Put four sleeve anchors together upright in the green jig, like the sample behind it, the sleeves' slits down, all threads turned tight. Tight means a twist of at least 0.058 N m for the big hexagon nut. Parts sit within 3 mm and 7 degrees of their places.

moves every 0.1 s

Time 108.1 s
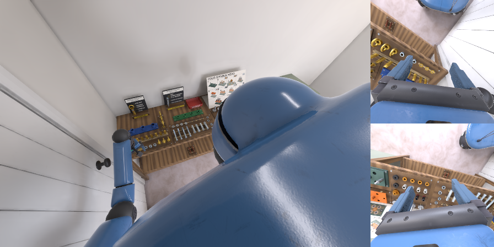C554 R588688391500600500428500431094e551639321 L422688324500600500428500431094e440641247

hold
B501498498
B505491494
B510483488
B514474482
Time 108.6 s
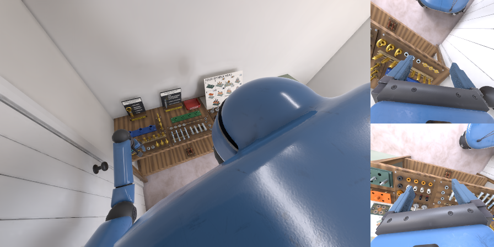C554 R588687392500600501428501431094e551639322 L422688325500600500428501431094e440641248

B518466477
B522459472
R502503503 B525453468
L501500501 B527448464
B529445462
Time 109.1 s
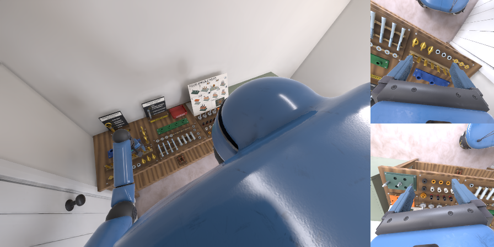C554 R588688391500600500428500431094e549639318 L422688324500600500428500431094e439641243

B530443460
B530442459
B530441459
B529443460
B528445462
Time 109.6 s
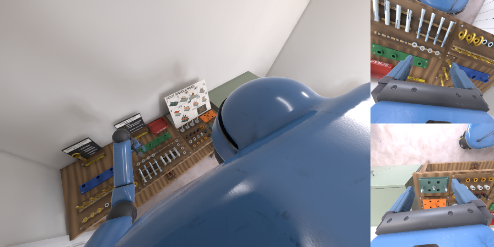C554 R588688391500600500428500431094e548639318 L422688324500600499428500431094e438641242

B526450465
B524455468
B521461472
B518467478
B514475483
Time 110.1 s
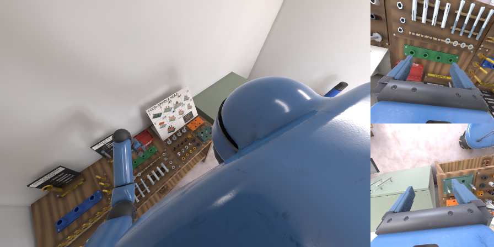C555 R588689391500600500428500431094e549639319 L422688324500600499428499431094e439641244

B509484488
B504492494
hold
hold
hold
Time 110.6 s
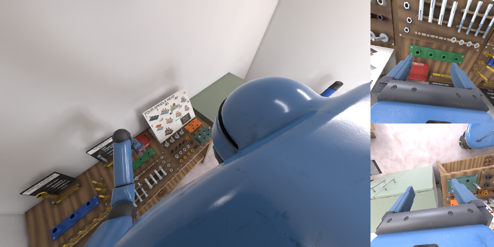C554 R588688391500600500428500431094e551639322 L422688324500600500428500431094e440641248

hold
hold
hold
hold
hold
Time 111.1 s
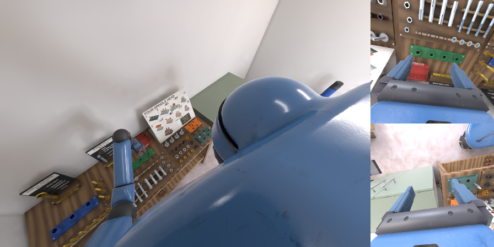C554 R588688391500600500428500431094e551639320 L422688324500600500428500431094e439641246

hold
L500503491498500498460
L500507482496500496460
L500513469493500493460
L501519458491500491500
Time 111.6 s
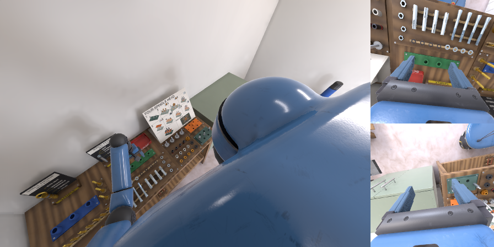C554 R588688391500600500428500431094e551639321 L422692314508599492428500431078e439643243

L501527453489500489460
L500532455488501489460
L500539460488501489471
L501544466489500489500
L502544471490500490500
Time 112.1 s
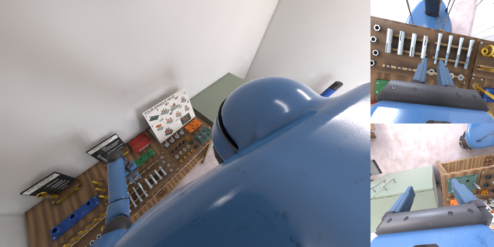C554 R588688391500600500428500431094e551639321 L423714292528591471427500431028e437646236

L503539475491500492500
L503528482494500495500
L503517489498500498500
L502507495
L501502499
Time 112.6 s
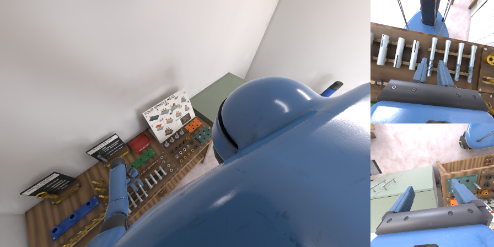C554 R588688391500600500428500431094e551639321 L424725284534587464427500431028e434645238

hold
hold
hold
hold
L502504498
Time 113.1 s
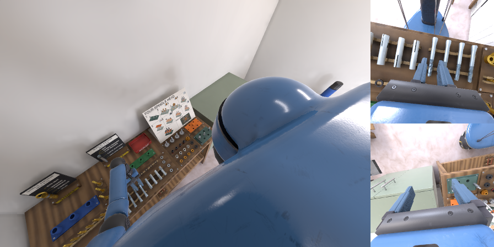C554 R588688391500600500428500431094e551639321 L424725284534587464427500431028e434645237

L504510496
L505513495499500500500
L504513495
L503509497
L502504499
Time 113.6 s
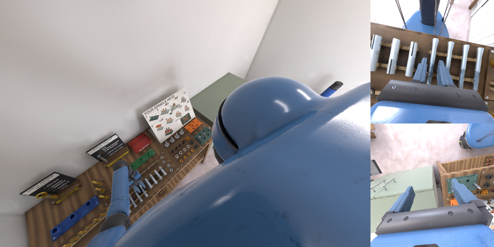C554 R588688391500600500428500431094e551639321 L426731282534586463427499431028e435645238

hold
hold
L500500499500500500472
L500500499
hold
hold
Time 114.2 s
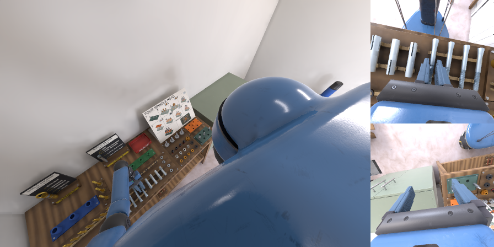C554 R588688391500600500428500431094e551639321 L426731282534586463427499431012e435645238

hold
hold
hold
hold
L499494502501500500500
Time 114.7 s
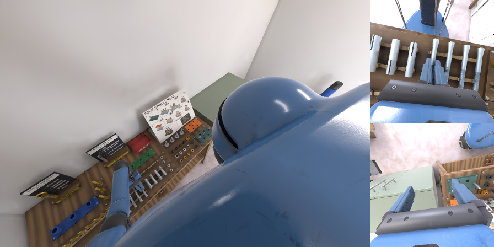C554 R588688391500600500428500431094e551639321 L426731282534586463427500431010e435645238

L499487506503500502500
L498480518509500509500
L497474531516500516500
L496473543523500523500
L497474551528500527500
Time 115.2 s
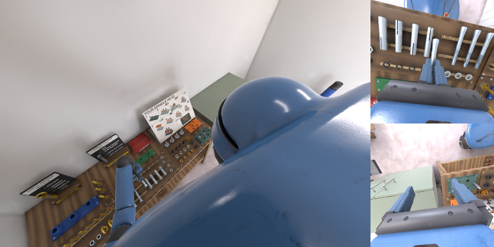C554 R588688391500600500428500431094e551639321 L424719299507599491428499431010e442649229

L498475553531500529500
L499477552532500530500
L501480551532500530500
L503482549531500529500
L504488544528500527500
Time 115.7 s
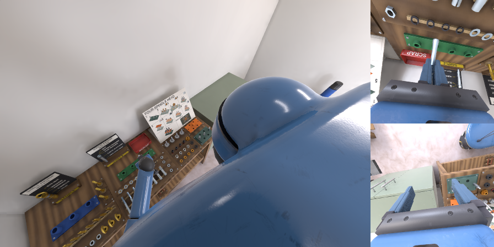C554 R588688391500600500428500431094e551639321 L425707326455576546428500430010e450652220

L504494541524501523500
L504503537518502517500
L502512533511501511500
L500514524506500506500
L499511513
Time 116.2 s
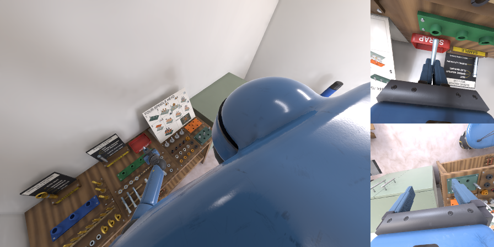C554 R588688391500600500428500431094e551639321 L426711343440550562428500431010e453648233

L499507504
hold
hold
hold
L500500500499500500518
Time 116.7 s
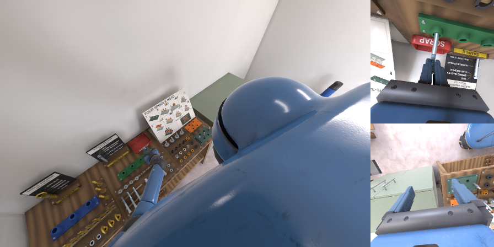C554 R588688391500600500428500431094e551639321 L426712344440550563428500431010e453647236

hold
L500500499500500500500
hold
hold
L500500500
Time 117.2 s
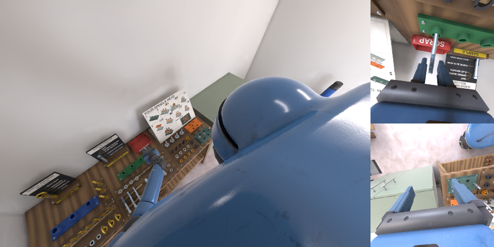C554 R588688391500600500428500431094e551639321 L426712344440550563428500431028e453647236

hold
hold
hold
L503498497
L507496492
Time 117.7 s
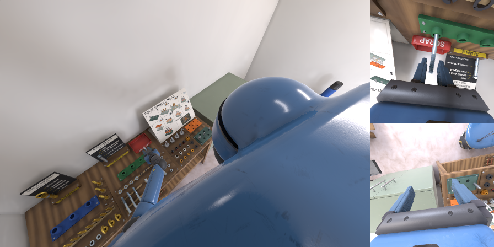C554 R588688391500600500428500431094e551639321 L427712343440551562428500431028e453647235

L511494485499500499500
L513492478497500497500
L507495468490500491500
L498499459483499484500
L490503454477499478500
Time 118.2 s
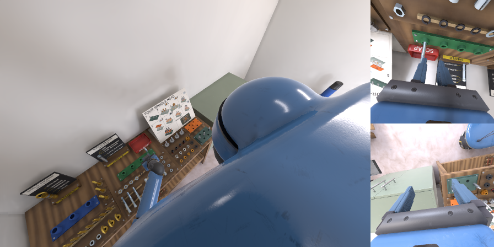C554 R588688391500600500428500431094e551639321 L430710326451572550428500430028e451652220

L485506451474500475500
L484509448471500472500
L483511446468500469500
L482514445467500468500
L482517444467500469500
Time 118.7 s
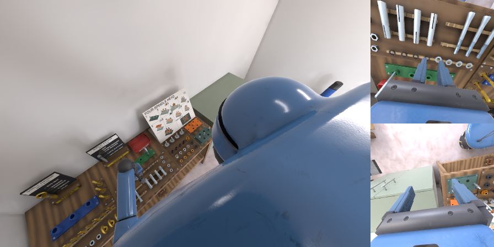C554 R588688391500600500428500431094e551639321 L421716297502600498427500431028e445651220

L485519448470500471500
L488520454474500475500
L492516466481499483500
L497512480489499491500
L500507490495500496500
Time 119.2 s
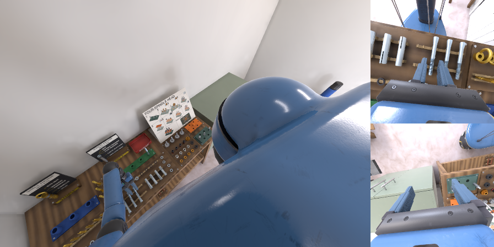C554 R588688391500600500428500431094e551639321 L417725278535587464428500431028e434646233

hold
hold
hold
L502505499
L504511497
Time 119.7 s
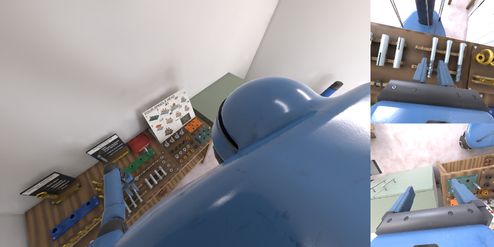C554 R588688391500600500428500431094e551639321 L417726277535586463428500431028e433646234

L505513495
L505513495501500501500
L503509496
L502504498500500500500
hold
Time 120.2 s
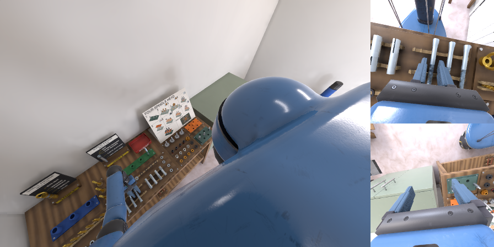C554 R588688391500600500428500431094e551639321 L419731276534587464427500431028e433647233

L500500500
L499500500500500500472
hold
hold
hold
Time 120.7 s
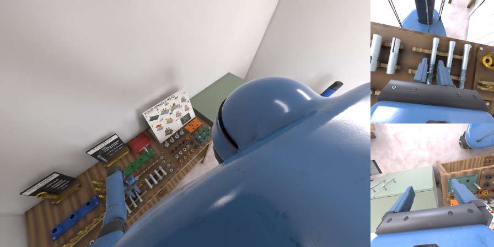C554 R588688391500600500428500431094e551639321 L419731276534587464427500431018e433646233

hold
hold
hold
hold
L500494501501500501500
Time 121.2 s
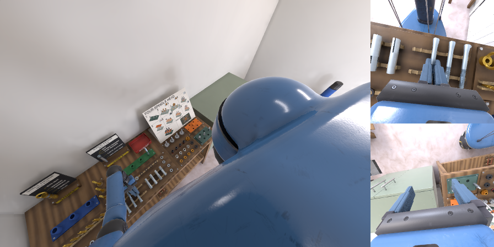C554 R588688391500600500428500431094e551639321 L419731276534587464428500431010e433646233

L499488504503500503500
L497481515508500508500
L494475528515500515500
L492474540523500522500
L492476547528500527500
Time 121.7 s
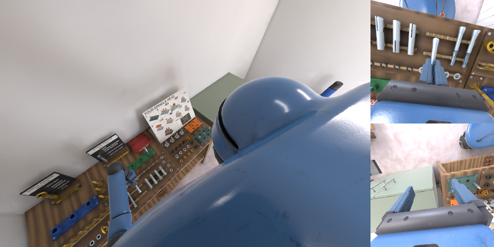C554 R588688391500600500428500431094e551639321 L416720290508599491428500431010e441650224

L494477549530500529500
L495479548531500530500
L496482546532500530500
L498484543531500530500
L500488539528501526500
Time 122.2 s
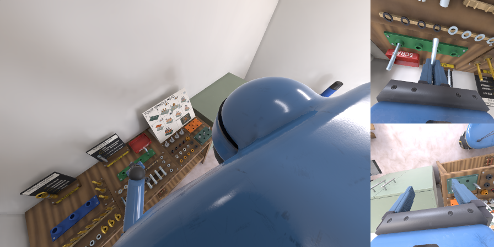C554 R588688391500600500428500431094e551639321 L414709315455577545428499430010e449653211

L501493535524501522500
L500500533519501518500
L499506532513501512500
L498509526507501507500
L498509515
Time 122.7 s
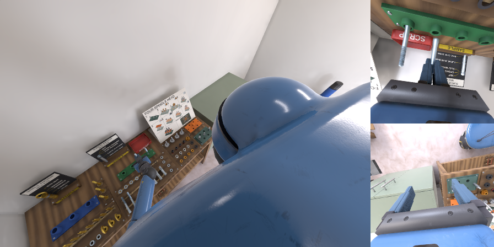C554 R588688391500600500428500431094e551639321 L413711331440550563428500431010e450652219

L499506506
hold
hold
hold
hold
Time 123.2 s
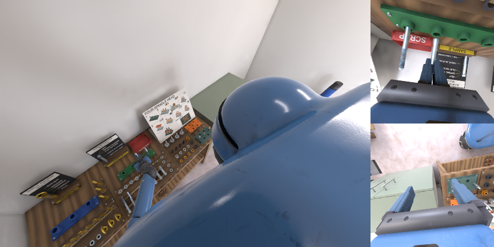C554 R588688391500600500428500431094e551639321 L413712332440550563427500431010e449651222

L499501500
L499502501
L500503501
L500504500
L500504500
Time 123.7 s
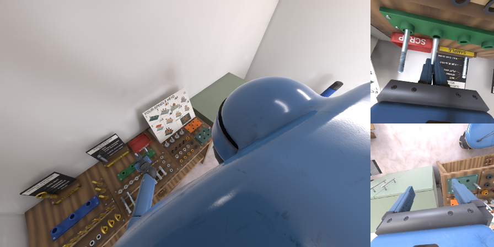C554 R588688391500600500428500431094e551639321 L413714332440550563427500431010e449651223

L500504500
L500505500
L500505499
L500505499
L500505500
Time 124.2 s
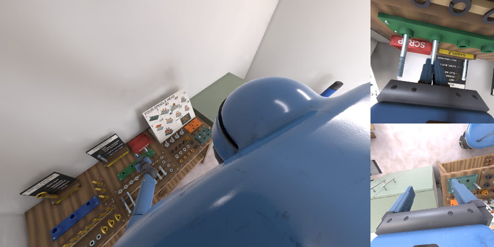C554 R588688391500600500428500431094e551639321 L413717332440550563427500431010e449651224

L500504500
L500503500
L500503500500500500518
hold
hold
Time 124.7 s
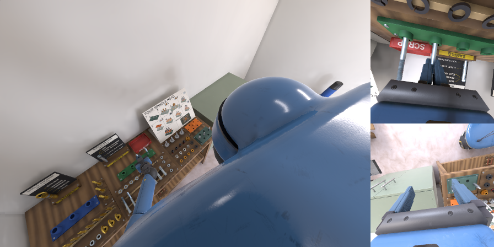C554 R588688391500600500428500431094e551639321 L413718333440550563427500431012e449650226

hold
hold
hold
hold
hold
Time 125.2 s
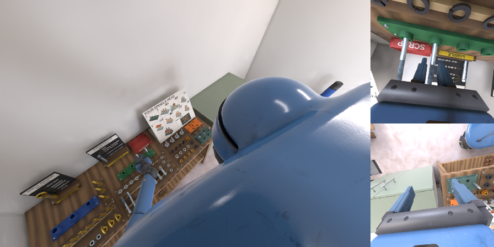C554 R588688391500600500428500431094e551639321 L413718333440550563427500431028e449650226

hold
hold
hold
L500499499
L503498496
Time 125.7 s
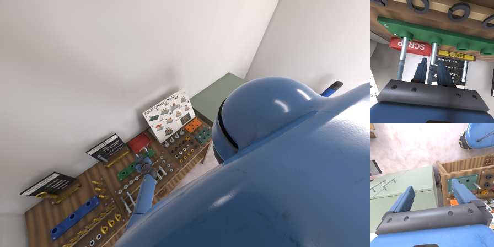C554 R588688391500600500428500431094e551639321 L413718332440550563427500431028e449650225

L507497493
L511494487
L513492480498500498500
L509494472492499492500
L503497465485499486500
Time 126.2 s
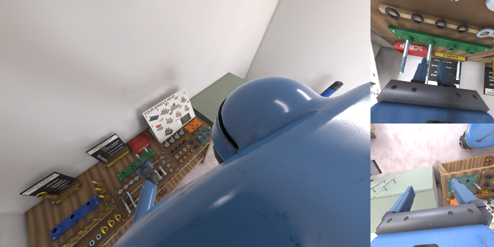C554 R588688391500600500428500431094e551639321 L418715321444560557428500430028e450653214

L497500462480500481500
L493502462478500478500
L490504461475500476500
L488506454471500472500
L487508448467500469500
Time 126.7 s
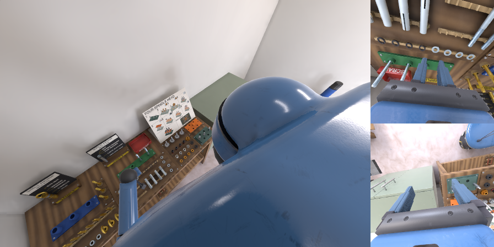C554 R588688391500600500428500431094e551639321 L414717298483597518428500431028e448653209

L487509447466500468500
L488510448466500468500
L490512452470500472500
L492512461476499478500
L497510474485499487500
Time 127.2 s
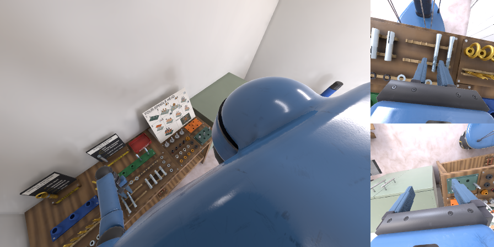C554 R588688391500600500428500431094e551639321 L409723273532589467427501431028e434648228

L500507486493500495500
L501504494
L500501498499500500500
hold
hold
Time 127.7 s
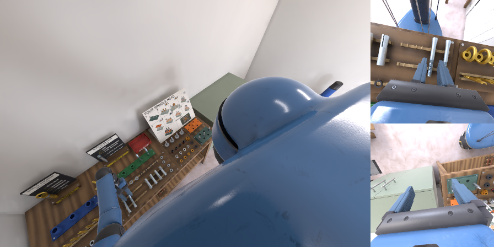C554 R588688391500600500428500431094e551639321 L409725271534587463427500432028e431647230

hold
L502505499
L504510497
L505512495
L505513495
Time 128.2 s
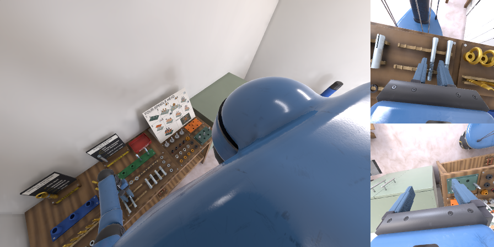C554 R588688391500600500428500431094e551639321 L411729269534587463427500431028e432647230

L504509497
L502504498
hold
hold
L500500500500499500472
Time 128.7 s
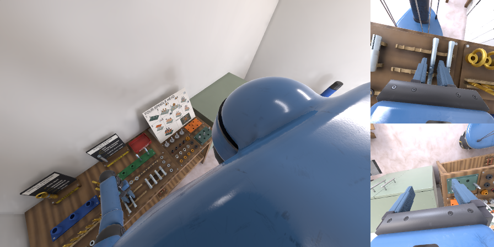C554 R588688391500600500428500431094e551639321 L412731269534587463427500431028e432648229

hold
hold
hold
hold
hold
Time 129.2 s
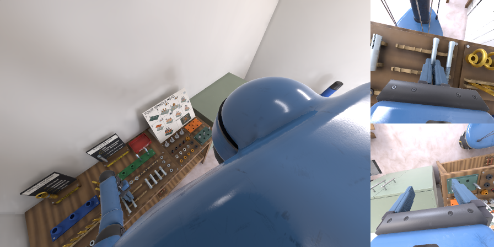C554 R588688391500600500428500431094e551639321 L412731269534587464428500431010e432647230

hold
hold
L500495501501500500500
L499488504503500502500
L495481514508500508500
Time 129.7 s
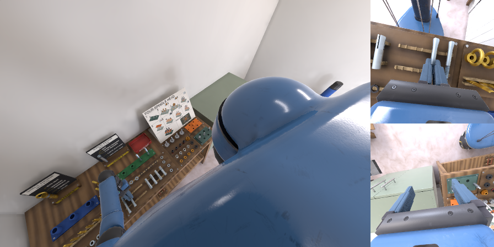C554 R588688391500600500428500431094e551639321 L411728270532589467428500431009e434648228

L491476525515500515500
L489474535523500522500
L489475543529500528500
L489477545531500530500
L490478544531500530500
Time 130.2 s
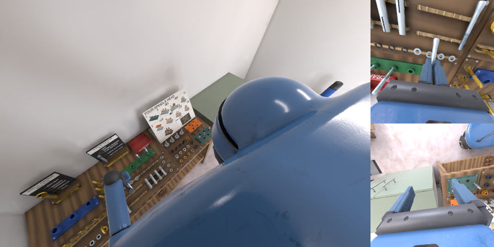C554 R588688391500600500428500431094e551639321 L405715292485598515428499431010e445653212

L492481542532500531500
L494484539532500530500
L496489535527501526500
L497494531523501522500
L498500529519501517500
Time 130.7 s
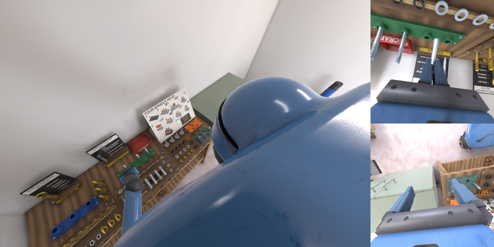C554 R588688391500600500428500431094e551639321 L402708311445561557428500430010e450653201

L496506529513501512500
L495509524507501507500
L497508515
L499506506
L500502502
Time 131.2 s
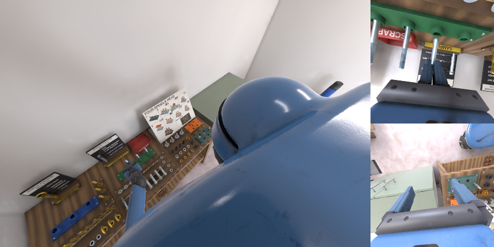C554 R588688391500600500428500431094e551639321 L401712320440550563427500431010e449653210

hold
hold
hold
L499501500
L499502500
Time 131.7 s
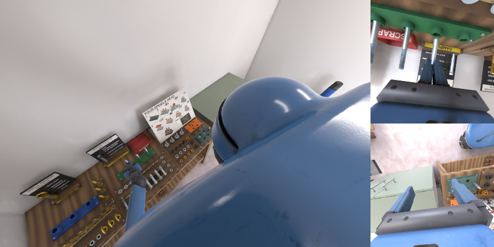C554 R588688391500600500428500431094e551639321 L400712320440550563427500431010e449653210

L500503500
L500504500
L500505500
L500505500
L500504500
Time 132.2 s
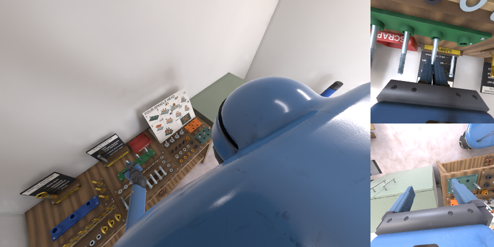C554 R588688391500600500428500431094e551639321 L400715320440550563427500431010e448653212

L500505500
L500505500
L500504500
L500504499
L500504499
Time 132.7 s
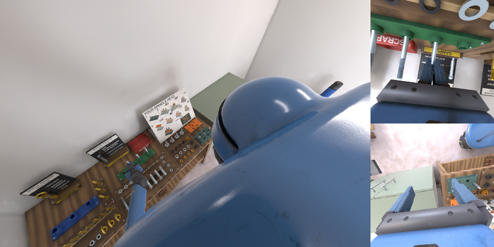C554 R588688391500600500428500431094e551639321 L400717320440550563427500431010e448653213

L500503500500500500518
hold
hold
hold
hold
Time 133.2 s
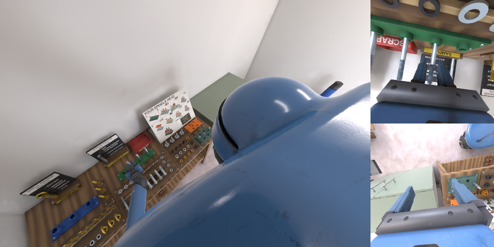C554 R588688391500600500428500431094e551639321 L400718321440550563427500431028e448653213

hold
hold
hold
hold
hold
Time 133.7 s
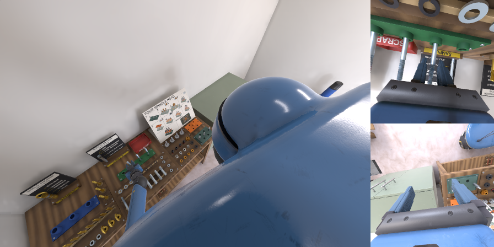C554 R588688391500600500428500431094e551639321 L400718321440550563427500431028e448653213

L500500499
L503499496
L506496493
L511494488
L514492482499499498500
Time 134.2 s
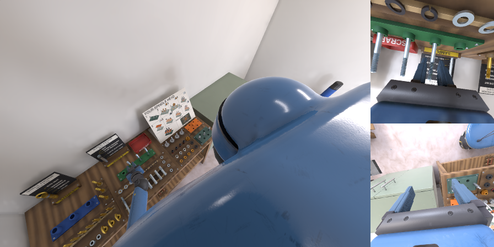C554 R588688391500600500428500431094e551639321 L404716316441551562428500431028e449653209

L511494475493499493500
L506496470487500488500
L501500468483500484500
L497503468480500481500
L495503468477500479500
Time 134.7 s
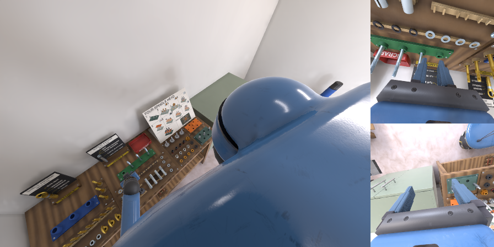C554 R588688391500600500428500431094e551639321 L405716299459581542428500431028e451653199

L494505463473500474500
L493507456468500470500
L492508451466500467500
L492510451465499467500
L493511455468499470500
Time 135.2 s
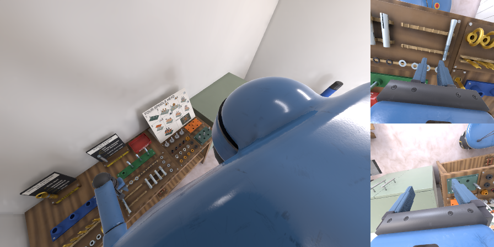C554 R588688391500600500428500431094e551639321 L402720275514598486427500431028e441652216

L495512460473500475500
L498511471481500483500
L501508483490499492500
L502505492
L501501497499500500500
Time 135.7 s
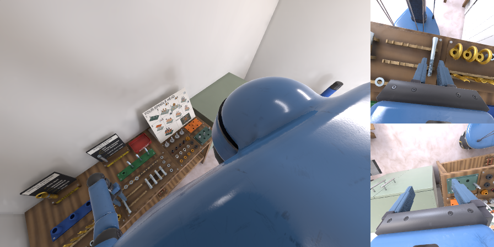C554 R588688391500600500428500431094e551639321 L402725264534587464428500431028e430648227

hold
L499500500
hold
L500504499
L503509498
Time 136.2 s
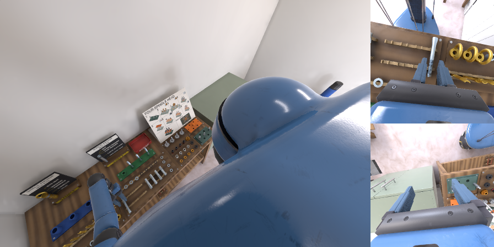C554 R588688391500600500428500431094e551639321 L402726263534587464427500431028e430648227

L505513496
L505514495
L503510496
L502505498
hold
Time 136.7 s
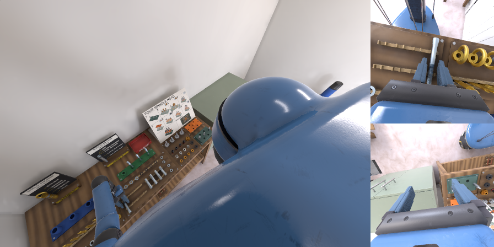C554 R588688391500600500428500431094e551639321 L404732262534587464427500431028e430648227

hold
L500500500500500500472
hold
hold
hold
hold
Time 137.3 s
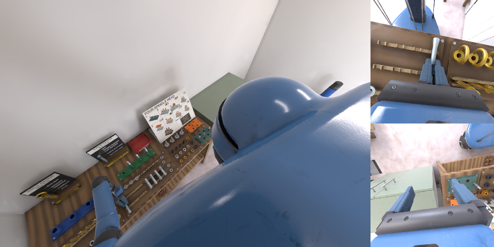C554 R588688391500600500428500431094e551639321 L404732262534587464427500431010e430648227

hold
hold
hold
L499494500500500501500
L498488503502499503500
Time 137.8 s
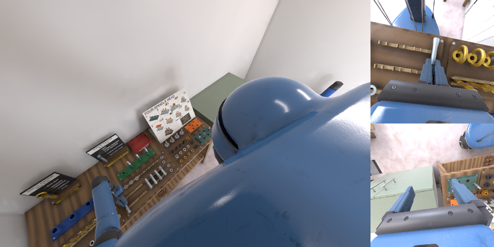C554 R588688391500600500428500431094e551639321 L404730262533587464428499431010e431648226

L494482512507499508500
L489476522513498515500
L485474532521497524500
L483475538526497531500
L484476540528496533500
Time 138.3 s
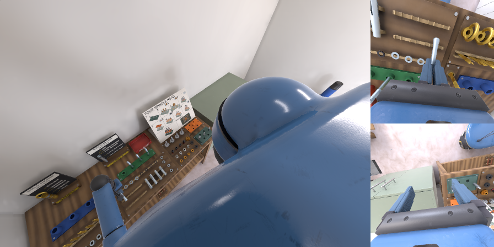C554 R588688391500600500428500431094e551639321 L396717278494600500432496427010e443652214

L486478539529496533500
L487481537530496534500
L489484535529496534500
L492489532525498529500
L494495528521499524500
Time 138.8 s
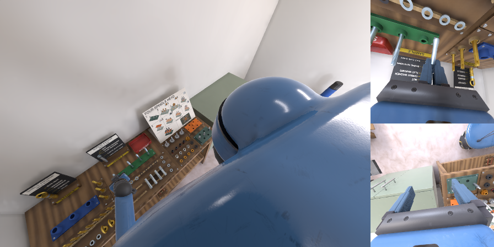C554 R588688391500600500428500431094e551639321 L390708297440568543440497420010e452653198

L495500527517499518500
L494505527512500512500
L494509522506500507500
L495509513502500503500
L498505506
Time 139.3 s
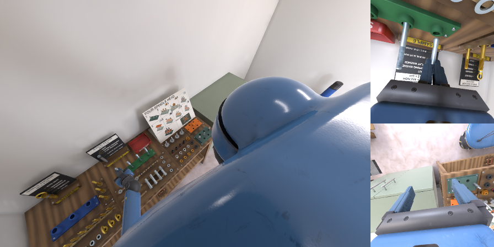C554 R588688391500600500428500431094e551639321 L388712308430550551441500419010e449653205

L499502501
hold
L500500499
hold
hold
L500502501
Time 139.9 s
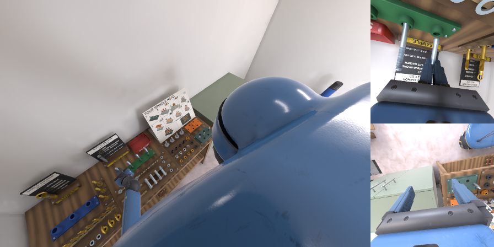C554 R588688391500600500428500431094e551639321 L387712308430550551441500419010e449653207

L501504501
L501504500
L500504500
L500505500
L500504500
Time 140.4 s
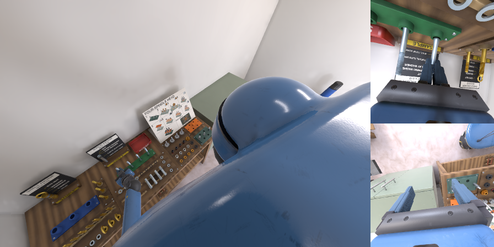C554 R588688391500600500428500431094e551639321 L387715309430550551441500419010e448653208

L500504500
L500505500
L500504500
L500504500
L500504499
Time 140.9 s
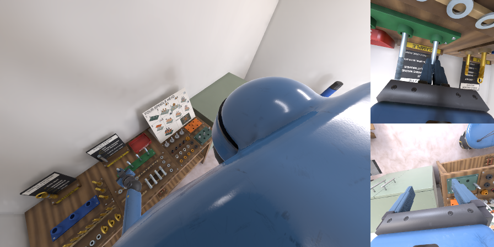C554 R588688391500600500428500431094e551639321 L387717309430550551441500419010e448653209

L500503499500500500518
hold
hold
hold
L500500500
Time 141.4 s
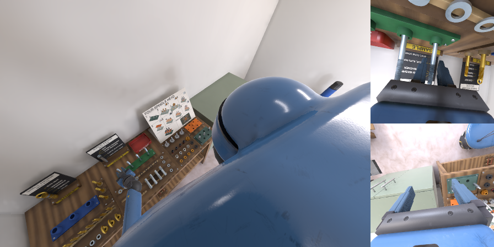C554 R588688391500600500428500431094e551639321 L387718308430550551441500419028e448653210

hold
hold
hold
hold
hold
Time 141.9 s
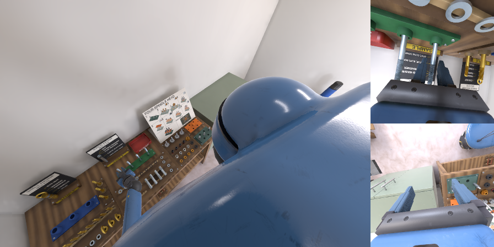C554 R588688391500600500428500431094e551639321 L387718309430550551441500419028e448653210

hold
hold
hold
R492500495500500500460 L505498496
R483501489499500499460 L511495492
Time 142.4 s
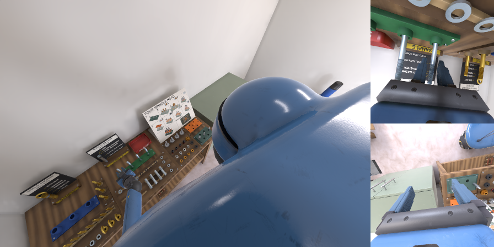C554 R587688390500600500428500431094e550640320 L388718308430550551441500419028e448653208

R471503481498500498460 L515491486496500501500
R459504474497500497500 L516488480491499502510
R452504469496500497460 L508488476481499503500
R450504468497500497460 L498490474471500504500
R450505468498500497471 L492491473464503501500
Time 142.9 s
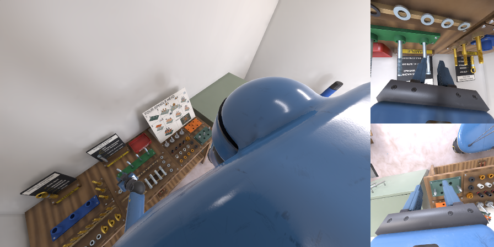C554 R564690377506600495428501431044e537649305 L393712297427559535442475423036e450653201

R450505468498500496500 L488490474460506497500
R450505468500500496500 L487490474460510493500
R450505469501499497500 L487490474463515488500
R450505469501499498500 L487491473468520483500
R449505468501500499500 L487491474472524480500
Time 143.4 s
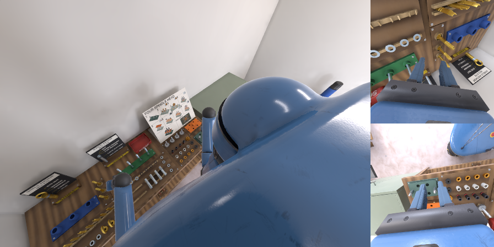C554 R536693359513599495428506430029e528653284 L387707282444583502421447471038e449653206

R449505468501500500500 L488491476477528479500
R449505469 L489491477482531479500
R449506469 L489491478487533479500
R450507469 L489492478491535479500
R450509469498500502500 L490492480496536481500
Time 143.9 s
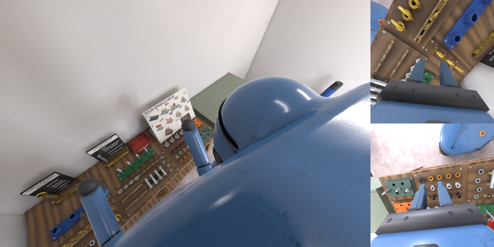C554 R508696341514599497429508430029e531653271 L381702269480598496409483538038e444653210

R449511469496500503500 L491493481499534483500
R450514469495501502500 L494495486500525488500
R450517469493501501500 L496496492500516493500
R450518470492501499500 L498498496500509497500
R450517470492501498500 L500499499500503499500
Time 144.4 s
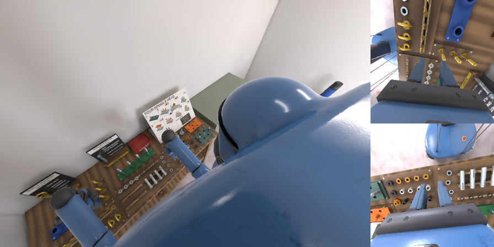C554 R481704324514598487428501431029e530653276 L378700263500600500431500572038e439652212

R450517469491501497500 L500500500
R450517469491501495500
R450516469490500491500
R450516470490500489500
R449516470492500491500
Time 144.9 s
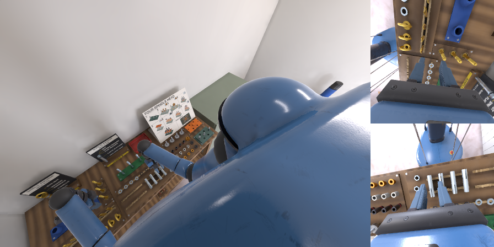C554 R454713307528592471427500431029e508651288 L378700263500600500431500573038e439652212

R451516470494500494500
R457517472495500497500
R466517475497500498500
R479514482
R490510490499501501500
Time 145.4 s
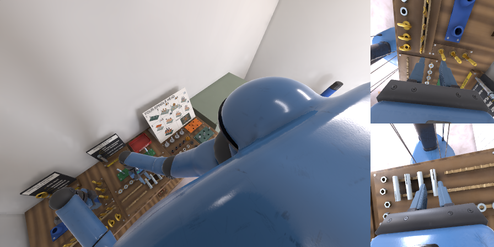C554 R434723293535587465428501431029e484641292 L378700263500600500431500572038e439652212

R497506496
hold
hold
hold
R502505499 L500500500
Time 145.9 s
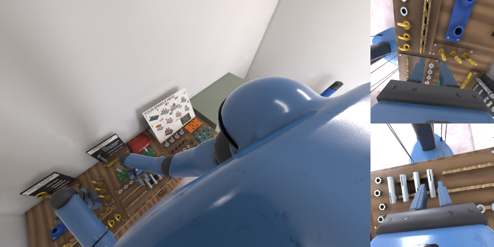C554 R433724292534587464427500431029e483640292 L378700263500600500431500572038e439652212

R504510498
R505513497
R505513496
R504509496
R502504498
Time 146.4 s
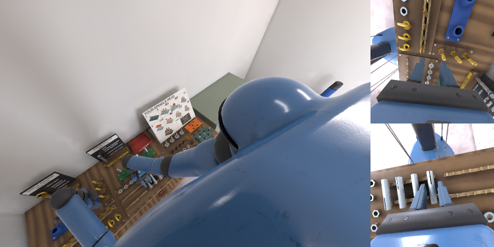C554 R436731290534587464427500431029e482640291 L378700263500600500431500572038e439652212

hold
hold
R500500500499500500471
hold
hold
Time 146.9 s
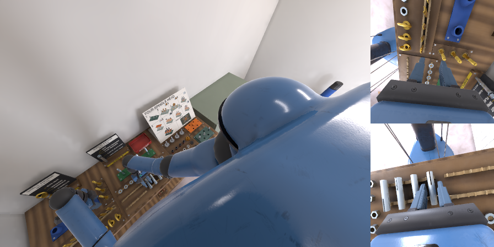C554 R436731290534587463427499431021e482639292 L378700263500600500431500572038e439652212

hold
hold
hold
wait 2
R499494500501500500500
R497487501502500502500
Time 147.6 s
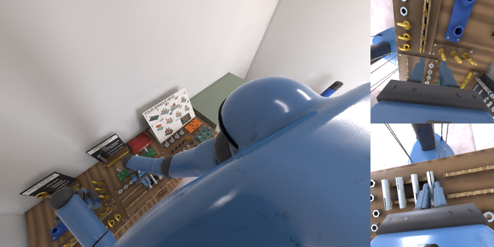C554 R435729290534587464427500431015e483640291 L378700263500600500431500572038e439652212

R492480504506500506500
R488474507511500510500
R484470508514499513500
R479467511519500517500
R473464514523500522500
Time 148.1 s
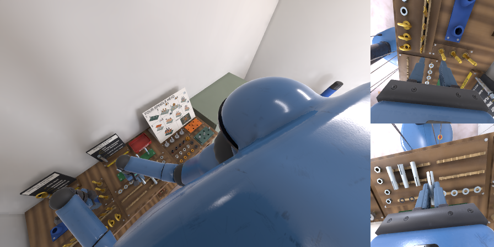C554 R426713296510599490427500431015e497647285 L378700263500600500431500572038e439652212

R468463514526500525500
R463462514530500528500
R460466514532500530500
R459472513532500531500
R458478511530499530500
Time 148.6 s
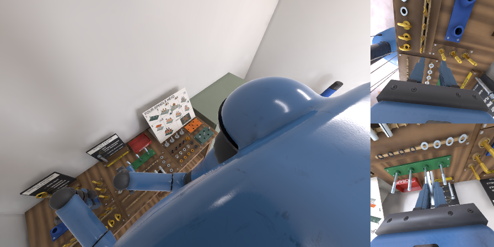C554 R405695303459580545427501432015e509651278 L378700263500600500431500572038e439652212

R458483510528499527500
R462491509521499520500
R467500508513499513500
R477506506507499507500
R487507503
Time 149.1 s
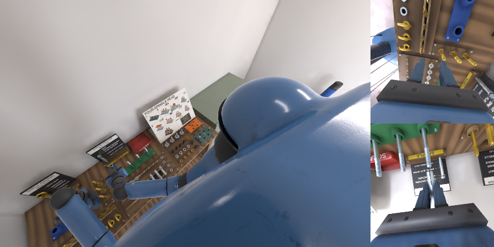C554 R389693308440550563428500431015e503650276 L378700263500600500431500572038e439652212

R495504502500500500500
hold
R501501500
hold
hold
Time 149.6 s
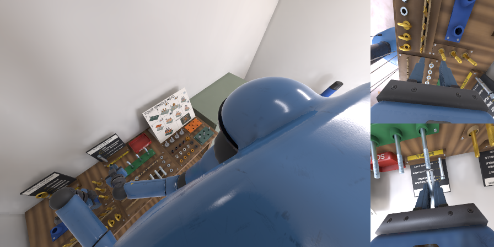C554 R388694308441550563428500431015e501649276 L378700263500600500431500572038e439652212

R499501500
R500503501
R500505501
R500507501
R500506501
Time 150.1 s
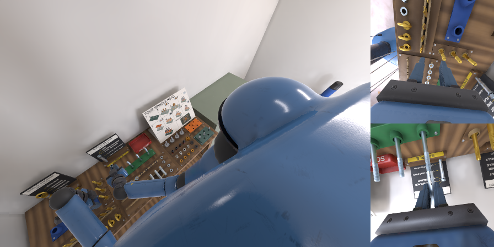C554 R388697309441550563428500431015e500649276 L378700263500600500431500572038e439652212

R500505500
hold
hold
hold
R501505500
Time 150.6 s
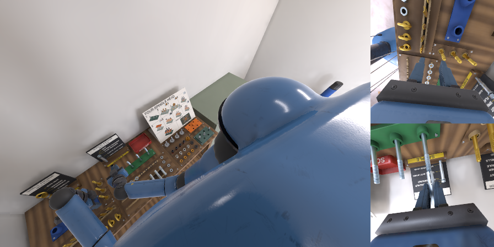C554 R388698309441550563428500431015e500649276 L378700263500600500431500572038e439652212

R501512500
R500521500
R500528500
R500531500
R500530499
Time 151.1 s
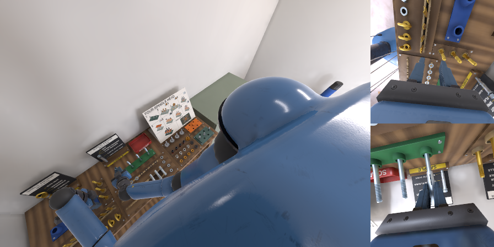C554 R388712309441550563428500431015e495647276 L378700263500600500431500572038e439652212

R501526499
R501521500
R500513500
R500506500500500500514
hold
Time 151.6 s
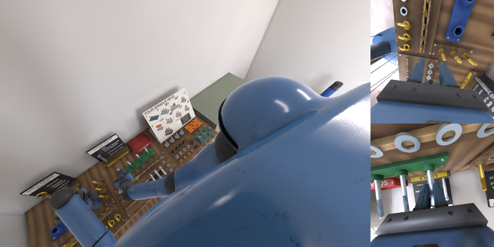C554 R388720309441550563428500431015e488644275 L378700263500600500431500572038e439652212

hold
hold
R500500500
hold
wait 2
R503498496
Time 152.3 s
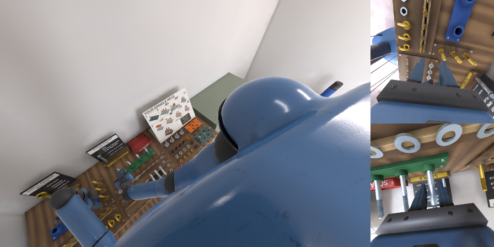C554 R388720309441550563428500431029e487644275 L378700263500600500431500572038e439652212

R508496492500499499500
R515494489503497496500
R521493487507494491500
R525495488513488481500
R528497490519482472500
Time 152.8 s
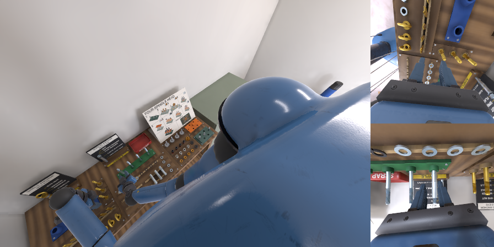C554 R397717303442553562437520425029e501649275 L378700263500600500431500572038e439652212

R529499493521478468500
R528500495522476466500
R528500496521473466500
R529500496520471465500
R529500496520470466500
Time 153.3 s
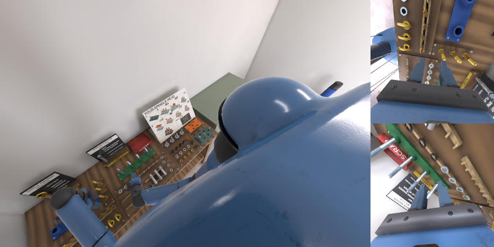C554 R413717299451564559506570429029e516652276 L378700263500600500431500572038e439652212

R529500495519468466500
R529502495518466466500
R529503495516464467500
R529504495515462468500
R529504495515460469500
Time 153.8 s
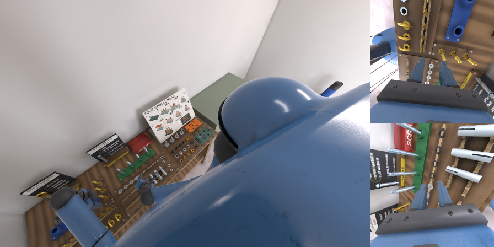C554 R429718296458575551581556484029e530653278 L378700263500600500431500572038e439652212

R529504495514459471500
R529505495512458472500
R526507496511460475500
R521509498509464479500
R513509501506474486500
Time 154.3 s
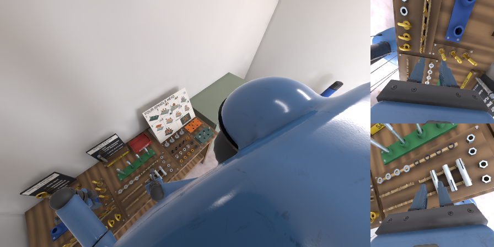C554 R444722294464585539581508558029e542652279 L378700263500600500431500572038e439652212

R505509502503485492500
R501506502
R500502501501498499500
hold
hold
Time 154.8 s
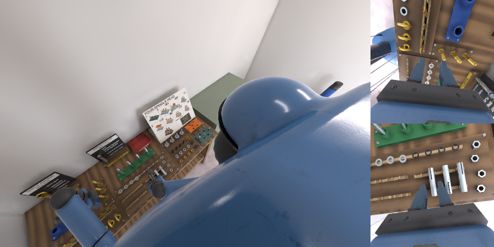C554 R446724294466587536572500569029e543652279 L378700263500600500431500572038e439652212

R499501500
R498505502500501500500
R496509505
R495512506
R495513506
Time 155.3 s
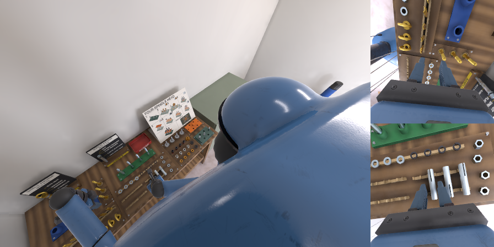C554 R444728296466587537573500569029e540652278 L378700263500600500431500572038e439652212

R496509505
R498504502
R500502500
hold
hold
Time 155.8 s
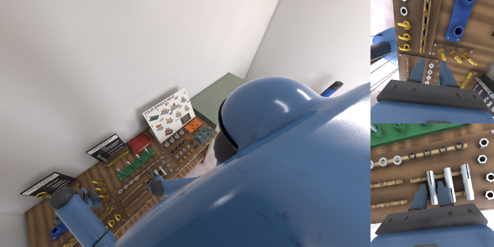C554 R443731297466587537573500569029e538653278 L378700263500600500431500572038e439652212

R500499500500500500471
hold
hold
hold
hold
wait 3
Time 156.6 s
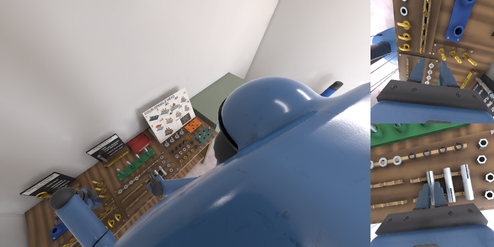C554 R443731297466587537573500569015e538653278 L378700263500600500431500572038e439652212

R499494499499501501500
R498488499497503502500
R494482499492510507500
R488478499487518512500
R483476500481526517500
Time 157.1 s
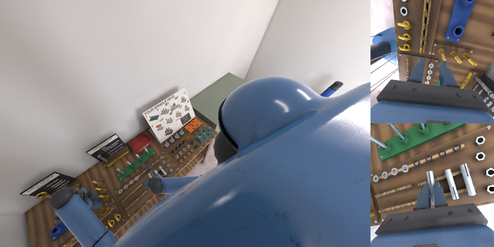C554 R440724297462587532582515556015e540652278 L378700263500600500431500572038e439652212

R479475501476532521500
R477474502473535523500
R476474504473535524500
R477473507474536524500
R477472509473536523500
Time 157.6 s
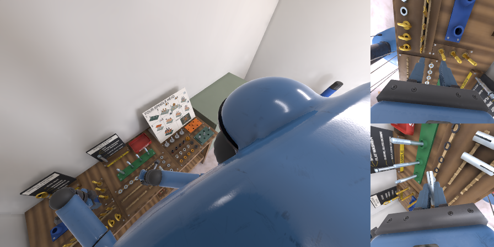C554 R427709299442578522576562479015e540652276 L378700263500600500431500572038e439652212

R477474511473535524500
R477477514474535524500
R479481515474534522500
R481483517475533522500
R482485517476532521500
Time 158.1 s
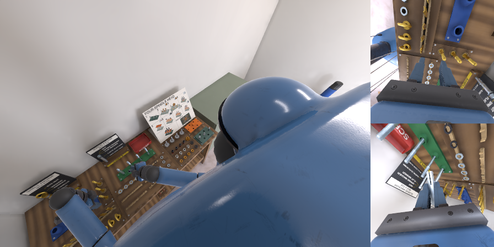C554 R415697307427561531510554417015e536653276 L378700263500600500431500572038e439652212

R484486516476532520500
R485487517476532521500
R484490518477531521500
R482495517481525517500
R480501515487516511500
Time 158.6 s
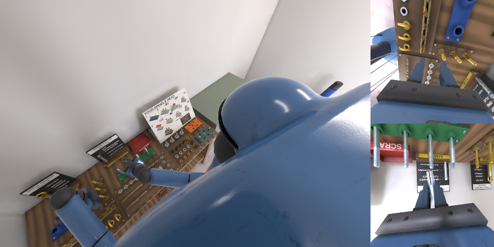C554 R406691317429550549447508415015e526653278 L378700263500600500431500572038e439652212

R483505511493509506500
R489507506
R495505502
hold
hold
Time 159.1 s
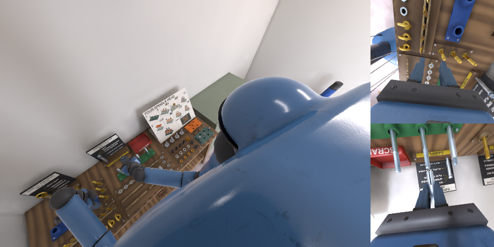C554 R400694320430550551441500419015e520653279 L378700263500600500431500572038e439652212

hold
R500500500
R499501500
R499502501
R500504501
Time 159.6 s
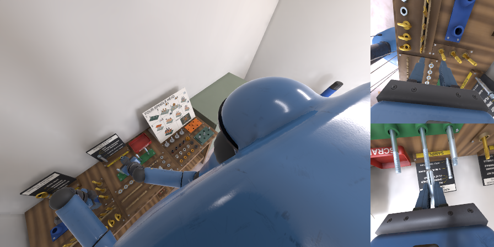C554 R400695320430550551441500419015e519653279 L378700263500600500431500572038e439652212

R501506501
R501506500
R500505500
R500503500
hold
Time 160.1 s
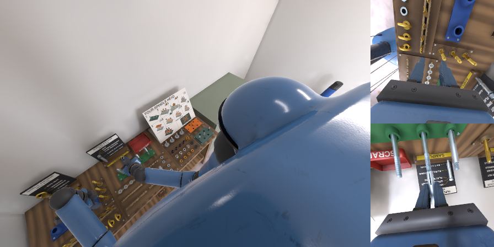C554 R400697321430550551441500419015e519653279 L378700263500600500431500572038e439652212

hold
hold
R500505499
R500512499
R500520500
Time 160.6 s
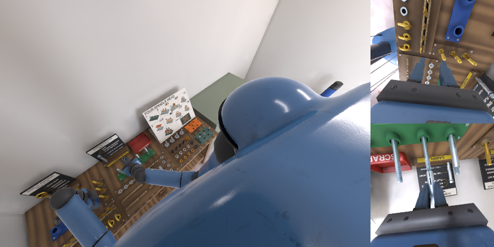C554 R400701321430550551441500419015e518653279 L378700263500600500431500572038e439652212

R500528500
R500531500
R500530500
R501526500
R501520499
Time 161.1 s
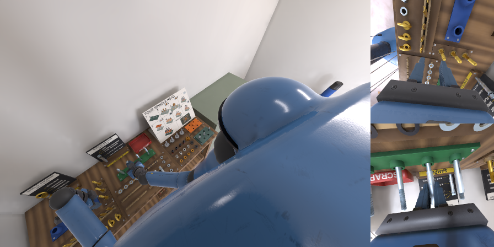C554 R400717321430550552441500419015e512652280 L378700263500600500431500572038e439652212

R501513499
R500506500499500500514
hold
R500501500
hold
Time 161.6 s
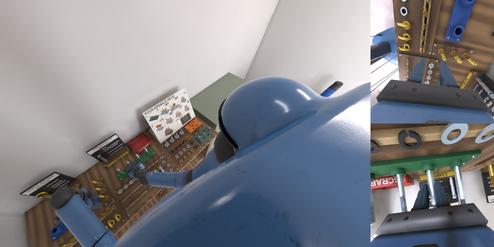C554 R400720321430550551441499419027e510651280 L378700263500600500431500572038e439652212

hold
hold
hold
hold
R504498498
R508496494
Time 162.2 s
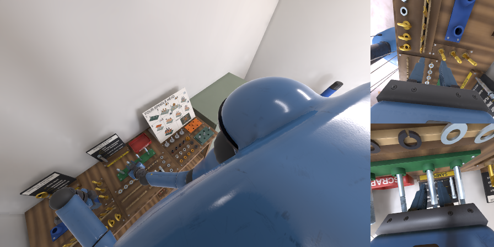C554 R401720320430550551441499419029e511652280 L378700263500600500431500572038e439652212

R514494490
R519492488499501498500
R523493489495502493500
R524496491490502489500
R525499493486502484500
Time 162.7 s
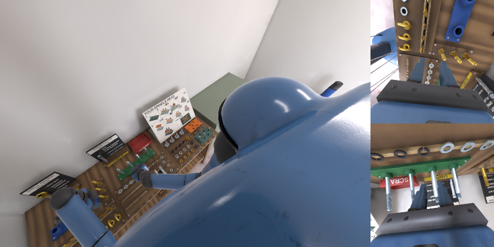C554 R411716315437561548439499421029e523653278 L378700263500600500431500572038e439652212

R526501495482502479500
R527503495479502476500
R531504495475503471500
R536505494471504466500
R538505494469505464500
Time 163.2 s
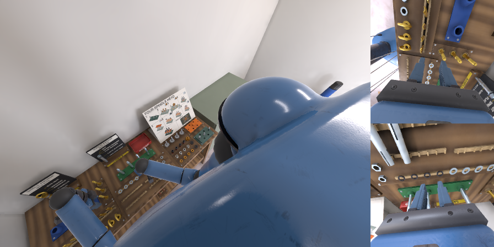C554 R428718311479597514434496425029e517653281 L378700263500600500431500572038e439652212

R539506495469505464500
R536508495471504467500
R532510494475504471500
R524509495484503479500
R515508496492501489500
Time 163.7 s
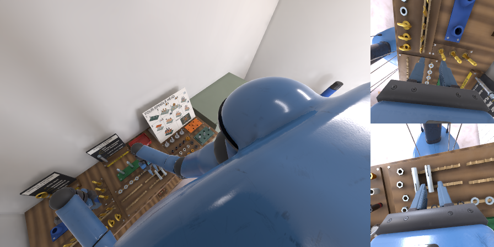C554 R446723307531589466427499431029e496646293 L378700262500600500431500572038e439652212

R508505497497500496500
hold
hold
hold
hold
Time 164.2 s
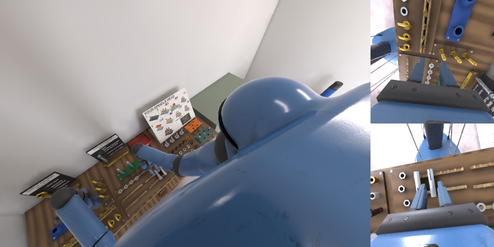C554 R448724307534587464427500431029e495645294 L378700263500600500431500572038e439652212

hold
R500500500
R500501500
hold
hold
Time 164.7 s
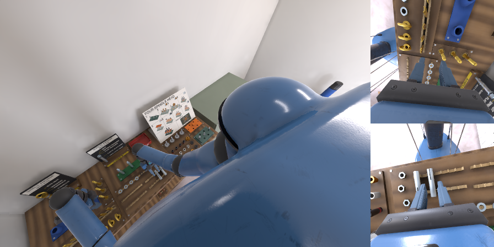C554 R448725307534587464427500431029e495645294 L378700263500600500431500572038e439652212

R502504499500501499500
R504509497
R505513496
R505513495
R504509496
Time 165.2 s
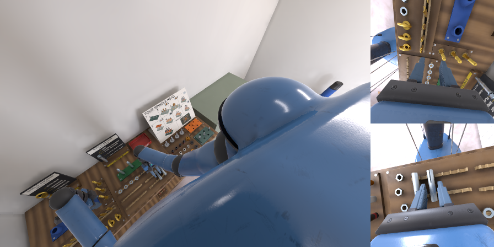C554 R450730305535586464427501432029e494645294 L378700263500600500431500572038e439652212

R503504498
R501501499
hold
R500500500500500500471
hold
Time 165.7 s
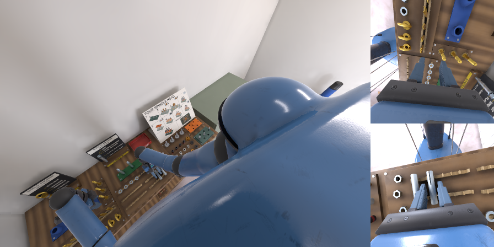C554 R451731304535586464427501432027e495645294 L378700263500600500431500572038e439652212

hold
hold
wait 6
R501499500
hold
hold
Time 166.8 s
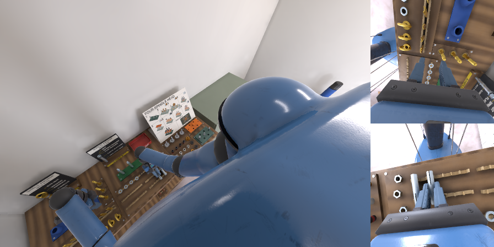C554 R451731304535587464427501432015e495646294 L378700263500600500431500572038e439652212

hold
R500494500500500501500
R498487502502500502500
R493478506507500507500
R488470510512500512500
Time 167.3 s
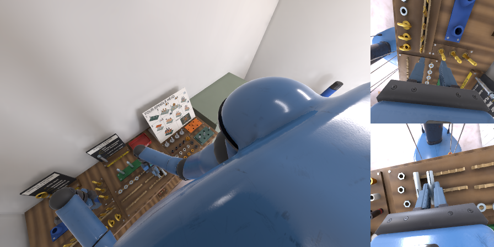C554 R449724306528592471427500432015e500648291 L378700263500600500431500572038e439652212

R483465514518500517500
R478462517523500522500
R475461519527500525500
R472460521530500528500
R470462522531500530500
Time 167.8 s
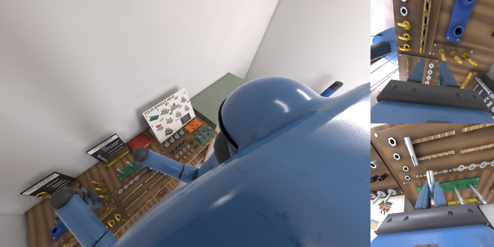C554 R435702317483597519427500432015e518653281 L378700263500600500431500572038e439652212

R468468523532500531500
R467474523532500531500
R468479522530499529500
R469486519525499524500
R472497516516499516500
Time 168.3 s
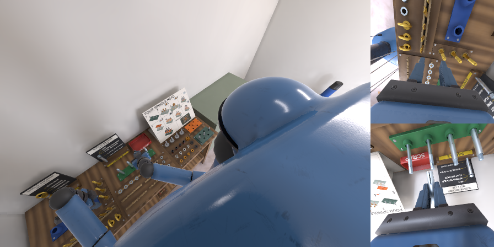C554 R418691329444556561427500432015e530653277 L378700263500600500431500572038e439652212

R477504513508498508500
R486506509503499503500
R494505505501500501500
hold
R500500500
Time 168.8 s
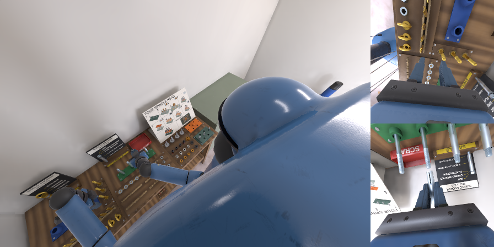C554 R414694333441550563427500431015e526653278 L378700263500600500431500572038e439652212

hold
hold
R499502500
R499504500
R500505501
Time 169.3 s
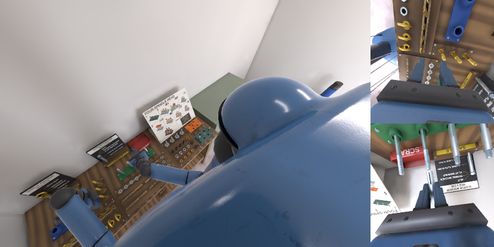C554 R413695333441550563427500431015e525653278 L378700263500600500431500572038e439652212

R500506500
R500506500
R500504500
hold
hold
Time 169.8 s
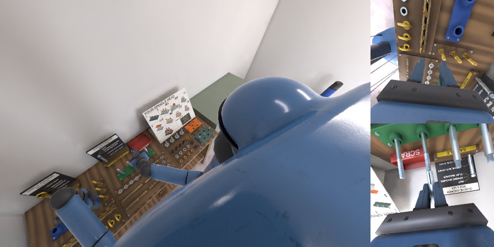C554 R413697333441550563427500431015e525653278 L378700263500600500431500572038e439652212

R501506500
R501513500
R500521500
R500527500
R500530499
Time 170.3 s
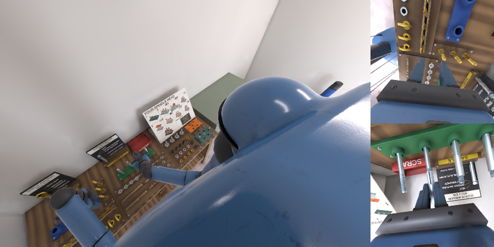C554 R413708333441550563427500431015e522653279 L378700263500600500431500572038e439652212

R500530499
R500527500
R500520500
R501513500
R501506500500500500514
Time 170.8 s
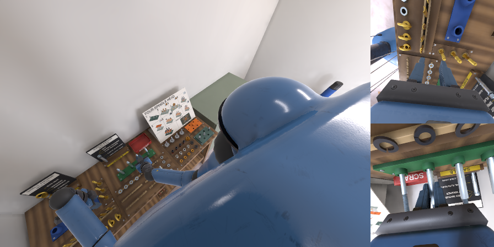C554 R413719333440550563427500431015e517653280 L378700263500600500431500572038e439652212

R500502500
hold
hold
hold
hold
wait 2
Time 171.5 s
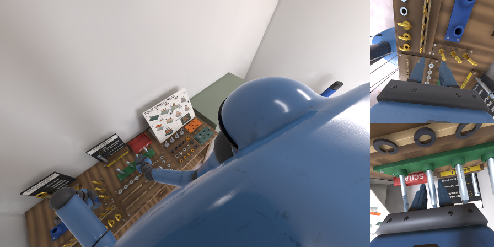C554 R413720333440550563427500431029e517652280 L378700263500600500431500572038e439652212

R504498496
R508496492500500499500
R513494488503497496500
R518493485507494491500
R522495485513488481500
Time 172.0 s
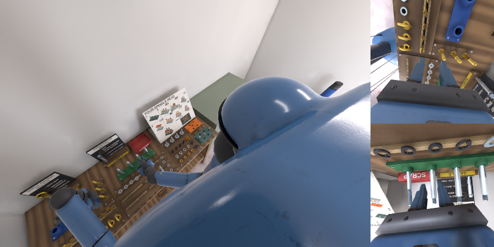C554 R420717327442552562433513427029e524653278 L378700263500600500431500572038e439652212

R524497486519481472500
R524499488522477468500
R524500489522475465500
R523500490522473464500
R523501490521470465500
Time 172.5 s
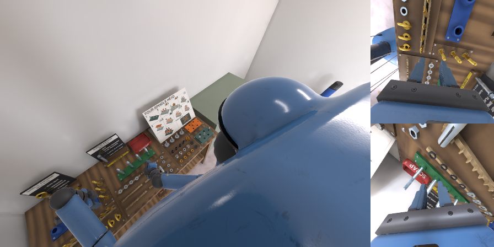C554 R433717320450563560498568427029e536653277 L378700263500600500431500572038e439652212

R523501490519469466500
R523500490518468466500
R524502489518466466500
R524503489517464467500
R523504490515462469500
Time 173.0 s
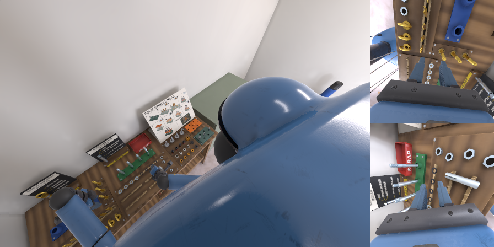C554 R446718314458574552577560477029e546651276 L378700263500600500431500572038e439652212

R522504490514461470500
R523505490513461472500
R522505490512460473500
R520506491511461476500
R516508494509464479500
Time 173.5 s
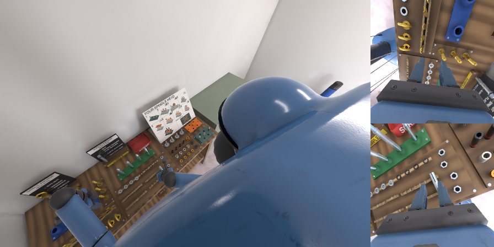C554 R458721309464584540585512551029e555649274 L378700263500600500431500572038e439652212

R510509497506473485500
R504509500503485492500
R501507501502493496500
hold
hold
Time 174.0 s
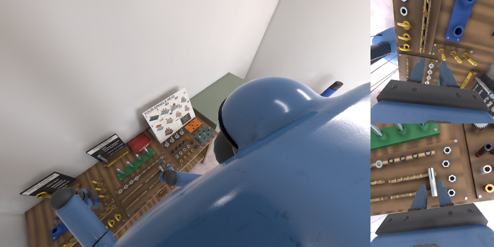C554 R460724308466586537573500569029e555649272 L378700263500600500431500572038e439652212

hold
R499505502
R497510505
R495513506
R494513506
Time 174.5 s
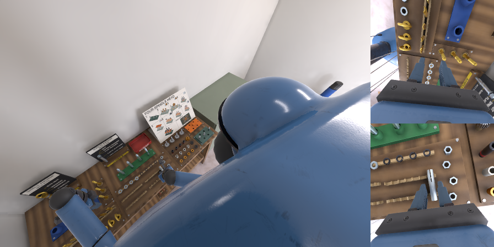C554 R458729310466587537573500569029e552650272 L378700263500600500431500572038e439652212

R496509504
R498504502
R499501501
hold
hold
R500500499500500500471
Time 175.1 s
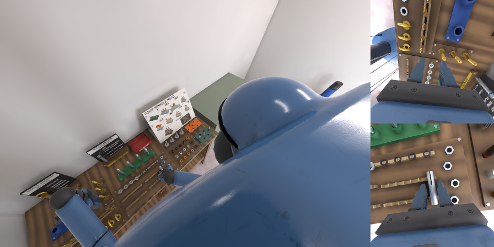C554 R457731311466586537573500569029e550650272 L378700263500600500431500572038e439652212

hold
hold
hold
hold
hold
hold
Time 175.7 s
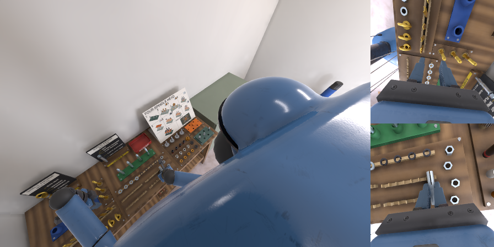C554 R457731311466586537573500569015e550650272 L378700263500600500431500572038e439652212

hold
R500494500499501501500
R499487500497503502500
R494480501490510505500
R489475501483519510500
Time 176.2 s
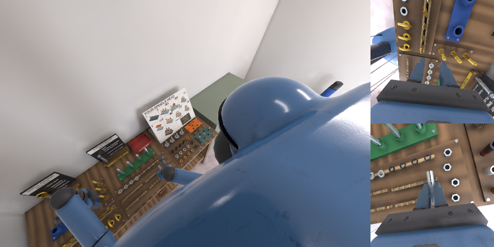C554 R456724311464588531580512559015e550650271 L378700263500600500431500572038e439652212

R484472503476528514500
R481472505471534518500
R479471508468536519500
R480470510468536519500
R480470513468536520500
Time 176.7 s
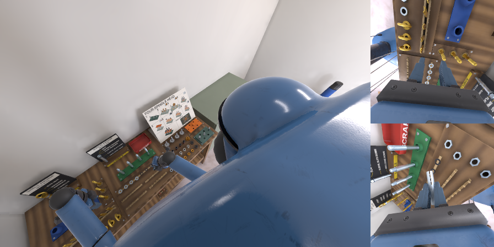C554 R445708316446584510581555480015e545651268 L378700263500600500431500572038e439652212

R480471516468536520500
R481474520468536519500
R481477524468536519500
R482480526468537520500
R483482528468537520500
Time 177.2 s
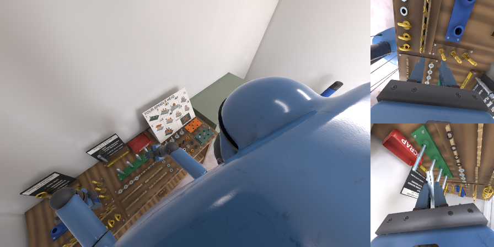C554 R435695328423563511519539410015e539652268 L378700263500600500431500572038e439652212

R485485529469535518500
R486489528473531516500
R485496526481523512500
R485503523488514508500
R489506515494506504500
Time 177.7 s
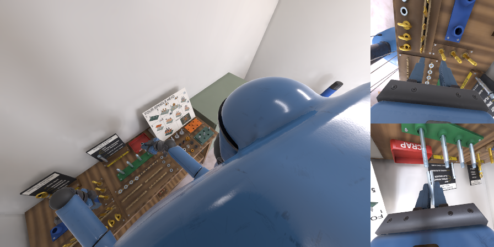C554 R427693343417550524472500404015e533653273 L378700263500600500431500572038e439652212

R494506508
R497503503
hold
hold
hold
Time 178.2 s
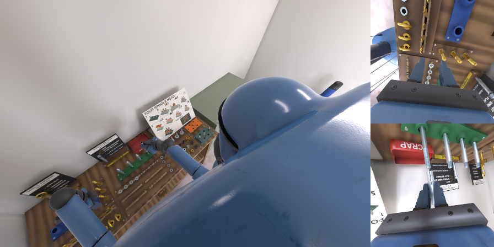C554 R425694344417550524472500404015e531653275 L378700263500600500431500572038e439652212

hold
R500502500
R501504500
R501505500
R501506500
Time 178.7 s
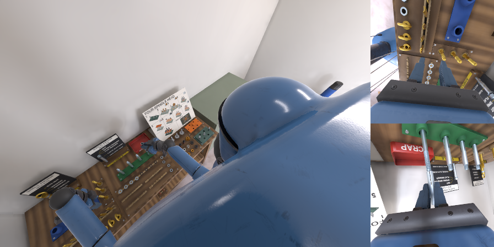C554 R426696344417550524472500404015e531653275 L378700263500600500431500572038e439652212

R500505500
R500504500
hold
hold
hold
R500505500
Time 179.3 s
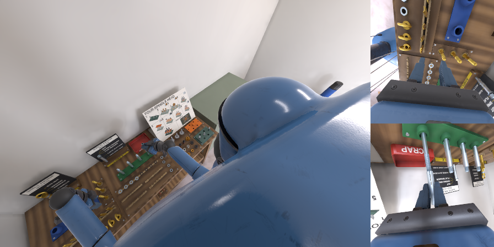C554 R426698344417550524472500404015e531653275 L378700263500600500431500572038e439652212

R500512500
R500521500
R500527500
R500530500
R501531500
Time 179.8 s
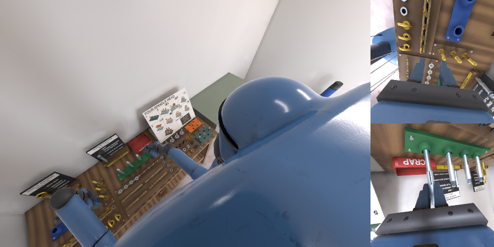C554 R425710344417550524472500404015e528653277 L378700263500600500431500572038e439652212

R501527500
R501521500
R500513500
R500506499500500500514
R500502499
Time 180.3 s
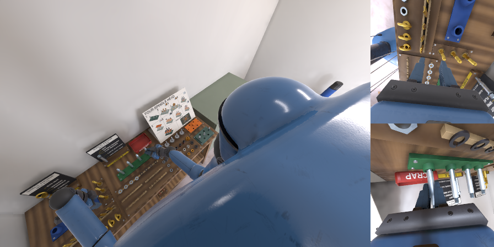C554 R425720344417550524472500404015e525653280 L378700263500600500431500572038e439652212

hold
hold
hold
hold
R505495499 L506501506
R511489497500500499500 L514504515
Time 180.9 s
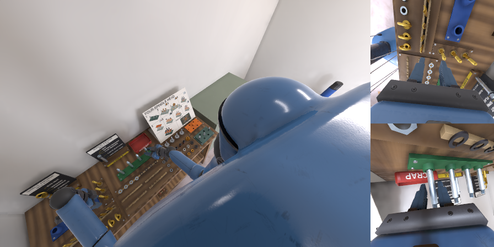C554 R426719344417550524472500404029e526653280 L379700264500600500431500572038e439652212

R519483496501498497500 L526507526
R526478497502494494506 L535509535
R532479501503487486500 L539513539
R535483505505480478500 L540517541
R537487509507475472500 L538524540
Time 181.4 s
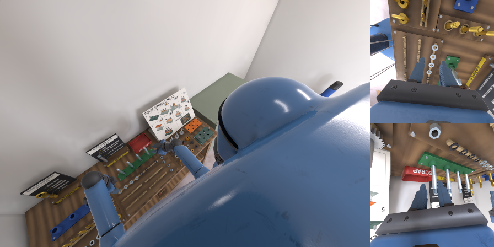C554 R441709344426566512492509401029e530653274 L397707283499600500431500572038e441652216

R539489512508472468500 L535530538
R540489513508471467500 L531532533
R540488513508471467500 L526531527
R539488512508471468500 L517525517
R536488510507473471500 L508517508
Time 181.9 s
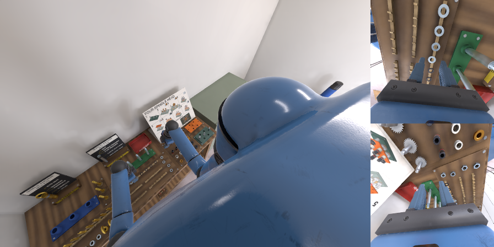C554 R464703350475597497550510414035e523653285 L413723298500600500431500572038e441650225

R527490507505480478500 L503508502
R516494505504487485500 L501502500
R507497502502493492500
hold
hold
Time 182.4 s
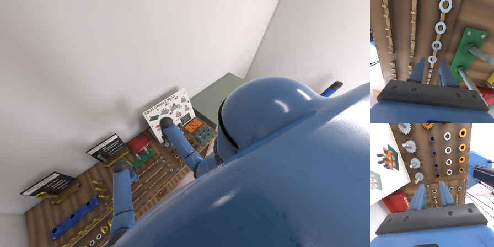C554 R472700352500600500569500428035e520652289 L414725299500600500431500572038e441650226

hold
R500500500
hold
L500505500
L500511500
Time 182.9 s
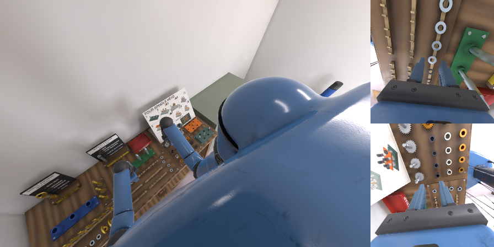C554 R472700352500600500569500428035e520652289 L413727299500600500431500572038e441650226

L500515500
L500515500
L500510500
L500505500
hold
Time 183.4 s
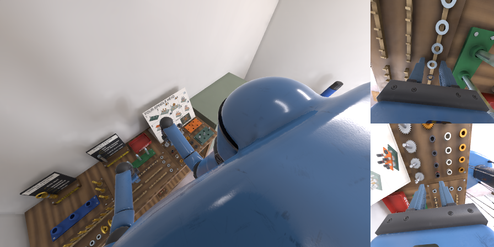C554 R472700352500600500569500428035e520652289 L413732299500600500431500572038e441649228

hold
L500500500500500500462
hold
hold
hold
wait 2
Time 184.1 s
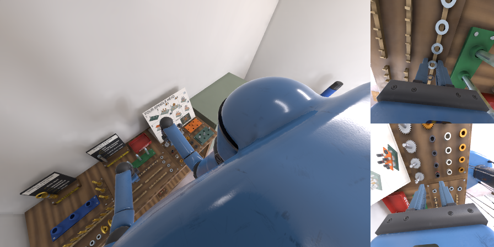C554 R472700352500600500569500428035e520652289 L413733299500600500431500572023e440649228

hold
hold
L500493500
L501485501
L503475507
L506465514
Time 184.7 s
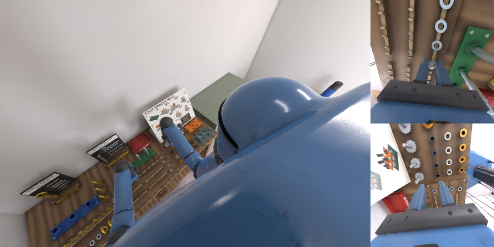C554 R472700352500600500569500428035e520652289 L414726300500600500431500572022e441650227

L509459525
L512459533
L514464542
L514471549
L514479552
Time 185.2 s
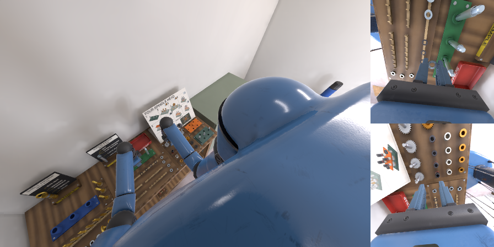C554 R472700352500600500569500428035e520652289 L421706320500600500431500572022e440644243

L513485552500500499500
L511493546
L509501537
L506505523
L503505511
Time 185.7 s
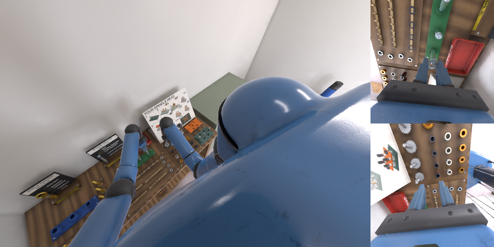C554 R472700352500600500569500428035e520652288 L426703342500600499431501572022e439628265

L501503504
hold
hold
hold
hold
L500502499
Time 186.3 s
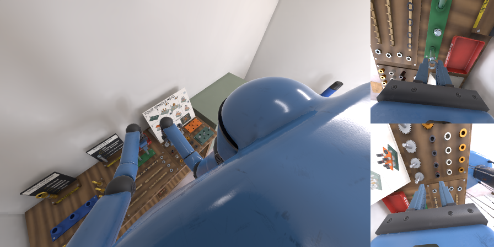C554 R472700352500600500569500428035e520652289 L427704344501600500431500572022e439626267

L499504499
L499504499
L500504500
L500505500
L500505500
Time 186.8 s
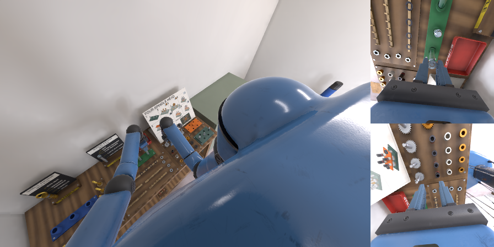C554 R472700352500600500569500428035e520652289 L427707344501600500431500572022e439625268

L500505500
L500505500
L500504500
L500504500
L500504500
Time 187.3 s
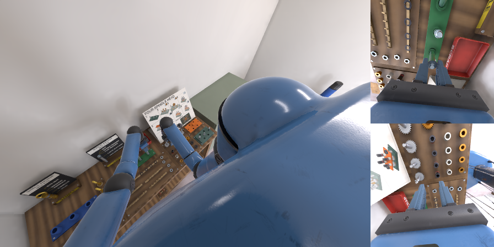C554 R472700352500600500569500428035e520652289 L426710344501600500431500572022e439624269

L501504499500500500515
hold
L500500500
hold
hold
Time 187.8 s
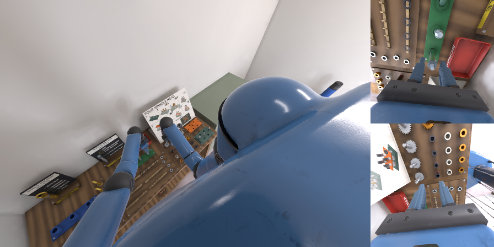C554 R472700352500600500569500428035e520652289 L427711343501600500431500572037e439623270

hold
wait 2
L500495500
L500489500
L499482497
L497478491
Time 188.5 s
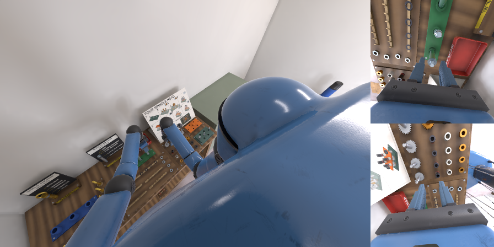C554 R472700352500600500569500428035e520652288 L426706343500600500431500572037e439626267

L492483478
L487490465
L482497454
L478504448
L478512446
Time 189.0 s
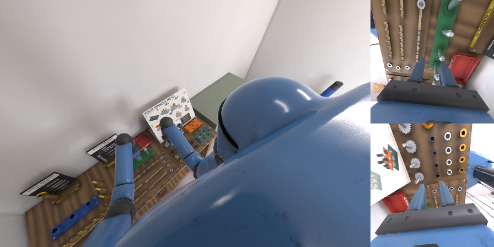C554 R472700352500600500569500428035e520652289 L418702323501600500431500572037e438642246

L480519449
L481527453
L482533457
L485535462
L488533468500500501500
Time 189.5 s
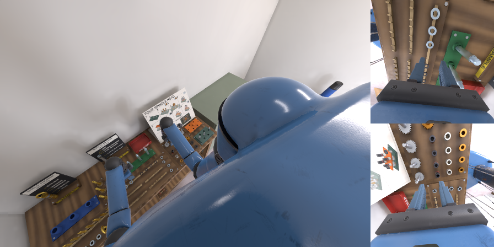C554 R472700352500600500569500428035e520652289 L408717298501600500431500572037e440650226

L492525479
L496517490
L499508497
hold
hold
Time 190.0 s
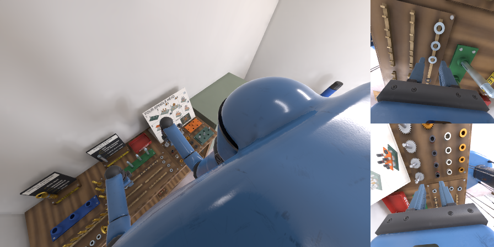C554 R472700352500600500569500428035e520652289 L406725292500600500431500572037e440651222

hold
L500505500
L500511501
L500514501
L500515501
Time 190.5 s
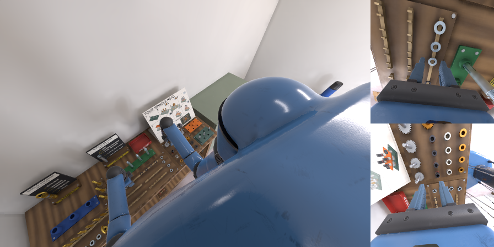C554 R472700352500600500569500428035e520652289 L406729293500600500431500572037e440650223

L500510500
L500505500
hold
hold
L500499500500500500462
hold
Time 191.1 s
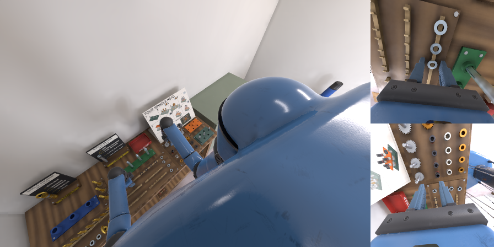C554 R472700352500600500569500428035e520652289 L406732293500600500431500572037e439650224

hold
hold
hold
hold
hold
hold
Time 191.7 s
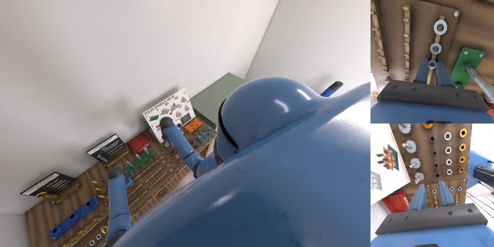C554 R472700352500600500569500428035e520652289 L406732293500600500431500572023e439650224

L500494500
L500487501
L502477505
L504466511
L507460519
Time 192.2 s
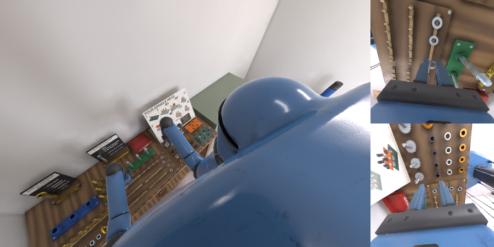C554 R472700352500600500569500428035e520652289 L407720296500600500431500572023e440650224

L509458527
L509463535
L508470542
L508477547
L508484548
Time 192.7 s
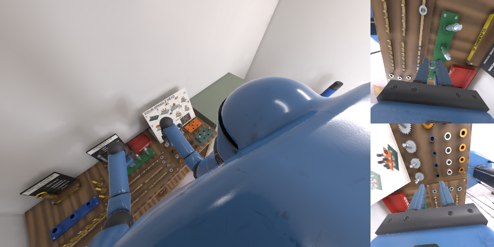C554 R472700352500600500569500428035e520652289 L412703318500600500431500573023e437644240

L507494542
L506501533
L504504521
L501505510
hold
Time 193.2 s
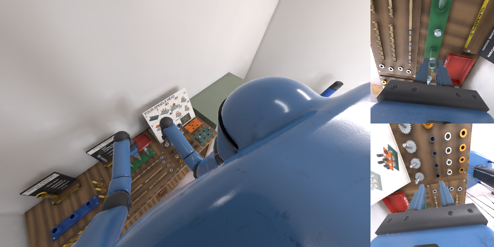C554 R472700352500600500569500428035e519652288 L414704331500600500431500572023e435636255

L500500500
hold
hold
hold
L500502500
L500504501
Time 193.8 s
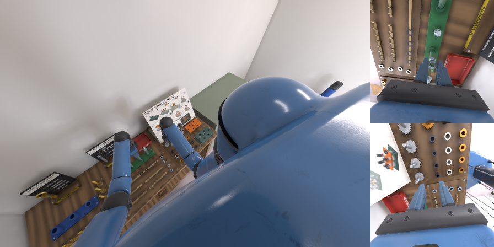C554 R472700352500600500569500428035e519652289 L414705331500600500431500572023e435636255

L500504501
L500504500
L500505500
L500505500
L500505499
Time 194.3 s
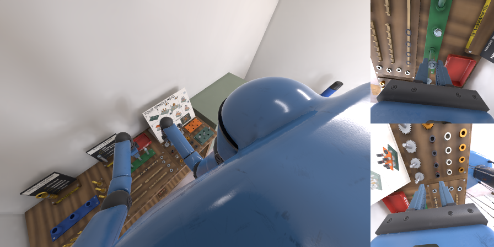C554 R472700352500600500569500428035e520652289 L414707332500600500431500572023e435635256

L500505500
L500505500
L500504500
L500504500
L500504500500500500515
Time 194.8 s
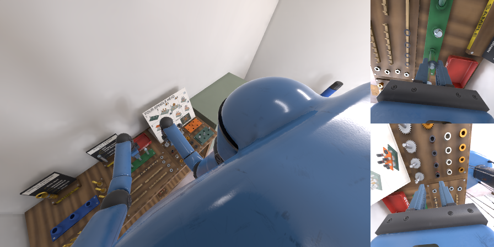C554 R472700352500600500569500428035e520652289 L414710332500600500431500572023e435635256

hold
hold
hold
hold
hold
L500495499
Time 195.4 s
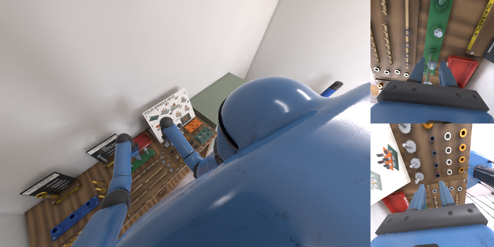C554 R472700352500600500569500428035e520652289 L414710332500600500431500572038e435634257

L500489499
L500483498
L499479494
L495482482
L490489470
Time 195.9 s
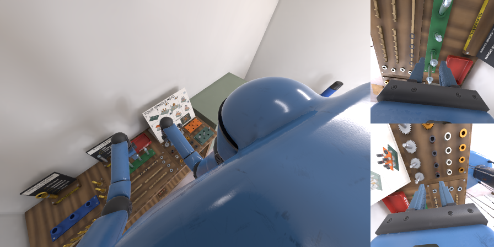C554 R472700352500600500569500428035e519652288 L412701326500600500431500573038e435638251

L486497458
L484503451
L484512450
L485520453
L486528457
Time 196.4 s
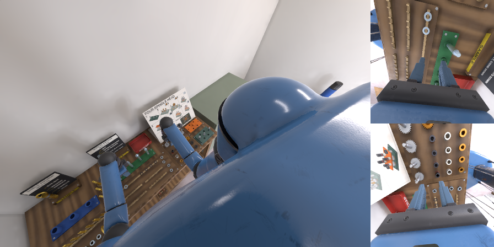C554 R472700352500600500569500428035e520652289 L404707301500600500431500572038e438648231

L487534461
L489535466
L491532472
L494525482
L497516492
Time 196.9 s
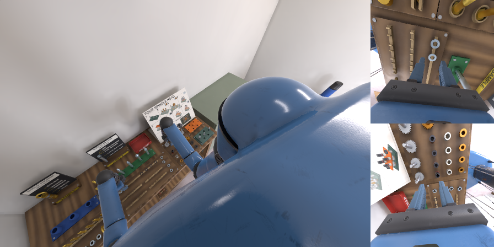C554 R472700352500600500569500428035e520652289 L399724286500600500431500572038e440651219

L499507498
hold
hold
hold
hold
L500505500
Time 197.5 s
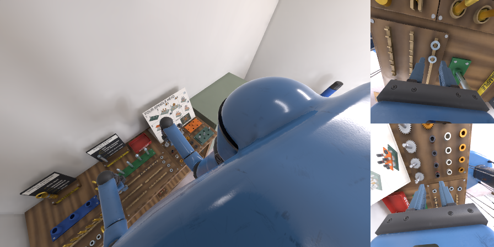C554 R472700352500600500569500428035e520652289 L398725286500600500431500572038e440651219

L500511500
L500515500
L500515501
L500510501
L500505500
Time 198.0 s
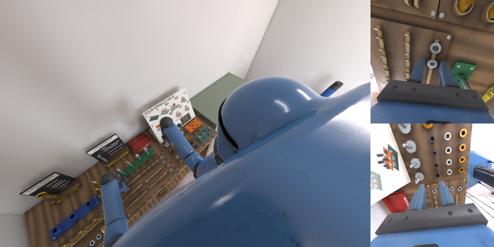C554 R472700352500600500569500428035e520652289 L398732286500600500431500572038e439651221

hold
hold
L500500500500499500462
hold
hold
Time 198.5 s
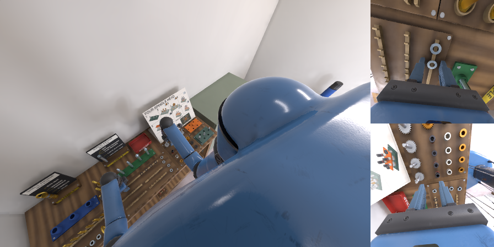C554 R472700352500600500569500428035e520652289 L398732286500600500430500572038e439651221

hold
hold
hold
hold
hold
L501493500
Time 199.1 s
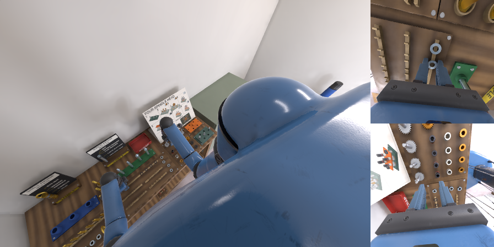C554 R472700352500600500569500428035e520652289 L398732286500600500430500572023e439651221

L501484501
L502472506
L503461513
L504454524
L505454533
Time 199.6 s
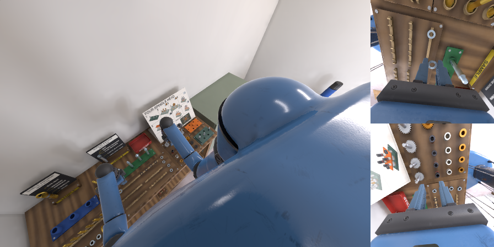C554 R472700352500600500569500428035e519652289 L400713294500600500430500572023e439650223

L504462543
L503472549
L502485547
L501496540
L501503525
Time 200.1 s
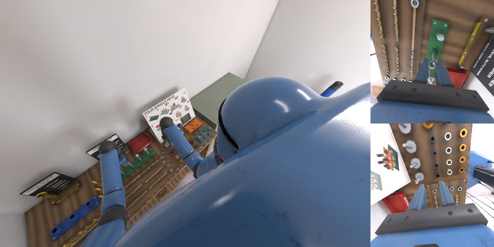C554 R472700352500600500569500428035e520652288 L401703317500600499431501572023e433642243

L500505512
hold
L500500500
hold
hold
hold
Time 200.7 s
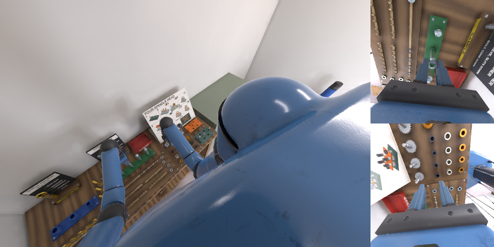C554 R472700352500600500569500428035e520652289 L401704319500600500430500572023e432641246

L500502501
L500503501
L500504501
L500505500
L500505500
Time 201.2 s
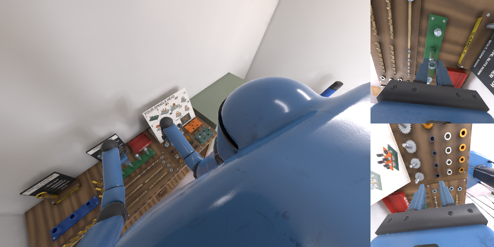C554 R472700352500600500569500428035e520652289 L401706320500600500430500572023e432640246

L500505500
L500505500
L500505500
L500505500
L500505499
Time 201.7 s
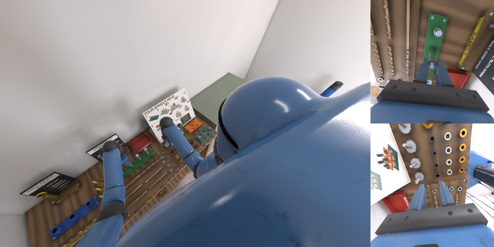C554 R472700352500600500569500428035e520652289 L401709320500600500430500572023e432640247

L500504499
L500504500500500500515
L500502500
hold
hold
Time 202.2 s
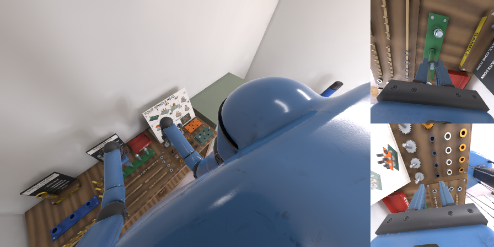C554 R472700352500600500569500428035e520652289 L401711320500600500430500572031e432640247

hold
hold
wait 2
L500495500
L500488499
L499481496
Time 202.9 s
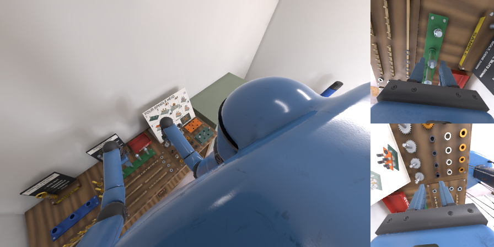C554 R472700352500600500569500428035e520652289 L401708320500600500430500572038e432640246

L498476489
L494478475
L491486460
L489498450
L487511447
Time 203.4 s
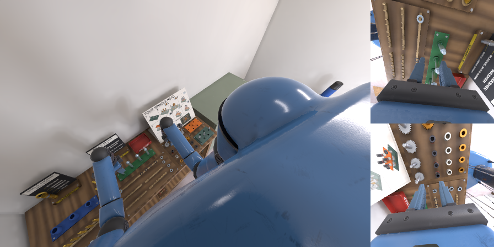C554 R472700352500600500569500428035e519652289 L397700303500600500430500572038e434647233

L488527451
L490539457
L492543464499501501500
L493541472
L496531482
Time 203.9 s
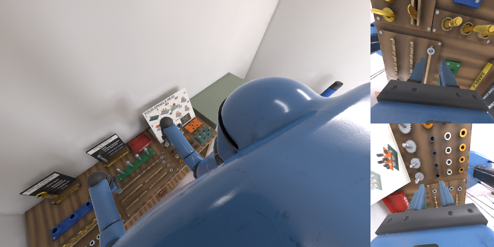C554 R472700352500600500569500428035e520652289 L392720281500600500431500573038e439651218

L498520490
L499509497
L500502499
hold
hold
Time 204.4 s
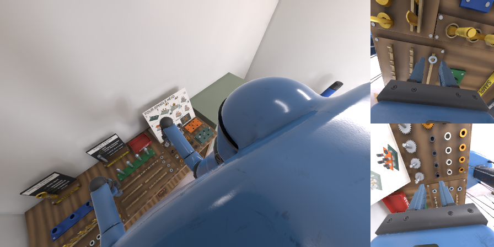C554 R472700352500600500569500428035e520652289 L391725279500600500431500573038e439652217

hold
hold
L500505501
L499511501
L499514501
L500515501
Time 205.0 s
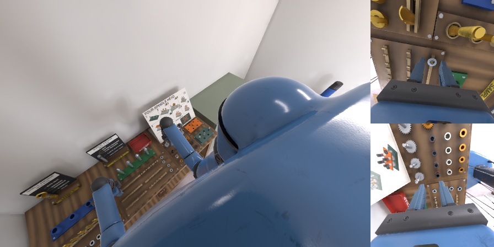C554 R472700352500600500569500428035e520652289 L391730279500600499431500572038e439651218

L500511500
L500505500
L500501500501500500500
hold
hold
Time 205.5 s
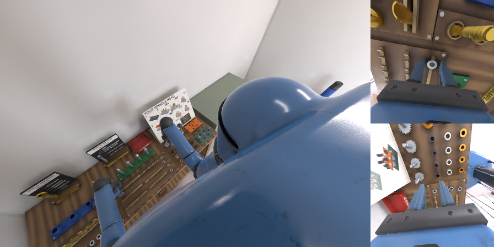C554 R472700352500600500569500428035e519652289 L391732279500600500431500573038e438651218

L500500500500500500462
hold
hold
hold
hold
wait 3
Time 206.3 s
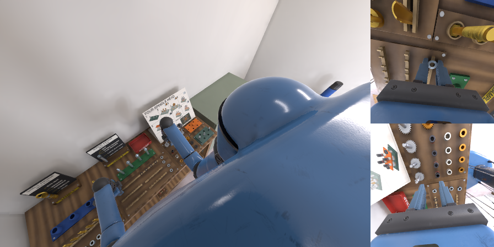C554 R472700352500600500569500428035e520652289 L391733279500600500431500573023e438651218

L500493500
L500484501
L501471504
L501459508
L501451516
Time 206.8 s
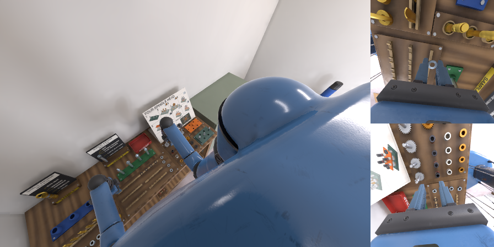C554 R472700352500600500569500428035e520652289 L391720281499600500431499572023e439651218

L500449524
L498459534
L496472542
L494488543
L495501539
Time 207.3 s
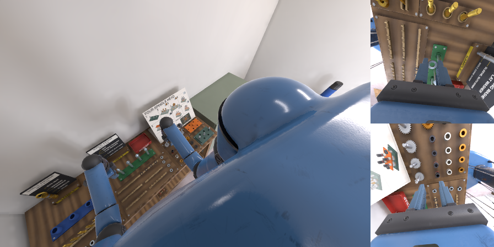C554 R472700352500600500569500428035e520652289 L390702300500600500431500573023e432647232

L497507525
L498506512
L499504503
L500501500
hold
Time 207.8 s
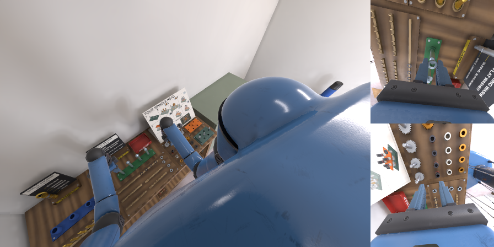C554 R472700352500600500569500428035e520652289 L389704308500600500431500573023e429644239

hold
hold
L500501501
L500503501
L500504501
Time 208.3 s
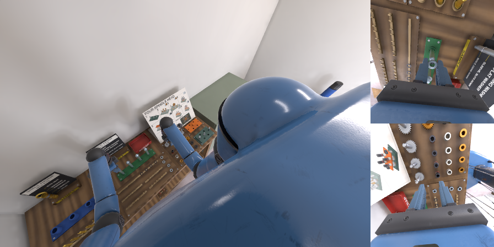C554 R472700352500600500569500428035e520652289 L389705308500600500431500573023e429643239

L500504500
L500505500
L500505500
L500505500
L500505500
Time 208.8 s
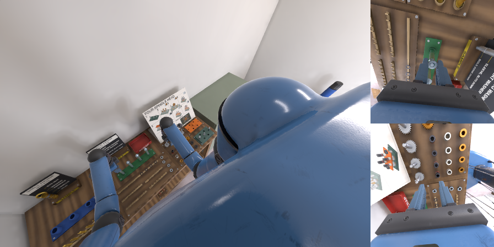C554 R472700352500600500569500428035e520652289 L389708308500600500431500573023e429643239

L500505500
L500504500
L500504499
L500504499500500500515
hold
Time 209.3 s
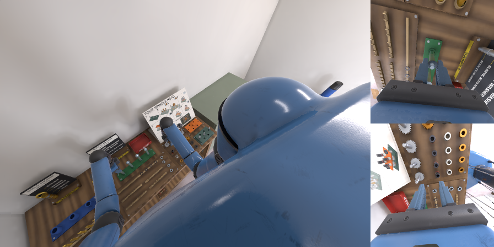C554 R472700352500600500569500428035e520652289 L389711308500600500431500573023e429643239

hold
hold
hold
hold
hold
hold
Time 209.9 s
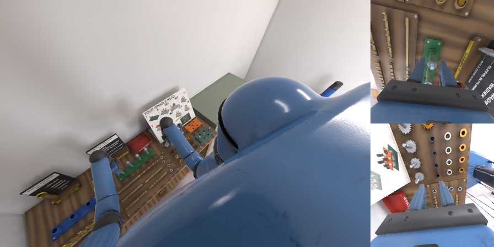C554 R472700352500600500569500428035e520652289 L389711308500600500431500573038e429643239

R494501495 L500494500
R487502488 L500487499500499500500
R477504479 L500480495503496499500
R468506471 L498476489507492498494
R463506465 L495482476513484496500
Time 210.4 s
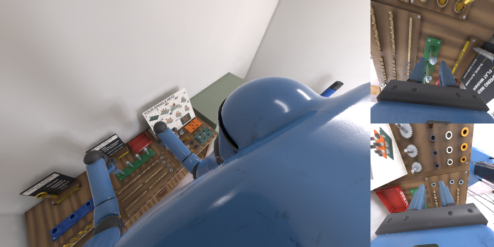C554 R462702343500600500569500428035e518652287 L388703305501600505427497568038e430645234

R461506464 L493491466520477495500
R460508464 L492496459524472494500
R461511464 L492498456526469494500
R463515466 L492500456527468494500
R464519467 L491500456526468494500
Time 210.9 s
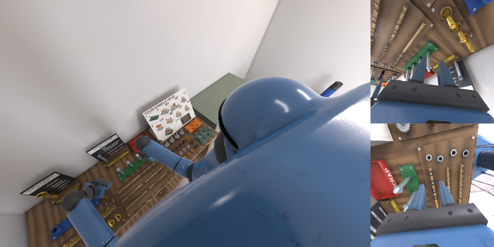C554 R440708324500600501569500428035e511651287 L384700284497587549402487517032e448653206

R464522468 L491499458525470494500
R465524469 L492499461524472494500
R469525473 L494500470518479496500
R475524478 L496501481511486498500
R484519487 L497501492505493499500
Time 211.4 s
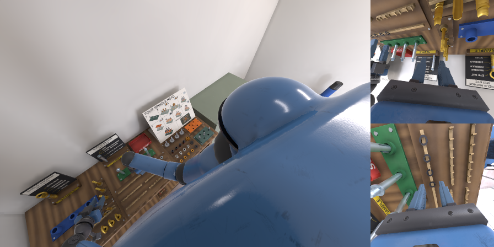C554 R422721308500600501569500428035e498648287 L380699266476565572405499469032e468651197

R492513494
hold
R500501500 L501500500
hold
hold
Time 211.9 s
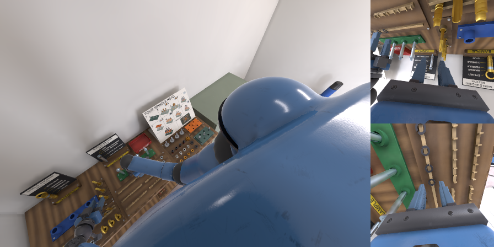C554 R420725307500600500569500428035e495647286 L379699265475564573405500468032e469651197

R500505501
R500512501
R500515501
R500515501
R500510500
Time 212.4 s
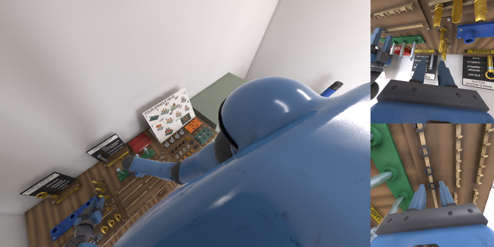C554 R421731307500600500569500428035e494646287 L380700265476564572405500468032e469651197

R500504500
R500501500
hold
R500500500
R500500500500500500465
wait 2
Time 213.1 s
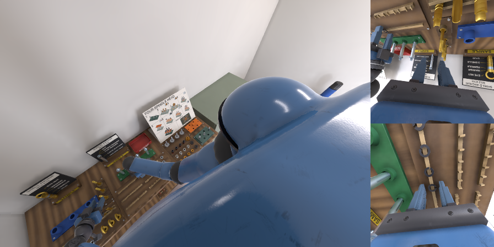C554 R420732307500600500569500428035e493646287 L379700265476564573405500468032e469651197

hold
hold
hold
hold
hold
R500494500
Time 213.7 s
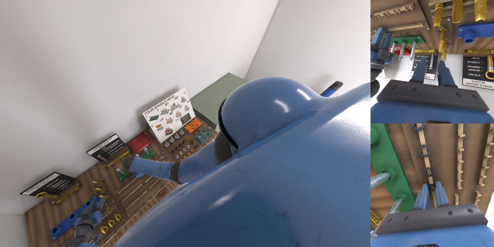C554 R420732307500600500569500428020e493646287 L379700265476564573405500468032e469651197

R499485500
R494472499
R488461498
R479454498 L500499500
R469454498
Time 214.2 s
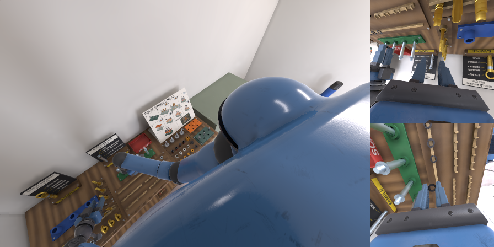C554 R413712307499600500569501428020e492645287 L379699265475564573405500468032e468651197

R459462499
R453472501
R455485502
R462496502
R476502501
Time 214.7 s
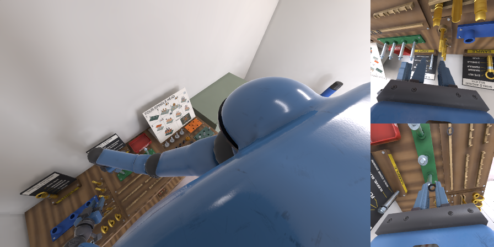C554 R391703307500600500569500428020e469630290 L380699265476564572405500468032e469651197

R488504501
hold
R500500500500500500500
hold
hold
hold
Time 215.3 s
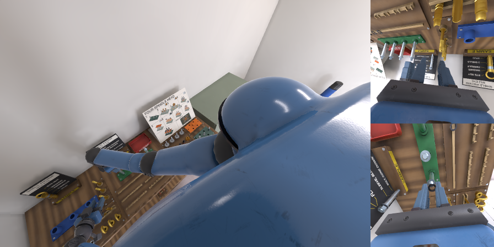C554 R389704307500600500569500428020e464626291 L379699265476564573405500468032e469651197

R499502501
R499503501
R500504501
R500505501
R500505501
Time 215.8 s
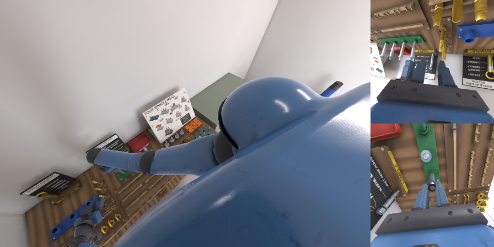C554 R388706308500600500569500428020e463625292 L379699265476564573405500468032e469651197

R500505500
R500505500
R500505500
R500505500
R500504500500500500515
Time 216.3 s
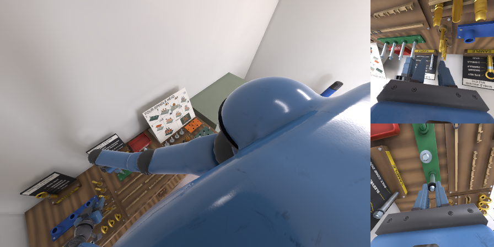C554 R388709308500600500569500428020e462623292 L379699265476564573405500468032e469651197

hold
hold
hold
hold
hold
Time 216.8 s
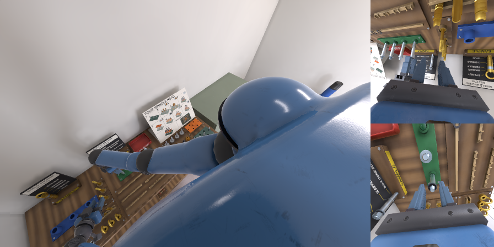C554 R388709308500600500569500428035e461623292 L379699265476564573405500468032e469651197

hold
hold
R500495500
R500489500
R503482500
R509479501
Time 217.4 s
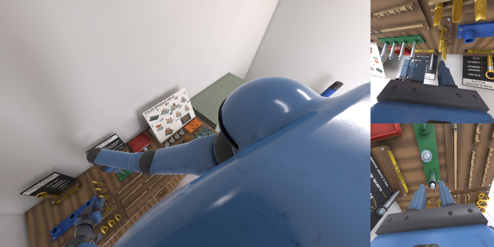C554 R389705308500600500569500428035e464626291 L380699265476564573405500468032e469651197

R523484503
R537492505
R547503507
R551514509
R549527508
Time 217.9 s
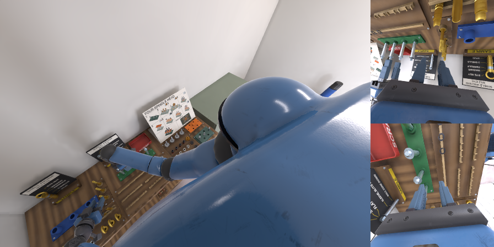C554 R409703311500600500569500428035e486642289 L379699265476564573405500468032e469651197

R543537507
R536540505
R529538504
R518529503
R509519501
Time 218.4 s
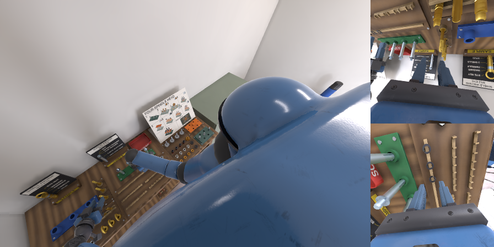C554 R427722314500600500569500428035e500648287 L379699265476564573405500468032e469651197

R503509500
hold
hold
hold
R500505500
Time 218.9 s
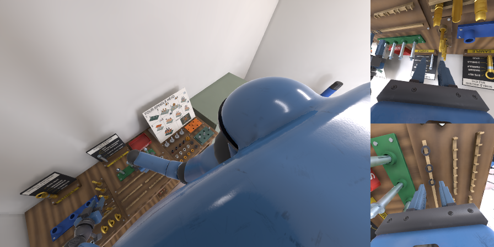C554 R427725314500600500569500428035e501649287 L379699265476564573405500468032e469651197

R501511500
R501514501
R500515501
R500510500500500501500
R500505500
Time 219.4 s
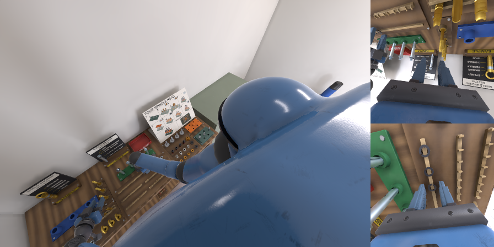C554 R428732314500600500569500428035e499648288 L380699265476564572405500468032e469651197

hold
hold
R500499500500500500465
hold
hold
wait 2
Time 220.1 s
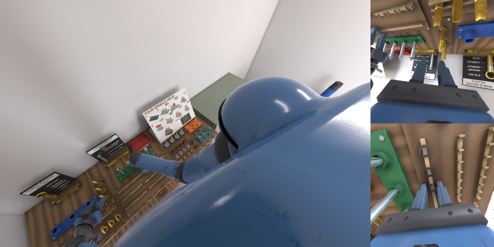C554 R428732314500600500569500428019e499648288 L379699265476564573405500468032e469651197

hold
hold
hold
R500494500
R499486500
R496474500
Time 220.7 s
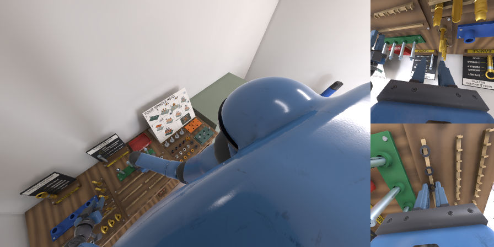C554 R428729314500600500569500428018e500648288 L379699265476564573405500468032e469651197

R491463500
R484455501
R476453503
R467460507
R460470509
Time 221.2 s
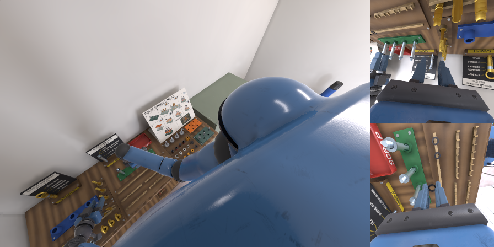C554 R416706316500600500569501428018e492645290 L379699265475564573405500468032e468651197

R461484509
R467496508
R479502506
R490504503
R497503501
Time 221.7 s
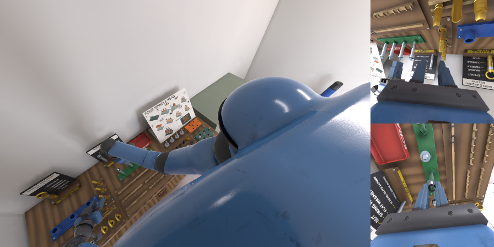C554 R402703319500600500569500428018e477636294 L380699265476564572405500468032e469651197

hold
hold
hold
hold
hold
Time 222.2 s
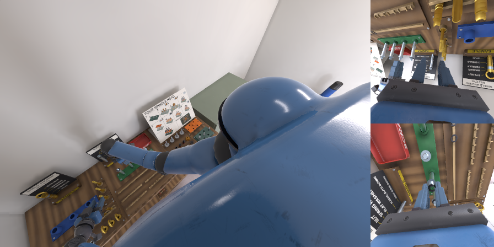C554 R401704320500600500569500428018e477636294 L379699265476564573405500468032e469651197

R500501500
R500503501
R500504501
R500504501
R500505501
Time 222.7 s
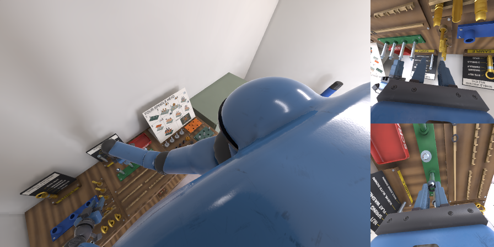C554 R401705320500600500569500428018e476635295 L379699265476564573405500468032e469651197

R499505500
R500505500
R500505500
R500505500
R500505500
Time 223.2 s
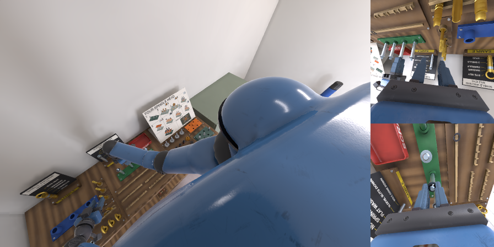C554 R401708320500600500569500428018e476635295 L379699265476564573405500468032e469651197

R500503500500500500516
hold
hold
hold
hold
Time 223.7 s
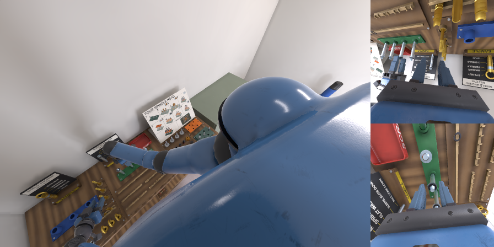C554 R401709320500600500569500428034e475635295 L379699265476564573405500468032e469651197

hold
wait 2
R500496500
R501490500
R502483500
R505480500
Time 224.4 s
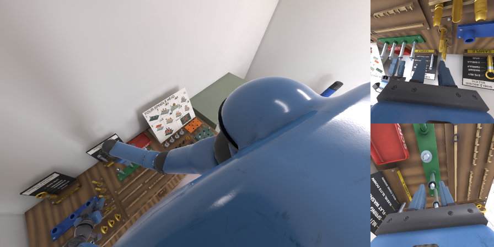C554 R401705320500600500569500428034e477635295 L380699265476564573405500468032e469651197

R516486500
R528496500
R539508501
R545517501
R544526501
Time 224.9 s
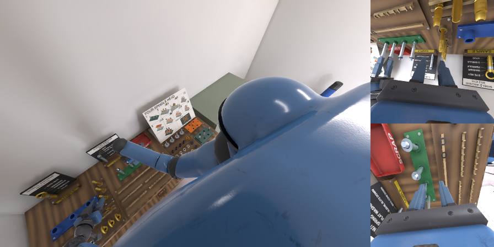C554 R418705320500600500569500428034e493645291 L379699265476564573405500468032e469651197

R540533501
R533536500
R525534500
R516526500
R508517501
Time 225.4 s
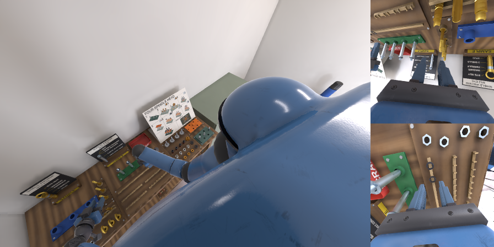C554 R434723320500600500569500428034e506650288 L379699265476564573405500468032e469651197

R502507501
hold
hold
R500505499
R500511500
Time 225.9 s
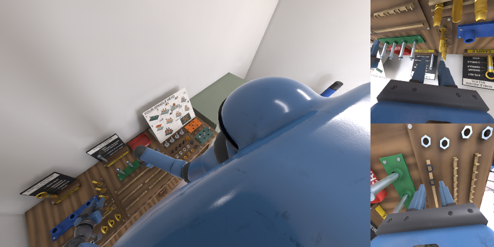C554 R435726320500600500569500428034e506650288 L379699265476564573405500468032e469651197

R500515500
R500515501
R500510500
R500505500
hold
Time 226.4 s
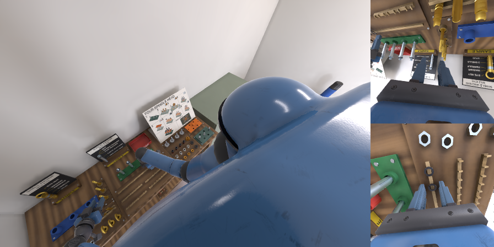C554 R435732321500600500569500428034e504649289 L379699265476564572405500468032e469651197

hold
R501499500500500500466
R501500500
hold
hold
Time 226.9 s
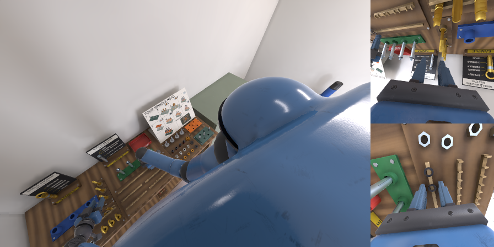C554 R435732321500600500569500428025e504649289 L379699265476564573405500468032e469651197

hold
hold
hold
hold
R500494500
R499486500
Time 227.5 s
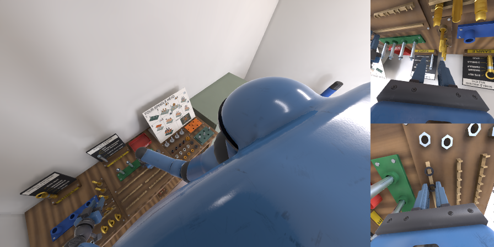C554 R435730321500600500569500428020e505649288 L379699265476564573405500468032e469651197

R497475501
R494464502
R488456505
R481453508
R474459513
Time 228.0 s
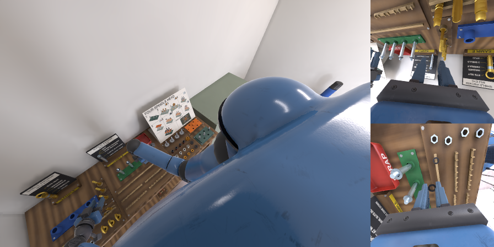C554 R428708324499600500569501428020e502649290 L379699265475564573405500468032e469651197

R469468516
R469483517
R472496516
R482503510
R491504505
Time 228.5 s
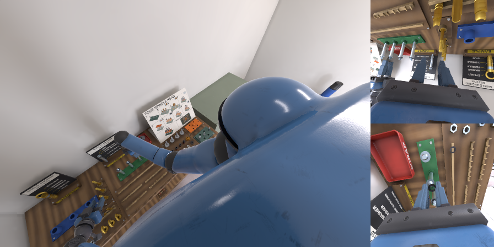C554 R415703331500600500569500428020e487641297 L380699265476564572405500468032e469651197

R497503501
hold
hold
hold
hold
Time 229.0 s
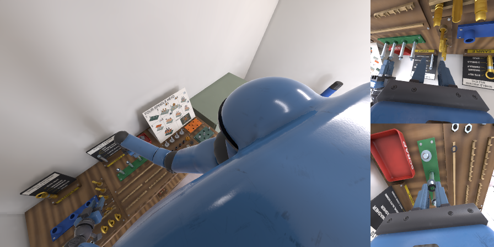C554 R414704331500600500569500428020e486641297 L379699265476564573405500468032e469651197

R500502501
R501503502
R501504501
R500505500
R500505500
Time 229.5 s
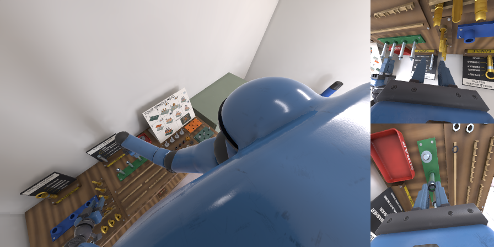C554 R414706332500600500569500428020e486641298 L379699265476564573405500468032e469651197

R500505500
R500505500
R500505500
R500504500
R500503500500500500515
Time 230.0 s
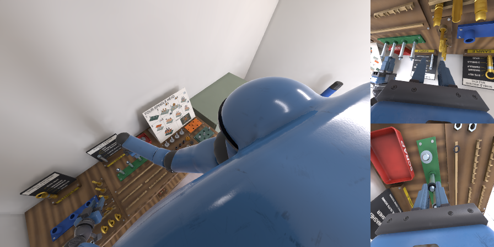C554 R414709332500600500569500428020e486640298 L379699265476564573405500468032e469651197

R500502500
hold
hold
hold
hold
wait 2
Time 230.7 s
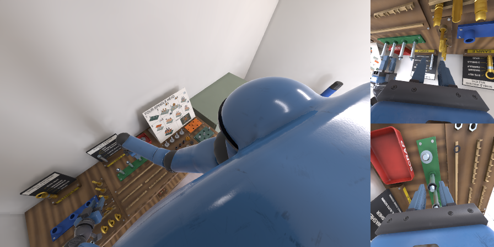C554 R414709332500600500569500428035e485640298 L379699265476564573405500468032e469651197

R501495500
R501488500
R504482499
R511479498
R525486496
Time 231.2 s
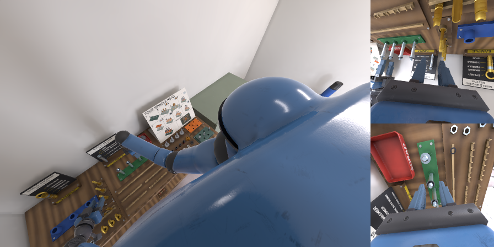C554 R416702332500600500569500428035e489642297 L380699265476564573405500468032e469651197

R538500494
R543518494
R543533494
R536543494
R526544495
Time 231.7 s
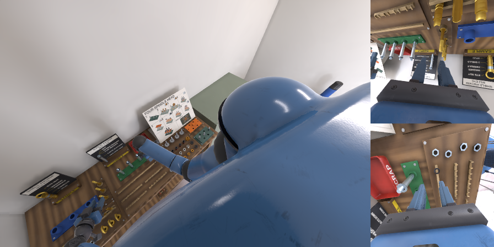C554 R437714328500600500569500428035e507650289 L379699265475564573405500468032e468651197

R515534498
R507521499
R503510499
hold
hold
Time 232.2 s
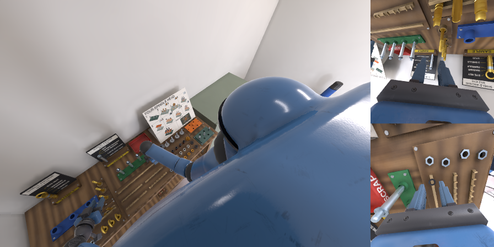C554 R442725327500600500569500428035e510651288 L380699265476564572405500468032e469651197

hold
R500505500
R500511501
R500515501
R500515500
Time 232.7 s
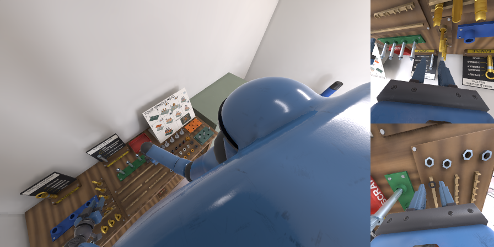C554 R442729328500600500569500428035e509651289 L379699265476564573405500468032e469651197

R500510500
R500505500
hold
hold
R500499500500501500465
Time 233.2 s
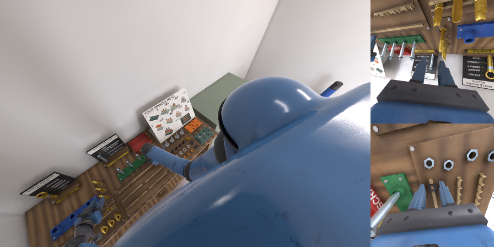C554 R442732328500600500569500427035e508650289 L379699265476564573405500468032e469651197

hold
hold
hold
hold
hold
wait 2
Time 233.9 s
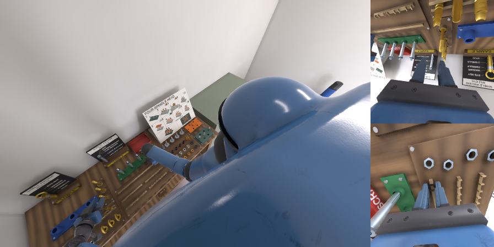C554 R442732328500600500568500427018e508650289 L379699265476564573405500468032e469651197

R500495500
R500487500
R498474502
R496463504
R492456509
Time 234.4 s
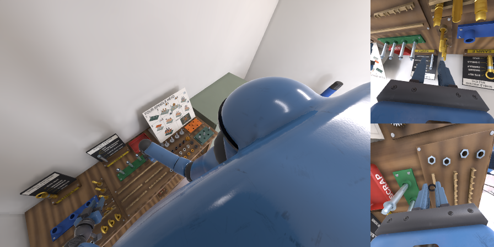C554 R441719329500600500568500427018e510651288 L379699265476564573405500468032e469651197

R487454513
R481459519
R477468524
R476483525
R478496522
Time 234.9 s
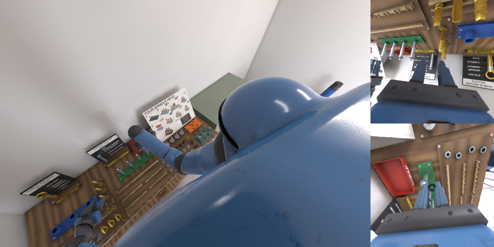C554 R430702341500600500568499427018e498646297 L380699265476564572405500468032e469651197

R486502514
R493504507
hold
hold
hold
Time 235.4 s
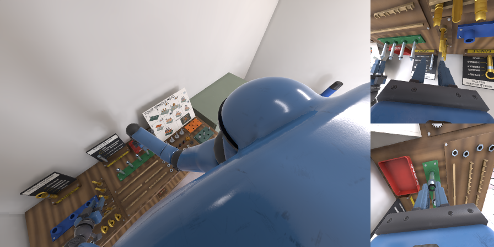C554 R427703344500600500568500427018e493644300 L379699265476564573405500468032e469651197

hold
R500501501
R500502501
R500503501
R500504500
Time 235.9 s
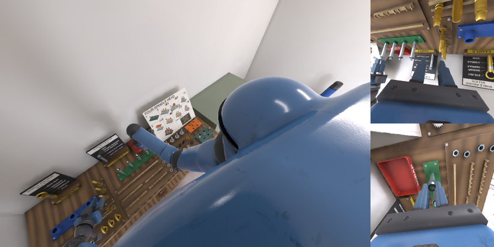C554 R427705344500600500568500427018e494643300 L379699265476564572405500468032e469651197

R500505500
R500505500
R500505500
R500506500
R500505500
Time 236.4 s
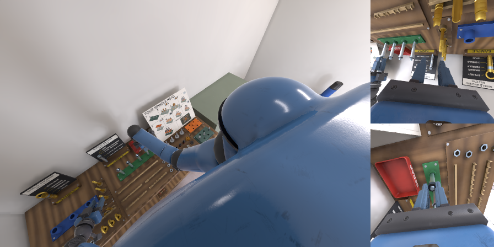C554 R427708344500600500568500427018e493643300 L379699265476564573405500468032e469651197

R500504500
R500504500500500500516
R500503500
hold
hold
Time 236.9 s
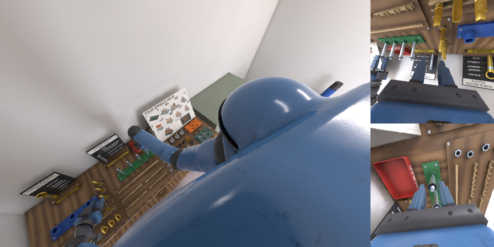C554 R427709344500600500568500427034e493643300 L379699265476564573405500468032e469651197

hold
hold
R501495500
R501490500
R501484499500501500500
R504481498500504500497
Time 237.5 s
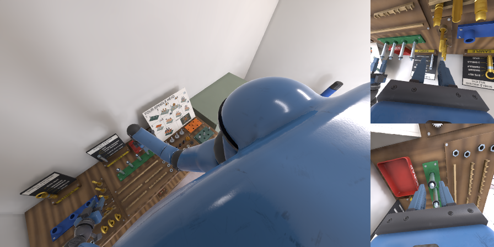C554 R427704344500600500567500426034e494644300 L379699265476564573405500468032e469651197

R513486497500513500500
R523496494500523500500
R531509491500534500500
R536520490499542500500
R535529491499545500500
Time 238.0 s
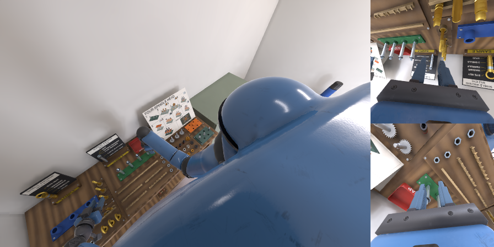C554 R442708340500600499514500401031e505649294 L379699265476564573405500468032e469651197

R531534492500545500500
R525536493500540500500
R519534495500533500500
R511526497500520499500
R505517498500509499500
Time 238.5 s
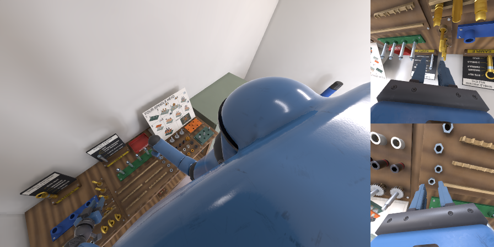C554 R453725337500600500457500410031e514652288 L379699265476564573405500468032e469651197

R502507499500504500500
R501501500
hold
hold
R500506500500499500500
R500512500501498500500
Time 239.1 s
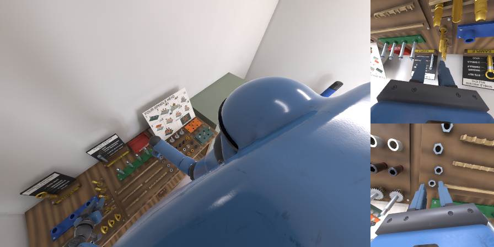C554 R453727337500600500455500411031e514652288 L379699265476564573405500468032e469651197

R500514501
R500514500500499500500
R500511500
R500505500
R500501500
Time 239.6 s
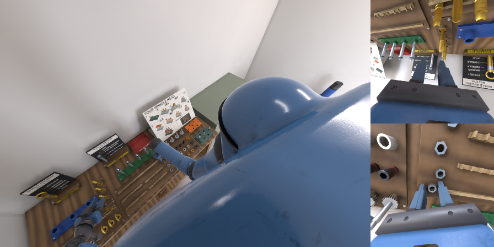C554 R453733337500600500456500410031e513651289 L379699265476564572405500468032e469651197

hold
R500500500500500500468
hold
hold
hold
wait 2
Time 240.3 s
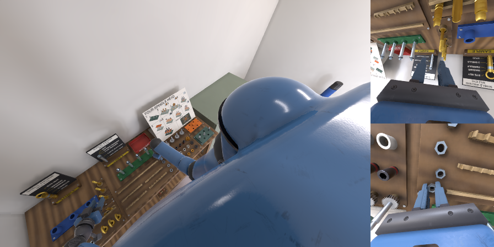C554 R453734337500600500456500410018e513651289 L379699265476564573405500468032e469651197

hold
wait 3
R500494500
R500487500500498500500 L501500501
R499481500500491500500 L506502507501500500500
R498476500500482500500 L513503515
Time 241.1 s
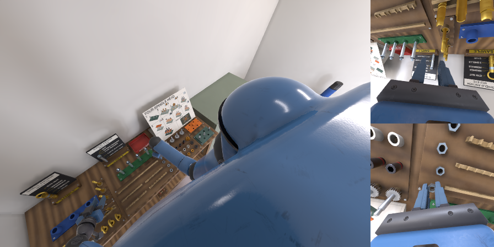C554 R453727337500600500466500406018e514651288 L381700267476564573405500468032e469651196

R496476500500469500500 L522506527502500500500
R494478500500459500500 L530508537503500501500
R492479501500454500500 L536510543503500501500
R492480501500451500500 L538510546503500501500
R492480501500451500500 L538510547503500501500
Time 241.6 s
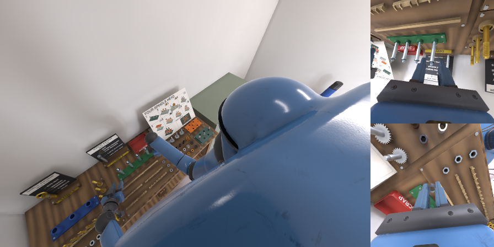C554 R449715337499600500546500411018e513651289 L399705289474560576405500468032e466650186

R492480501500451500500 L537510547503500501500
R491481501500451500500 L536510548503501501500
R490483502500451500500 L535510550503501501500
R488485504500450499500 L533510552504500501500
R485486505500450500500 L531509553504500500500
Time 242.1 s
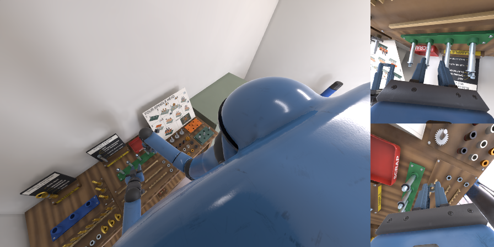C554 R443705339500600500599500486018e509650292 L418711317473555579405500467032e452653194

R484487505500451500500 L530509552503501500500
R483489505500452500500 L527509547502501501500
R482490505500454500500 L520506535
R480492506500459500500 L513503522501500500500
R478498506500471500500 L506502510
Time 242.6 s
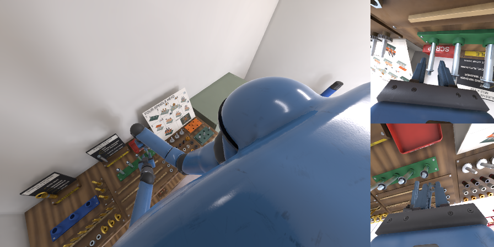C554 R433700342500600500576500565018e500647296 L429715336472552581405500468032e449652214

R478503505500484500500
R484505504500493501500
R491505503
R497504501
hold
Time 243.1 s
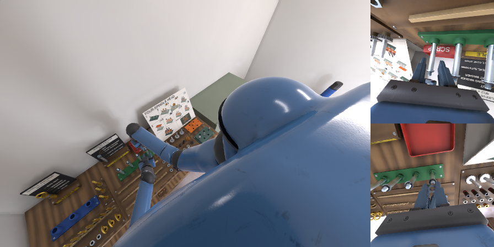C554 R427703343500600500570500572018e494644300 L429715336473552581405500468032e449652215

R501499500
hold
L500500500
R500501500 L499502503
R500503500 L497504507
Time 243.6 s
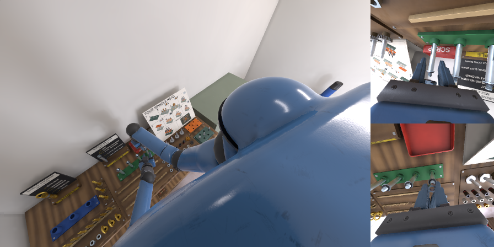C554 R427703344500600500570500572018e494644300 L429715337473552581405500468032e449652216

R500505501 L496507511
R500506501 L495509513
R500506500 L495509513
R500505500 L496507511
R501504500 L497504508
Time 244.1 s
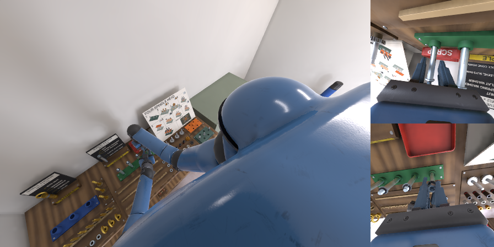C554 R427706344500600500570500572018e494644300 L427720343473552581405500468032e448650225

R500503500 L498503504
hold
hold
L500500501
L500500501500500500477
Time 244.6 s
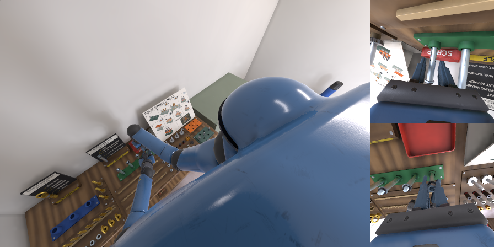C554 R427706344500600500570500572018e493643300 L426720345473552581405500468032e448650228

hold
hold
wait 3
L500500500500500500494
hold
hold
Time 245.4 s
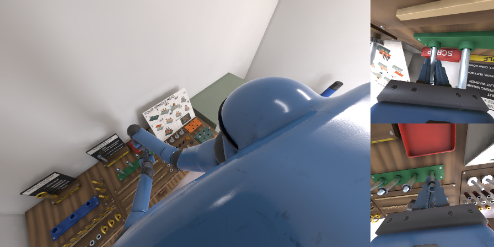C554 R427706344500600500570500572018e493643300 L426720344473551581405500468014e448650228

R500502499500524500500 L500501500
R500502499500549500500 L500502500
R500502499500558500500
R500502500500559500500 L500503500
R500502500499559500500
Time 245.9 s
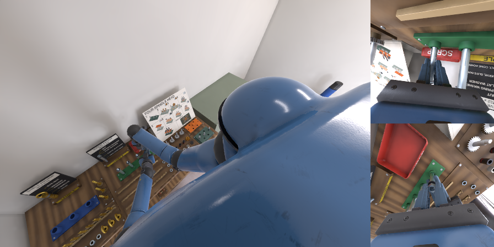C554 R427706344500600500599500488018e493644300 L426720345472551582405500468014e448650228

R500502500499559500500
R500502500499560500500
R500502500499559500500
R500502500499559500500
R500502500499559500500
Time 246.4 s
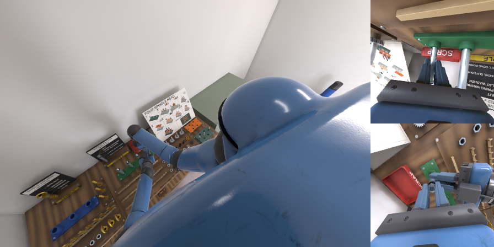C554 R426706344499600500531501405018e493644300 L426720345472551581405500468014e448650228

R500502500499559500500
R500502500499559500500
R500502500499559500500
R500502500499559500500
R500502500500559500500
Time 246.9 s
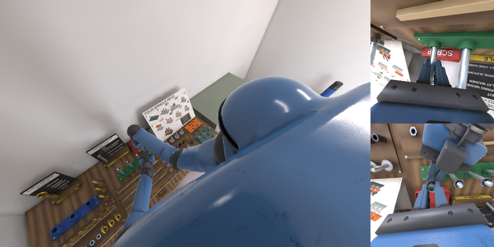C554 R426707344500600501428500431018e493643301 L426720345472551581405500468014e448650228

R500502500500559500500
R500502500499559500500
R500502500499559500500
R500502500500560500500
R501502500500559500500
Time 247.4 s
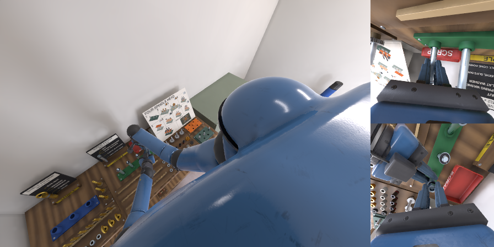C554 R426707344500600500406500535018e493643301 L426720345472551581405500468014e448650228

R501502500500559500500
R500502500500559500500
R500502500500559500500
R500502500500559500500
R500502500500559500500
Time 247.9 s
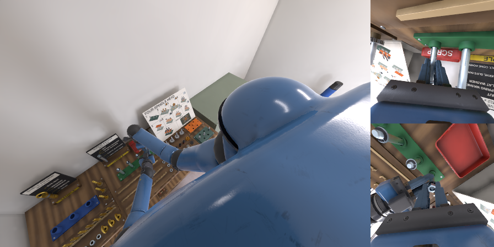C554 R427707344500600500491500600018e493643301 L426720345472551581405500468014e448650228

R500502500500555500510
R500502500500535500500
R500502500500513500500
hold
hold
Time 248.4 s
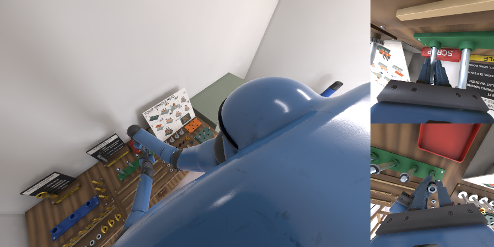C554 R427707344500600500533500594028e493643301 L426720345472551581405500468014e448650228

R500500500
R500500500500496500500
R500500500500476500500
R500500501500454500500
R500499501500445500500
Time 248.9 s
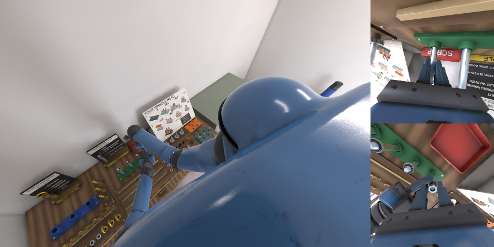C554 R427707344500600500486500599028e493643300 L426720345472551581405500468014e448650228

R500499501500443500500
R500500501500443500500
R500500501500444500500
R499500500500444500500
R499500500500443500500
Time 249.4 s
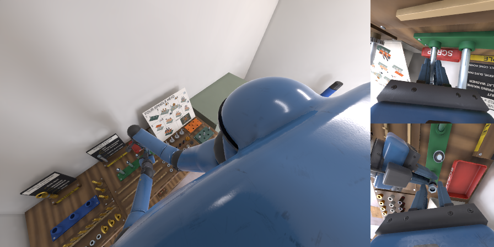C554 R427707344500600501406500533028e494644300 L426720345472551581405500468014e448650228

R500500500500443500500
R500500501500443499500
R500500501500444499500
R499499501500444500500
R500499500500443500500
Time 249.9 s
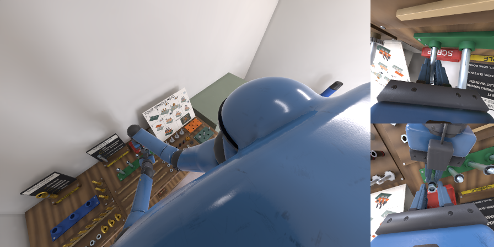C554 R427706344500600501427500432028e494644300 L426720345472551581405500468014e448650228

R500500500500443500500
R500500501500443500500
R500500501500443500500
R499500500500443500500
R499500500500444499500
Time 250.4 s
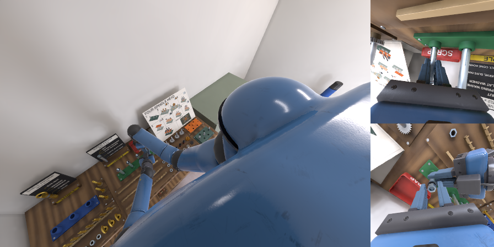C554 R427706344499600500527500404028e494644300 L426720345472551581405500468014e448650228

R500499501500444499500
R500499501500443500500
R500500501500443500500
R500500500500443500500
R500500500500444500500
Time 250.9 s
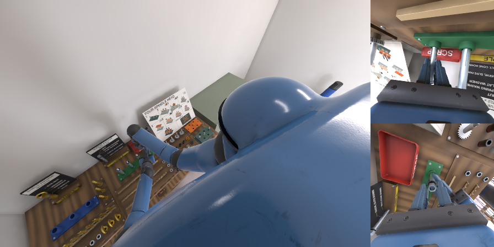C554 R427706344500600500598500480028e493643301 L426720345472551581405500468014e448650228

R500500500500448500484
R499500501500468500500
R499500501500489500500
hold
hold
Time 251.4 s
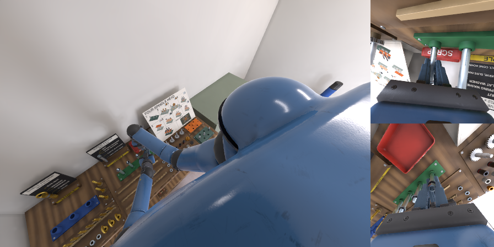C554 R426706344500600500598500519018e493643301 L426720345472551582405500468014e448650228

hold
R500500500500504500500
R500500500500524500493
R500500500500546500500
R500500500499555500500
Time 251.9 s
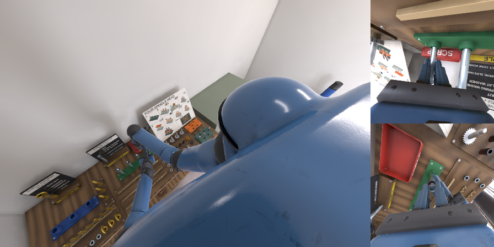C554 R427706344500600500596500472018e493643300 L426720345472551582405500468014e448650228

R500500500499556500500
R500500500499557500500
R500500500500556500500
R500500500500556500500
R500500500499557500500
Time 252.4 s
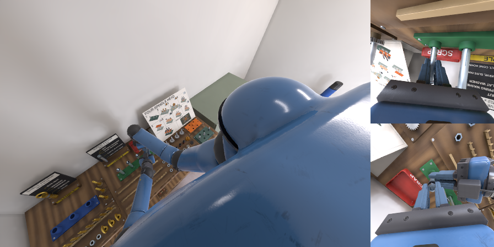C554 R427706344499600501520501402018e494644300 L426720345472551582405500468014e448650228

R500500500499557500500
R500500500499556500500
R500500500499556500500
R500500500499557500500
R499500500499557500500
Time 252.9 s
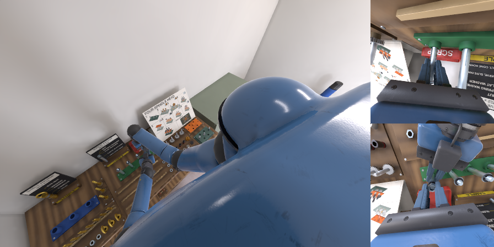C554 R427706344500600500422500437018e494644300 L426720345472551582405500468014e448650228

R499500500500557500500
R500500500500557500500
R500500500499556500500
R500500500499556500500
R500500500500557500500
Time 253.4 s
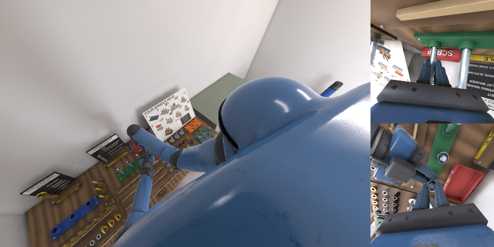C554 R427706344500600500408500540018e493643300 L426720345472551582405500468014e448650228

R500500500500557500500
R500500500500557500500
R500500500500557500500
R500500500500557500500
R500500500500557500500
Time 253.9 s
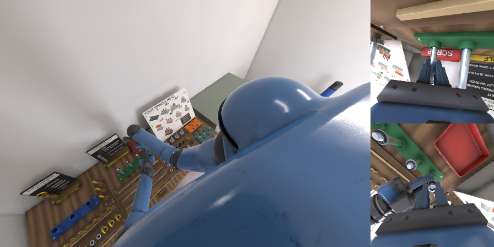C554 R427706344500600500493500600018e493643300 L426720345473551582405500468014e448650228

R500500500500553500510
R500500500500532500500
R500500500499511500500
hold
hold
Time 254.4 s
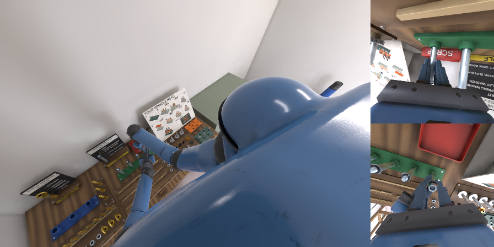C554 R427706344500600500533500594028e493643300 L426720345472551582405500468014e448650228

hold
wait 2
R500500501500476500500
R500500501500451500500
R499500500500444500500
R499500500500444500500
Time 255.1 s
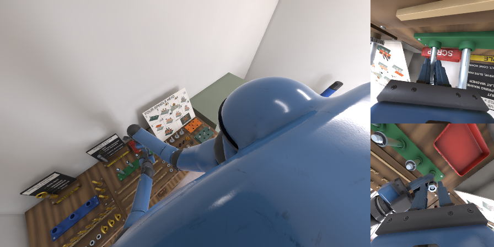C554 R427706344500600500475500597028e493643301 L426720345472551582405500468014e448650228

R500500501500444500500
R500500501500443500500
R500501500500443500500
R500501500500443500500
R500500500500443500500
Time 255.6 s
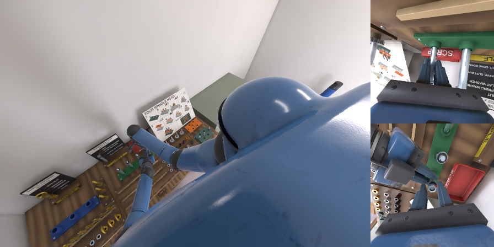C554 R427706344500600500403500522028e493643300 L426720345472551582405500468014e448650228

R500500501500444500500
R500500501500444500500
R500500500500443500500
R500500500500443500500
R500500500500444500500
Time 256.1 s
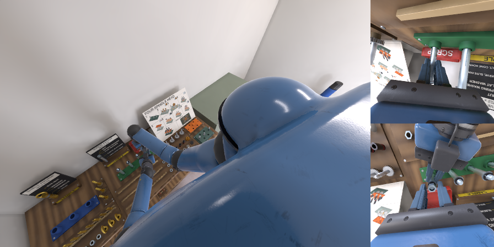C554 R427706344499600500435500424028e494644300 L426720345472551582405500468014e448650228

R499500501500444500500
R499500501500443499500
R500500500500443499500
R500500500500444500500
R500500500500443500500
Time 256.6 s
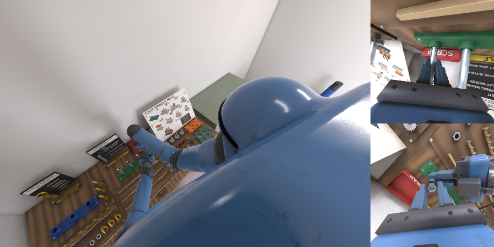C554 R427706344500600500537500407028e493643300 L426720345473551582405500468014e448650228

R500500501500443500500
R500500500500443500500
R500500500500443500500
R500501500500443500500
R500501501500448500484
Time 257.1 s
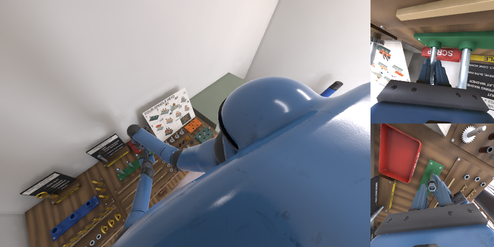C554 R427706344500600500600500491028e493643300 L426720345472551582405500468014e448650228

R500500501500468500500
R499499501500489500500
R499500500
hold
hold
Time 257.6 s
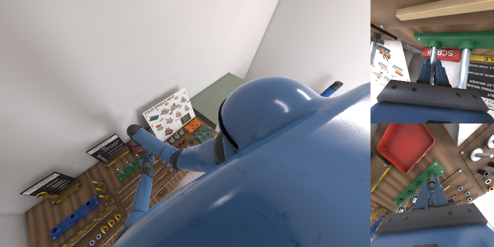C554 R426706344500600500598500519018e493643300 L426720345472551582405500468014e448650228

R500501500500504500500
R500501500500524500493
R500501500499546500500
R500501500499555500500
R500501500500557500500
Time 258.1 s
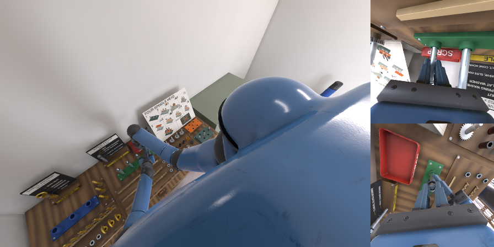C554 R426706344500600500593500462018e493643300 L426720345472551582405500468014e448650228

R500501500500557500500
R500501500499556500500
R500501500499556500500
R500501500499557500500
R500501500499557500500
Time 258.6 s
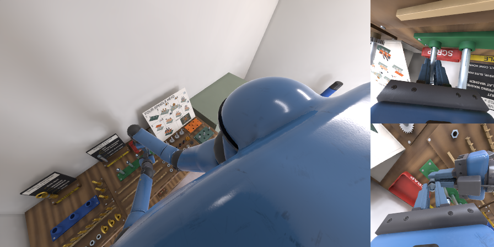C554 R427706344499600500509501400018e494644300 L426720345473551582405500468014e448650228

R500501500499557500500
R500501500499557500500
R500501500499557500500
R500501500499557500500
R499501500500557500500
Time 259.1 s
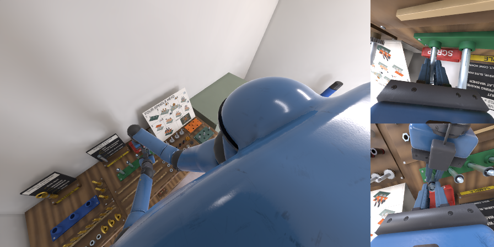C554 R427706344499600500416500446018e494644300 L426720345473551582405500468014e448650228

R499501500500557500500
R500501500499556500500
R500501500499556500500
R500501500500557500500
R500501500500557500500
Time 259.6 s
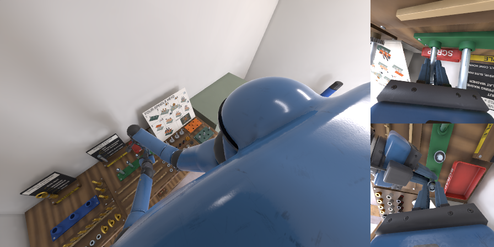C554 R427706344500600501413500550018e493643300 L426720345473551582405500468014e448650228

R500501500500557500500
R500501500499556500500
R500501500499556500500
R500501500500557500500
R500500500500553500510
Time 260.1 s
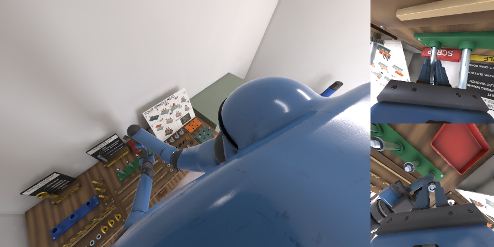C554 R427706344500600500504500600018e493643300 L426720345473551582405500468014e448650228

R500500500499532500500
R499500500499511500500
hold
R500500500
R500500501
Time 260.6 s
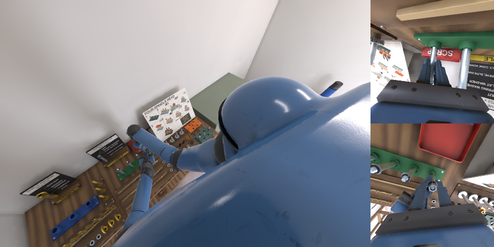C554 R427706344500600500533500595028e493643300 L426720345473551582405500468014e448650228

R500500501500496500500
R499500501500476500500
R500500501500454500500
R500500500500445500500
R500500500500443500500
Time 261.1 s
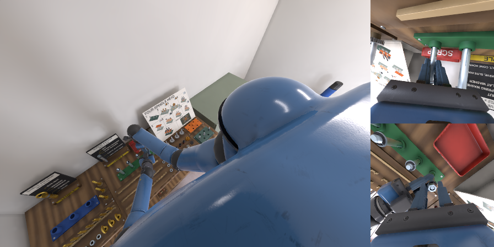C554 R427706344500600500475500597028e493643301 L426720345473551582405500468014e448650228

R500500500500443500500
R500500501500444500500
R499501501500444500500
R499500501500443500500
R500500500500443500500
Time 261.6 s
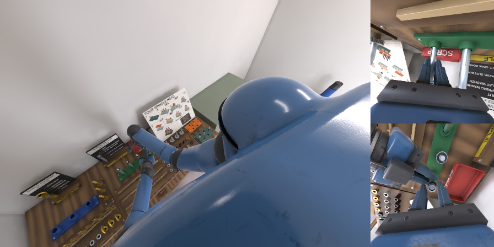C554 R426706344500600500403500522028e493643301 L426720345473551582405500468014e448650228

R500500500500444500500
R500500500500444500500
R500500500500443500500
R500500500500443500500
R500500501500444500500
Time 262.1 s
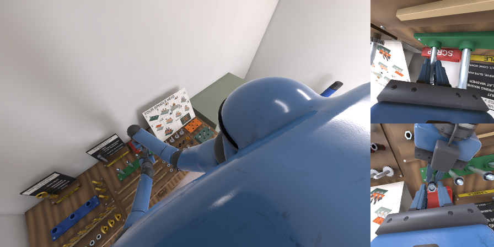C554 R427706344500600500435500424028e493644300 L426720345473551582405500468014e448650228

R500501501500443500500
R499501500500443500500
R499500500500443500500
R500499500500443500500
R500500501500444500500
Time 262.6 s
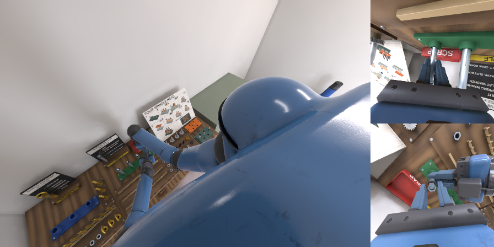C554 R426706344499600500538500407028e493643300 L426720345473551582405500468014e448650228

R500500501500444500500
R500500500500443500500
R500500500500443500500
R500500500500443500500
R500500501500448500484
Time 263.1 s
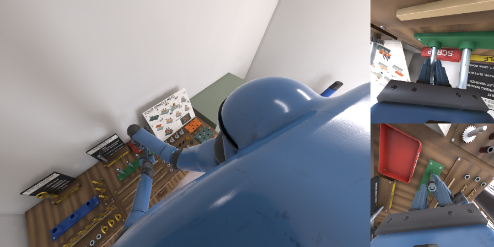C554 R427706344500600499600500491028e493643301 L426720345473551582405500468014e448650228

R500500501500468500500
R500500500500489500500
hold
hold
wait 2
R500501501500500500493
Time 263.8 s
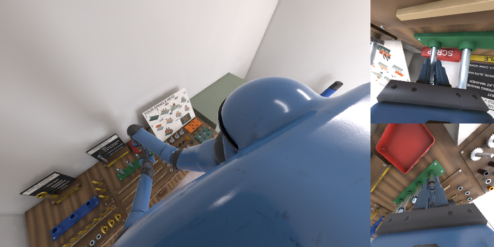C554 R427706344500600499598500519018e493643301 L426720345473551582405500468014e448650228

hold
hold
R499501500500524500504
R499501500500549500500
R500501500500556500500
R500501500500556500500
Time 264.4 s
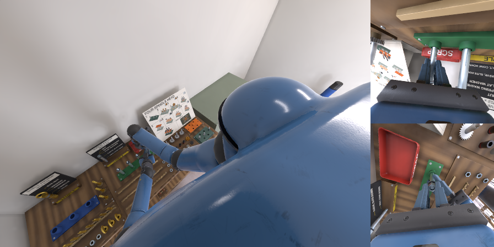C554 R427706344500600500593500462018e493643301 L426720345473551582405500468014e448650228

R500501501500557500500
R500501501500557500500
R500501500500557499500
R500501500500557499500
R500501500500556500500
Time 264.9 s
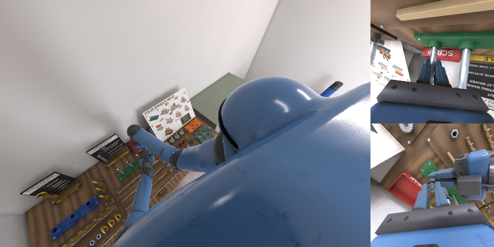C554 R426707344500600500509500400018e493643300 L426720345473551582405500468014e448650228

R500501500499556500500
R500501500499557500500
R500501500500557500500
R500501500500557500500
R500501500499557500500
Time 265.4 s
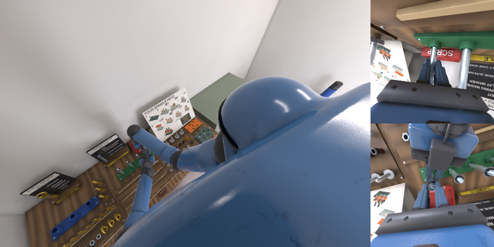C554 R426707344500600501416500446018e493644300 L426720345473551582405500468014e448650228

R500501500499556500500
R500501500500556500500
R500501500500557500500
R500501500500557500500
R500501500500557500500
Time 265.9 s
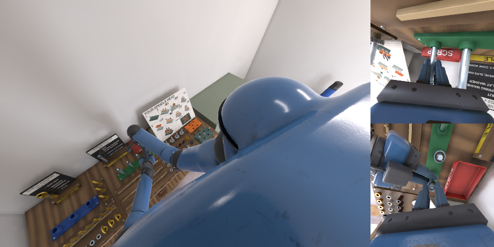C554 R427707344500600501413500550018e493643300 L426720345473551582405500468014e448650228

R500501500499556500500
R500501500499556500500
R500501500500557500500
R499500500500557500500
R499500500500552500510
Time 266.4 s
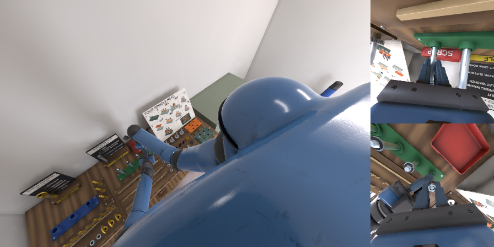C554 R427707344500600500504500600018e493643300 L426720345473551582405500468014e448650228

R499500500500533500500
hold
hold
R500500501499496500500
R500500501500476500500
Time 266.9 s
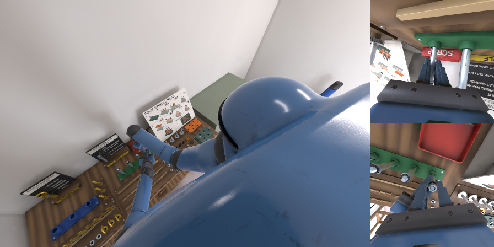C554 R427707344500600500530500595028e493643301 L426720345473551582405500468014e448650228

R500500501500454500500
R500501500500445500500
R500500500500444500500
R500500500500443500500
R500500501500443500500
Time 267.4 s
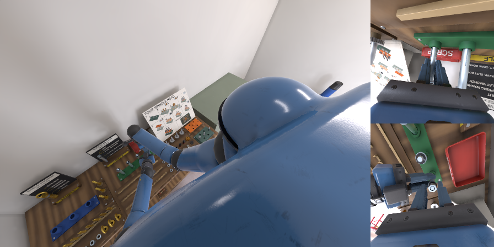C554 R427707344500600500437500577028e493643300 L426720345473551582405500468014e448650228

R500500501500443500500
R500500500500443500500
R500500500500443500500
R499500500500443500500
R499500501500444500500
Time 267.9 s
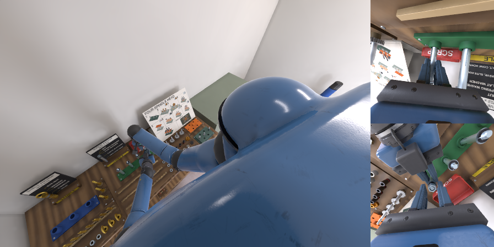C554 R427707344500600500402500479028e493644300 L426720345473551582405500468014e448650228

R500500501500444500500
R500500500500443500500
R500501500500443500500
R500500500500444500500
R500500500500443500500
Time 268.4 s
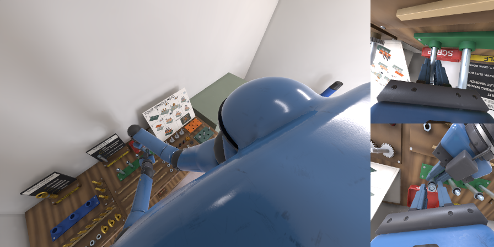C554 R427707344499600500473500404028e493644300 L426720345473551582405500468014e448650228

R500500500501443500500
R500500501501444500500
R500500501500444500500
R499500500500443500500
R499500500500443500500
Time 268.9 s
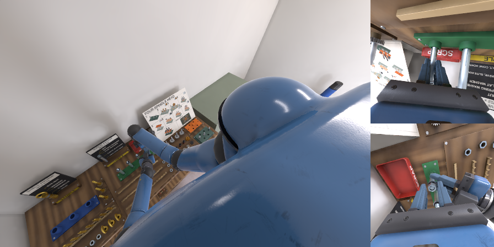C554 R427707344499600500573500432028e493643300 L426720345473551582405500468014e448650228

R500500500500443500500
R500500501500443500500
R500501501500448500484
R500500500500468500500
R500500500500489500500
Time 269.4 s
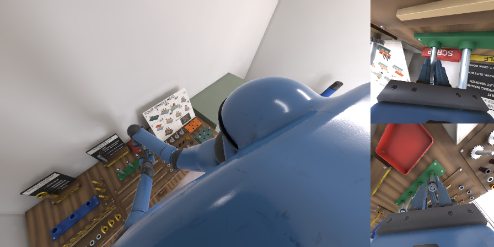C554 R427707344500600499598500518024e493643301 L426720345473551582405500468014e448650228

hold
hold
hold
R500500500500504500493
R500501500500524500500
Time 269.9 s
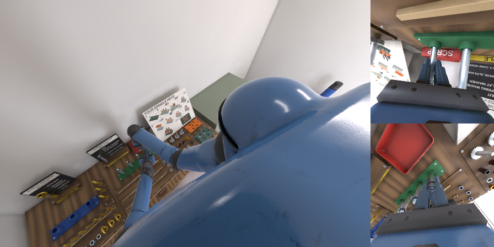C554 R427707344500600499599500511018e493643301 L426720345473551582405500468014e448650228

R500501501500546500500
R500501501500555500500
R500501500500556499500
R500501500500556499500
R500501500500557500500
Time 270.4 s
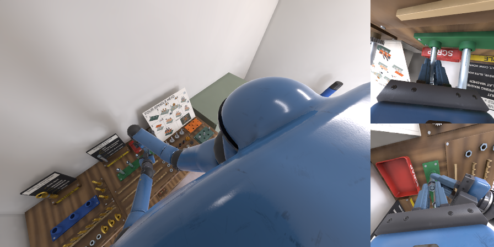C554 R427707344499600500560500420018e493643300 L426720345473551582405500468014e448650228

R500500500500557500500
R500500500499557500500
R500501500499556500500
R500501500499557500500
R500500500499557500500
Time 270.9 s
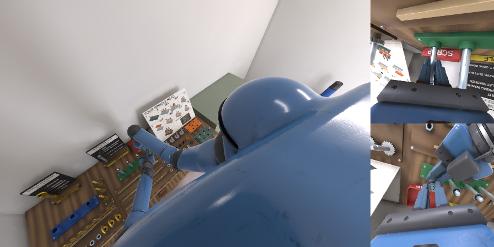C554 R427707344499600501456500410018e494644300 L426720345473551582405500468014e448650228

R500500500499556500504
R500500500500556500500
R500500500500557500500
R500500500499557500500
R500500500499557500500
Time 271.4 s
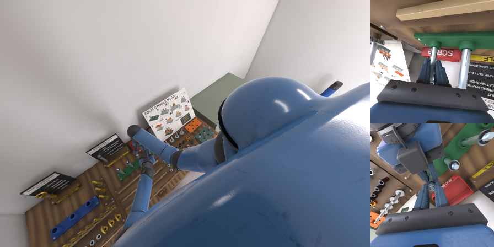C554 R427707344500600500400500498018e493644300 L426720345473551582405500468014e448650228

R500500500500556500500
R500500500500556500500
R500500500500557500500
R500500500499557500500
R499500500499557500500
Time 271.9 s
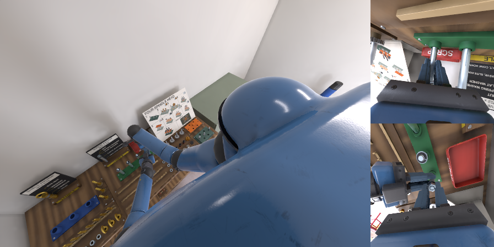C554 R427707344500600500452500588018e493643300 L426720345473551582405500468014e448650228

R499500500500557500500
R500500500500556500500
R500500500500552500510
R500500500500533500500
hold
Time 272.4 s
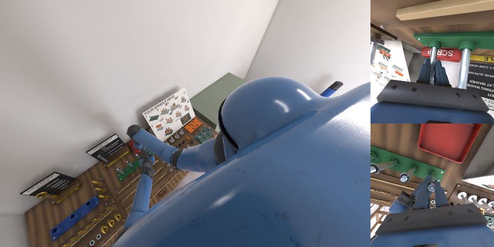C554 R427707344500600500532500595020e493643300 L426720345473551582405500468014e448650228

hold
hold
hold
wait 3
R499500500500476500500
R499500500500452500500
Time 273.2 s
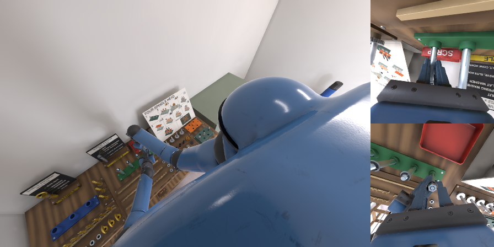C554 R427707344500600500517500598028e493643300 L426720345473551582405500468014e448650228

R500500501500444500500
R500500501500443500500
R500501500500444500500
R500501500500443500500
R500500500500443499500
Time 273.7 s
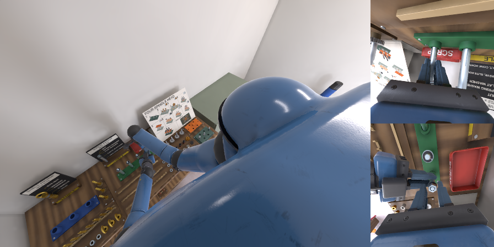C554 R427707344500600501421499561028e493644300 L426720345473551582405500468014e448650228

R500500501500444499500
R499500501500444500500
R500500500500443500500
R500500500500443500500
R500500500500443500500
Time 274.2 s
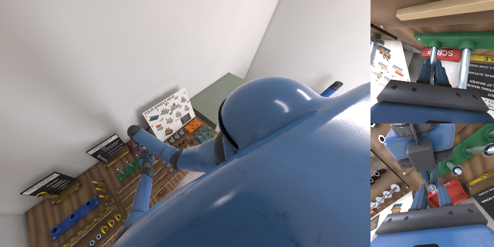C554 R427707344500600501409500459028e494644300 L426720345473551582405500468014e448650228

R500500501500443500500
R500500500500444499500
R499500500500444499500
R499500500500443500500
R500500501500443500500
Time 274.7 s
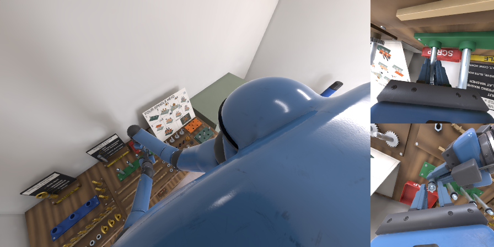C554 R426707344500600500495500400028e493643300 L426720345473551582405500468014e448650228

R501500501500443500500
R500500500500444500500
R500500500500444500500
R500500500500443500500
R500500500500443500500
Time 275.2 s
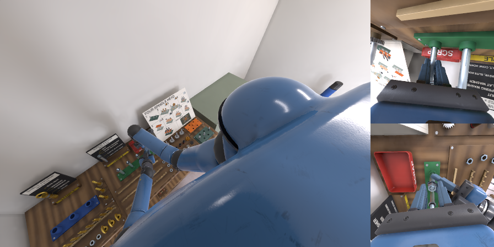C554 R427707344500600500586500449028e493643300 L426720345473551582405500468014e448650228

R499500500500443500500
R499500501500447500472
R500500501500468500500
R500500500500490500500
hold
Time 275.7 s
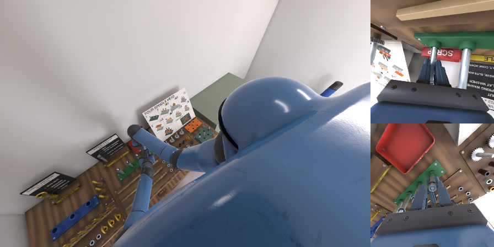C554 R426707344500600500598500519026e493643301 L426720345473551582405500468014e448650228

hold
R500501500500500500500
R500501500500504500500
R500501500500524500500
R500501500500545500500
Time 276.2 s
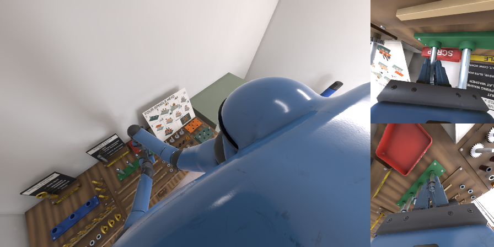C554 R426707344499600500600501503018e493643300 L426720345473551582405500468014e448650228

R500501501500555499500
R500501501499557499500
R500501500499557500500
R500501500500556500500
R500501500500556499500
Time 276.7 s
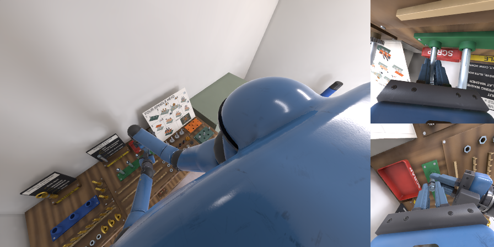C554 R426707344499600500550501414018e493644300 L426720345473551582405500468014e448650228

R500501500499557500500
R500501500499557500500
R500501500499556500500
R500501500499556500500
R500501500500557500500
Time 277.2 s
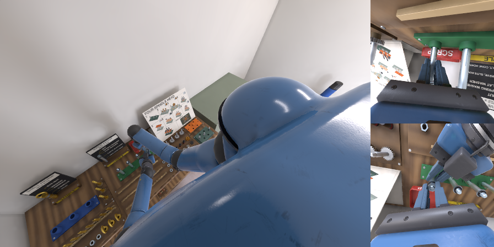C554 R427707344500600500447500415018e493643300 L426720345473551582405500468014e448650228

R500501500500557500500
R500501500499557500500
R500501500499557500500
R500501500500557500500
R500501499500557500500
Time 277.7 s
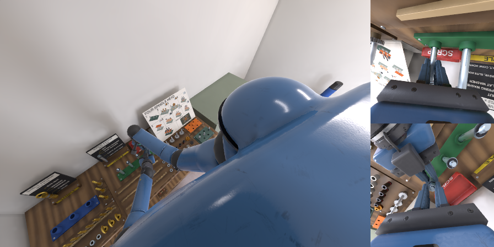C554 R427707344500600501400500509018e493643300 L426720345473551582405500468014e448650228

R500501500500556500500
R499501500500556500500
R499501500500557500500
R500501500500557501500
R500501500500557501500
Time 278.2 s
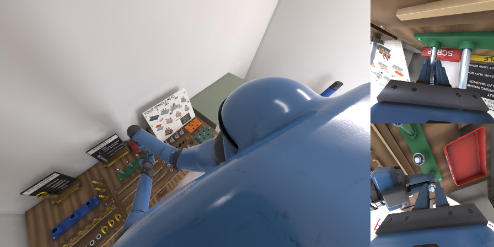C554 R427707344500600501461500592018e493643300 L426720345473551582405500468014e448650228

R499500500500557500500
R499500500500553500510
R499500500500533500500
R499500501500512500500
hold
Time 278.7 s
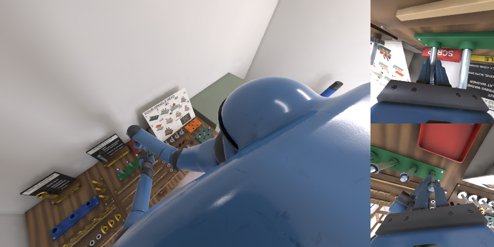C554 R427707344501600500532499595018e493643300 L426720345473551582405500469015e448650228

hold
hold
hold
hold
L499502499499500500517
L499501499
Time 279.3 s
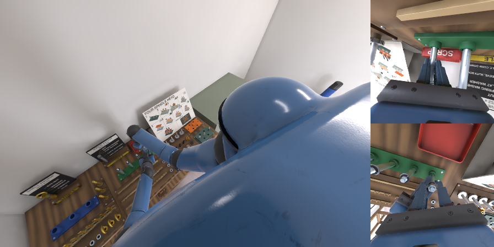C554 R427707344501600500532499595028e493643300 L426720345473551582405500468014e448650228

L499500499
hold
R500500499 L500499500
R500499499 L501498500
R500495500 L502496497
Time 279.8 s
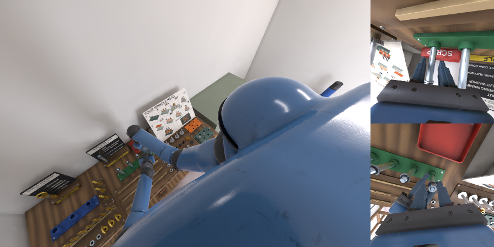C554 R427707344501600500532500595028e493643300 L426720344473552581405500468031e448650228

R501491500500499500500 L503495492
R503487498500492501500 L505491485
R507487496500484500503 L506487480
R512492494500471500500 L504487476
R517499491500459500500 L499488475501499500500
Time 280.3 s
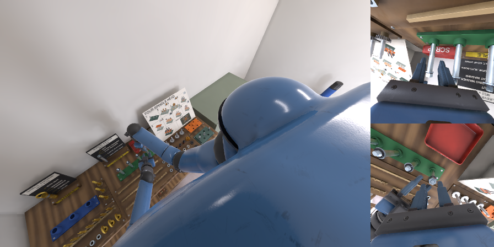C554 R430702342500600500507500600028e496645298 L429715336473552581405500468031e449652215

R519504490500453500500 L490492474501497500500
R520506490500451500500 L482496475500496500500
R520507490500450500500 L478501480500496500500
R519507490500450499500 L479504487500496500500
R518508491500449499500 L485504495500496500500
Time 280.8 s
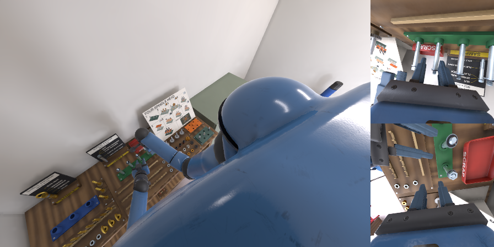C554 R440705337500600501424500564031e507650292 L420714324468552579407500462031e450653204

R518510491500449500500 L491504501
R517513492499450500500
R515515492500450500500
R514516492500450500500
R515516492500450500500 L500500500
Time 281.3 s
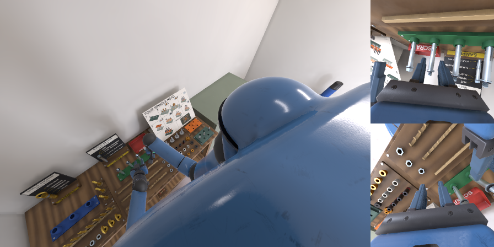C554 R449712332500600500404500473031e515652286 L417715324466552579408500460031e449653205

R515516493500450500500
R515517493500450500500
R513518493500456500500
R510518494500464500500
R507516496500476500500
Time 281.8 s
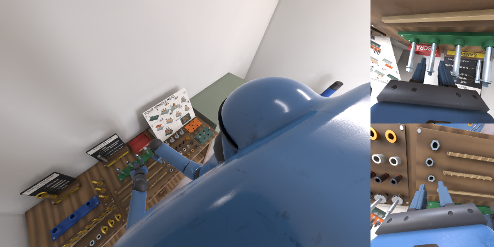C554 R457722328500600499458499409031e521653282 L417715324466552579408500460031e449653206

R503512499501488500500
R501506500
hold
hold
R500506499500503500500
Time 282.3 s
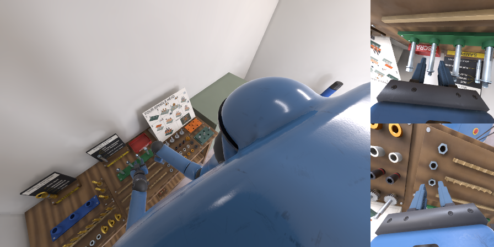C554 R458725328500600500468500405031e522653282 L417715324466552579408500460031e449653206

R501512500499506500500
R501515500499506500500
R500515500500504500500
R500511500
R500505500
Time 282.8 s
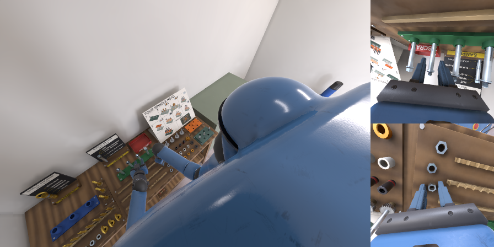C554 R458733328500600500460499408031e520653283 L417715324466552579408500460031e449653205

hold
hold
R500500500500500500469
hold
hold
hold
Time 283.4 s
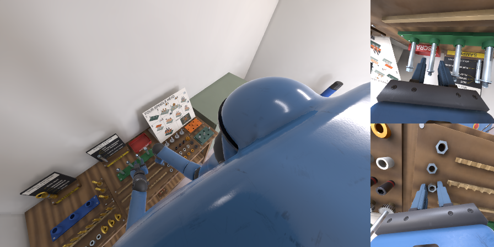C554 R458733328500600500460500408020e520653283 L417715324466552579408500460031e449653205

hold
hold
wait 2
R500494500
R500487500500498500500
R497480500500491500500
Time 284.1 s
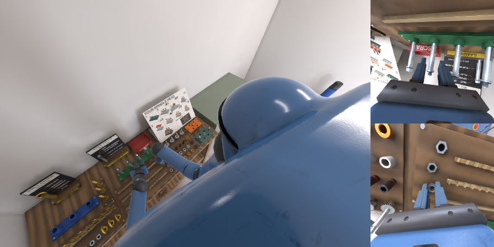C554 R458730328500600500462500408018e521653283 L417715324466552579408500460031e449653205

R494475500500481500500
R489473501500468500500
R485475501500458500500
R484476501500452500500
R483477501500450500500
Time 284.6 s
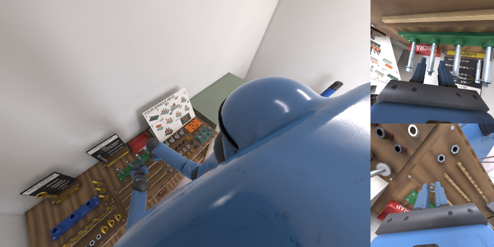C554 R452717328500600500526500403018e518652284 L417715324466552579408500460031e449653206

R483477502500450500500
R483478502500450500500
R480481501500449500500
R478484501500449500500
R476487502500450500500
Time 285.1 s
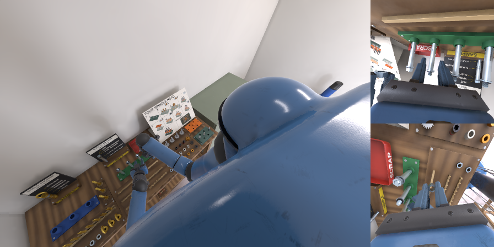C554 R441705329500600500594500467018e509651289 L417715324466552579408500460031e449653206

R474489502500450500500
R473490502500449500500
R474490502500450501500
R473491502500453501500
R472494502500458500500
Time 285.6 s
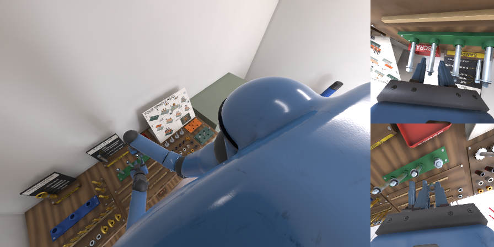C554 R426700331500600500582500558018e497646294 L417715324466552579408500460031e449653206

R472499502500470500500
R474504501500482500500
R482506501500492501500
R490505501500498501500
R497503500
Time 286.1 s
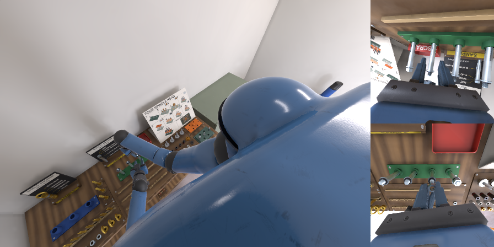C554 R415702331500600500559500580018e487641297 L417715324466552579408500460031e450653205

hold
hold
hold
R500501500 L498502503
R500503501 L497504507
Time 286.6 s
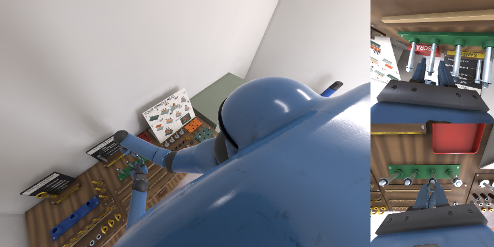C554 R414702331500600500560500580018e486641297 L417715325466552579408500460031e449653206

R500505501 L495507511
R500506501 L494509513
R500506501 L495508513
R500506500 L496507510
R500505499 L497505507
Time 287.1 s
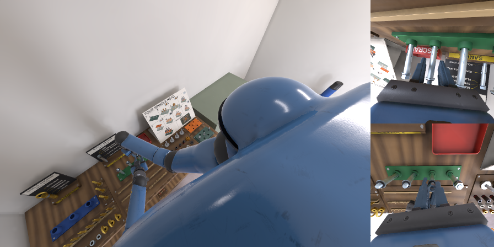C554 R414705332500600500560500580018e486641297 L414719331466552579408500460031e448652215

R500503499 L498503504
L499501502
hold
hold
L500500500500500500477
hold
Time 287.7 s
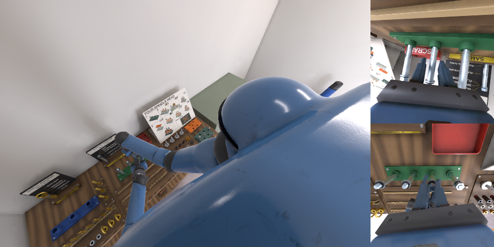C554 R414706332500600500560500580018e486640298 L413720333466552579408500460031e447652217

hold
hold
hold
R500502500500499500500
hold
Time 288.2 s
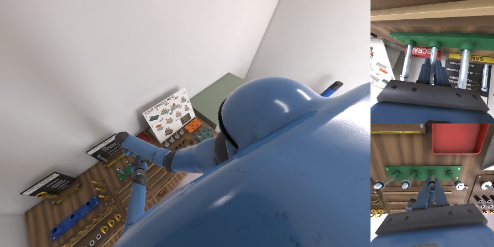C554 R414706332500600500559500581018e486640298 L413720333466552579408500460015e447652217

R500502500500500500500 L500500500500500500494
hold
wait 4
R500502500500525500500 L500501500
R500502500500550500500
R500502500500558500500 L500502500
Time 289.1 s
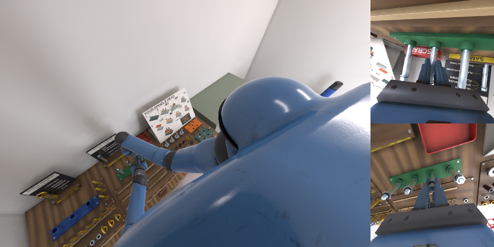C554 R414706332500600500584500554018e485640298 L413720333466551579408500460015e447652217

R500502500500559500500 L500503500
R500502500500559500500
R500502500500559500500
R500502500500559500500
R500502500500559500500
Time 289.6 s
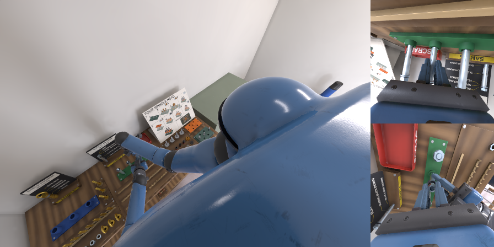C554 R414706332500600500585500448018e485640298 L414720333466551579408500460015e447652218

R500502500500559500500
R500502500499559500500
R500502501499559500500
R500502501500560500500
R500502500500559500500
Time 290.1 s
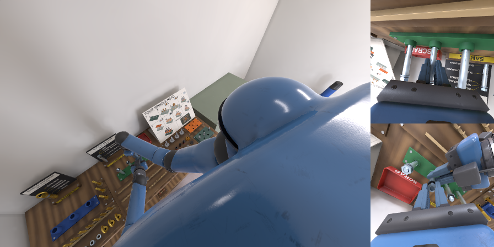C554 R414706332500600500489500401018e485640298 L413720333466551579408500460015e447652218

R500502500500559500500
R500502501500560500500
R500502501500559500500
R500502500500559500500
R500502500500560500500
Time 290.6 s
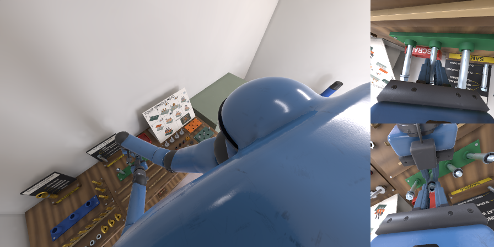C554 R414706332500600500406500467018e485640298 L413720333466551579408500460015e447652218

R500502500500559500500
R500502500500559501500
R500502500500559501500
R500502500500559500500
R500502500500559500500
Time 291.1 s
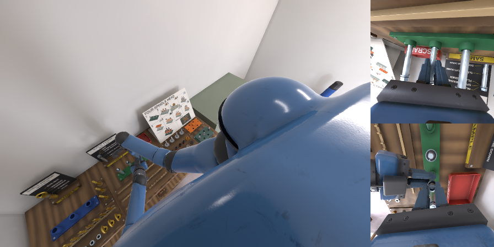C554 R414706332500600501429500571018e485640298 L413720333466551579408500460015e447652218

R500502500500559500500
R500502500500559500500
R500502500500555500510
R500501500500534500500
R500501500500512500500
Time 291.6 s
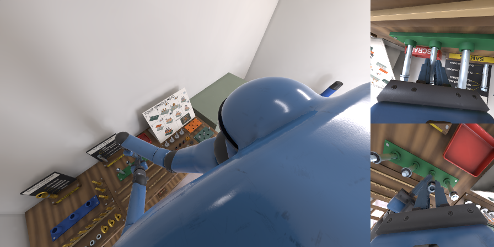C554 R414706332500600500517500599018e486641298 L413720333466551579408500460015e447652218

hold
hold
hold
R500500500500496500500
R500500500500476500500
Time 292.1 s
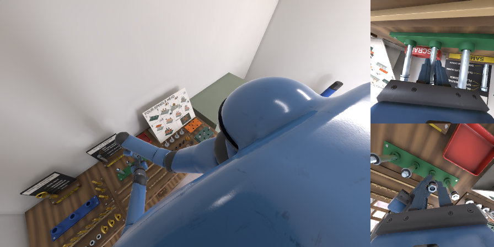C554 R414707332500600501512499599028e486641298 L414720333466551579408500460015e447652218

R500500501500455500500
R499500501500445500500
R499500501500443500500
R500500500500444500500
R500500500500444500500
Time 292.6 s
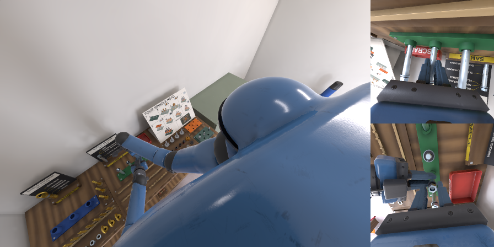C554 R414707332500600501420499560028e486641298 L414720333466551579408500460015e447652218

R500500500500443500500
R500499501500443500500
R500500501500443499500
R500500501500443499500
R499500500500444500500
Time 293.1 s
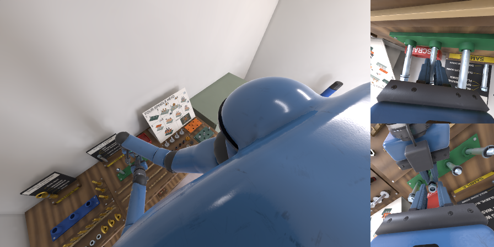C554 R414706332500600500410500456028e486641298 L414720333466551579408500460015e447652218

R499500500500444500500
R500500500500443500500
R500499501500443500500
R500499501500443499500
R500500500500443499500
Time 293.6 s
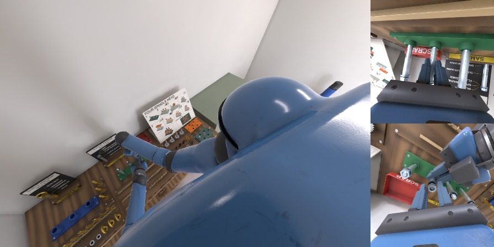C554 R414706332500600500497500400028e486640298 L414720333466551579408500460015e447652218

R500500500500444500500
R500500500500444500500
R500500501500443500500
R499500501500443500500
R499500501500444500500
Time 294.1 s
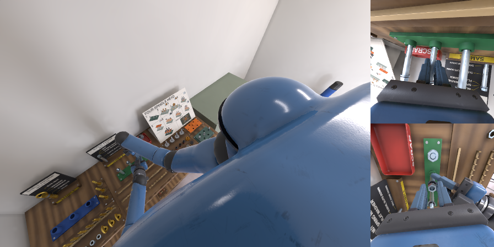C554 R414706332500600500587500452028e486640298 L414720333466551579408500460015e447652218

R500500500500444500500
R500500500500443500500
R500500500500447500484
R500499501500468500500
R500500501500489500500
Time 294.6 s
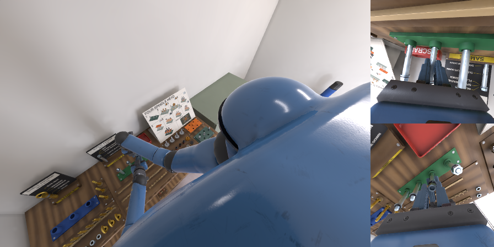C554 R414706332500600500595500532019e486640298 L414720333466551579408500460015e447652218

hold
hold
hold
R500500500500505500493
R500500500500525500500
R500501500500545500500
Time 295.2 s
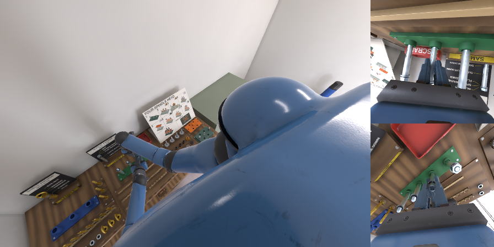C554 R414706332500600500599500516018e486641298 L414720333466551579408500460015e447652217

R500501500500555500500
R500501500500557500500
R500501501499556500500
R500501501499556500500
R500501500500557500500
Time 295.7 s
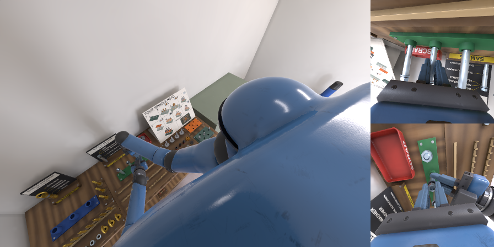C554 R414706332500600500562500421018e486640298 L414720333466551579408500460015e447652218

R500501500500557500500
R500500500500557500500
R499500500499557500500
R499500500499557500500
R500500500500556500500
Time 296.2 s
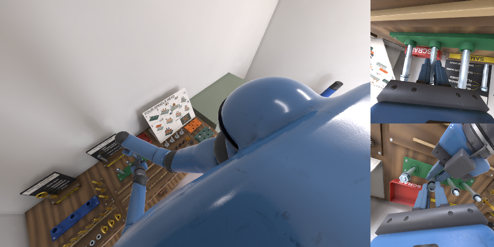C554 R414706332500600500458500409018e486640298 L414720333466551579408500460015e447652217

R500500500500556500500
R500500500500557500500
R500500500500557500500
R500500500500557500500
R500500500500557500500
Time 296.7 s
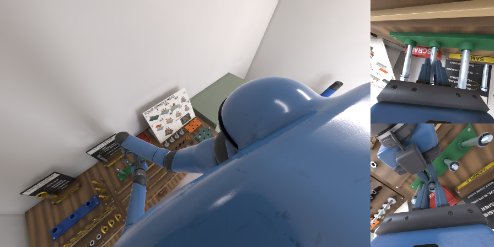C554 R414706332500600500400500495018e486641298 L414720333466551579408500460015e447652217

R500500500500557500500
R499500500500557500500
R499500500500556500500
R500500500500556500500
R500500500500557501500
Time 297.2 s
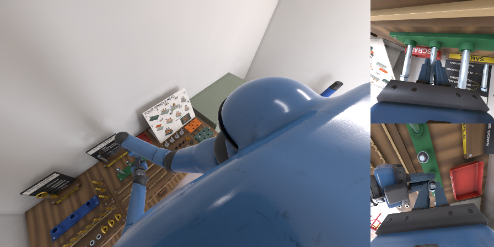C554 R414706332500600501449500586018e486640298 L414720333466551579408500460015e447652217

R500500501500557501500
R500500501500552500510
R499500500500533500500
hold
hold
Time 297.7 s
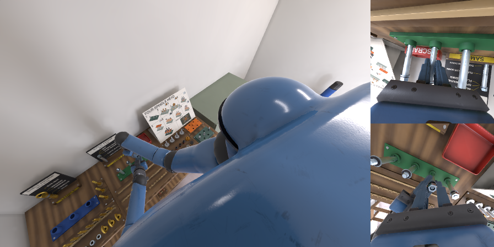C554 R414706332500600500520500598028e486640298 L414720333466551579408500460015e447652218

R500500501500500500500
hold
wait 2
R500501500500476500500
R500501500500451500500
R500500500500444500500
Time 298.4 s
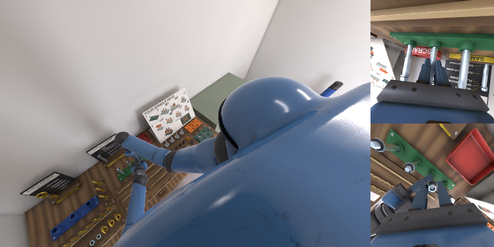C554 R414706332500600501483499599028e486641298 L414720333466551579408500460015e447652218

R500500500500444500500
R500500501500443500500
R500500501500443500500
R500500500500443500500
R500500500500444499500
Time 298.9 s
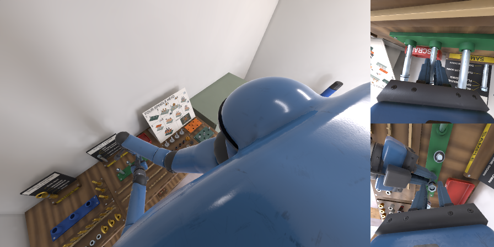C554 R414706332499600500405499530028e486641298 L414720333466551579408500460015e447652218

R500500500500444499500
R499500501500443500500
R500500500500443500500
R500500500500443500500
R500500500500443500500
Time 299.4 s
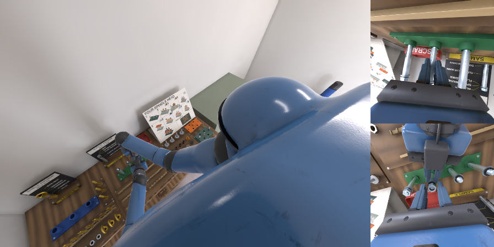C554 R414706332500600500429500430028e486641298 L414720333466551579408500460015e447652218

R500500501500444500500
R500500501500444500500
R500500500500443500500
R500500500500443500500
R500500501500444499500
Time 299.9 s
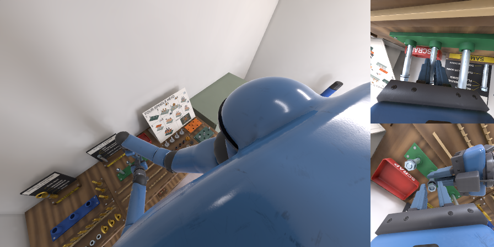C554 R414706332500600500529500404028e486641298 L414720333466551579408500460015e447652218

R499500501500443500500
R499500500500443500500
R500501500500443500500
R500500500500443500500
R500500501500443500500
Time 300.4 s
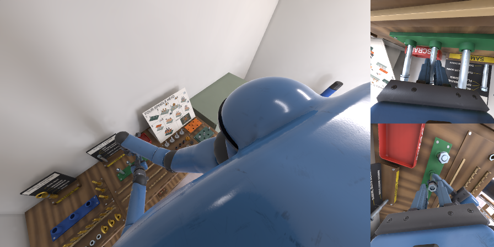C554 R414706332500600500598500482028e485640298 L414720333466551579408500460015e447652218

R500500500500448500484
R500500500500468500500
R500500500500489500500
hold
hold
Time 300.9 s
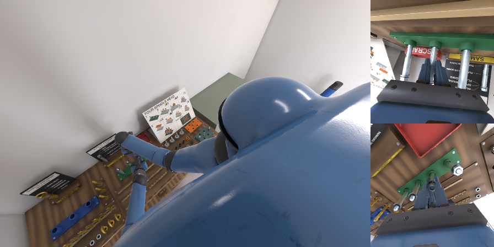C554 R414706332501600500595499532018e485640298 L414720333466551579408500460015e447652218

hold
R500501501500504500500
R500501501500524500493
R500501500500546500500
R500501500500555500500
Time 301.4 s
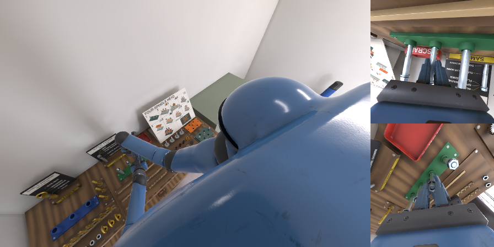C554 R414706332500600500600500496018e486640298 L414720333466551579408500460015e447652218

R500501501500556500500
R500501501500556500500
R500501500500557500500
R500501500500557500500
R500501500500557500500
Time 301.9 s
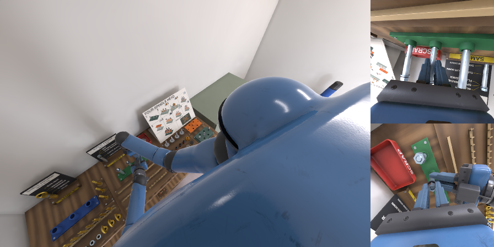C554 R414706332500600500543500410018e486640298 L414720333466551579408500460015e447652218

R500501500500557500500
R500501500499556500500
R500501500499556500500 L499503500
R500501500500557500500
R500501500500557500500
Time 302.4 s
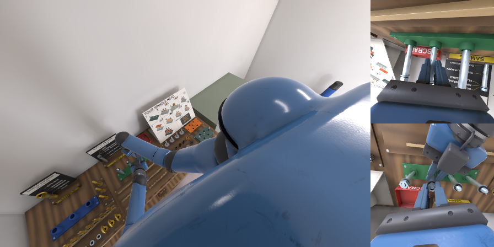C554 R414706332499600500440500420018e486641298 L413720333466551579408500460015e447652218

R500501500499557500500
R500500500499556500500
R499500500499556500500
R499500500499557500500
R499500500500557500500
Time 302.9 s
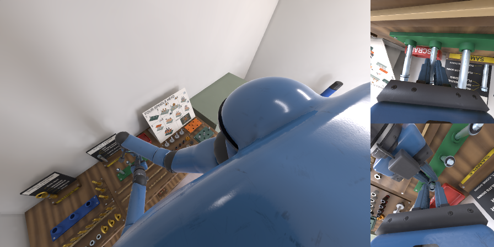C554 R414706332500600500401500516018e486641298 L413720333466551579408500460015e447652217

R500500500500557500500
R500500500500557500500
R499500500500557500500
R499500500500556500500
R499500500500556500500
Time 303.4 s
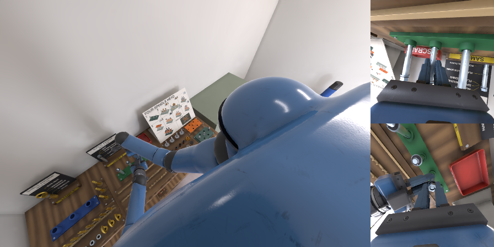C554 R414706332500600501469499595018e486640298 L413720333466551579408501460015e447652218

R500500500500553500510
R500500500500533500500
R500500500500511500500
hold
hold
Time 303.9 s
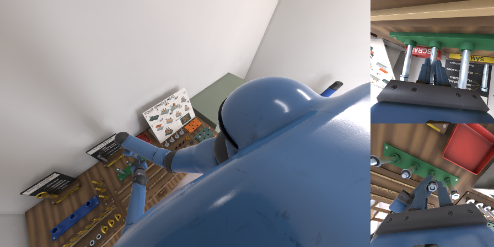C554 R414706332500600501520499598028e486640298 L413720333466551579408500460015e447652218

hold
R499500501500496500500
R499500501500476500500
R500501501499454500500
R500501500499445500500
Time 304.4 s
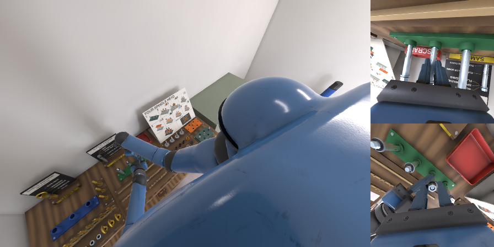C554 R414706332500600500483500599028e485640298 L414720333466551579408500460015e447652218

R500500500500444500500
R500500500500443500500
R500500501500443500500
R499500501500443500500
R499500500500443500500
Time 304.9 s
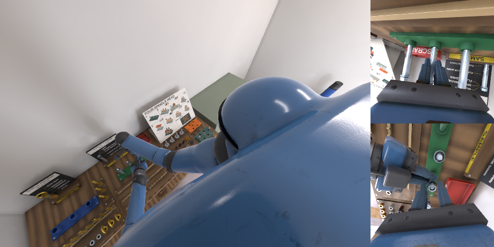C554 R414706332500600500405500531028e486640298 L413720333466551579408500460015e447652218

R500500500500444500500
R500500500500444500500
R500500501500443500500
R500500501500443500500
R500500500500444500500
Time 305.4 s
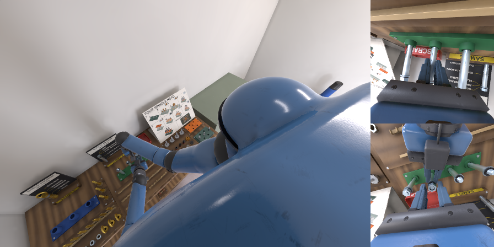C554 R414706332499600500429500430028e486641298 L413720333466551579408500460015e447652218

R500500500500444499500
R499501501500443499500
R499500501500443500500
R500500500500444500500
R501501500500443500500
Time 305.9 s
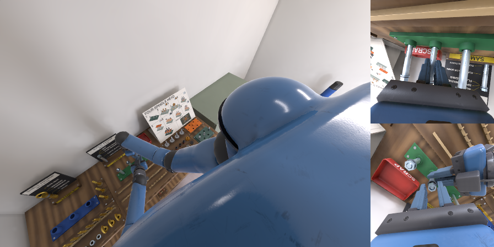C554 R414706332500600500529500404028e486640298 L414720333466551579408500460015e447652218

R500500500500443500500
R500500500500443500500
R499500501500444500500
R500500501500443500500
R500500500500443500500
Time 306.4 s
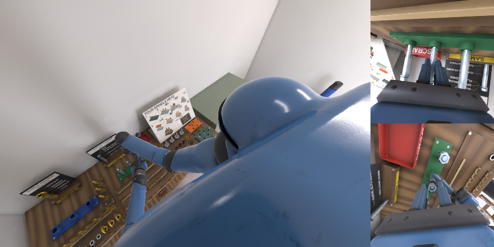C554 R414706332500600500598500482028e485640298 L413720333466551579408500460015e447652218

R500501500500448500484
R499500501500468500500
R500500501500489500500
R500500500
hold
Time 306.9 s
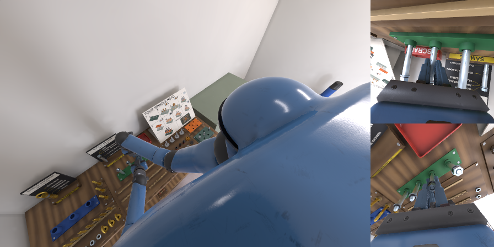C554 R414706332500600500595500532018e486640298 L413720333466551579408500460015e447652218

hold
R500501500500500500493
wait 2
R500501500500524500504
R500501500500548500500
R500501500499556500500
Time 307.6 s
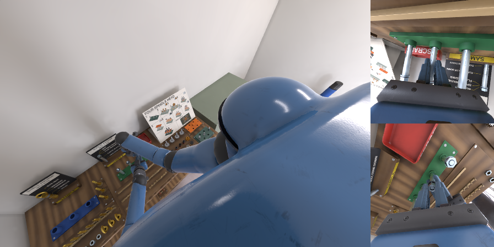C554 R414706332500600500599500486018e486640298 L413720333466551579408500460015e447652218

R500501500499557500500
R500501500500557499500
R500501500500556499500
R500501500499557500500
R500501500499557500500
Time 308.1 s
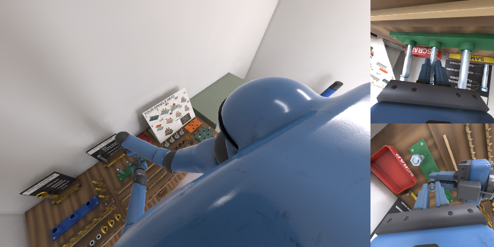C554 R414706332500600500533500405018e486640298 L413720333466551579408500461015e447652218

R500501500500556500500
R500501500500557500500
R499501500500557500500
R499501500499556500500
R500501500499557500500
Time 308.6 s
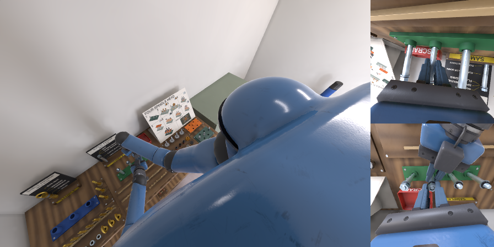C554 R414706332500600500432500427018e486640298 L413720333466551579408500460015e447652218

R500501500500557500500
R500501500500557500500
R500501500500557500500
R500501500500557500500
R500501500500556500500
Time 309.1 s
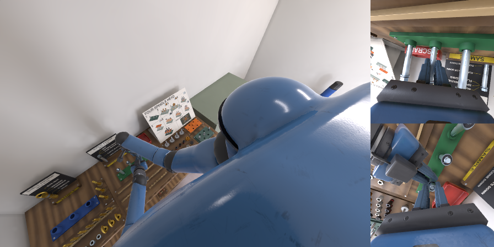C554 R414706332500600501404500527018e486641298 L413720333466551579408500460015e447652218

R500501500500556500500
R500501500500557500500
R500501500500557500500
R500501500499557500500
R500501500499556500500
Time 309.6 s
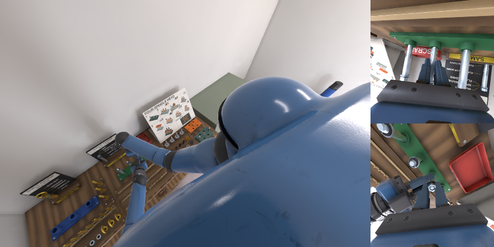C554 R414707332500600500480500598018e486641298 L413720333466551579408500461015e447652218

R500500500500552500510
R500500500500533500500
hold
R499500501
R499500501500496500500
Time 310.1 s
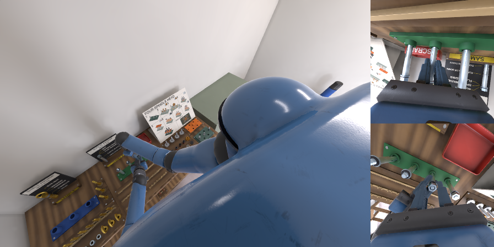C554 R414707332500600500519500598028e486641298 L413720333466551579408500460015e447652218

R499500501500476500500
R500500500500454500500
R500500500500445500500
R500500500500444500500
R499500501500443500500
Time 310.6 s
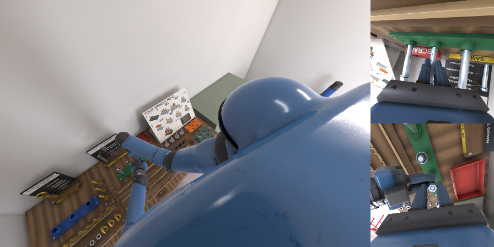C554 R414707332500600500435499576028e486641298 L413720333466551579408500460015e447652218

R500500501500443500500
R500500500500443500500
R500500500500443500500
R499500500500443500500
R500500501500443500500
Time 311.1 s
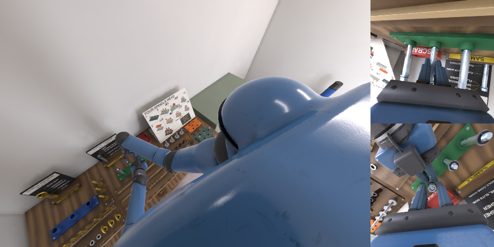C554 R414707332499600500403499477028e486641298 L413720333466551579408500460015e447652218

R500500501500444500500
R500500500500444500500
R500500500500443500500
R500500500500443500500
R500500501500444500500
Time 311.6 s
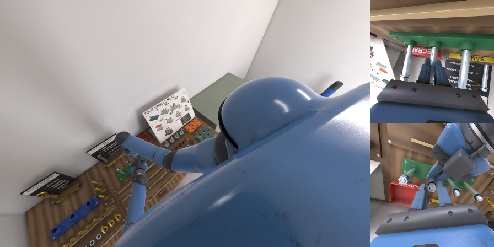C554 R414707332500600499476499403028e486640298 L413720333466551579408500460015e447652218

R499501501501443500500
R499501500501443500500
R500500500500444500500
R500500500500443500500
R500500500500443500500
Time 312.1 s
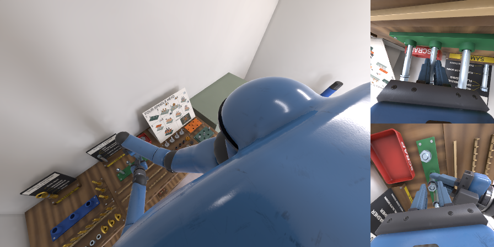C554 R414707332500600500575500434028e486640298 L413720333466551579408500460015e447652218

R500500500500444499500
R500500501500444500500
R500500500500443500500
R500500500500447500484
R500500500500468500500
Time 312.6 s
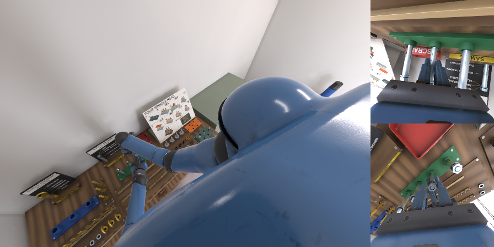C554 R414707332500600500596500528028e485640298 L413720333466551579408500460015e447652218

R500500501500489500500
hold
hold
hold
R500500500500504500493
R500501500500524500500
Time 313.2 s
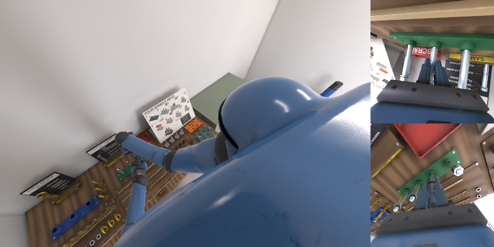C554 R414707332500600500595500530018e485640298 L413720333466551579408500461015e447652218

R499501500500546500500
R500501500500555500500
R500501500500557500500
R500501500500557500500
R500501501500556500500
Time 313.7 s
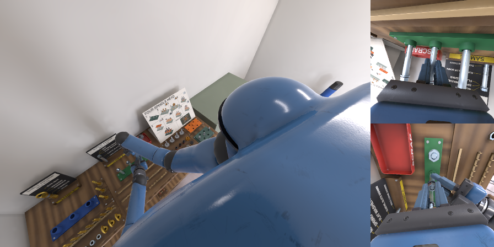C554 R414707332500600500577500436018e486640298 L413720333466551579408500461015e447652218

R500501501500556500500
R500501500500557500500
R500501500500557500500
R500500500499556500500
R500501500499556500500
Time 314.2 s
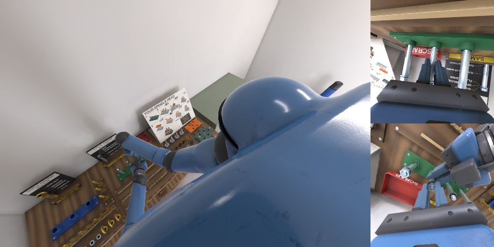C554 R414707332499600500479500402018e486641298 L413720333466551579408500461015e447652218

R500501500500557500500
R500500500500557500500
R500500500499557500500
R500500500499557500500
R500500500499556500500
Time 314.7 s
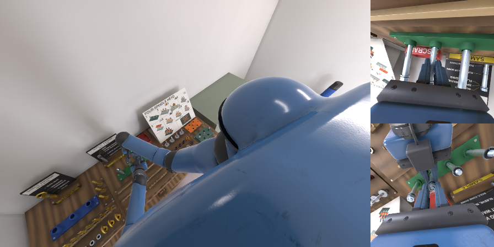C554 R414707332499600500404499474018e486641298 L413720333466551579408500461015e447652217

R500500500500556500500
R499500500500557500500
R499500500500557500500
R499500500500557500500
R500500500500557500500
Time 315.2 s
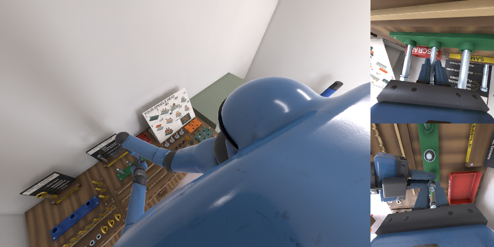C554 R414707332500600500432500573018e486640298 L413720333466551579408501460015e447652218

R500500500500557500500
R500500500500556500500
R499500500500552500510
R499500500500533500500
hold
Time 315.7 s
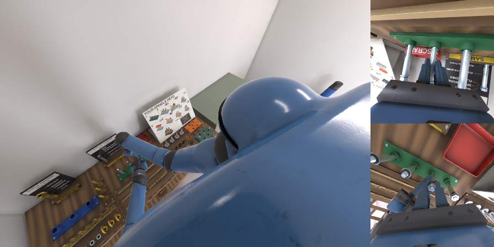C554 R414707332500600500518500598018e485640298 L413720333466551579408501460015e447652218

hold
R500500500500500500500
hold
hold
hold
R500501500500476500500
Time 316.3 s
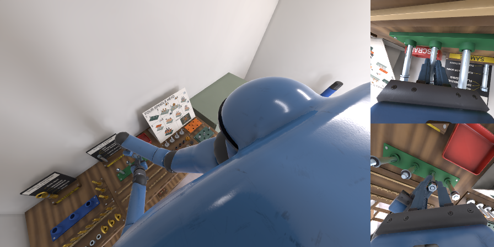C554 R414707332500600500520499598028e485640298 L413720333466551579408500460015e447652218

R500501500500451500500
R500500500500444500500
R500500501500444500500
R500500501500443500500
R499500500500443500500
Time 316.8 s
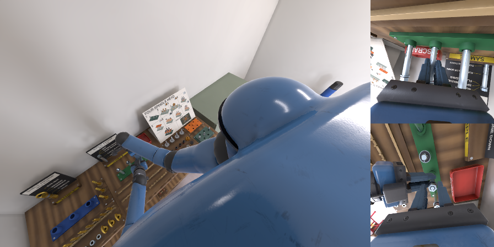C554 R414707332500600501427499568028e486641298 L413720333466551579408500460015e447652218

R499500500500443500500
R500500500500444500500
R500500501500444500500
R500500501500443499500
R499499500500443499500
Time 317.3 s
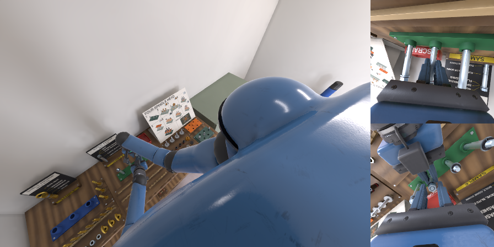C554 R414707332500600500406500466028e486640298 L413720333466551579408500460015e447652218

R500500500500444500500
R500501500500443500500
R500500500500443500500
R500499500500443500500
R500500500500443500500
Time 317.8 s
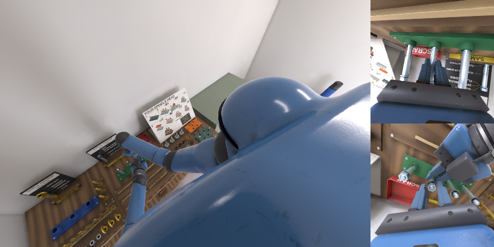C554 R414707332500600500486500401028e486640298 L413720333466551579408500460015e447652218

R500501501500444500500
R500500501500444500500
R500500500500443499500
R500500500500443500500
R500500500500443500500
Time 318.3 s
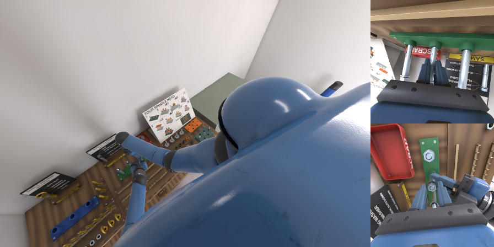C554 R414707332500600500581500442028e485640298 L413720333466551579408500460015e447652218

R500500500500443500500
R500500500500443500500
R500500501500448500472
R500500500500468500500
R499500500500489500500
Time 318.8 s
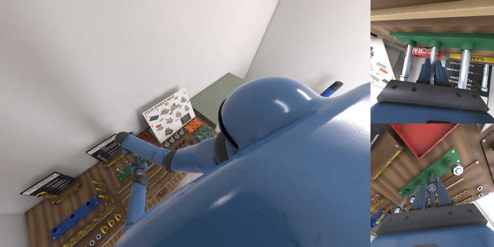C554 R414707332500600500595500531020e485640298 L413720333466551579408500460015e447652218

hold
R500501500500504500500
R500501500500524500500
R500501500500546500500
R500501500500555500500
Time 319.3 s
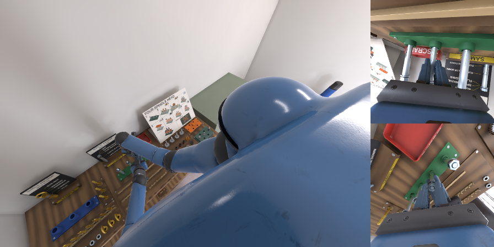C554 R414707332500600500600500496018e485640298 L413720333466551579408500460015e447652218

R500501500500557500500
R500501501500557500500
R500501501500556500500
R500501500500556500500
R500501500500557500500
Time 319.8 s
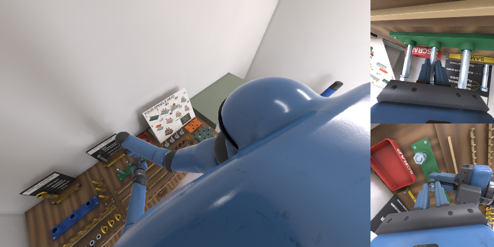C554 R414707332500600500543500410018e486640298 L413720333466551579408500461015e447652218

R500501500500557500500
R500501500500556500500
R500501500499557500500
R500501500499557500500
R500501500499556499500
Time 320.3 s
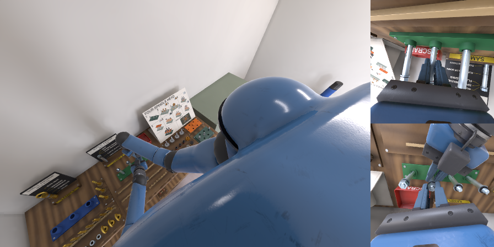C554 R414707332499600500440500420018e486641298 L413720333466551579408500461015e447652218

R500501500499557500500
R500500500500557500500
R500500500500557500500
R500500500499556500500
R500500500499556500500
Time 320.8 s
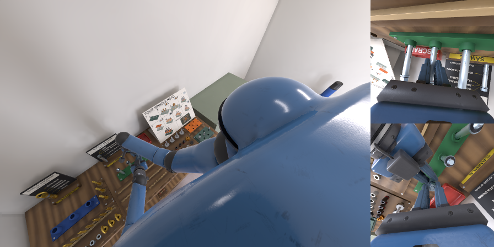C554 R414707332499600500401499517018e486641298 L413720333466551579408500460015e447652218

R500500500500557500500
R499500499500557500500
R499500499500556500500
R499500500500557500500
R500500500499557500500
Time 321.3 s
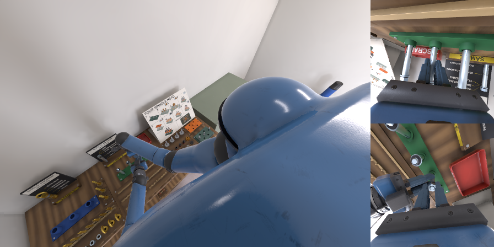C554 R414707332500600501469499595018e486640298 L413720333466551579408501461015e447652218

R500500500500553500510
R499500500500533500500
hold
R500500501500502500500
hold
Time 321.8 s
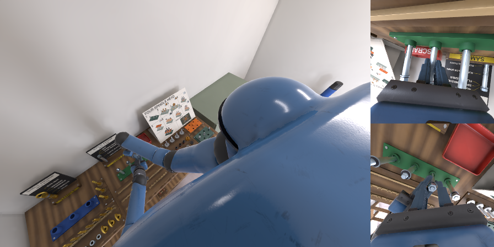C554 R414707332500600500520500598028e485640298 L413720333466551579408500461014e447652218

hold
hold
L500501499500499500517
hold
L500500499
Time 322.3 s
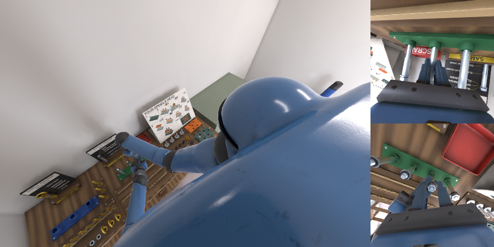C554 R414707332500600500520500598028e486640298 L414720333465551579408500460014e447652217

hold
R500500499 L500499500
L500498500
L502496496
L504494491
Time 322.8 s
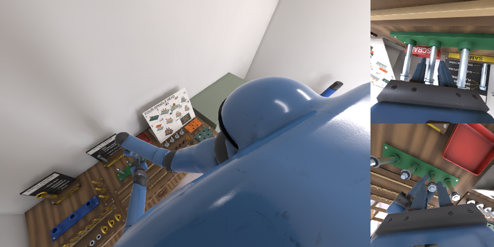C554 R414707332500600500519500598028e486640298 L414719331465551579408500460031e447652216

L507490485
R500499500 L508487479
R500495500 L504487476500502500500
R501490499500499500500 L498489475500503500500
R504490499500496500500 L491493478500504500500
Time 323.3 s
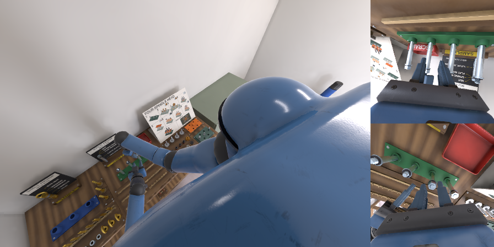C554 R414705332500600500518500598028e486640298 L415713319468552579407500463031e450653202

R507491499500492500500 L487497483500504500500
R509492499500490500500 L484499485500504500500
R513494498500484500503 L484501486500505501500
R520499496500476500500 L484501490500505501500
R525502495500471500500 L485502492500505500500
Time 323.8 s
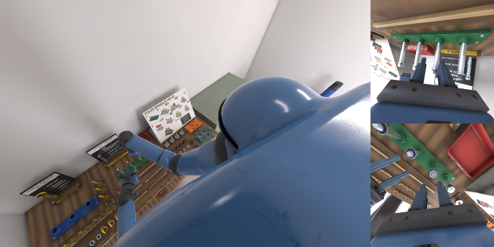C554 R422702330500600500485500599028e493644295 L407713312475552582404500471031e453653197

R530504495500465500500 L487503495500505500500
R536506493500456500500 L491504500500504501500
R540508492500451500500 L496503503500503501500
R541510493500449500500 L499501502
R541514492500448499500
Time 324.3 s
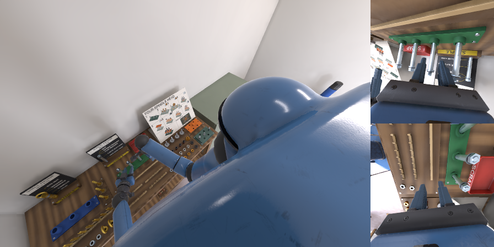C554 R443706326499600500414499551031e511651287 L403715312480551583403500477031e452653199

R539519492500449499500
R537522493500449500500
R536522493500449500500
R533523493500452500500
R529524495500458500500
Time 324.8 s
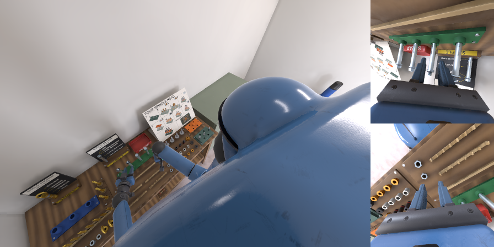C554 R463719322499600500408499461031e528653278 L403715312480551583403500476031e452653199

R522522496500469499500
R512517498500483499500
R504510499500493500500
R501504499
hold
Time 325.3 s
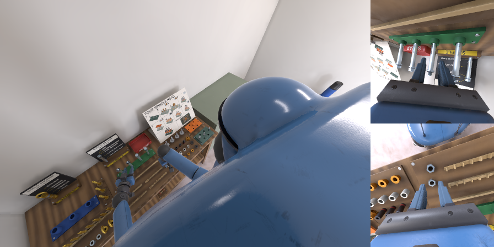C554 R468725321500600499420499440031e532653275 L403715312480551583403500476031e452653199

R500499500501500500500
hold
hold
R500506500500504500500
R500512500500508500500
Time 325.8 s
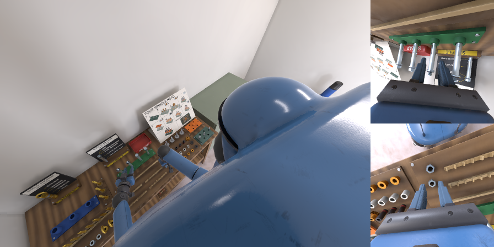C554 R468727321500600500417500444031e531653275 L403715312480551583403500476031e452653199

R500516501500508500500
R500516501500505500500
R500511500
R500505500500501500500
hold
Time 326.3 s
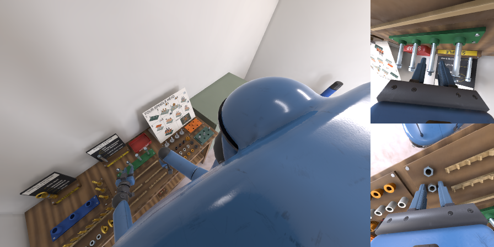C554 R468733321500600500414500449031e530653276 L403715312480551583403500476031e452653199

hold
R500500500500500500469
hold
hold
hold
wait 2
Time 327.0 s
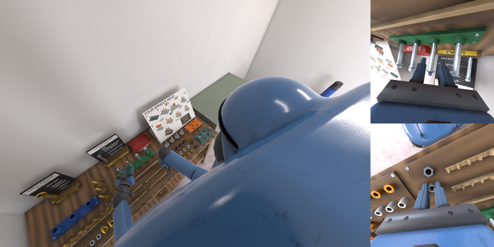C554 R468733322500600500414500450018e530653276 L403715312480551583403500476031e452653199

R500494499
R499487499500498500500
R496481500500491500500
R491476501500481500500
R484475501500468500500
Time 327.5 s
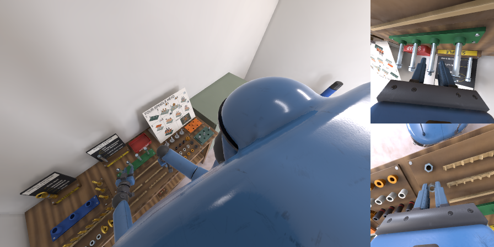C554 R466725322500600500422500437018e530653276 L403715312480551583403500476031e452653199

R479477501500458500500
R477478501499453499500
R476479501499450499500
R476479501500450500500
R476480501500450501500
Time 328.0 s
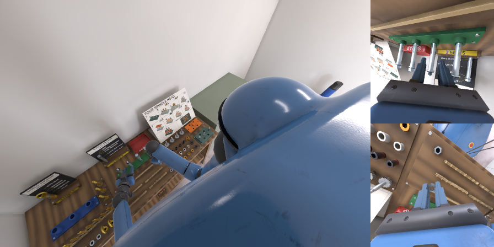C554 R453713322500600500501500400018e522653281 L403715312480551583403500476031e452653199

R475482500500450500500
R474484499500450500500
R472487499500450500500
R471490498500450500500
R470492498500450500500
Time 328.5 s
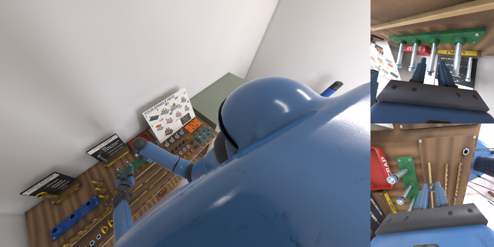C554 R438705322501600500583500444018e509651287 L403715312480551583403500476031e452653199

R470492498500450501500
R470492497500449501500
R470492497500449500500
R470492498500450500500
R470493498500451500500
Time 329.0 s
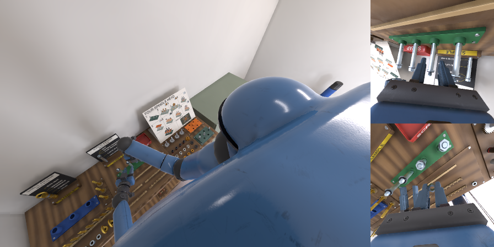C554 R421701321500600500593499537018e495646291 L403715312480551583403500476031e452653199

R469494498500453500500
R468495497500458501500
R470500498499470501500
R473505498500482500500
R481506498500492500500
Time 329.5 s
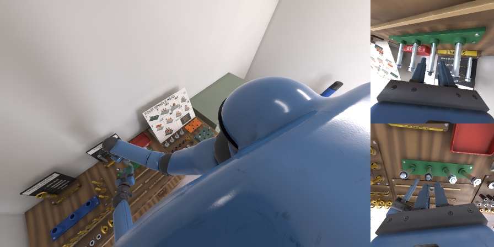C554 R404700320501600500550500586018e479638294 L403715312480551583403500476031e452653199

R491505499
R497503500
hold
hold
hold
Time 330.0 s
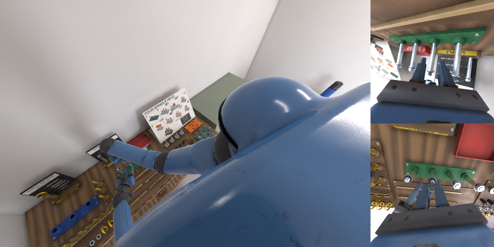C554 R401702319500600500549500587018e477636294 L403715312480551583403500476031e452653199

R500502500 L499502503
R500503500 L498504507
R500505501 L497506511
R500506501 L496508514
R500506501 L496509514
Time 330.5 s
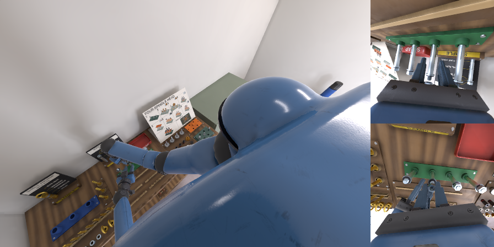C554 R402704320500600500549500587018e477635295 L402718316480551583403500477031e449653204

R500506500 L497507512
R500505500 L498504508
R500503500 L499503504
L499501502
hold
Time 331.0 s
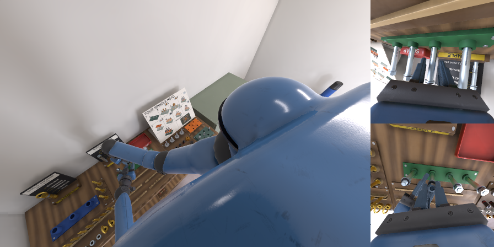C554 R401706320500600500549500587018e476635295 L401720321480551583403500476031e446653209

hold
L500500500500500500477
hold
hold
hold
hold
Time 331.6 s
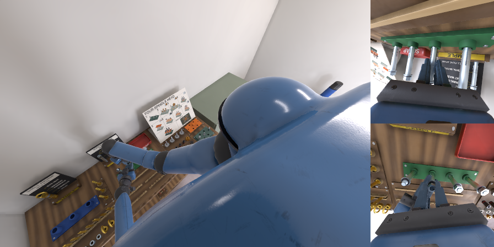C554 R401706320500600500549500587018e476635295 L401720321480551583403500476015e447653209

hold
L500500500500500500494
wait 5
R500502500500525500500 L500501500
R500502499500550500500
R500502499500558500500 L500502500
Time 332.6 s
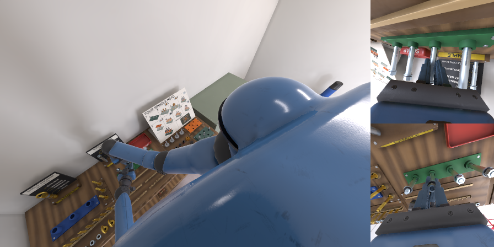C554 R401706320500600500584500555018e476635295 L401720321480551584403500476014e446653209

R500502500500559500500 L500503500
R500502500500559500500
R500502500500559500500
R500502500500559500500
R500502500499559500500
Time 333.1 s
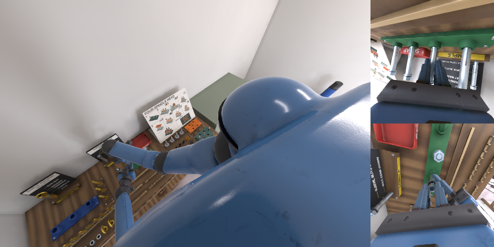C554 R401706320500600500586500448018e476635295 L401720321480551584403500476014e446653210

R500502500499559500500
R500502500500559500500
R500502500500559500500
R500502500499559500500
R500502500499559500500
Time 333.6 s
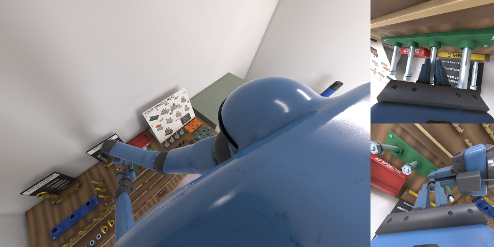C554 R401706320500600500490500400018e476635295 L401720321480551584403500476014e446653210

R500502500499559500500
R500502500499559500500
R500502500499559500500
R500502500500559500500
R500502500500560500500
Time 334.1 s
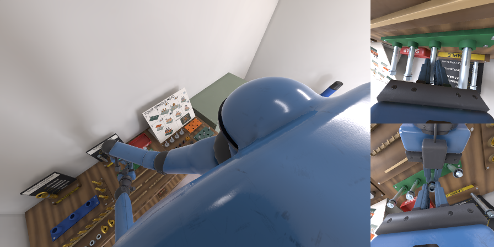C554 R401706320500600501406500466018e476635295 L401720321480551584403500476014e446653210

R500502500499559500500
R500502500499559500500
R500501500500559500500
R500501500500559500500
R500501500500559500500
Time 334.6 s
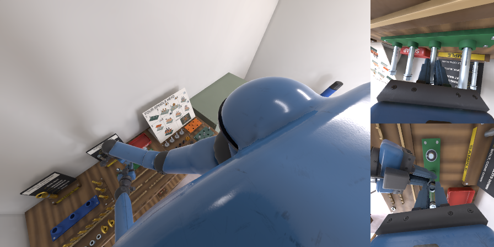C554 R401706320500600500429500570018e476635295 L401720321480551584403500476014e446653209

R500501500500559500500
R500501500500559500500
R500501500500555500510
R500501500500533500500
R500501500500511500500
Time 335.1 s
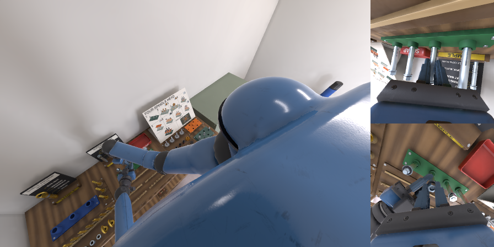C554 R401706320500600500507500600020e476635295 L401720321480551584403500476014e446653209

hold
R499501500
hold
R499500500500496500500
R500500501500476500500
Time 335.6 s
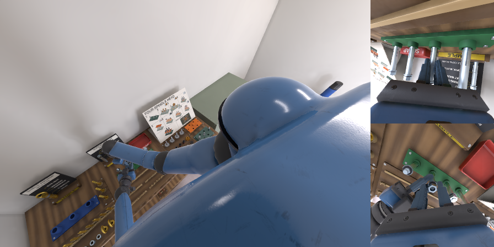C554 R401707320500600500500500600028e476635295 L401720321480551584403500476014e446653209

R500499501500454500500
R500500500500445500500
R500500500500444500500
R500500500500444500500
R499500501500443500500
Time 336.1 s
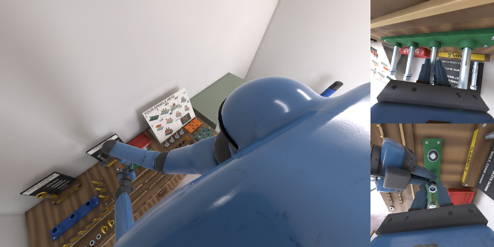C554 R401706320500600500413500550028e476635295 L401720321480551584403500476014e446653209

R499500501500443500500
R500500500500443500500
R500500500500443500500
R500500500500443499500
R499500501500444499500
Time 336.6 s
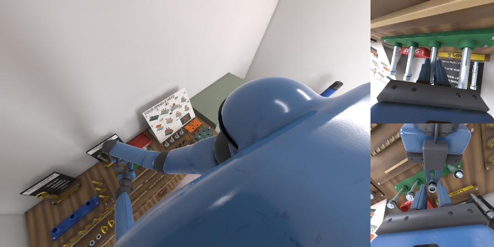C554 R401706320500600500416500446028e476635295 L401720321480551584403500476014e446653209

R499500500500444500500
R500500500500443500500
R500500500500443500500
R500500501500443500500
R500500501500443500500
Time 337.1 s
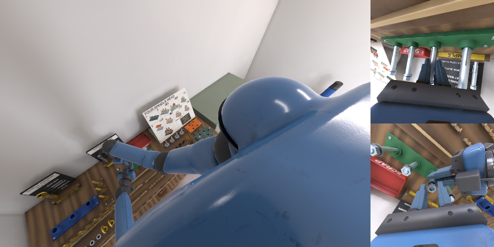C554 R401706320500600500510500400028e476635295 L401720321480551584403500476014e446653209

R500500500500444500500
R500500500500444500500
R500500500500443500500
R499500501500443500500
R499500501500443500500
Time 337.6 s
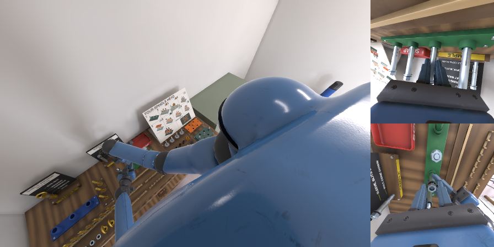C554 R401706320500600500593500463028e476635295 L401720321480551584403500476014e446653209

R500500500500444500500
R500500500500444500500
R500500500500447500484
R500500501500467500500
hold
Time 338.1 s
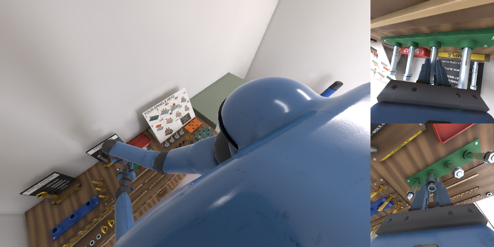C554 R401706320500600500590500543021e476635295 L401720321480551584403500476014e446653209

hold
R499500500500500500500
hold
R499500500500504500493
R500500500500524500500
R500500500500546500500
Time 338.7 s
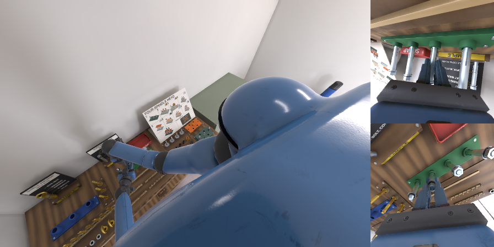C554 R401706320500600500596500529018e476635295 L401720321480551584403500476014e446653209

R500500500500555500500
R500500501500556500500
R500500501500556500500
R500500500500557500500
R500500500500557499500
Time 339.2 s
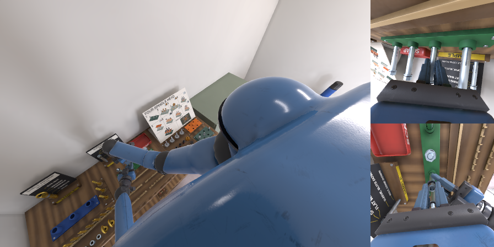C554 R401706320499600500571500429018e476635295 L401720321480551584403500477014e446653209

R500500500500557499500
R500500500500556499500
R501500500500556500500
R501500500500557500500
R500500500499557499500
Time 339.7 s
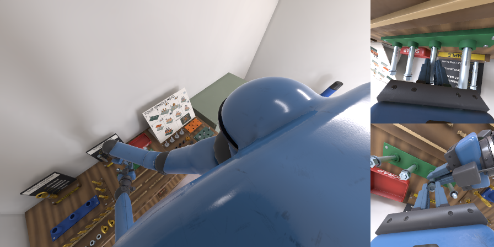C554 R401706320499600500470500405018e477636295 L401720321480551584403500476014e446653209

R500500500499557499500
R500500500500557500500
R500500500500556500500
R500500500500556500500
R500500500499557500500
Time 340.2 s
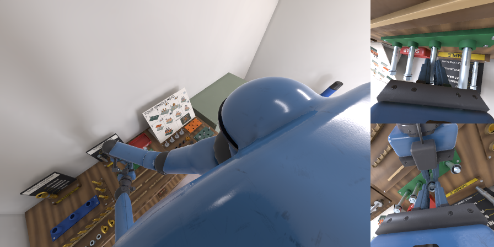C554 R401706320499600501402499482018e476635295 L401720321480551584403500476014e446653209

R500500500499557500500
R500500500500557499500
R500500500500557499500
R500500500500556500500
R500500500499557500500 L500503500
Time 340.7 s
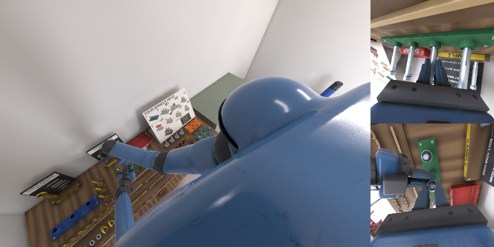C554 R401706320500600501439499579018e476635295 L401720321480551584403500476014e446653209

R500500500499557500500
R500500500500552500510
R500500500500532500500
R500500500500511500500
hold
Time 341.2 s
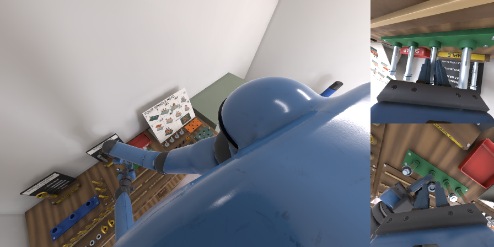C554 R401706320500600501507499600025e476635295 L401720321480551584403500476014e446653209

hold
hold
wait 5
R499500501
hold
hold
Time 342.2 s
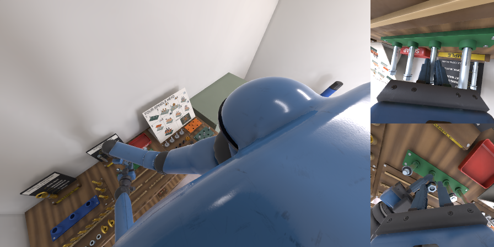C554 R401706320500600501507499600028e476635295 L401720321480551584403500476014e446653209

hold
R500500500500476500500
R500500500500452499500
R500501500500445499500
R499500500499444500500
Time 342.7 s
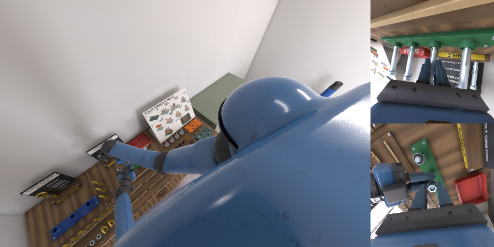C554 R401707320500600500442500582028e476635295 L401720321480551584403500476014e446653210

R499500500499443500500
R499500501500443500500
R500500500500443500500
R500500500500443500500
R500500500500443500500
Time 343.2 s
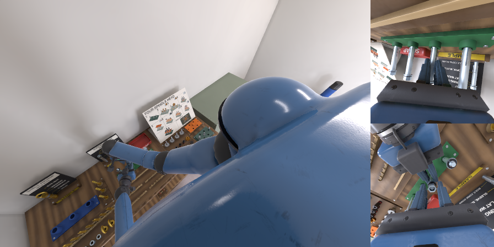C554 R401706320500600500401500486028e476635295 L401720321480551584403500476014e446653209

R500500500500444500500
R500500500500444500500
R500501501500443500500
R500501501500443500500
R499500500500443500500
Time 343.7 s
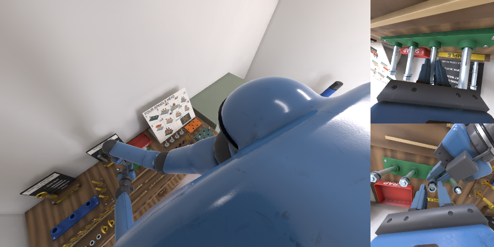C554 R401707320499600500467500406028e476635295 L401720321480551584403500476014e446653209

R499500500500443500500
R500500500500444500500
R500500501500444500500
R500500501500443500500
R500500500500443500500
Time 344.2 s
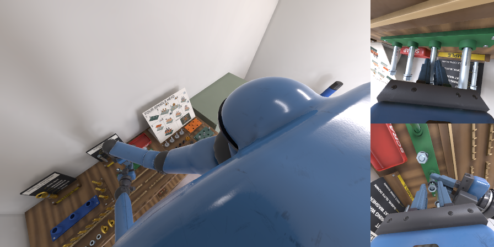C554 R401706320500600499568500427028e476635295 L401720321480551584403500476014e446653209

R500500500501443500500
R499500500501443500500
R499500500500444500500
R500500500500444500500
R500500501500447500484
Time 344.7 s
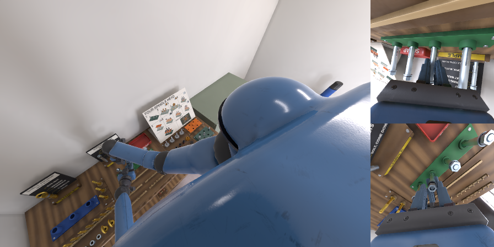C554 R401706320500600500597500526028e476635295 L401720321480551584403500476014e446653210

R500500501500467500500
R500500500500489500500
hold
hold
hold
R499500500500504500493
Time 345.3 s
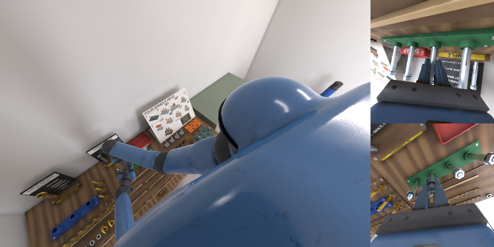C554 R401706320500600500590500543018e476635295 L401720321480551584403500476014e446653209

R499500500500524500500
R500500500500546500500
R500500500499555500500
R500500500499556500500
R500500500500557500500
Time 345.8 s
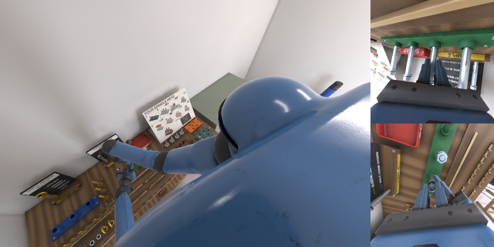C554 R401706320500600500590500456018e476635295 L401720321480551584403500476014e446653209

R500500500500557500500
R499500500499557500500
R499500500499557500500
R500500500500556500500
R500500500500556500500
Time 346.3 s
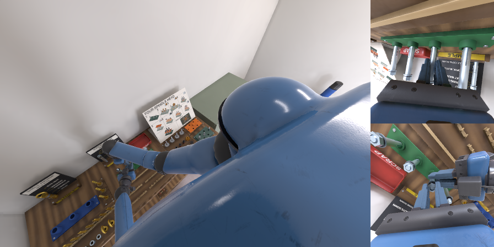C554 R401706320500600500503500400018e476635295 L401720321480551584403500476014e446653209

R500500500499557500500
R500500500499557500500
R500500500500557500500
R499500500500557500500
R499500500499557500500
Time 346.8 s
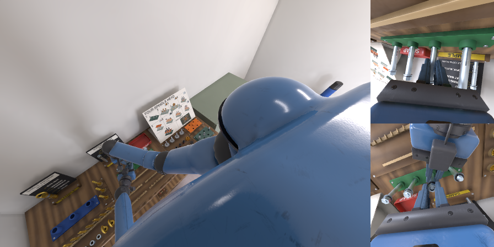C554 R401707320500600500412500452018e476635295 L401720321480551584403500476014e446653209

R500500500499556500500
R500500500500556500500
R500500500500557500500
R500500500500557500500
R500500500500557500500
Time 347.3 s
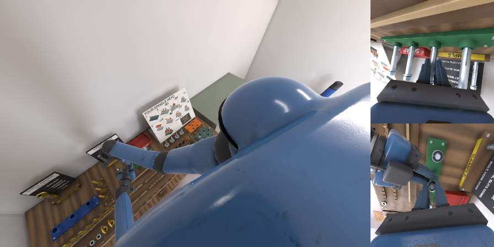C554 R401707320500600501417500556018e476635295 L401720321480551584403500476014e446653209

R500500500500557500500
R500500500500556500500
R500500500500556500500
R500500500500553500510
R500500500500533500500
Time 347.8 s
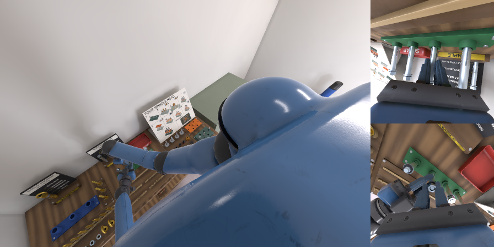C554 R401707320500600501503499600018e476635295 L401720321480551584403500476014e446653209

hold
hold
hold
R499500500499500500500
R499500501499496500500
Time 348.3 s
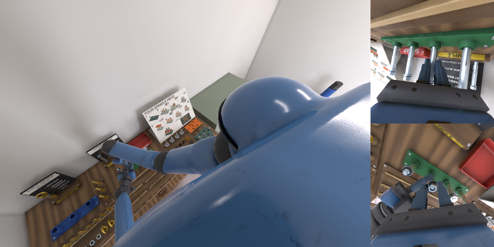C554 R401707320500600500506500600028e476635295 L401720321480551584403500476014e446653210

R500500501500476500500
R500500500500455500500
R500500500500445500500
R499500500500443500500
R500500500500444500500
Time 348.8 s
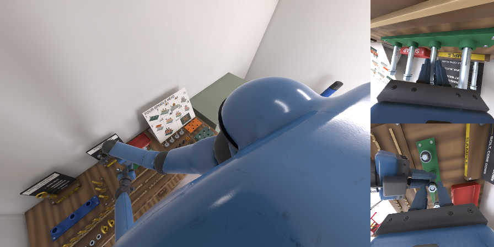C554 R401707320500600500426500567028e476635295 L401720321480551584403500476014e446653209

R500500501500444500500
R500500501500443500500
R499500500500443500500
R500500500500443500500
R500500500500443500500
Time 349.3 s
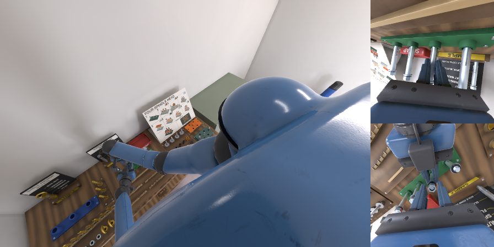C554 R401707320500600500406500465028e476635295 L401720321480551584403500476014e446653209

R500501500500444500500
R500501500500444500500
R500500500500443500500
R500500501500443500500
R500500501500443500500
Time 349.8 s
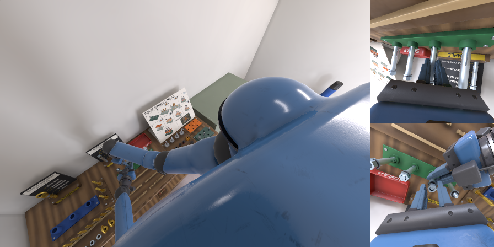C554 R401707320499600500488500401028e476635295 L401720321480551584403500476014e446653210

R499500500500444500500
R499500500500444500500
R500500500500443500500
R500500501501443500500
R500500501501443500500
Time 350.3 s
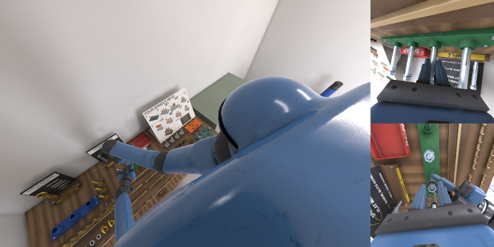C554 R401707320500600500582500443028e476635295 L401720321480551584403500476014e446653209

R500500500500443500500
R499500500500444500500
R499500500500444500500
R500500500500447500484
R500500500500467500500
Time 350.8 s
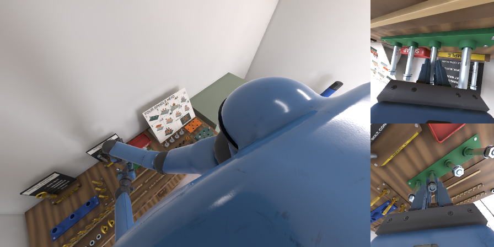C554 R401707320500600500592500540028e476635295 L401720321480551584403500476014e446653210

R500500500500489500500
hold
R499500500500500500500
hold
R500500500500500500493
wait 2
R500500501500524500500
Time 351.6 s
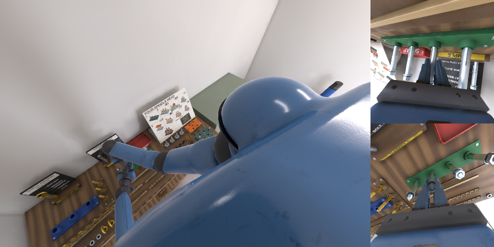C554 R401707320500600500590500544018e476635295 L401720321480551584403500476014e446653209

R500500501500549500500
R500500500500556500500
R500500500500556500500
R500500500500557500500
R500500500500557500500
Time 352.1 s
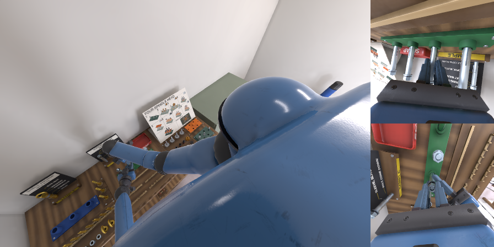C554 R401707320500600500584500446018e476635295 L401720321480551584403500476014e446653209

R500500500499557499500
R500500500499557499500
R500500500500556500500
R500500500500557500500
R500500500500557500500
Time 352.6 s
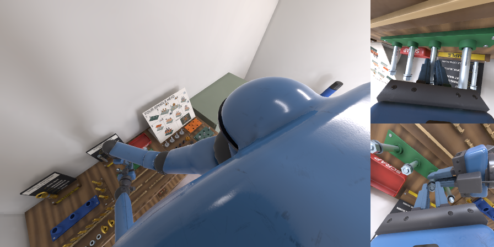C554 R401707320500600500491500400018e476635295 L401720321480551584403500476014e446653209

R500500500500557500500
R500500500499557500500
R500500500499557500500
R500500500500556500500
R500500500500556500500
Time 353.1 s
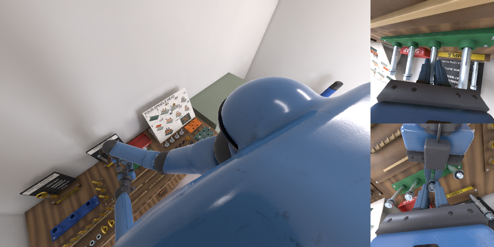C554 R401707320499600500408500462018e476635295 L401720321480551584403500476014e446653209

R500500500499557500500
R500500500499557500500
R500500500500557500500
R500500500500557500500
R500500500500557500500
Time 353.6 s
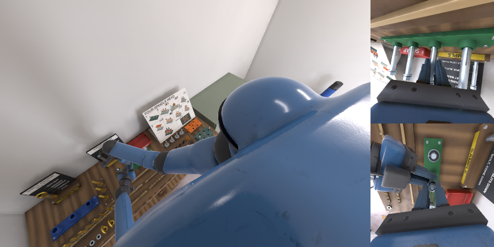C554 R401707320500600501424499564018e476635295 L401720321480551584403500476014e446653209

R499500500499556500500
R499500500499556500500
R500500500500553500510
R500500500500533500500
hold
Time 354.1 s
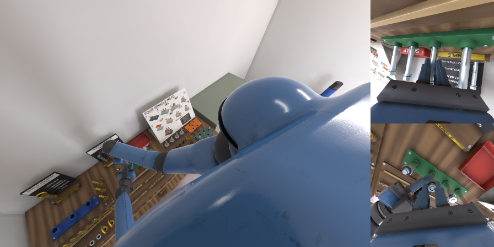C554 R401707320500600500506500600020e476635295 L401720321480551584403500476014e446653209

hold
R500500500500496500500
R500500500500476500500
R499500500500454500500
R499500500500445500500
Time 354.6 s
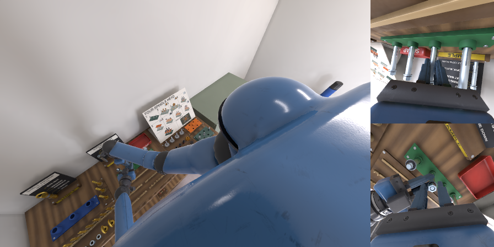C554 R401707320500600500471500596028e476635295 L401720321480551584403500476014e446653209

R500500500500444500500
R500500500500443500500
R500500501500443500500
R500500501500444500500
R500500500500443500500
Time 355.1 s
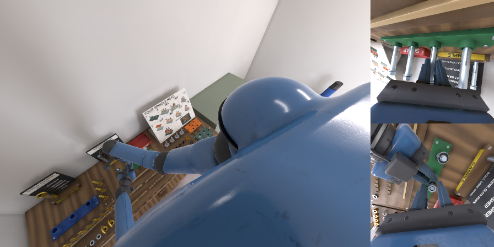C554 R401707320499600500402499519028e476635295 L401720321480551584403500476014e446653209

R500500500500443499500
R500500500500443499500
R499500500500443500500
R499500500500444500500
R500500500500444500500
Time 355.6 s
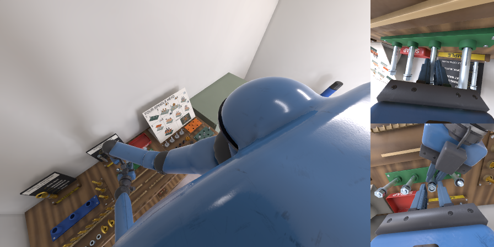C554 R401707320500600500438500422028e476635295 L401720321480551584403500476014e446653209

R500500501500443500500
R500500501500443500500
R500500500500444500500
R500500500500444500500
R499500500500444500500
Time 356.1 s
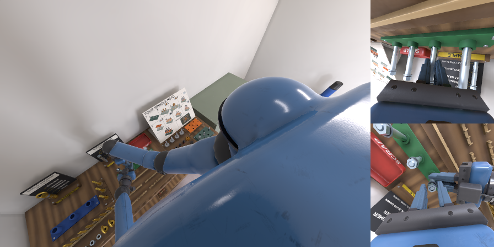C554 R401707320500600500541500409028e476635295 L401720321480551584403500476014e446653209

R499500500500443500500
R500500500500443500500
R500500501500443500500
R500500501500443500500
R500500500500444500500
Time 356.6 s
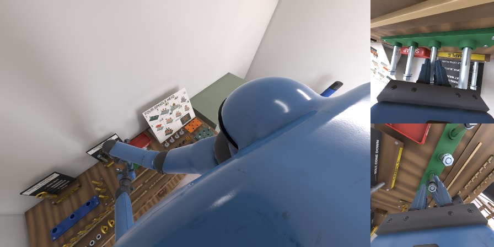C554 R401707320500600500600500494028e476635295 L401720321480551584403500476014e446653209

R500500500500448500484
R500500500500468500500
R499500500500489500500
hold
hold
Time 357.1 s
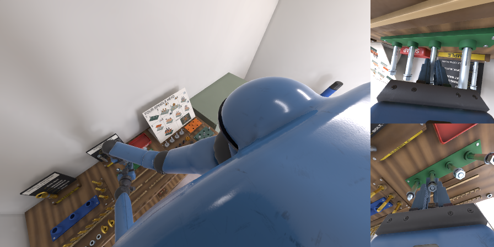C554 R401707320500600500590500544019e475635295 L401720321480551584403500476014e446653209

hold
R500500501500504500500
R500500500500524500493
R500500500500546500500
R500500500500555500500
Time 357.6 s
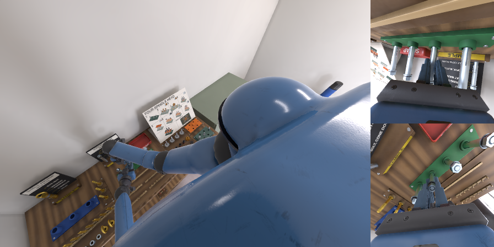C554 R401707320500600500600500508018e476635295 L401720321480551584403500476014e446653209

R500500500500556500500
R500500500500557499500
R500500500500557499500
R500500500500557500500
R500500500499556500500
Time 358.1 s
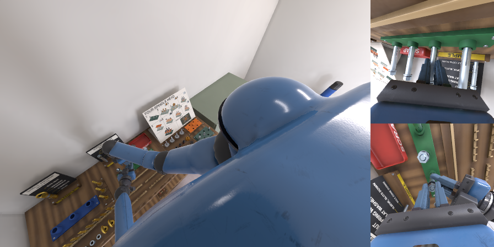C554 R401707320500600500553500416018e476635295 L401720321480551584403500476014e446653209

R500500500499556500500
R500500500500557500500
R500500500500557500500
R500500500499557500500
R500500500499557500500
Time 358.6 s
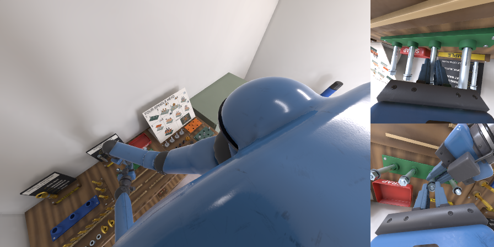C554 R401707320500600500450500413018e476635295 L401720321480551584403500476014e446653209

R500500500500557500500
R500500500500556500500
R500500500500556500500
R500500500500557500500
R500500500499557500500
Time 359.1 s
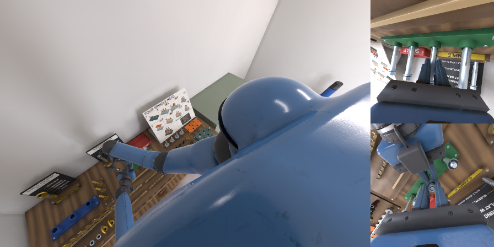C554 R401707320500600501400500504018e476635295 L401720321480551584403500476014e446653209

R500500500499557500500
R500500500500557500500
R500500500500556500500
R500500500500556500500
R500500500500557500500
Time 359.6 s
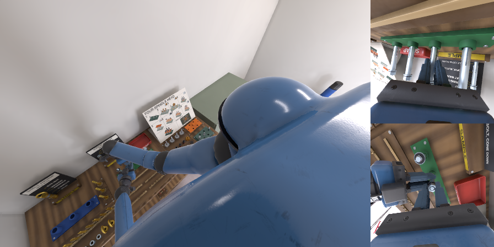C554 R401707320500600500458499591018e476635295 L401720321480551584403500476014e446653209

R499500500500553500510
R499500500500532500500
R500500500500511500500
hold
hold
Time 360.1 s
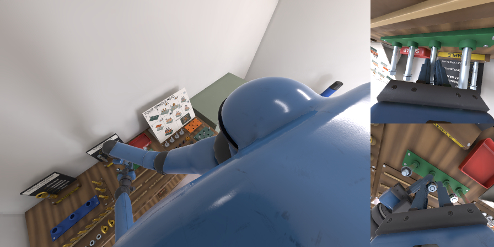C554 R401707320500600501508499600028e476635295 L401720321480551584403500476014e446653209

hold
hold
hold
R500500500500476500500
R499500500500451500500
R499500500500444500500
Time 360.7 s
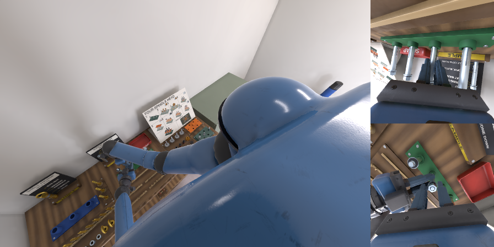C554 R401707320500600501461499592028e476635295 L401720321480551584403500476014e446653209

R500500501500444499500
R500500501500443499500
R500500500500443500500
R500500500500443500500
R500500500500443500500
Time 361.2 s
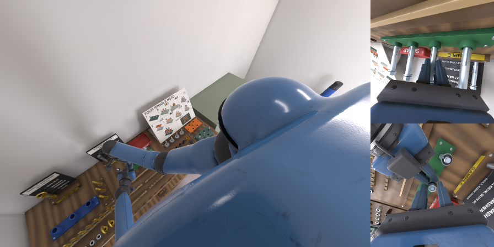C554 R401707320500600501400500508028e476635295 L401720321480551584403500476014e446653209

R499500500499444500500
R500500500500444500500
R500500501500443500500
R500500500500443499500
R499500500500444500500
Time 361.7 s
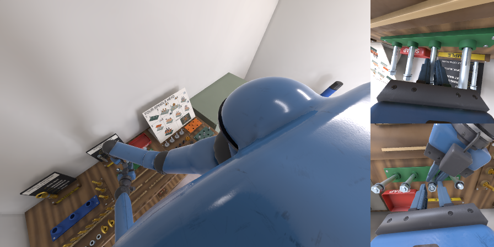C554 R401707320500600500447500415028e476635295 L401720321480551584403500476014e446653209

R499500500500443500500
R500500501500443500500
R500500500500444500500
R500500500500443500500
R500500500500443500500
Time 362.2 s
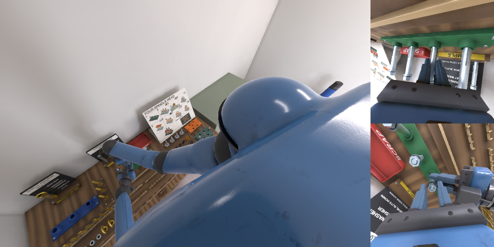C554 R401707320500600500551500414028e476635295 L401720321480551584403500476014e446653209

R500500500500443500500
R500500500500444500500
R500500501500444500500
R500500501500443500500
R500500500500443500500
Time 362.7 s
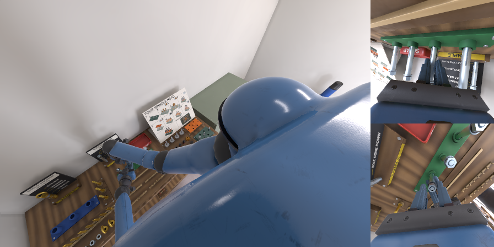C554 R401707320500600500600500505028e476635295 L401720321480551584403500476014e446653209

R499500500500447500472
R499500500500468500500
R500500500500489500500
hold
hold
hold
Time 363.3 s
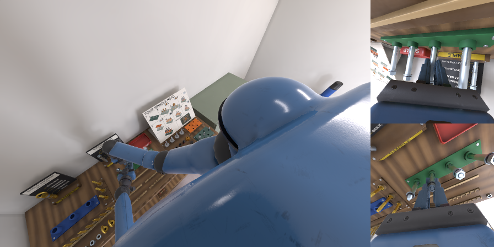C554 R401707320500600500590500544018e476635295 L401720321480551584403500476014e446653209

R500500500500504500500
R500500500500524500500
R500500500500546500500
R500500500500555500500
R500500500500556500500
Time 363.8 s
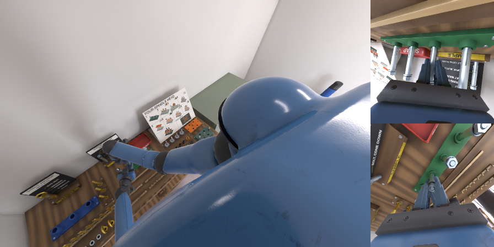C554 R401707320500600500599500487018e476635295 L401720321480551584403500476014e446653209

R500500500500557499500
R500500500500557499500
R500500500500557500500
R500500500500557500500
R500500500499557500500
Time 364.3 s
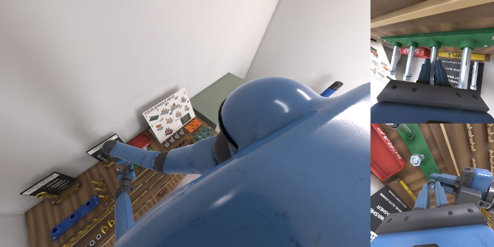C554 R401707320500600500534501406018e476635295 L401720321480551584403500476014e446653209

R500500500499556500500
R500500500499556500500
R500500500499557499500
R500500500499557499500
R500500500500557500500
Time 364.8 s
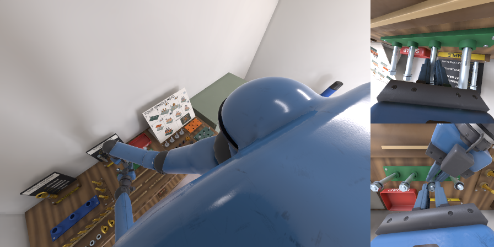C554 R401707320500600500433500426018e476635295 L401720321480551584403500476014e446653209

R500500500500557500500
R500500500500557500500
R500500500500557500500
R500500500500556500500
R500500500500556500500
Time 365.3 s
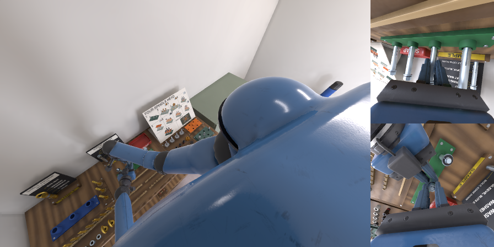C554 R401708320500600501403500526018e476635295 L401720321480551584403500476014e446653209

R500500500500557500500
R500500500499557500500
R500500500499557500500
R500500500500556500500
R499500500500553500510
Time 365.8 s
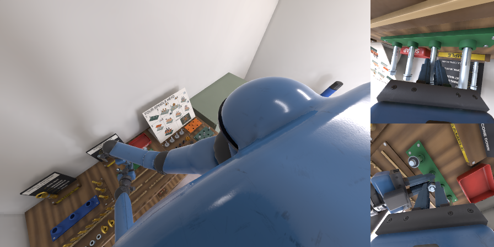C554 R401708320500600500478500597018e476635295 L401720321480551584403500477015e446653209

R499500500500533500500
R499500500500512500500
hold
hold
hold
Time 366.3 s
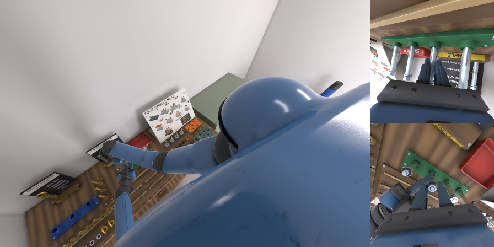C554 R401708320500600500507500600028e476635295 L401720321480551584403500477015e446653209

hold
hold
L500502500499500500517
L500501500
L500500499
R500499500
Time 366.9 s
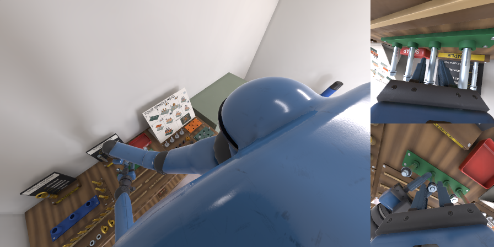C554 R401708320500600500507500600028e476635295 L401720320480552583403500477032e447653209

R501495500 L500499500
R502490500500498500500 L500498500
R508487499500491500500 L501496497
R517487498500481500503 L502495492
R529493497500468500500 L504491485
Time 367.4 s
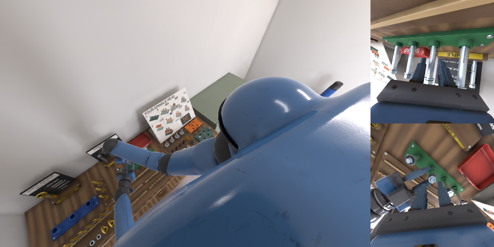C554 R407702319500600500485499599028e481638293 L402719318480552583403500477032e448653207

R540500496500456500500 L506487480
R546505495500450499500 L506486476
R547506495500447499500 L505485475501499500500
R546507496500446500500 L498488475
R546508496499447500500 L490492475500498500500
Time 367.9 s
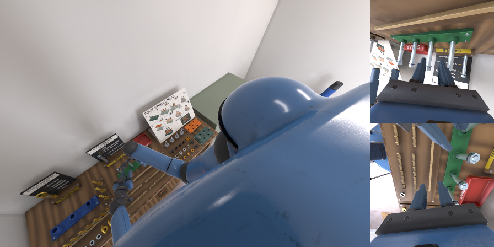C554 R432705317499600500410499543031e503649288 L402711304479551583403500475032e455653195

R546510496500447499500 L483497476500497500500
R544513496500446499500 L478501478500496500500
R543517496500446499500 L479505488500496500500
R543520496500446500500 L483507499500496500500
R543521496500446500500 L489508506
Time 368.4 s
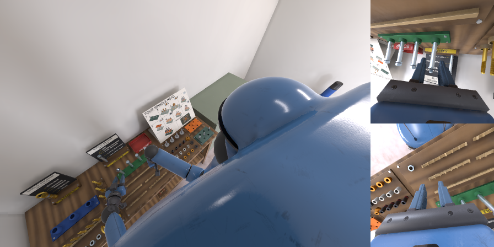C554 R456714314500600500417499445031e526653279 L392713298473551582405500469032e458652195

R542521496500448500500 L494507509500498500500
R537521497500453500500 L498504506
R530522497500461499500
R520518497501474499500
R510513498501487500500
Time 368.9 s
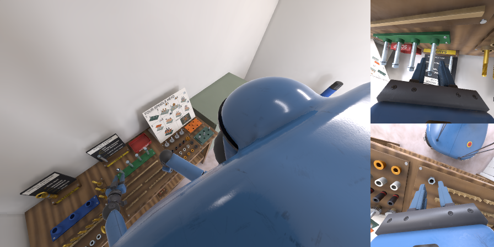C554 R472724313500600500472500404031e539652271 L391715300472551581405500468032e455653197

R503507500500495500500
hold
hold
hold
hold
hold
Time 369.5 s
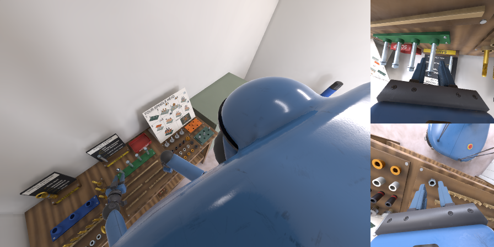C554 R473726313500600500475500403031e539652270 L391715300472551581405500468032e456653197

hold
R500499499
hold
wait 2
R501506500500499500500
R501512501500498500500
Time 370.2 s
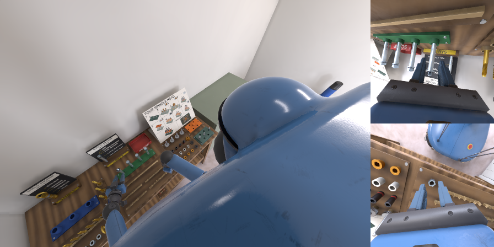C554 R473727312500600500475500403031e539652271 L391715300472551581405500468032e455653197

R500515501500498500500
R499515501
R500511500
R500505500
R500502500
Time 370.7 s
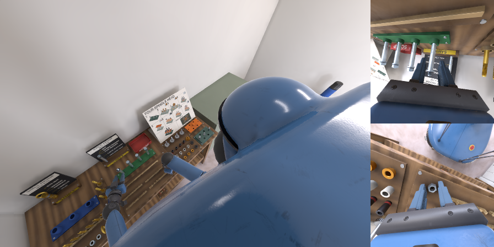C554 R473733313500600500477500403031e538652271 L391715300472551581405500468032e456653197

hold
hold
R500499500500500500469
hold
hold
hold
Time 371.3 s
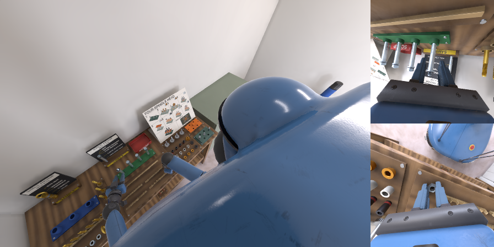C554 R473733313500600500477500403018e538652271 L391715300472551581405500468032e456653197

hold
hold
R500500500
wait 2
R500494500
R499487500500498500500
R492480500500490500500
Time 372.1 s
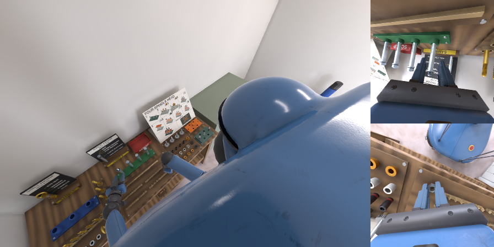C554 R472729313500600500480500402018e538652271 L391715300472551581405500468032e455653197

R484473501500480500500
R473471502500467500500
R464472502500457500500
R459472502500451500500
R458472502500449500500
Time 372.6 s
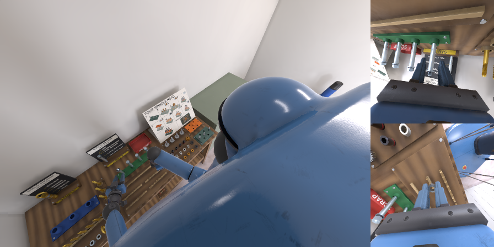C554 R455713314500600500553500415018e528653277 L391715300472551581405500468032e456653197

R458475501500449500500
R457479499500449500500
R454484496500449500500
R452488495500449500500
R452490494500449500500
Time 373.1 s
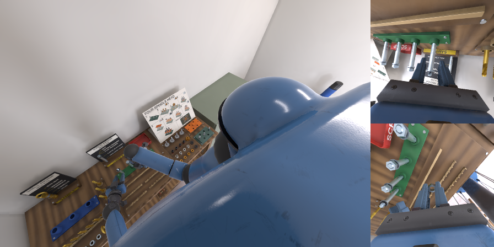C554 R429704313501600500600499497018e506650285 L391715300472551581405500468032e455653197

R451491493500449501500
R451491493500449501500
R452491494500449500500
R453491494500452500500
R454494494499457501500
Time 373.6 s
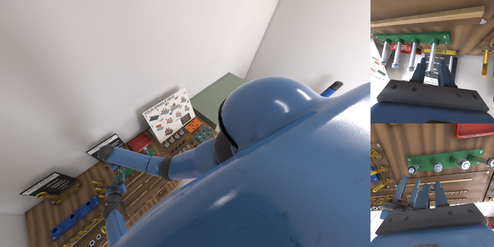C554 R402700309501600500560499580018e482640289 L391715300472551581405500468032e456653197

R459499494499469501500
R466504495500482501500
R478506497500492501500
R490505498
R497503499
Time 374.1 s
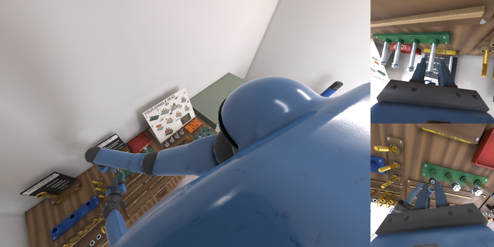C554 R389702307500600500539500592018e466627291 L392715300472551581405500468032e456653197

hold
hold
hold
R500502501 L498502503
R500503501 L497504507
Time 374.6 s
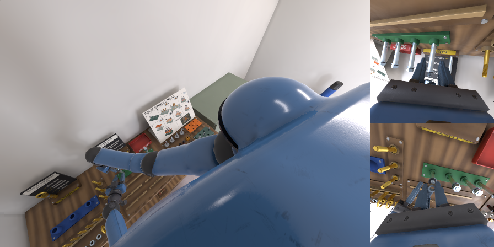C554 R389703308500600500539500592018e465627291 L391715301472551581405500468032e455653197

R499505501 L496507511
R500506502 L496508514
R500506502 L496508514
R500506500 L496507511
R500505499 L497505508
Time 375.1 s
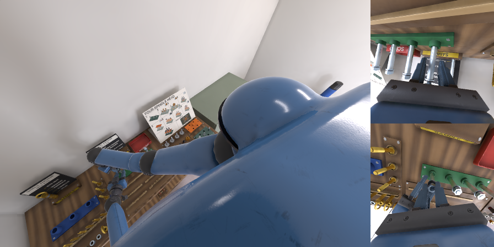C554 R389706308500600500540500592018e464626291 L389720308472551581405500468032e450653203

R500503500 L498503505
hold
hold
L500500500500500500477
hold
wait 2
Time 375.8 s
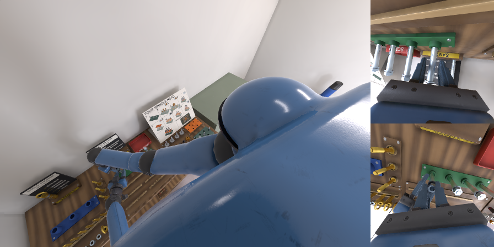C554 R388706308500600500539500592018e463625292 L388720309472551581405500468032e448653205

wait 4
L500500500500500500494
hold
hold
R500502500501525500500
R501502500500550500500 L500501500
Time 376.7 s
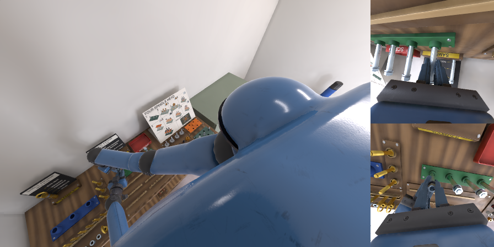C554 R388706308500600500553500585018e463625292 L388720309472551581405500468015e448653205

R501502500500558500500 L499502500
R500502500500558500500 L499503500
R500502499500559500500
R500502500500559500500
R500502500500559500500
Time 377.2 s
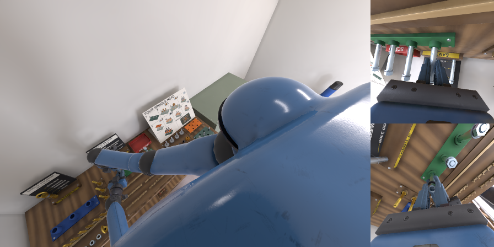C554 R388706308500600501600500490018e463625292 L388720309472551582405500468015e448653205

R500502500499560500500
R500502500500559500500
R500502500500559500500
R500502500500559500500
R500502500499559500500
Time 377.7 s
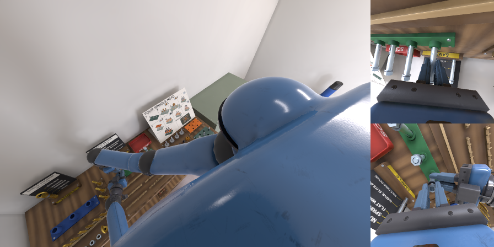C554 R388706308500600501534500406018e463625292 L388720309472550582405500468014e448653205

R500502500499559500500
R500502500500559500500
R500502500500560500500
R500502500500559500500
R500502500500559500500
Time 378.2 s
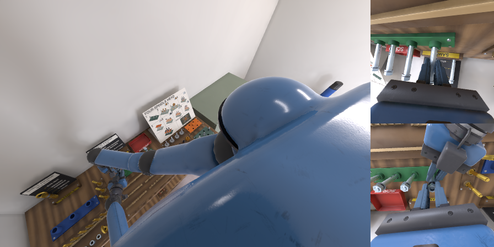C554 R388706308500600500430500429018e463625292 L388720309472550582405500468014e448653205

R500502500500559500500
R500502501500559500500
R500502501499559500500
R500502500500559500500
R500502500500559500500
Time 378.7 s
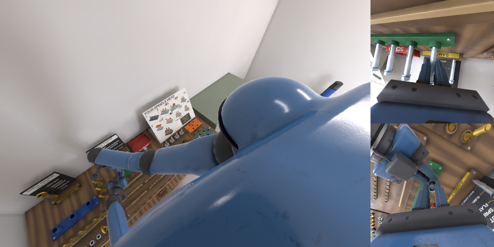C554 R388706308500600500405500533018e463625292 L388720309472551582405500468014e448653205

R500502500500559500500
R500502500500559500500
R500502500500559500500
R500502500500555500510
R500502500500534500500
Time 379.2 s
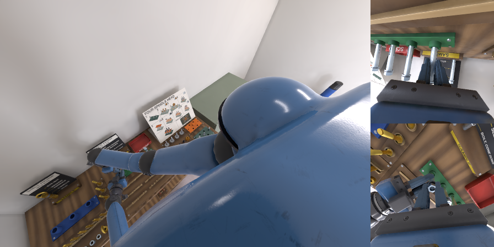C554 R388706308499600500486500599018e463625292 L388720309472551582405500468014e448653205

R500502500500512500500
hold
hold
hold
R500500501500497500500
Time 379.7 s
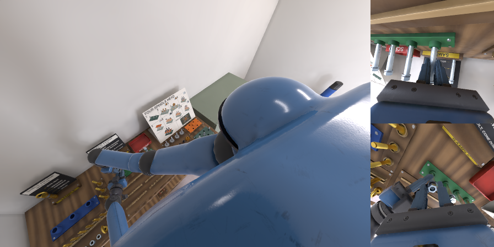C554 R388707308500600500496500600028e463625292 L388720309473551582405500468014e448653205

R500500501500476500500
R499500500500454500500
R499500500500445500500
R500500500500444500500
R500500500500444499500
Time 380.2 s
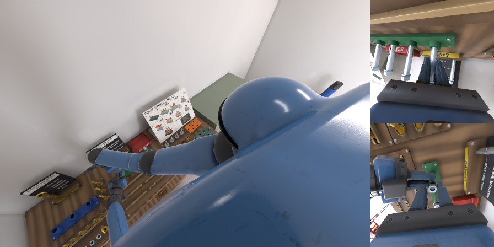C554 R388707308499600500426499567028e464626292 L388720309472551582405500468014e448653205

R500500500500443499500
R499499500500443500500
R500500501500443500500
R500500501500443500500
R500500500500443500500
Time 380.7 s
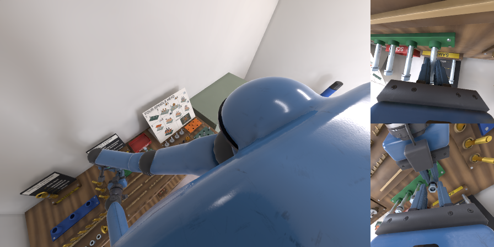C554 R389707308500600500406500465028e463625292 L388720309472551582405500468014e448653205

R499500500500444500500
R499500500500444499500
R500500500500443499500
R500500500500443500500
R500500500500443500500
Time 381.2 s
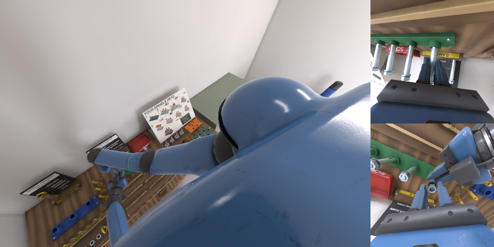C554 R389706308500600500488500401028e463625292 L388720309472551582405500468014e448653205

R499500501500444500500
R499500501500444500500
R500500500500443500500
R500500500500443500500
R499500500500443500500
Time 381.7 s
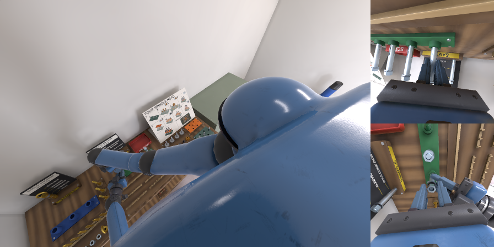C554 R389706308500600500582500443028e463625292 L388720309472551582405500468014e448653205

R499500501500444500500
R500500500500444500500
R500500500500443500500
R500500500500447500484
R499500501500468500500
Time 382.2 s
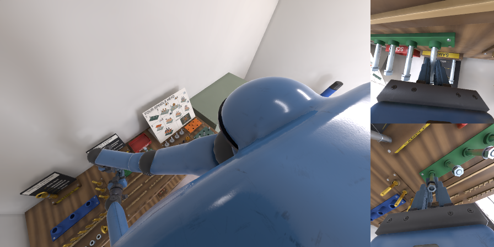C554 R388706308500600500590500545028e463625292 L388720309472551582405500468014e448653205

R499500501500489500500
hold
R500500500
hold
R500500500500504500500
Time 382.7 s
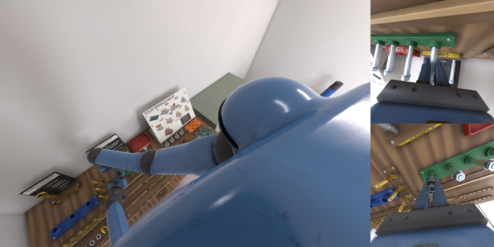C554 R388706308500600500585500553018e463625292 L388720309472551582405500468014e448653205

R500500500500524500493
R500500500500546500500
R500500500500555500500
R500500500500556500500
R500500500500557500500
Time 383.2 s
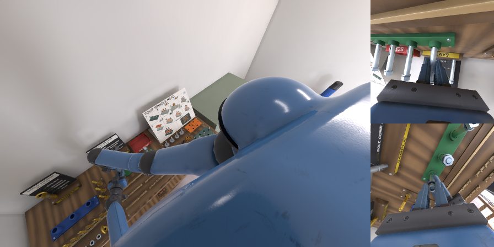C554 R388706308500600500597500476018e464626292 L388720309472551582405500468014e448653205

R500500500500557500500
R500500500500557500500
R500500501499557500500
R500500501499557499500
R500500500500557499500
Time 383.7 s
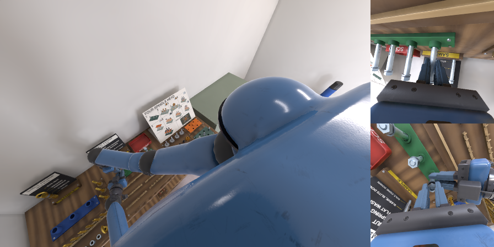C554 R388706308500600500523500403018e463625292 L388720309472550582405500468014e448653205

R500500500500556500500
R500500500500556500500
R500500500500557499500
R500500500500557499500
R500500500500557500500
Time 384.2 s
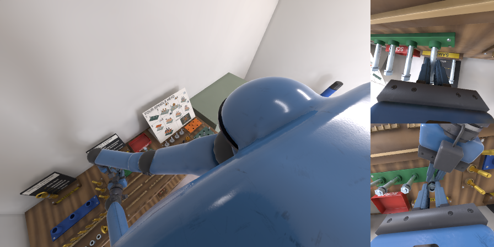C554 R388706308500600500424500434018e463625292 L388720309472551582405500468014e448653205

R500500500500556500500
R500500500500556500500
R500500501500557500500
R500500500500557500500
R500500500500557499500
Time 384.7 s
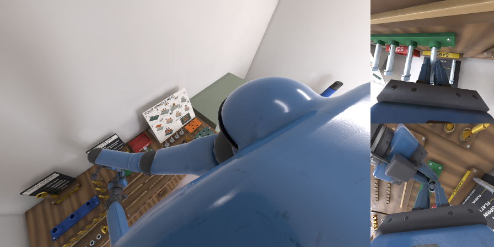C554 R388706308499600500407499536018e464625292 L388720309472551582405500468014e448653205

R500500500500557499500
R500500500500557500500
R500500500500556500500
R500500500500552500510
R500500500500533500500
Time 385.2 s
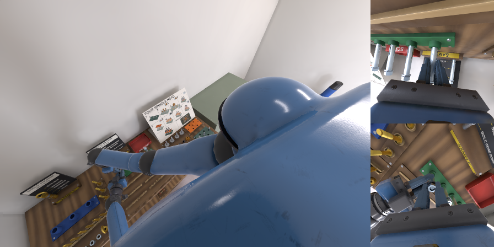C554 R388707308499600500487500599018e464625292 L388720309472551582405500468014e448653205

hold
hold
hold
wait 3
R499500501
hold
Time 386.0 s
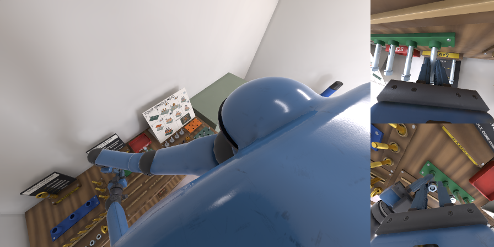C554 R388707308500600500496500600028e463625292 L388720309472551582405500468014e448653205

hold
hold
R500500501500476500500
R500500501500452500500
R500501500500445500500
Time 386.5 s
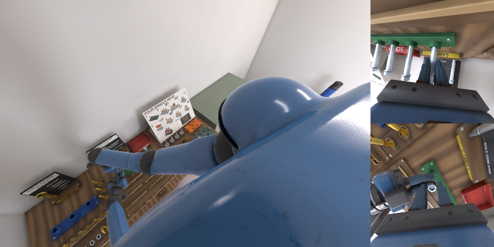C554 R388706308499600500451500587028e463625292 L388720309472551582405500468014e448653205

R499501500500444500500
R499500500500443500500
R499499500500443500500
R500500500500443499500
R500500500500443499500
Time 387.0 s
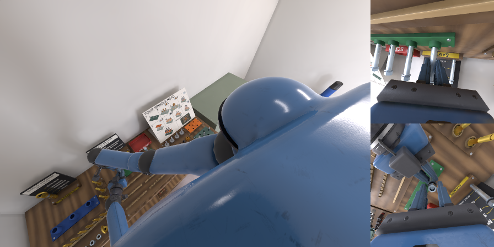C554 R388706308500600500400500497028e463625292 L388720309472551582405500468014e448653205

R500500500500443500500
R500501500500444500500
R500501500500444500500
R500500500500443500500
R500500500500443500500
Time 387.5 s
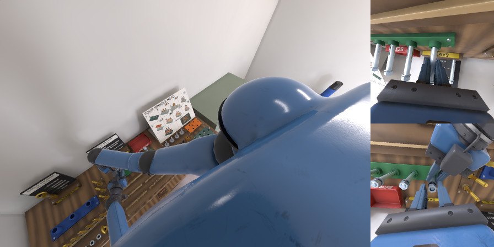C554 R388707308500600500456500410028e463625292 L388720309472551582405500468014e448653205

R499500501500443500500
R499500501500443500500
R500500500500444500500
R500500500500443500500
R500500500500443500500
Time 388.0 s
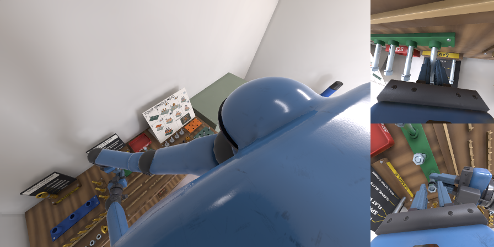C554 R388707308500600500560500420028e463625292 L388720309472551582405500468014e448653205

R500500501500444500500
R500500500500444500500
R499500500501443500500
R499500500501443500500
R500500500500443500500
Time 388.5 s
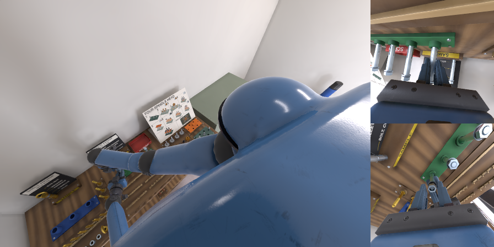C554 R388707308500600500599500516028e463625292 L388720309472551582405500468014e448653205

R500500500500447500484
R500500501500468500500
R499500501500489500500
hold
hold
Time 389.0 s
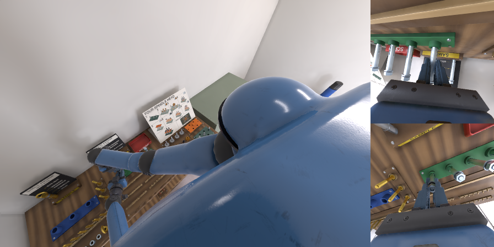C554 R388707308500600500585500553018e463625292 L388720309472551582405500468014e448653205

hold
R500500500500504500500
R500500500500524500493
R500500500500546500500
R500500500500555500500
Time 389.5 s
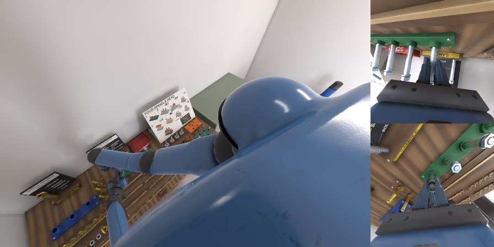C554 R388707308500600501600500508018e463625292 L388720309472551582405500468014e448653205

R500500500500556500500
R499500500500556500500
R499500500500557500500
R500500500500557500500
R500500500500557501500
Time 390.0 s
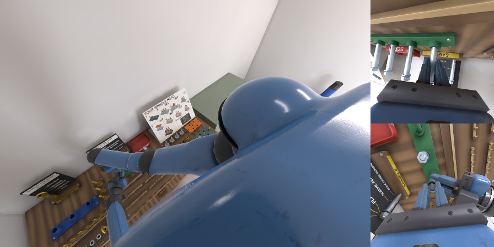C554 R388707308500600500553500415018e463624292 L388720309472551582405500468014e448653205

R499500501500557501500
R499500501500556500500
R499500501500556500500
R500500500500557500500
R500500500500557500500
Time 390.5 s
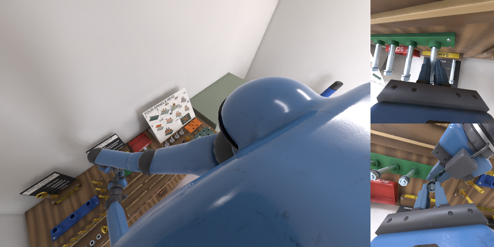C554 R388707308500600500450500414018e463625292 L388720309472551582405500468014e448653205

R500500500500557500500
R500500501500557500500
R500500501500556500500
R500500500500556500500
R499500500500557499500
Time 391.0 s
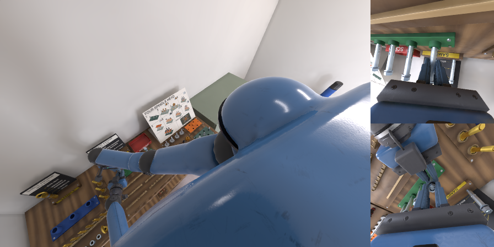C554 R388707308500600499400500504018e463625292 L388720309472551582405500468014e448653205

R499500501500557499500
R500500501500557500500
R500500500501557500500
R500500500501557500500
R500500501500556500500
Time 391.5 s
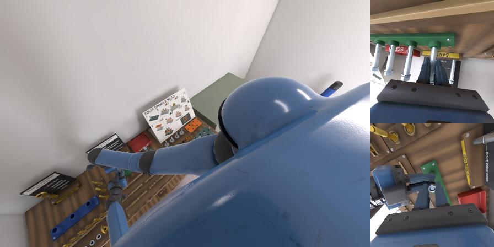C554 R388707308499600500458500591018e463625292 L388720309472550582405500468014e448653205

R500500501500553500510
R500500500500533499500
R500500500
R500500500500501500500
hold
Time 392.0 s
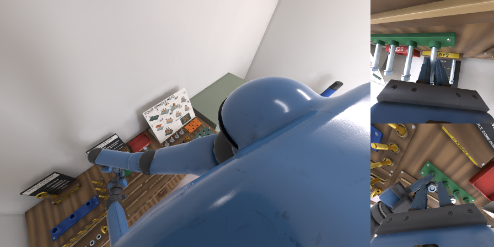C554 R388707308500600500497500600028e463625292 L388720309472551582405500468014e448653205

hold
R500500500500496500500
R500500500500476500500
R499500500500454500500
R499500501500445500500
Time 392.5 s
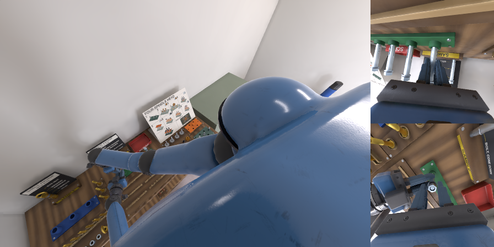C554 R388707308500600500451500587028e463625292 L388720309472551582405500468014e448653205

R500500501500444500500
R500500500500444500500
R500500500500443500500
R500500500500443500500
R500500500500443500500
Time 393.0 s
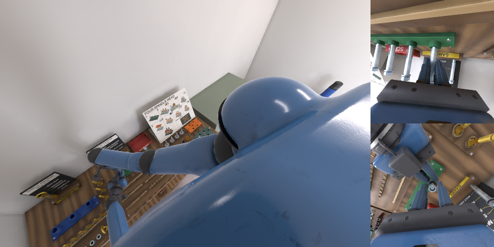C554 R388707308500600500400500497028e463625292 L388720309472551582405500468014e448653205

R500500500500443500500
R499500500500444500500
R499500500500444500500
R500500500500443500500
R500501500500443500500
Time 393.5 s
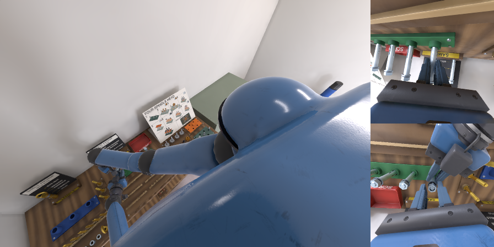C554 R388707308500600500456500410028e463625292 L388720309472551582405500468014e448653205

R500500501500443500500
R500500501500444500500
R500500500500444500500
R499500500500443500500
R499500500500443500500
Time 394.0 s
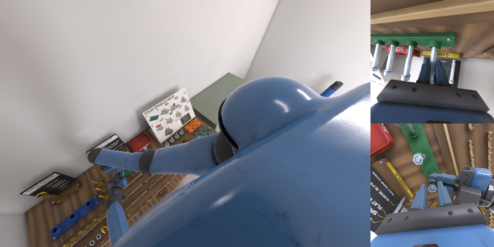C554 R388707308500600500560500420028e463624292 L388720309472551582405500468014e448653205

R500500500500443500500
R500500500500443500500
R500500500500444500500
R499500500500444500500
R500500500500443500500
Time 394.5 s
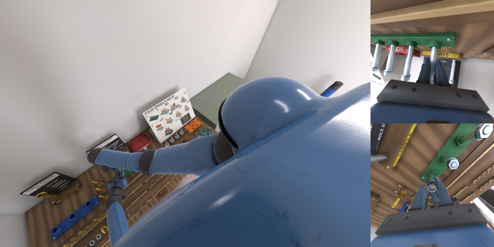C554 R388707308500600500599500516028e463624292 L388720309472551582405500468014e448653205

R500500501500447500484
R500501501500468500500
R499500500500489500500
hold
hold
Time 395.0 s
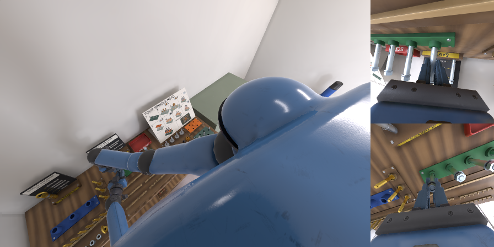C554 R388707308500600500585500553018e463624292 L388720309472551582405500468014e448653205

hold
hold
R500500500500500500493
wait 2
R500500501500525500500
R500500501500549500500
R500500500500556500500
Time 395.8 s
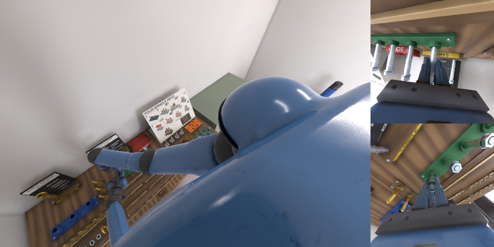C554 R388707308500600500600500508018e463625292 L388720309472551582405500468014e448653205

R500500500500556500500
R500500500500556500500
R500500500500557500500
R500500500500557500500
R499500501500557500500
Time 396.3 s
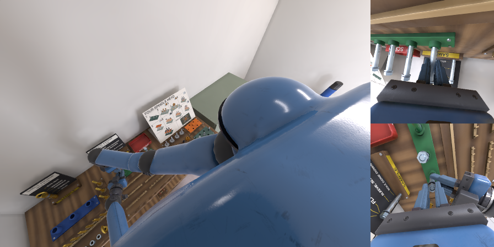C554 R388707308500600500554500416018e463625292 L388720309472550582405500468014e448653205

R499500501500556499500
R500500501500557500500
R500500500501557500500
R500500500500557500500
R500500501500557500500
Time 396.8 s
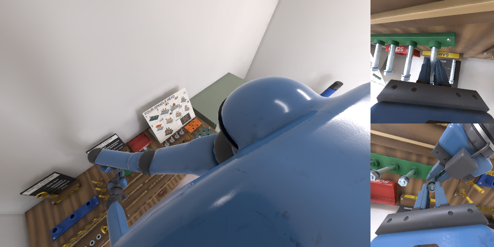C554 R388707308500600500449500414018e463625292 L388720309472550582405500468014e448653205

R500500500500556500500
R500500500500556499500
R500500500500557499500
R500500500500557500500
R500500500500557500500
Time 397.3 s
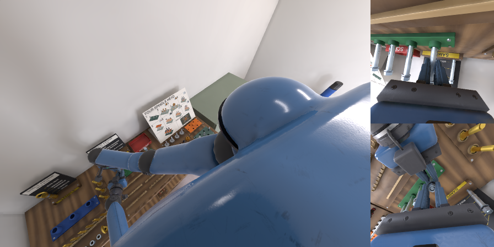C554 R388707308500600500400500505018e463625292 L388720309472550582405500468014e448653205

R500500500500556500500
R500500500500556500500
R500500500500557500500
R500500500500557500500
R500500500500557500500
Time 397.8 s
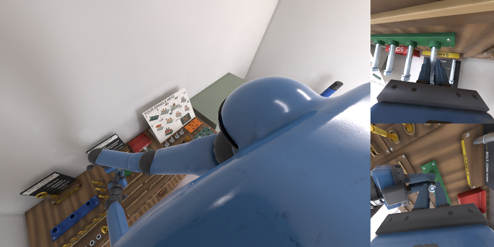C554 R388707308499600500458500591018e463625292 L388720309472550582405500468014e448653205

R500500500500553500510
R500500501500532500500
R500500501500511500500
hold
hold
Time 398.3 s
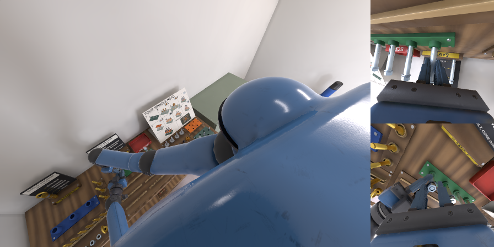C554 R388707308499600500497500600028e463625292 L388720309472550582405500468014e448653205

R499500500
R499500500500496500500
R499500500500475500500
R500500500500454499500
R500500500500445499500
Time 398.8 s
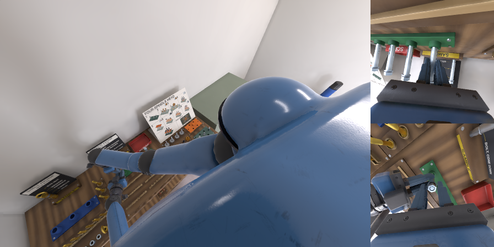C554 R388707308500600500452500587028e463625292 L388720309472551582405500468014e448653205

R500500500500444500500
R500500500500443500500
R500500500500443500500
R499500500499443500500
R500500500500444500500
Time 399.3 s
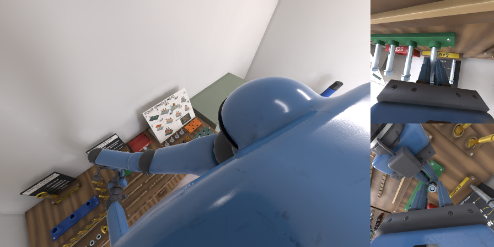C554 R388707308500600500400500497028e463624292 L388720309472550582405500468014e448653205

R500500500500444500500
R500501500500443499500
R499500501500443500500
R500500500500443500500
R501500500500444500500
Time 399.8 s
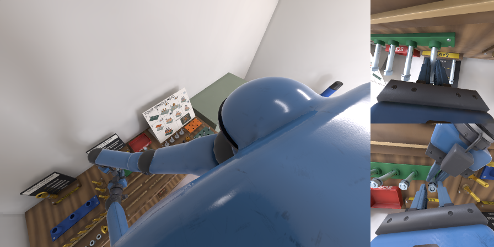C554 R388707308500600500456500410028e463624292 L388720309472551582405500468014e448653205

R500500500500443500500
R500500500500443500500
R499500500500443500500
R499500500500444500500
R499500501500444500500
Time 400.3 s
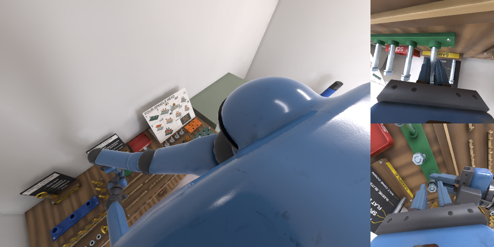C554 R388707308500600500559500420028e463624292 L388720309472551582405500468014e448653205

R500500501500443500500
R500500500500443500500
R500500500500443500500
R500500500500443500500
R500500500500444500500
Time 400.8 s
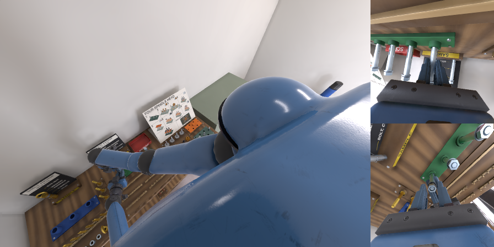C554 R388707308500600500599500516028e463624292 L388720309472551582405500468014e448653205

R500500500500448500484
R499500500500468500500
R499500500500489500500
hold
R500500500500504500500
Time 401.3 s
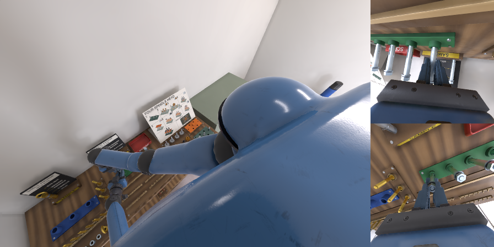C554 R388707308500600500585500552018e462624292 L388720309472551582405500468014e448653205

R500500500500524500500
R500500500500546500493
R500500501500555500500
R500500501500556500500
R500500500500557500500
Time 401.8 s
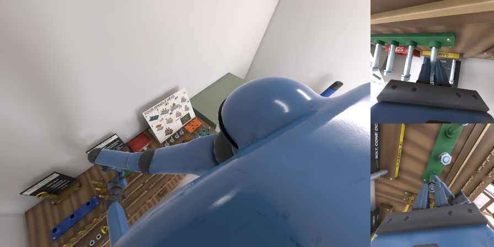C554 R388707308500600500594500466018e463624292 L388720309472550582405500468014e448653205

R500500500501557500500
R500500500501557500500
R500500501500557500500
R500500501500556500500
R499500501500556500500
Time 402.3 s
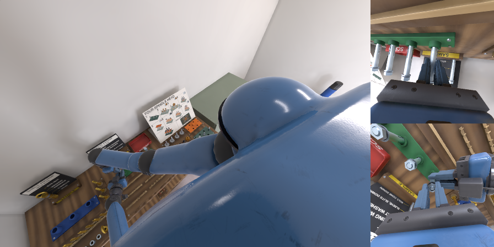C554 R388707308500600500513500401018e463625292 L388720309472550582405500468014e448653205

R499500500500557500500
R500500500500557500500
R500500500500557500500
R500500500500557500500
R500500500500557500500
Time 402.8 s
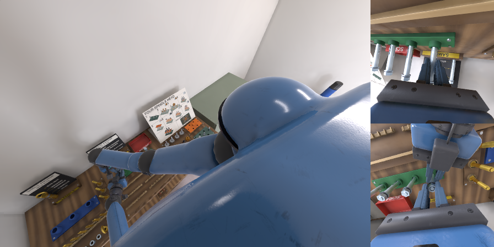C554 R388707308500600500418500443018e463625292 L388720309472550582405500468014e448653205

R500500500500556500500
R500500500500556500500
R500500500500557500500
R500500501500557500500
R500500501500557500500
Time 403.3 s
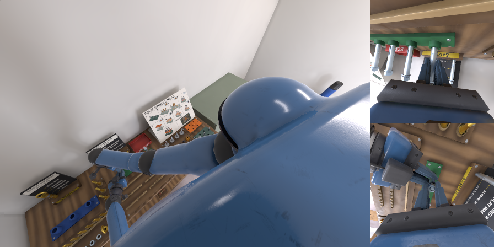C554 R388708308499600500412500547018e463625292 L388720309472550582405500468014e448653205

R500500500500556500500
R500500500500556500500
R499500500500557500500
R499500500500553500510
R500500500500533500500
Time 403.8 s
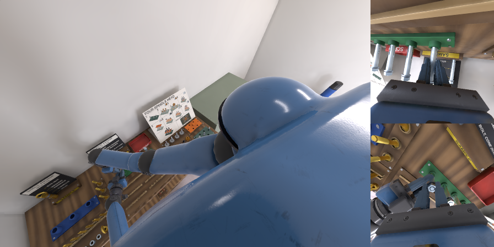C554 R388708308500600500493500600018e463625292 L388720309472550582405500468014e448653205

hold
hold
hold
hold
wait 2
R499500501500476500500
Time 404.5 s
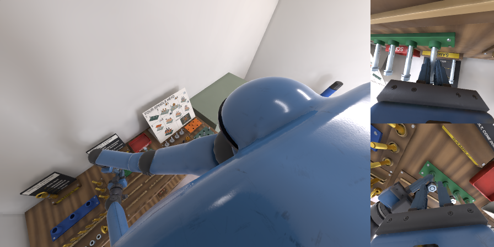C554 R388708308500600500496500600028e463625292 L388720309472550582405500468014e448653205

R499500501500452500500
R500500500500444500500
R500500500500443500500
R500500500500443500500
R500500500500443500500
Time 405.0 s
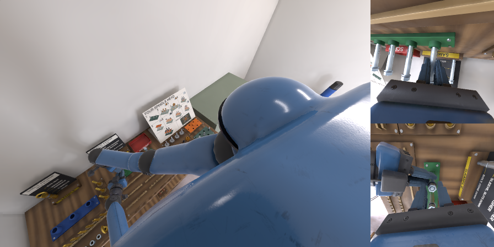C554 R388708308499600500413500549028e463625292 L388720309472550582405500468014e448653205

R500500500500444500500
R500500500500444500500
R499500500500444500500
R499500500500443500500
R500500500500443500500
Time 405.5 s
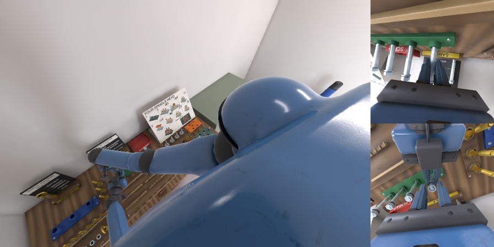C554 R388707308500600500416499446028e463624292 L388720309472551582405500468014e448653205

R501500500500443499500
R500500501501443500500
R499500500500443500500
R500501500500444500500
R500499500500444500500
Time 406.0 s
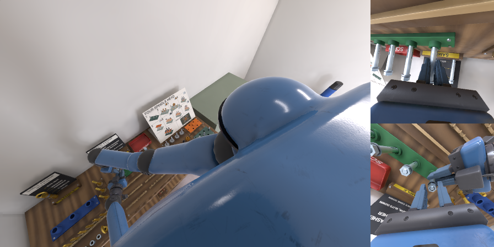C554 R388707308500600500509500400028e462624292 L388720309472551582405500468014e448653205

R501500500500443500500
R499500500500443500500
R499500501500443500500
R499500500500443500500
R500501500500444500500
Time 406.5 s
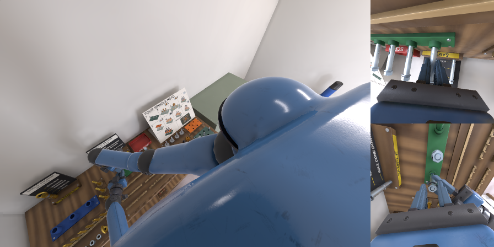C554 R388707308500600500593500462028e462624292 L388720309472551582405500468014e448653205

R500500500500444500500
R500500500500443500500
R500500500500447500472
R500500500500468500500
R500500500500489500500
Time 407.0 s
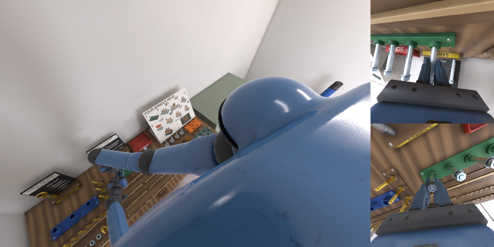C554 R388707308500600500586500551028e462624292 L388720309472551582405500468014e448653205

hold
hold
hold
R500500501500504500500
R500500501500524500500
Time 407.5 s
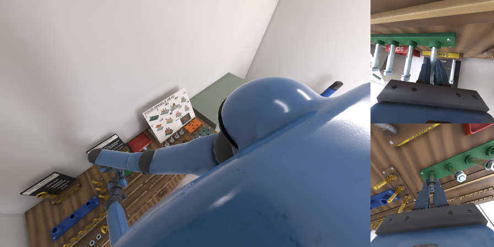C554 R388707308500600500586500551018e463624292 L388720309472550582405500468014e448653205

R500500501500546500500
R500500500500555500500
R500500500501556500500
R499500500501557500500
R499500501500557500500
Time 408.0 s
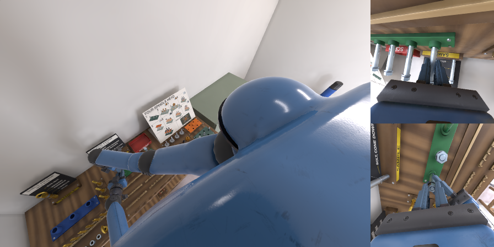C554 R388708308500600500590500455018e463625292 L388720309472550582405500468014e448653205

R500500501500557500500
R500500501500556500500
R500500501500556500500
R500500500500557500500
R500500500500557499500
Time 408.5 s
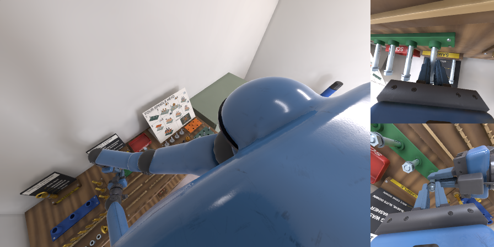C554 R388708308500600500502500400018e463624292 L388720309472550582405500468014e448653205

R500500500500556499500
R500500500500557500500
R500500500500557500500
R500500500500556500500
R500500500500557500500
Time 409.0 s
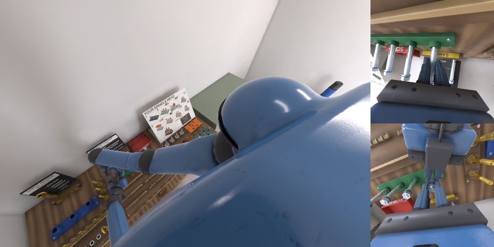C554 R388708308500600500412500452018e463624292 L388720309472550582405500468014e448653205

R500500500500557500500
R500500500500556499500
R500500500500556499500
R500500500500557500500
R500500500500557500500
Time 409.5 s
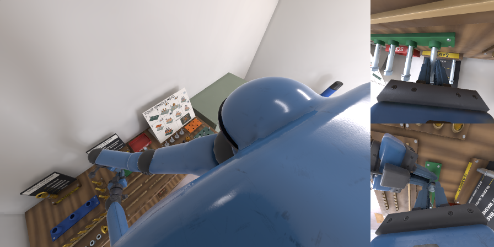C554 R388708308500600500417500556018e463624292 L388720309472551582405500468014e448653205

R500500500500557500500
R500500500500557500500
R500500500500553500510
R499500500500533500500
hold
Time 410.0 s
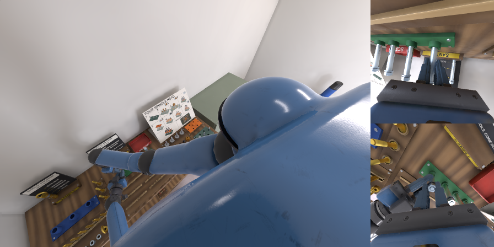C554 R388708308500600500495500600018e463624292 L388720309473551582405500468015e448653205

R499500500500502500500
L501502500
hold
hold
hold
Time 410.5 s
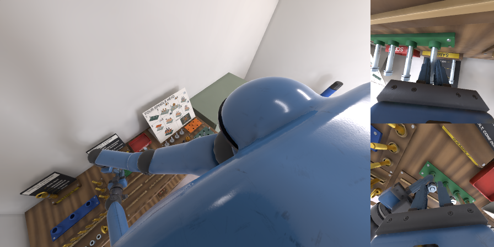C554 R388708308500600500496500600028e462624292 L388720309472551582405500468014e448653205

R501494501 L501501500499500499517
R502487501 L501500500
R509480503500496500500
R519477506500491500500 L500499500
R533480510500485500500 L500498500
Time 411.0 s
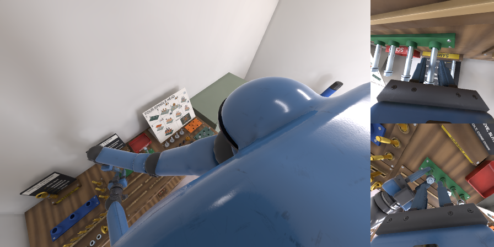C554 R393700309500600500490500599028e470631291 L389720309473552581405501468031e449653205

R545485513500480500500 L500498499
R552489516500477500500 L502497496
R553492518500477499500 L504494491
R553495519500478499500 L506490484
R553497520500480499500 L507485479
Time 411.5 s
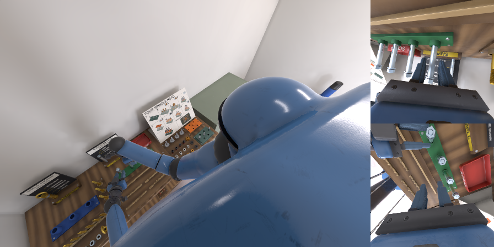C554 R419694318499600500451500587028e494646290 L390718304473552581405500468031e452653201

R554499521500482499500 L508477477
R553500522500483499500 L508470477
R551501521500483500500 L507466479
R546501519500484500500 L506466483
R535501515500488499500 L505474488
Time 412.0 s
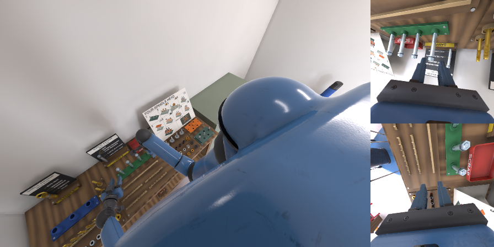C554 R447693329499600500426499567028e514652287 L393701293473552581405500468031e463651189

R522501510500493499500 L503483492
R510500505501497499500 L500492496
hold
hold
hold
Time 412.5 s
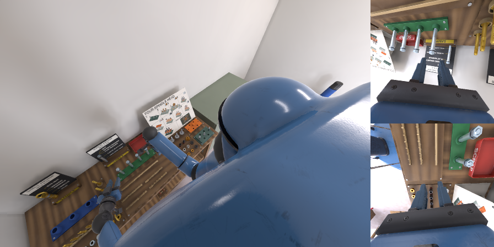C554 R454694332500600500421500562028e517652286 L395697290473552581405501468031e466650187

hold
hold
hold
hold
hold
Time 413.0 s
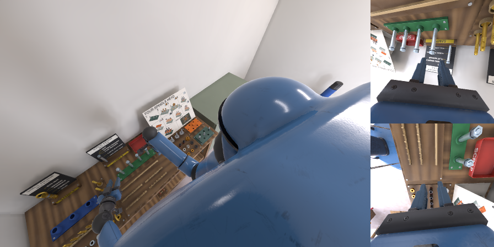C554 R454694332500600500421500562028e517652286 L394697290473552581405500468031e466650187

hold
hold
hold
hold
hold
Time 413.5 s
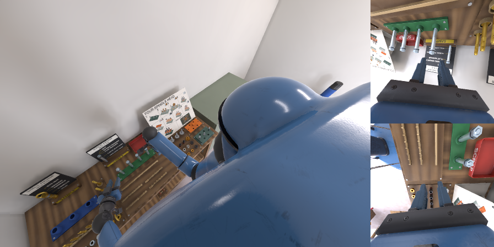C554 R454694332500600500421500562028e517652286 L394697290473552581405501468031e466650187

done
